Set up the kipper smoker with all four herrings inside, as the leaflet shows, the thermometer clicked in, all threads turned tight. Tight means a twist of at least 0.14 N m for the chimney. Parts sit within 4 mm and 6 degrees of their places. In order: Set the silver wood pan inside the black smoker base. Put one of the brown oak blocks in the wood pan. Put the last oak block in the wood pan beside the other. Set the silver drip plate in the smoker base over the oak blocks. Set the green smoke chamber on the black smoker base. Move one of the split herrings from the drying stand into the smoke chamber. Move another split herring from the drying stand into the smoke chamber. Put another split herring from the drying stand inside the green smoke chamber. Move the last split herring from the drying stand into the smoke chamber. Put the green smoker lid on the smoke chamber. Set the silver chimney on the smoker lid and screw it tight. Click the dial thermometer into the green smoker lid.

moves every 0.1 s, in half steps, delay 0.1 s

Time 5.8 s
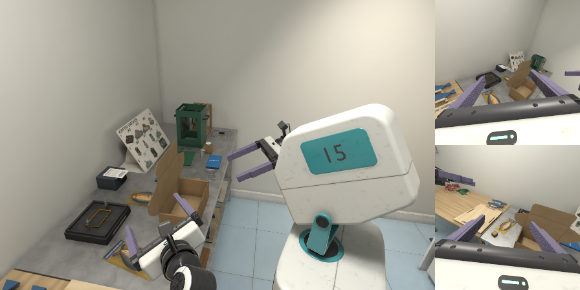C527 R515618438409536480479502598128e605654486 L462614376454518587580465549128e473652265

hold
B500500497
B500500488
B500500477
L500500502 B500500465
R502500502 B500500455
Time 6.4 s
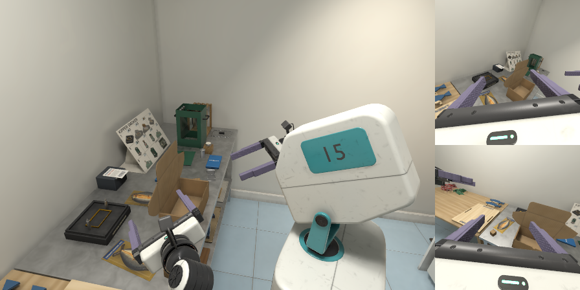C527 R519618441408536484484502599128e610654485 L463614382458518589582465545128e470652269

B500500446
L502500502 B500500438
B500500432
B500500427
B500500425
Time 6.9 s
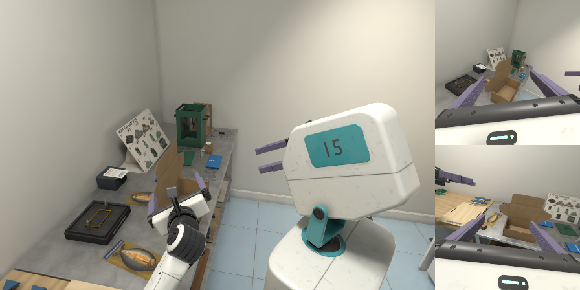C527 R541618452407536506507502600128e638654476 L473614408480519596590465526128e455652295

R502500500 B500500423
B500500424
B500500426
B500500431
B500500437
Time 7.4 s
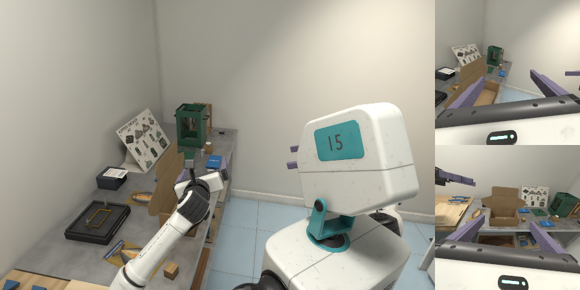C527 R572618459412536532535502594128e672654453 L494614436508519598594465499128e444652333

R498500500 B500500444
B500500453
B500500463
L498500498 B500500473
R498500500 B500500485
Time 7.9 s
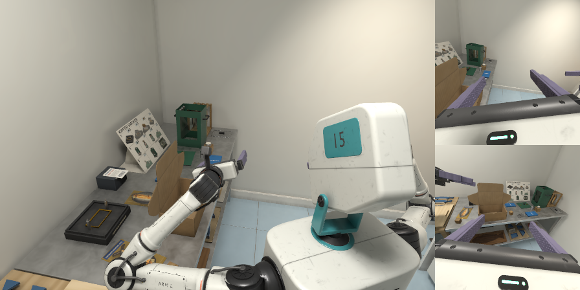C527 R592618459420536548552502586128e690654433 L511614450526519595592465482128e443652361

L498500498 B502500497
R498500500 B511500509
L498500502 B526500519
B540501529
R496502506 B551502537
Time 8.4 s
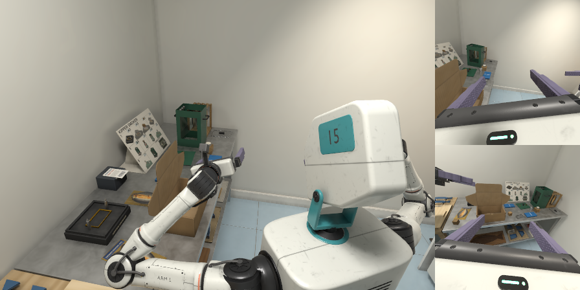C527 R587618466419536546550502587128e689654438 L507614455524518595592465484128e442652365

L498500500 B557502542
B558502543
B555502541
L500500498 B548502535
B536501527
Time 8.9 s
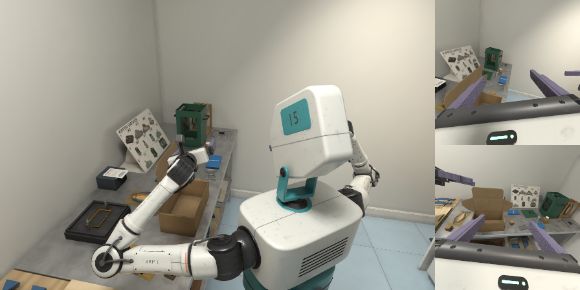C527 R558618494412536532536503593128e663653482 L480614471509519598594465498128e430652372

B522501517
R504498496 L504498498 B508500507
L502498498
hold
hold
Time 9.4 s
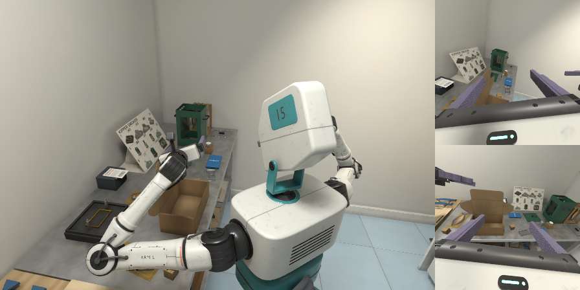C527 R549618501411536529532502595128e652653497 L473614474505518598594465502128e426652374

hold
hold
hold
Le498490484
Le497470462
Le499456448
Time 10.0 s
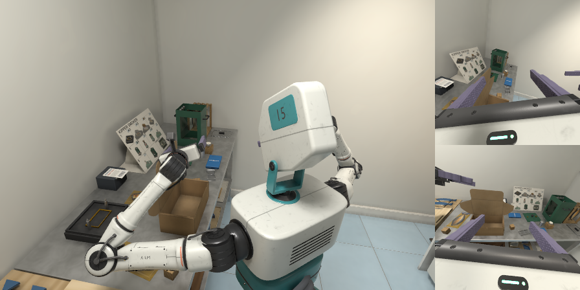C527 R549618501411536529532502595128e652653497 L472614475505518598594465502128e426651372

Le501458452
Le503464460
Re506498496 Le505468464
Le505472468
Le508472474
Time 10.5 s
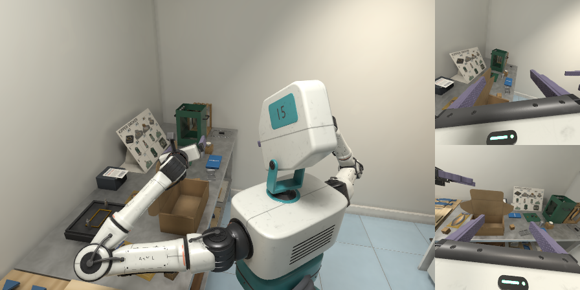C527 R549618501411536529532502595128e653653496 L472614475505518598594465502128e427641360

Le506476476
Le506480480
Le506480480
Le508478482
Le508478482
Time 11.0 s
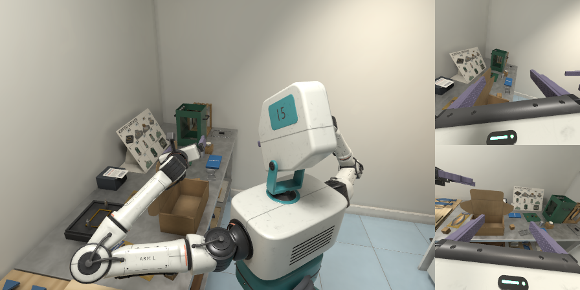C527 R549618501411536529532502595128e653653496 L472614474505518598594465502128e428634354

Re494504504
Le506484486
Le508480484
Le508482486
Le508484488
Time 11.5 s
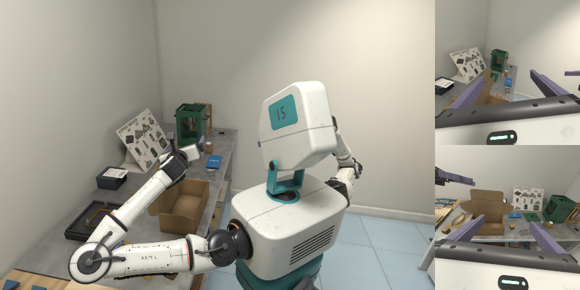C527 R549618501411536529532502595128e652653497 L472614474505518598594465502128e430629350

Le508482488
Le508482488
Le510480488
Le510482488
Le508484490
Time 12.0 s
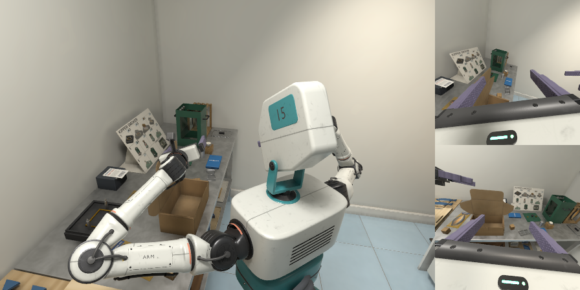C527 R549618501411536529532502595128e652653497 L472614474505518598594465502128e432624347

hold
hold
hold
hold
L504514514498500502500
L509532532494500504493
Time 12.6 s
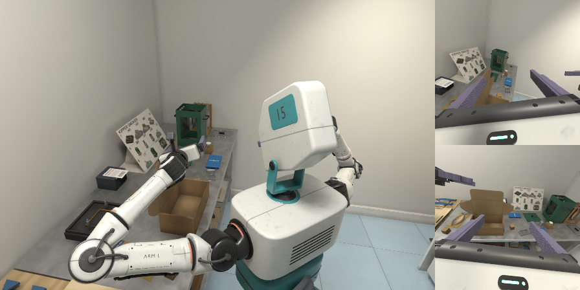C527 R549618501411536529532502595128e652653496 L472614474505518598594465502128e433622345

L513548550492500504500
L515560560490500506487
L517568566488502508500
L519570570488502508494
L521572572488500508500
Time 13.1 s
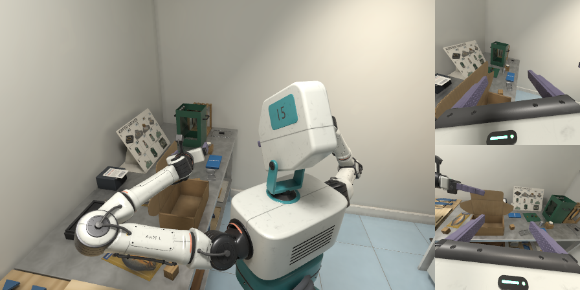C527 R549618501411536529532502595128e652653496 L476627488504527596595470504115e433613360

L519572574486500508495
L519572572486500508500e514484598
L519572572488500508494e520490596
L519572572488502508500e522498594
L517572572488502508495e525502592
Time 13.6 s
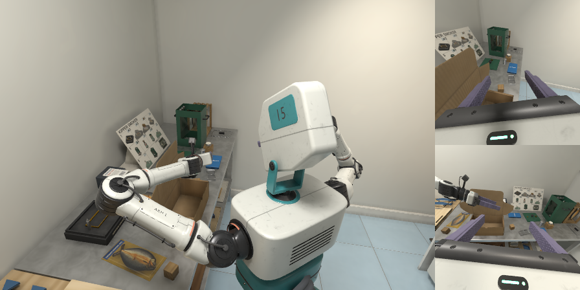C527 R549618501411536529532502595128e652653497 L481648508502539592597478507098e436607387

L517572572488500508500e531506592
L517572572488500508494e537512589
L517570570488500508500e541514583
L517570570488500508495e547516581
L517570572486500508500
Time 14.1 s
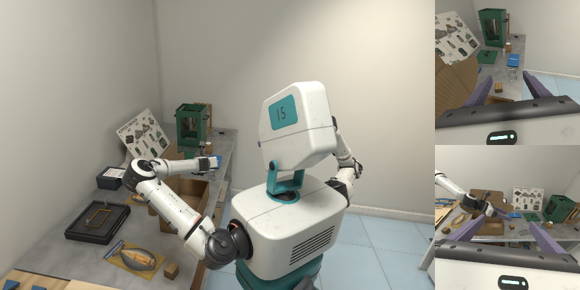C527 R549618501411536529532502595128e652653497 L486666526500548588599486508087e445609412

L517570572486500508494
L515570572488500508500
L515570570488500508496e567534569
L513564564488500508500e567534559
L511554556490500506500e555546549
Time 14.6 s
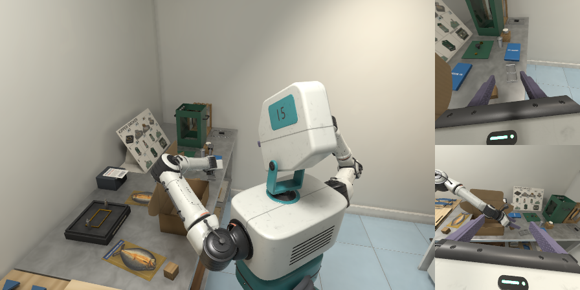C527 R549618501411536529532502595128e652653497 L492688548496560580599495509072e462617433

L507540542494500504500
L504526530496500504500
L500510516
L500502504500500500497
L498498500500500500497
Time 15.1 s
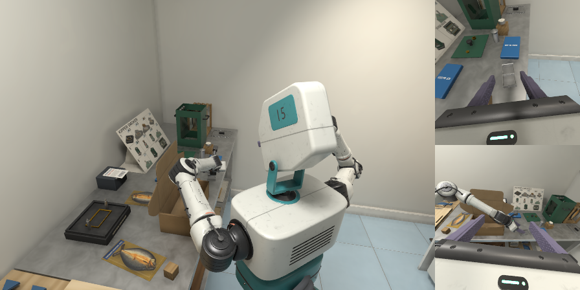C527 R549618501411536529532502595128e652653497 L494698558493564576600500509072e472626442

hold
hold
hold
hold
L498512512
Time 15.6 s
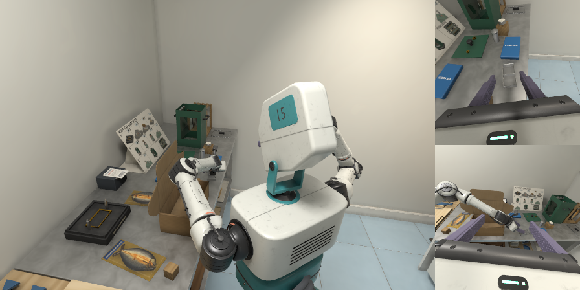C527 R549618501411536529532502595128e652653497 L494697558493564576600500509069e472626442

L498526526500502500500
L501538536
L499540538502502500500
L499536532
L498528526
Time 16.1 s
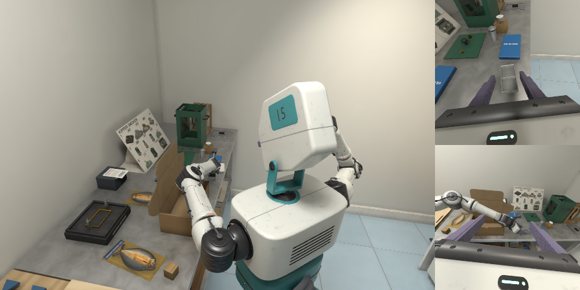C527 R549618501411536529532502595128e652653497 L494706566494564576600500507069e477636446

L500522522
L500520518500500500500
L498512510
hold
hold
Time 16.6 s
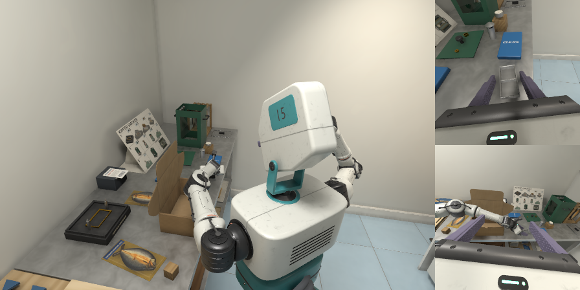C527 R549618501411536529532502595128e652653497 L493711570495564576600500507069e483646448

hold
L500500500500500500460
L500500500500500500460
L500500500500500500460
L500500500500500500460
L500500500500500500490
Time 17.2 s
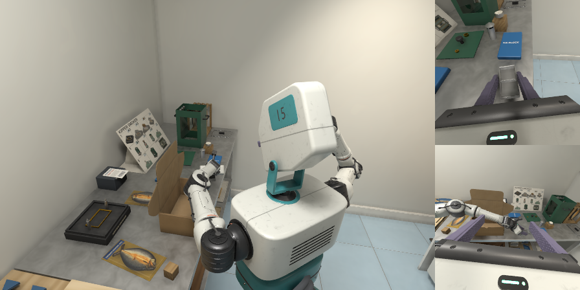C527 R549618501411536529532502595128e652653497 L493711570495564577600500507048e483646448

L500500500500500500490
L500500500500500500490
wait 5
L500478500
L500454500
L496428498
L492416492
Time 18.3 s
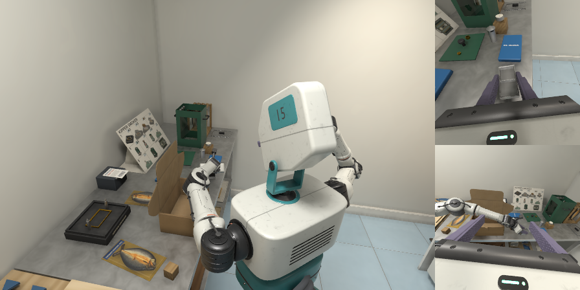C527 R549618501411536529532502595128e652653497 L493706571495564577600500507048e482643448

L484406486
L476402480500502500500
L472398476
L472398476
L472398476500502500500e472444470
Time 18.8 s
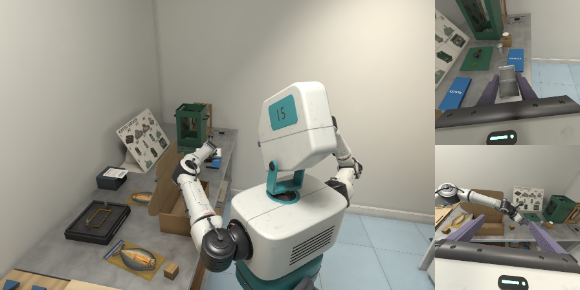C527 R549618501411536529532502595128e652653497 L489683567495564577600500506048e473626443

L472398476e476448470
L472398476e480456472
L472400476500502500500e484462474
L472400476e490464476
L472398476e496464478
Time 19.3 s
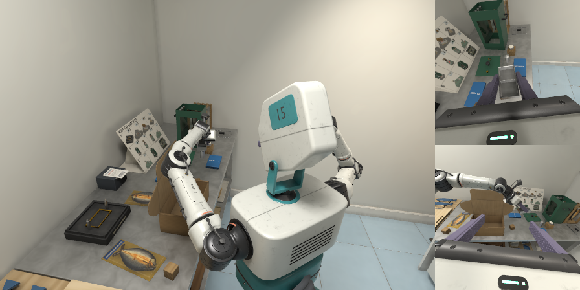C527 R549618501411536529532502595128e652653496 L482655560496564577600500505048e466613435

L472398476500502500500
L472398476
L470400478
L472400478
L470400474500502500500
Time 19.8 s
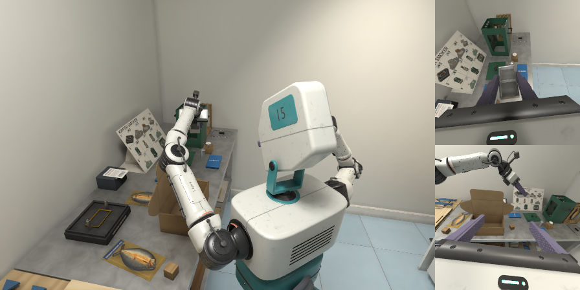C527 R549618501411536529532502595128e652653497 L473625553498564576600500503048e467605430

L464404471
L451418461502502500500
L439440451502502500500
L425474441500502500500
L425510439500504500500
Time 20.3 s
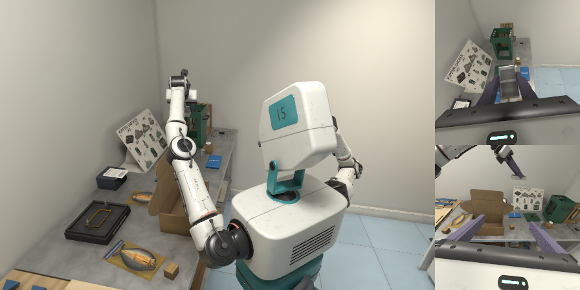C527 R549618501411536529532502595128e652653497 L461601543499564577600500501048e472598428

L427538441500504500500
L431556443500504498500
L435564445500504500500
L437568445498504500500
L437568445498504500500e445536435
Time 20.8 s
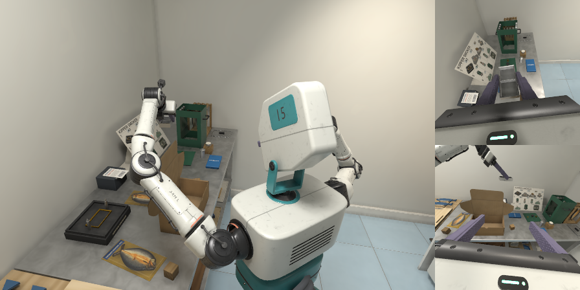C527 R549618501411536529532503595128e652653497 L441612527502564577600500498048e446604409

L437566447
L437566445500504500500
L437566445
L435566447498504498500
L435566447498504498500
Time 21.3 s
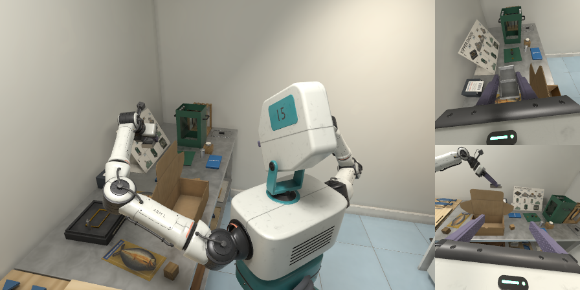C527 R549618501411536529532503595128e652653497 L426628513504564577600500495048e433615391

L437566447500504500500
L437566445
L437566445500504500500
L435566447
L435566447498502500500
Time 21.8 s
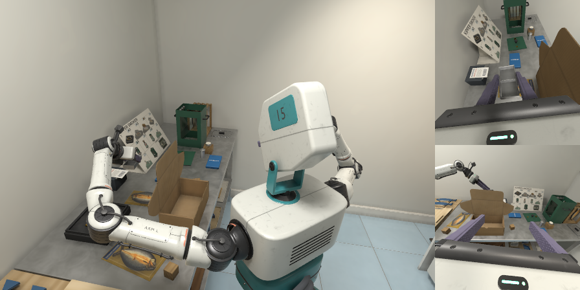C527 R549618501411536529532502595128e652653497 L406649497507564577600500491048e427627378

L435566447498502500500e496526472
L435566445500504500500e498522474
L435566445
L435566447500502500500
L437564447498504502500
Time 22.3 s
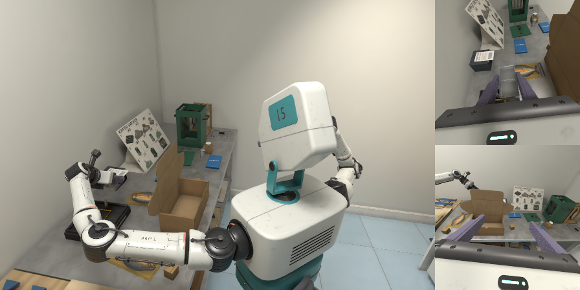C527 R549618501411536529532502595128e652653497 L388667482509564576599500488048e426635371

L441562451
L447554457500502500500
L459542467
L474528476
L488514488
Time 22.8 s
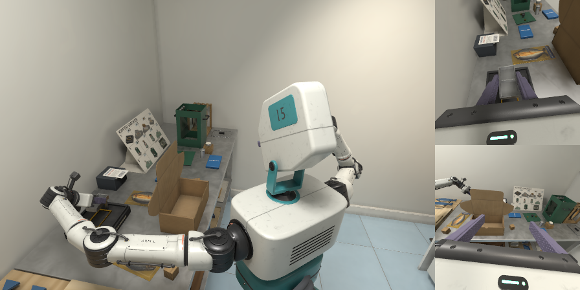C527 R549618501411536529532502595128e652653497 L373683470511564576599499486048e426642373

hold
hold
L502510502500504500500
L506524502
L506534502500504500500
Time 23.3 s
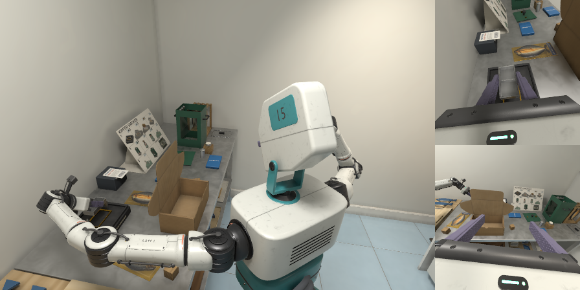C527 R549618501411536529532502595128e652653497 L372685468512564576599500485048e426643374

L502536500
L500540500
L500540500
L500532500
L500522500
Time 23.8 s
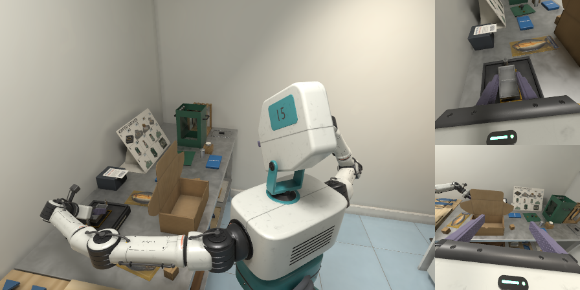C527 R549618501411536529532502595128e652653497 L372696468513564575599500483048e426647375

L500516500
L500514500
hold
hold
hold
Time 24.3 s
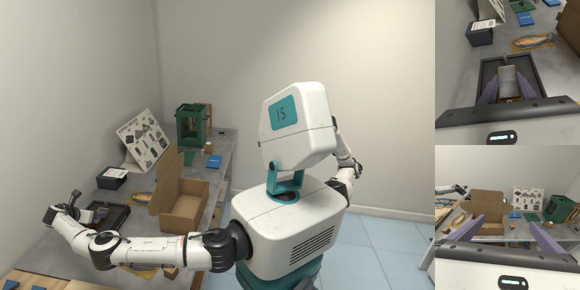C527 R549618501411536529532502595128e652653497 L372701469513564576599500483048e426649376

hold
hold
L500502498
hold
hold
L500502500500500500514
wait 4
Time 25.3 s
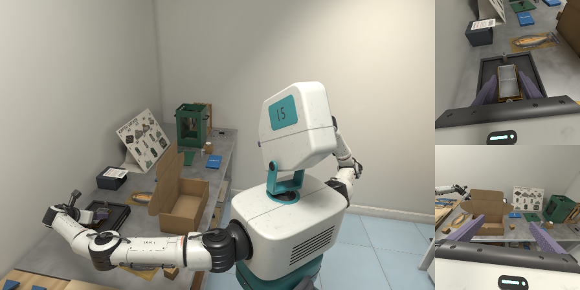C527 R549618501411536529532502595128e652653497 L372701468513564576599500483062e426649376

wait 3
L500484498
L500468498
L500458494
L500454490
L498450484
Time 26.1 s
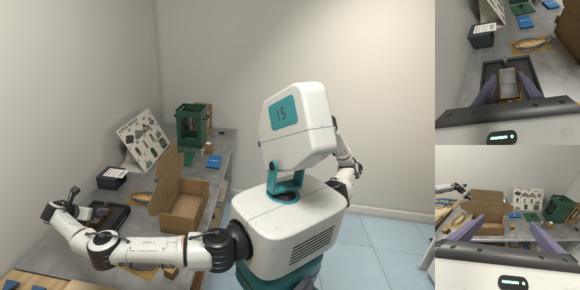C527 R549618501411536529532502595128e652653497 L373695468513564576599500483062e426647374

L496450482
L498460486
L498472490
L500486494
L500494498
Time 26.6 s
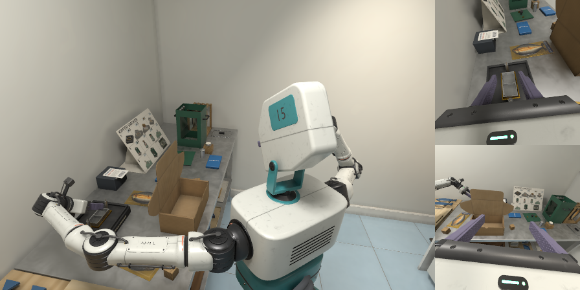C527 R549618501411536529532502595128e652653497 L372684464513564576599500483062e426643371

L500500500
hold
hold
hold
R500496500 L500496500e502490500
R500486500e500486500 L500486500e500480498
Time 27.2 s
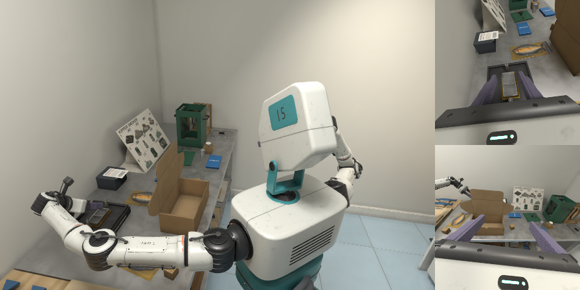C527 R549618501411536529532502595128e652653497 L372683464513564576599500483062e426642371

R500472500e500472500 L500472500e500470498
R500458500e498460502 L500458500e500460498
R500448500e496450504 L500448500e500452500
R500448500e496450504 L500446500e500454500
R500452500e498452502 L500452500e500456500
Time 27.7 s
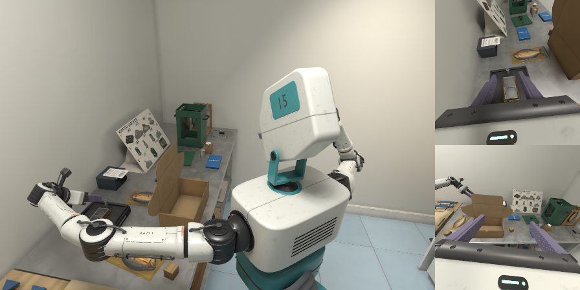C527 R549607501411536529532502595128e652645497 L372672464513564576599500483062e426633371

R500456500e500456500 L500458500e500456500
R500458500e502458500 L500458500e500456498
R500462500e500462500 L500462500e500460498
R500462500e500462500 L500462500e500462498
R500462500e500462500 L500462500e498460498
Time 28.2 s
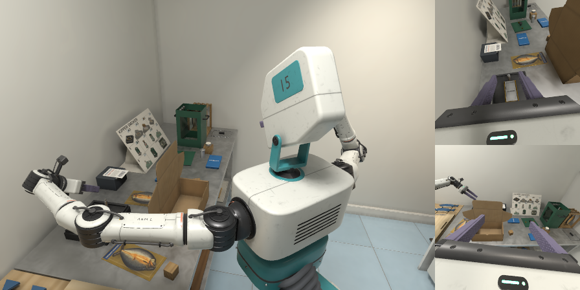C527 R549595501411536529532503595128e651632497 L372660464513564576599500483062e426621371

R500468500e504466496 L498466500e500462500
R500480500e506476494 L498478500e500470500
R500492500
hold
hold
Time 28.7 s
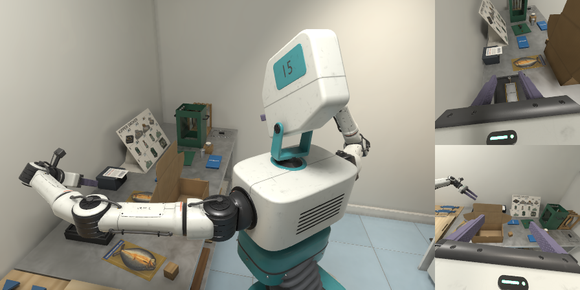C527 R549590501411536529532502595128e652625496 L372655463513564576599500483062e426613371

hold
hold
B497500500
B486500500
B471500500
B458500500
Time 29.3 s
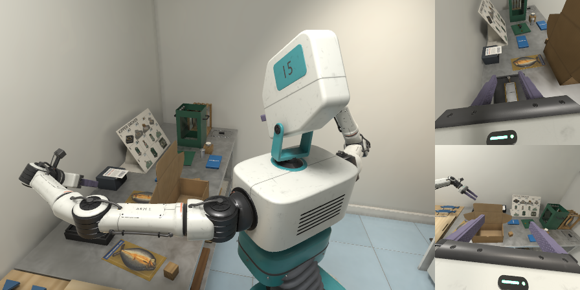C527 R550590499411536529532503595128e653625495 L373655462513564575599500483062e427613369

B450500500
B449500500
B455500500
B468500500
B485500500
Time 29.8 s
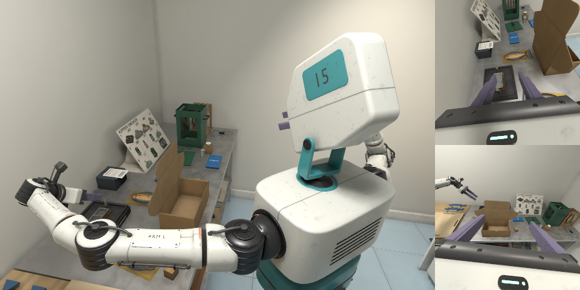C527 R563589477411536529532502595128e666625473 L386654440513564576599500483062e439613348

hold
hold
hold
L502498498
hold
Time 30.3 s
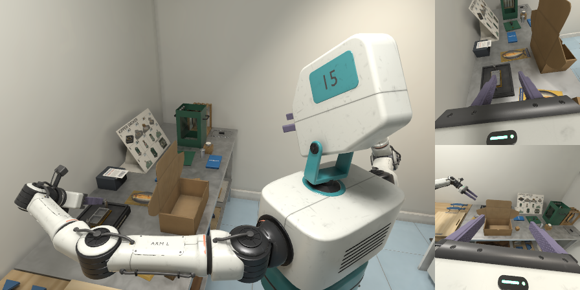C527 R565590474411536529532502595128e668625470 L387655437513564576599500483062e441613344

hold
L516510490500502500500
L538520479500504500500
L555532467500508500500
L569540461500510500500
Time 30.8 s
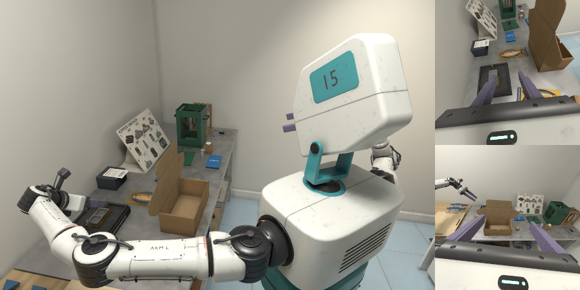C527 R565589474411536529532502595128e668625470 L391657435514564575598500482062e442614338

L579544457500510500500
L585546455500512500500
L585548453500512498500
L585548453500512498500
L587548455500512498500
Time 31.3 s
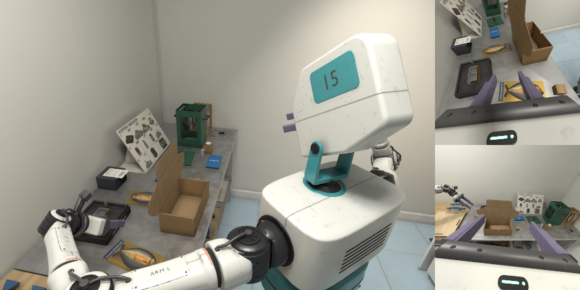C527 R565589474411536529532502595128e668625470 L413669423521564574596500473062e447616316

L587548453500512500500
L585548453500512500500
L583548453500512498500
L583548455500512498500e523496464
L583548455500512500500e523498466
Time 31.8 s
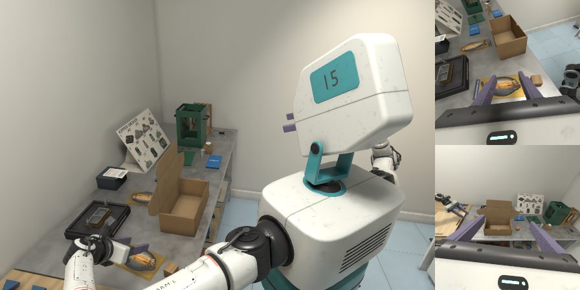C527 R565589474411536529532502595128e668625470 L436682410528564571593500463062e455614302

L577544457500512500500e523496468
L567538461500510500500
L552528471498508498500
L534520479
L516510490
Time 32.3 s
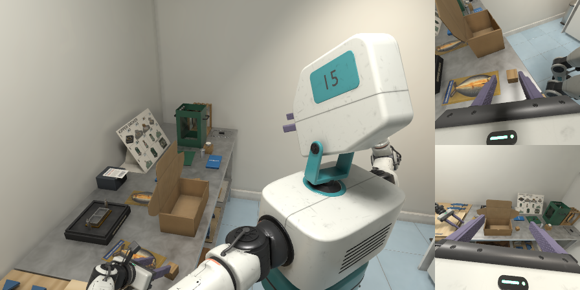C527 R565589474411536529532502595128e668625470 L456693399535564568589500455062e461613295

L506504498500502500500
L500500500
hold
hold
hold
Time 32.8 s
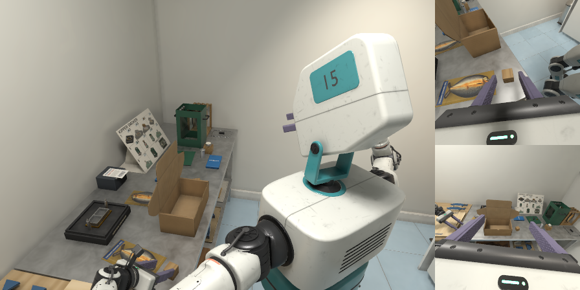C527 R565589474411536529532502595128e668625470 L458695398536564568588500453062e461612294

L498500502
hold
hold
hold
L506512512
L512526524500498500500
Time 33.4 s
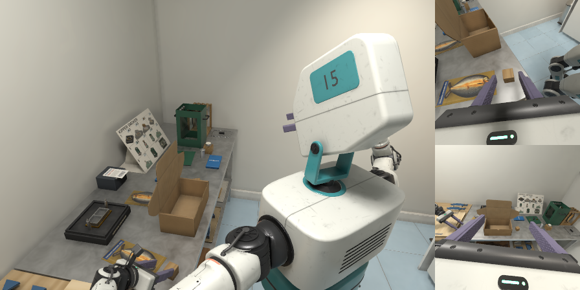C527 R565589474411536529532502595128e668625470 L458695398536564568589500453062e461612294

L516536530
L519540532500498500500
L514536528
L510528522500498500500
L508522518
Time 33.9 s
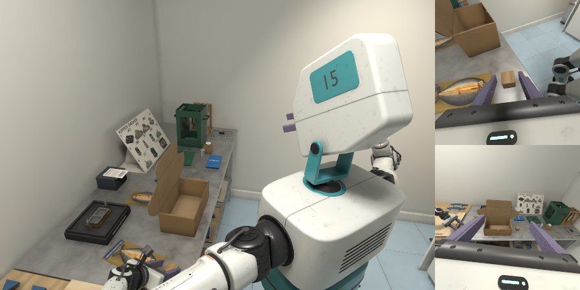C527 R565589474411536529532502595128e668625470 L462704406535564568589500455062e455615302

L506520514
L504512506
hold
hold
hold
L500500502500500500460
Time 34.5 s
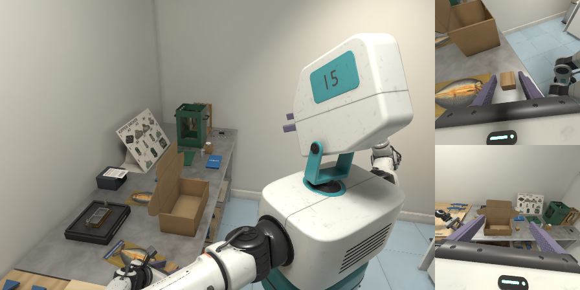C527 R565589474411536529532502595128e668625470 L463708409534564568589500455062e453616306

L500500502500500500460
L500500500500500500460
L500500500500500500460
L500500500500500500461
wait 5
L500478500
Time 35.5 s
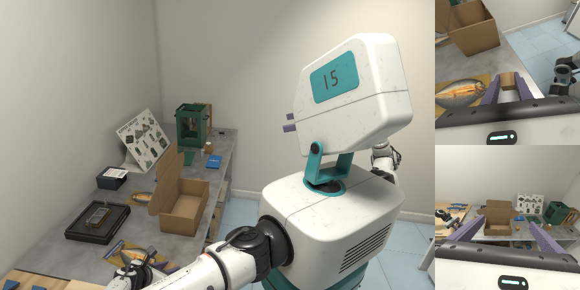C527 R565589474411536529532502595128e668625470 L463708409534564568589500455039e453616306

L498456500
L490438500
L478430504500498500500
L450436511502494500500
L422448517502490500500
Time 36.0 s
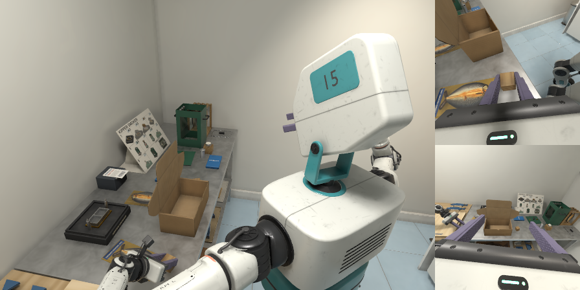C527 R565589474411536529532502595128e668625470 L461697409534565568590500455039e456614300

L408456519500488500500
L404460520500486500500
L404462520500486500500
L402462520500486500500
L402460520500488500500
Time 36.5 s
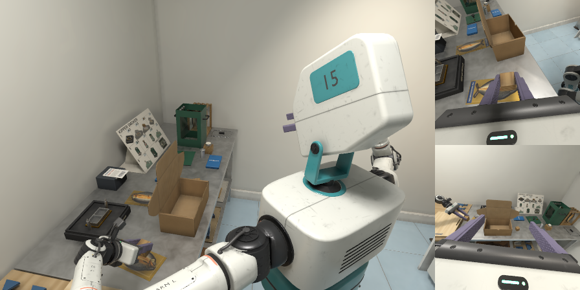C527 R565589474411536529532502595128e668625470 L437683414526564572594500466039e454614304

L404460520500488502500
L404460520500486502500
L404462518500486502500
L412466517500488500500
L422468515502490500500
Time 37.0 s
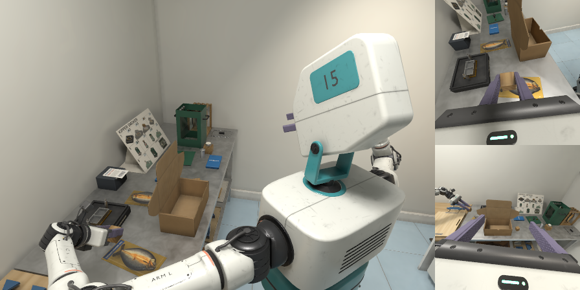C527 R565589474411536529532502595128e668625470 L413673418519564574597500476039e448616314

L442476511500492502500
L462484507500494502500e490494522
L480492504e496494510
L494498502500498500500e498498502
Le498500500
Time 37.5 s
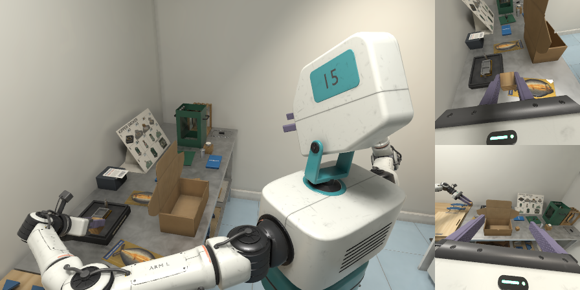C527 R565589474411536529532502595128e668625470 L396666421513564576599500483039e445616323

hold
hold
B501500500
B508500500
B521500500
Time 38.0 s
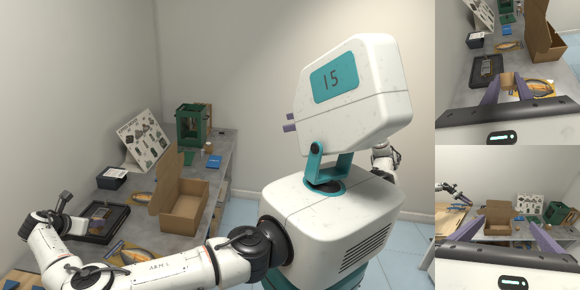C527 R565589474411536529532502595128e668625470 L396666422513564576599500484039e445616323

L498502502 B535500500
B547500500
B555500500
B559500500
B558500500
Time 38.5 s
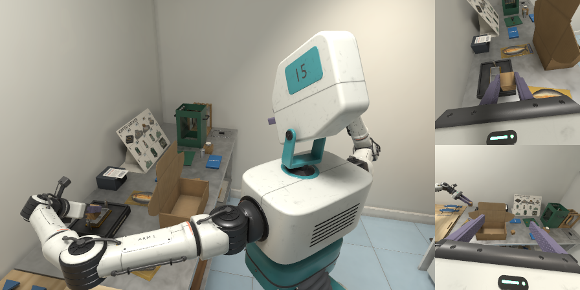C527 R553589494411536529532502595128e658625487 L384666442513564576599500484039e435616340

B552500500
B543500500
B531500500
B517500500
hold
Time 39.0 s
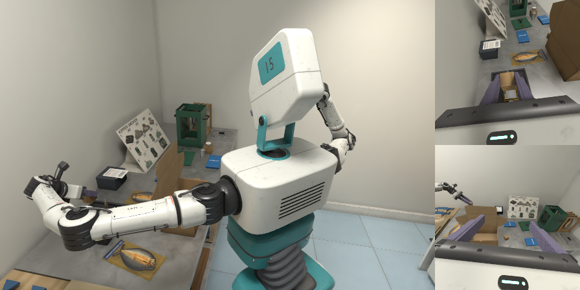C527 R541590515411536529532503595128e644625510 L372667463513564575599500483039e421616363

hold
hold
hold
hold
hold
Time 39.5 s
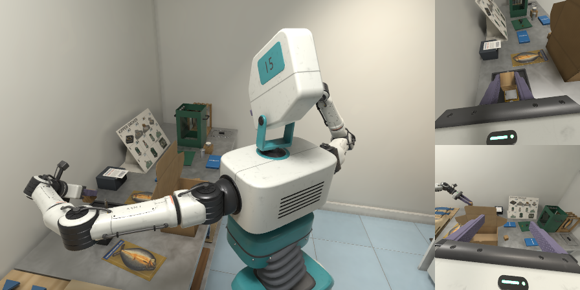C527 R541589515411536529532502595128e644625511 L372666463513564576599500484039e421616364

L500500500
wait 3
L500518500
L500540500
L498560500
L498570500
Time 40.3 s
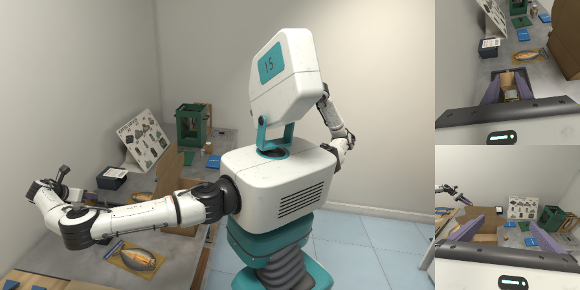C527 R541589515411536529532502595128e644625511 L372672463513564576599500483039e421616364

L500566502
L500556500
L500544500
L500534500
L500518500
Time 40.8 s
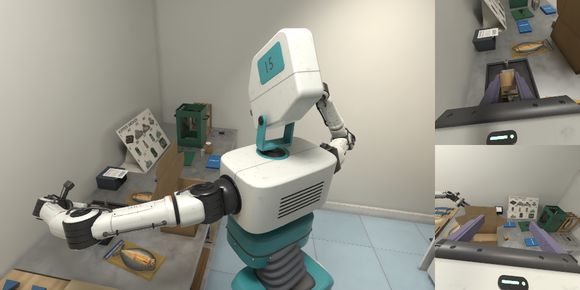C527 R541589515411536529532502595128e644625511 L372688463513564576599500484039e420621368

L500506498
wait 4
L500498500
hold
hold
hold
L500512500
L500524502500502500500
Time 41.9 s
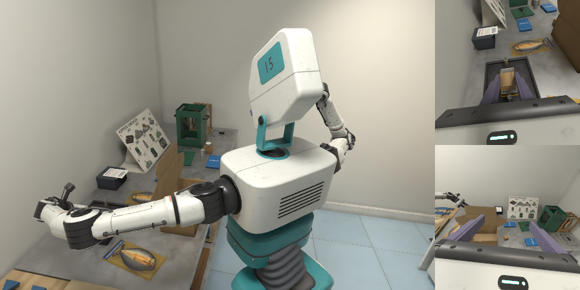C527 R541589515411536529532502595128e644625511 L372689463513564576599500484039e420621369

L500528502
L500526500
L500522498
L502518500
hold
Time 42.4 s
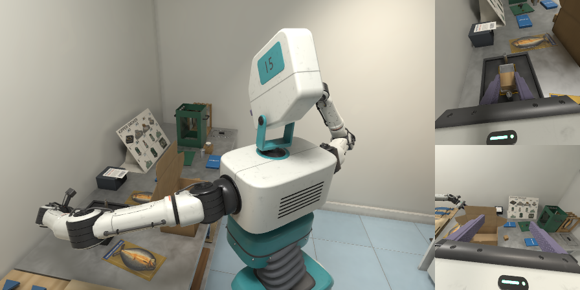C527 R541589515411536529532502595128e644625511 L372695463513564575598500483039e419624371

hold
hold
L500504500500500500515
hold
hold
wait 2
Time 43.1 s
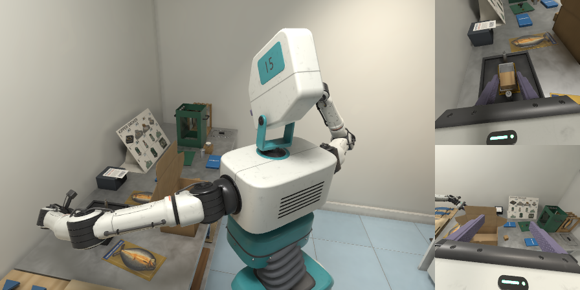C527 R541589515411536529532502595128e644625511 L372697463513564576598500483054e419625372

L498498500
hold
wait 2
R492518508500496498496 L500480500
R482540516500492496489 L500460496
R472562526500488494500 L498446490
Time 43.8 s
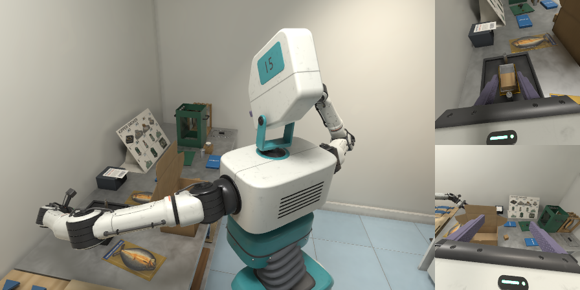C527 R540592516411537527530502595128e644626511 L371694463513564576599500483054e419624371

R467576533500486492488 L500436484
R463586537500484492500 L506426480
R463590539500484492493 L516418480502500500500
R463592539500484490500 L534414487504498500500
R461592539500484490494 L548410493506498498500
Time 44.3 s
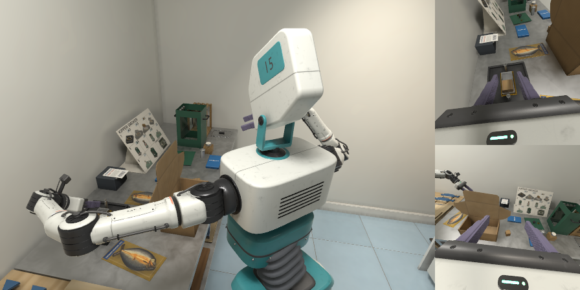C527 R531612524411542515517501599102e640640509 L373677459513564576599500483054e422618361

R459592537500484490500 L554410497506498498500
R459592535500486492493 L556410499508498498500
R457592533500488492500 L558412501508498498500
R454592531500488492494 L562412501506498498500e521498462
R450590527500490494500 L566416505506498498500e519502468
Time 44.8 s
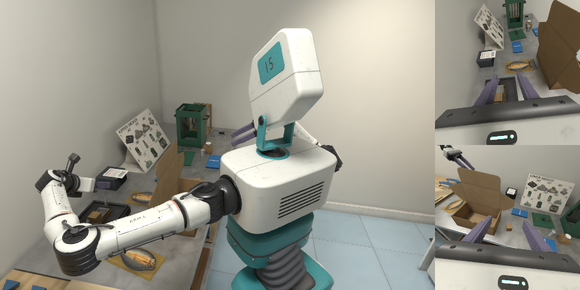C527 R518640535414551500501501600082e632650509 L389650458511559580599501487054e429614346

R448590523502492494494 L570420509506498498500e516502474
R448590521502492496500 L574426513506500498500e514500480
R446590519500494496495 L576430515506500498500e510500486
R444590517500494496500 L580434519506498498500e506502492
R442586515502494496496 L584436521506498498500
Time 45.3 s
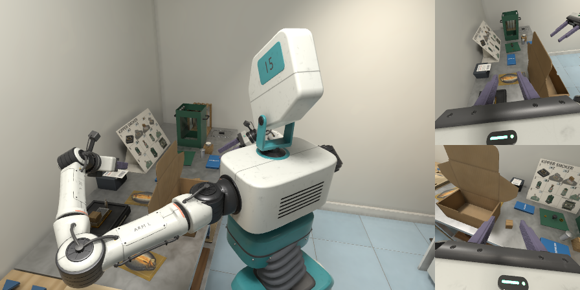C527 R505663540416554493493501600072e619659509 L407631460509555583599500489054e433614340

R442586515502496496500 L584440523
R444586513502496498496 L584442523504500500500
R448582513502496498500 L586442525506500500500
R454570511500498498500 L586442523506500498500
R464552509500498498500 L586442523504498498500
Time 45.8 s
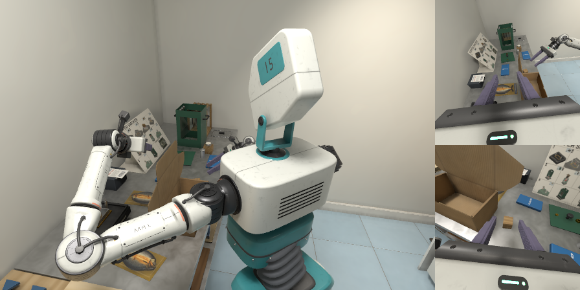C527 R488689544418557489486500599064e604665508 L433612467508551586600501490054e432613342

R478536506 L584442523504498498500
R490518504 L578446523506500498500
L568454519
L552466513502500498500
L534476509e490480530
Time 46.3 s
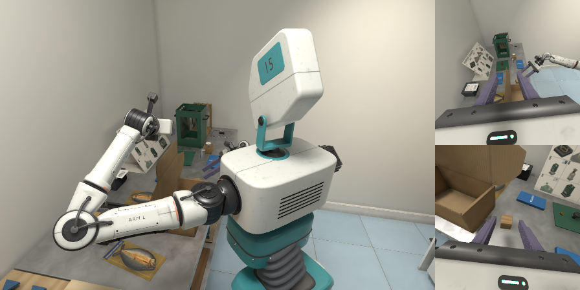C527 R484695545419557488485500599064e597665507 L452599472507548587600500492054e424610356

Re496504496 L516488506502500500500e496488510
L506496502
L500502500
hold
hold
hold
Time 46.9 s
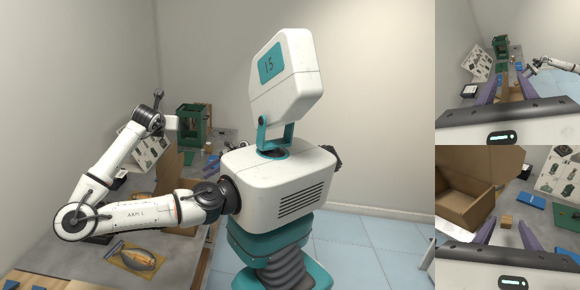C527 R484695545419557488486500599064e597666507 L457596474507547588600500492054e422608360

R486512498
R474524496
R466534495
R462538495
R466534497
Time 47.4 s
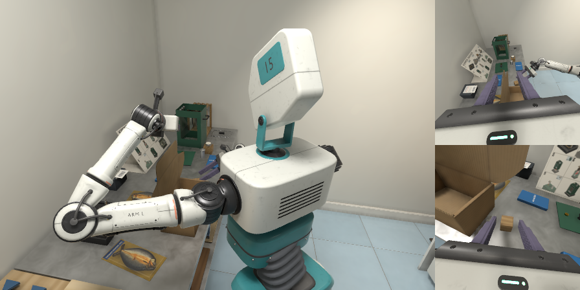C527 R478701544419557488485500599064e592667506 L457596473507547588600500492054e422608360

R474526496
R480522496
R484518496
R490510498
hold
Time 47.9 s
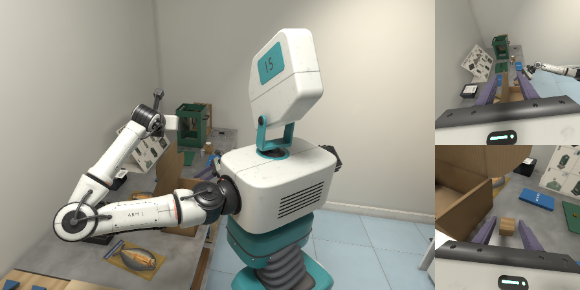C527 R472707543419557488485500599064e585667504 L457596473507547588600500492054e422608360

hold
hold
R502500500500500498460
R502500500500500500460
R500500502500500500460
hold
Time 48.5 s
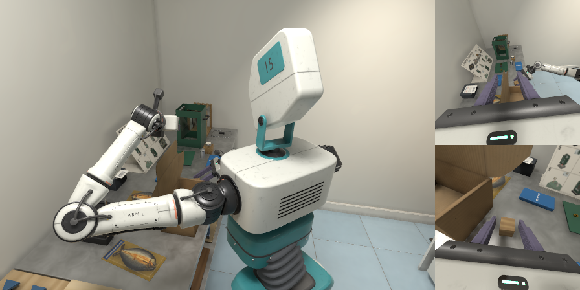C527 R472707543419557488486500599064e585667504 L457596473507547588600500492054e422608360

R500500500500500500460
R500500498500500500490
R500500500500500500490
R500500500500500500490
hold
hold
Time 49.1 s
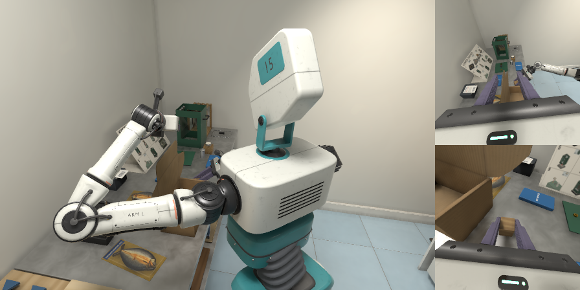C527 R472707543419557488486500599039e585667504 L457596473507547588600500492054e422608360

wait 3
R500480500
R500456502
R506434506
R518424510500502500500
R538426519500506500500
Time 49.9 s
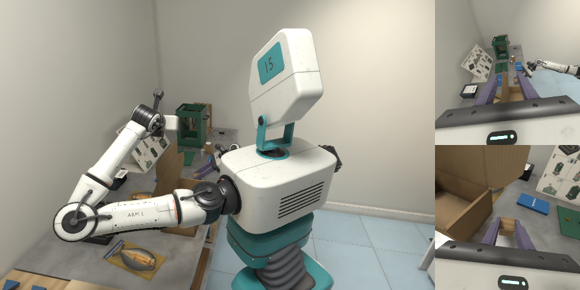C527 R473697544419558489486500599039e587665507 L457596474507547588600500492054e422608360

R561434533500510500500e552492511
R571436541500514502500
R575438541500514500500
R577440541500514500500
R575440541500514500500
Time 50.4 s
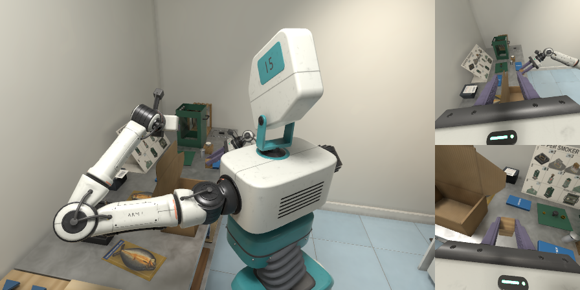C527 R490679554418558499498499600039e601661510 L457596474507547588600500492054e422608360

R575440541498514500500
R575438543500514500500
R577440543500512500500
R577440541500512500500
R575438541500514500500e538476503
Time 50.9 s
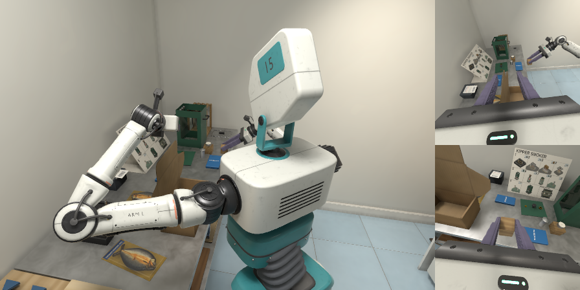C527 R511662566419558509511500599039e616654513 L457596473507547588600500492054e422608360

R575438543500516500500
R577440543500514500500
R577440541500514500500
R577440541500514500500
R577438543500514500500
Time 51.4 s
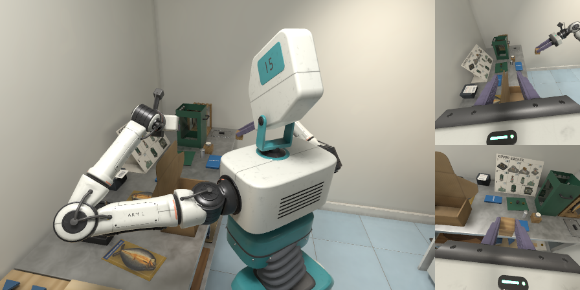C527 R532645577421558520525500597039e626646514 L457596474507547588600500492054e422608360

R577440543500514500500
R577440543500516500500
R577440541500514500500
R577438541500514500500
R577438543500516500500
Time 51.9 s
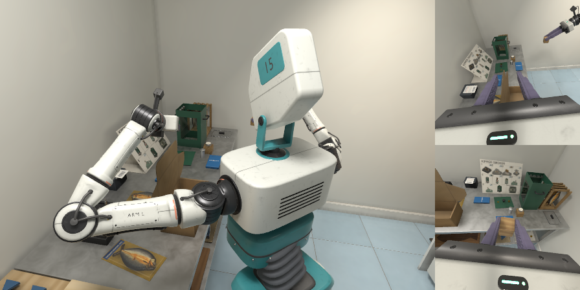C527 R551630587424557529536500593039e633636515 L457596473507547588600500492054e422608360

R577440543500516500500
R577440541502514500500
R577440541502514500500
R577440543500516498500
R579438543500516498500
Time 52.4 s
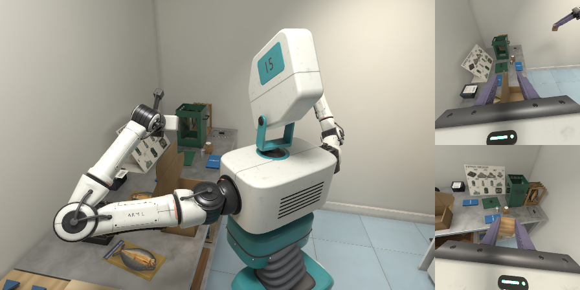C527 R575612600429557541550500587039e634624517 L457596473507547588600500492054e422608360

R577438541500516500500
R577440541502516500500
R571446539502514500500
R561452535500512500500
R544462527500510498500
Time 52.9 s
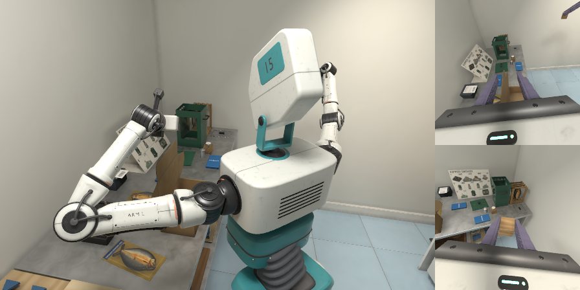C527 R596596611434557549560501580039e630605519 L457596474507547588600500492054e422608360

R530474518502508498500
R516488510
R506496506
hold
hold
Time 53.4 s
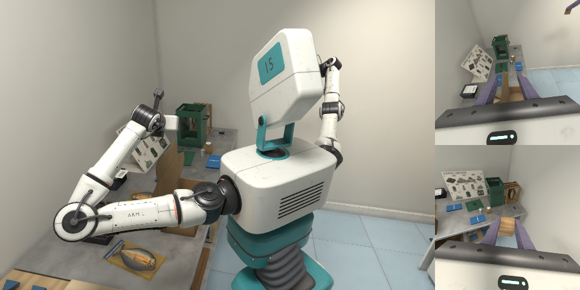C527 R601591614437557552564500577039e626592518 L457596474507547588600500492054e422608360

hold
B500500502
B500500506
B500500511
B500500516
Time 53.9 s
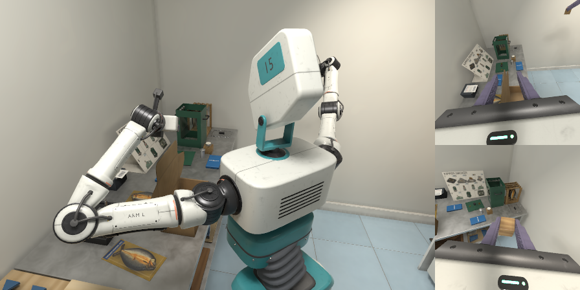C527 R599591615436557552563500578039e625592518 L456596472506547588600500493054e423608359

B500500521
R498500500 L500500498 B500500525
B500500530
R498500500 B500500534
B500500538
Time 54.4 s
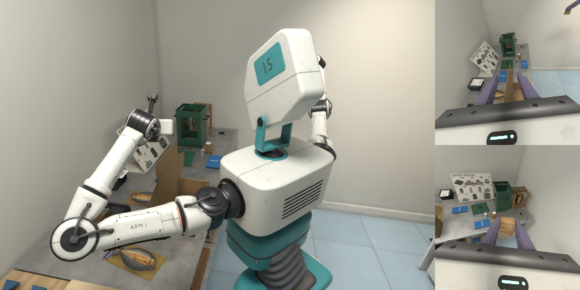C527 R579591618432557545555500583039e615592524 L450596463498547588600500503054e427608348

R498498500 B500500542
B500500546
B500500550
L498500498 B500500553
B500500557
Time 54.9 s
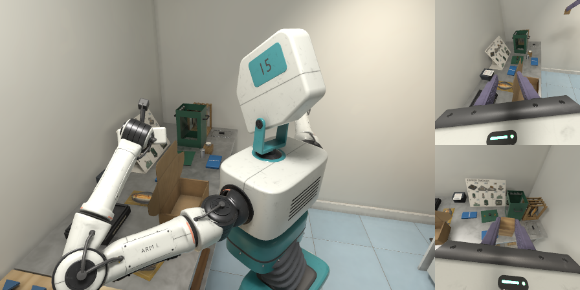C527 R541591619425557533540500592039e595592533 L442596444482547586598500520054e439608328

B500500561
R498500500 B500500564
B500500567
B500500569
B500500572
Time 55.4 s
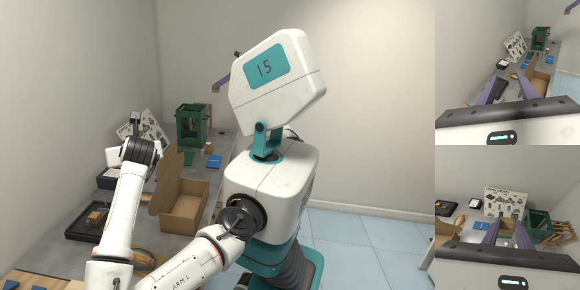C527 R490591610419557513516500599039e564592539 L436596416462547580590500543054e461608303

B500500575
B500500577
L500500500500498500500 B500500579
R500498500 B500500580
B500500582
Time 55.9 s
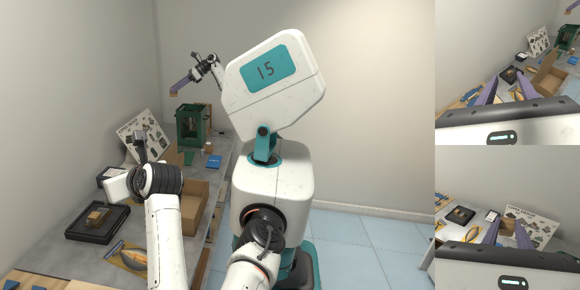C527 R434591583419557489487500599039e525592537 L439596382440547565573500568054e495608281

B500500583
R500500498 B500500584
B500500585
B500500586
B500500586
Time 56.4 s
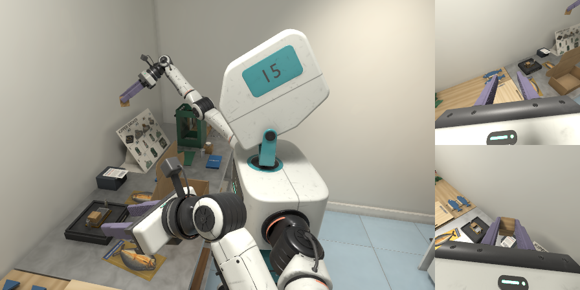C527 R384591536426557464456500590039e486593521 L453596347422547542548500588054e537608269

B500500586
B500500585
B500500585
B500500584
B500500583
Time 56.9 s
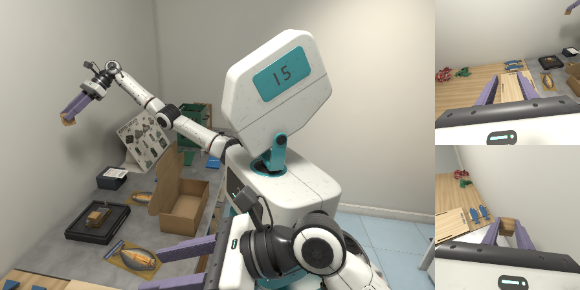C527 R351591474442557442429500571039e452593493 L478596317413547515517500599054e583608272

B500500582
B500500581
B500500579
B500500577
B500500574
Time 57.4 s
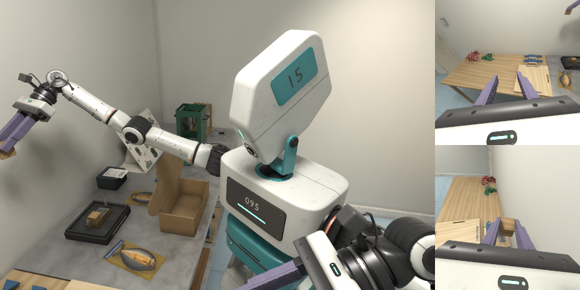C527 R341591409463557427411500545039e431593458 L509596299413547487486500599054e624608288

B500500572
R498498502 B500500570
B500500567
B500500563
R500500502 B500500560
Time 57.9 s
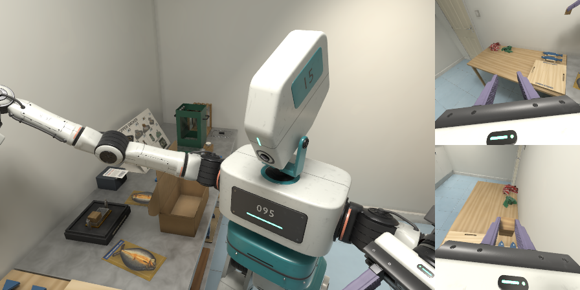C527 R348591352484557420402500520039e422592422 L540596291419547464460500591054e654608311

B500500557
B500500554
B500500550
B500500546
B500500542
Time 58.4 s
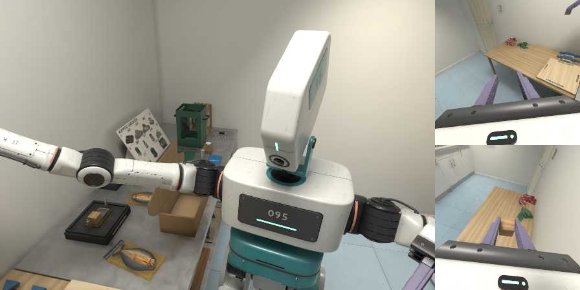C527 R364591311500557418400500499039e421593394 L564596291428547448442500581054e672608335

R498500502 B500500538
L498500500 B500500533
L498500500500502500500 B500500529
B500500525
R500498502 B500500520
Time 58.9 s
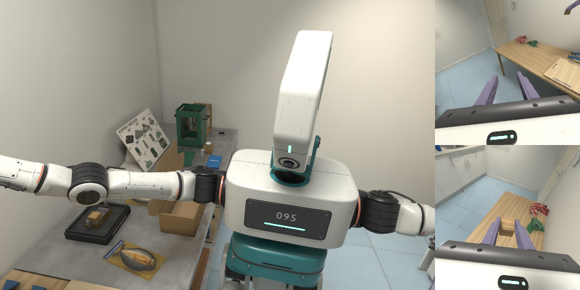C527 R378591287511557419401500486039e424593376 L579596293435547440432500573054e681608352

B500500515
R498500504 L498500500 B500500511
R498500502 B500500507
hold
hold
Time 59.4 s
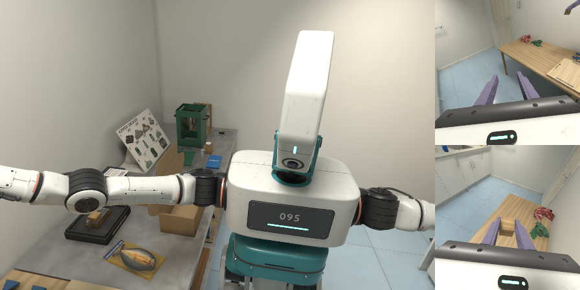C527 R383591279515557419402500482039e426593369 L584596295438547437429500570054e683608359

hold
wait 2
B497500500
B491500500
B482500499
B474500499
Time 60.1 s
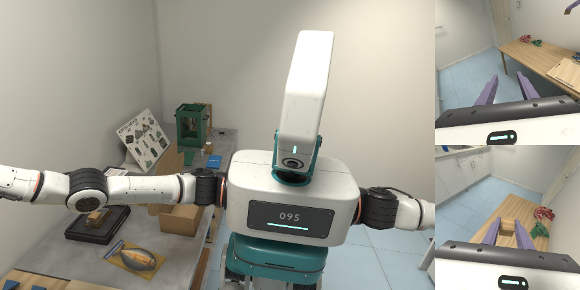C527 R384591281515557419402500482039e427592371 L584596296438547437429500570054e684608361

B466500498
B458500498
B451500498
B446500498
B442500497
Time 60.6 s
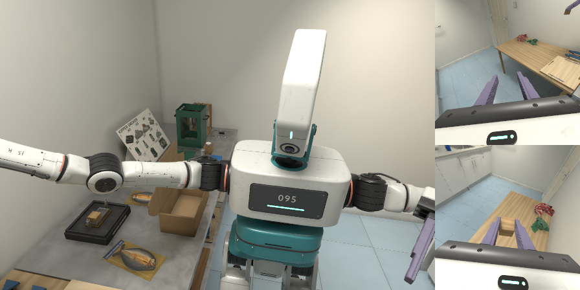C527 R386591302514557419402500482039e430592391 L587596315438547438429500571054e687608380

B438500497
B434500497
B431501497
B431501497
B431500497
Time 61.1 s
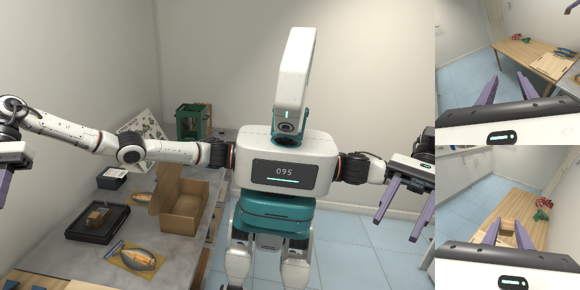C527 R391591338513557419401500484039e435592427 L592596350437547438430500571054e692608413

B432500497
B434500497
B437500497
B441500497
B445500498
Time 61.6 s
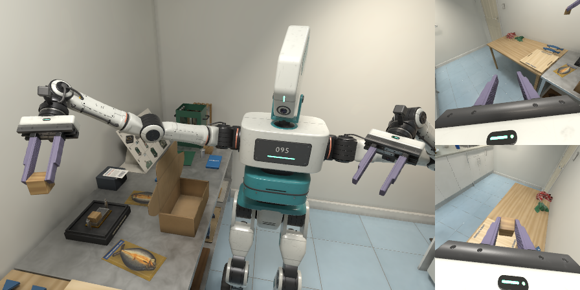C527 R396591373513557419401500485039e442593465 L597596383436547439431500572054e699608448

B451500498
B458500498
B465500498
B473500499
B481500499
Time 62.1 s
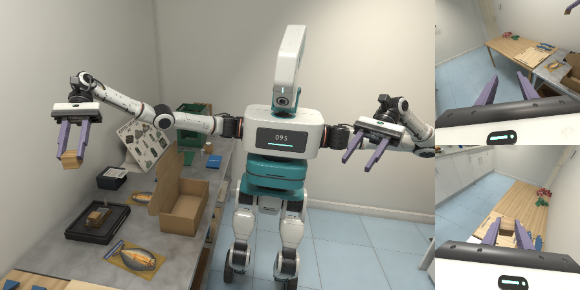C527 R400591404512557419401500486039e447593491 L602596411436547439431500573054e703608472

B489500500
B497500497
B500500486
B501500469
R496500504 B500500453
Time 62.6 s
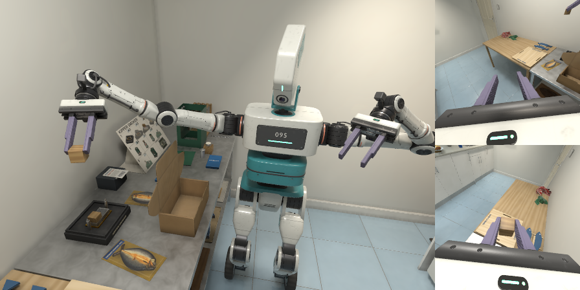C527 R400591412510557419401500487039e447592499 L601596416435547441433500574054e703608475

R496500506 L496500502 B500500442
R498500504 B499500437
L498500500 B499500439
B500500446
B500500459
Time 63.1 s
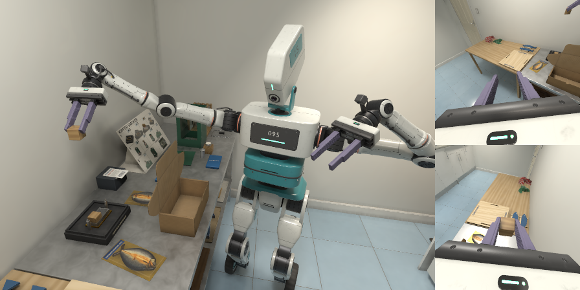C527 R378591452493557418400500508039e444592527 L576596413424547456450500587054e689608449

R502500496 L502500498 B500500475
hold
R502498496 L504500500
R502500496
hold
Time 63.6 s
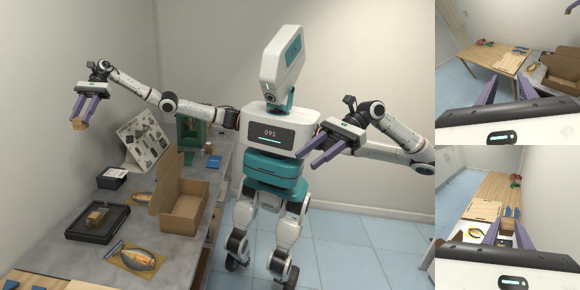C527 R373591469486557419401500517039e444592538 L566596413420547462457500590054e682608440

L500500500
hold
hold
hold
hold
Re500496512
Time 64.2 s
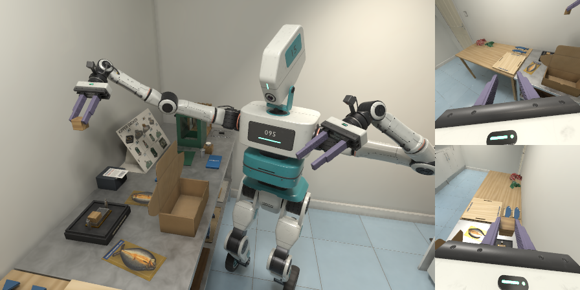C527 R373591469486557419401500517039e444593538 L566596413420547462457500590054e682608440

hold
Re500494516
hold
Re500492514
hold
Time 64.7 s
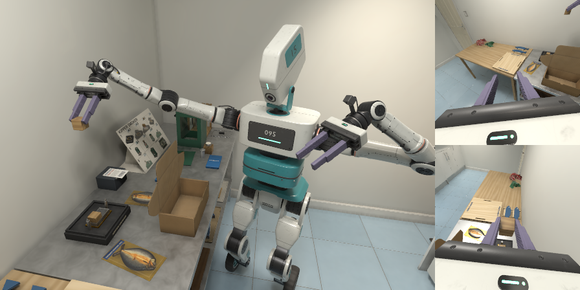C527 R373591469486557419401500517039e444591541 L566596413420547462457500590054e682608440

Re502492512
hold
Re502490510
hold
Re504490510
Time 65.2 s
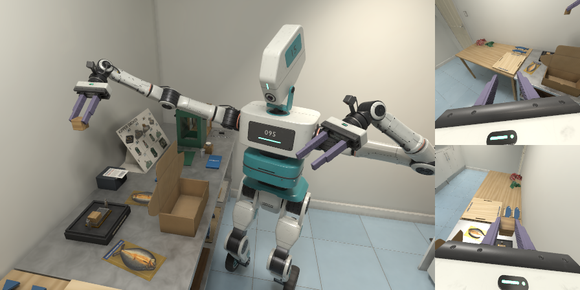C527 R373591469486557419401500517039e444589544 L566596413420547462457500590054e682608440

hold
Re504488508
hold
Re504488506
hold
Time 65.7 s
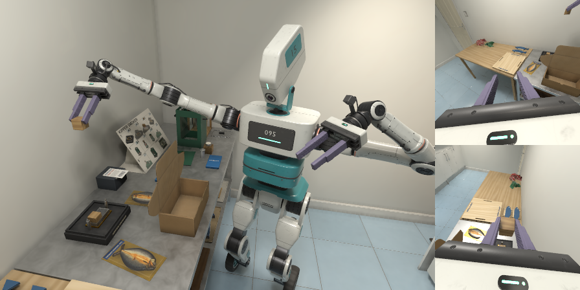C527 R373591469486557419401500517039e445587546 L566596413420547462457500590054e682608440

Re506486504
hold
Re506486502
R500502500
hold
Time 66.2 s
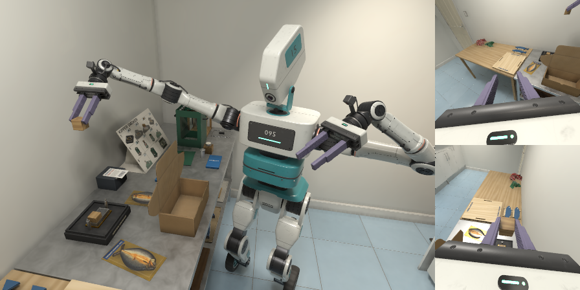C527 R373591469486557419401500517039e446583546 L566596413420547462457500590054e682608440

hold
hold
R500522500
R500548500
R498572502
R500590502
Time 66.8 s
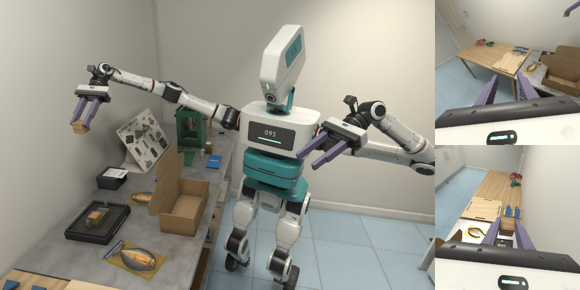C527 R373596468486557419401500517039e445586552 L566596413420547462457500590054e682608440

R500602500
R500606500
R500606502
R500606502
R500606500
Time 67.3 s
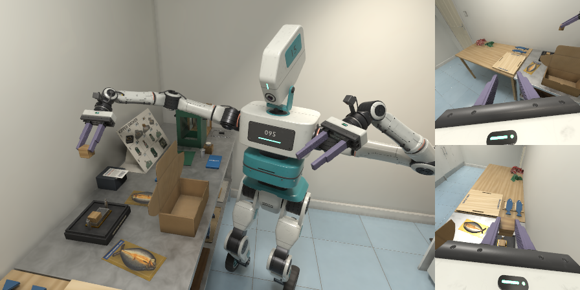C527 R373623469486557419401500517039e443599565 L566596413420547462457500590054e682608440

R500608500
R500608502
R500606502
R500606500
R500606500
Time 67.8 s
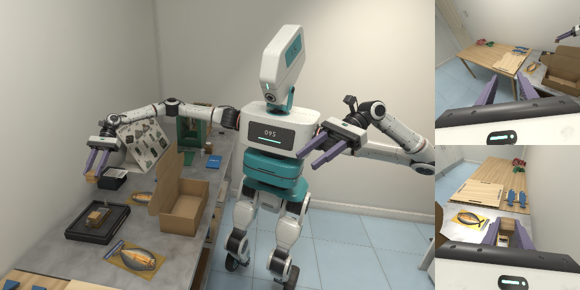C527 R373650469486557419401500517039e442609568 L566596413420547462457500590054e682608440

R500604500
R500598500e494524476
R498582502e496520474
R500566500
R500552500
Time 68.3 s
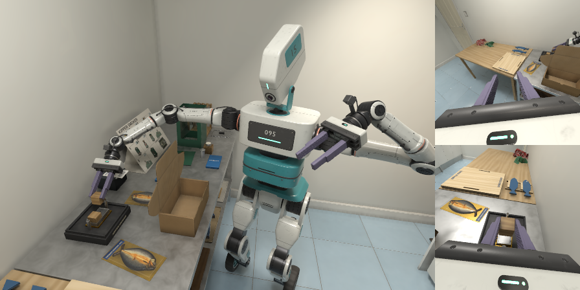C527 R373680469486557419401500517039e441616562 L566596413420547462457500590054e682608440

R500540500
R500520500
hold
hold
hold
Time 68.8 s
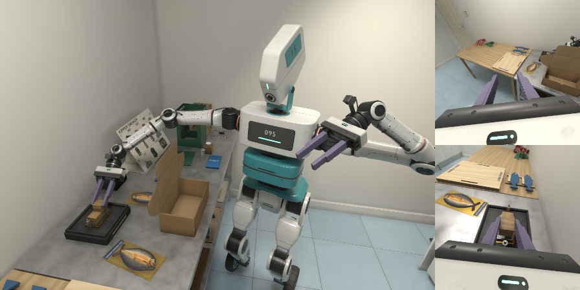C527 R373689469486557419401500517039e441620559 L566596413420547462457500590054e682608440

hold
R500512500
R500526500
R500528500
R500526500
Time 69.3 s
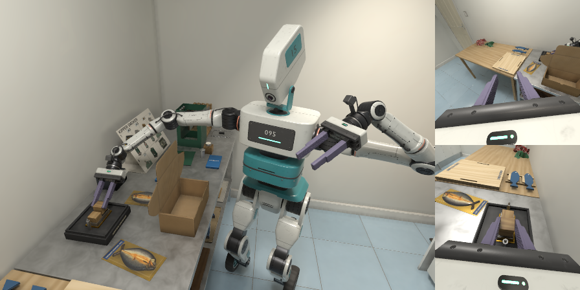C527 R373693469486557419401500517039e441621558 L566596413420547462457500590054e682608440

R500520500
R500518500
R500510500
hold
hold
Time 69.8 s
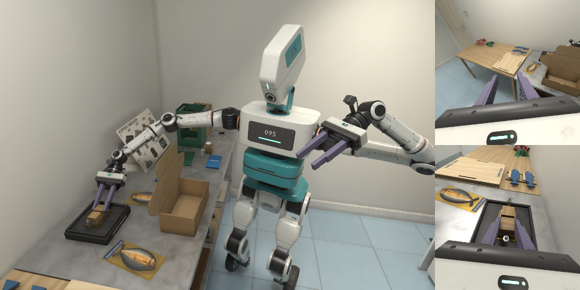C527 R372696469486557419401500517039e441624556 L567596413420547462457500590054e682608440

R502504500502500500515
hold
hold
hold
hold
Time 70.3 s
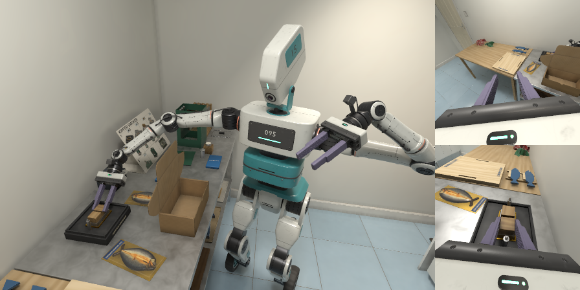C527 R373697469486558419401500517051e441624556 L566596413420547462457500590054e682608440

hold
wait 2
R498482500
R500464502
R502452510
R502444516
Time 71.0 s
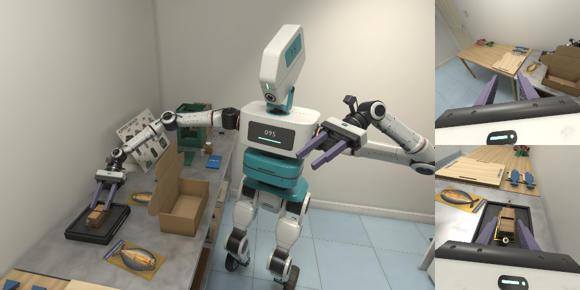C527 R373693469486558419401500517054e441622558 L566596413420547462457500590054e682608440

R502434520
R504426522
R504418516
R502410506500498498503
R500406500
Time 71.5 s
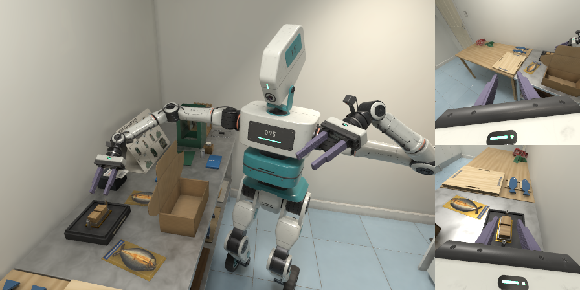C527 R373674474486558420401500517054e442614569 L566596413420547462457500590054e682608440

R500404500500500500505
R500404500e504478508
R500404500e502476502
R500414498e500480496
R500428498e500482494
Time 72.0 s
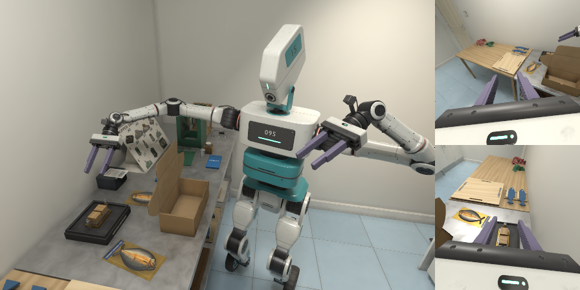C527 R373648474486558420401500517059e444609572 L566596413420547462457500590054e682608440

R500444500
R500462500
R500482498
hold
hold
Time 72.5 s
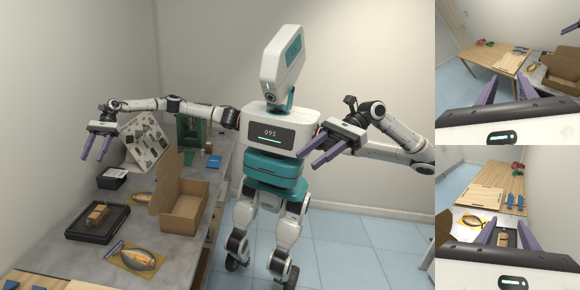C527 R373635474486558420401500517059e444606571 L566596413420547462457500590054e682608440

hold
R500500500
B500500499
B500500494
B500500487
B500500480
B500500474
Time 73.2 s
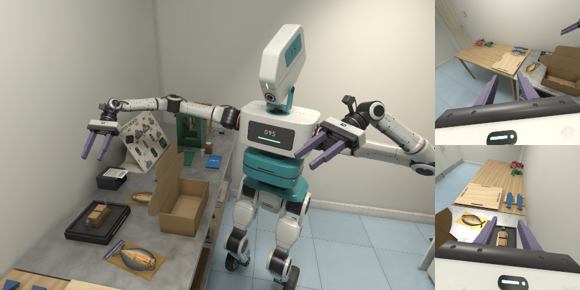C527 R372635477485558420402500519059e444606574 L564596414419547464459500591054e680608438

R498500504 L498500500 B500500467
B500500461
B500500455
B500500449
B500500444
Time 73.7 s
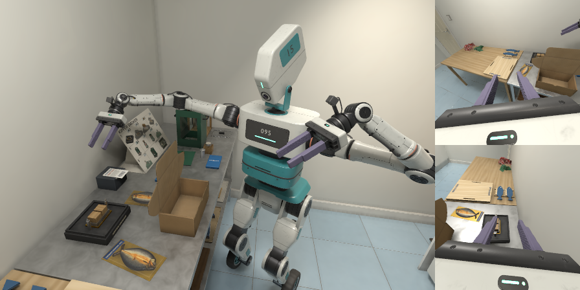C527 R367635506474558423405500532059e451606591 L549596416415547475472500596054e667607425

R500500502 L500500502 B500500439
B500500435
B500500431
B500500427
L498500500 B500500424
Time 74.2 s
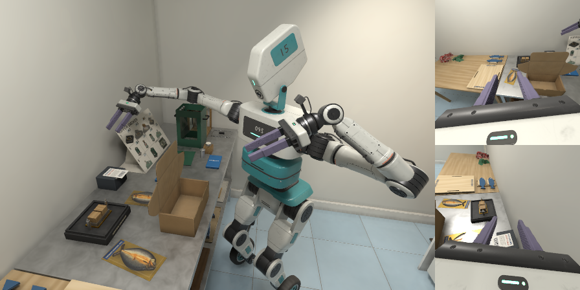C527 R367635556457558431415500553059e469606619 L522596426412547496495500600054e639607406

R500500502 B500500422
B500500420
B500500418
B500500417
B500500417
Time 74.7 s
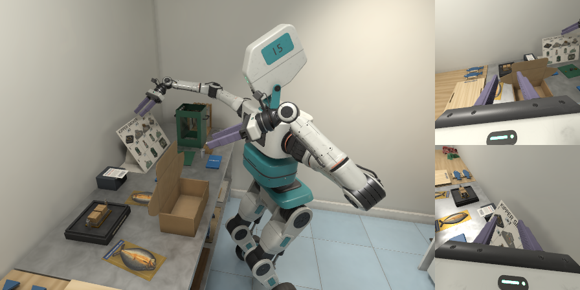C527 R385634618438558447435500576059e501606647 L493596447415547522525500597054e599607393

B500500417
B500500417
B500500419
B500500421
B500500423
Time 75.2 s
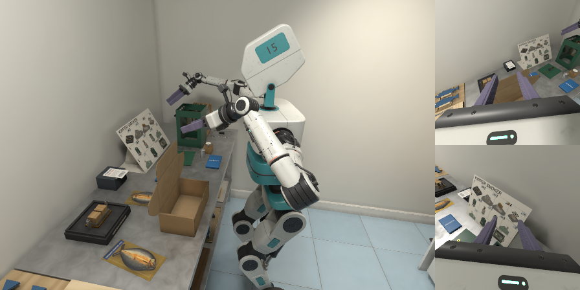C527 R418634668425558467460500591059e542606664 L473596474425547546552500586054e555607393

B500500426
B500500430
B500500433
B500500437
R498500498 B500500442
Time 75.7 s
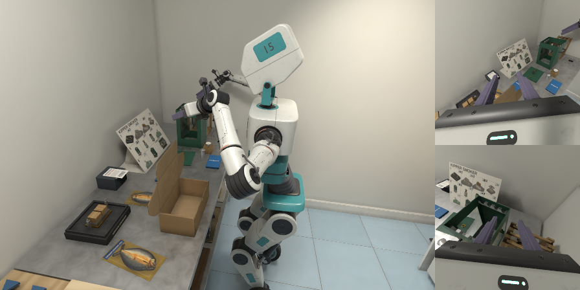C527 R468634710419558491489500599059e580606669 L461596508442547567576500566054e518607404

B500500448
L500500498 B500500453
B500500459
B500500465
R498500500 L500500498 B500500472
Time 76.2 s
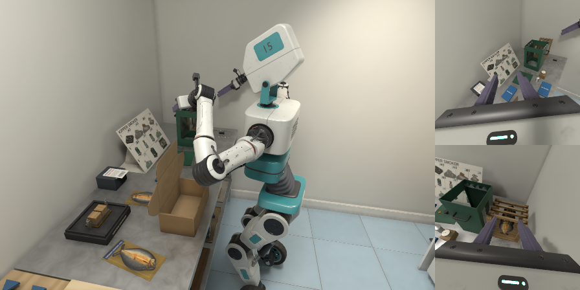C527 R505634728419558507509500600059e607606665 L459596531456547577587500550054e494607418

B500500478
B500500484
R496500498 L500500498 B500500491
hold
hold
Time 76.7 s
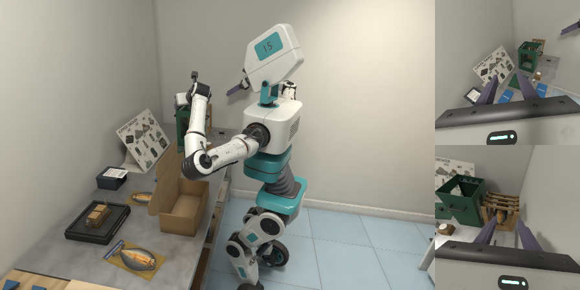C527 R520634732419558514517500599059e617606662 L460596539462547580590500543054e486608424

hold
hold
R500522496
R502546490
R504570486500502500500
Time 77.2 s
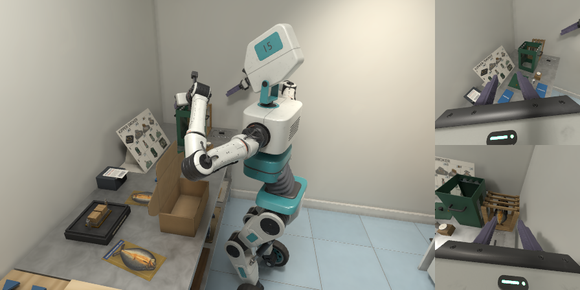C527 R519636732420558514517500599059e617606662 L459596539462547580590500543054e486608424

R504586484
R502598482500502500500
R502604480
R504606480500502500500
R504604480
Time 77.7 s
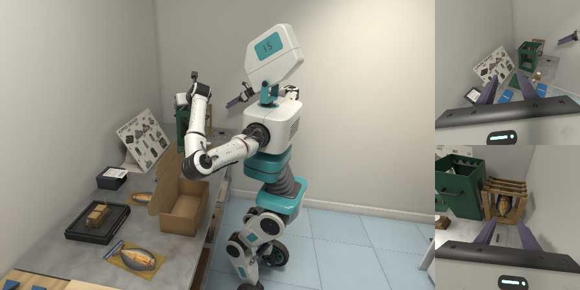C527 R520657728420558515518500598059e623613661 L459596539462547580590500543054e486608424

R504604480500502500500
R502604480
R502596480500502500500
R504584484
R504564488
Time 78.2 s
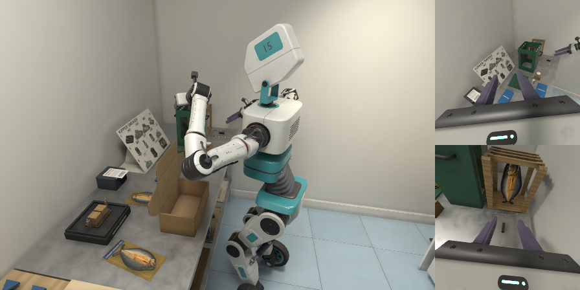C527 R520686722420558516520500598059e621616662 L460596539462547580590500543054e486608424

R500542492
R500520496500502500500
hold
hold
hold
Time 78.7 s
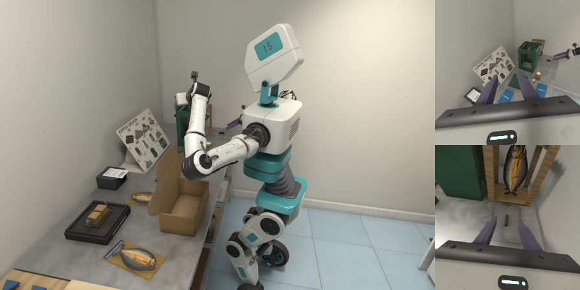C527 R521699720420558517521500598059e618619662 L460596539462547580590500543054e486608424

R486512502500498500491
R474524504500496502481
R464534507
R462538509500498500477
R464534507500498500500
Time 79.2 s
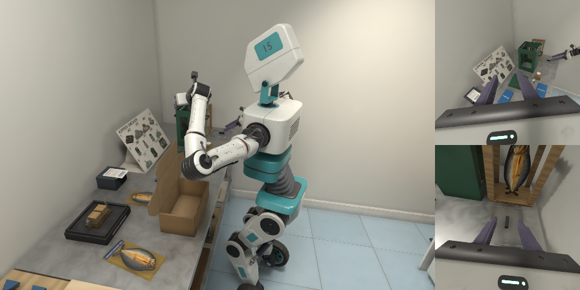C527 R516703721419557516519500598059e612622664 L459596539462547580590500543054e486608424

R472528504
R480522504
R484516504
R490510502
hold
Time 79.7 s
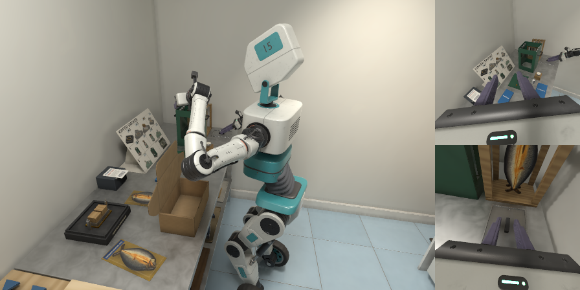C527 R509711722419557515518500598036e602628665 L460596539462547580590500543054e486608424

hold
hold
R500500500500500500464
hold
hold
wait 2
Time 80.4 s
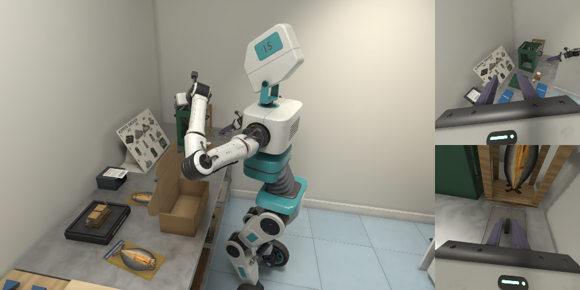C527 R508711722419557515518500598016e601629665 L460596539462547580590500543054e486608424

hold
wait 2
R500480500e502480504
R502460500
R504436504
R506424504
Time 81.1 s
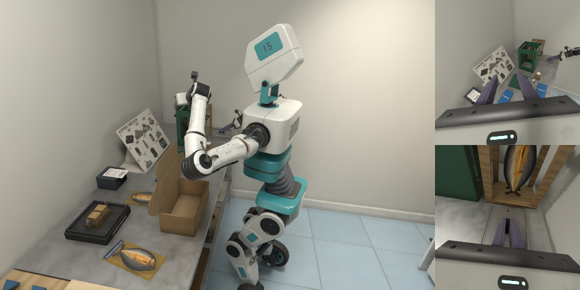C527 R509707722419557515519500598012e603625665 L459596539462547580590500543054e486608424

R512414508
R516408512500498500500
R520406514e538474491
R520404514e542482489
R522404514500498502500e538488489
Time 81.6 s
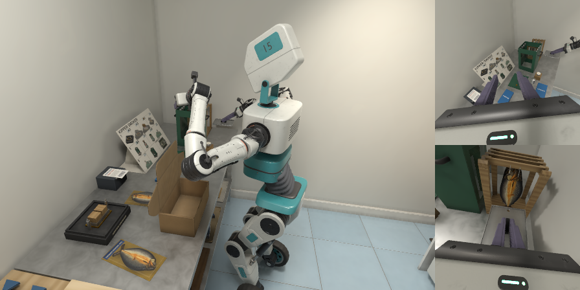C527 R512684725420558514518500598012e613615664 L459596539462547580590500543054e486608424

R520404514
R522406516
R520404514
R520404514
R520406514500498500500
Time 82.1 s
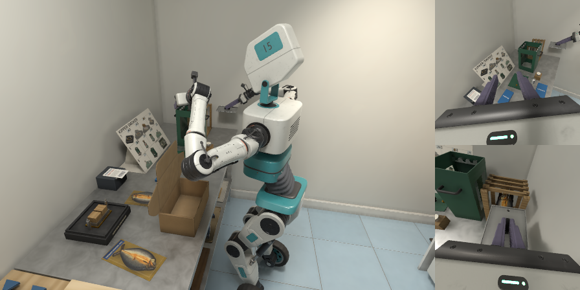C527 R518658729419557514517500599012e621612662 L459596539462547580590500543054e486608424

R520416512
R516428510
R510446508
R506462506
R502482502
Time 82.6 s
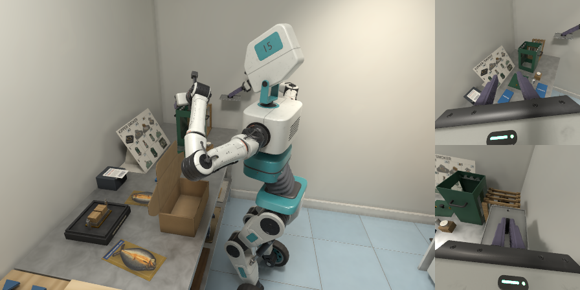C527 R523638731419557513516500599012e620609662 L460596539462547580590500543054e486608424

R500494500
hold
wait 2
B500500504
B500500510
B500500516
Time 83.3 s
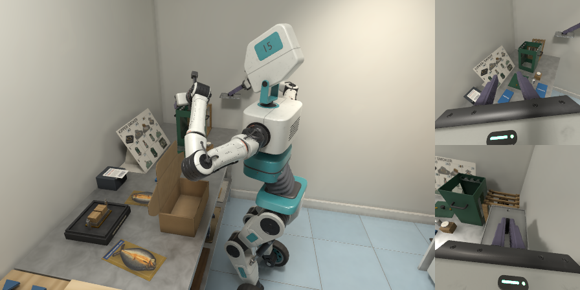C527 R523635732419557513516500599012e619608662 L459596539462547580590500543054e487608423

B500500523
R498498500 L500500498 B500500530
B500500536
R498498498 B500500542
B500500548
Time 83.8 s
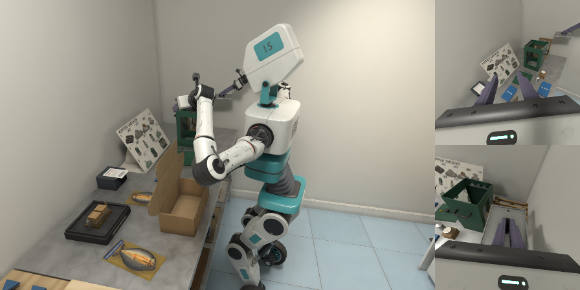C527 R503635726418557505506500600012e606608665 L459596527454547575586500552054e498608415

L500500498 B500500554
B500500559
R500498498 B500500563
B500500567
B500500571
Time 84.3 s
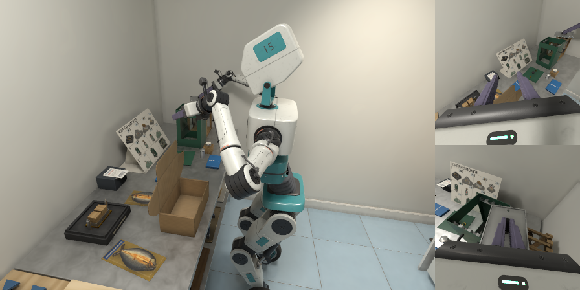C527 R463635706419557487485500599012e577608669 L462596502439547564573500569054e524608401

R498498500 B500500575
B500500577
B500500579
B500500581
B500500583
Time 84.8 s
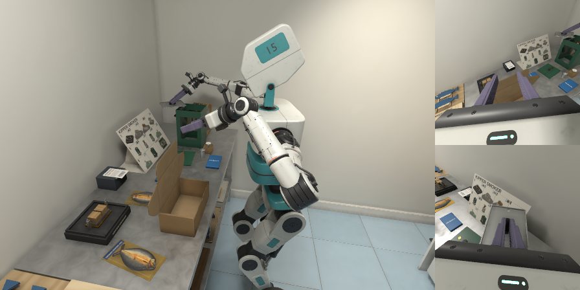C527 R418635666426557465457500590012e537608663 L475596471424547544550500587054e563608392

B500500584
B500500583
L502500500 B500500582
R502498500 B500500582
B500500580
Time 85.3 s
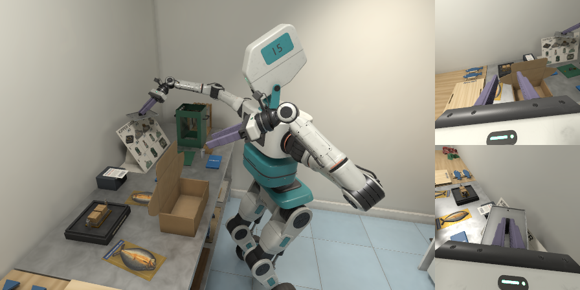C527 R383635609441557443431500572012e497608644 L499596442414547518520500598054e607608394

B500500578
B500500575
B500500572
B500500568
B500500564
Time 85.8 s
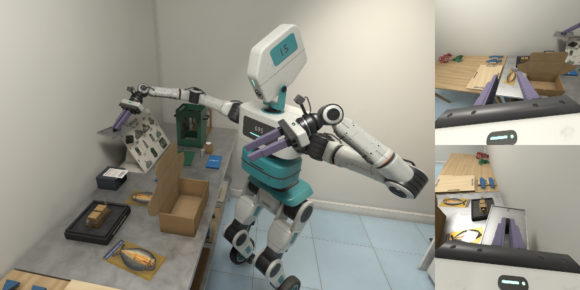C527 R368635549460557428413500549012e467608616 L528596424412547492491500600054e645608410

R500498502 B500500559
B500500554
B500500549
R500500502 L498500500 B500500543
B500500537
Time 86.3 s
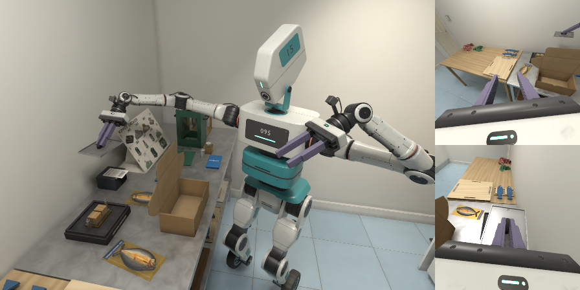C527 R368635507475557422405500530012e451608590 L550596416416547474471500596054e670608428

R500500504 B500500531
B500500524
B500500517
R500498504 L498500500 B500500511
hold
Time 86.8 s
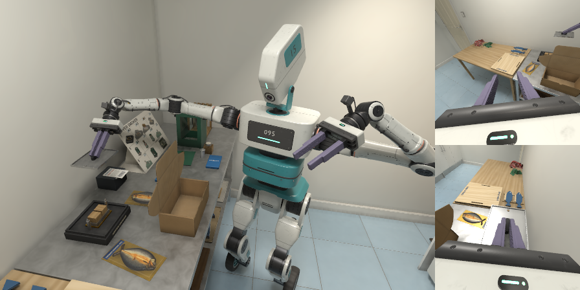C527 R373635481486557419402500518012e445608576 L565596414420547464459500591054e681608438

hold
R500498500
hold
hold
hold
R500518500
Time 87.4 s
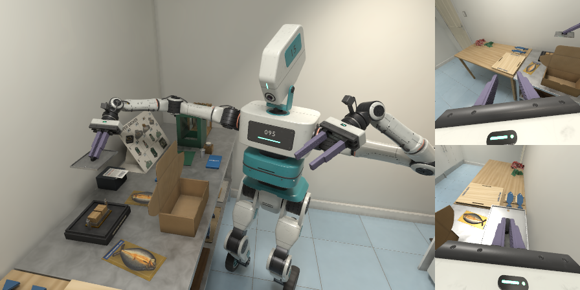C527 R373635480486557419401500517012e445608575 L565596413420547463458500591054e681608439

R502540498
R502564498
R502578496
R500590496
R500596496
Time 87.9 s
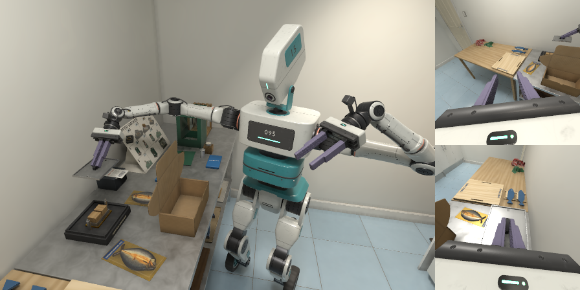C527 R374645479486557419401500517012e445611576 L565596413420547463458500591054e681608439

R502598496
R502596496
R502586496
R502574498
R500554500
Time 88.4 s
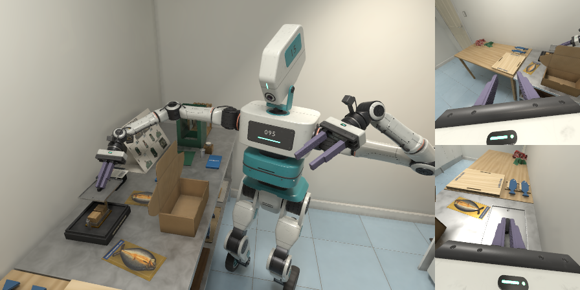C527 R374674478486557419401500517012e443615573 L565596413420547463458500591054e681608439

R500536500
R500518500
hold
R500498500
R500498500500498500500
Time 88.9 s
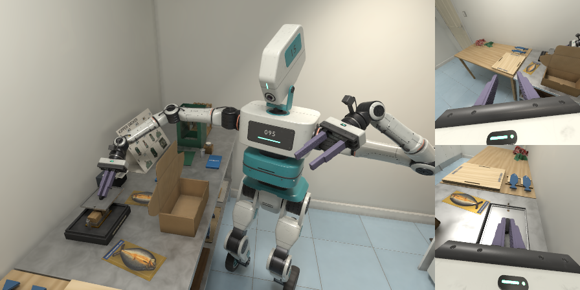C527 R374683478486557419401500517012e443617570 L565596413420547463458500591054e681608439

hold
R500498500500500500500
hold
hold
R498500482
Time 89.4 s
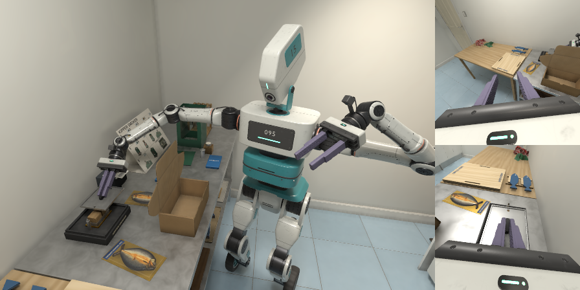C527 R374683477487557419401500516012e443617569 L565596413420547463458500591054e681608439

R495500462e491496466
R493502448
R489500446
R493508458
R496512474
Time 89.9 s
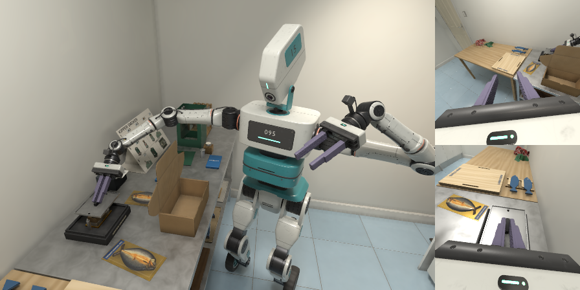C527 R372684466487557419401500516012e441618560 L565596413420547463458500591054e681607439

R498516490
R500516496
R500516500
R500514500
R500510502
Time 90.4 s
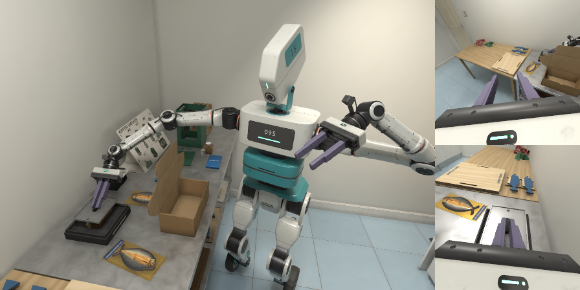C527 R372688464487557419401500517012e440621555 L565596413420547463458500591054e681607439

hold
hold
hold
hold
R500500500500500500517
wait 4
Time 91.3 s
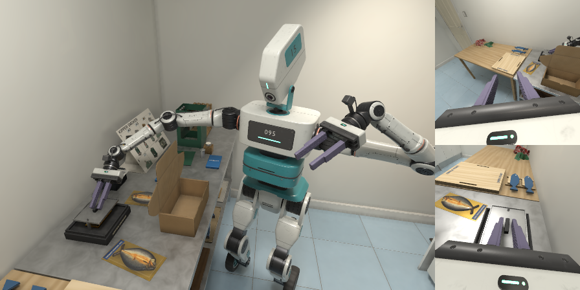C527 R372689464486557419401500517029e440622554 L565596413420547463458500591054e681607439

hold
R500500500
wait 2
R500482502
R502464504
R502452514
R504448526500502500504
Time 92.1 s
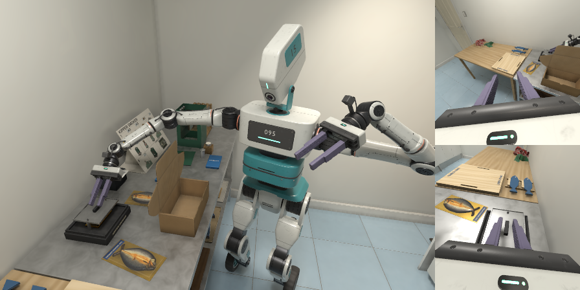C527 R372684465486557419401500517029e440619556 L565596413420547463458500591054e681607439

R512436530500506500500
R520426530500510500510
R526418530500514500500
R530414528500516500510
R532412525500518500500
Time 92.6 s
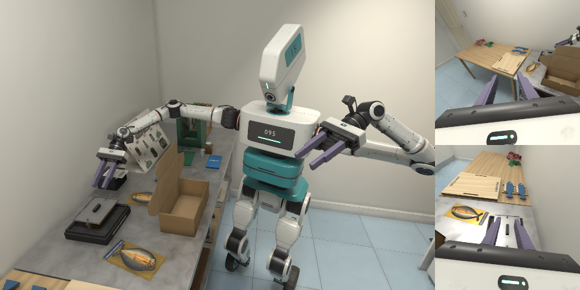C527 R377664473479557421403500526044e444613575 L565596413420547463458500591054e681607439

R534416529502520498506
R541432537502524498500
R549452545500530500506
R553484549500534500500
R553514549500534500503e543538551
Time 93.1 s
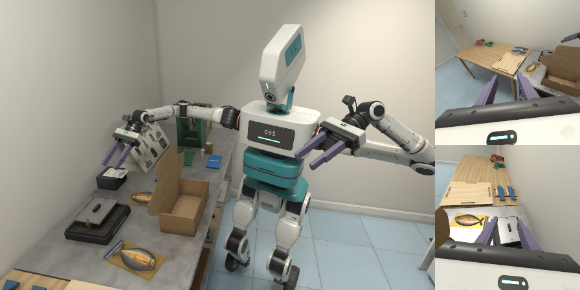C527 R387647481463557427411499545056e453619593 L565596413420547463458500591054e681607439

R549536543500528498500e539534541
R541544535500524498500e533528531
R530540528500518498500
R520526518498510500500
R510514508500504500500
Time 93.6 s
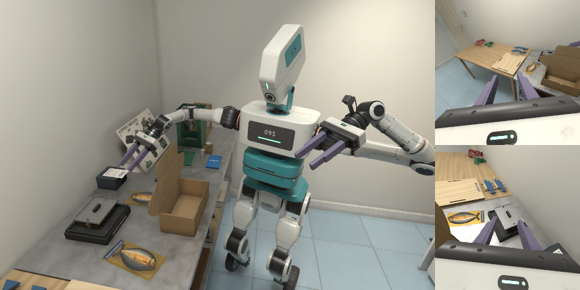C527 R400655493445557439425500567059e463628603 L565596413420547463458500591054e681608439

hold
hold
R500502500
R500500500
R500492500e500490500 L500490500e500490500
R500476500e500474500 L500476500e500474500
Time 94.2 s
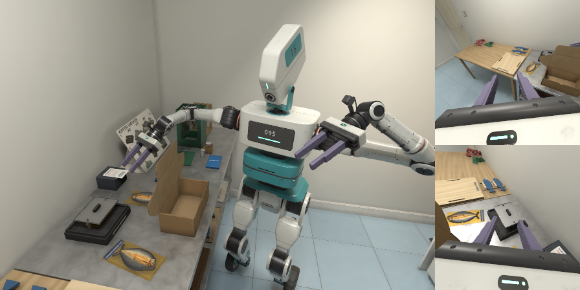C527 R400656494445557439426500567059e464628604 L565596414420547463458500591054e681608439

R500460500e500460500 L500460500e500460500
R500450500e498454500 L500452500e498454498
R500450500e498458498 L500450500e496458494
R500454500e498460498 L500454500e496458496
R500460500e500460500 L500460500e500460500
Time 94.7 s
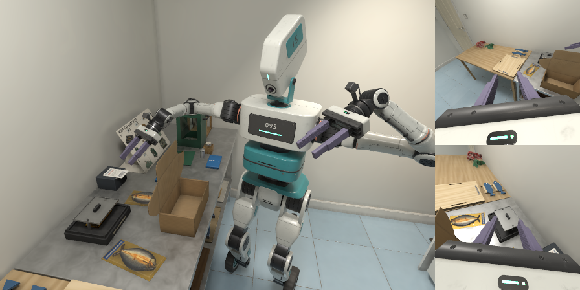C527 R400645494445557439426500567059e464618604 L565585414420547463458500591054e680598438

R500464500e500462500 L500462500e500462500
R500468500e500462500 L500470500e504464504
R500480500e502468500 L500480500e506472508
hold
hold
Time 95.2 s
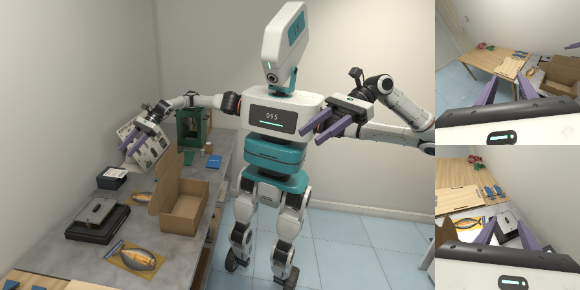C527 R400636494445557440426500567059e464608604 L565576414420547463458500591054e681588439

hold
hold
hold
B500500498
B500500491
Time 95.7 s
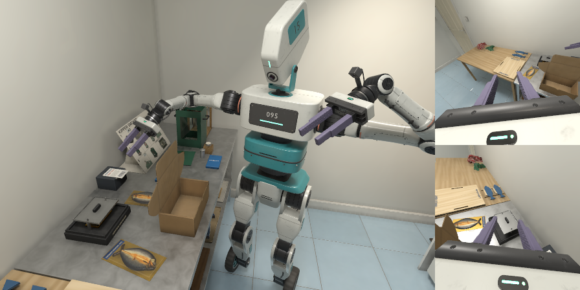C527 R400636494445557439426500567059e464608604 L565576414420547463458500591054e681588439

B500500482
B500500473
R498500502 L498500500 B500500464
B500500455
R500500502500502500500 L498500500 B500500447
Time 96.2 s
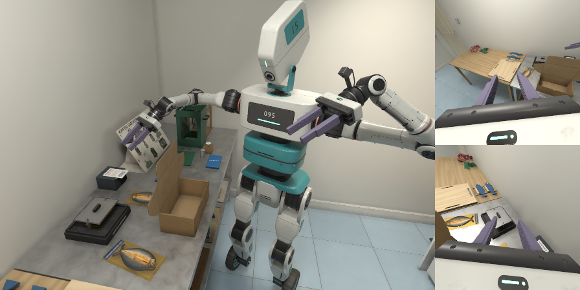C527 R398636511439557445433500574059e470608613 L554576415417547471467500594054e673588431

R500500502 B500500441
R500500502 B500500435
B500500430
R500502502 L498500502 B500500426
B500500423
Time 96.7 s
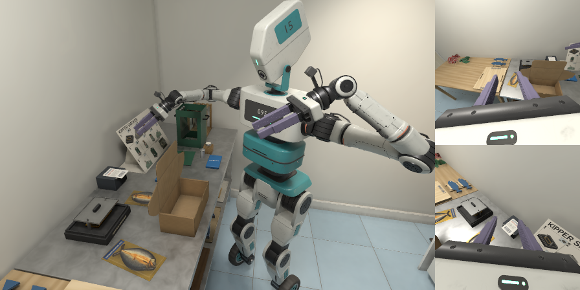C527 R398636550428557460451500587059e493608635 L530576422412547490488500599054e647587411

B500500421
B500500420
B500500420
B500500422
B500500425
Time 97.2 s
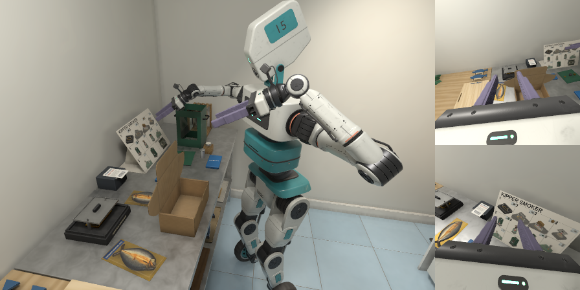C527 R414636608419557486483500598059e528608655 L497576444414547519522500598054e608587395

R500498500 B500500428
B500500433
B500500439
L502500498 B500500445
B500500453
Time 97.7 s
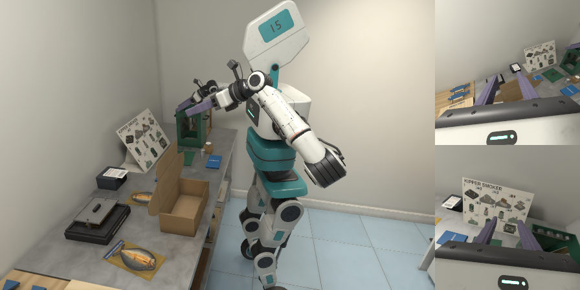C527 R440636647418557507508500600059e563608663 L477576467422547540546500589054e571587391

R498500498 B500500461
B500500469
B500500478
L500500498 B500500488
R498500498
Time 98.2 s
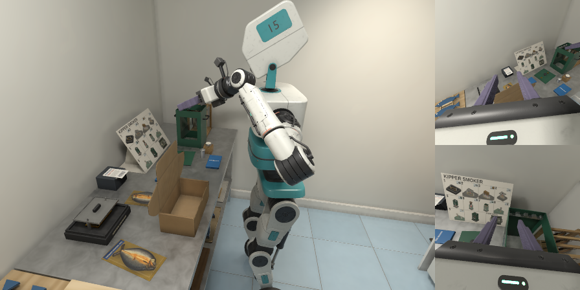C527 R454636662420557517520500598059e582608664 L471576479427547549556500583054e552587393

hold
hold
hold
R502502502
R502502504
hold
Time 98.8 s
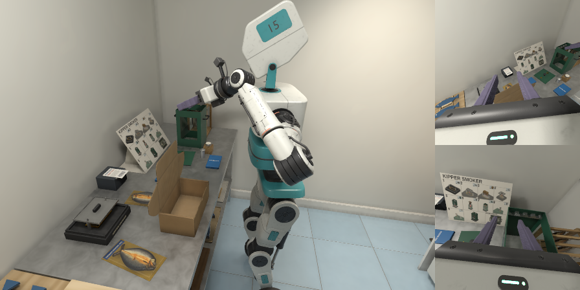C527 R455636662420557517521500598059e582608664 L470576480427547550557500582054e552588393

hold
hold
R488516502500498500489
R474532504500498500479
R468542507
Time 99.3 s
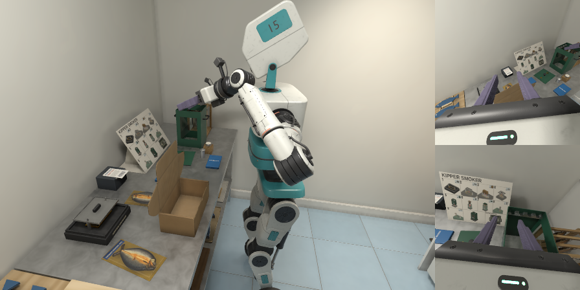C527 R454638663420557517520500598059e582608664 L470576479427547550557500582054e552588393

R468546507498500500475
R476542504
R484536502
R488530502
R490526502
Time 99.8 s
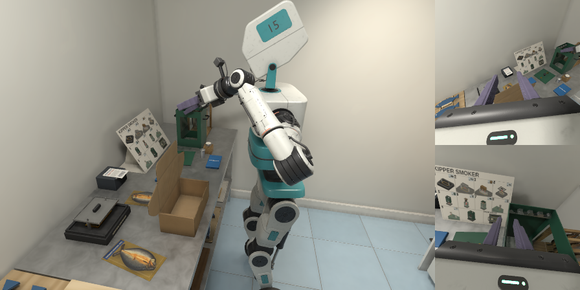C527 R447650664420557516520501598034e575604666 L470576480427547550557500582054e552588393

R494514500
R498504500
hold
hold
R500500500500500500466
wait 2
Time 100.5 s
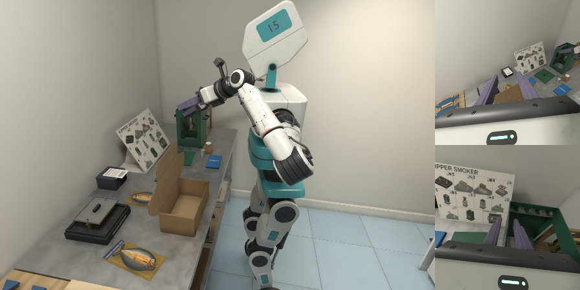C527 R445652665420557516520501598034e573603666 L470576480427547550557500582054e552588393

hold
hold
hold
hold
hold
R500478500
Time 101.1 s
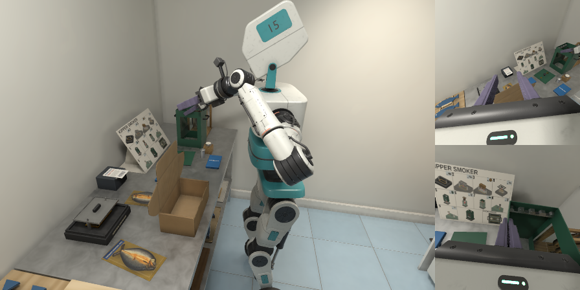C527 R446652665420557517520500598003e573603666 L470576480427547550557500582054e552588393

R500454500
R498422498
R498400498
R500382500
R500376502
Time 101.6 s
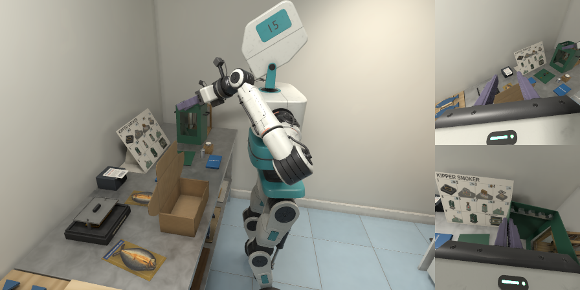C527 R446641664421559514521504598005e574603666 L470576480427547550557500582054e551588393

R498374500e478494502
R498378500e474490504
R498380500508500504500e468480505
R498382500e464478503
R498378502
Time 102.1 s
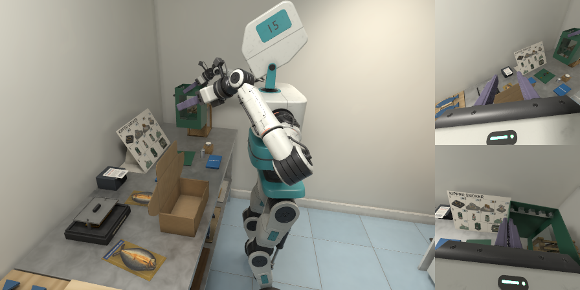C527 R446611665421560514520503598004e568599667 L470576480427547550557500582054e551588393

R500382500
R502394498
R500404498
R500426500
R502448500
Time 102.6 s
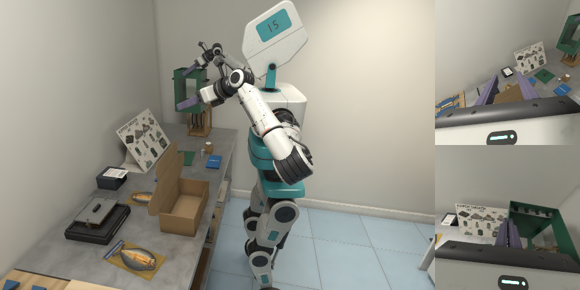C527 R446584665421559515520503598004e557590667 L470576480427547550557500582054e552587393

R502472500
hold
R502492498
R504492498
hold
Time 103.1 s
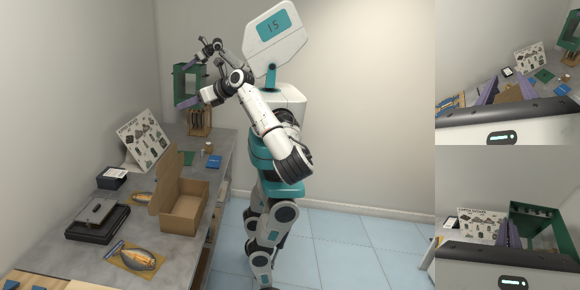C527 R445578665420558515520503598004e555588667 L470576480427547550557500582054e552587393

hold
B500500503
B500500511
B500500523
R502492494 B500500536
R500492494 L502500494 B500500547
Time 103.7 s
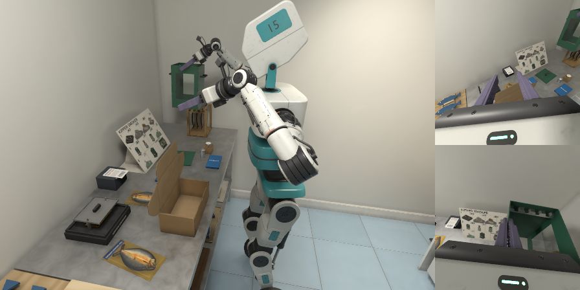C527 R441578661419558512517503599004e550588666 L472576476426547547554500584054e556587392

B500500556
R502492496508500500500 L504500496 B500500563
B500500569
R504492496510500500500 B500500573
B500500576
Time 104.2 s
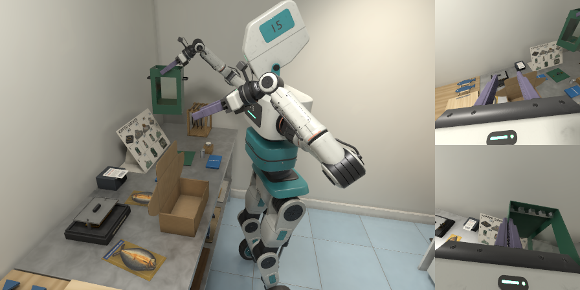C527 R418578632418558497498502600004e521588657 L484576457418547532537500593054e587588391

B500500576
B500500573
B500500569
B500500563
R504492502506500502500 B500500555
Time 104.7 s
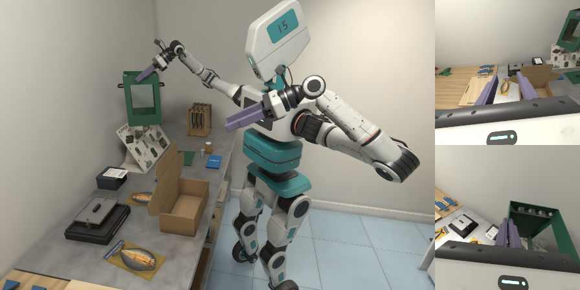C527 R394578578423558472467501594004e487587636 L511576432412547505506500600054e626588400

R504492504 B500500545
R506492504506500502500 B500500535
R506492506 B500500523
L500500500 B500500511
R504494506
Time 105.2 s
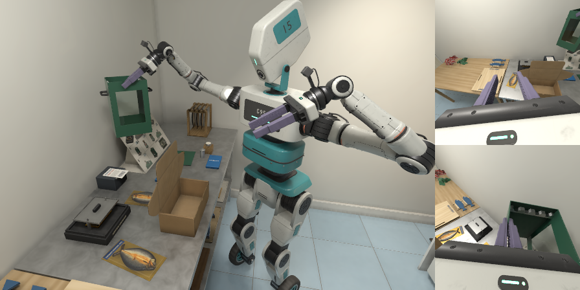C527 R389578548429558460452501588004e471587621 L528576423412547491490500600054e646588410

hold
R504492502
R504490500
R504492500506500506500
hold
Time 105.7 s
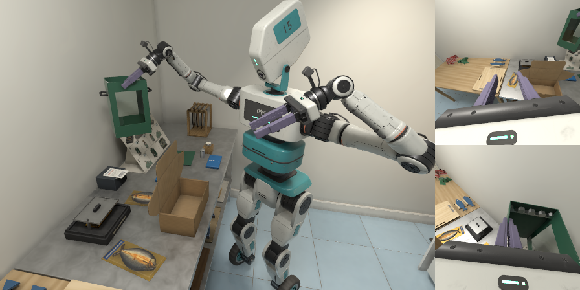C527 R389578548429558460452501588004e471588620 L528576423412547491490500599054e646588410

hold
hold
hold
R504500478506494504500
R505508454506488504500
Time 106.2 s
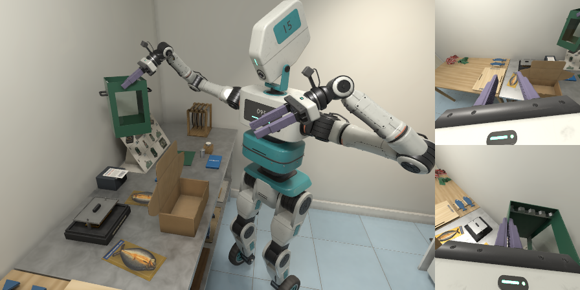C527 R389578548429558461452501588004e471588621 L528576423412547491490500599054e646588410

R505514428504480504500
R503520414506476504500
R502522402506472504500
R504524398506472504500
R504524396506472504500
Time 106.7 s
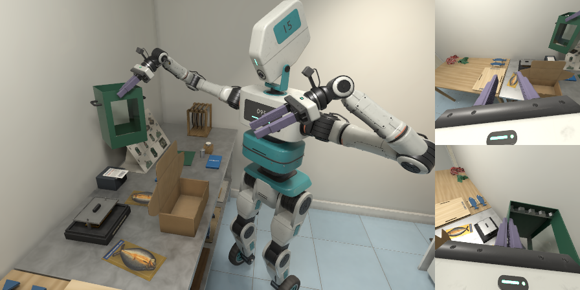C527 R389583531436558449438500578004e467585616 L528576423412547491490500599054e646588410

R504524396508472504500
R504524396506472506500e473480452
R504526398504472506500e473486448
R504528402506472506500e473488442
R502532404506474506500e473492436
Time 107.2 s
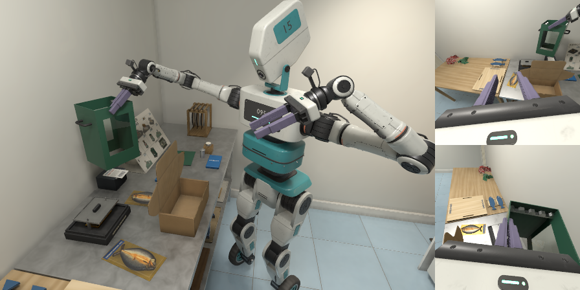C527 R390594499455558432417501555004e459581603 L528576423412547491490500599054e646588410

R502538406504474508500e475500436
R503542408504474508500e477508432
R501546414504476508500e481514432
R501550418504478506500e483520426
R501548426504482506500e489524432
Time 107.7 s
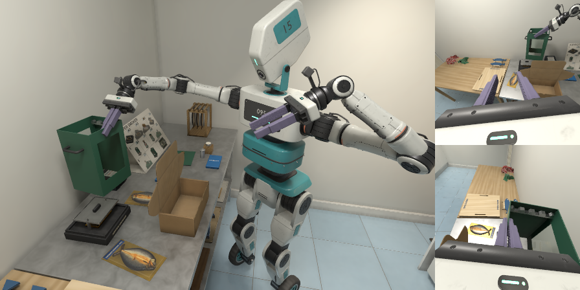C527 R390608473475559423405500531004e452583584 L528576423412547491490500599054e646587410

R501544436502484508500e493522438
R499530456502488508500e497514454
R500516472502492508500e500510470
R498498490e502500490
R500494500e500498502
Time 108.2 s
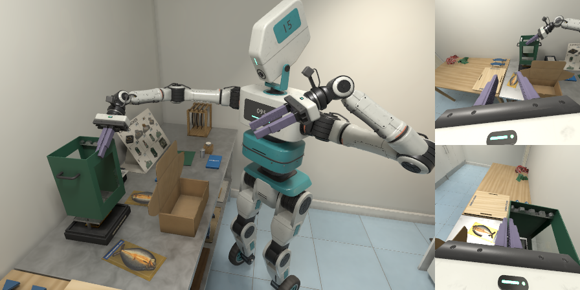C527 R391621457487559420401500517004e449590567 L527576423412547491490500599054e646587410

Re502492510
R500488502498500508500
hold
hold
R500492502500500508500
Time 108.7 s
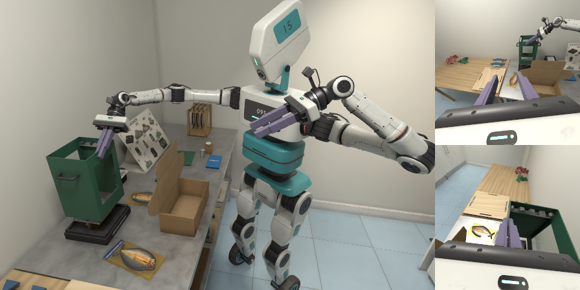C527 R391621456486558420401499517004e449590567 L528576423412547491490500599054e646587410

hold
R500498504
R500512504498498510500
R500526502
R500534502
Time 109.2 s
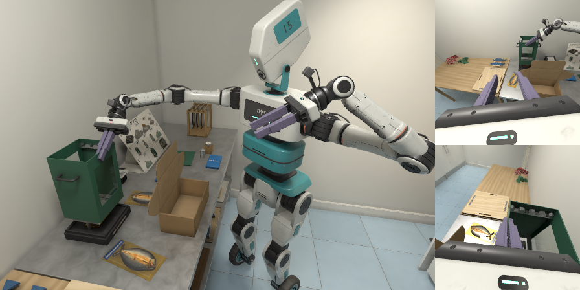C527 R391624457485557419401497516004e449592568 L528576423412547491490500599054e646587410

R500534502
R498540504
R496548504
R498524502
R502506502
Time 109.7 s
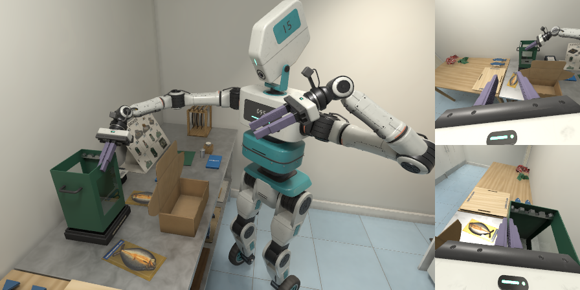C527 R390637457486556419401498516005e449598569 L527577423412547491490500599054e646588410

hold
hold
hold
R500492502
hold
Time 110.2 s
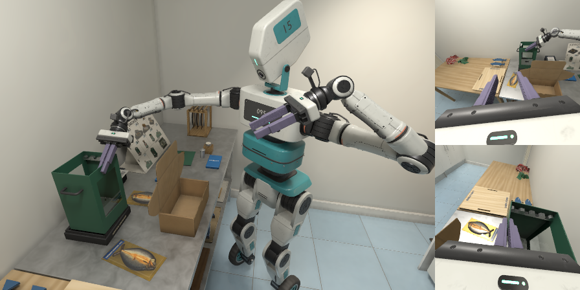C527 R390638457485557419401497516005e449598569 L528576423412547491490500599054e646587410

R500488502
Re500488500
hold
hold
hold
R500494502500498510500
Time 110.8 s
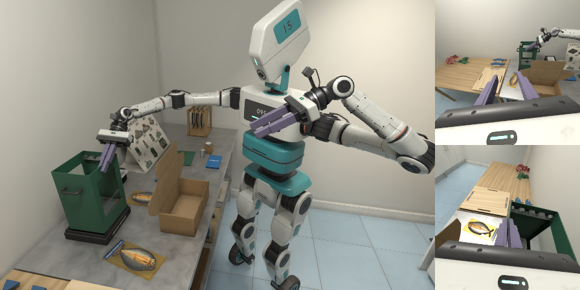C527 R390637457486557419401497516005e449598568 L528576423412547491490500599054e646587410

R500496502500496510500
R500498504500496510500
R500500504500496510500
R500504504500498510500
R500508504
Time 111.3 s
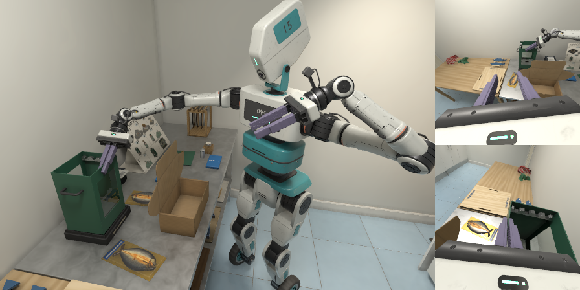C527 R391639457487556418401494512005e449599569 L528576423412547491490500599054e646587410

R500510504
R500512502
R500512500
R500512500504500506500
hold
hold
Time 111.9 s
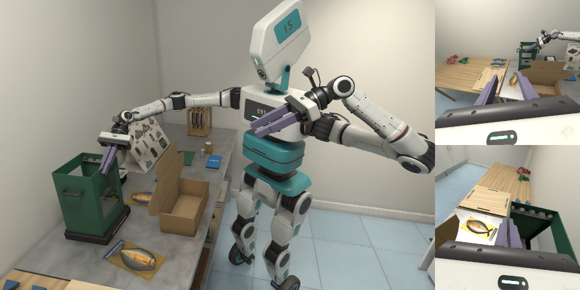C527 R391640457486555417401494513005e450601569 L528576423412547491490500599054e646587410

R500502500
R500496500
R502496502
R502500504
R500506504
R500510502
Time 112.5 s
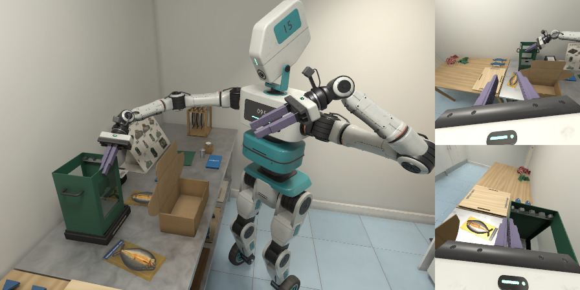C527 R391640457486555418401493513005e450600570 L528576423412547491490500599054e646587410

R500512502
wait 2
R500510498
R500508498
R500502498
R500496498
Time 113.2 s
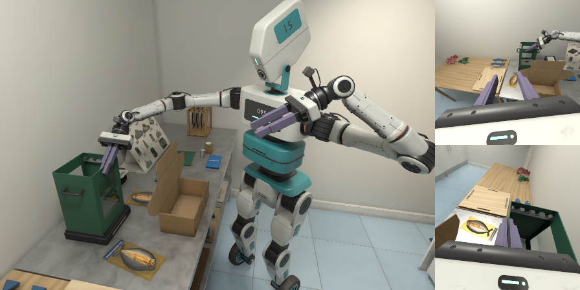C527 R391640458485554417401493513005e450601570 L528576423412547491490500599054e646587410

R502496500
R502500502
R500504504
R498510502
hold
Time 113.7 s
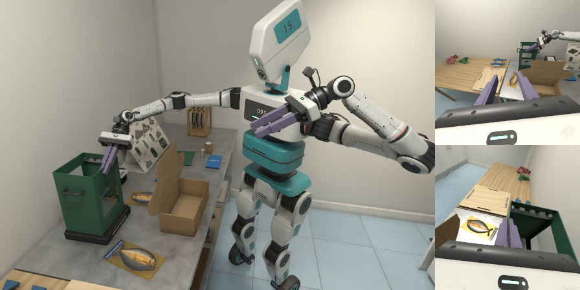C527 R391640458486555417401493513004e450601571 L528576423412547491490500599054e646587410

hold
hold
R500502498
R500496498
R500488498
R500482498
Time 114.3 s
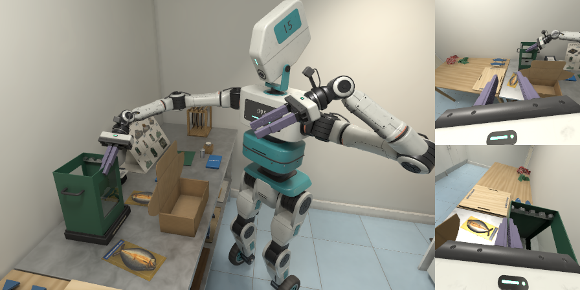C527 R391640458486555418401494513005e450601571 L528576423412547491490500599054e646587410

R498478498504500506500
R496474496504500508500
R496474494502502510500
R498480496502500508500
hold
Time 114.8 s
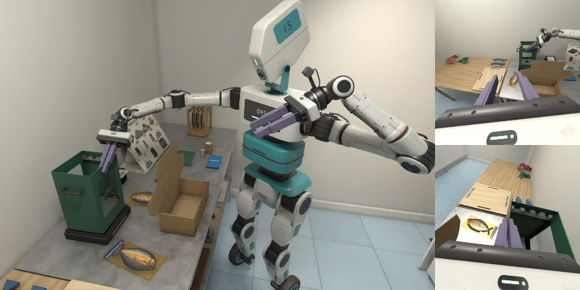C527 R391638457485558420401493513005e449598568 L528576423412547491490500599054e646587410

R498488500500500508500
hold
hold
R500494504502500506500
R500500504504500506500
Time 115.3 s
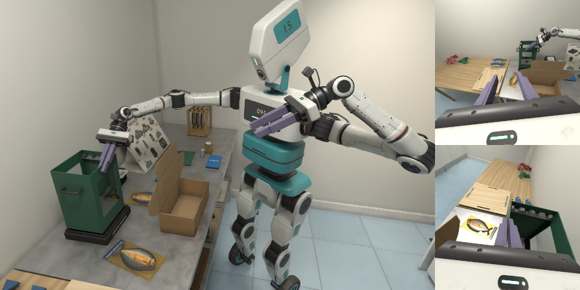C527 R390637456485559420401493513005e449597568 L528576423412547491490500599054e646587410

R500504502
R498504502502500508500
R498506502
R498506504
R500504502
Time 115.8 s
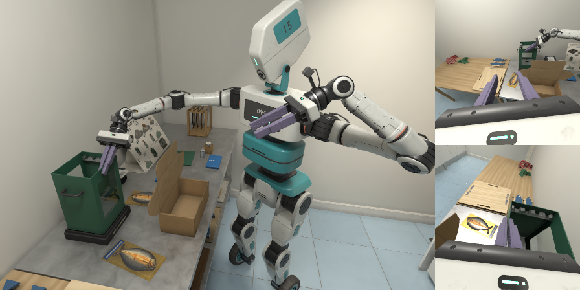C527 R390640457485560421401492513005e449598567 L528576423412547491490500599054e646587410

R498506502
R500498502
hold
hold
hold
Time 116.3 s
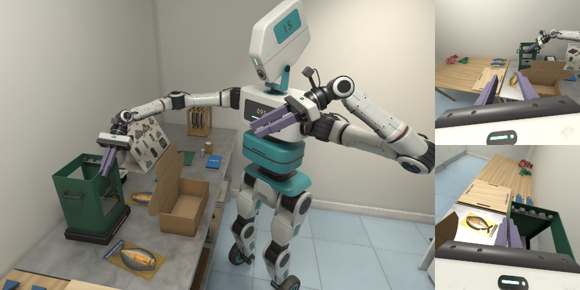C527 R390642457485560421401492513005e449599567 L528576423412547491490500599054e646587410

R500500500500500500519
Re498496494
hold
hold
hold
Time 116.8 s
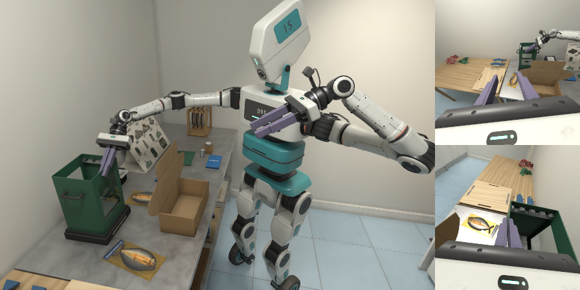C527 R390642457487560421401495513004e450599566 L528576423412547491490500599054e646587410

hold
hold
hold
hold
R500502502
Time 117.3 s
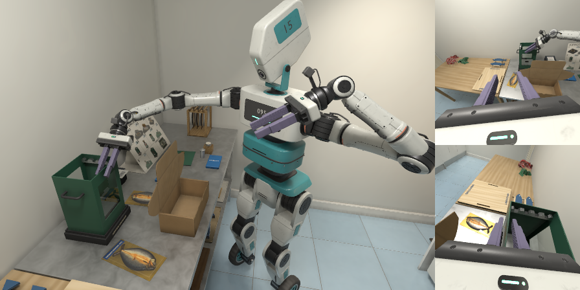C527 R390642457485560421401492512024e449599566 L528576423412547491490500599054e646587410

hold
R500490500
R500472500
R502454506
R504444514
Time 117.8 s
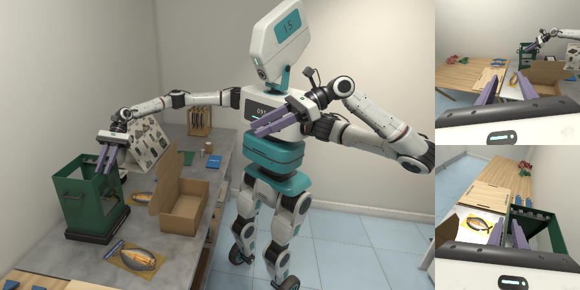C527 R390638457485560421401492513024e449597567 L528576423412547491490500599054e646587410

R510438524
R520434530
R539434533498500498500
R561440537496502498500
R573446539494504498500e517470580
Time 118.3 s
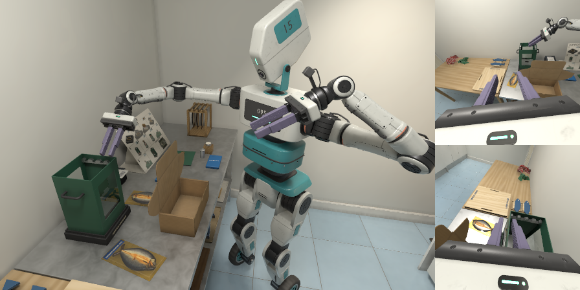C527 R397621464485559421401493513024e450590577 L528576423412547491490500599054e646587410

R579446539494502498500e521476576
R581446537496502498500
R579446537496502498500
R579448537494502498500
R579446537494502498500
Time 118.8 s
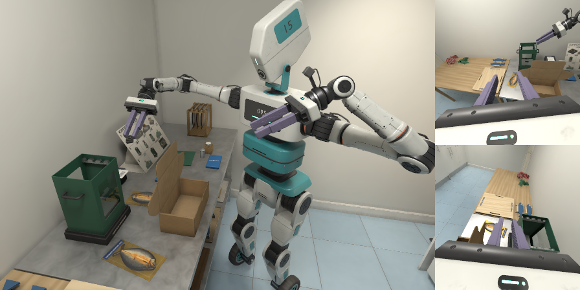C527 R418606475482555419402494517024e456585597 L528576423412547491490500599054e646587410

R579446537496502496500
R579446537496502496500
R579446537496502498500
R579446539494502498500
R579446539494502498500
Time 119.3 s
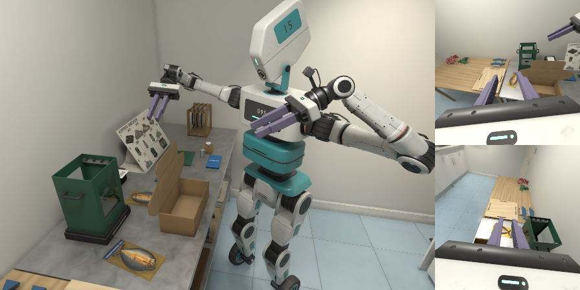C527 R440591486481551416402497521024e463585610 L528576423412547491490500599054e646587410

R579446537496502498500
R575450535496502498500
R567454531496502498500
R552462525496502498500
R538472517
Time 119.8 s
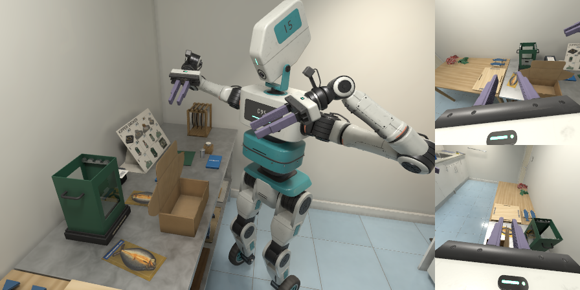C527 R460578496478547415403499524024e468585617 L528576423412547491490500599054e646587410

R524484510
R510494504
hold
hold
hold
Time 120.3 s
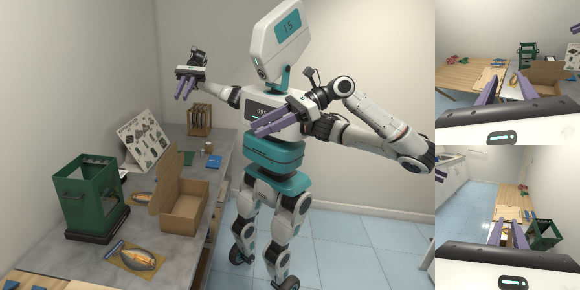C527 R464575498478547414403499524024e468585617 L528576423412547491490500599054e646587410

hold
hold
R500502498
hold
R500502500
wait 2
B500500499
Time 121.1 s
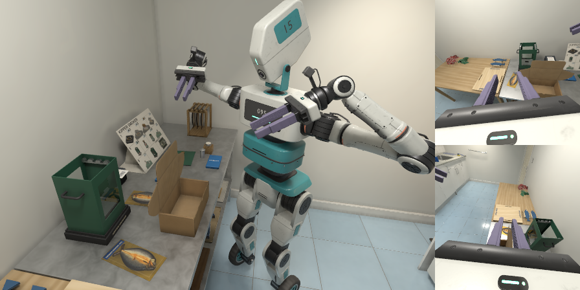C527 R464575498479547414403500524024e468585617 L528576423412547491490500599054e646587410

B500500495
B500500490
B500500486
B500500481
B500500475
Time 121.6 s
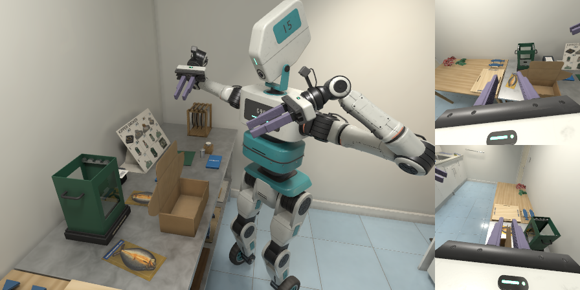C527 R463575501476547415404500527024e471585620 L524576425412547494493500600054e643587408

B500500470
R500500502 L498500502 B500500466
B500500462
B500500457
B500500453
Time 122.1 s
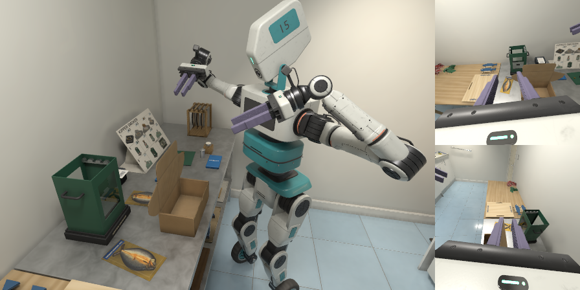C527 R460575516465547419408500539024e482585632 L511576432412547505506500600054e628587401

B500500449
B500500445
B500500441
R500500502 B500500437
R500500502500502500500 B500500434
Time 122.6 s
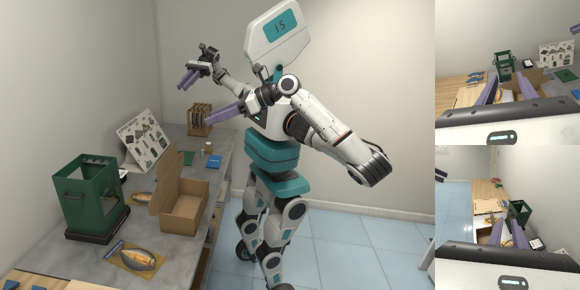C527 R460575541449547428418500558024e505585649 L492576448415547524527500596054e601587393

B500500431
B500500428
B500500425
L500500502 B500500423
B500500422
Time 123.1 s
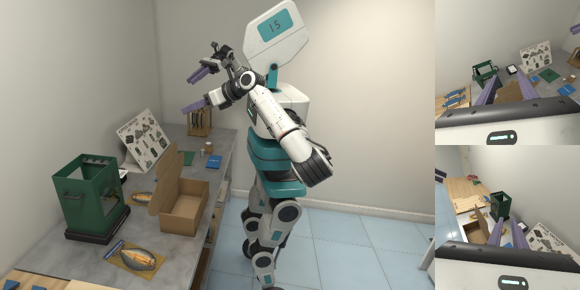C527 R467575572431547445438500578024e540585664 L473576474425547546552500585054e563587392

B500500420
B500500418
B500500416
B500500416
B500500415
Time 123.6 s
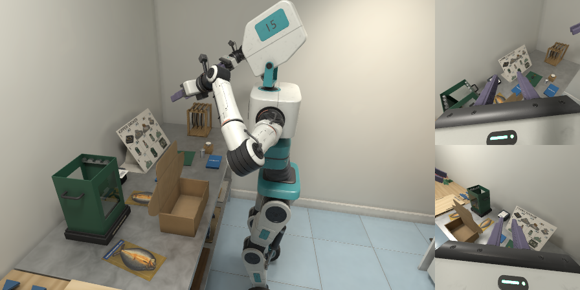C527 R483575601418547467462500593024e582585668 L462576505441547565574500567054e521587402

B500500415
B500500415
B500500415
B500500415
B500500416
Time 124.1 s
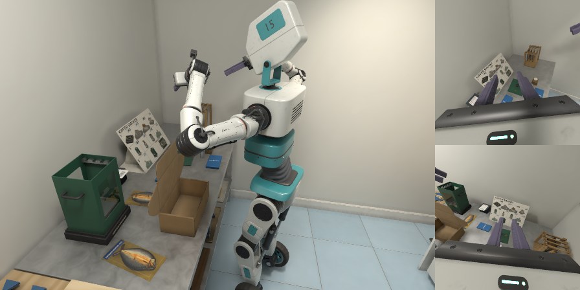C527 R511575627412547495494500600024e627585659 L460576543465547581592500540054e483587427

B500500418
B500500419
B500500421
B500500423
B500500425
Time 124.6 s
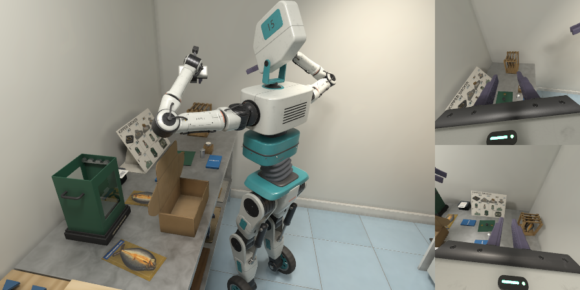C527 R548575643415547525528500596024e664585637 L471576582494547588600500507054e455587461

B500500427
B500500430
B500500433
B500500437
B500500440
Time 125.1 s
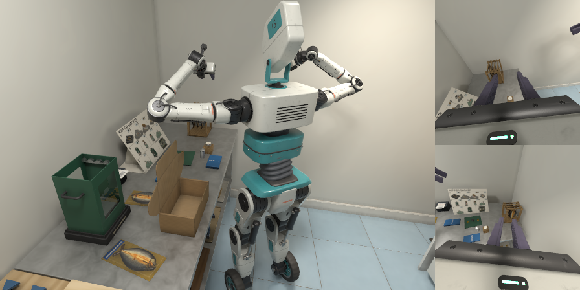C527 R580575647425547547553500585024e690585608 L489576608518547586598500479054e441587497

L498500500 B500500444
B500500448
B500500452
R498500500 B500500456
B500500460
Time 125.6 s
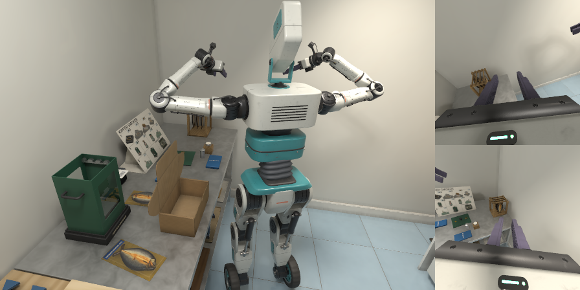C527 R603575643436547561569500572024e704585583 L507576624535547581592500460054e437587525

B500500464
B500500469
B500500475
L498500498 B500500480
B500500484
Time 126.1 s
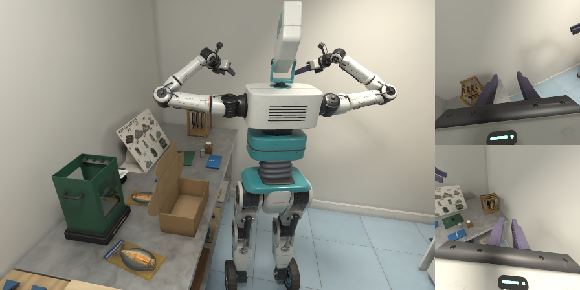C527 R616575639444547568577500563024e710585566 L518576632545547576586500449054e438587544

R498500502500498500500 B500500489
B500500494
hold
hold
hold
hold
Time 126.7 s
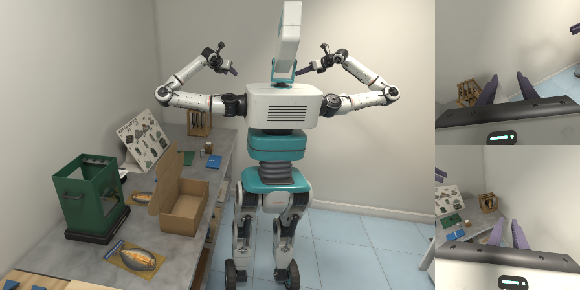C527 R619575638446547569579500562024e711585561 L521576633547547575585500447054e438587548

L492512516500498500500
L485526534500496500496
L475540550500494500500
L469548563500492500494
L465554571498492500500
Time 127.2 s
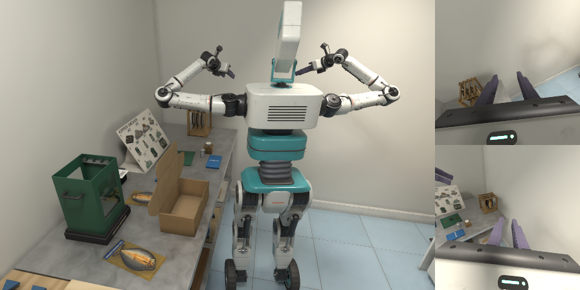C527 R619575638446547569579500562024e711585561 L518582640545547576586500449054e438589548

L465558577498490500497
L463560579500490502500
L463558577500490502497
L463558577500490500500
L461560577500490500497
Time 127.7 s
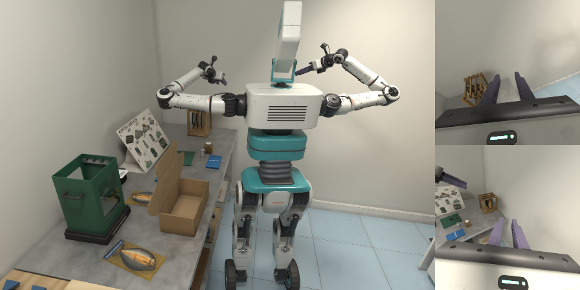C527 R619575638446547570579500562024e711585561 L507599663538548579590500457042e439592553

L461560577500490500500
L463558579500490500500e507510536
L463558579500490500500e511508540
L463556577500490502495
L463558577500490502500
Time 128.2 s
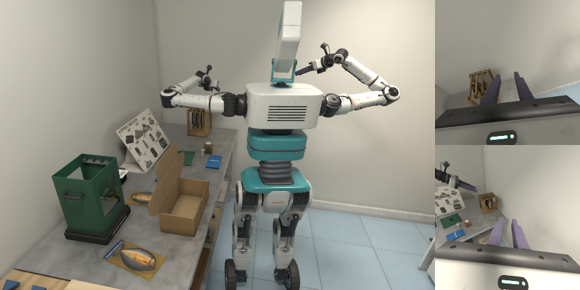C527 R619575638446547570579500562024e711585561 L497616684531549582594499465034e441595562

L463558579500490500497
L461558579500488500500
L461556579500488500497
L463556577500490500500
L463556577500490500500
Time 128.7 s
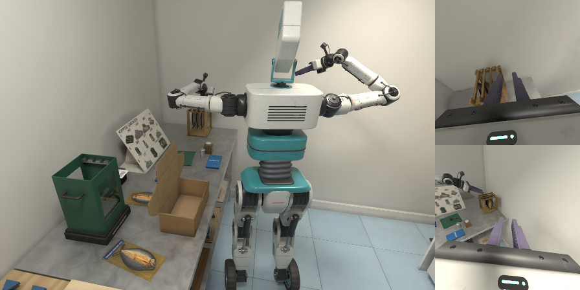C527 R619575638446547570579500562024e711585561 L486632705523550584596500474028e447600576

L467552571500490500500
L471544560500492500497
L477532546502494500500
L485520532502496500500
L492508518500496500500
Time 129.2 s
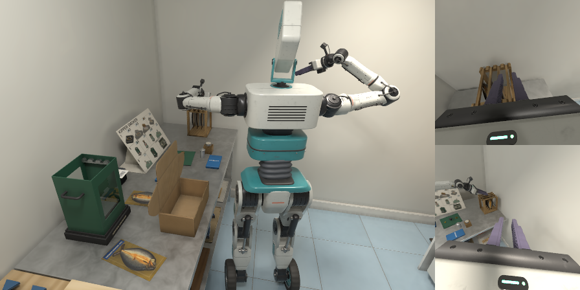C527 R619575638446547570579500562024e711585561 L479645721518550585598500480025e457606589

L498500506
hold
hold
L504512514
L506526530
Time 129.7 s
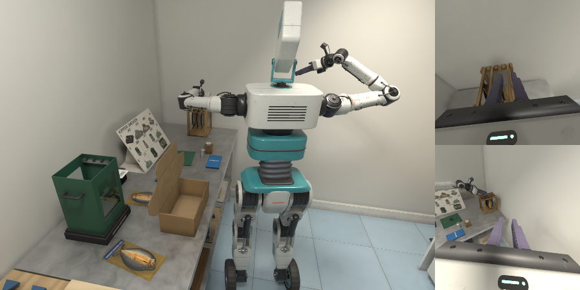C527 R619575638446547569579500562024e711585561 L478645722516550585598500481025e458607591

L511536536
L509538534500500502500
L504538526
L502534520
L502532516
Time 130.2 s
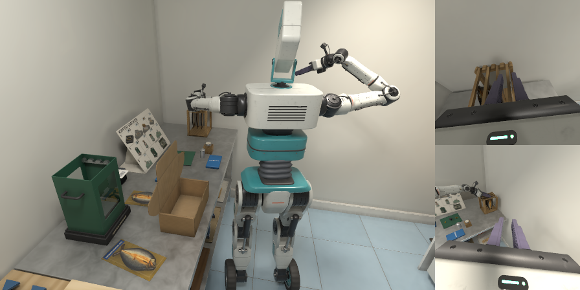C527 R619575638446547570579500562024e711585561 L480655731516550585598500481025e468612599

L502528512
L500516506
hold
L500500500
hold
L500500500500500500496
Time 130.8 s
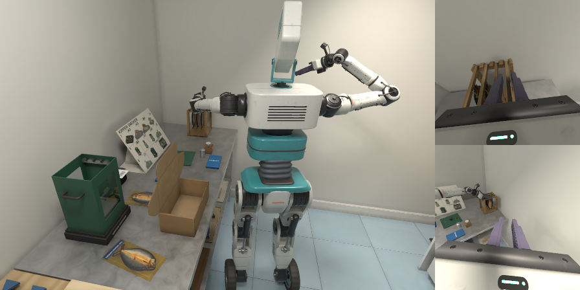C527 R619575638446547569579500562024e711585561 L480660733516550585598500481025e474615601

L500500500
hold
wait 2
L500500500500500500496
hold
L500500500500500500496
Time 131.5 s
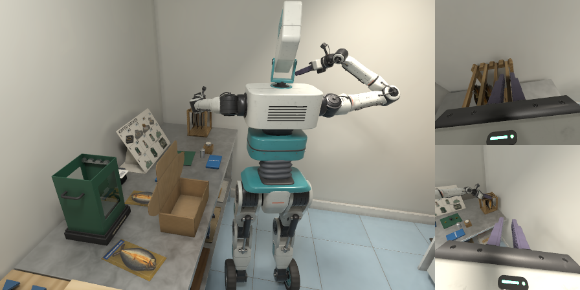C527 R619575638446547569579500562024e711585561 L480660733516550585598500481017e474615602

hold
L500500500500500500497
hold
L500500500500500500497
hold
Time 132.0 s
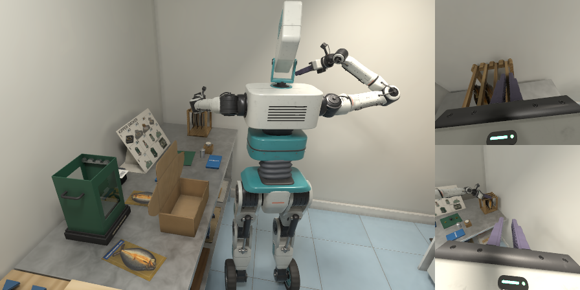C527 R619575638446547569579500562024e711585561 L480660733516550585598500481010e474615602

hold
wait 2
L500480500
L500458500
L500436500
L500424500
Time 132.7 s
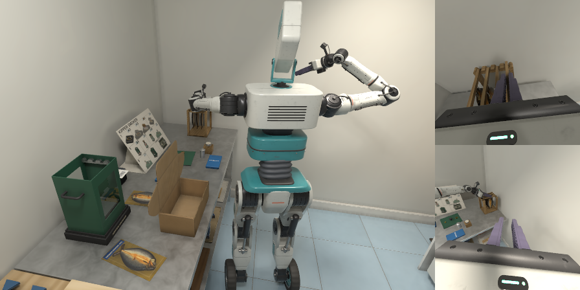C527 R619575638446547569579500562024e711585561 L480654733516550585598500481009e472613601

L500416500
L500414500
L502416500
L500416500
L500416500
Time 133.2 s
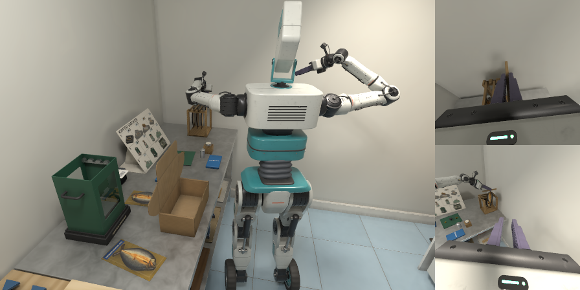C527 R619575638446547569579500562024e711585561 L481631733516550585598500481009e468602601

L500416500502500500500
L502416500
L500416500
L500420502
L502428502
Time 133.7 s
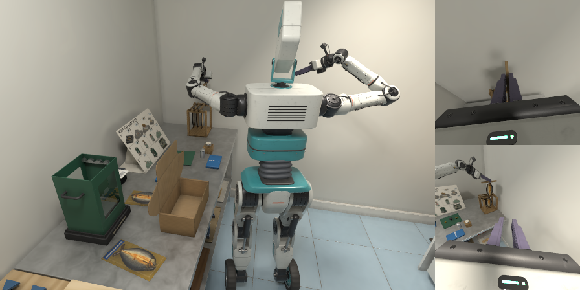C527 R619575638446547569579500562024e711585561 L481611733516550585598501481009e469592602

L502442500
L500460500
L500480500
hold
hold
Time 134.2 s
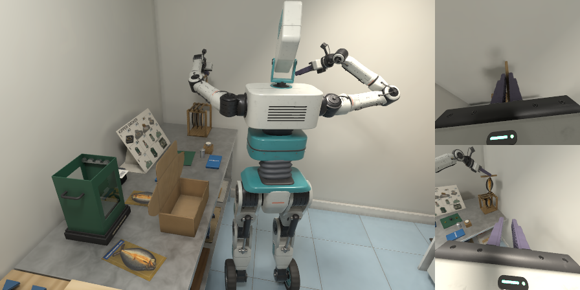C527 R619575638446547569579500562024e711585561 L481597733516550585598500481009e473585604

hold
hold
L498500500
hold
hold
L500500500
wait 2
B498500499
B492500496
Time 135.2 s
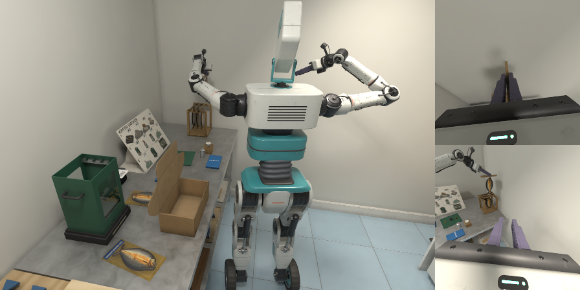C527 R619575638446547569579500562024e711585561 L481597733516550585598500481009e473585604

B484500491
B476500487
B467501482
B460501478
L502498498 B453501474
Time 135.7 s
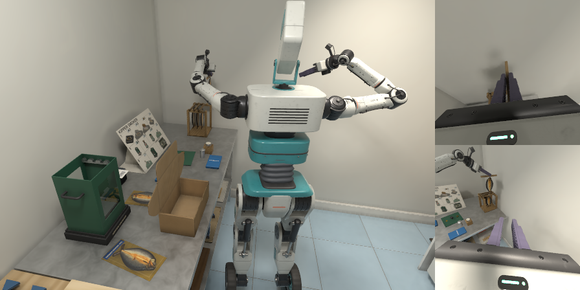C527 R623575629448547571580500559024e712585545 L487598728519550585598500478009e476585597

B447501472
R502500498 B442502469
B438502466
B435502464
B432502463
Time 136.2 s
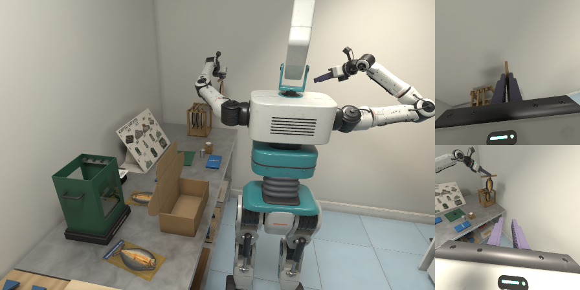C527 R633576595456547576586500550024e713585500 L509598708528550582595501468009e484585578

B431503462
R500498498 L500498498 B431503462
B432502462
B433502463
B435502465
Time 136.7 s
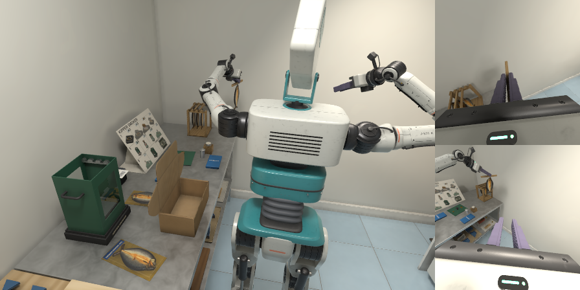C527 R642575543468547582593500536024e707585442 L537597675540550577588501453009e492585553

R498500500 B439502467
B444502469
B450502472
B457501476
B463500480
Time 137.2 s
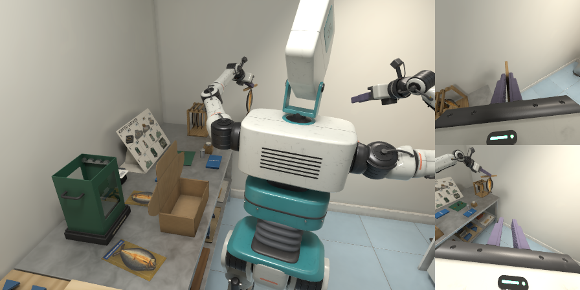C527 R643575502479547586597500524024e694585394 L555597646549550571582501443009e495585531

B470500484
R500502504 L498500502 B478500488
B487500493
R500502504
B500500505
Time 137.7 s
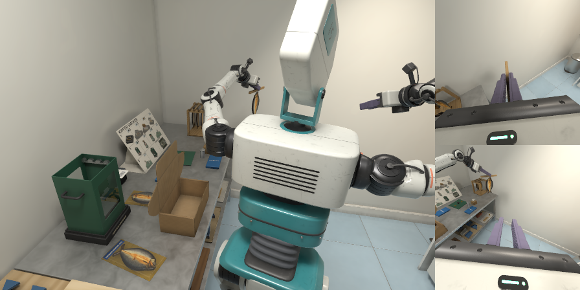C527 R641575484484547587598499519024e687585373 L562597632553550568579501438009e495585521

L500502502 B501500514
B500500524
R498498500 L494498498 B499500533
B499500542
R498500500 B500500551
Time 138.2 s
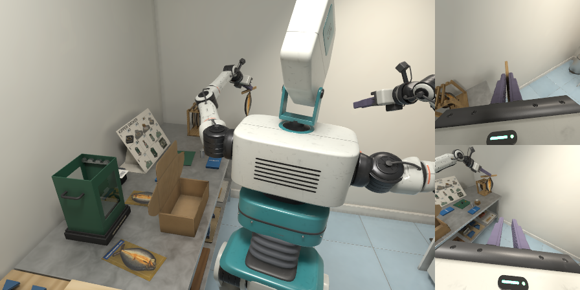C527 R636575490478547585597500525024e689585382 L547597632549550572583501444009e488585516

L500500500 B500500558
R498500502 L498500500 B500500564
B500500570
L498500500 B500500575
B500500577
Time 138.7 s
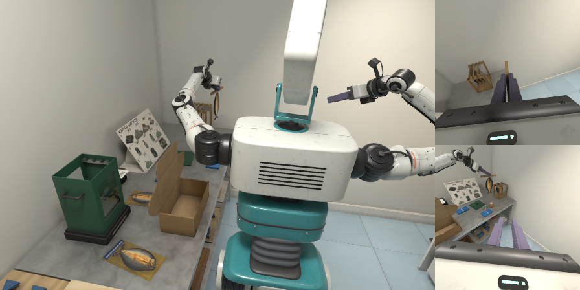C527 R615575507459547578588500547024e691585414 L495597625531550581593501464009e464585499

B500500578
L500498498 B500500579
B500500579
B500500577
B500500573
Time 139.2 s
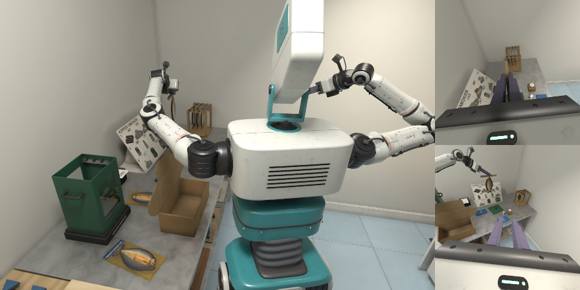C527 R582575521438547562570500571024e683585455 L433597597506550587600500493009e441585468

B500500568
B500500563
L502500502 B500500556
L502500502 B500500549
B500500540
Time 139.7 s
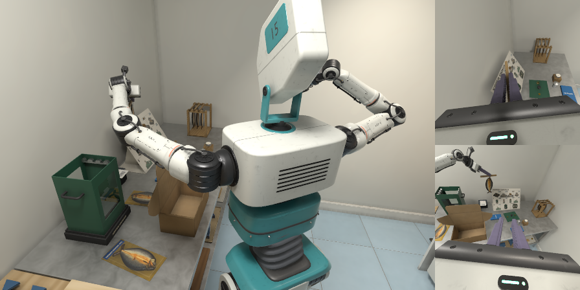C527 R555575525425547546552500585024e667585487 L392597564485550586599500517009e429585438

R502500500 B500500531
L502498502 B500500522
R504500500 B500500512
L504500504
hold
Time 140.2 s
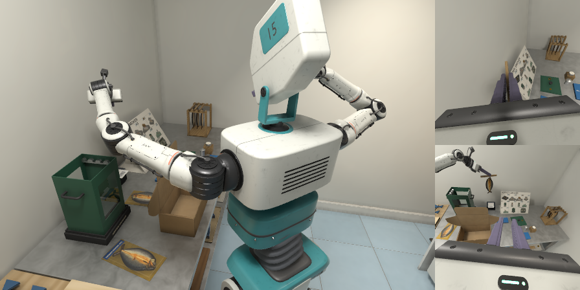C527 R540575524420547536541500591024e658585498 L374597543475550583596500529009e427585425

hold
hold
L498498498
hold
hold
hold
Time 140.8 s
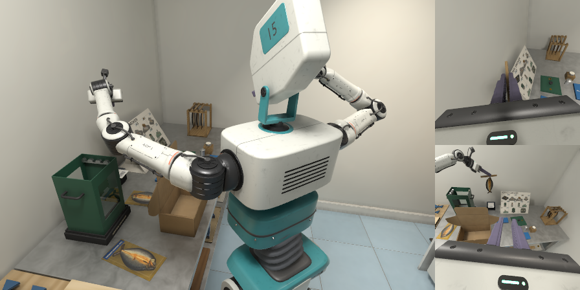C527 R541575524419547536541500591024e658585498 L374597543475550583596501529009e427585425

L500492482500504500500
L497484460500508500500
L495476436500510500500
L495470422500514500500
L495466414500516500500
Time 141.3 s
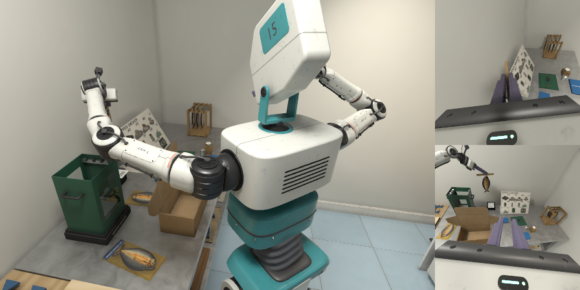C527 R541575524419547536541500591024e658585498 L373594533479550584597501523009e423585417

L495464410500516500500
L494462406500518498500
L494462404500518498500
L494464406500518500500
L494466406500518500500
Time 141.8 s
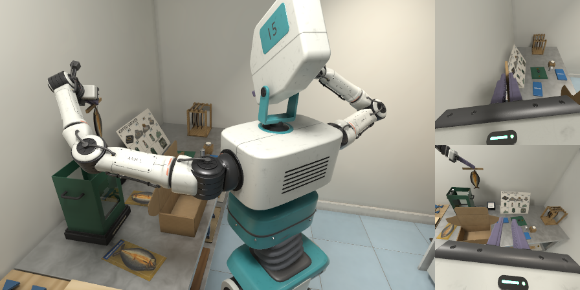C527 R541575524419547536541500591024e658585498 L372584508493550586600500508009e418585399

L494472404500518500500
L494484402500518500500
L492504402500518498500
L492524406500516498500
L489546420498514500500
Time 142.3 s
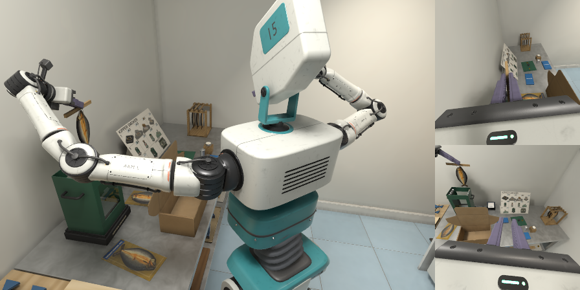C527 R541575524419547536541500591024e658585498 L370580481507549587600500491009e418585387

L485562438498512500500
L477576468
L472586494500502500500
L470590504
L472588506
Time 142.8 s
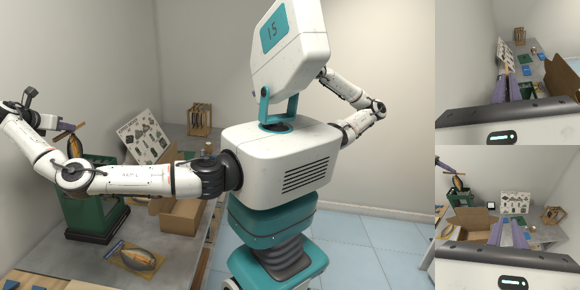C527 R541575524419547536541500591024e658585498 L364600471513550586599500485009e418591380

L478590504
L484590502
L490586500
L496576500
L498558500
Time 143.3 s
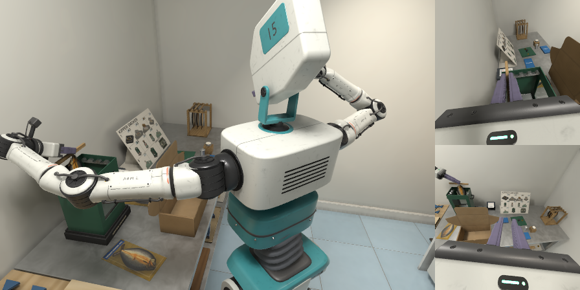C527 R541575524419547536541500591024e658585498 L359622471513550586599500484009e418599381

L500538500
L502520500
hold
hold
hold
hold
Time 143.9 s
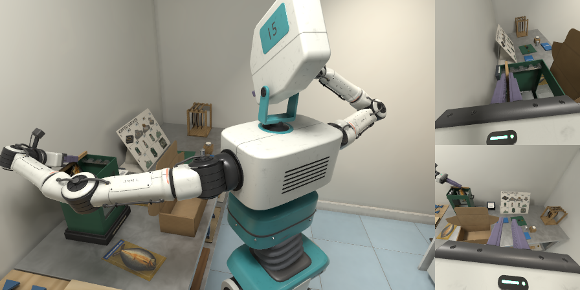C527 R541575524419547536541500591024e658585498 L359631471513550586599500485009e418603381

L498506498
L498514496500498498500
L500518498
L500516498
L500510500
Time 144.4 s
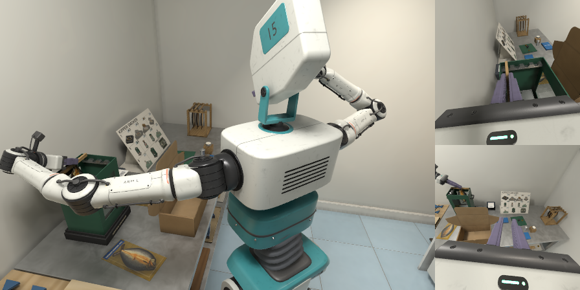C527 R541575524419547536541500591024e658585498 L359634471513550586599499486009e418604380

hold
hold
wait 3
L502498500
hold
hold
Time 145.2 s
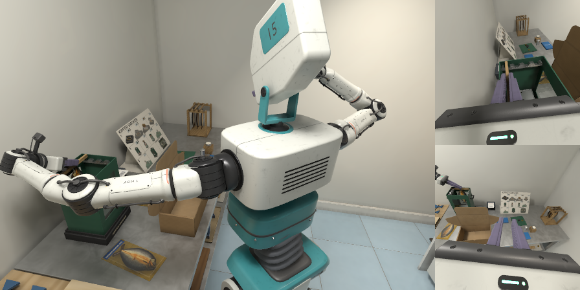C527 R541575524420547536541500591024e658585498 L359635471513550586599499485009e418604380

hold
L500508500
L500518500
L500520500
L500518500500500500509
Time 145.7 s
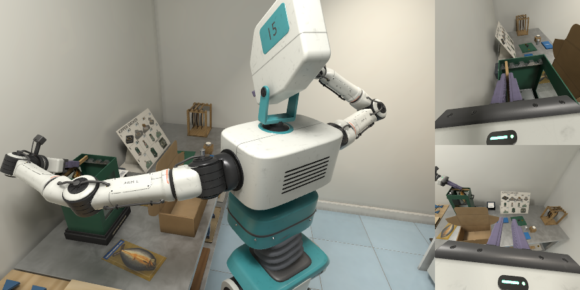C527 R541575524419547536541500591024e658585498 L359638471513550586599499486009e418605380

L500510500
hold
L500500500
hold
hold
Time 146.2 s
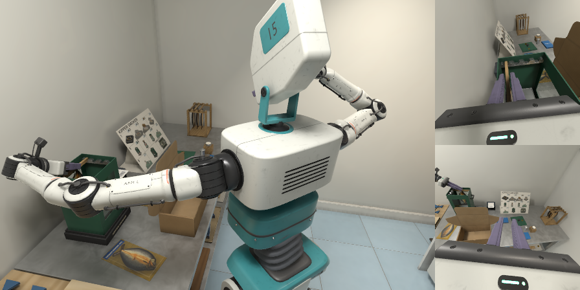C527 R541575524419547536541500591024e658585498 L359639471513550586599499486017e418606380

hold
L498486500
L498470498
L498460494
L500456488
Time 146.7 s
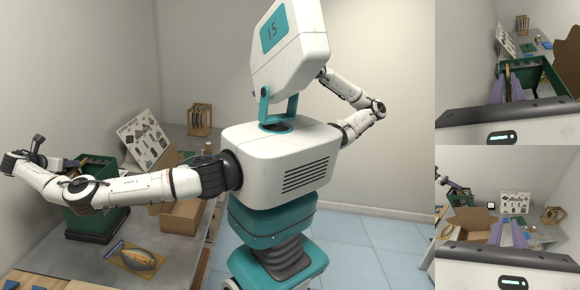C527 R541575524420547536541500591024e658585498 L359635471513550586599499486018e418605380

L500452482
L498454480500500500507
L498462482
L498474488
L498486494
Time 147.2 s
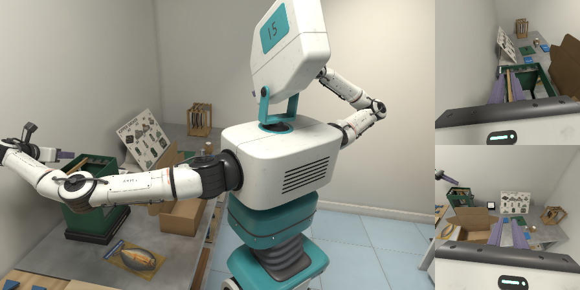C527 R541575524419547536541500591024e658585498 L359624466513550586599499486018e418600378

hold
hold
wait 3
B500500498
B500500491
B500500480
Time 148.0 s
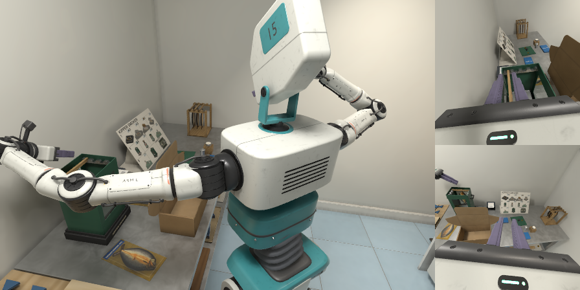C527 R541575524420547536541500591024e658585498 L359623466513550586599499485025e418600378

L502500502 B500500470
R502500500 B500500461
R502500500 L500500502 B500500452
R502500500 L500500502 B500500444
B500500437
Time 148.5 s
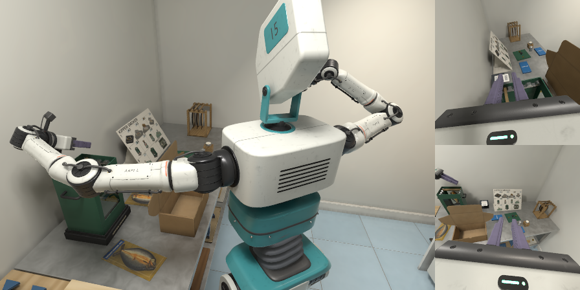C527 R556575524425547546552500585024e669585484 L367623490524550583596499473025e415600395

R502500500 L502500502 B500500431
B500500427
B500500424
B500500422
B500500421
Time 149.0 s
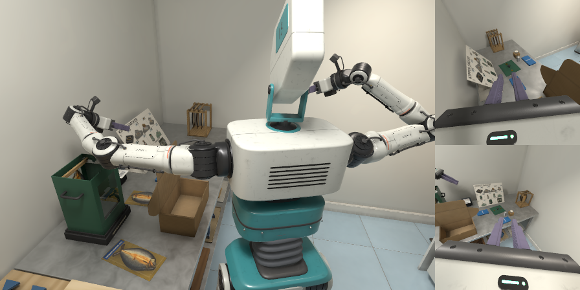C527 R587575520440547564573500569024e685585450 L396623536545550574586499448025e417600432

B500500422
B500500424
B500500428
B500500433
B500500439
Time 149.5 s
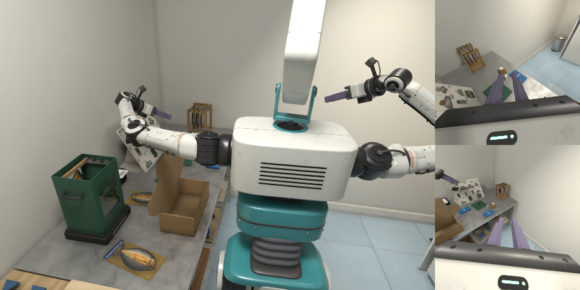C527 R615575507459547578588500547024e692585410 L436623573563550559569499428025e430600471

B500500446
L498500500 B500500454
B500500463
R498500502 B500500473
L496500498 B500500483
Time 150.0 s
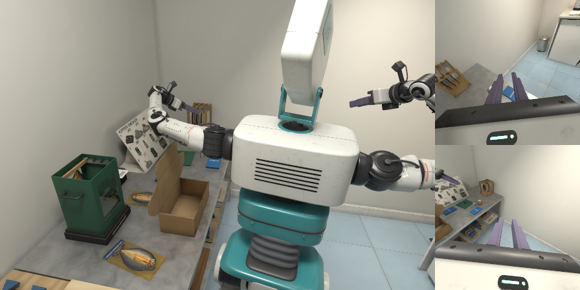C527 R635575491476547585596500527024e689585383 L473623594574550545552499415025e445600494

R498500502 L494500498 B500500493
hold
hold
hold
hold
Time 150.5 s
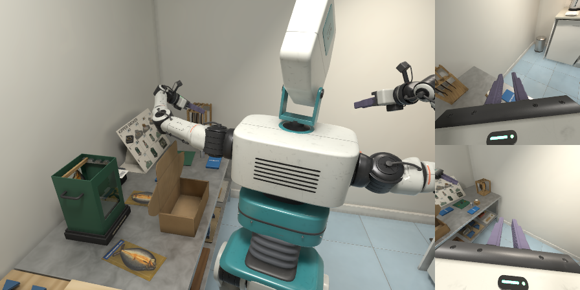C527 R638575488480547586597500523024e689585379 L480623597576550542549499413025e447600497

B501500501
B506500503
B514500505
B523500508
B530500512
B537501515
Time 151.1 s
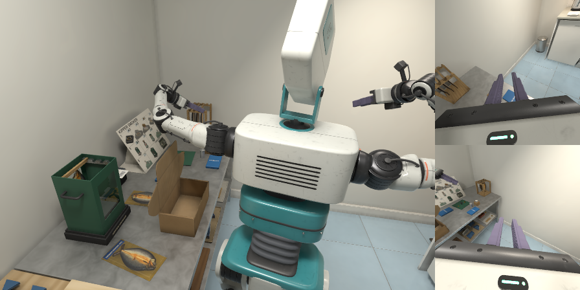C527 R639575494478547586597499525024e691585387 L480622601575550543550500413025e448600500

B543501517
B549501519
B554501522
L500500500 B559501524
L498502500 B563501525
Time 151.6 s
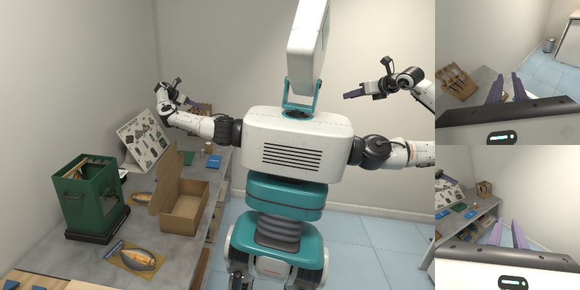C527 R641575523473547584595500531024e701585419 L475623619572550548556500417025e450600516

B566502526
B568502527
R498500502 B570502528
B570502528
B570502528
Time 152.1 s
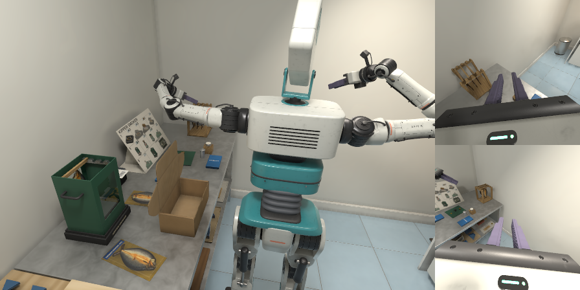C527 R640575567464547581591500541024e710585469 L465623645567550555564499423025e451600540

B568501528
B566501527
B564502525
B560502524
B555501522
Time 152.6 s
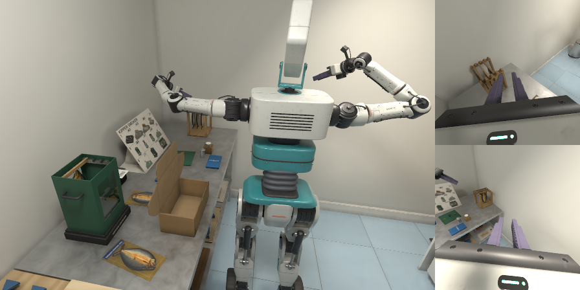C527 R635575610456547576587500550024e715585521 L453623670560550562572499430025e450600564

B550501520
B545501518
L500498500 B538500515
R500500498 B531500512
L502498498 B524500510
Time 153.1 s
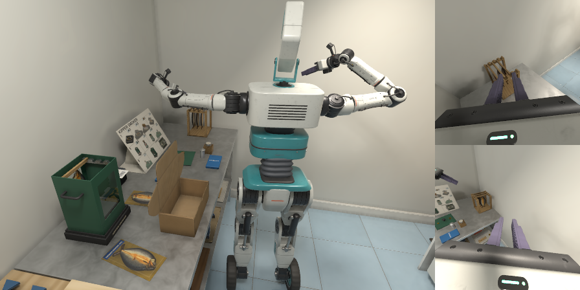C527 R629576642450547573583500556024e715585558 L443623687556550566577499436025e448600581

B516500507
B508500503
hold
hold
hold
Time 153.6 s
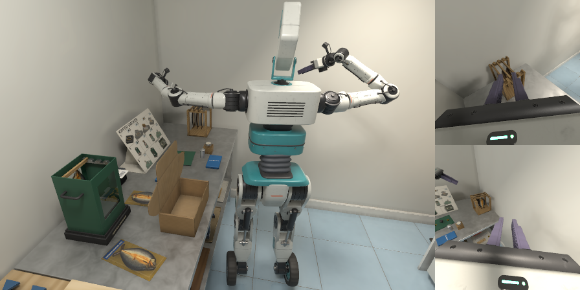C527 R627576650449547572581500558024e715585568 L440623692554550567578499437025e447600586

hold
hold
hold
hold
L512508514500494500500
L526518530498488502500
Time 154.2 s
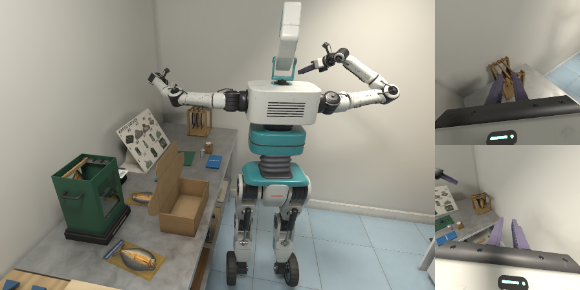C527 R627575650449547572581500558024e715585568 L440623691554550567578499437025e447600586

L539528545496482502500
L549536555496476502500
L557542563496474502500
L559542565496472502500
L561544567496470502500
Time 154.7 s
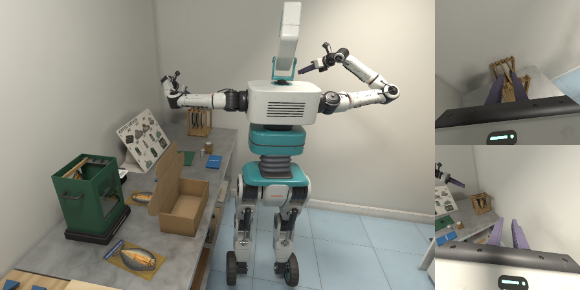C527 R627575650449547572581500558024e715585568 L451631704541553574588499453025e446603583

L559542567496470502500
L553536561498474502500
L547532551498478502500
L535524537498482502500
L524516526498488500500
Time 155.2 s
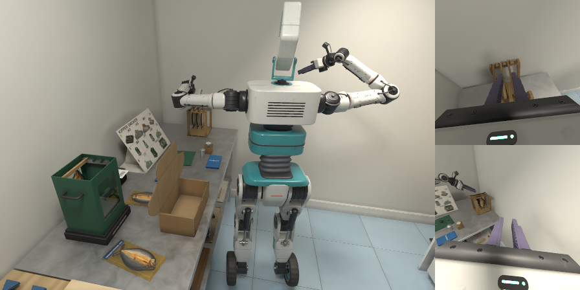C527 R627575650449547572581500558024e715585568 L466642721520557580597500476025e451605592

L510508514500494500500
L502504504
hold
hold
hold
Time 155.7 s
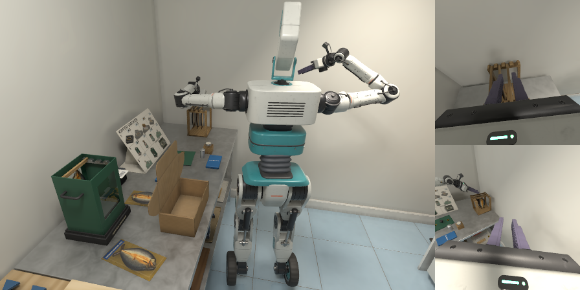C527 R627575650449547572581500558024e715585568 L470644725515557581598500481025e453605595

hold
L498500498
hold
hold
L500502500
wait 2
L502510510
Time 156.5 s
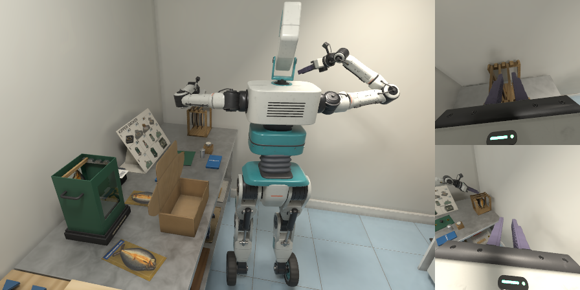C527 R627575650449547572581500558024e715585568 L469644724515557581598500481025e452605595

L504522522498498500500
L506532528
L506532528
L506532524
L504532520
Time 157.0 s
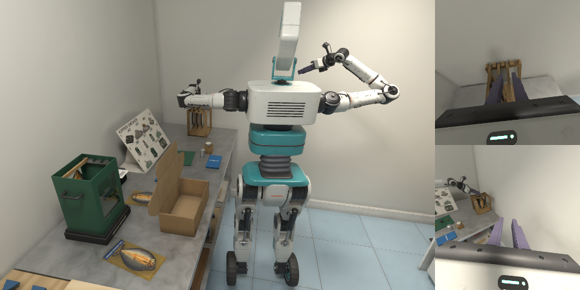C527 R627575650449547572581500558024e715585568 L471650730515558580598500482025e457608601

L502532516
L502528512
L502524510
L502522508
L502514504
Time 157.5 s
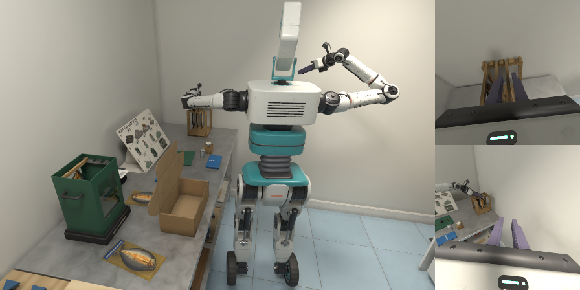C527 R627575650449547572581500558024e715585568 L471658734515558580598500482025e461612605

hold
L498500500
hold
L500500500500500500496
hold
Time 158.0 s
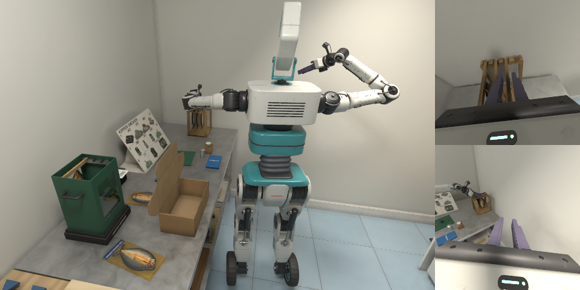C527 R627575650449547572581500558024e715585568 L472660735515558580598500482025e462613606

hold
L500500500500500500496
hold
L500500500500500500496
hold
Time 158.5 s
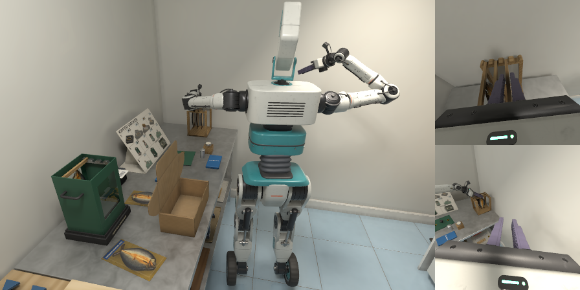C527 R627575650449547572581500558024e715585568 L472660735515558580598500482012e462613606

L500500500500500500497
hold
L500500500500500500497
hold
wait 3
L500478500
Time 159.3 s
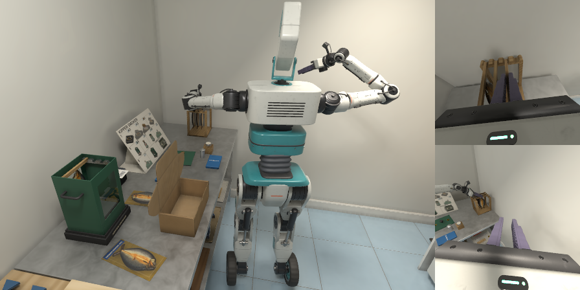C527 R627575650449547572581500558024e715585568 L472660735515558580598500482008e462613606

L500456500
L498432502
L500420500
L500414500
L500412500
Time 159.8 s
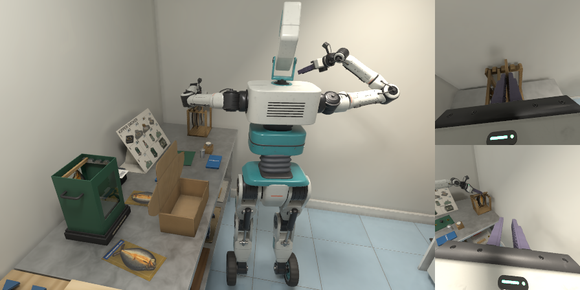C527 R627575650449547572581500558024e715585568 L472647735515558580598500482008e460607605

L500412502
L500412502
L502412502e502456506
L500412500e504456508
L500412500
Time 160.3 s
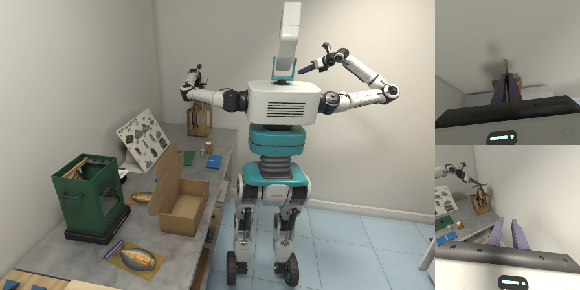C527 R627576650449547572581500558024e715585568 L472623735515558580598500482008e460597607

L500412500
L500406500
L500402500
L502406502
L500416502
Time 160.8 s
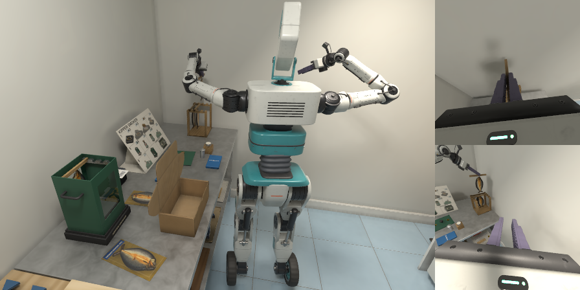C527 R627575650449547572581500558024e715585568 L471600735515558580598500482008e464586611

L500436502
L500458500
L498480500
hold
hold
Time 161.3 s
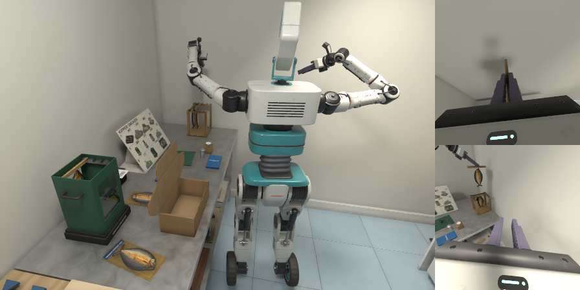C527 R627575650449547572581500558024e715585568 L472583735515558580598500482008e470577614

hold
B498500499
B493500497
B485500494
B477500491
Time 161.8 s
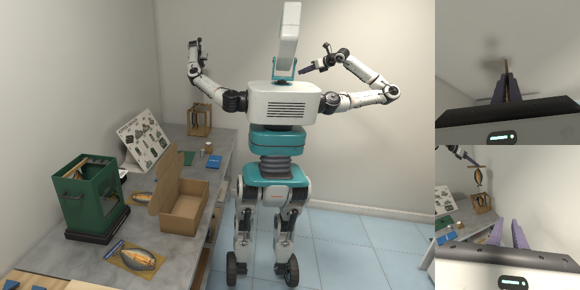C527 R627576648449547572582500558024e715585566 L473583734515558580598500481008e471577613

B469500488
B463501485
B456501483
B450501481
B445501478
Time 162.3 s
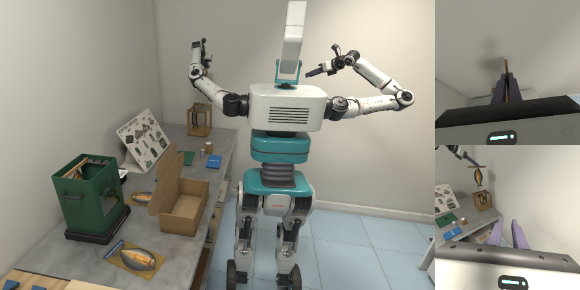C527 R632576628453547574584500554024e716585542 L481583722519558579597500477008e474577601

L504496498 B441501476
B437501475
B434502474
B432502473
R500500498 B430502472
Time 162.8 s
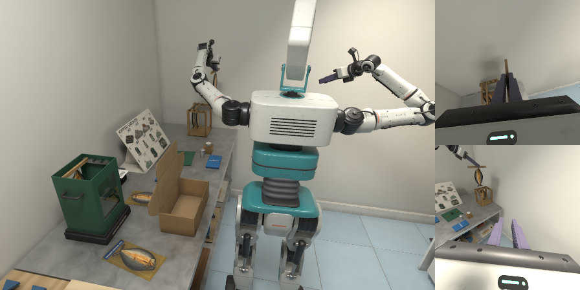C527 R639576590460547579589500546024e714585496 L498583697526558577595500468008e479577577

B430502472
B430502472
B431502472
B433502473
B437501475
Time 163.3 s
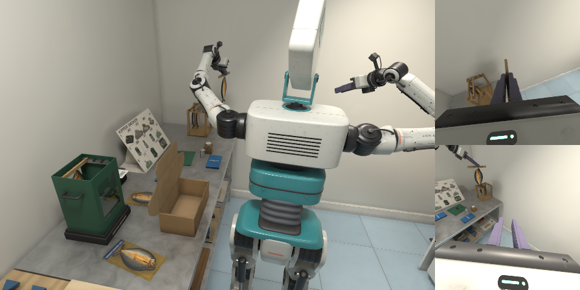C527 R641576544468547582593500536024e706585443 L513583666534558574591500458008e481577549

B441501476
R500500502 B445501478
B450501480
B456501482
L498502502 B462501485
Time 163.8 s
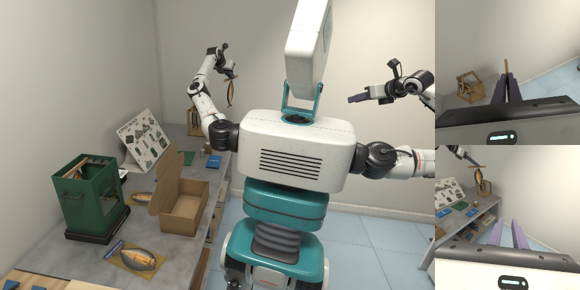C527 R640575503477547585596500527024e695585400 L523582637541558571586500450008e481577526

R500502504 L498502502 B469500488
B476500490
B484500493
B492500497
B498500502
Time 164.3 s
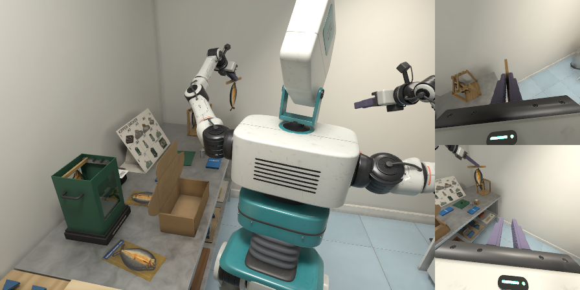C527 R638575487480547586597499523024e689585379 L526582625544558569584500446008e479577514

B500500509
B500500519
B500500530
R498498500 L494498498 B500500540
B499500548
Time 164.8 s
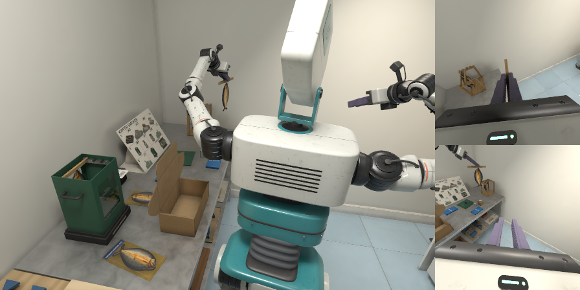C527 R633576492475547585596500528024e690585386 L515583623540558571587500451008e474577510

R498500502 B499500556
L498498498 B500500563
L498500500500498500500 B500500568
B500500573
L500500498 B500500576
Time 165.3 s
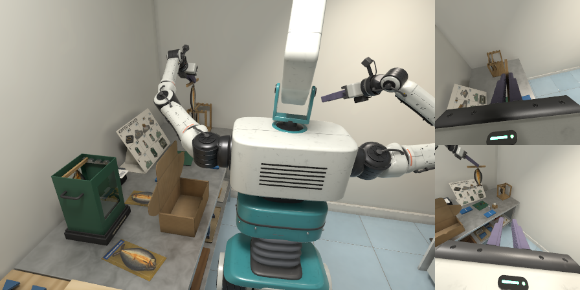C527 R609576510455547576586500551024e691585417 L462583607521558579597500475008e453577489

L498498498 B500500578
B500500579
B500500578
B500500576
B500500572
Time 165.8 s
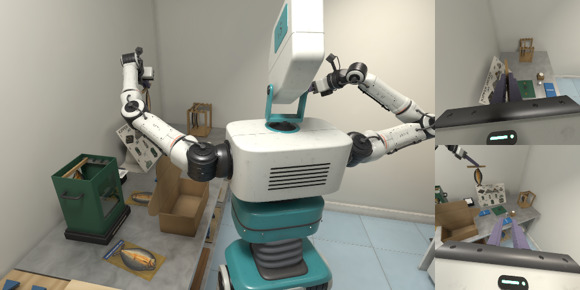C527 R577576522435547559567500574024e682585457 L406583571496558582600500505008e433577456

B500500567
B500500561
B500500554
L502500502 B500500546
B500500537
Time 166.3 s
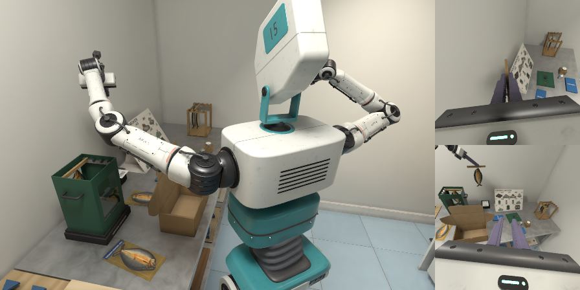C527 R551576524423547543549500587024e665585488 L374583535479558579597500526008e424577425

R502500500 L502500502 B500500527
L502498502 B500500517
R504500500 L504498504 B500500508
hold
hold
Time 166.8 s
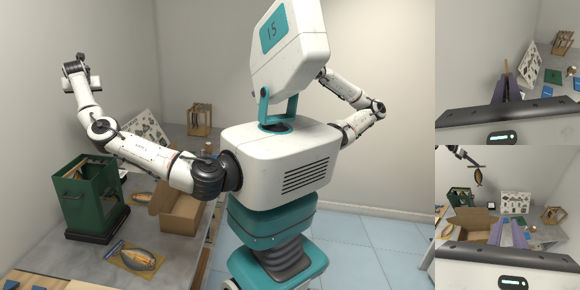C527 R540575523420547536541500591024e658585498 L363583518471558576594500535008e423577413

hold
hold
L506500478500506500500
L513500456500514500500
L519502430500520500500
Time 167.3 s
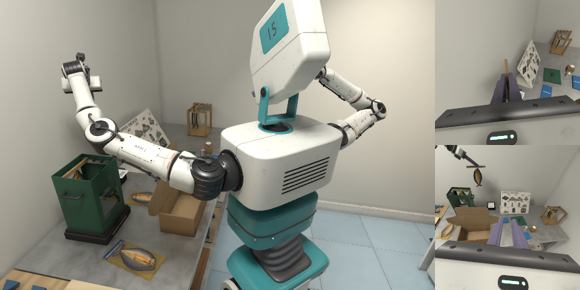C527 R541576524419547536541500591024e658585497 L364583516474558577595500532008e423578411

L525504412500526500500
L528504402500530500500
L530504397500530500500
L530506393500532498500
L530506393500532498500
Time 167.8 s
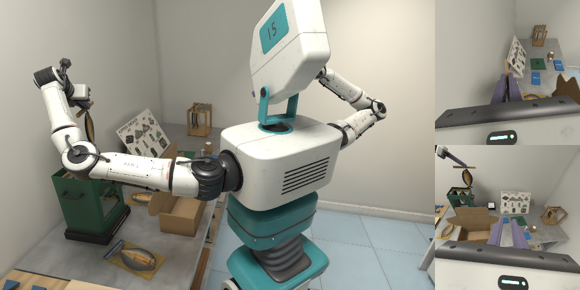C527 R541576523419547536541500591024e658585497 L371584493491557581599501511008e417585389

L528512396500532500500
L522524406500528500500
L501554442500518498500
L480582480498508498500
L470594500498504500500
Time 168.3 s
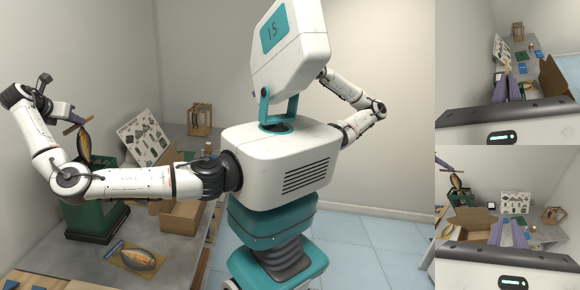C527 R541575523419547536541500591024e658585497 L375593469512557581599500486008e418590373

L470594504
L474594502
L480596502
L488592500
L496584500
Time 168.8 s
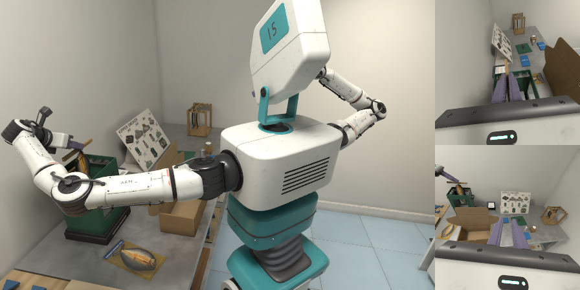C527 R541576523419547536541500591024e658585497 L368619470512557581599500485008e418597371

L500564500
L500542500
L500520500
L500506498
hold
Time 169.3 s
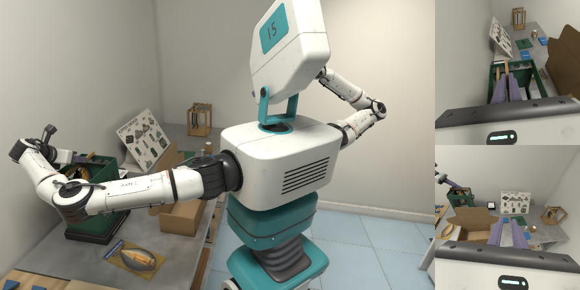C527 R541576523419547536541500591024e658585497 L368632470512557581599500485008e419601369

hold
hold
hold
L500498502
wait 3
L500508498
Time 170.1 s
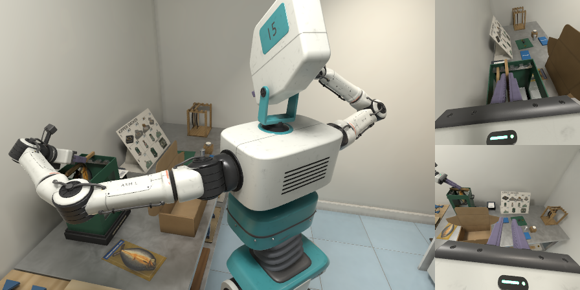C527 R541576523419547536541500591024e658585497 L368632470512558581599500485008e419601370

L500516496502502498500
L500518498
L500516500
L500510500
hold
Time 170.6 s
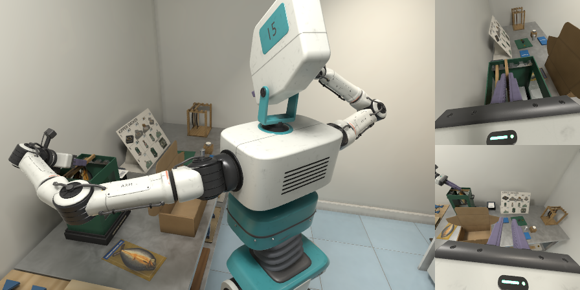C527 R540576523420547536541500591024e658585497 L368635469514557581599500484008e419602370

hold
L500508500
L500516500e500496498
L500520500
L500516498500500500509
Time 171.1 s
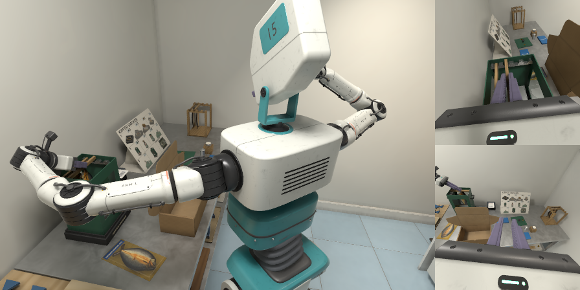C527 R541576523420547536541500591024e658585497 L368638469514557581599500484008e419602370

L500512498
hold
hold
hold
hold
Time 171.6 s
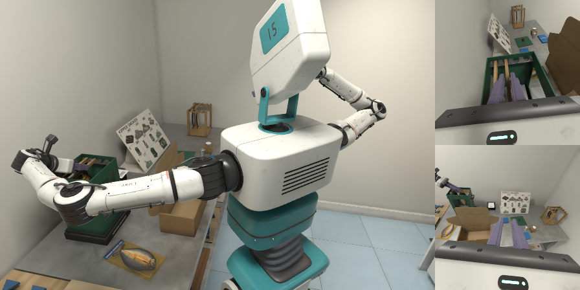C527 R541575523419547536541500591024e658585497 L368640469514557581599500484017e419602370

hold
hold
L500486500
L500470500
L500458494
L498454488
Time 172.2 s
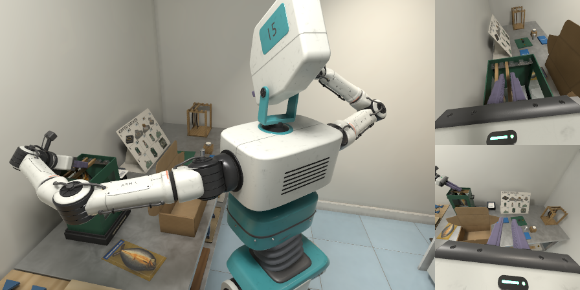C527 R541576523419547536541500591024e658585497 L368636469514557581599500484017e419601370

L496450484
L498452480500500500507
L498462482
L498472488
hold
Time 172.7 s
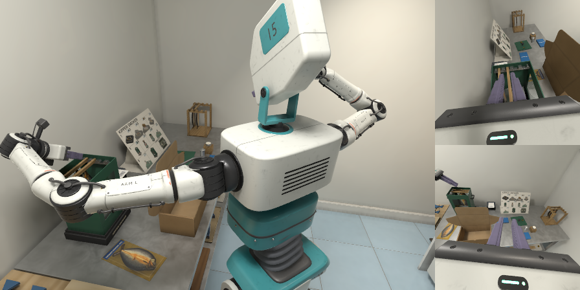C527 R541575523419547536541500591024e658585497 L367624465513557581599500484025e419598368

L500496498
L500500500
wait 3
B500500497
B500500491
B500500481
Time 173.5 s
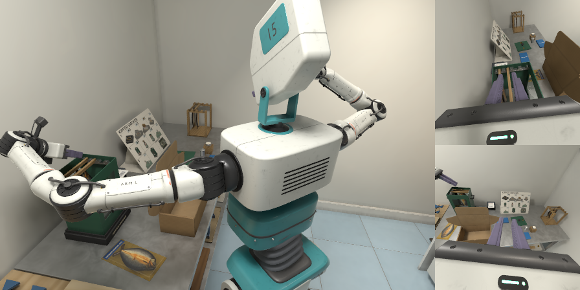C527 R541576523420547536541500591024e658585497 L367623464514557581599500484024e419598368

R502500500 L502500502 B500500470
B500500460
B500500452
R502500500 L500500502 B500500444
B500500437
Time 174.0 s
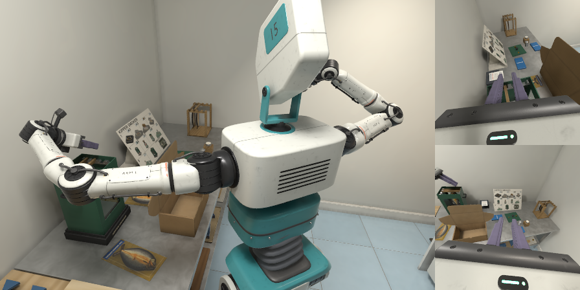C527 R556575524425547546552500585024e668585483 L376623487524557579596500471024e415598385

L502498502 B500500431
B500500427
B500500423
L500500500 B500500421
B500500421
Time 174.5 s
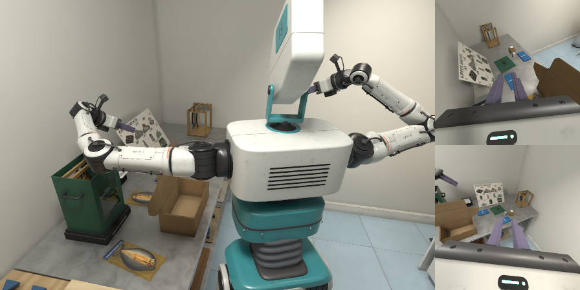C527 R583575520438547563571500571024e685585450 L400623527542557571586499449024e415598423

B500500422
L500500500 B500500424
B500500428
B500500433
R500500500 L498500500 B500500439
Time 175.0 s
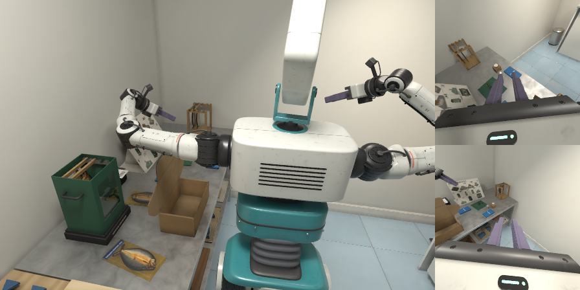C527 R618575504461547579590500544024e691585409 L447623570562557554565499424024e425598462

B500500446
L498500500 B500500454
B500500463
R498500502 L498500498 B500500472
L496500498 B500500482
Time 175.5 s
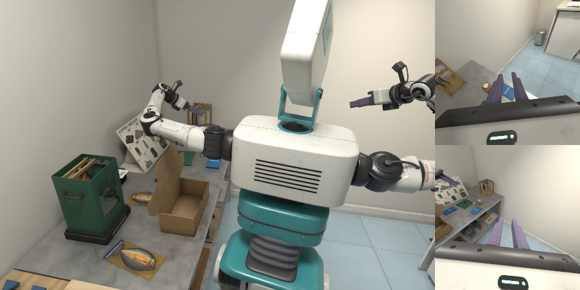C527 R635575490476547585596500527024e689585382 L479623586571557541551500414024e439598486

R498500502
L496500500
hold
hold
hold
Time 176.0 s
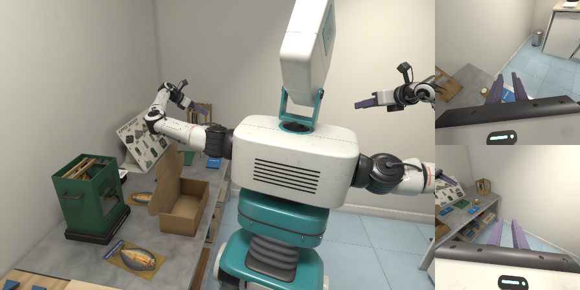C527 R638575487480547586597500523024e688585378 L486623589573557538547500412024e441598489

hold
B503500501
B509500504
B517500506
B525500509
B531500512
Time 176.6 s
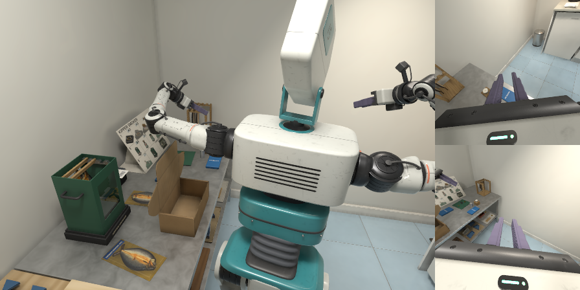C527 R638575491479547586597499524024e690585383 L485622592572557539548500412024e441598492

B537501514
B544501516
B549501518
B554501520
L500500500 B558501522
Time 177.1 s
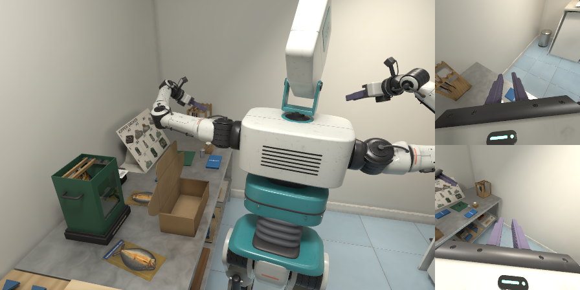C527 R641575516474547585596500529024e699585411 L482623608570557543553500415024e444598506

L498500500 B562501524
B566501525
B568502525
B570502526
B570502526
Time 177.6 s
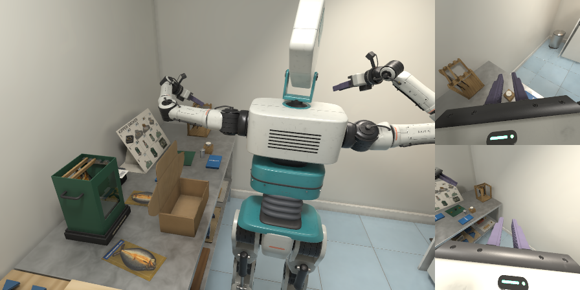C527 R642575552468547582593500537024e709585457 L477622631566557549559500420024e447598528

B571502526
B570502526
B569501526
R498500500 B567501526
B564501524
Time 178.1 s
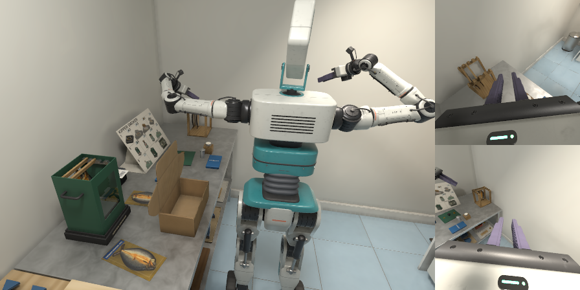C527 R639576602459547578588500547024e716585510 L466623662560557556568500427024e448598554

B561502523
B557502521
B552501520
B547500518
L502498498 B541500515
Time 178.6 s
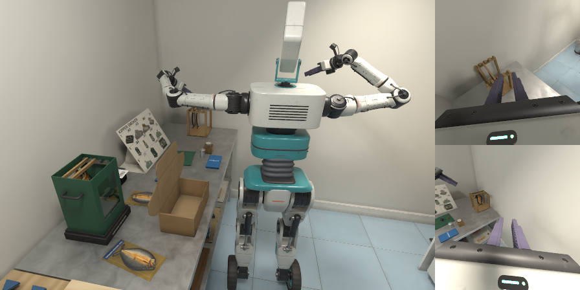C527 R633576640452547574584500555024e717585555 L455623684555557561574499433024e447598575

B535501513
B528501511
B521500508
B514500505
B507500503
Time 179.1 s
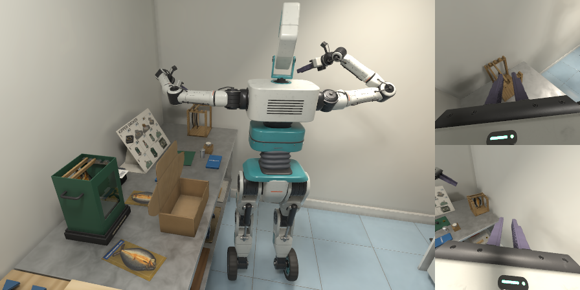C527 R628576661449547572581500558024e717585579 L448623696553557563577499436024e445598587

hold
hold
hold
R502500500
hold
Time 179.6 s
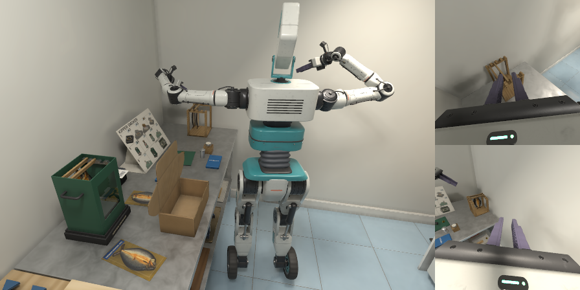C527 R628575662448547572581500559024e716585581 L448622697552557564577500437024e445598588

R500500500
L500500500
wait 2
L502502502
L508510516500492500500
L515522532500484500500
L521536548500476500500
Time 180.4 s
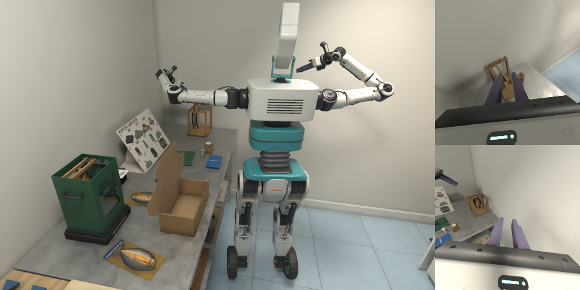C527 R628576662448547572581500559024e716585581 L449624699551557565579500439024e445598588

L527548562500470500500
L531554572500466502500
L533554573500464502500
L531550568500466500500
L527544560500468500500
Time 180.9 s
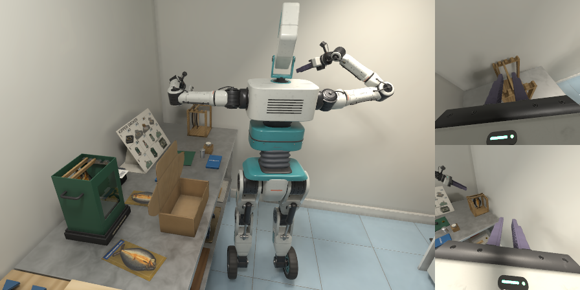C527 R628576662448547572581500559024e716585581 L455635714533558575592500460024e446601590

L521530546502476500500
L514520530502484500500
L506510514
hold
hold
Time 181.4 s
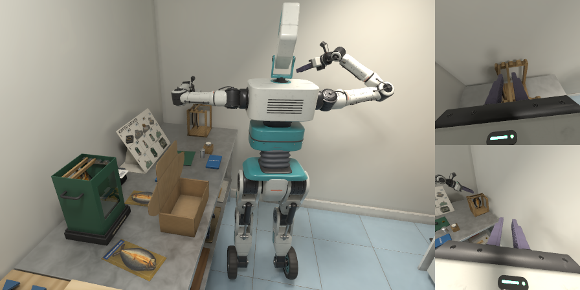C527 R628576662448547572581500559024e716585581 L461644726515557581598500481024e449603597

hold
hold
hold
L498502500
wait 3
L502512510
L504524520
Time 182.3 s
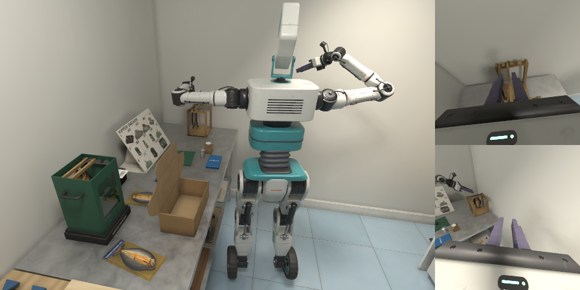C527 R628576662448547572581500559024e716585581 L461644726515557581598500481024e449603597

L506530526
L504532528
L504534526
L504532522
L504530516
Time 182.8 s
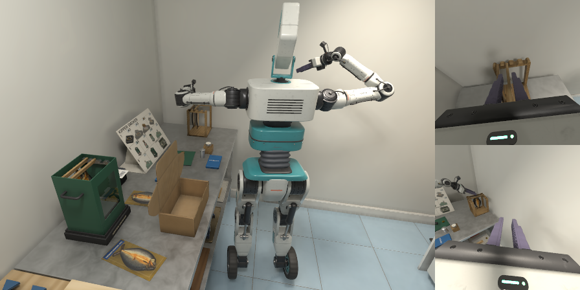C527 R628576662448547572581500559024e716585581 L462652733516557580598500481024e453607604

L502528512
L502526510
L500522508
hold
L500504500
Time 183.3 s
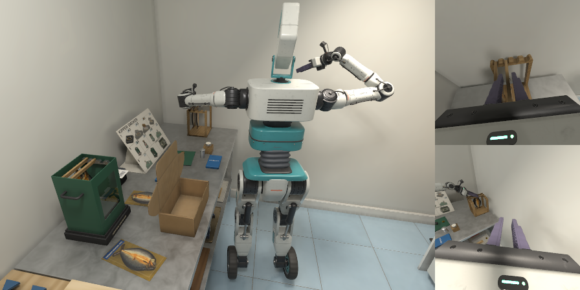C527 R628576662448547572581500559024e716585581 L463659736516557581598500481024e456611608

hold
L500500500
L500500500500500500496
hold
hold
L500500500500500500496
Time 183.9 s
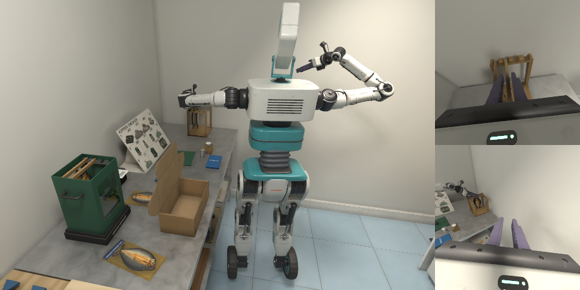C527 R628576662448547571581500559024e716585581 L463660736515557581598500481020e456611608

hold
L500500500500500500496
hold
L500500500500500500497
hold
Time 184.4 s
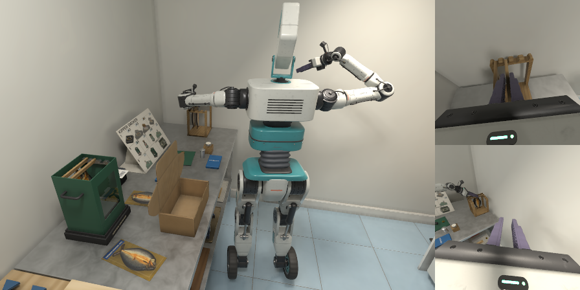C527 R628576662448547571581500559024e716585581 L463660736515557581598500481012e456611608

L500500500500500500497
hold
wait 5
L500498502
hold
hold
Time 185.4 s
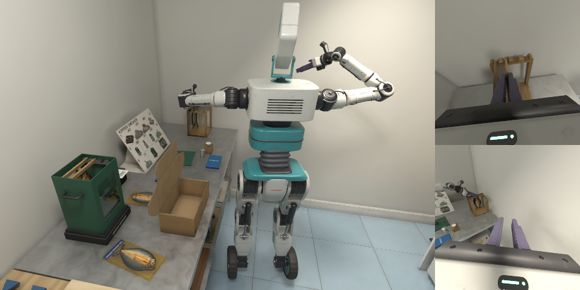C527 R628576662448547572581500559024e716585581 L463660736515557581598500481008e456611608

hold
L500476500
L500452500
L500432498
L500420498
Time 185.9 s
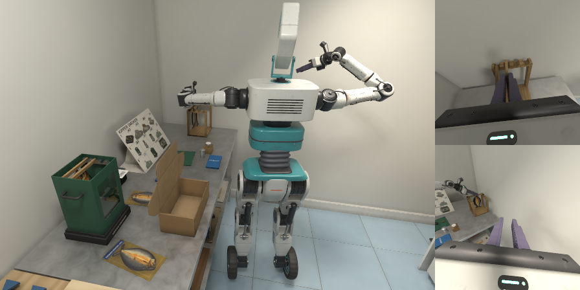C527 R628576662448547572581500559024e716585581 L463653737515557581598500481008e455609607

L500412500
L500410500e496464504
L500410500500500500500e498464504
L500410500e500464508
L500412502
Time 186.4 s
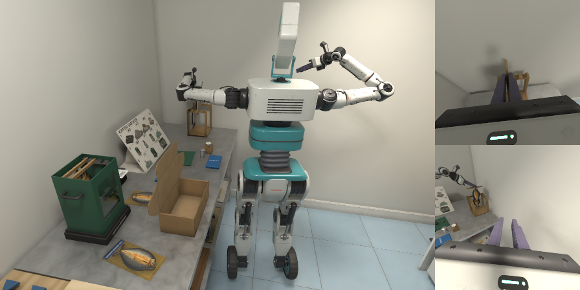C527 R628576662448547572581500559024e716585581 L463632736515557580598500481008e454600607

L500410498
L494418482500504500500
L483428462500510500500
L471440438502516500500
L463452421502520500500
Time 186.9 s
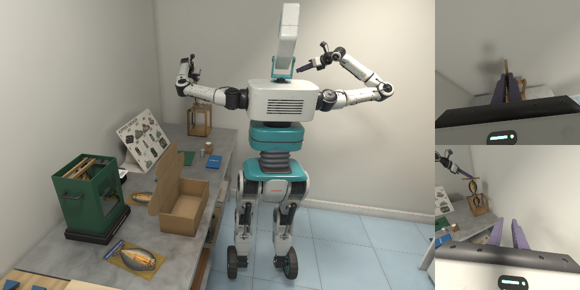C527 R628576662448547571581500559024e716585582 L461609732518558580598500478008e453592607

L461456413500522500500
L463456413500524500500
L463456413500524500500
L461456411500524500500
L461456411500524500500
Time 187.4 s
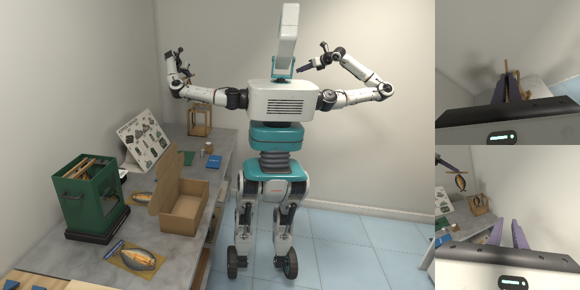C527 R628576662448547571581500559024e716585582 L450595707535557574590500457008e447591594

L463456413500524500500
L465460419498522500500
L469466428498520500500
L477474446500514500500
L485482464500508500500
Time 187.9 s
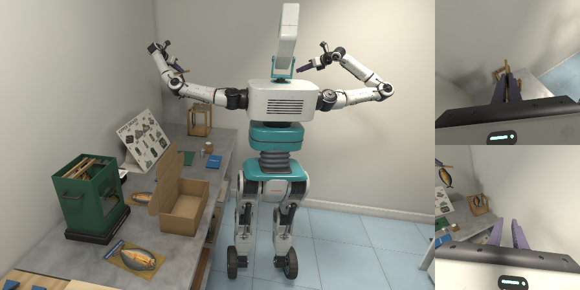C527 R628576662448547572581500559024e716585582 L440584685550557565580500440008e447586591

L492492482
L498498494500502500500
hold
hold
hold
B496500499
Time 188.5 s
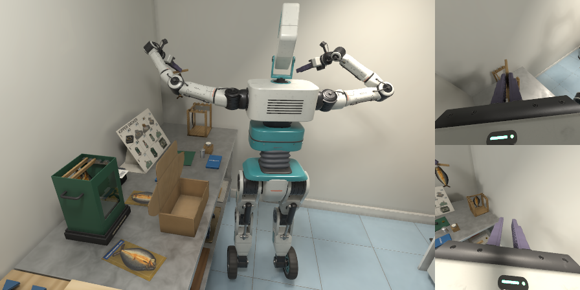C527 R628576662448547572581500559024e716585582 L439582681551557564578500437008e447584591

B488500497
B479500495
L500496494500500500500 B471500493
B464500491
B457501489
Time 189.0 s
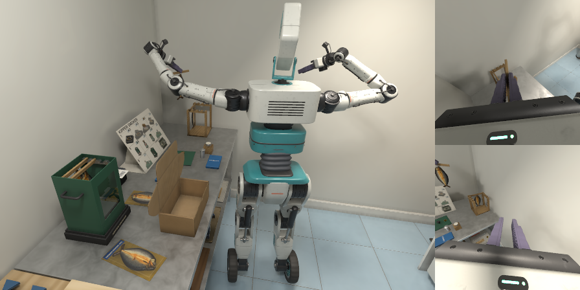C527 R629576654449547572582500558024e717585571 L440582675552557563577500436008e448584585

B451501487
L500498498 B445501486
B440501485
B436501484
B434501483
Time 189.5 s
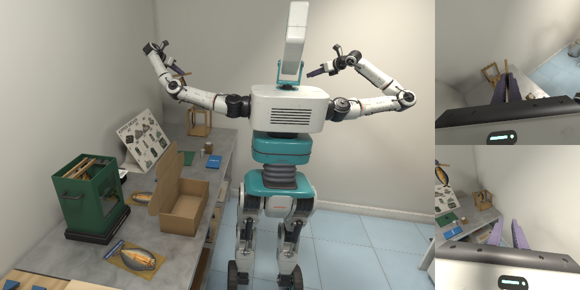C527 R633576627452547574584500554024e717585537 L446582657555558561574500433008e449584564

B432501482
B431501482
B431501482
B432501483
B434501483
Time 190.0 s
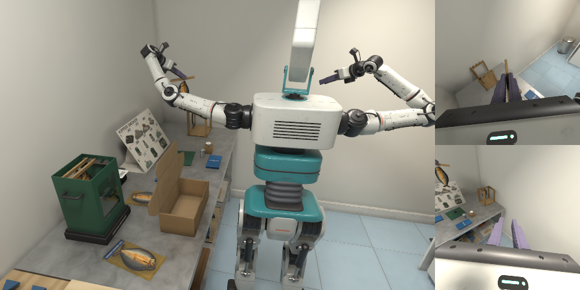C527 R638576581458547578588500548024e715585490 L453582625559557556569500428008e449584535

B437501484
B441501485
B446501486
B452500487
B459500489
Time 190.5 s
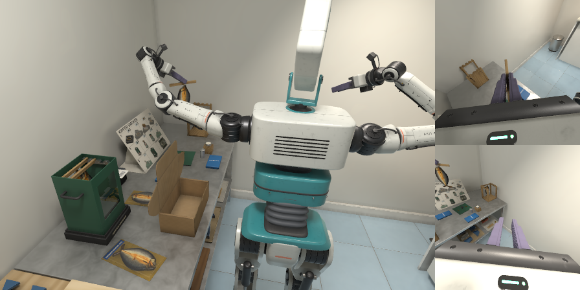C527 R639575544463547580591500542024e710585448 L457582598563557553564500424008e448584509

B466500492
B473500494
B481500495
B489500497
B496500501
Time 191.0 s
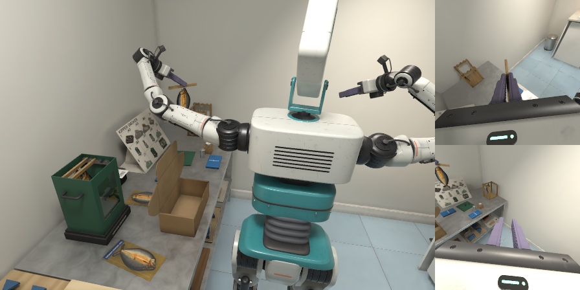C527 R638575524465547581592499539024e707585426 L458582585564557551562500422008e446584496

B500500509
B501500520
L498500498 B500500531
L496500496 B500500542
R498500500 B500500552
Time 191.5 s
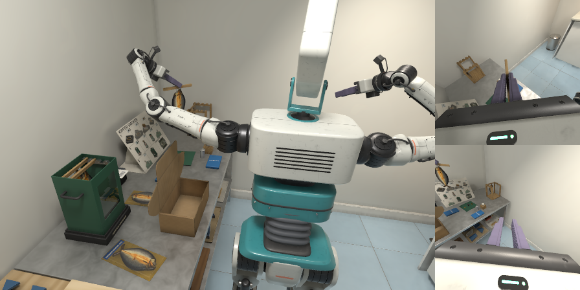C527 R633576527461547579590500544024e707585433 L450582578561558554566500425008e443584488

R498500502 L498500500 B499500561
L498500500 B499500567
L498498496 B500500572
B500500575
R500500500 B500500577
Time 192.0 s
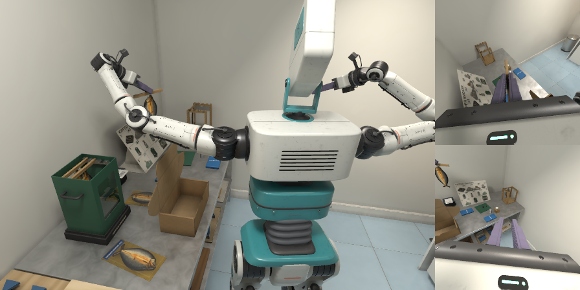C527 R608576540443547568577500564024e702585466 L418582545547557567582500443008e433584457

B500500576
B500500573
B500500569
B500500563
B500500555
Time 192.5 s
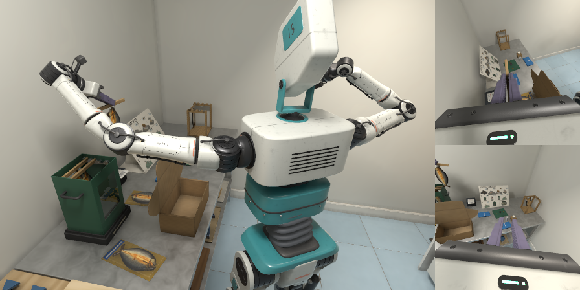C527 R578576546428547551558500582024e686585502 L393582503528557577594500466008e430584418

L502500502 B500500546
B500500536
B500500525
R502500500 L500500502 B500500513
R504500502 L502500504
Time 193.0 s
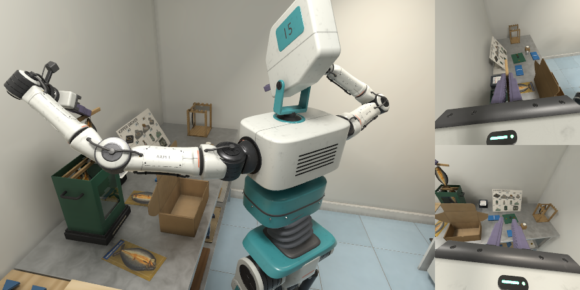C527 R556576546420547537541500591024e673585520 L383582469513557581599500484008e434584395

L502498504
hold
hold
hold
L498520498
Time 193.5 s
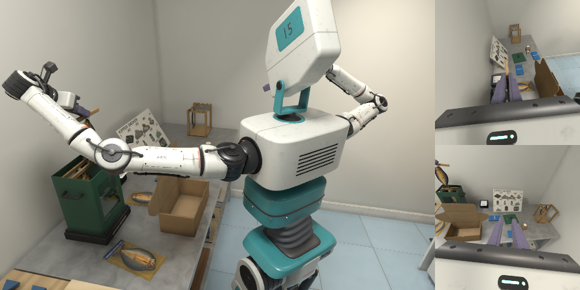C527 R556575546419547536541500591024e673585520 L383582468513557581599500485008e434584395

L494544496
L488566496
L484580500
L482590502
L484594502
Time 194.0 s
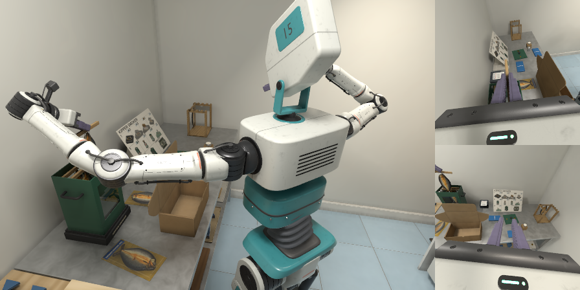C527 R556575546419547536541500591024e673585521 L380596468513557581599500485008e435590390

L488594500
L490594500
L494590500
L496580500
L500562500
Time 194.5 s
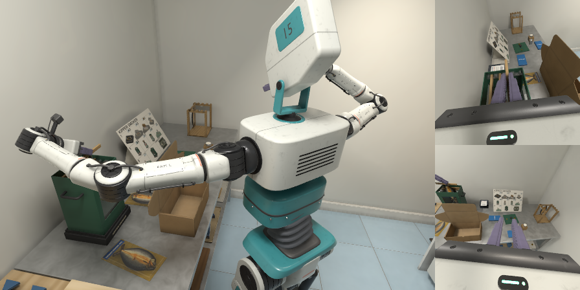C527 R556576546419547536541500591024e673585521 L377624468513557581599500485008e436596384

L500542498
L500520498
hold
hold
L500508500
L500516498
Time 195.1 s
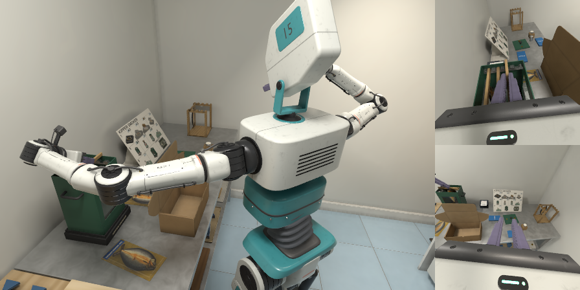C527 R556576546419547536541500591024e673585521 L377632468513557581599500485008e437598383

L500518498
L500514498
L500508500
L500502500
hold
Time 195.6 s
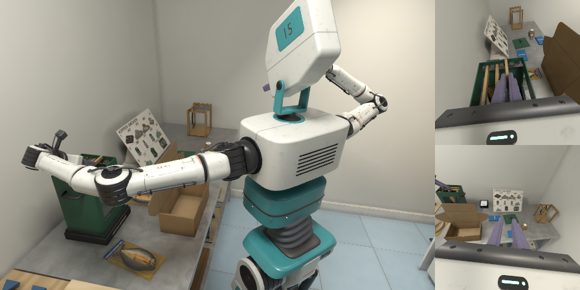C527 R556575546419547536541500591024e673585521 L377636468513557581599500485008e437598383

hold
L500508500
L500518500
L500520500
L500518500500500500510
L500510500
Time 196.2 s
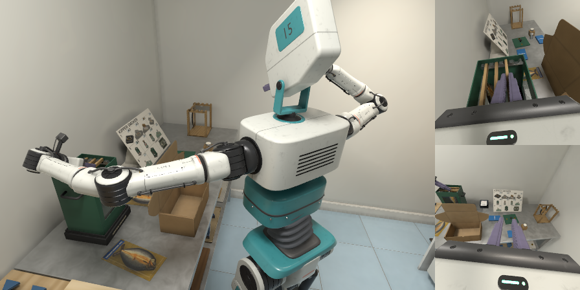C527 R556576546419547536541500591024e673585521 L377638468513557581599500485008e437599383

hold
hold
hold
hold
L500484500
L500468498
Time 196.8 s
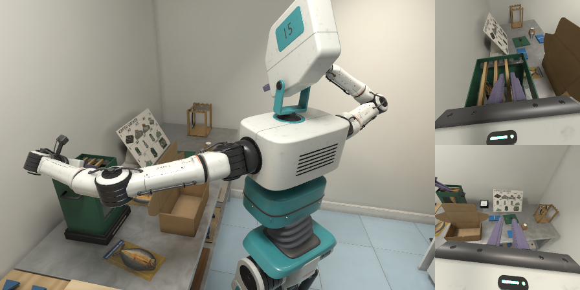C527 R556576546419547536541500591024e673585521 L377640468513557581599500485018e437599383

L500460494
L500456488
L498452482
L496452480500500500507
L498460484
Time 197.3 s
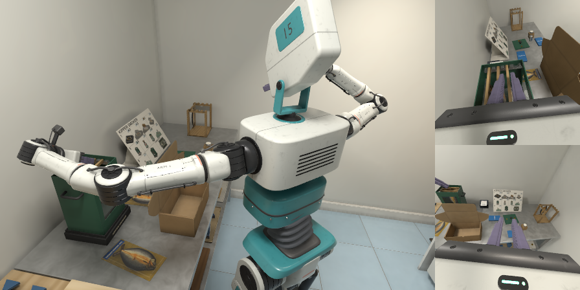C527 R556576546419547536541500591024e673585521 L377631466513558581599500485018e437597382

L498472490
L498486494
hold
hold
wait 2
B500500497
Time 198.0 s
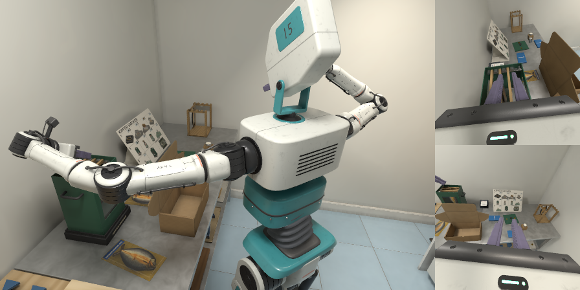C527 R556575546419547536541500591024e673585521 L376623463512557581599500485025e437596383

B500500489
B500500478
R502500500 L502500504 B500500466
B500500455
R502500500 B500500446
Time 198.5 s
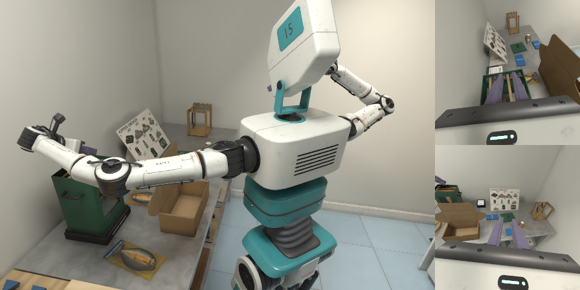C527 R561575547421547540545500589024e678585514 L378623472516557580598500480025e434596391

R502500500 L500500502 B500500438
B500500432
B500500427
B500500424
R502500500 B500500423
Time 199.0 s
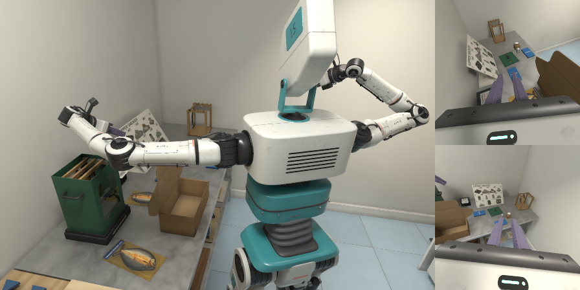C527 R592575544434547559566500575024e695586484 L395623520536558573590500455025e429596425

L500500500 B500500425
B500500428
L500500500500500500500 B500500432
B500500438
B500500446
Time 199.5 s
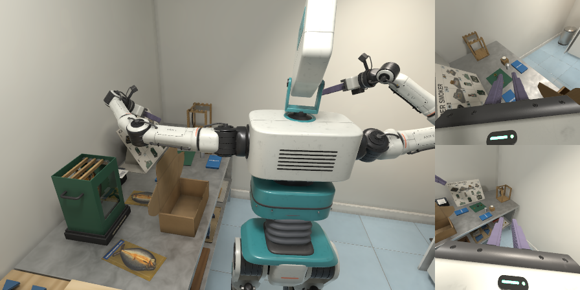C527 R621575534451547574583500555024e706586446 L424623561554558561575500434025e433596464

R498500502 B500500456
L496500498 B500500467
L496500498 B500500478
R498500500 B500500489
L498500498
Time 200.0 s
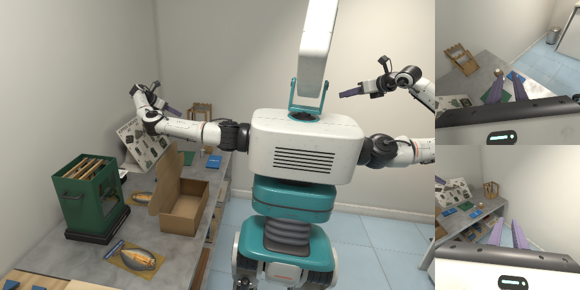C527 R638575524465547581592500540024e707586425 L450623585564558551562500422025e440596484

R498500500
hold
L500500500
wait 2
B501500500
B506500501
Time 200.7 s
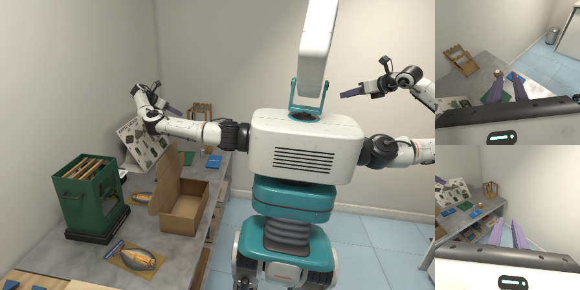C527 R639575523466547581592500539024e707585425 L450623585564558550562500421025e440596485

B513500504
B522500506
B531500508
B538500509
B545501511
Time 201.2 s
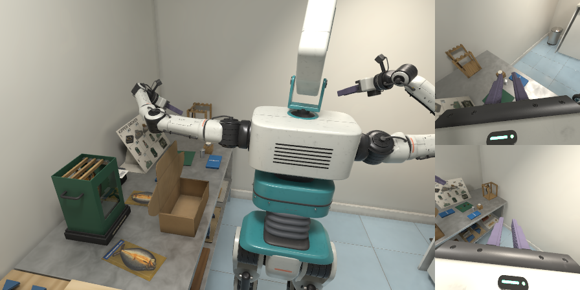C527 R639575533464547581591499541024e709585436 L449622591563557552563500422025e441596491

B551501513
B557501515
B561501516
B565501516
B567501517
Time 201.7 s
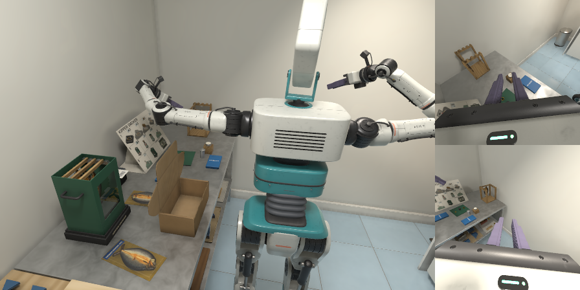C527 R639575565460547579589500545024e713585472 L446623614561558555567500426025e443596513

B569501518
B569501518
B569501517
B567501517
B565501517
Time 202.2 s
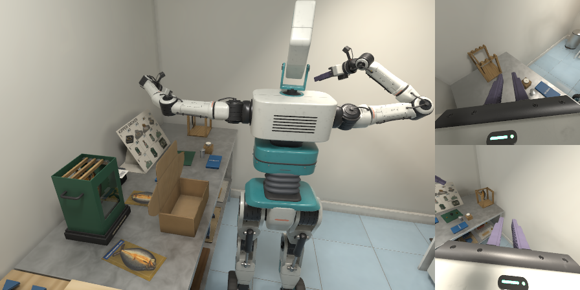C527 R636576607455547576586500551024e717585519 L441623643557558559572500430025e445596542

B561501516
B556501514
B551501513
B545500512
B538500510
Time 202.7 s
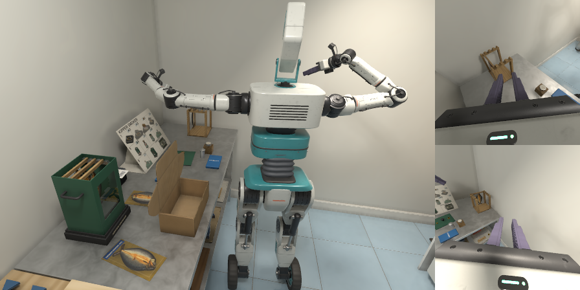C527 R632576643451547573583500556024e717585559 L435623667553558562576500435025e444596567

B530500507
B522500505
B514500504
B506500502
hold
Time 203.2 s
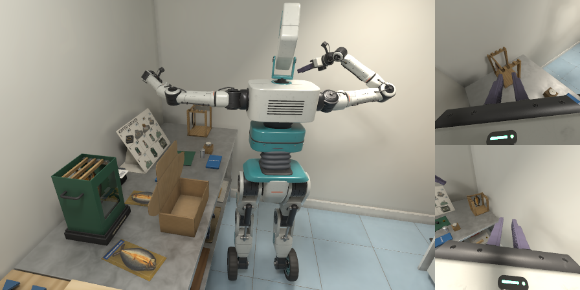C527 R629576660449547572581500558024e717585579 L431623679552558563577500437025e444596579

hold
L508506516500496500500
L515516536502490500500
L523526554502484498500
L527528564504480498500
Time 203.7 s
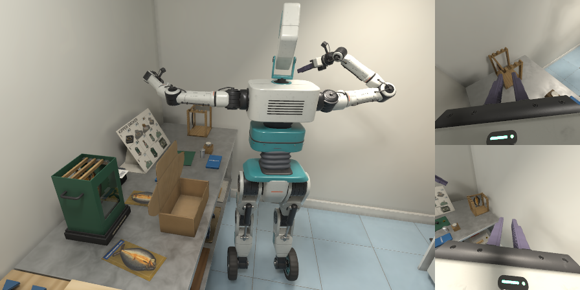C527 R629575660449547572581500558024e717585579 L433624682549557565580500439025e444597578

L533532575504478498500
L533536581504476498500
L535538583506476498500
L535536581506476498500
L535536581504476500500
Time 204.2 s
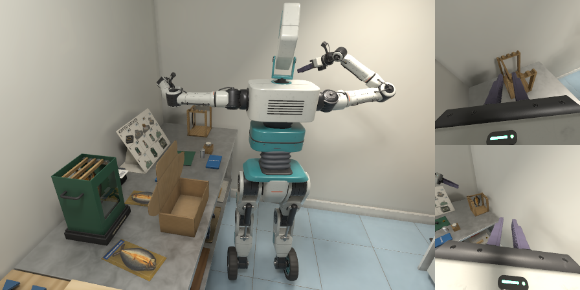C527 R629575660449547572581500558024e717585579 L442634703536554576590500457025e444600581

L533536579504476500500
L529532572504478498500
L525526562504480498500
L519518546504484500500
L514514530502490500500
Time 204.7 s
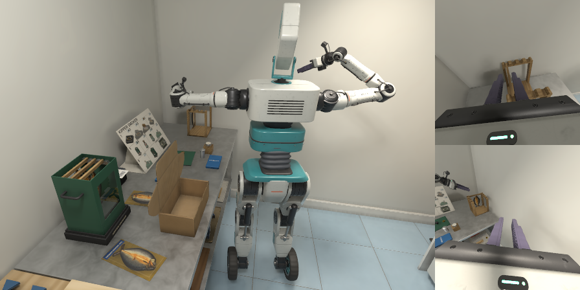C527 R629575660449547572581500558024e717585579 L450643723520551584597500477025e448605592

L506506516
hold
hold
hold
L502512510
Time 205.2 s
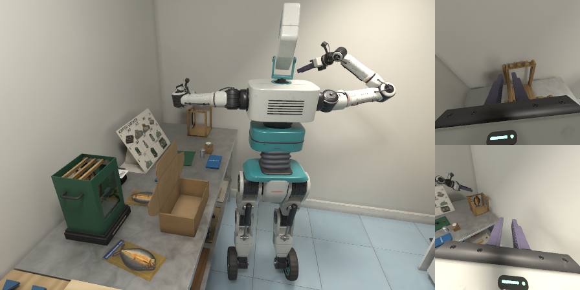C527 R629575660449547572581500558024e717585579 L452645727516550585598500481025e449605595

L502524522
L504530528
L504530528
L504532526
L504534524
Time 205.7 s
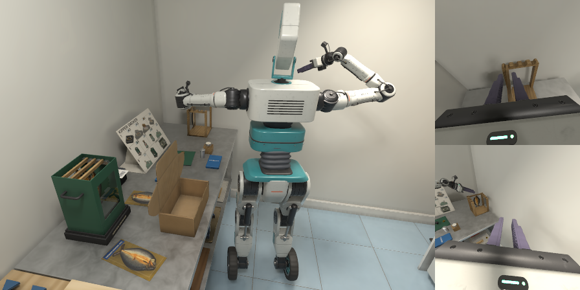C527 R629575660449547572581500558024e717585579 L453651733517550585598500481025e453609601

L502530518502498502500
L502526514
L500524510500500500500
L500522510
L500514504
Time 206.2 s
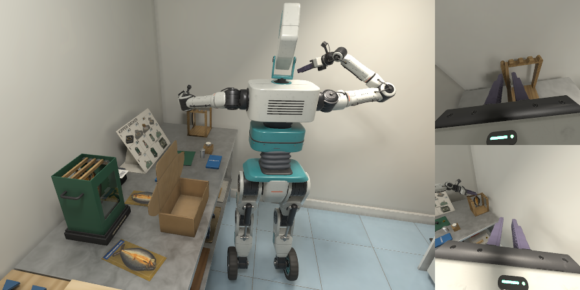C527 R629575660449547572581500558024e717585579 L454659738516550585598500481025e458614607

hold
hold
hold
L500500502
hold
L500500500500500500496
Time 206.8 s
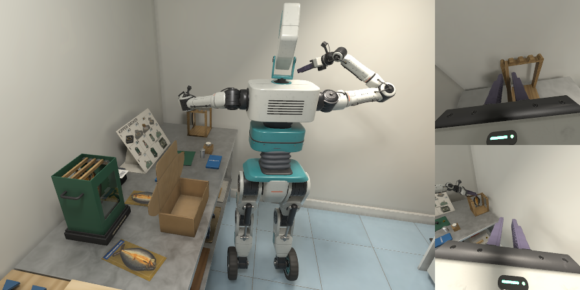C527 R629575660449547572581500558024e717585579 L454660738516550585598500481025e459615608

hold
hold
L500500500
L500500500500500500496
hold
L500500500500500500496
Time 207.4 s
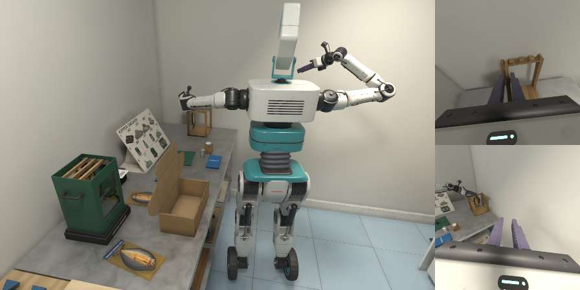C527 R629575660449547572581500558024e717585579 L454660738516550585598500481017e459615608

hold
L500500500500500500497
hold
L500500500500500500497
hold
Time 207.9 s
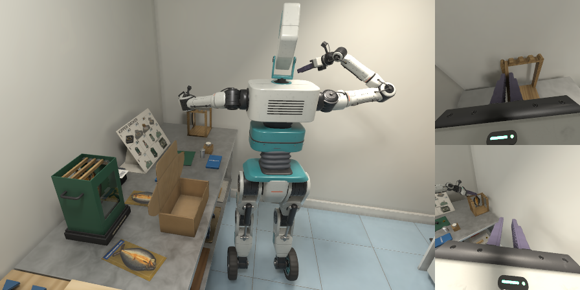C527 R629575660449547572581500558024e717585579 L454660738516550585598500481010e459615608

hold
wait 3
L500480500
L500458500
L500434500
L502422500e486456492
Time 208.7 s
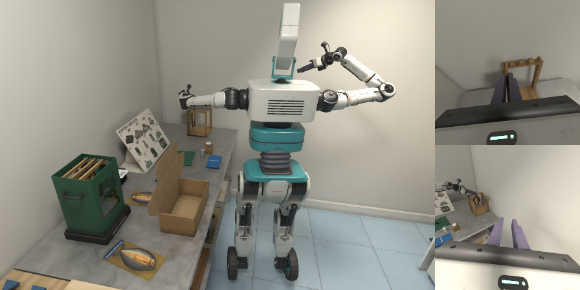C527 R629576660449547572581500558024e717585579 L454656738516550585598500481009e458613607

L500416500
L500416498
L500416500
L500414500
L502414500
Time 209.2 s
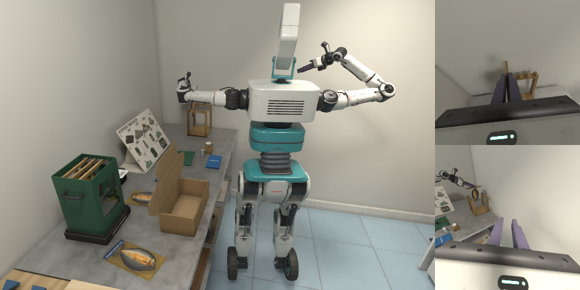C527 R629575660449547572581500558024e717585579 L454634738516550585598500481009e455602606

L502416498
L504418494502504500500
L508422488502508500500
L518436470500518500500
L527452452500530500500
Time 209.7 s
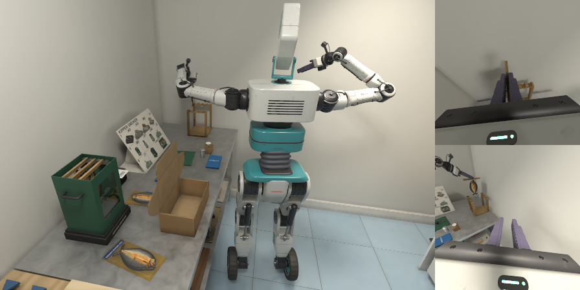C527 R629575660449547572581500558024e717585579 L455611736519550585598500478009e455594607

L533458441500534500500
L535460439500536500500
L535462439500536500500
L533462439500536500500
L533460439500536500500
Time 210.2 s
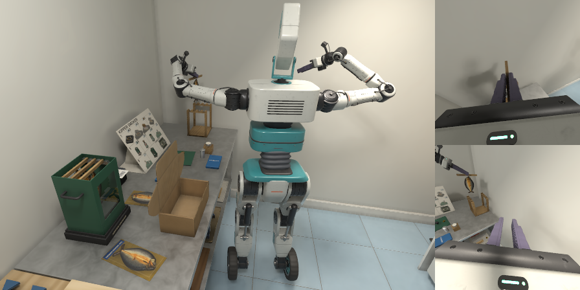C527 R629575660449547572581500558024e717585579 L463599721543550575587501450009e452592602

L533460437500536500500
L533460437500536498500
L531462439500536498500
L529464446500532500500
L525470452500528500500
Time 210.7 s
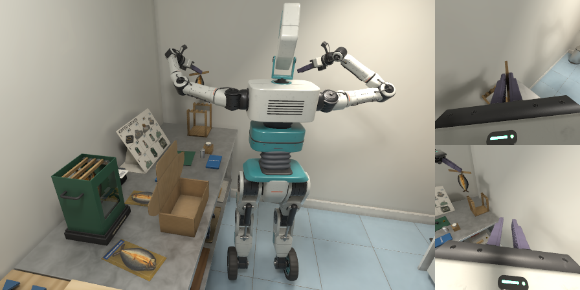C527 R629575660449547572581500558024e717585579 L472588704566550557565500424009e453588603

L517478462500520500500
L512484476500514500500
L506492488
hold
hold
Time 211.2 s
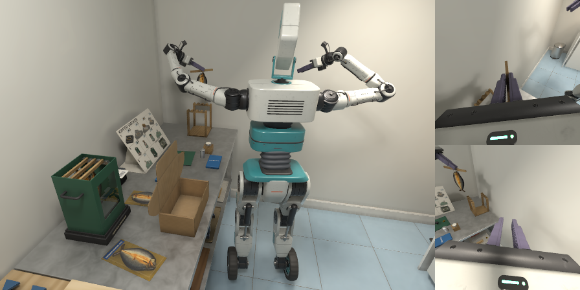C527 R629575660449547572581500558024e717585579 L476583695574550545551501414009e455585605

hold
hold
hold
L500502500
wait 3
B498500499
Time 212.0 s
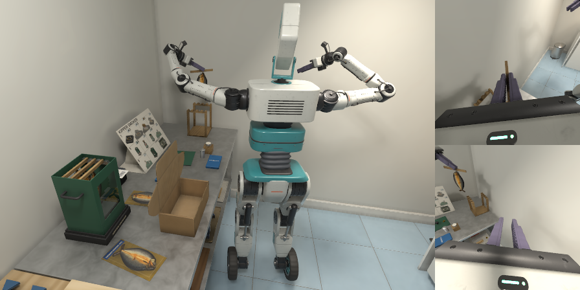C527 R629575660449547572581500558024e717585579 L476583695574550545551501414009e454585605

B492500495
L500498500 B482500489
B471500483
B462501478
B454501474
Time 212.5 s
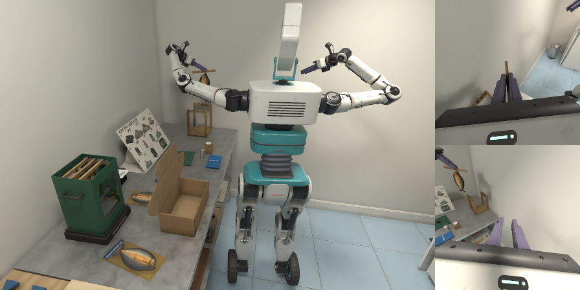C527 R633576649451547574583500555024e718585567 L482583690576550542548500412009e456585602

L500498498500500500500 B447502470
B441502467
L502498498 B437502464
B435502462
R502500498 B433502461
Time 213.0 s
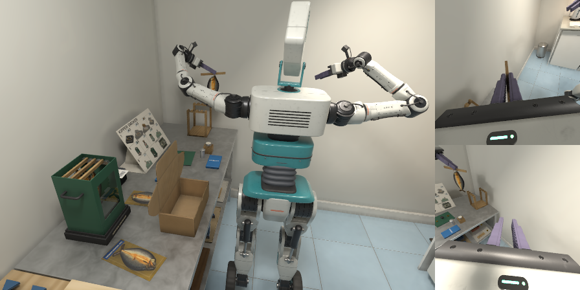C527 R642576615460547579589500546024e717585521 L496583672580550533538500407009e462585587

B433503461
B435503462
B438502464
B442501467
B448501470
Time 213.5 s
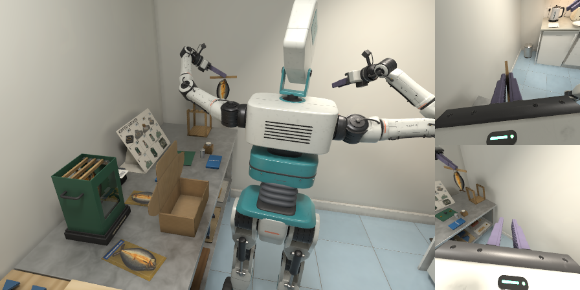C527 R648575564473547584595500531024e708586465 L514583645584550520523500403009e466585568

B455502474
R498500504 B463501478
L498502504 B472500484
R500502504 L498500502 B482500489
B492500495
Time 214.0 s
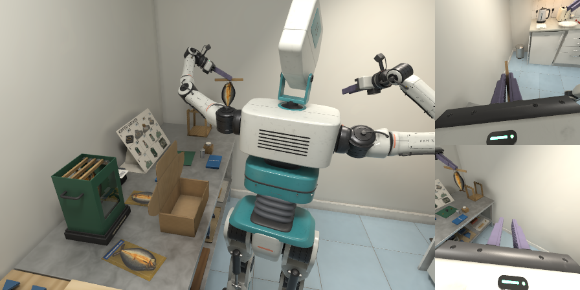C527 R648575539480547586597499523024e699586430 L521583630586550513515501401009e467585555

B498500501
B501500509
B501500517
B500500525
L498500500 B499500532
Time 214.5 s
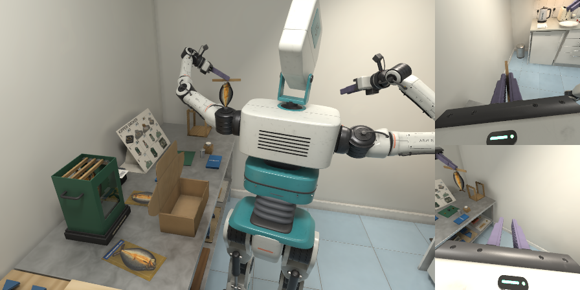C527 R646576539478547586597500525024e698586431 L517583628585550515517500401009e464585552

R498500502 L496500500 B499500540
B499500547
B500500553
L500500498 B500500558
L500500498 B500500564
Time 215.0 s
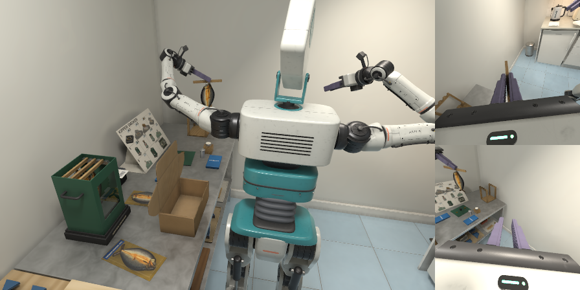C527 R629576553463547580591500542024e701585453 L486583616581550530534501406009e450585534

B500500569
B500500573
B500500576
B500500579
L498498498 B500500581
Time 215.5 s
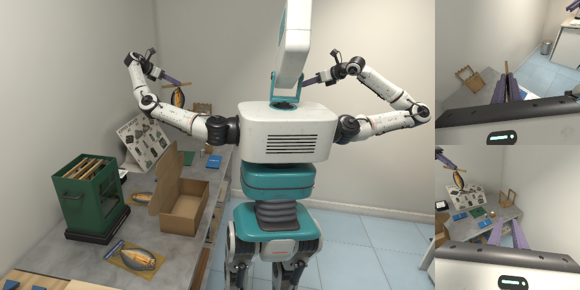C527 R600576568442547567576500565024e697585490 L445583589570550551559500419009e433585502

B500500582
L500500500 B500500582
B500500581
R500498500 B500500580
B500500578
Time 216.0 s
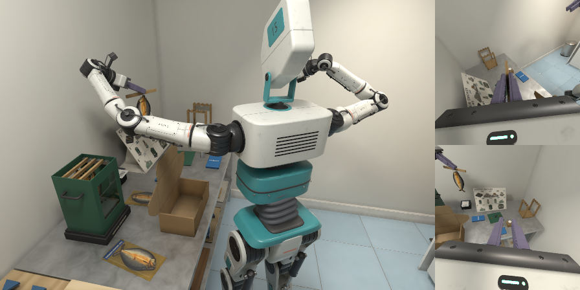C527 R564576574425547546552500586024e680585530 L410583546551550570581500441009e426585460

B500500575
B500500571
B500500567
B500500563
B500500557
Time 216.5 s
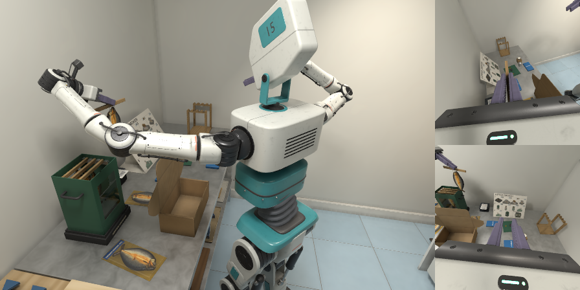C527 R532575570415547523526500596024e654585560 L391583501530550581594500466009e430585421

B500500551
R502500500 L502498502 B500500544
B500500537
L500500502 B500500529
L500500502 B500500522
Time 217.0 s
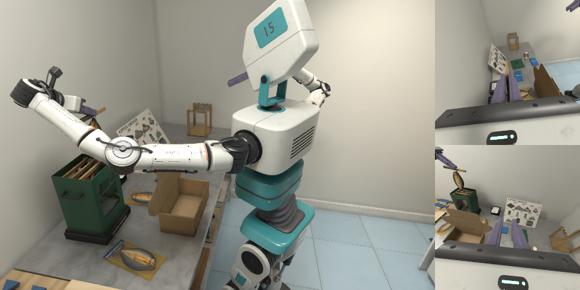C527 R514575563412547509510500599024e633585576 L386583473516550585598500481009e439585397

R502500502 B500500515
L502500504
hold
hold
hold
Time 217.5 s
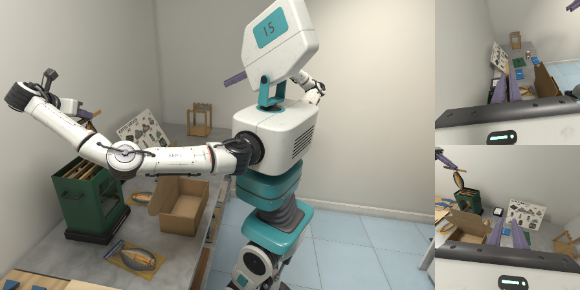C527 R509575561412547505506500600024e628585579 L386583465512550586599501486009e442585392

hold
L498520506500502500500
L498542510500504500500
L498566508
L500580502
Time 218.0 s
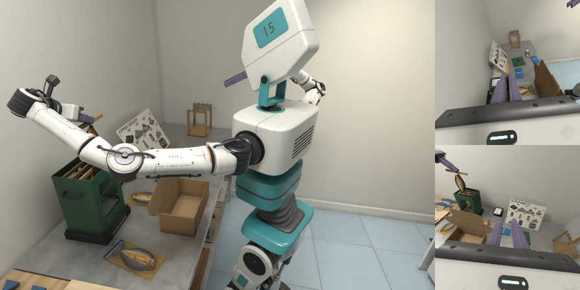C527 R509575561412547505506500600024e628585579 L386589467513550586599501484009e442587392

L500590498
L500592498
L500594500
L500594500
L500588498
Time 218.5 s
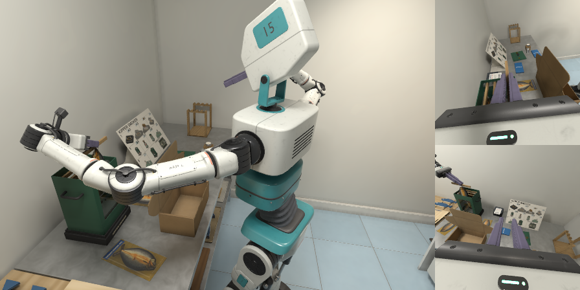C527 R509575561412547505506500600024e628585579 L386615467513550586599500484009e445598384

L502578498
L502560498
L500540500
L500520500
hold
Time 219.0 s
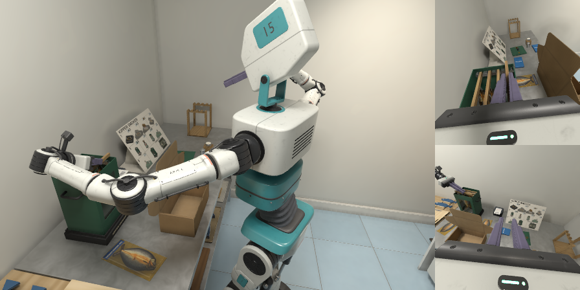C527 R509575561412547505506500600024e628585579 L386631467513550586599500484009e447604382

hold
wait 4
L502498500
hold
hold
hold
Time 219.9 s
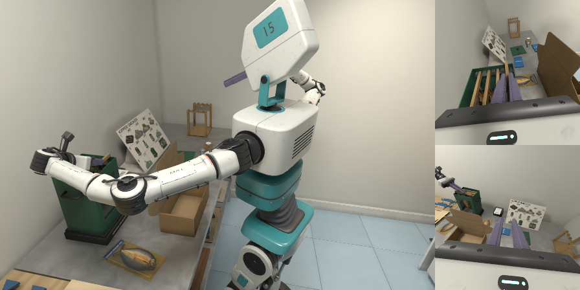C527 R509575561412547505506500600024e628585579 L386631467513550586599500484009e447604381

L498508500500500498500
L498516500
L498520502
L498518500
L500510500
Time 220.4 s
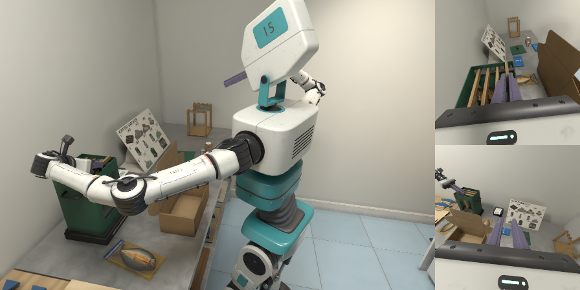C527 R509575561412547505506500600024e628585579 L386635467514550586599499484009e446605382

hold
hold
hold
L500508500
L500516500
L500520500
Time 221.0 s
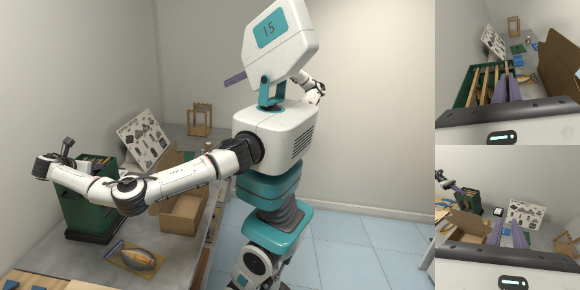C527 R509575561412547505506500600024e628585579 L386637467514550586599500484009e446606382

L500518500500500500509
L500510500
L500504500
hold
hold
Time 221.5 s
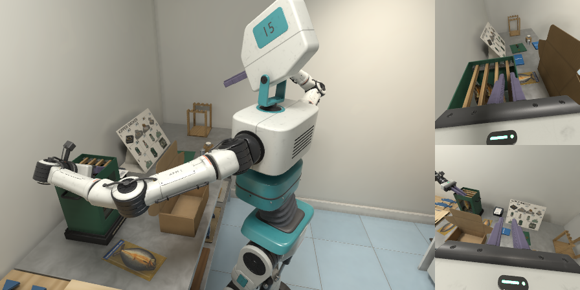C527 R509575561412547505506500600024e628585579 L385640467514550586599500484017e446607383

hold
hold
hold
hold
hold
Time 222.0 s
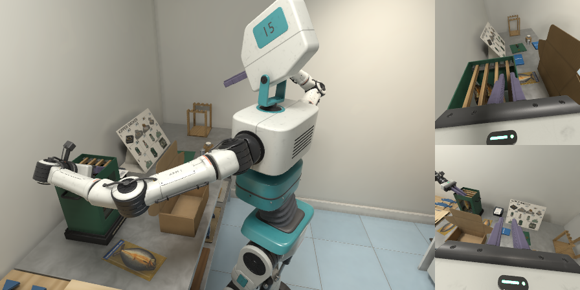C527 R509575561412547505506500600024e628585579 L385640467514550586599500484017e446607383

hold
hold
hold
hold
hold
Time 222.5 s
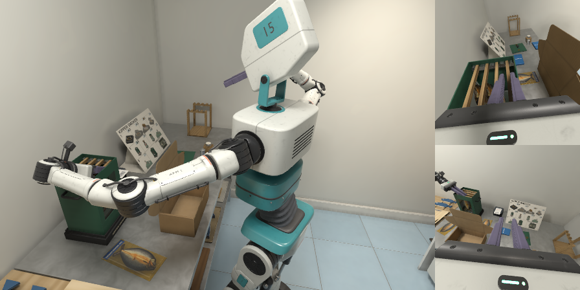C527 R509575561412547505506500600024e628585579 L385640467514550586599500484017e446607383

hold
hold
hold
hold
hold
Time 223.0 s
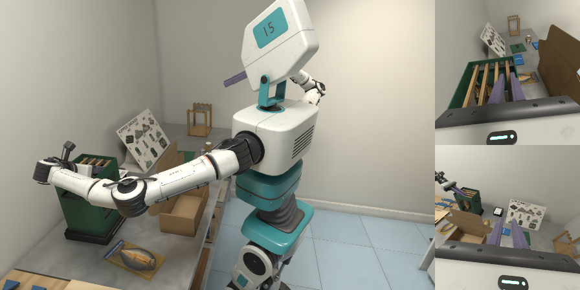C527 R509575561412547505506500600024e628585579 L385640467514550586599500484017e446607383

hold
hold
hold
hold
hold
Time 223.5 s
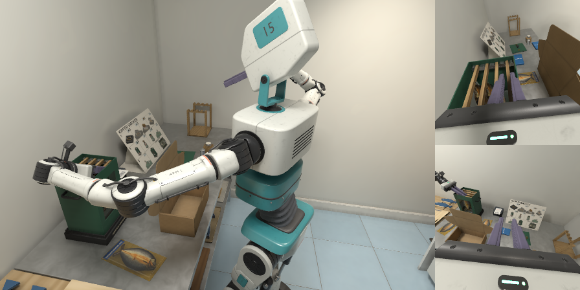C527 R509575561412547505506500600024e628585579 L385640467514550586599500484017e446607383

hold
hold
hold
hold
hold
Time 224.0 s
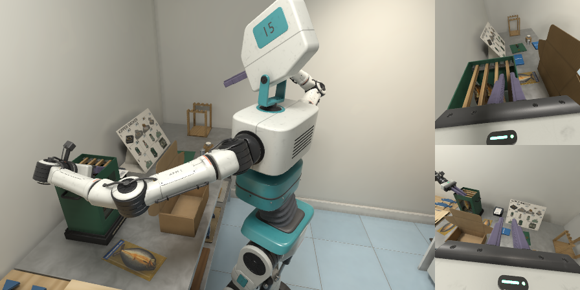C527 R509575561412547505506500600024e628585579 L385640467514550586599500484017e446607383

hold
hold
hold
hold
hold
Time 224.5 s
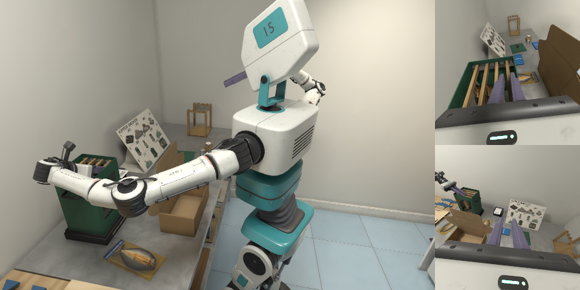C527 R509575561412547505506500600024e628585579 L385640467514550586599500484017e446607383

hold
hold
hold
hold
hold
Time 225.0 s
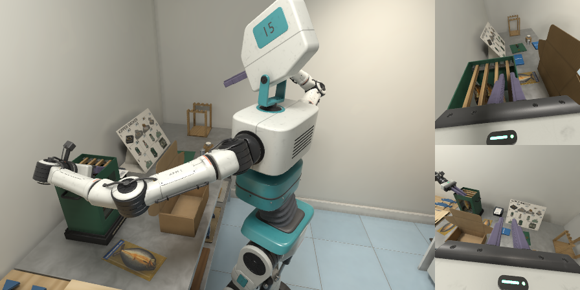C527 R509575561412547505506500600024e628585579 L385640467514550586599500484017e446607383

hold
L502482498
L502462496
L500446488
L500442482
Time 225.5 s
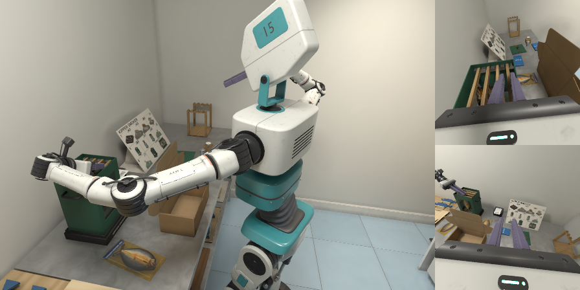C527 R509575561412547505506500600024e628585579 L386635466514550586599500484018e446606382

L510436482500496500500
L526430490500494500500e521472458
L548432503500490500500e533468441
L568440519502486500500
L578444527502486500500
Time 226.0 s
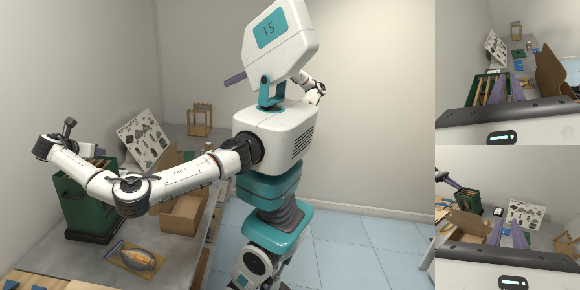C527 R509575561412547505506500600024e628585579 L393617464508550586600500491018e451599373

L578444529502486500500
L576442529502486500500
L576444527502486500500
L576442527502486500500
L578444527502486498500
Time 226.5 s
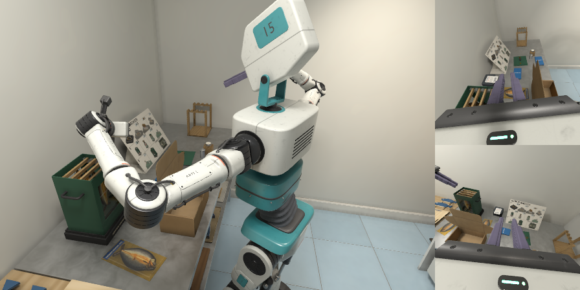C527 R509575561412547505506500600024e628585579 L412603471496549587600501504018e463593360

L578444527502486498500
L576444527502484500500
L576444527502484500500
L574444527502486498500
L568448525502488498500
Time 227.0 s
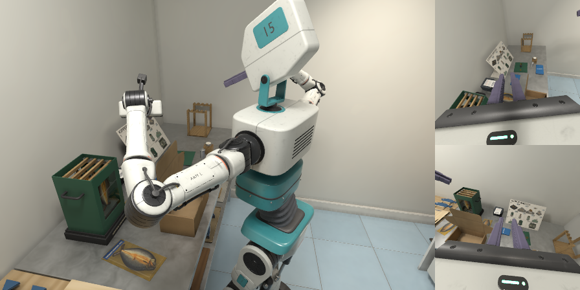C527 R509575561412547505506500600024e628585579 L436586479482548586598501520018e465592358

L558456521502488500500
L544468517502492500500
L532478511502496498500
L516488506
hold
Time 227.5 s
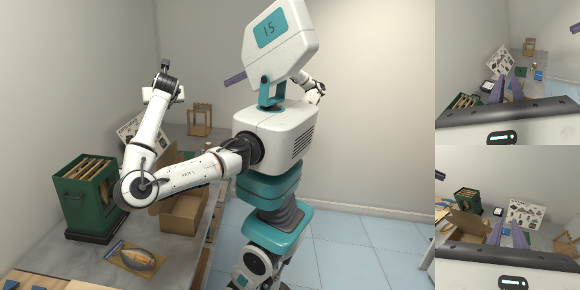C527 R509575561412547505506500600024e628585579 L448576484475547585596500528018e455591368

L500500500500500500500
hold
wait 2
B500500506
B500500518
B500500531
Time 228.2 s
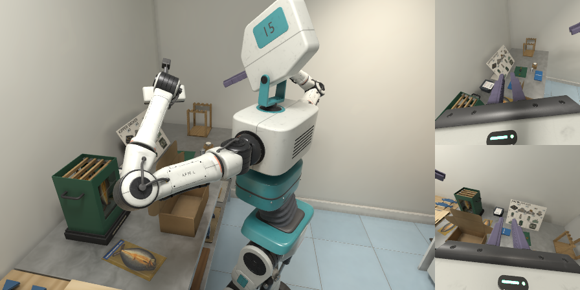C527 R508575561412547504504500600024e627585579 L448576482474547584596500530018e455591368

R498500498 L498502498 B500500542
B500500552
L500500498 B500500561
L500500498500498500500 B500500567
R498500498 B500500572
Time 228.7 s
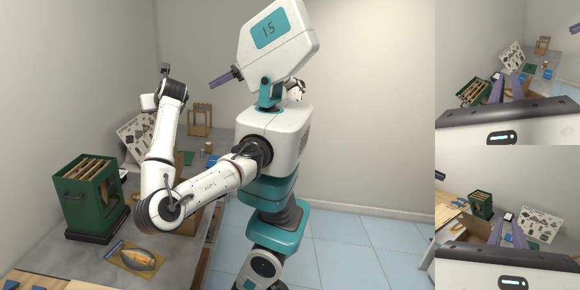C527 R489575548413547487485500599024e605585589 L445576460458547578588500547018e473591350

B500500575
B500500576
B500500574
B500500570
B500500564
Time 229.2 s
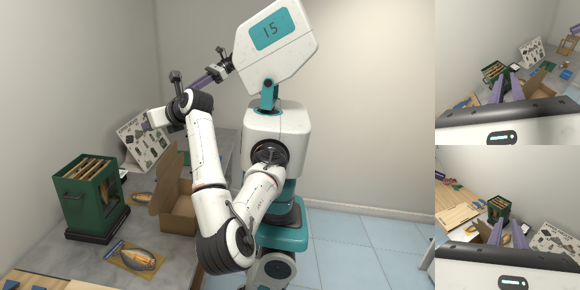C527 R466575524420547463458500591024e566585595 L449576427437547562571500571018e506591329

B500500556
B500500546
R502500502 B500500535
B500500524
L500500502 B500500512
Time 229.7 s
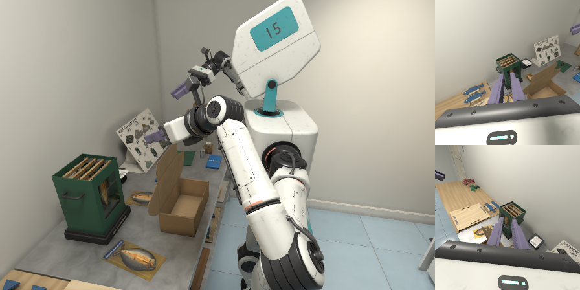C527 R456575505428547449442500582024e538585593 L456576407427547550557500582018e532591321

R500500504 L498500504500502500500
hold
L500500500
hold
hold
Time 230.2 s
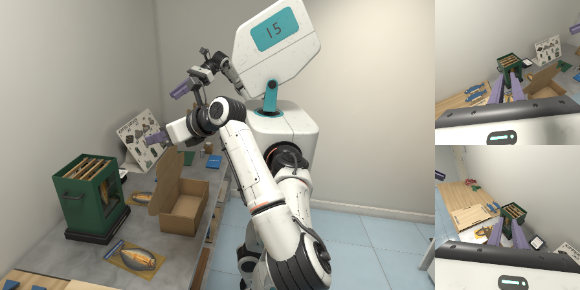C527 R455575505428547448441500581024e536585593 L457576406427547550556500583018e535591320

hold
R500518514500502500503
R500536530500504500505
R503556546500504498500
R503570558502506498503
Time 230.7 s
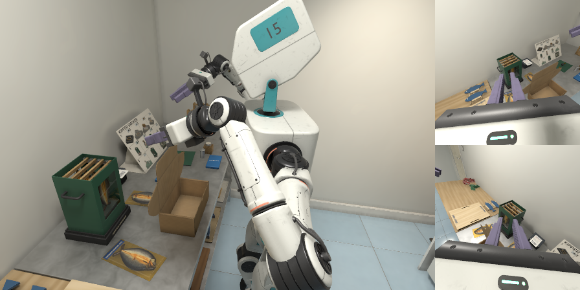C527 R455581509427547450443500582029e540589594 L457576406427547550556500583018e535591320

R503578566502506498500
R503584568502506498504
R503584570502508498500e584540487
R503584570502508498503e578540483
R501584570502508498500
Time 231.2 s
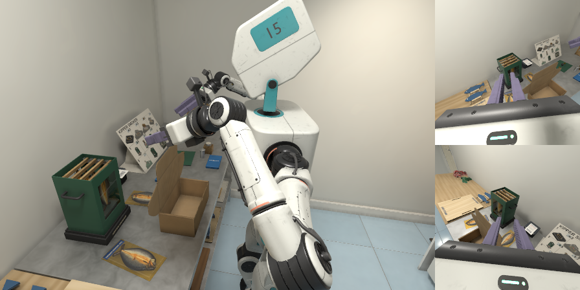C527 R456603527425549455448500585039e563601593 L457576406427547550556500583018e535591320

R501584570502508496503
R501584570502508496500
R501582572502510496500e548516481
R499582574502512496500e536514483
R497580574502512496505e526508488
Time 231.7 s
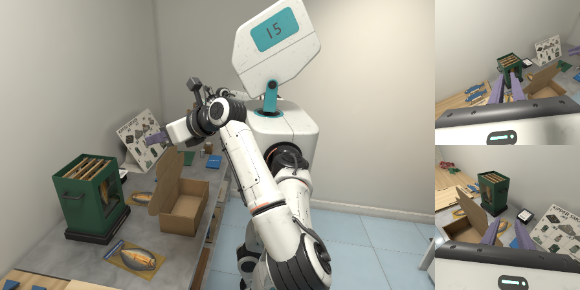C527 R456626547423551461455500589042e579607587 L457576406427547550556500583018e535591320

R497580576502514496500e520504490
R497578578500516496503e512504492
R495576580502516494500e504502498
R493576582502518494500e494502502
R491576582502518494500e490504504
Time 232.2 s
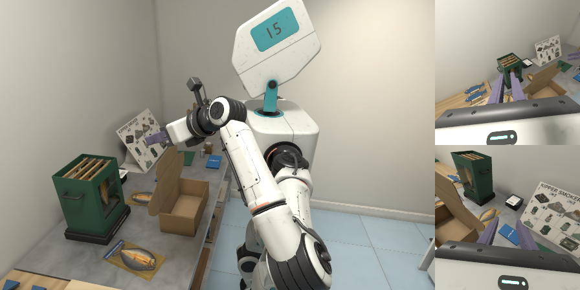C527 R455648568421554472467501595050e584609585 L457576406427547550556500583018e535591320

R491574582502520494504e486502506
R491572582502520494500e482502508
R493574582502520494500
R491574584502520494500
R491574584502520494504
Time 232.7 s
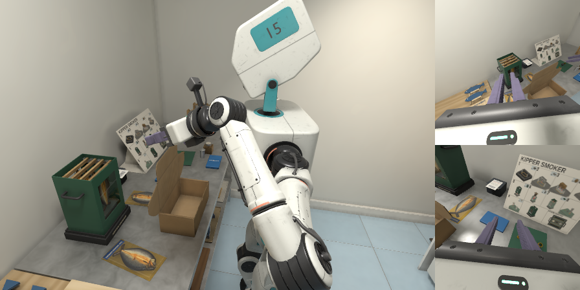C527 R452669591420559487485501599054e579610587 L457576406427547550556500583018e535591320

R493574584502520494500
R493570580502520494500e460512511
R495550558502514496500e470512506
R499528532500508498500e482506504
R500518520500506498500e490500502
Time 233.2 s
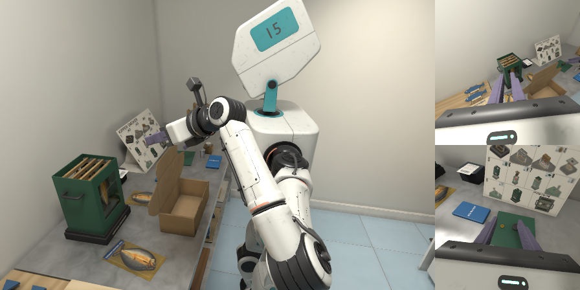C527 R450685609422562499500501600058e569613590 L457576406427547550556500583018e535591320

R498516518e480484508
R498516518500504498500e466460517
R498518518500504498500e462454517
R496518520502506498503e462462513
R498518520e460470511
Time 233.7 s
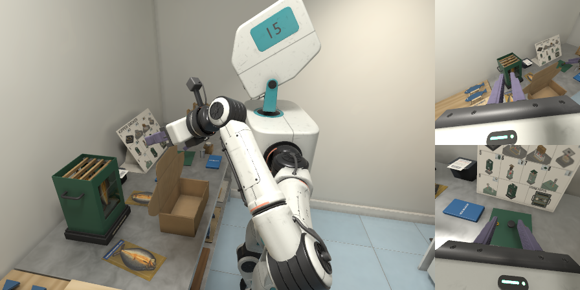C527 R450690615423563503504501600058e563607592 L457576406427547550556500583018e535591320

R498516518500504498500e464478507
R498516518500506500500e466482505
R498510510500504500500
hold
hold
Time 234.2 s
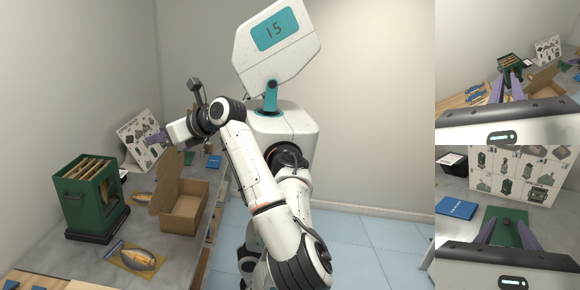C527 R450694619424564506508500600061e554601594 L457576406427547550556500583018e535591320

R500498500
hold
hold
R494506498500500500497
R486514500
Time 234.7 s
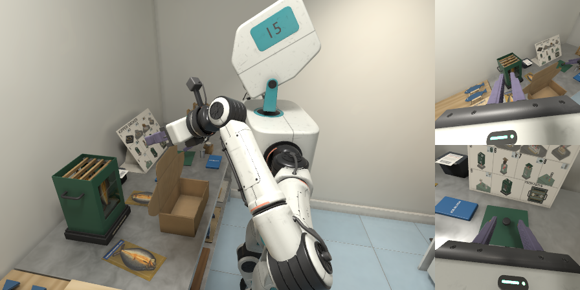C527 R450694619424564506508500600061e554601594 L457576406427547550556500583018e535591320

R484518500
R482524502
R472532504500500500497
R466538505500500500496e424512489
R468534503e446522489
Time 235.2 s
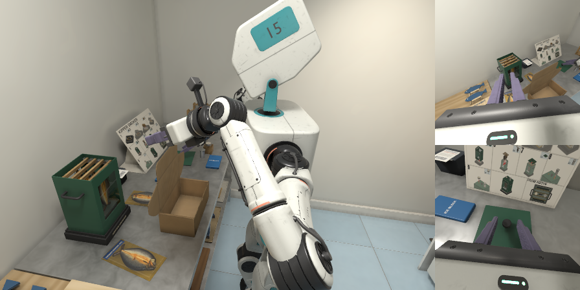C527 R444701619424564506507500600054e539598594 L457576406427547550556500583018e535591320

R478528502e464522491
R482520502e472520492
R486516502
R492508500
hold
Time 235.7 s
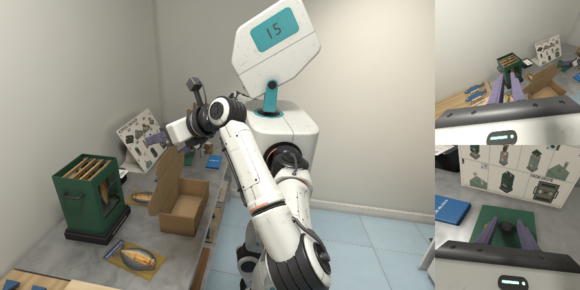C527 R438707620424564506508500600054e529604591 L457576406427547550556500583018e535591320

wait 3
R500500500500500500460
R502500500500500500460
R500500500500500500460
hold
hold
R502500500500500500463
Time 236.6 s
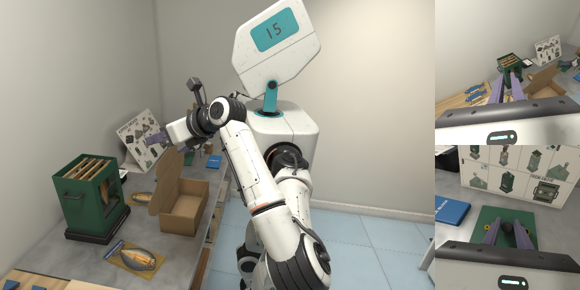C527 R438707620424564506508500600030e528604591 L457576406427547550556500583018e535591320

hold
R500500500
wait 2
R500480500
R500458500
R492436498
R488428496
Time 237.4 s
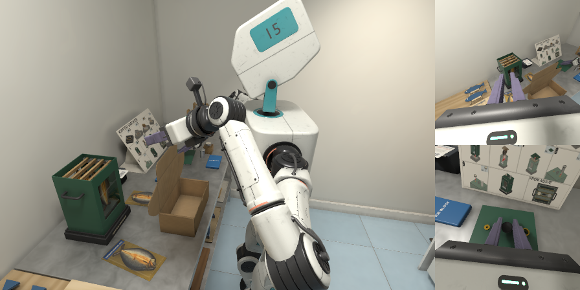C527 R438703620424565506508500600029e532602592 L457576406427547550556500583018e535591320

R484434496
R482450496
R482460496
R484466496
R482464494
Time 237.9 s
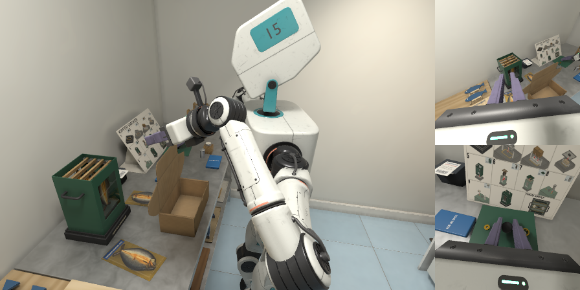C527 R435689619424565506508500600029e540597594 L457576406427547550556500583018e535591320

R482464496
R482462496
R478458494
R476452494
R476452494
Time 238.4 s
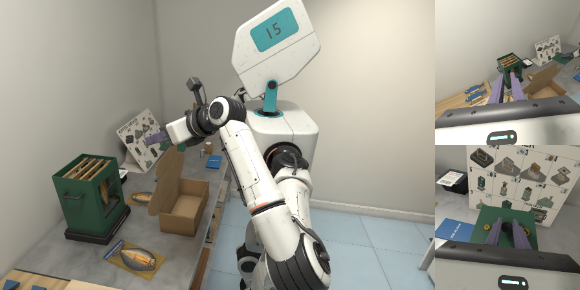C527 R429679617424565506508500600029e542597594 L457576406427547550556500583018e535591320

R472442494500502502500
R460422491
R452408489
R450404489e476488498 Le500500498
R450404489e470488496 Le500500498
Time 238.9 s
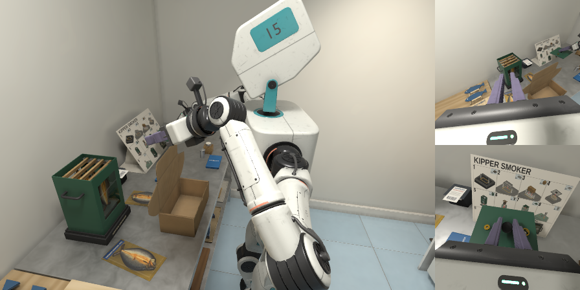C527 R421664616424564506509500600029e541595594 L457576406427547550556500583018e535591320

R450406489e466484495 Le500500498
R448404483500502502500e462478495
R450408473
R451412459
R453420443
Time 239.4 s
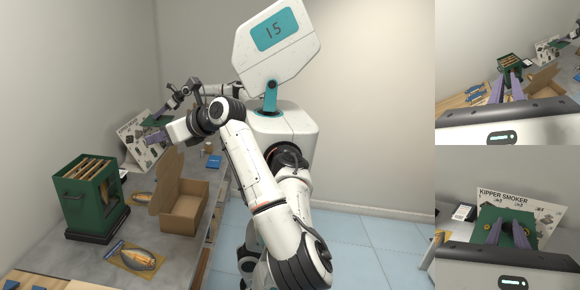C527 R406637611424565507510500600029e531590592 L457576406427547550556500583018e536590320

R459434427
R465450413500502502500
R474468402
R480482396
R486492396500500500500e476480486
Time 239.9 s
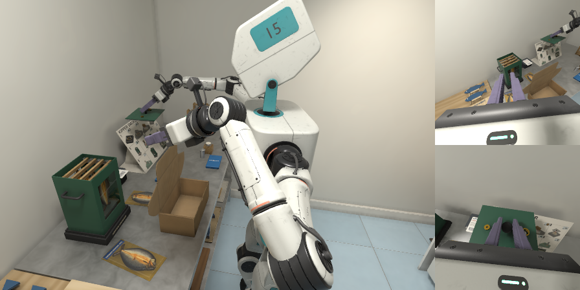C527 R395621590424564508511500599029e522584589 L457576406427547550556500583018e536590320

R488496394e470476482
R490496394e464476479
R490498392e460478475
R490498394e460480473
R488498394498502500500e455478467
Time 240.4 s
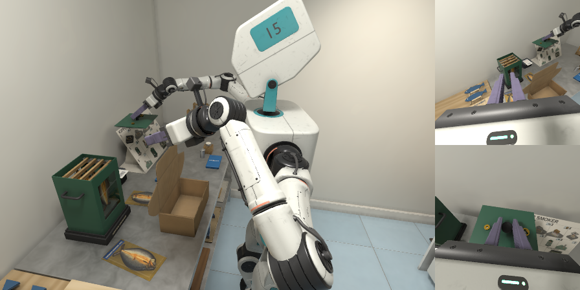C527 R392620561424564509511500599029e513578583 L457576406427547550556500583018e536590320

R488498394e449478459
R488498394e447480455
R490496394e449480451
R490496394500500502500e447480443
R490498394e447484437
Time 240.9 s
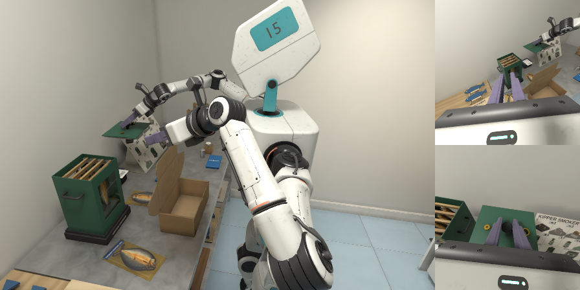C527 R389621535424565510513500599029e499572572 L457576406427547550556500583018e536590320

R488498394e449486433
R488496396500500500500e451488427
R490496396e455490423
R490498394e459492419
R488496394500502502500
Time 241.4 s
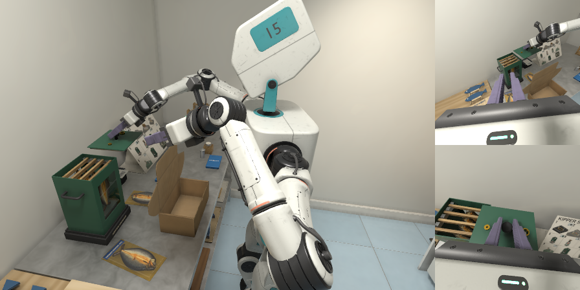C527 R385621503424565511514500599029e485568552 L457576406427547550556500583018e535590320

R490496396
R490498396
R490500400
R491504408498500500500
R493510430
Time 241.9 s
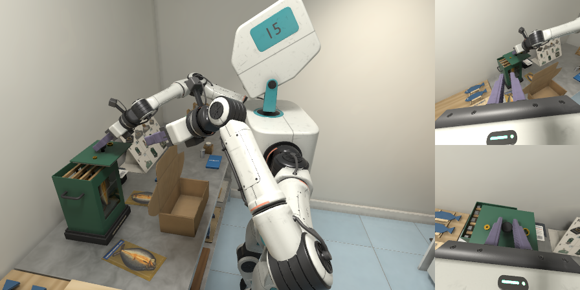C527 R382621474424564512515500599029e476569527 L457576406427547550556500583018e535590320

R497522462
R500524488
hold
hold
hold
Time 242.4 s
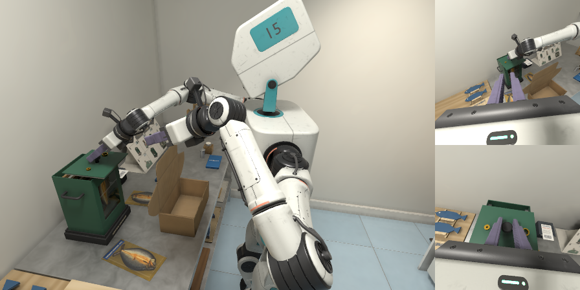C527 R381626464424564511515501599029e474573518 L457576406427547550556500583018e536590320

hold
R500498500502502500500
R498498500
R486498502
R470498508
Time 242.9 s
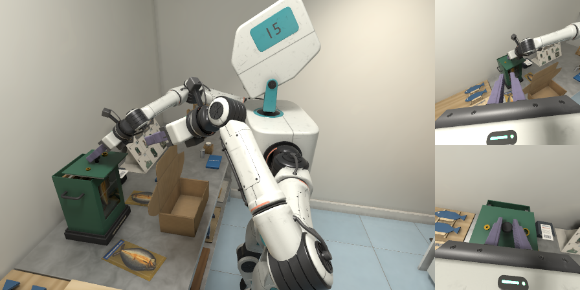C527 R381626464424564512516500599029e474573517 L457576406427547550556500583018e536590320

R454500511
R448500509
R458504507
R472508504500502500500
R486512502
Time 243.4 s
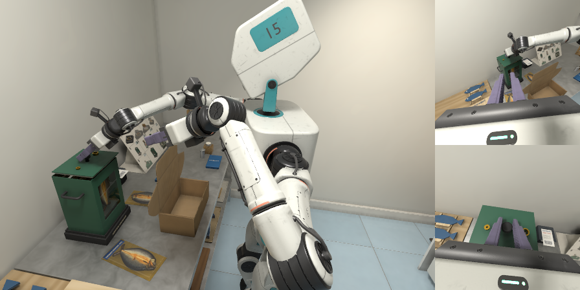C527 R369626466425565512516500599029e473578511 L457576406427547550556500583018e536590320

R496512500
R500514500
R500514500
hold
R502510500
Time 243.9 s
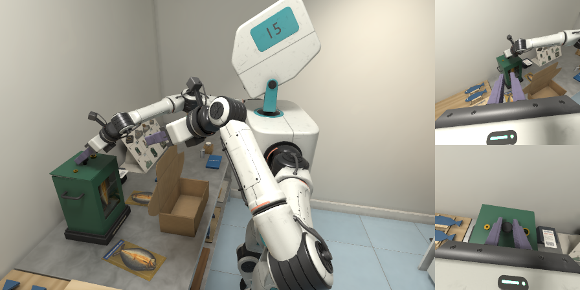C527 R367630467424564513517500599029e473581509 L457576406427547550556500583018e536590320

hold
hold
hold
hold
hold
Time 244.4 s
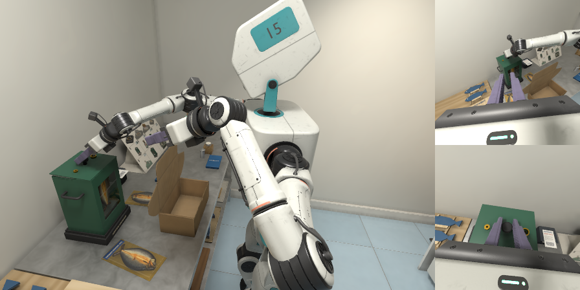C527 R367630467424564513517500599029e473581509 L457576406427547550556500583018e536590320

hold
hold
hold
hold
R504504500
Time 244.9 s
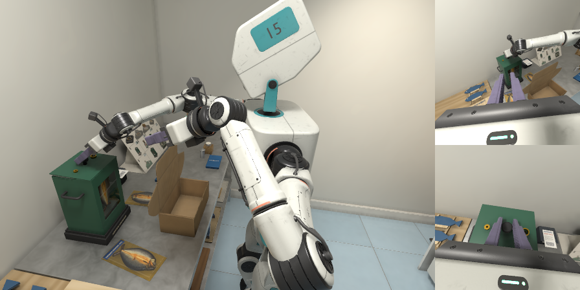C527 R367630467424564513517500599029e473581509 L457576406427547550556500583018e536590320

R504500500
R504504500
R502508500
hold
hold
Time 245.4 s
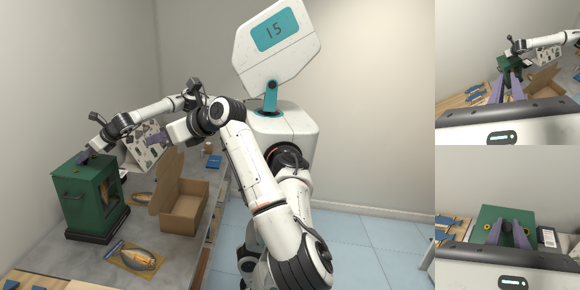C527 R368630467425564513517500599029e473581510 L457576406427547550556500583018e536590320

R502510500
hold
R502508500
R502498500
R502490500
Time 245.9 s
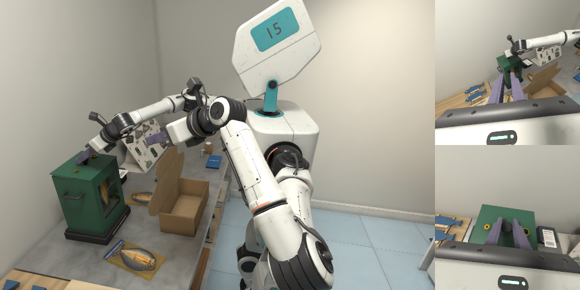C527 R368630467424564513517500599029e473581510 L457576406427547550556500583018e536590320

R498484500498498498500
R498486502496498500500
R498498502496498500500
R498508500
R500512500
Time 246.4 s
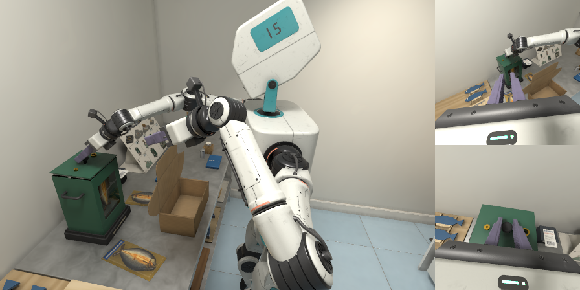C527 R368628467425566511516501599029e473580511 L457576406427547550556500583018e536590320

R502512500
hold
hold
hold
R502502500
R502496500
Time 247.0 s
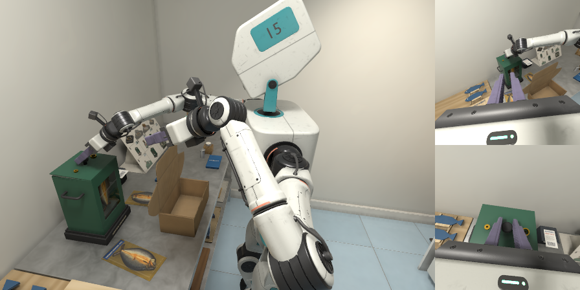C527 R367630467425565511515501599029e473581511 L457576406427547550556500583018e536590320

R502492500
R500486498
hold
hold
hold
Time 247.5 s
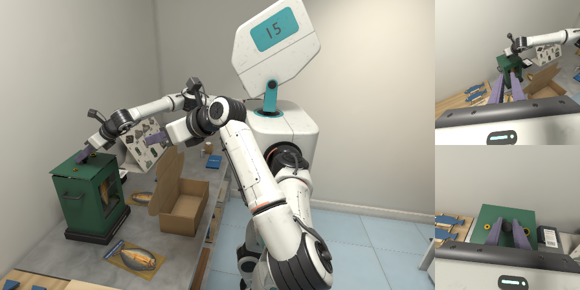C527 R367628467426566510515502599029e473580511 L457576406427547550556500583018e535590320

hold
R502496502498500500500
hold
R502498500498498500500e500492504
hold
hold
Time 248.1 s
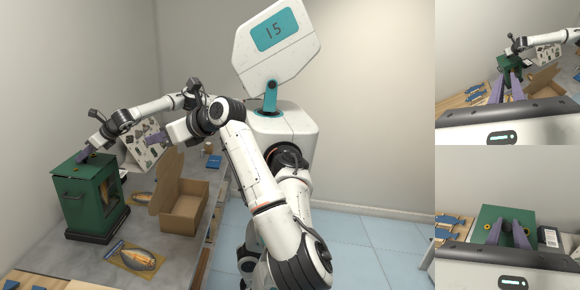C527 R368628467426566509515503599029e473579511 L457576406427547550556500583018e536590320

R502502500
R502508500
R500512502
R500510502
hold
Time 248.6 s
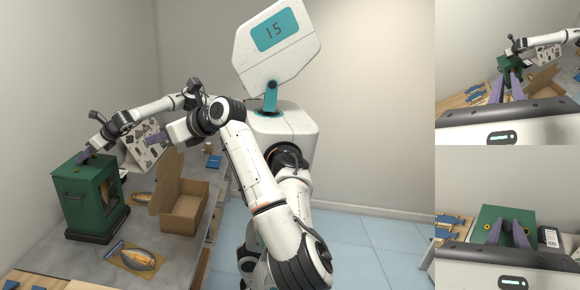C527 R368630467425566509514503599029e473580512 L457576406427547550556500583018e535590320

R500508500
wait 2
R500502500
R502496500
R502494500
R504492500500502500500
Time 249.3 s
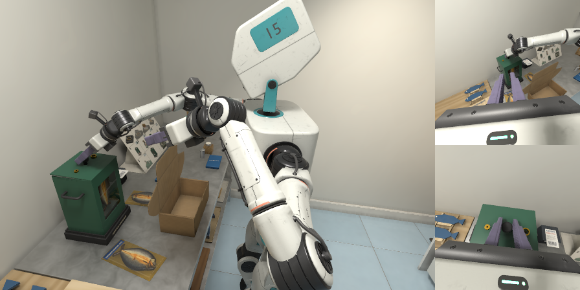C527 R368630467426566509514503599029e473580512 L457576406427547550556500583018e536590320

hold
hold
R500502500500500500500
R500506500500500498500
R500508500500500496500
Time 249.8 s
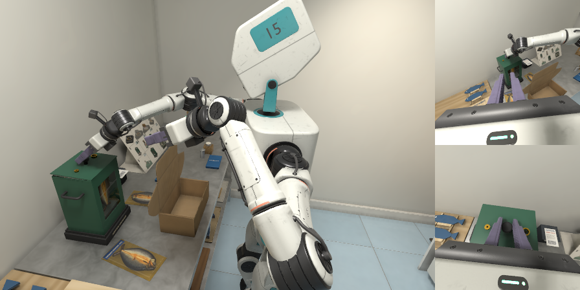C527 R368630467426566510516503599029e473580511 L457576406427547550556500583018e535590320

R500506498500500496500
hold
R500500500
hold
hold
R500502500500500500517
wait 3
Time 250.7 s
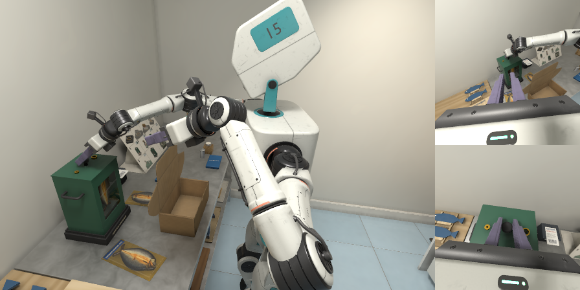C527 R368631467428568510516503599029e473581510 L457576406427547550556500583018e536590320

hold
hold
hold
hold
R500482500
R504462500
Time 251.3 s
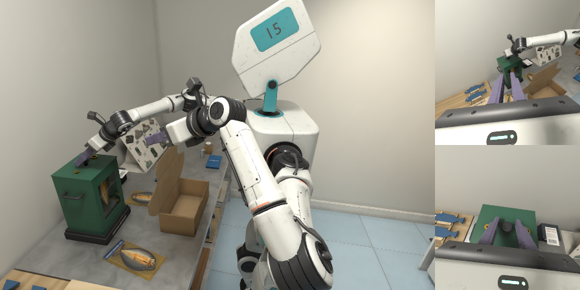C527 R368631467428568510516503599046e473581510 L457576406427547550556500583018e536590320

R516448500
R528448506500498498500
R543470531502490494500
R551496561504484492503
R555516579506480490500
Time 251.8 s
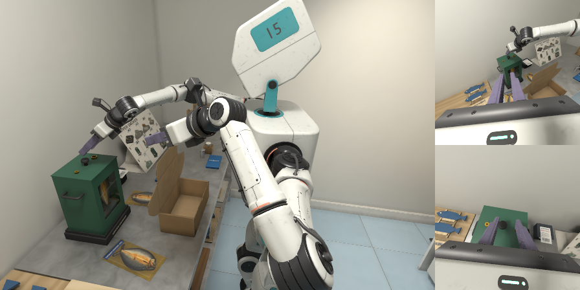C527 R375620471429570507511501599046e474573518 L457576406427547550556500583018e536590320

R555524583506478486500
R555528583506476486500
R555528585506476486500e540504603
R557528587506478486500e546504595
R557528585506478486503e549508587
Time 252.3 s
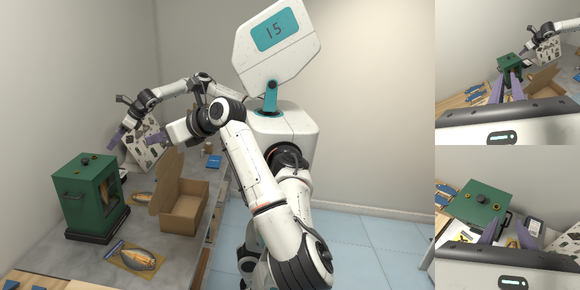C527 R390627494436577496489496599049e482572549 L457576406427547550557500582018e536590320

R555528585506478488500
R555528585506478488500
R557526585506476486500
R557526585506476486500
R555528585508478488500
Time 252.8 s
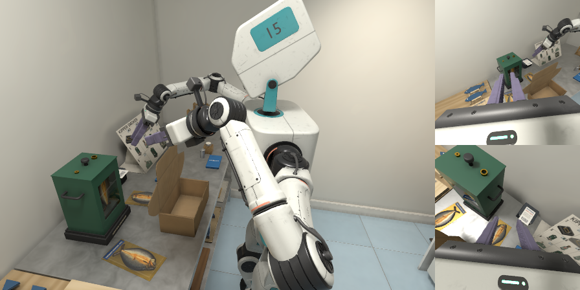C527 R406634517447584488467493594052e498576572 L457576406427547550556500583018e536590320

R555528585508478488503
R555526585506478486500
R555524587506478486504
R557524587506478488500
R557526585508476488500
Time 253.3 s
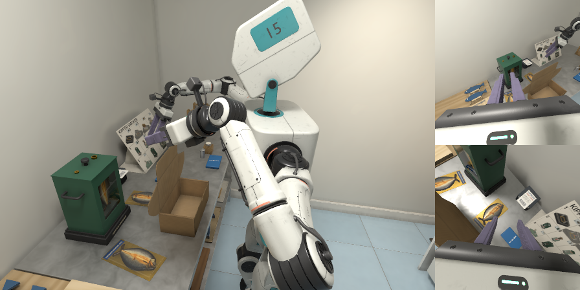C527 R421641541460590483448493585056e514583585 L457576406427547550556500583018e536590320

R557526585508476488500
R555526587506478488500
R555526589506478488503
R557524587508478486500
R557526585508478488500
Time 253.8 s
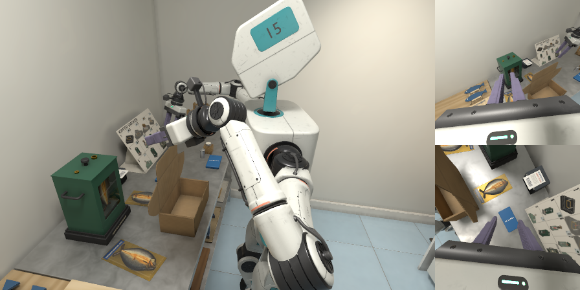C527 R437648565474595481430495571059e527589591 L457576406427547550556500583018e536590320

R555530585508478488500
R555536587508478490500
R553538585508478490500
R553542583510478492500
R551546583510478492503
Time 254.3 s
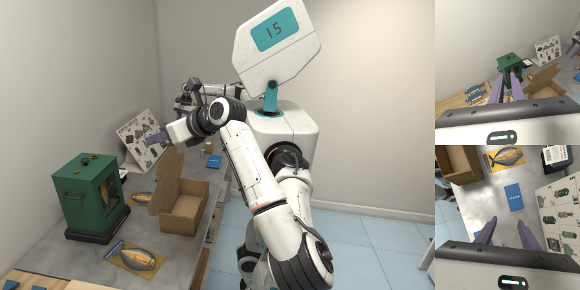C527 R452657589487598483416499554059e535593593 L457576406427547550556500583018e536590320

R549550581510480492500
R547552579510480494500
R547556579512480496500
R547558577512480496500
R545558575510480496500
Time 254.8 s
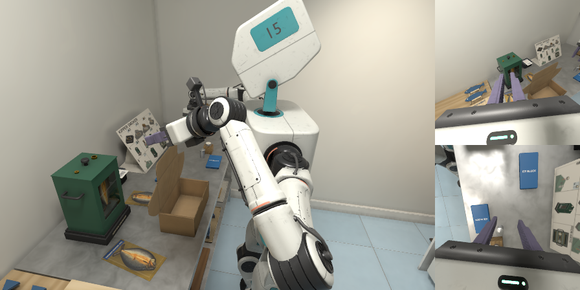C527 R466671611496599491407499537059e539595594 L457576406427547550556500583018e536590320

R543558575510480498500
R541554569510482498500
R537546561510484498500
R527534546508488498500
R516522530504492498500
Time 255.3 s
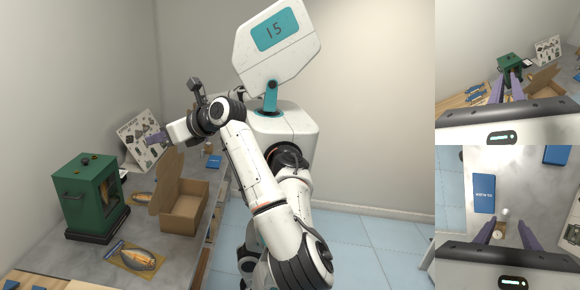C527 R477686629499600498402500521062e540596594 L457576406427547550556500583018e536590320

R508512516
R504504506502500500500
R500500500
hold
R498502498
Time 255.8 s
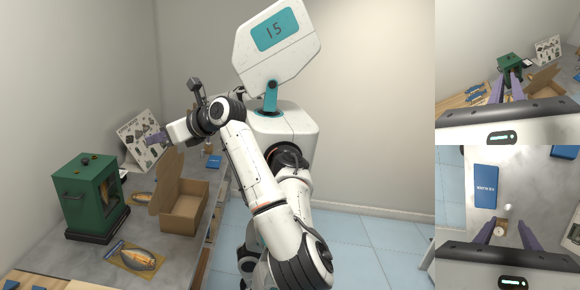C527 R479688632500600500402500518062e539597594 L457576406427547550556500583018e536590320

R498518490
R496536480
R496550472
R496556472
R498550482
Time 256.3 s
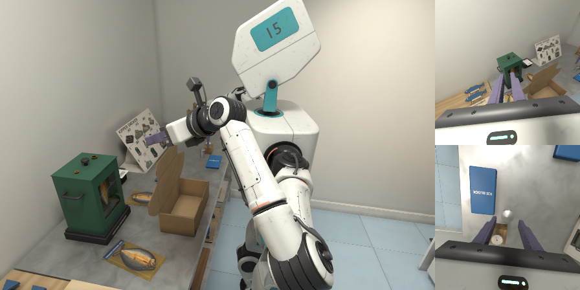C527 R478697628500600500402500518062e538598594 L457576406427547550556500583018e536590320

R498540492
R498534498
R500528500
R500516500
hold
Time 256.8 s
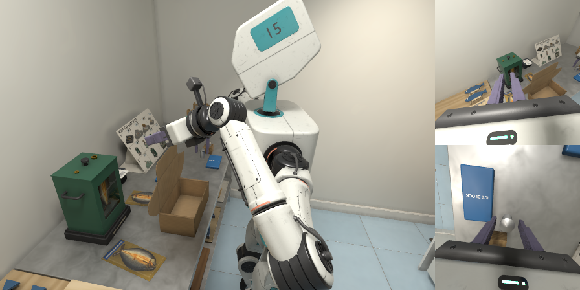C527 R477707626500600500402500518062e533600593 L457576406427547550556500583018e536590320

R500500500
hold
R500500500500500500493
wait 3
R500500500500500500493
hold
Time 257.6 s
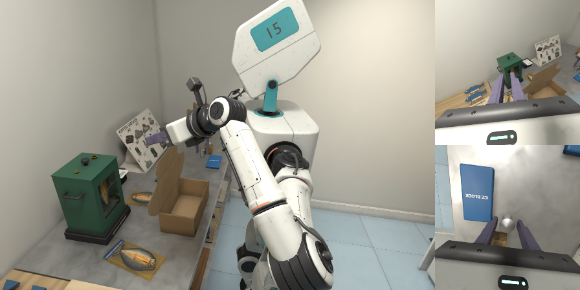C527 R477707626500600500402500518055e533601593 L457576406427547550556500583018e536590320

R500500500500500500493
hold
R500500500500500500493
hold
hold
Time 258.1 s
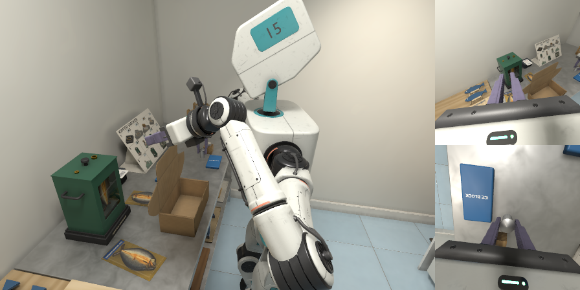C527 R477707626500600500402500518039e533601593 L457576406427547550556500583018e536590320

hold
R500480500500500500493
R500456500500500500504
R500436500
R496424498500506500500
R492418494500516498500
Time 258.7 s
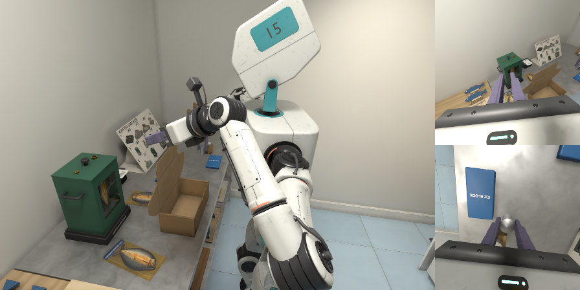C527 R477698626500600500402499518039e537598594 L457576406427547550556500583018e536590320

R488418492500526498500
R486422492500532500500
R484424490500534500500
R484424490500536500500
R484424488500536500500
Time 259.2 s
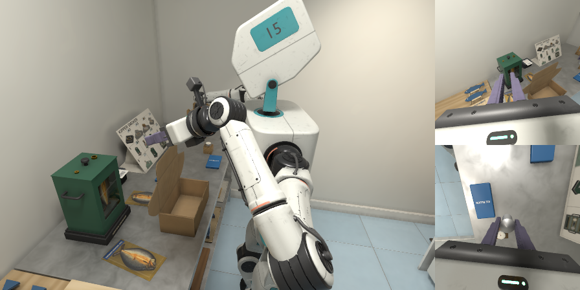C527 R474678624500600501408500539039e542596594 L457576406427547550556500583018e536590320

R484426490498534500500
R482426490498534500500
R484424490500536500500
R484424488500536500500
R484424488500534500500
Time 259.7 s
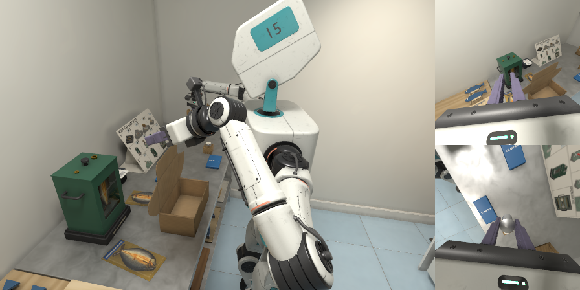C527 R470655621500600500428500570039e540594594 L457576406427547550556500583018e536590320

R484426490500534498500
R482426490500536498500e468476493 Le500500502
R482424490500536500500
R484422490502534500500
R484426490500534500500
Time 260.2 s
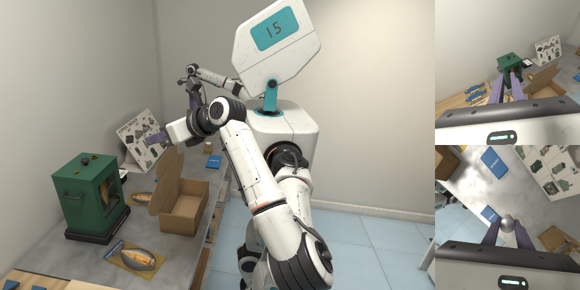C527 R465634619500600500456500590039e532589592 L457576406427547550556500583018e536590320

R482426490500536500500
R482428490500536500500e466452483
R484432490502532500500e476440480
R488438492502526500500e482442478
R492454494500520500500e484458482
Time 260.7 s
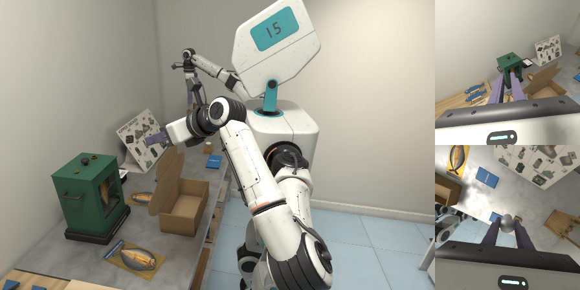C527 R460614616500600500488500599039e523578588 L457576406427547550556500583018e535591320

R494470498500514500500e488472486
R498486500e494488494
Re498496498
R500502500500500500500
hold
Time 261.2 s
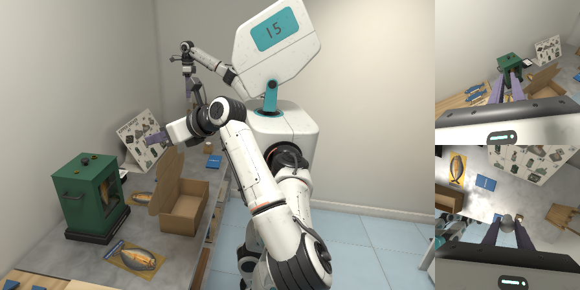C527 R459607615500600500499500600039e520571585 L457576406427547550556500583018e535591320

hold
B500500505
B500500515
B500500526
R498498496 B500500536
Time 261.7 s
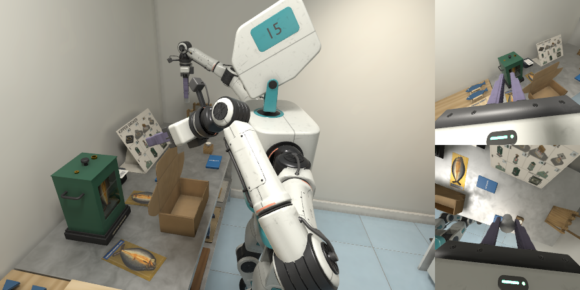C527 R456607613500600500497500600039e518571584 L458576404426547548555500584018e538591320

L500500498 B500500545
R498498498 L502500498 B500500554
B500500561
R498500498 B500500567
B500500572
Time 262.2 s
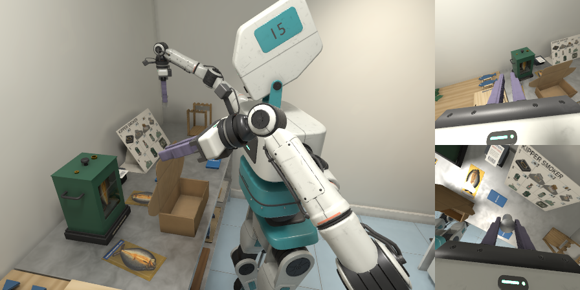C527 R426607587500600500476500597039e495571574 L471576383418547532536500593018e564591318

L500500498 B500500576
R500498500 B500500578
B500500578
B500500577
B500500575
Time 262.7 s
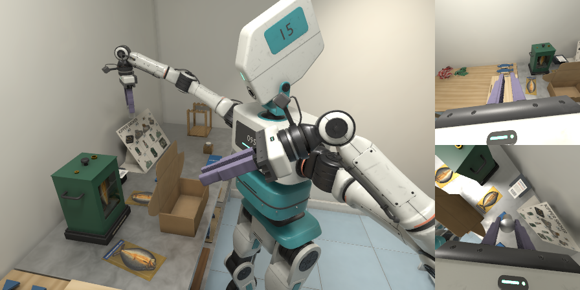C527 R396607547500600500451500587039e464571549 L494576362412547509511500599018e604591324

B500500571
B500500565
B500500558
B500500551
R500500502 L498500502 B500500542
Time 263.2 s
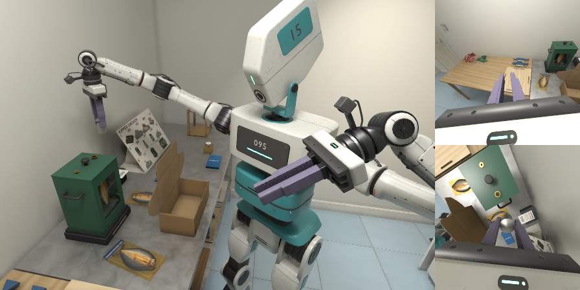C527 R377607497500600501429500570039e443571520 L523576346413547484482500598018e637591339

B500500532
R500500502 B500500522
R500500502 B500500512
R500500504 L498500500
hold
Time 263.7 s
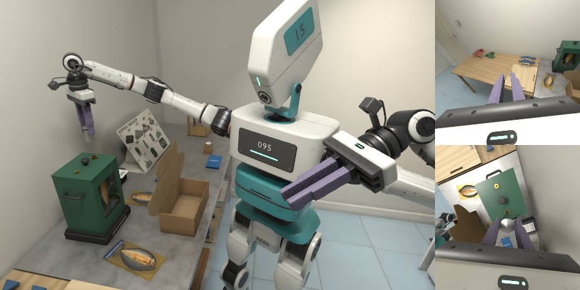C527 R375607480500600500423499563039e437571507 L533576343415547476473500596018e649591348

hold
hold
hold
R500518498
R500540498
R500556498
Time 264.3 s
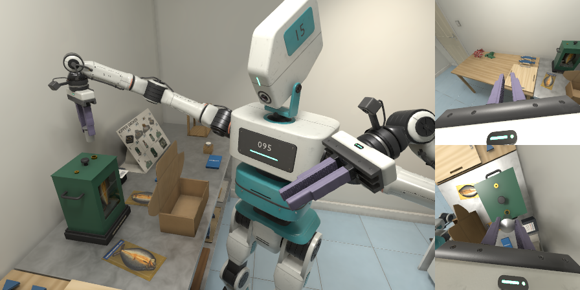C527 R375608480500600500423499564039e437572508 L533576343415547477474500596018e649591348

R500560496
R500550498
R500534498
R500516500
R500504500
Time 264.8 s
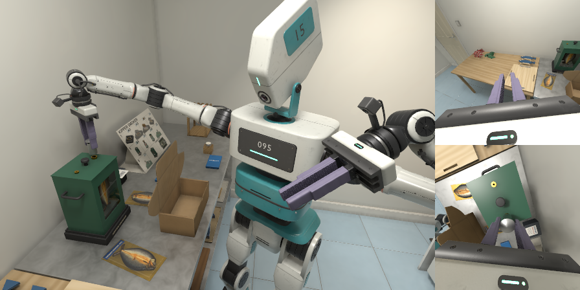C527 R375621480500600501423499564039e437579513 L533576343415547477474500596018e649591348

R500500500
hold
hold
R500508500
R500514500
R500516500
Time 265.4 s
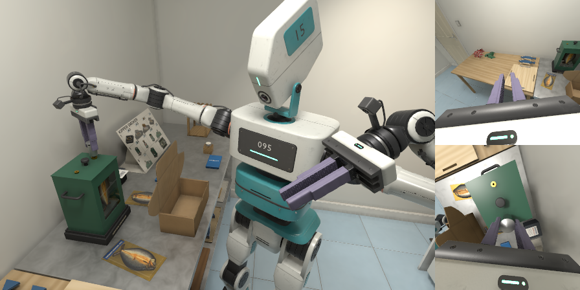C527 R375624480500600500423500564039e437580514 L533576343415547477473500596018e649591348

R500514500500506500500
R500508500500542500500
R500504500498582500500
R500504500498602500500
R500504498500604500500
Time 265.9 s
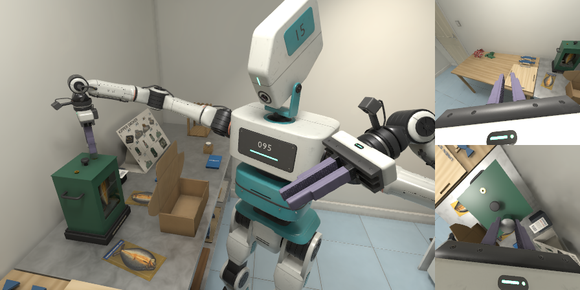C527 R374626480499600500455500589039e437581515 L533576343415547477474500596018e649591348

R502504498500604498500e502494500
R500504498498606498500
R500504500498606500500
R500504500500604500500
R500504498500604500500
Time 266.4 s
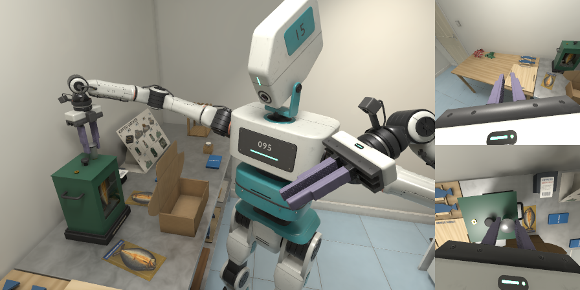C527 R375626480500600500550500587039e437581515 L533576343415547477473500596018e649591348

R500504498500604500500
R500504498500604500500
R498504498500604500500
R498504498500606500500e504496502
R498504498500606500500
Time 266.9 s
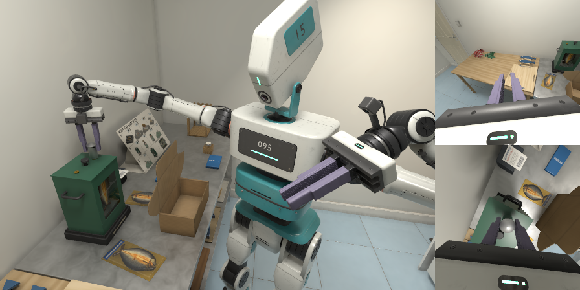C527 R375626480500600500600500507039e437581514 L533576343415547477473500596018e649591348

R498504498500604500500
R498504500500596500500
R498504500500560500500
R498502500500522500500
hold
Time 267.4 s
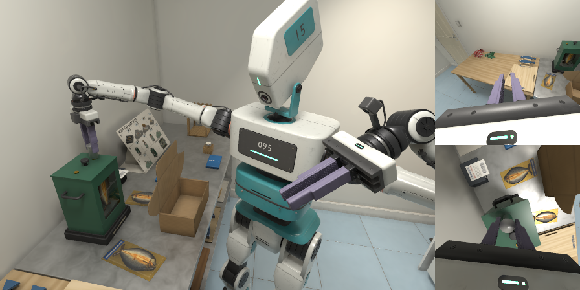C527 R375626479500600500577500436039e437581514 L533576343415547477473500596018e649591348

hold
R498504500500500500510
R498504500500500500509
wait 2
R500502500500494500500
R502498500500456500500
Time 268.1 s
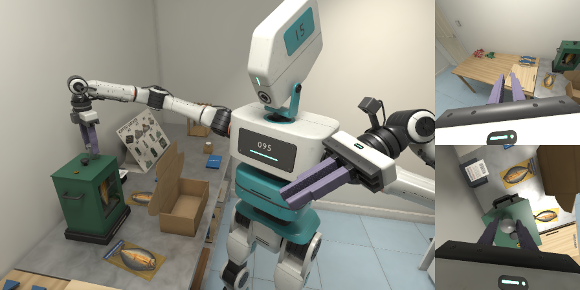C527 R374627479500600500577500436048e437581514 L533576343415547477474500596018e649591348

R500498500500414500500
R500500500500396500500
R500500500500392500500e502496502
R500500500500392500500
R500498500500394500500
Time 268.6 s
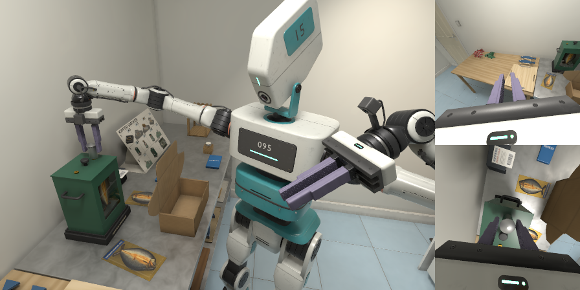C527 R375627480500600500600500504048e437581515 L533576343415547477474500596018e649591348

R500500500500394500500
R500500500500392500500
R500500500500392500500
R500500500500394500500e502496502
R500500500500394500500
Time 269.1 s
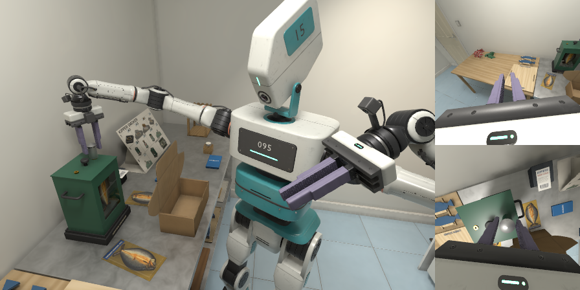C527 R375626479500600500549500587048e437581514 L533576343415547477474500596018e649591348

R500500500498392500500
R500502500500392500500
R500500500500394500500
R500500500500394500500
R500500500500392500500e502496502
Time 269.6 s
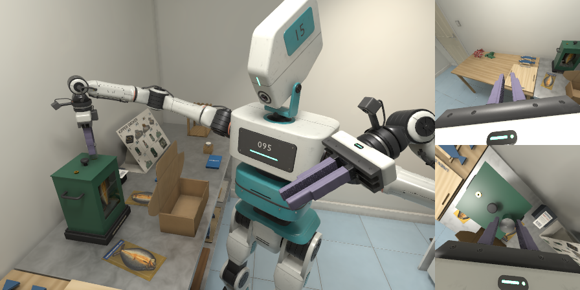C527 R375627479500600500452500588048e437581515 L533576343415547477473500596018e649591348

R500500500500392500500
R498498500500394500500
R500500500500394500500
R500500500500392500500
R500500500500392500500
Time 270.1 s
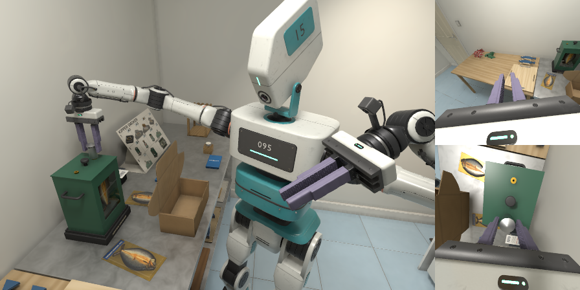C527 R375626479500600500400500505048e437581515 L533576343415547477473500596018e649591348

R500500500500394500500
R500502500500394500500e500494500
R500502500500392500500
R500498500500392500500
R500500500502394500500
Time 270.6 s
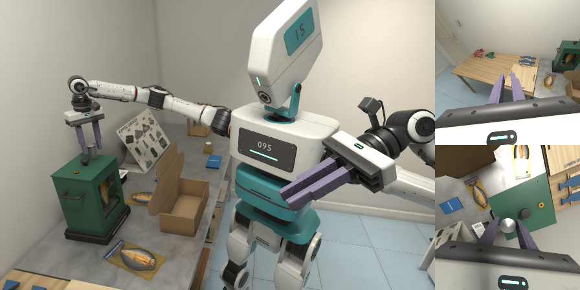C527 R375627479500600499443499418048e437581515 L533576343415547477473500596018e649591348

R500500500502394500500
R500500500500400500500
R500500500500438500500
R500500500500478500500
hold
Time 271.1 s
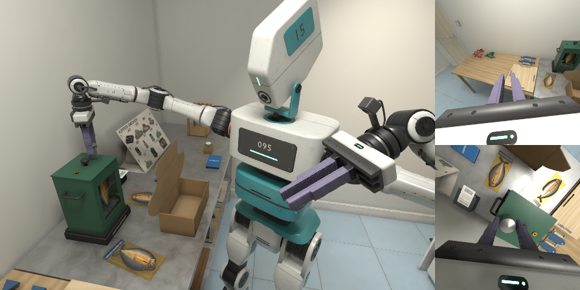C527 R375626479500600500526500403048e437582515 L533576343415547477473500596018e649591348

R500500500500500500493
hold
hold
hold
R500500500500500500493
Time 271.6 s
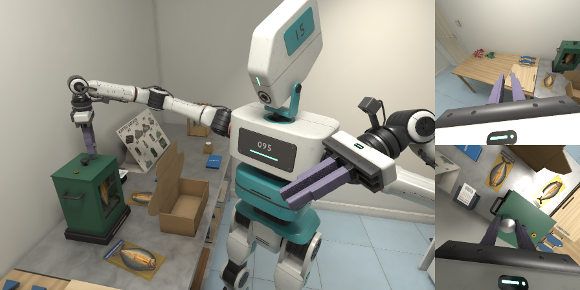C527 R375626479500600500528500404041e437582515 L533576343415547477473500596018e649591348

hold
R500500500500508500500
R500500500500546500500
R500500500500588500493e500496500
R500500500500606500504
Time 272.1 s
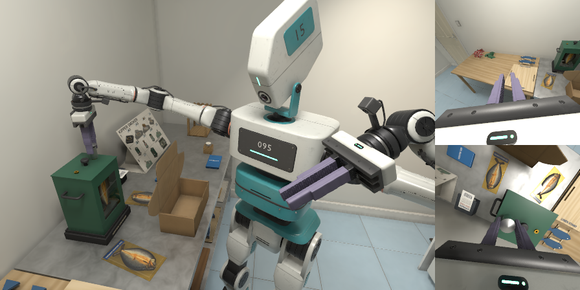C527 R375626479500600500504500400039e437582515 L533576343415547477473500596018e649591348

R500500500500608500500
R500500500500610500500
R500500500500610500500
R500500500500608500500e502494500
R500500500500608500500
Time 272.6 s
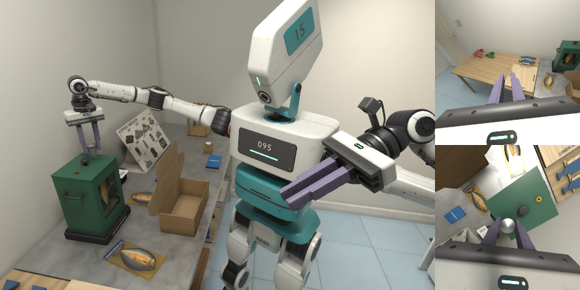C527 R375627479500600500416500445039e437582515 L533576343415547477473500596018e649591348

R500500500500610500500
R500500500500610500500
R500500500500610500500
R500500500500610500500
R500500500500608500500
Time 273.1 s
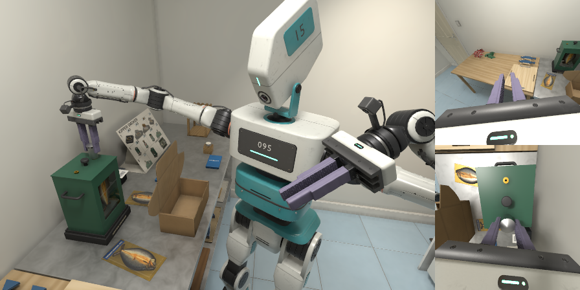C527 R375627479500600500410500544039e437581514 L533576343415547477473500596018e649591348

R500500500500608500500e502498502
R500500500500610500500
R500500500500610500500
R500500500500610500500
R500500500500608500500e502498502
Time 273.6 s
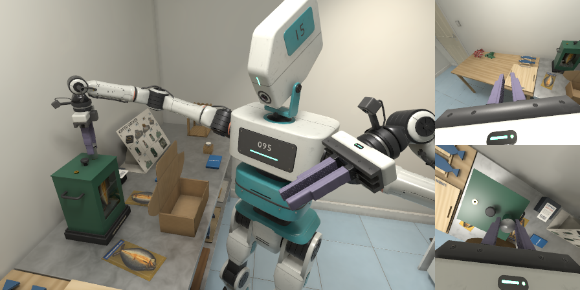C527 R375627479500600500492500600039e437581514 L533576343415547477474500596018e649591348

R500500500500608500500
R500500500500610500500
R500500500500610500500
R500500500500610500500e502496502
R500500500500610500500
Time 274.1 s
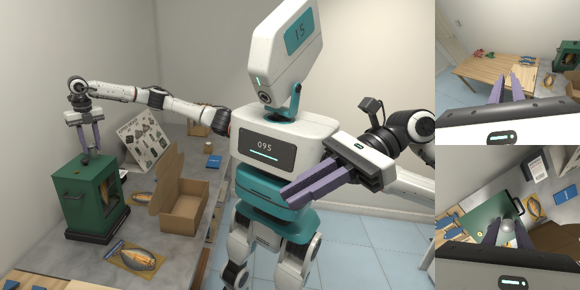C527 R375627479500600500582500558039e437581515 L533576343415547477473500596018e649591348

R500500500500608500500
R500500500500608500500
R500500500500602500500
R500500500500564500500
R500500500500522500500
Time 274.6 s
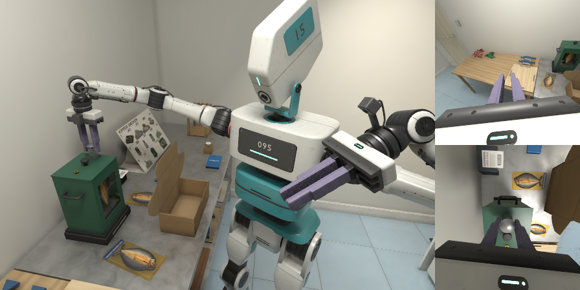C527 R375627479500600500596500471039e437581515 L533576343415547477473500596018e649591348

hold
hold
R500500500500500500510
R500500500500500500509
hold
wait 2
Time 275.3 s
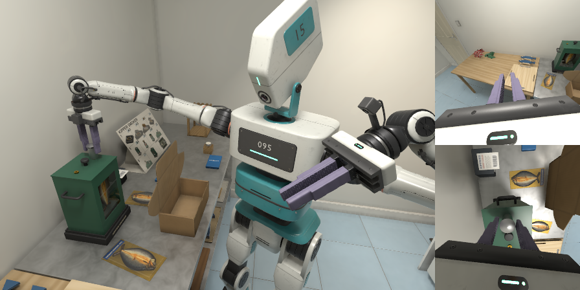C527 R375627479500600500593500462049e437581515 L533576343415547477473500596018e649591348

hold
R500500500500476500500
R500500500500432500500
R500500500500402500500e502492500
R500500500500392500500
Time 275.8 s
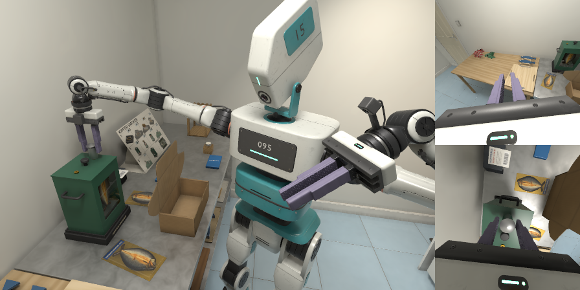C527 R375627479500600500600500495048e437582515 L533576343415547477473500596018e649591348

R500498500500390502500
R500500500502390500500
R500500500500390500500
R500500500500390500500
R500502502500392500500
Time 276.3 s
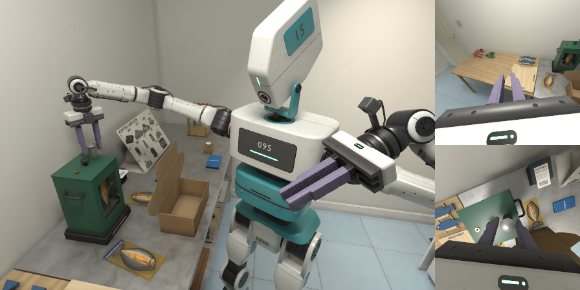C527 R375627479500600500555500583048e437581515 L533576343415547477473500596018e649591348

R500500500500392500500
R500500500500390500500e502496502
R500500500500390500500
R500498500500392500500
R500500500500392500500
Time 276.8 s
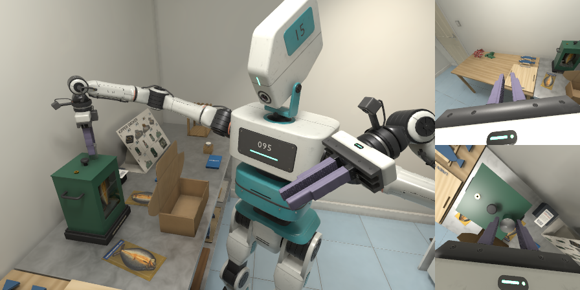C527 R375627479500600500456500590048e437581515 L533576343415547477474500596018e649591348

R500500500500390500500
R500500500500390500500
R500500500500390500500
R500500500500392500500e502494502
R500502500500392500500
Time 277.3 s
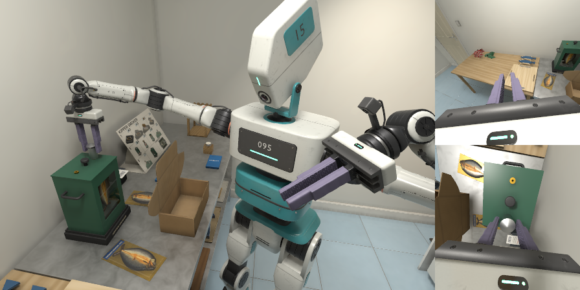C527 R375627479500600500400500508048e437582515 L533576343415547477473500596018e649591348

R500500500500390500500
R500500500500390500500
R500500500500392500500
R500500500500392500500
R500500500500390500500
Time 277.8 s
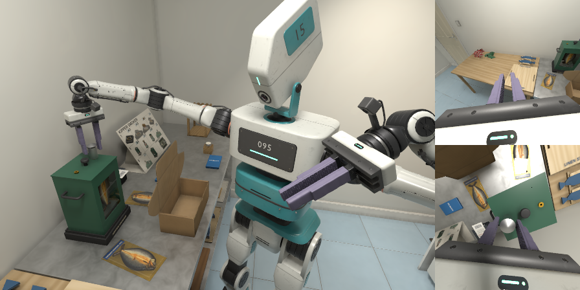C527 R375627479500600500434500425048e437582515 L533576343415547477473500596018e649591348

R500500500502390500500e500494498
R500500500502390500500
R500498500500416500500
R500500500500460500500
hold
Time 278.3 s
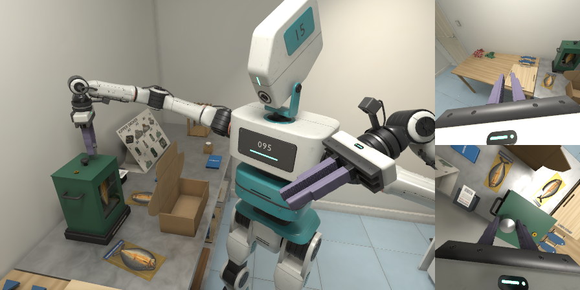C527 R375627479500600500527500404048e437581515 L533576343415547477473500596018e649591348

hold
R500500500500500500493
hold
hold
R500500500500502500493
hold
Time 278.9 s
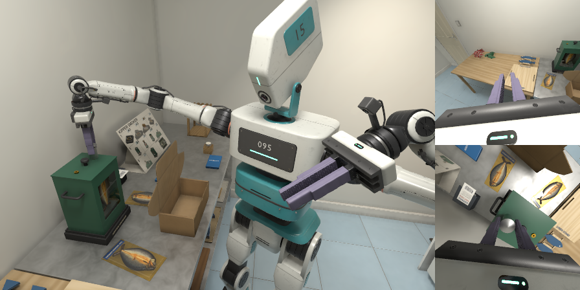C527 R375627479500600500529500404041e437581515 L533576343415547477473500596018e649591348

hold
R500500500500524500500
R500500500500568500493
R500500500500598500504
R500500500500608500500
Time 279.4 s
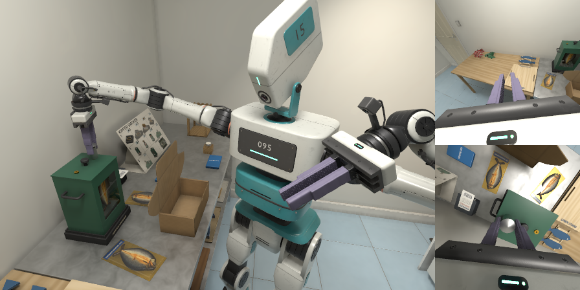C527 R375627479500600500505500400039e437581515 L533576343415547477473500596018e649591348

R500500500500610500500e502494500
R500500500500610500500
R500500500500610500500
R500500500500608500500
R500500500500608500500
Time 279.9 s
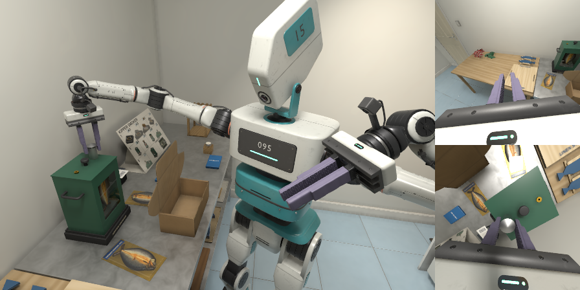C527 R375627479500600500423500436039e437581515 L533576343415547477473500596018e648591348

R500500500500610500500
R500500500500610500500
R500500500500610500500e502496502
R500500500500610500500
R500500500500608500500
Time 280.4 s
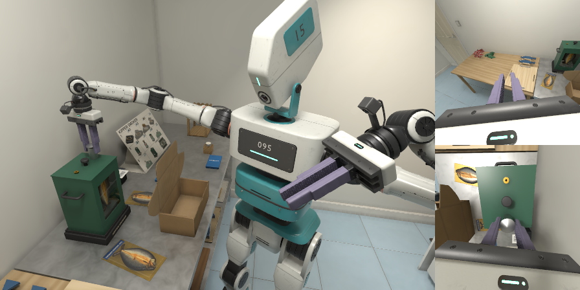C527 R375627479500600500410500544039e437581515 L533576343415547477474500596018e649591348

R500500500500608500500
R500500500500610500500
R500500500500610500500
R500500500500608500500e502498502
R500500500500608500500
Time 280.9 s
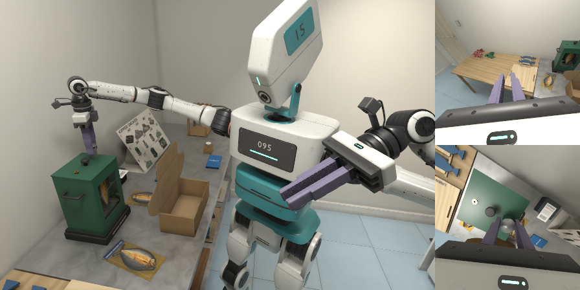C527 R375627479500600500491500600039e437582515 L533576343415547477473500596018e649591348

R500500500500610500500
R500500500500610500500
R500500500500610500500e502496502
R500500500500610500500
R500500500500608500500
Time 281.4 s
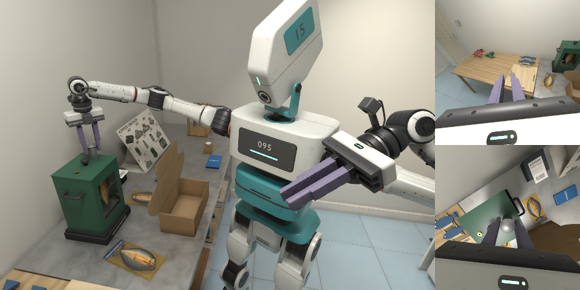C527 R375627479500600500581500558039e437581515 L533576343415547477473500596018e649591348

R500500500500608500500
R500500500500610500500
R500500500500586500500
R500500500500540500500
R500500500500510500500
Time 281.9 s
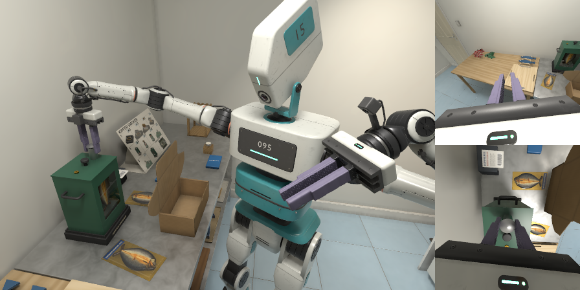C527 R375627479500600500596500472039e437582515 L533576343415547477473500596018e649591348

hold
hold
R500500500500500500510
R500500500500500500509
hold
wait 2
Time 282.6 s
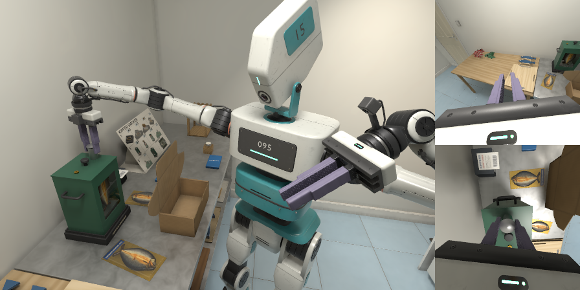C527 R375627479500600500593500462044e437582515 L533576343415547477473500596018e649591348

hold
R500500500500474500500
R500500500500430500500e502494500
R500500500500402500500
R500498500500394500500
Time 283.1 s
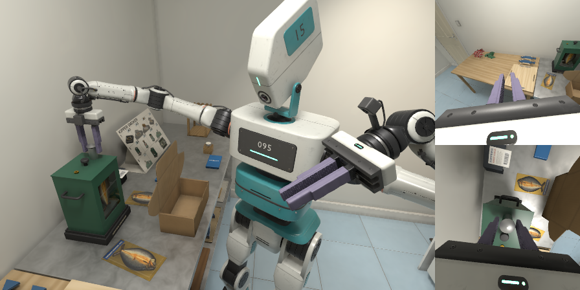C527 R375627480500600500600500496048e437581515 L533576343415547477473500596018e649591348

R500500500500390500500
R500500500500390502500
R500500500500392502500
R500500500500392500500
R500500500502390500500e500492498
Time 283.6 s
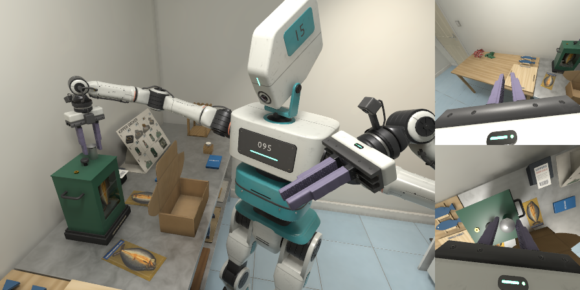C527 R375627479500600500555500583048e437582515 L533576343415547477474500596018e649591348

R498500500500390500500
R500500500500390500500
R500500500500390500500
R500500500500392500500
R500500500500392500500
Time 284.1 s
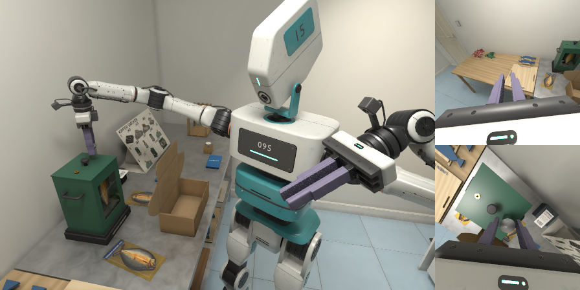C527 R375627479500600500465500594048e437581515 L533576343415547477473500596018e649591348

R500500500500390500500
R500500500500390500500
R500500500500392500500e502494502
R500500500500392500500
R500500500500390500500
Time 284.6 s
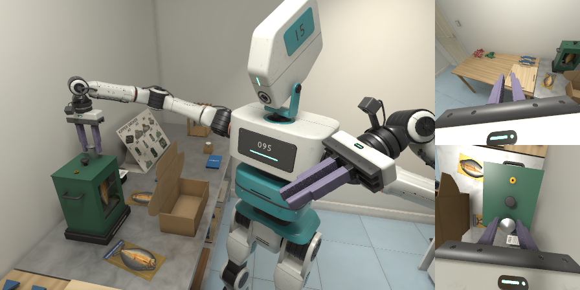C527 R375627479500600500400500508048e437581515 L533576343415547477474500596018e649591348

R500500500500390500500
R500500500500392500500
R500500500500392500500
R500500500500390500500
R500500500500390500500e500494500
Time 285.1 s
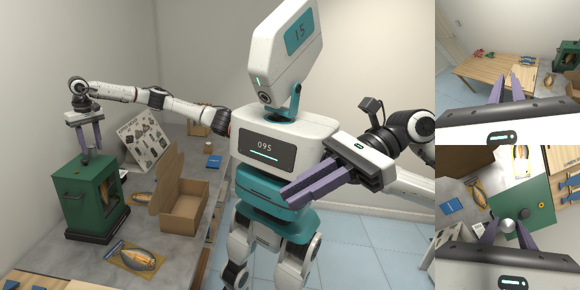C527 R375627479500600500442500418048e437582515 L533576343415547477473500596018e649591348

R500500500502392500500
R500500500502392500500
R500500500500416500500
R500500500500458500500
hold
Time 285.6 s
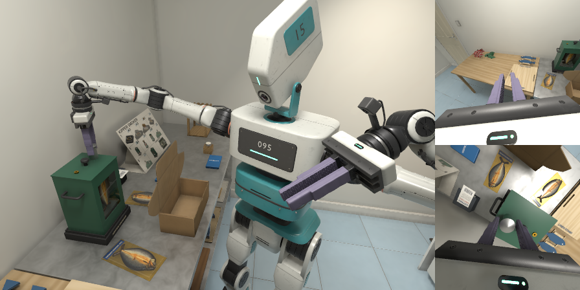C527 R375627479500600500524500403048e437581515 L533576343415547477473500596018e649591348

R500500500
R500500500500502500460
R500500500500502500460
R500500500500500500460
R500500500500500500461
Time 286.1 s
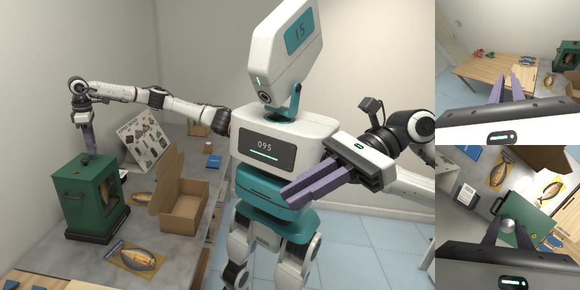C527 R375627479500600500528500404040e437581515 L533576343415547477473500596018e649591348

hold
hold
R500500500500524500500
R500500500500568500500
R500500500500600500500
R500500500500608500500
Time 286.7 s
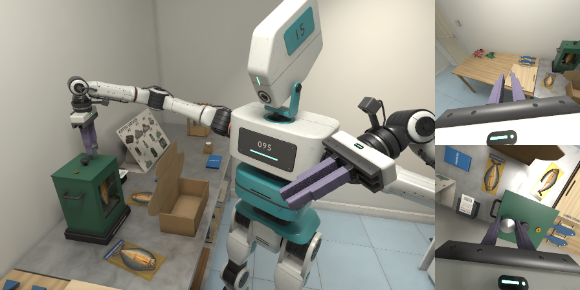C527 R375627479500600500495500400039e437582515 L533576343415547477473500596018e649591348

R500500500500608500500e504492502
R500500500500610500500
R500500500500610500500
R500500500500608500500
R500500500500608500500
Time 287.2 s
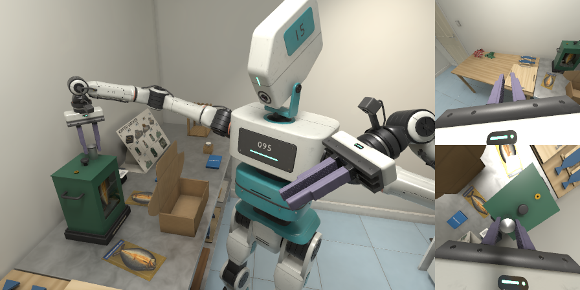C527 R375627479500600500412500453039e437581515 L533576343415547477473500596018e649591348

R500500500500610500500
R500500500500610500500
R500500500500610500500
R500500500500610500500
R500500500500608500500e502494502
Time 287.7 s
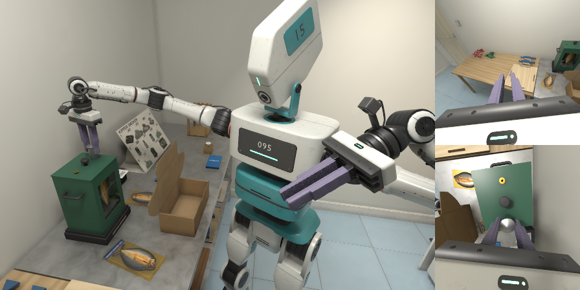C527 R375627479500600500415500552039e437582515 L533576343415547477474500596018e649591348

R500498500500608500500
R500498500500610500500
R500498500500610500500
R500498500500610500500
R500498500500610500500
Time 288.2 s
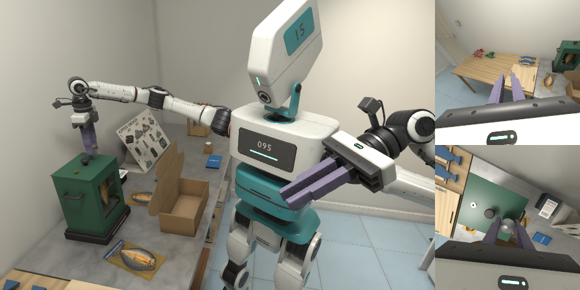C527 R375628480500600500491500600039e437581515 L533576343415547477474500596018e649591348

R500498500500608500500
R500498500500608500500e502492500
R502498498500610500500
R500498498500610500500
R500498500500608500500
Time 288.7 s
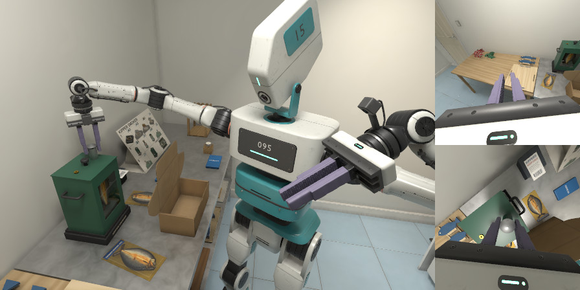C527 R375628480500600500587500550039e437581515 L533576343415547477473500596018e649591348

R500498500500610500500
R500498500500610500500
R500498500500586500500
R500500500500546500500
hold
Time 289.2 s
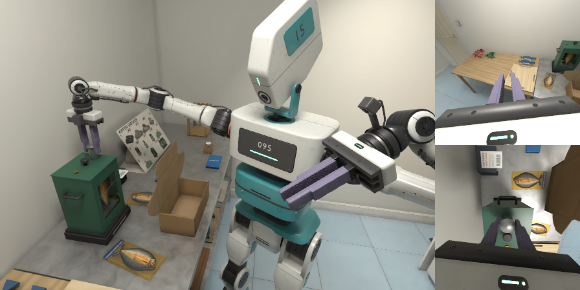C527 R375628479500600500594500466040e437582515 L533576343415547477473500596018e649591348

hold
hold
hold
R500500502
hold
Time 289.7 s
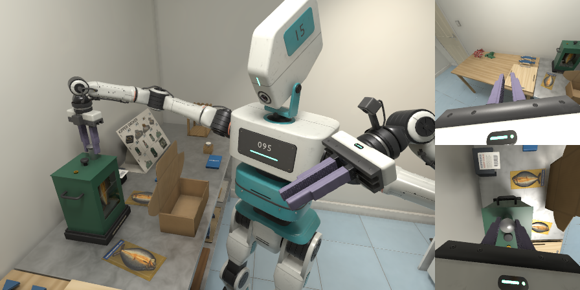C527 R375628479500600500593500464039e437582515 L533576343415547477474500596018e649591348

hold
hold
hold
hold
R500500502500502500513
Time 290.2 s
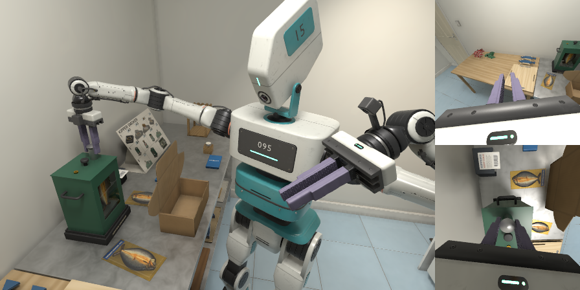C527 R375628479500600500593500464039e437582515 L533576343415547477473500596018e649591348

hold
hold
hold
hold
hold
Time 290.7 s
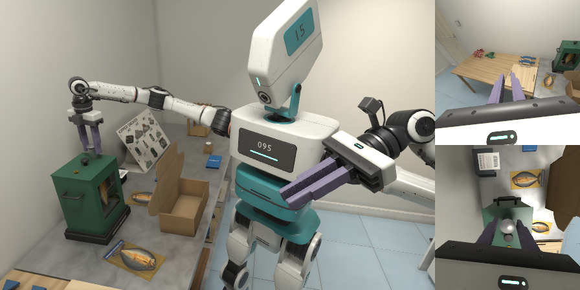C527 R375628480500600500593500463052e437582515 L533576343415547477474500596018e649591348

R500500500500496500500
R500500500500466500500
R500500500500430500500
R500500500500412500500e500494500
R500500500500408500500
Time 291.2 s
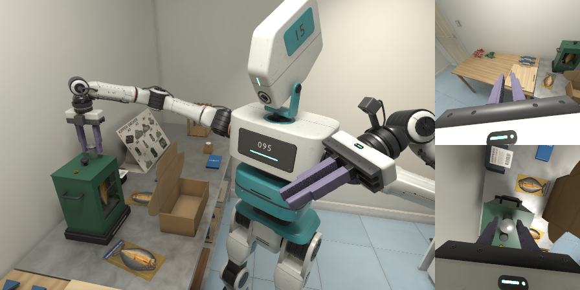C527 R375628480500600500600500497052e437582515 L533576343415547477473500596018e649591348

R500498498500408500500
R500500500500408500500
R500500500500408500500
R500500500500408500500
R500500500500408500500
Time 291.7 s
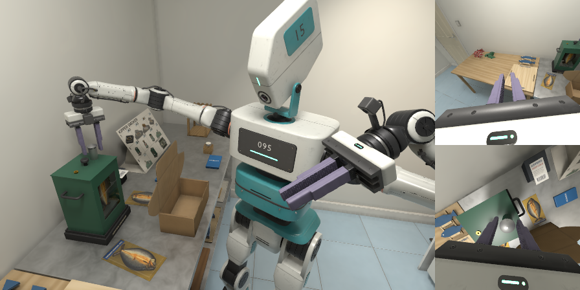C527 R375628480500600500566500575052e437582515 L533576343415547477474500596018e649591348

R500500500500408500500
R500500500500408500500e502496502
R500500500500414500500
R500500500500444502500
R498500500500478502500
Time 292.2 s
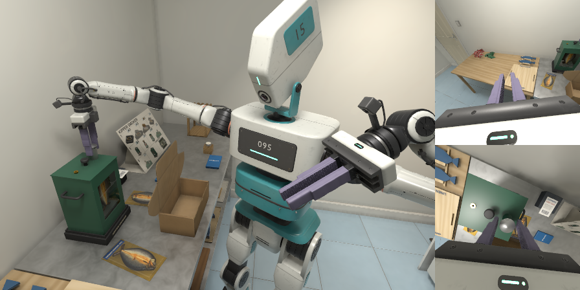C527 R375628480500600500490500599052e437581515 L533576343415547477473500596018e649591348

R498500500500496500500
R500500500
R502498500
R500482500
R500464500500500500503
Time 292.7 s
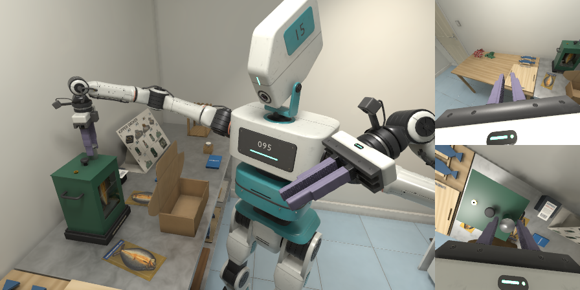C527 R375627480500600500485500599052e437581515 L533576343415547477473500596018e649591348

R500446500
R500436500500500500508
R500430500
R502434500500502500505
R502446500e502462474
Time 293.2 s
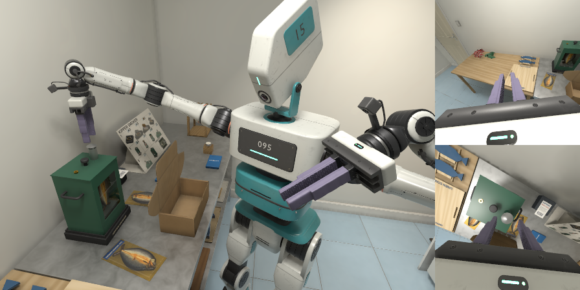C527 R375611480500600500486500599062e437575510 L533576343415547477473500596018e649591348

R500462500502500500500e506464478
R498478500e504478486
Re502492496
hold
hold
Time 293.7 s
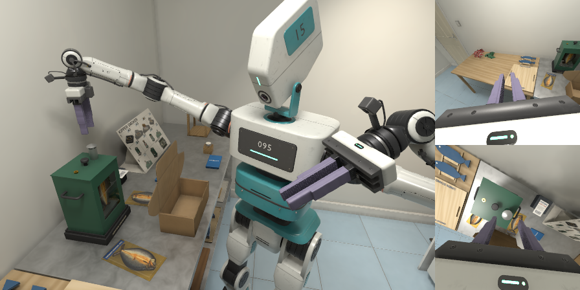C527 R375604480500600500486500599062e438568505 L533576343415547477474500596018e649591348

hold
hold
hold
R500502498
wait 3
B500500498
B500500494
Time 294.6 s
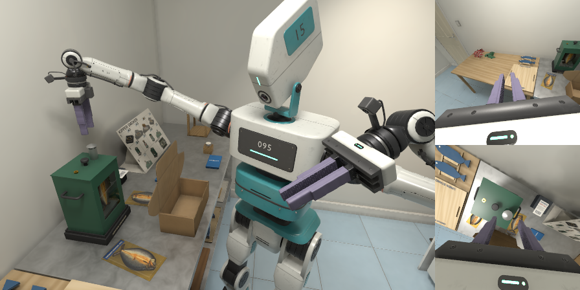C527 R375604480500600500486500599062e437568505 L533576343415547477474500596018e649591348

B500500487
B500500479
R500500502 B500500472
R500500504 L498500502 B500500465
B500500458
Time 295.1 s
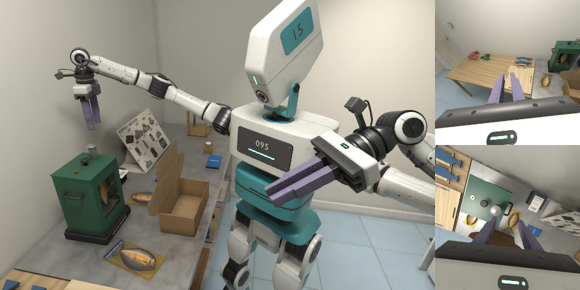C527 R377604493500600500493500600062e441568513 L525576346413547483481500598018e642591343

B500500451
B500500446
B500500441
R502500502 L498500500 B500500436
B500500431
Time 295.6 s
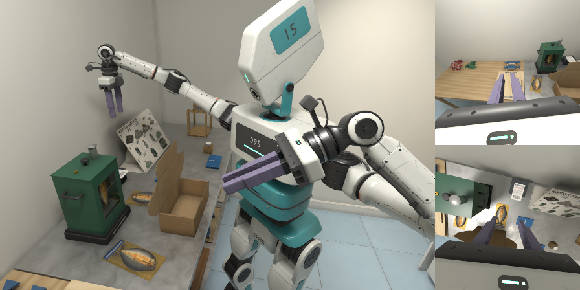C527 R388604531500600500514500599062e454568535 L503576356412547501501500600018e618591329

B500500427
B500500424
B500500421
B500500419
B500500418
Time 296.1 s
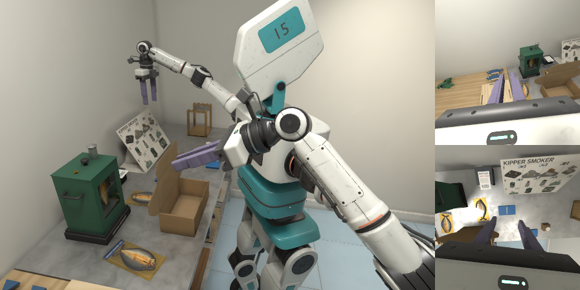C527 R417604577500600500542500591062e481569563 L476576377416547526530500595018e580591319

B500500418
B500500418
B500500419
B500500420
B500500422
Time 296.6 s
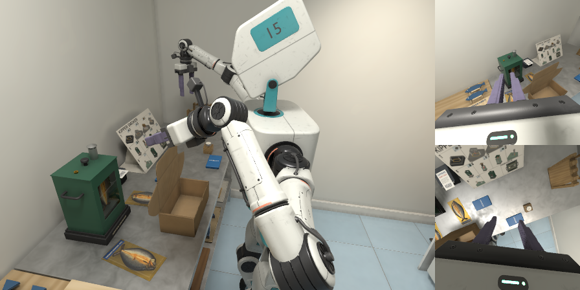C527 R462604617500600500568500574062e518569583 L456576408428547551558500582018e536591320

B500500425
B500500428
R500500500 B500500432
B500500437
B500500442
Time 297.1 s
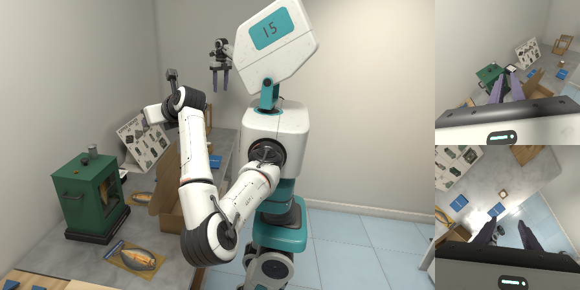C527 R510604638500600500585500552062e555569591 L446576439445547569578500562018e499591333

B500500447
R498500500 B500500453
L500500498 B500500460
B500500467
R498500498 L500500498 B500500473
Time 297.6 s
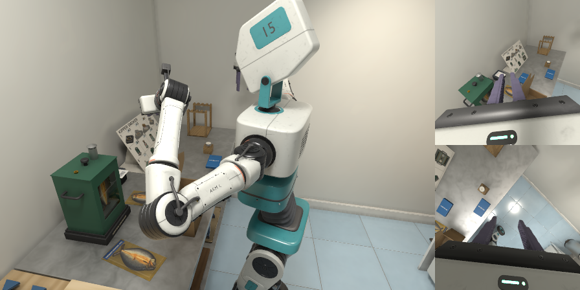C527 R543604645500600500593500536062e581568589 L445576461458547578588500547018e476591347

B500500480
B500500488
R498500500 L500500498
hold
hold
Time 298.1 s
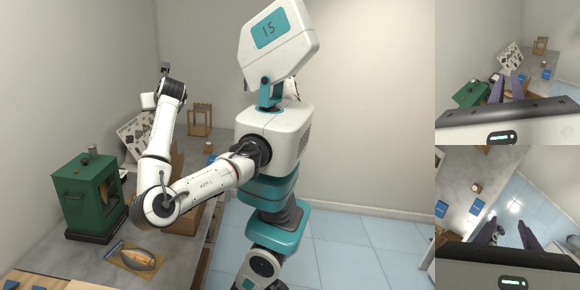C527 R553604645500600500595500531062e589568588 L446576466462547580590500543018e469591353

hold
hold
R496516514504494502500
R490534530510488506500
R487554548514482510500
R485566560518478514500
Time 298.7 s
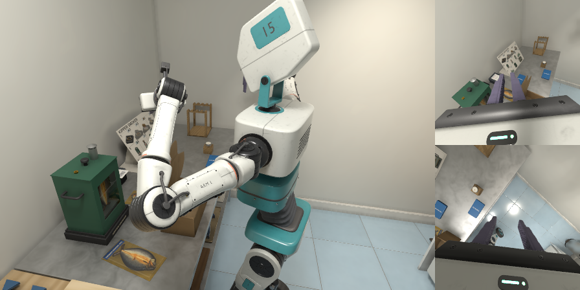C527 R552606647499600502594500534062e590570588 L446576466462547580590500543018e470591353

R481572566520474514500
R479574568522472514500
R477576566522472516500
R475578562522472516500
R471578552520472518500
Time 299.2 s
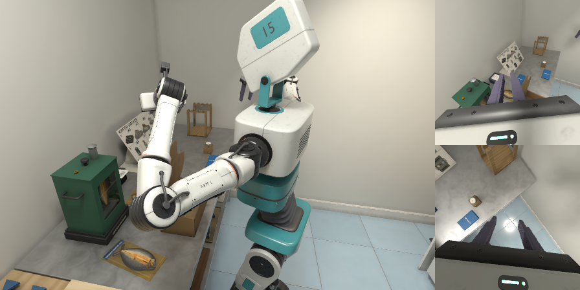C527 R546627666483597519582503557062e595580590 L446576466462547580590500543018e470591353

R463576539520472518500
R456576525520472520500
R450574509518472522500
R442574489516472522500
R436574471514474522500
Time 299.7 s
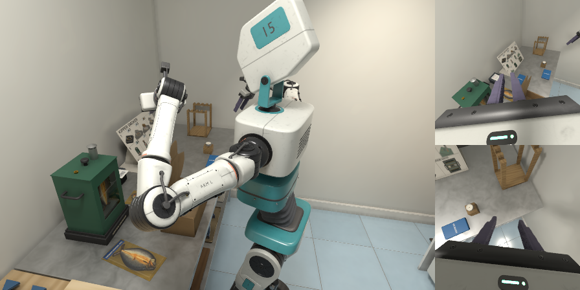C527 R536649675462588529564503577062e600590591 L446576466462547580590500543018e470591353

R431570455512474522500
R431566445512474522500
R431564441510476522500
R429562437508476520500
R429560437508476520500
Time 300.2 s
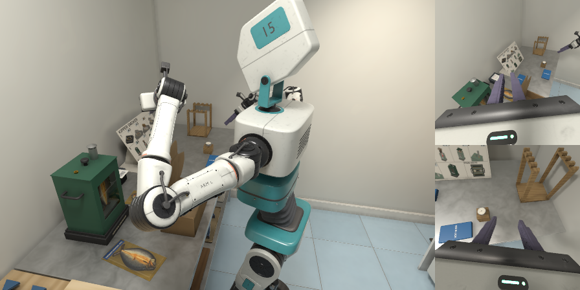C527 R517668663439574526542503590062e605596589 L446576466462547580590500543018e470591353

R431560437508476520500
R439556443508478518500
R445550449508482516500
R459536463506486512500e478532502
R474524474504490508500e484520500
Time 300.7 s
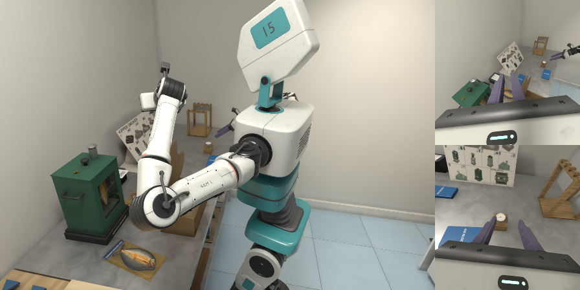C527 R501682648424562518524501597062e599605590 L446576466462547580590500543018e470591353

R486510486502494506500
R496504494
hold
hold
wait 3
R498498500
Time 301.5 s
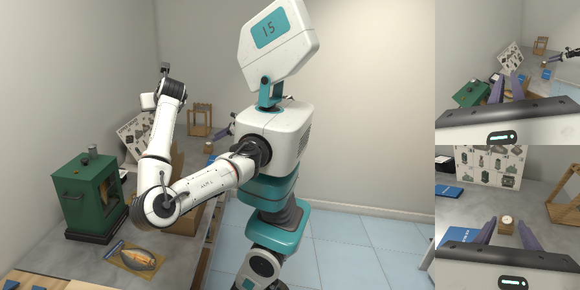C527 R496687643419557515518500598062e597608590 L446576466462547580590500543018e470591353

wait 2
R500500500
hold
R494506502
R482518504
R470530504
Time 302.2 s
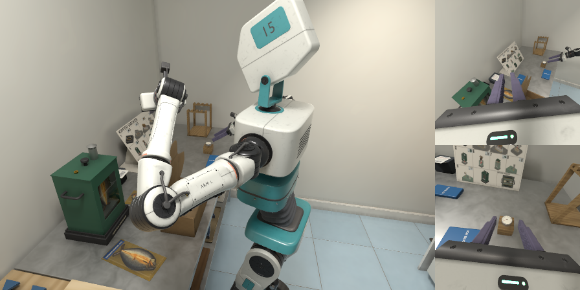C527 R496687644419557515518500598062e596609590 L446576466462547580590500543018e470591353

R462538507500498500500
R464538509
R470532506
R476524504
R480520502
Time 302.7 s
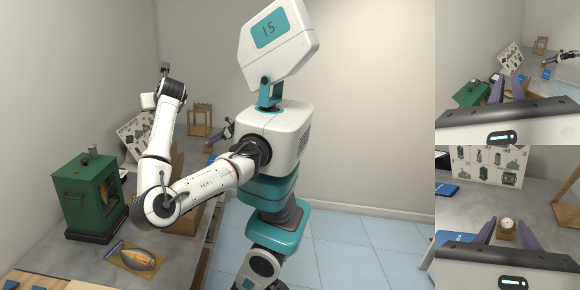C527 R487696645419557513517500599062e584617590 L446576466462547580590500543018e470591353

R488516502
hold
hold
hold
hold
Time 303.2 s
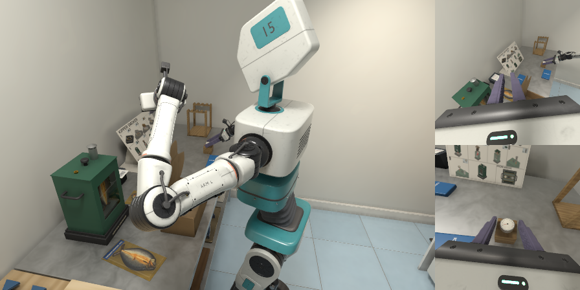C527 R484699646419557514517500599062e580620589 L446576466462547580590500543018e470591353

R500500500500500498460
R500500500500500498460
R500500500500500500460
hold
hold
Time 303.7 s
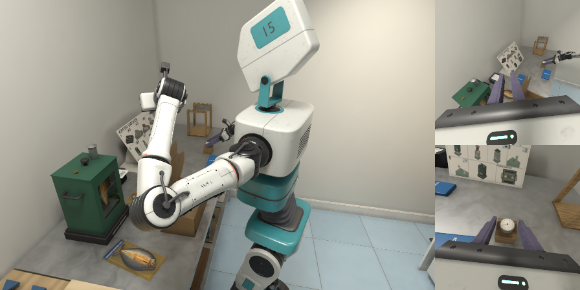C527 R484699646420558514517500599062e580620589 L446576466462547580590500543018e470591353

R500500500500500500460
hold
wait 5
R500482500
R500462500
R500444500
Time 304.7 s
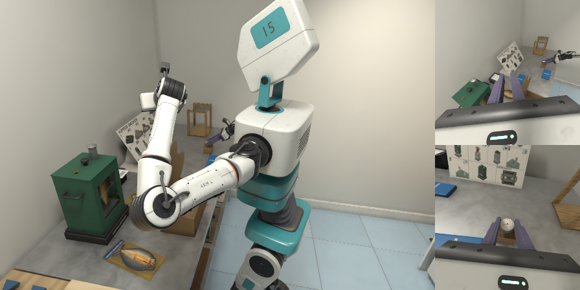C527 R484697646419558514517500599038e581619589 L446576466462547580590500543018e470591353

R498432500
R500422500
R500418500
R500414500
R500412500e522444504
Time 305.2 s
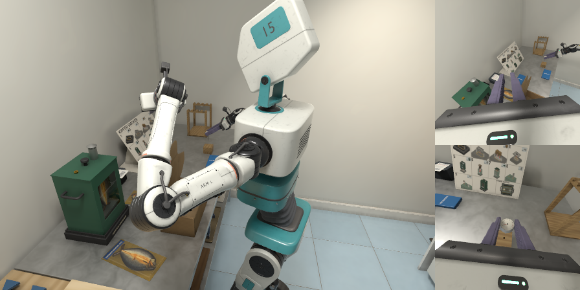C527 R484677646420558514517500598038e588606592 L446576466462547580590500543018e470591353

R500418500
R498430500
R498448500
R498464500
R500482500
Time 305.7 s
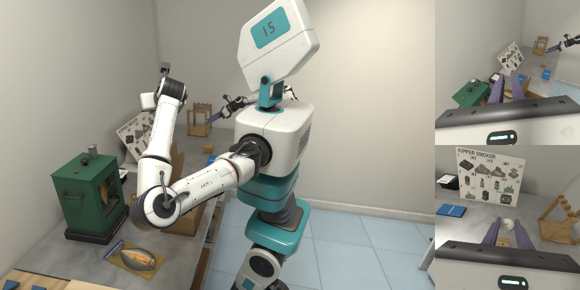C527 R484658646420558514517500599038e593595592 L446576466462547580590500543018e470591353

hold
R500500500
hold
B500500501
B500500506
B500500517
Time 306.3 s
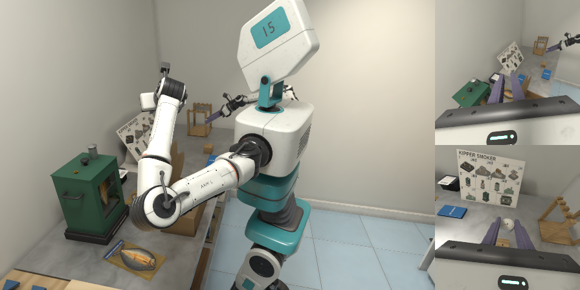C527 R483657646419558514517500599038e594594592 L446576466462547580590500543018e470591353

B500500530
R496500498 B500500541
L500500496 B500500551
R498500498 B500500560
R498498498 B500500567
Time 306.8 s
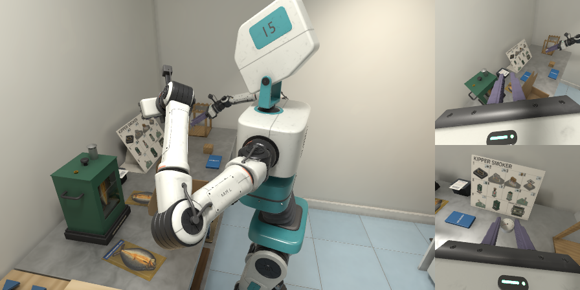C527 R456657632418558502502500600038e576594595 L446576449451547573583500556018e484591342

B500500572
B500500575
B500500576
B500500575
R500500500 B500500571
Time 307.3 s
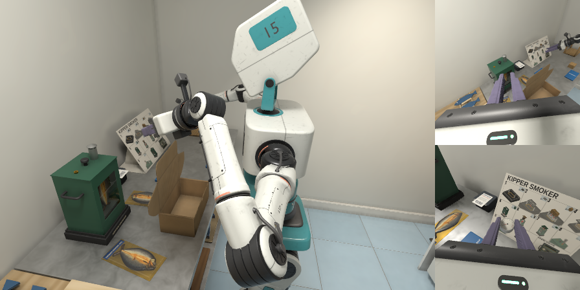C527 R411657595421558479474500597038e538594593 L452576416432547557564500577018e518591325

B500500566
L500500500 B500500560
R502500502 B500500552
B500500542
L500500502 B500500530
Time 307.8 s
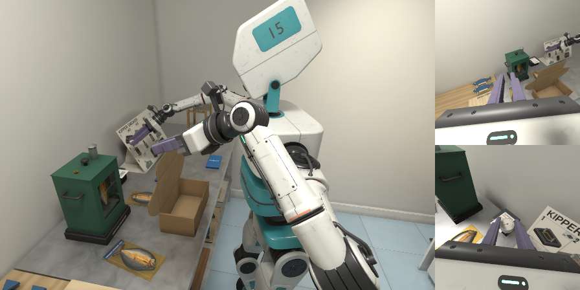C527 R384657557428558461453500588038e505594583 L465576392421547540545500589018e552591318

R502500502 B500500518
R502500504 L498500502
L498500502
hold
hold
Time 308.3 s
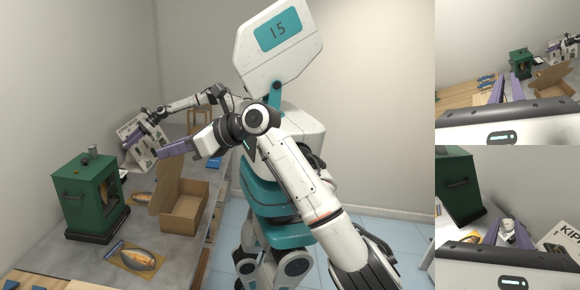C527 R379657549430558458449500586038e498594580 L468576388419547536541500591018e560591318

hold
R506480492
R514458484500502500500
R522436476500504500500
R528420470500504500500
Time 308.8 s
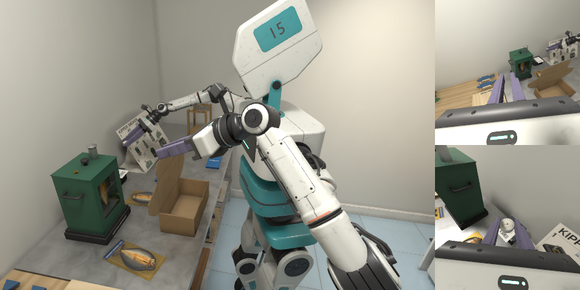C527 R382651547429558459450500587038e500592581 L467576388419547536541500591018e560591318

R529408466500504500500
R531406463500506498500
R531406459500506498500
R529406456498506500500
R525412448498508500500
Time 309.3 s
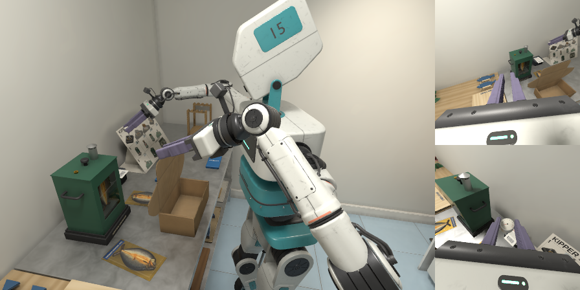C527 R390625536427558463454500589038e510588585 L468576388419547536541500591018e560591318

R521420438500512500500
R515434422500514500500
R509446412500516500500
R500462404498520500500
R494476400498520500500
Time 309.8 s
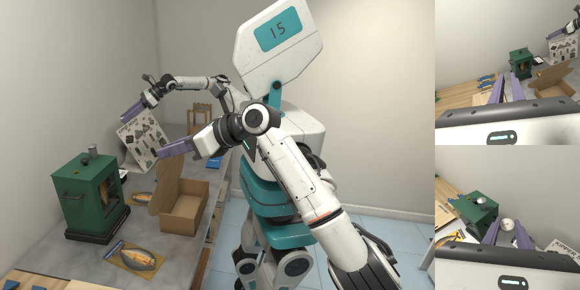C527 R394607517423558473466499594038e506581582 L468576388419547536541500591018e560591318

R490488398498520500500
R488496398498522500500e429438421
R486500396498522500500e428440407
R486500398500520500500e432450397
R488502398500520500500e438460387
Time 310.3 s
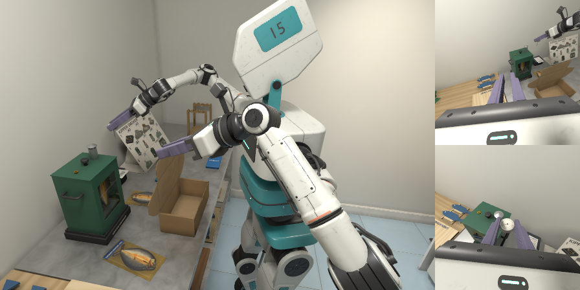C527 R391604488419558489486500599038e487564563 L468576388419547536541500591018e560590318

R486502398498522500500e444470379
R476504400498522500500e450482373
R462512407500520500500e456496371
R443522423500516502500
R427530439500514502500
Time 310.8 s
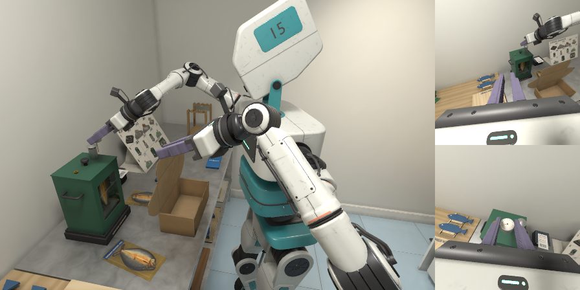C527 R384606462419558505506500600038e472558529 L468576388419547536541500591018e560591318

R423534457500512502500
R429536469500510502500
R454536483
R480532492
R492518500
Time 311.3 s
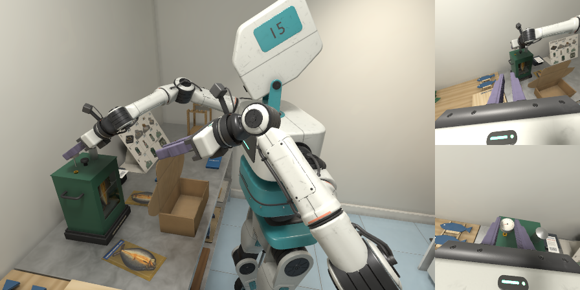C527 R368616452419558513516500599038e466569505 L467576388419547536541500591018e560590318

R498506502500500500500
hold
hold
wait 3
R500500502
hold
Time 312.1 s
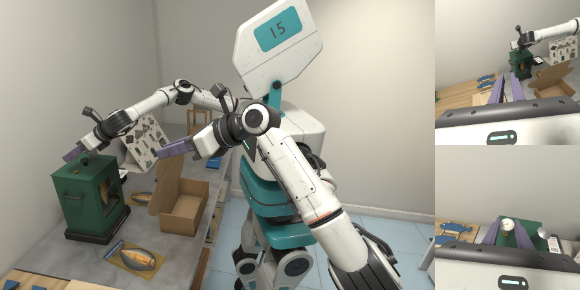C527 R367618452419557513515500599038e465570504 L467576388419547536541500591018e560591318

hold
hold
R496508500500502498500
R494518500498504498500
R498522500
R498518500
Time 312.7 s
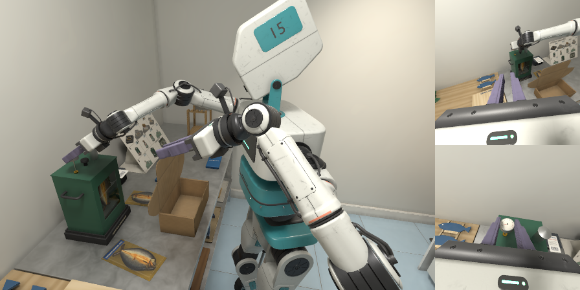C527 R367620452420558514517500599038e465572503 L468576388419547536541500591018e560591318

R500510500
hold
hold
hold
R500516502
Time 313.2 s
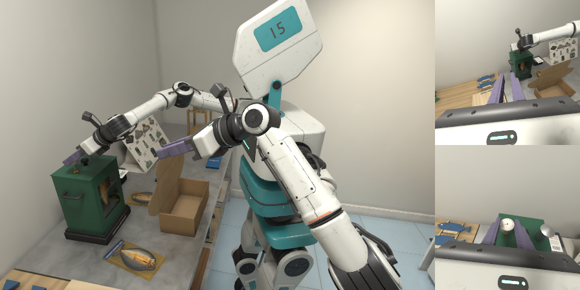C527 R367622452420558514517500599038e465573503 L467576388419547536541500591018e560591318

R500534502
R500540500
R500538498
R500532498
R500526500
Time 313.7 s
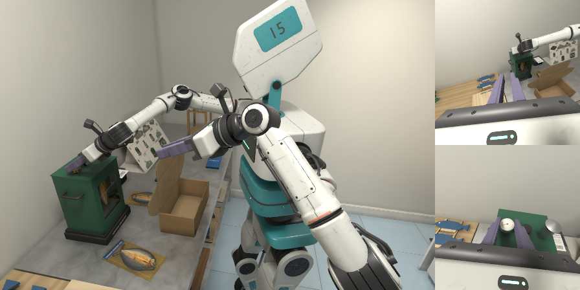C527 R367630453420558514517500599038e464576503 L467576388419547536541500591018e560591318

R502530500
R502540500
R500550500
R500558500e498516492
hold
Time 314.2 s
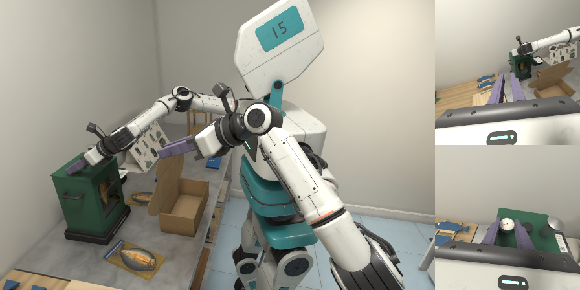C527 R367631453418555514517501598039e463578503 L468576388419547536541500591018e560590318

hold
hold
R500534500
R500524500
R500512500
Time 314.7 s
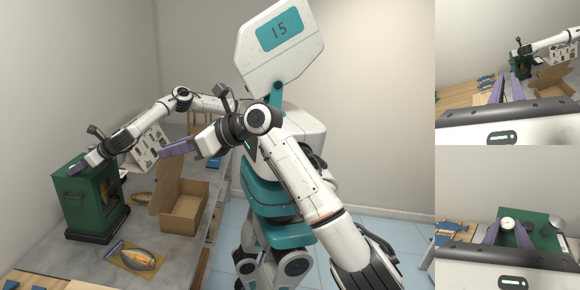C527 R366633453418555514517501599039e463578502 L468576388419547536541500591018e560591318

R500500500
R500488500
R500480500
R502480500
R502486500
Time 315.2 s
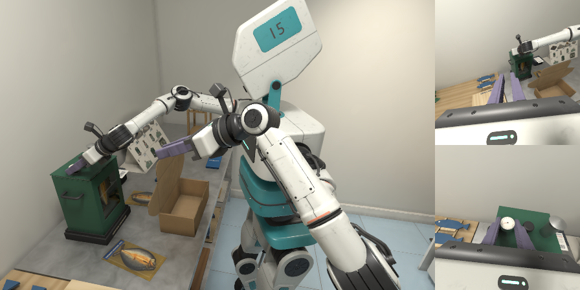C527 R366632453420559513517501599039e464576503 L467576388419547536541500591018e560591318

hold
hold
R500500502
R500506502
R502510502
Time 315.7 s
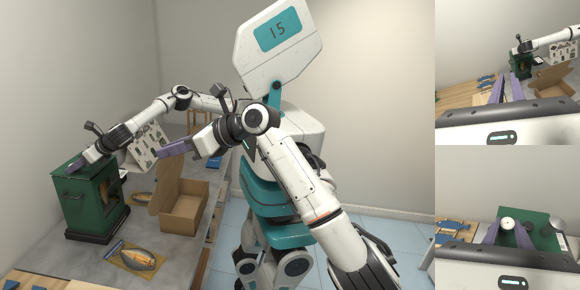C527 R366631453420559513517501599039e464576503 L467576388419547536541500591018e560591318

R502508502
R502504500
hold
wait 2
R500500500500500500516
hold
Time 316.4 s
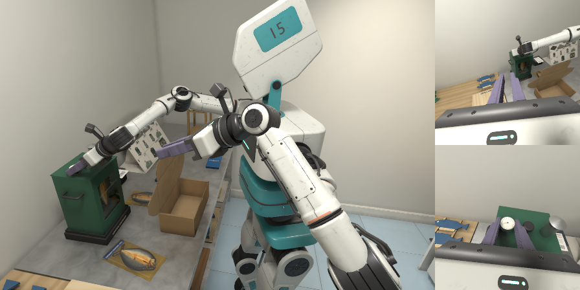C527 R366633453420558514517500599038e464577503 L467576388419547536541500591018e560591318

hold
hold
hold
hold
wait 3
R502482500 L500500500500500500540
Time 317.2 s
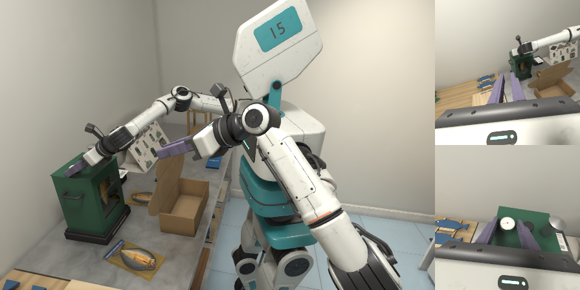C527 R366633453420558514517500599054e464577503 L468576388419547536541500591018e560591318

R506462500 L500500500500500500540
R516448500 L500500500500500500540
R530442500500500500507 L500500500500500500540
R540432509 L500500500500500500531
R544424523500500498516
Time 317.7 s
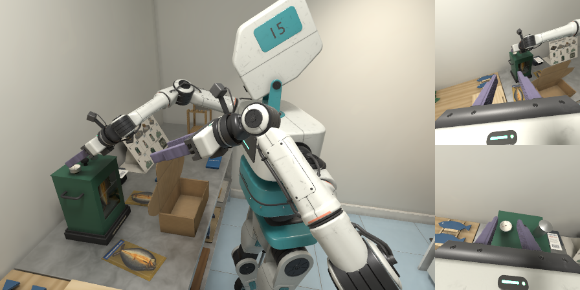C527 R371621453420558513517501599054e465571506 L467576388419547536541500591058e560591318

R545420533
R547418537502500500523e527444548
R543424537
R537432533500502500520
R528450524
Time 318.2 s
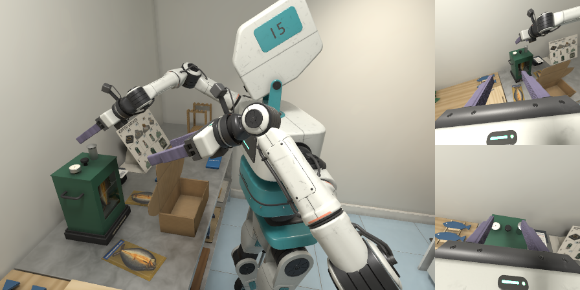C527 R383599462419558513516500599080e471557519 L468576388419547536541500591080e560591318

R518468516
R508484508
hold
R500500500
hold
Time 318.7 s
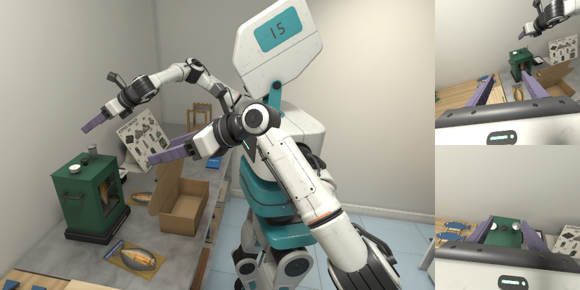C527 R387593465420558514517500599080e474553523 L467576388419547536541500591080e560591318

hold
hold
hold
hold
hold
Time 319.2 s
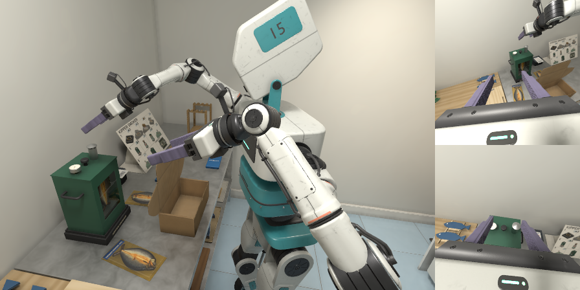C527 R387593465420558514517500598080e474553523 L467576388419547536541500591080e560591318

hold
hold
hold
hold
hold
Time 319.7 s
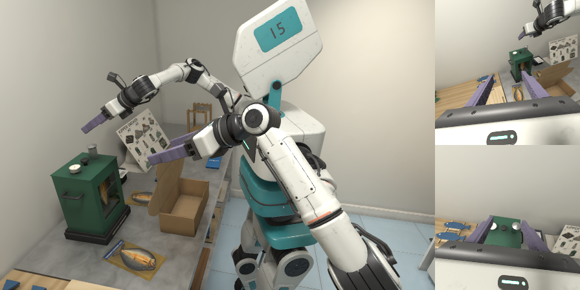C527 R387593465420558514517500598080e474553523 L467576388419547536541500591080e560591318

done
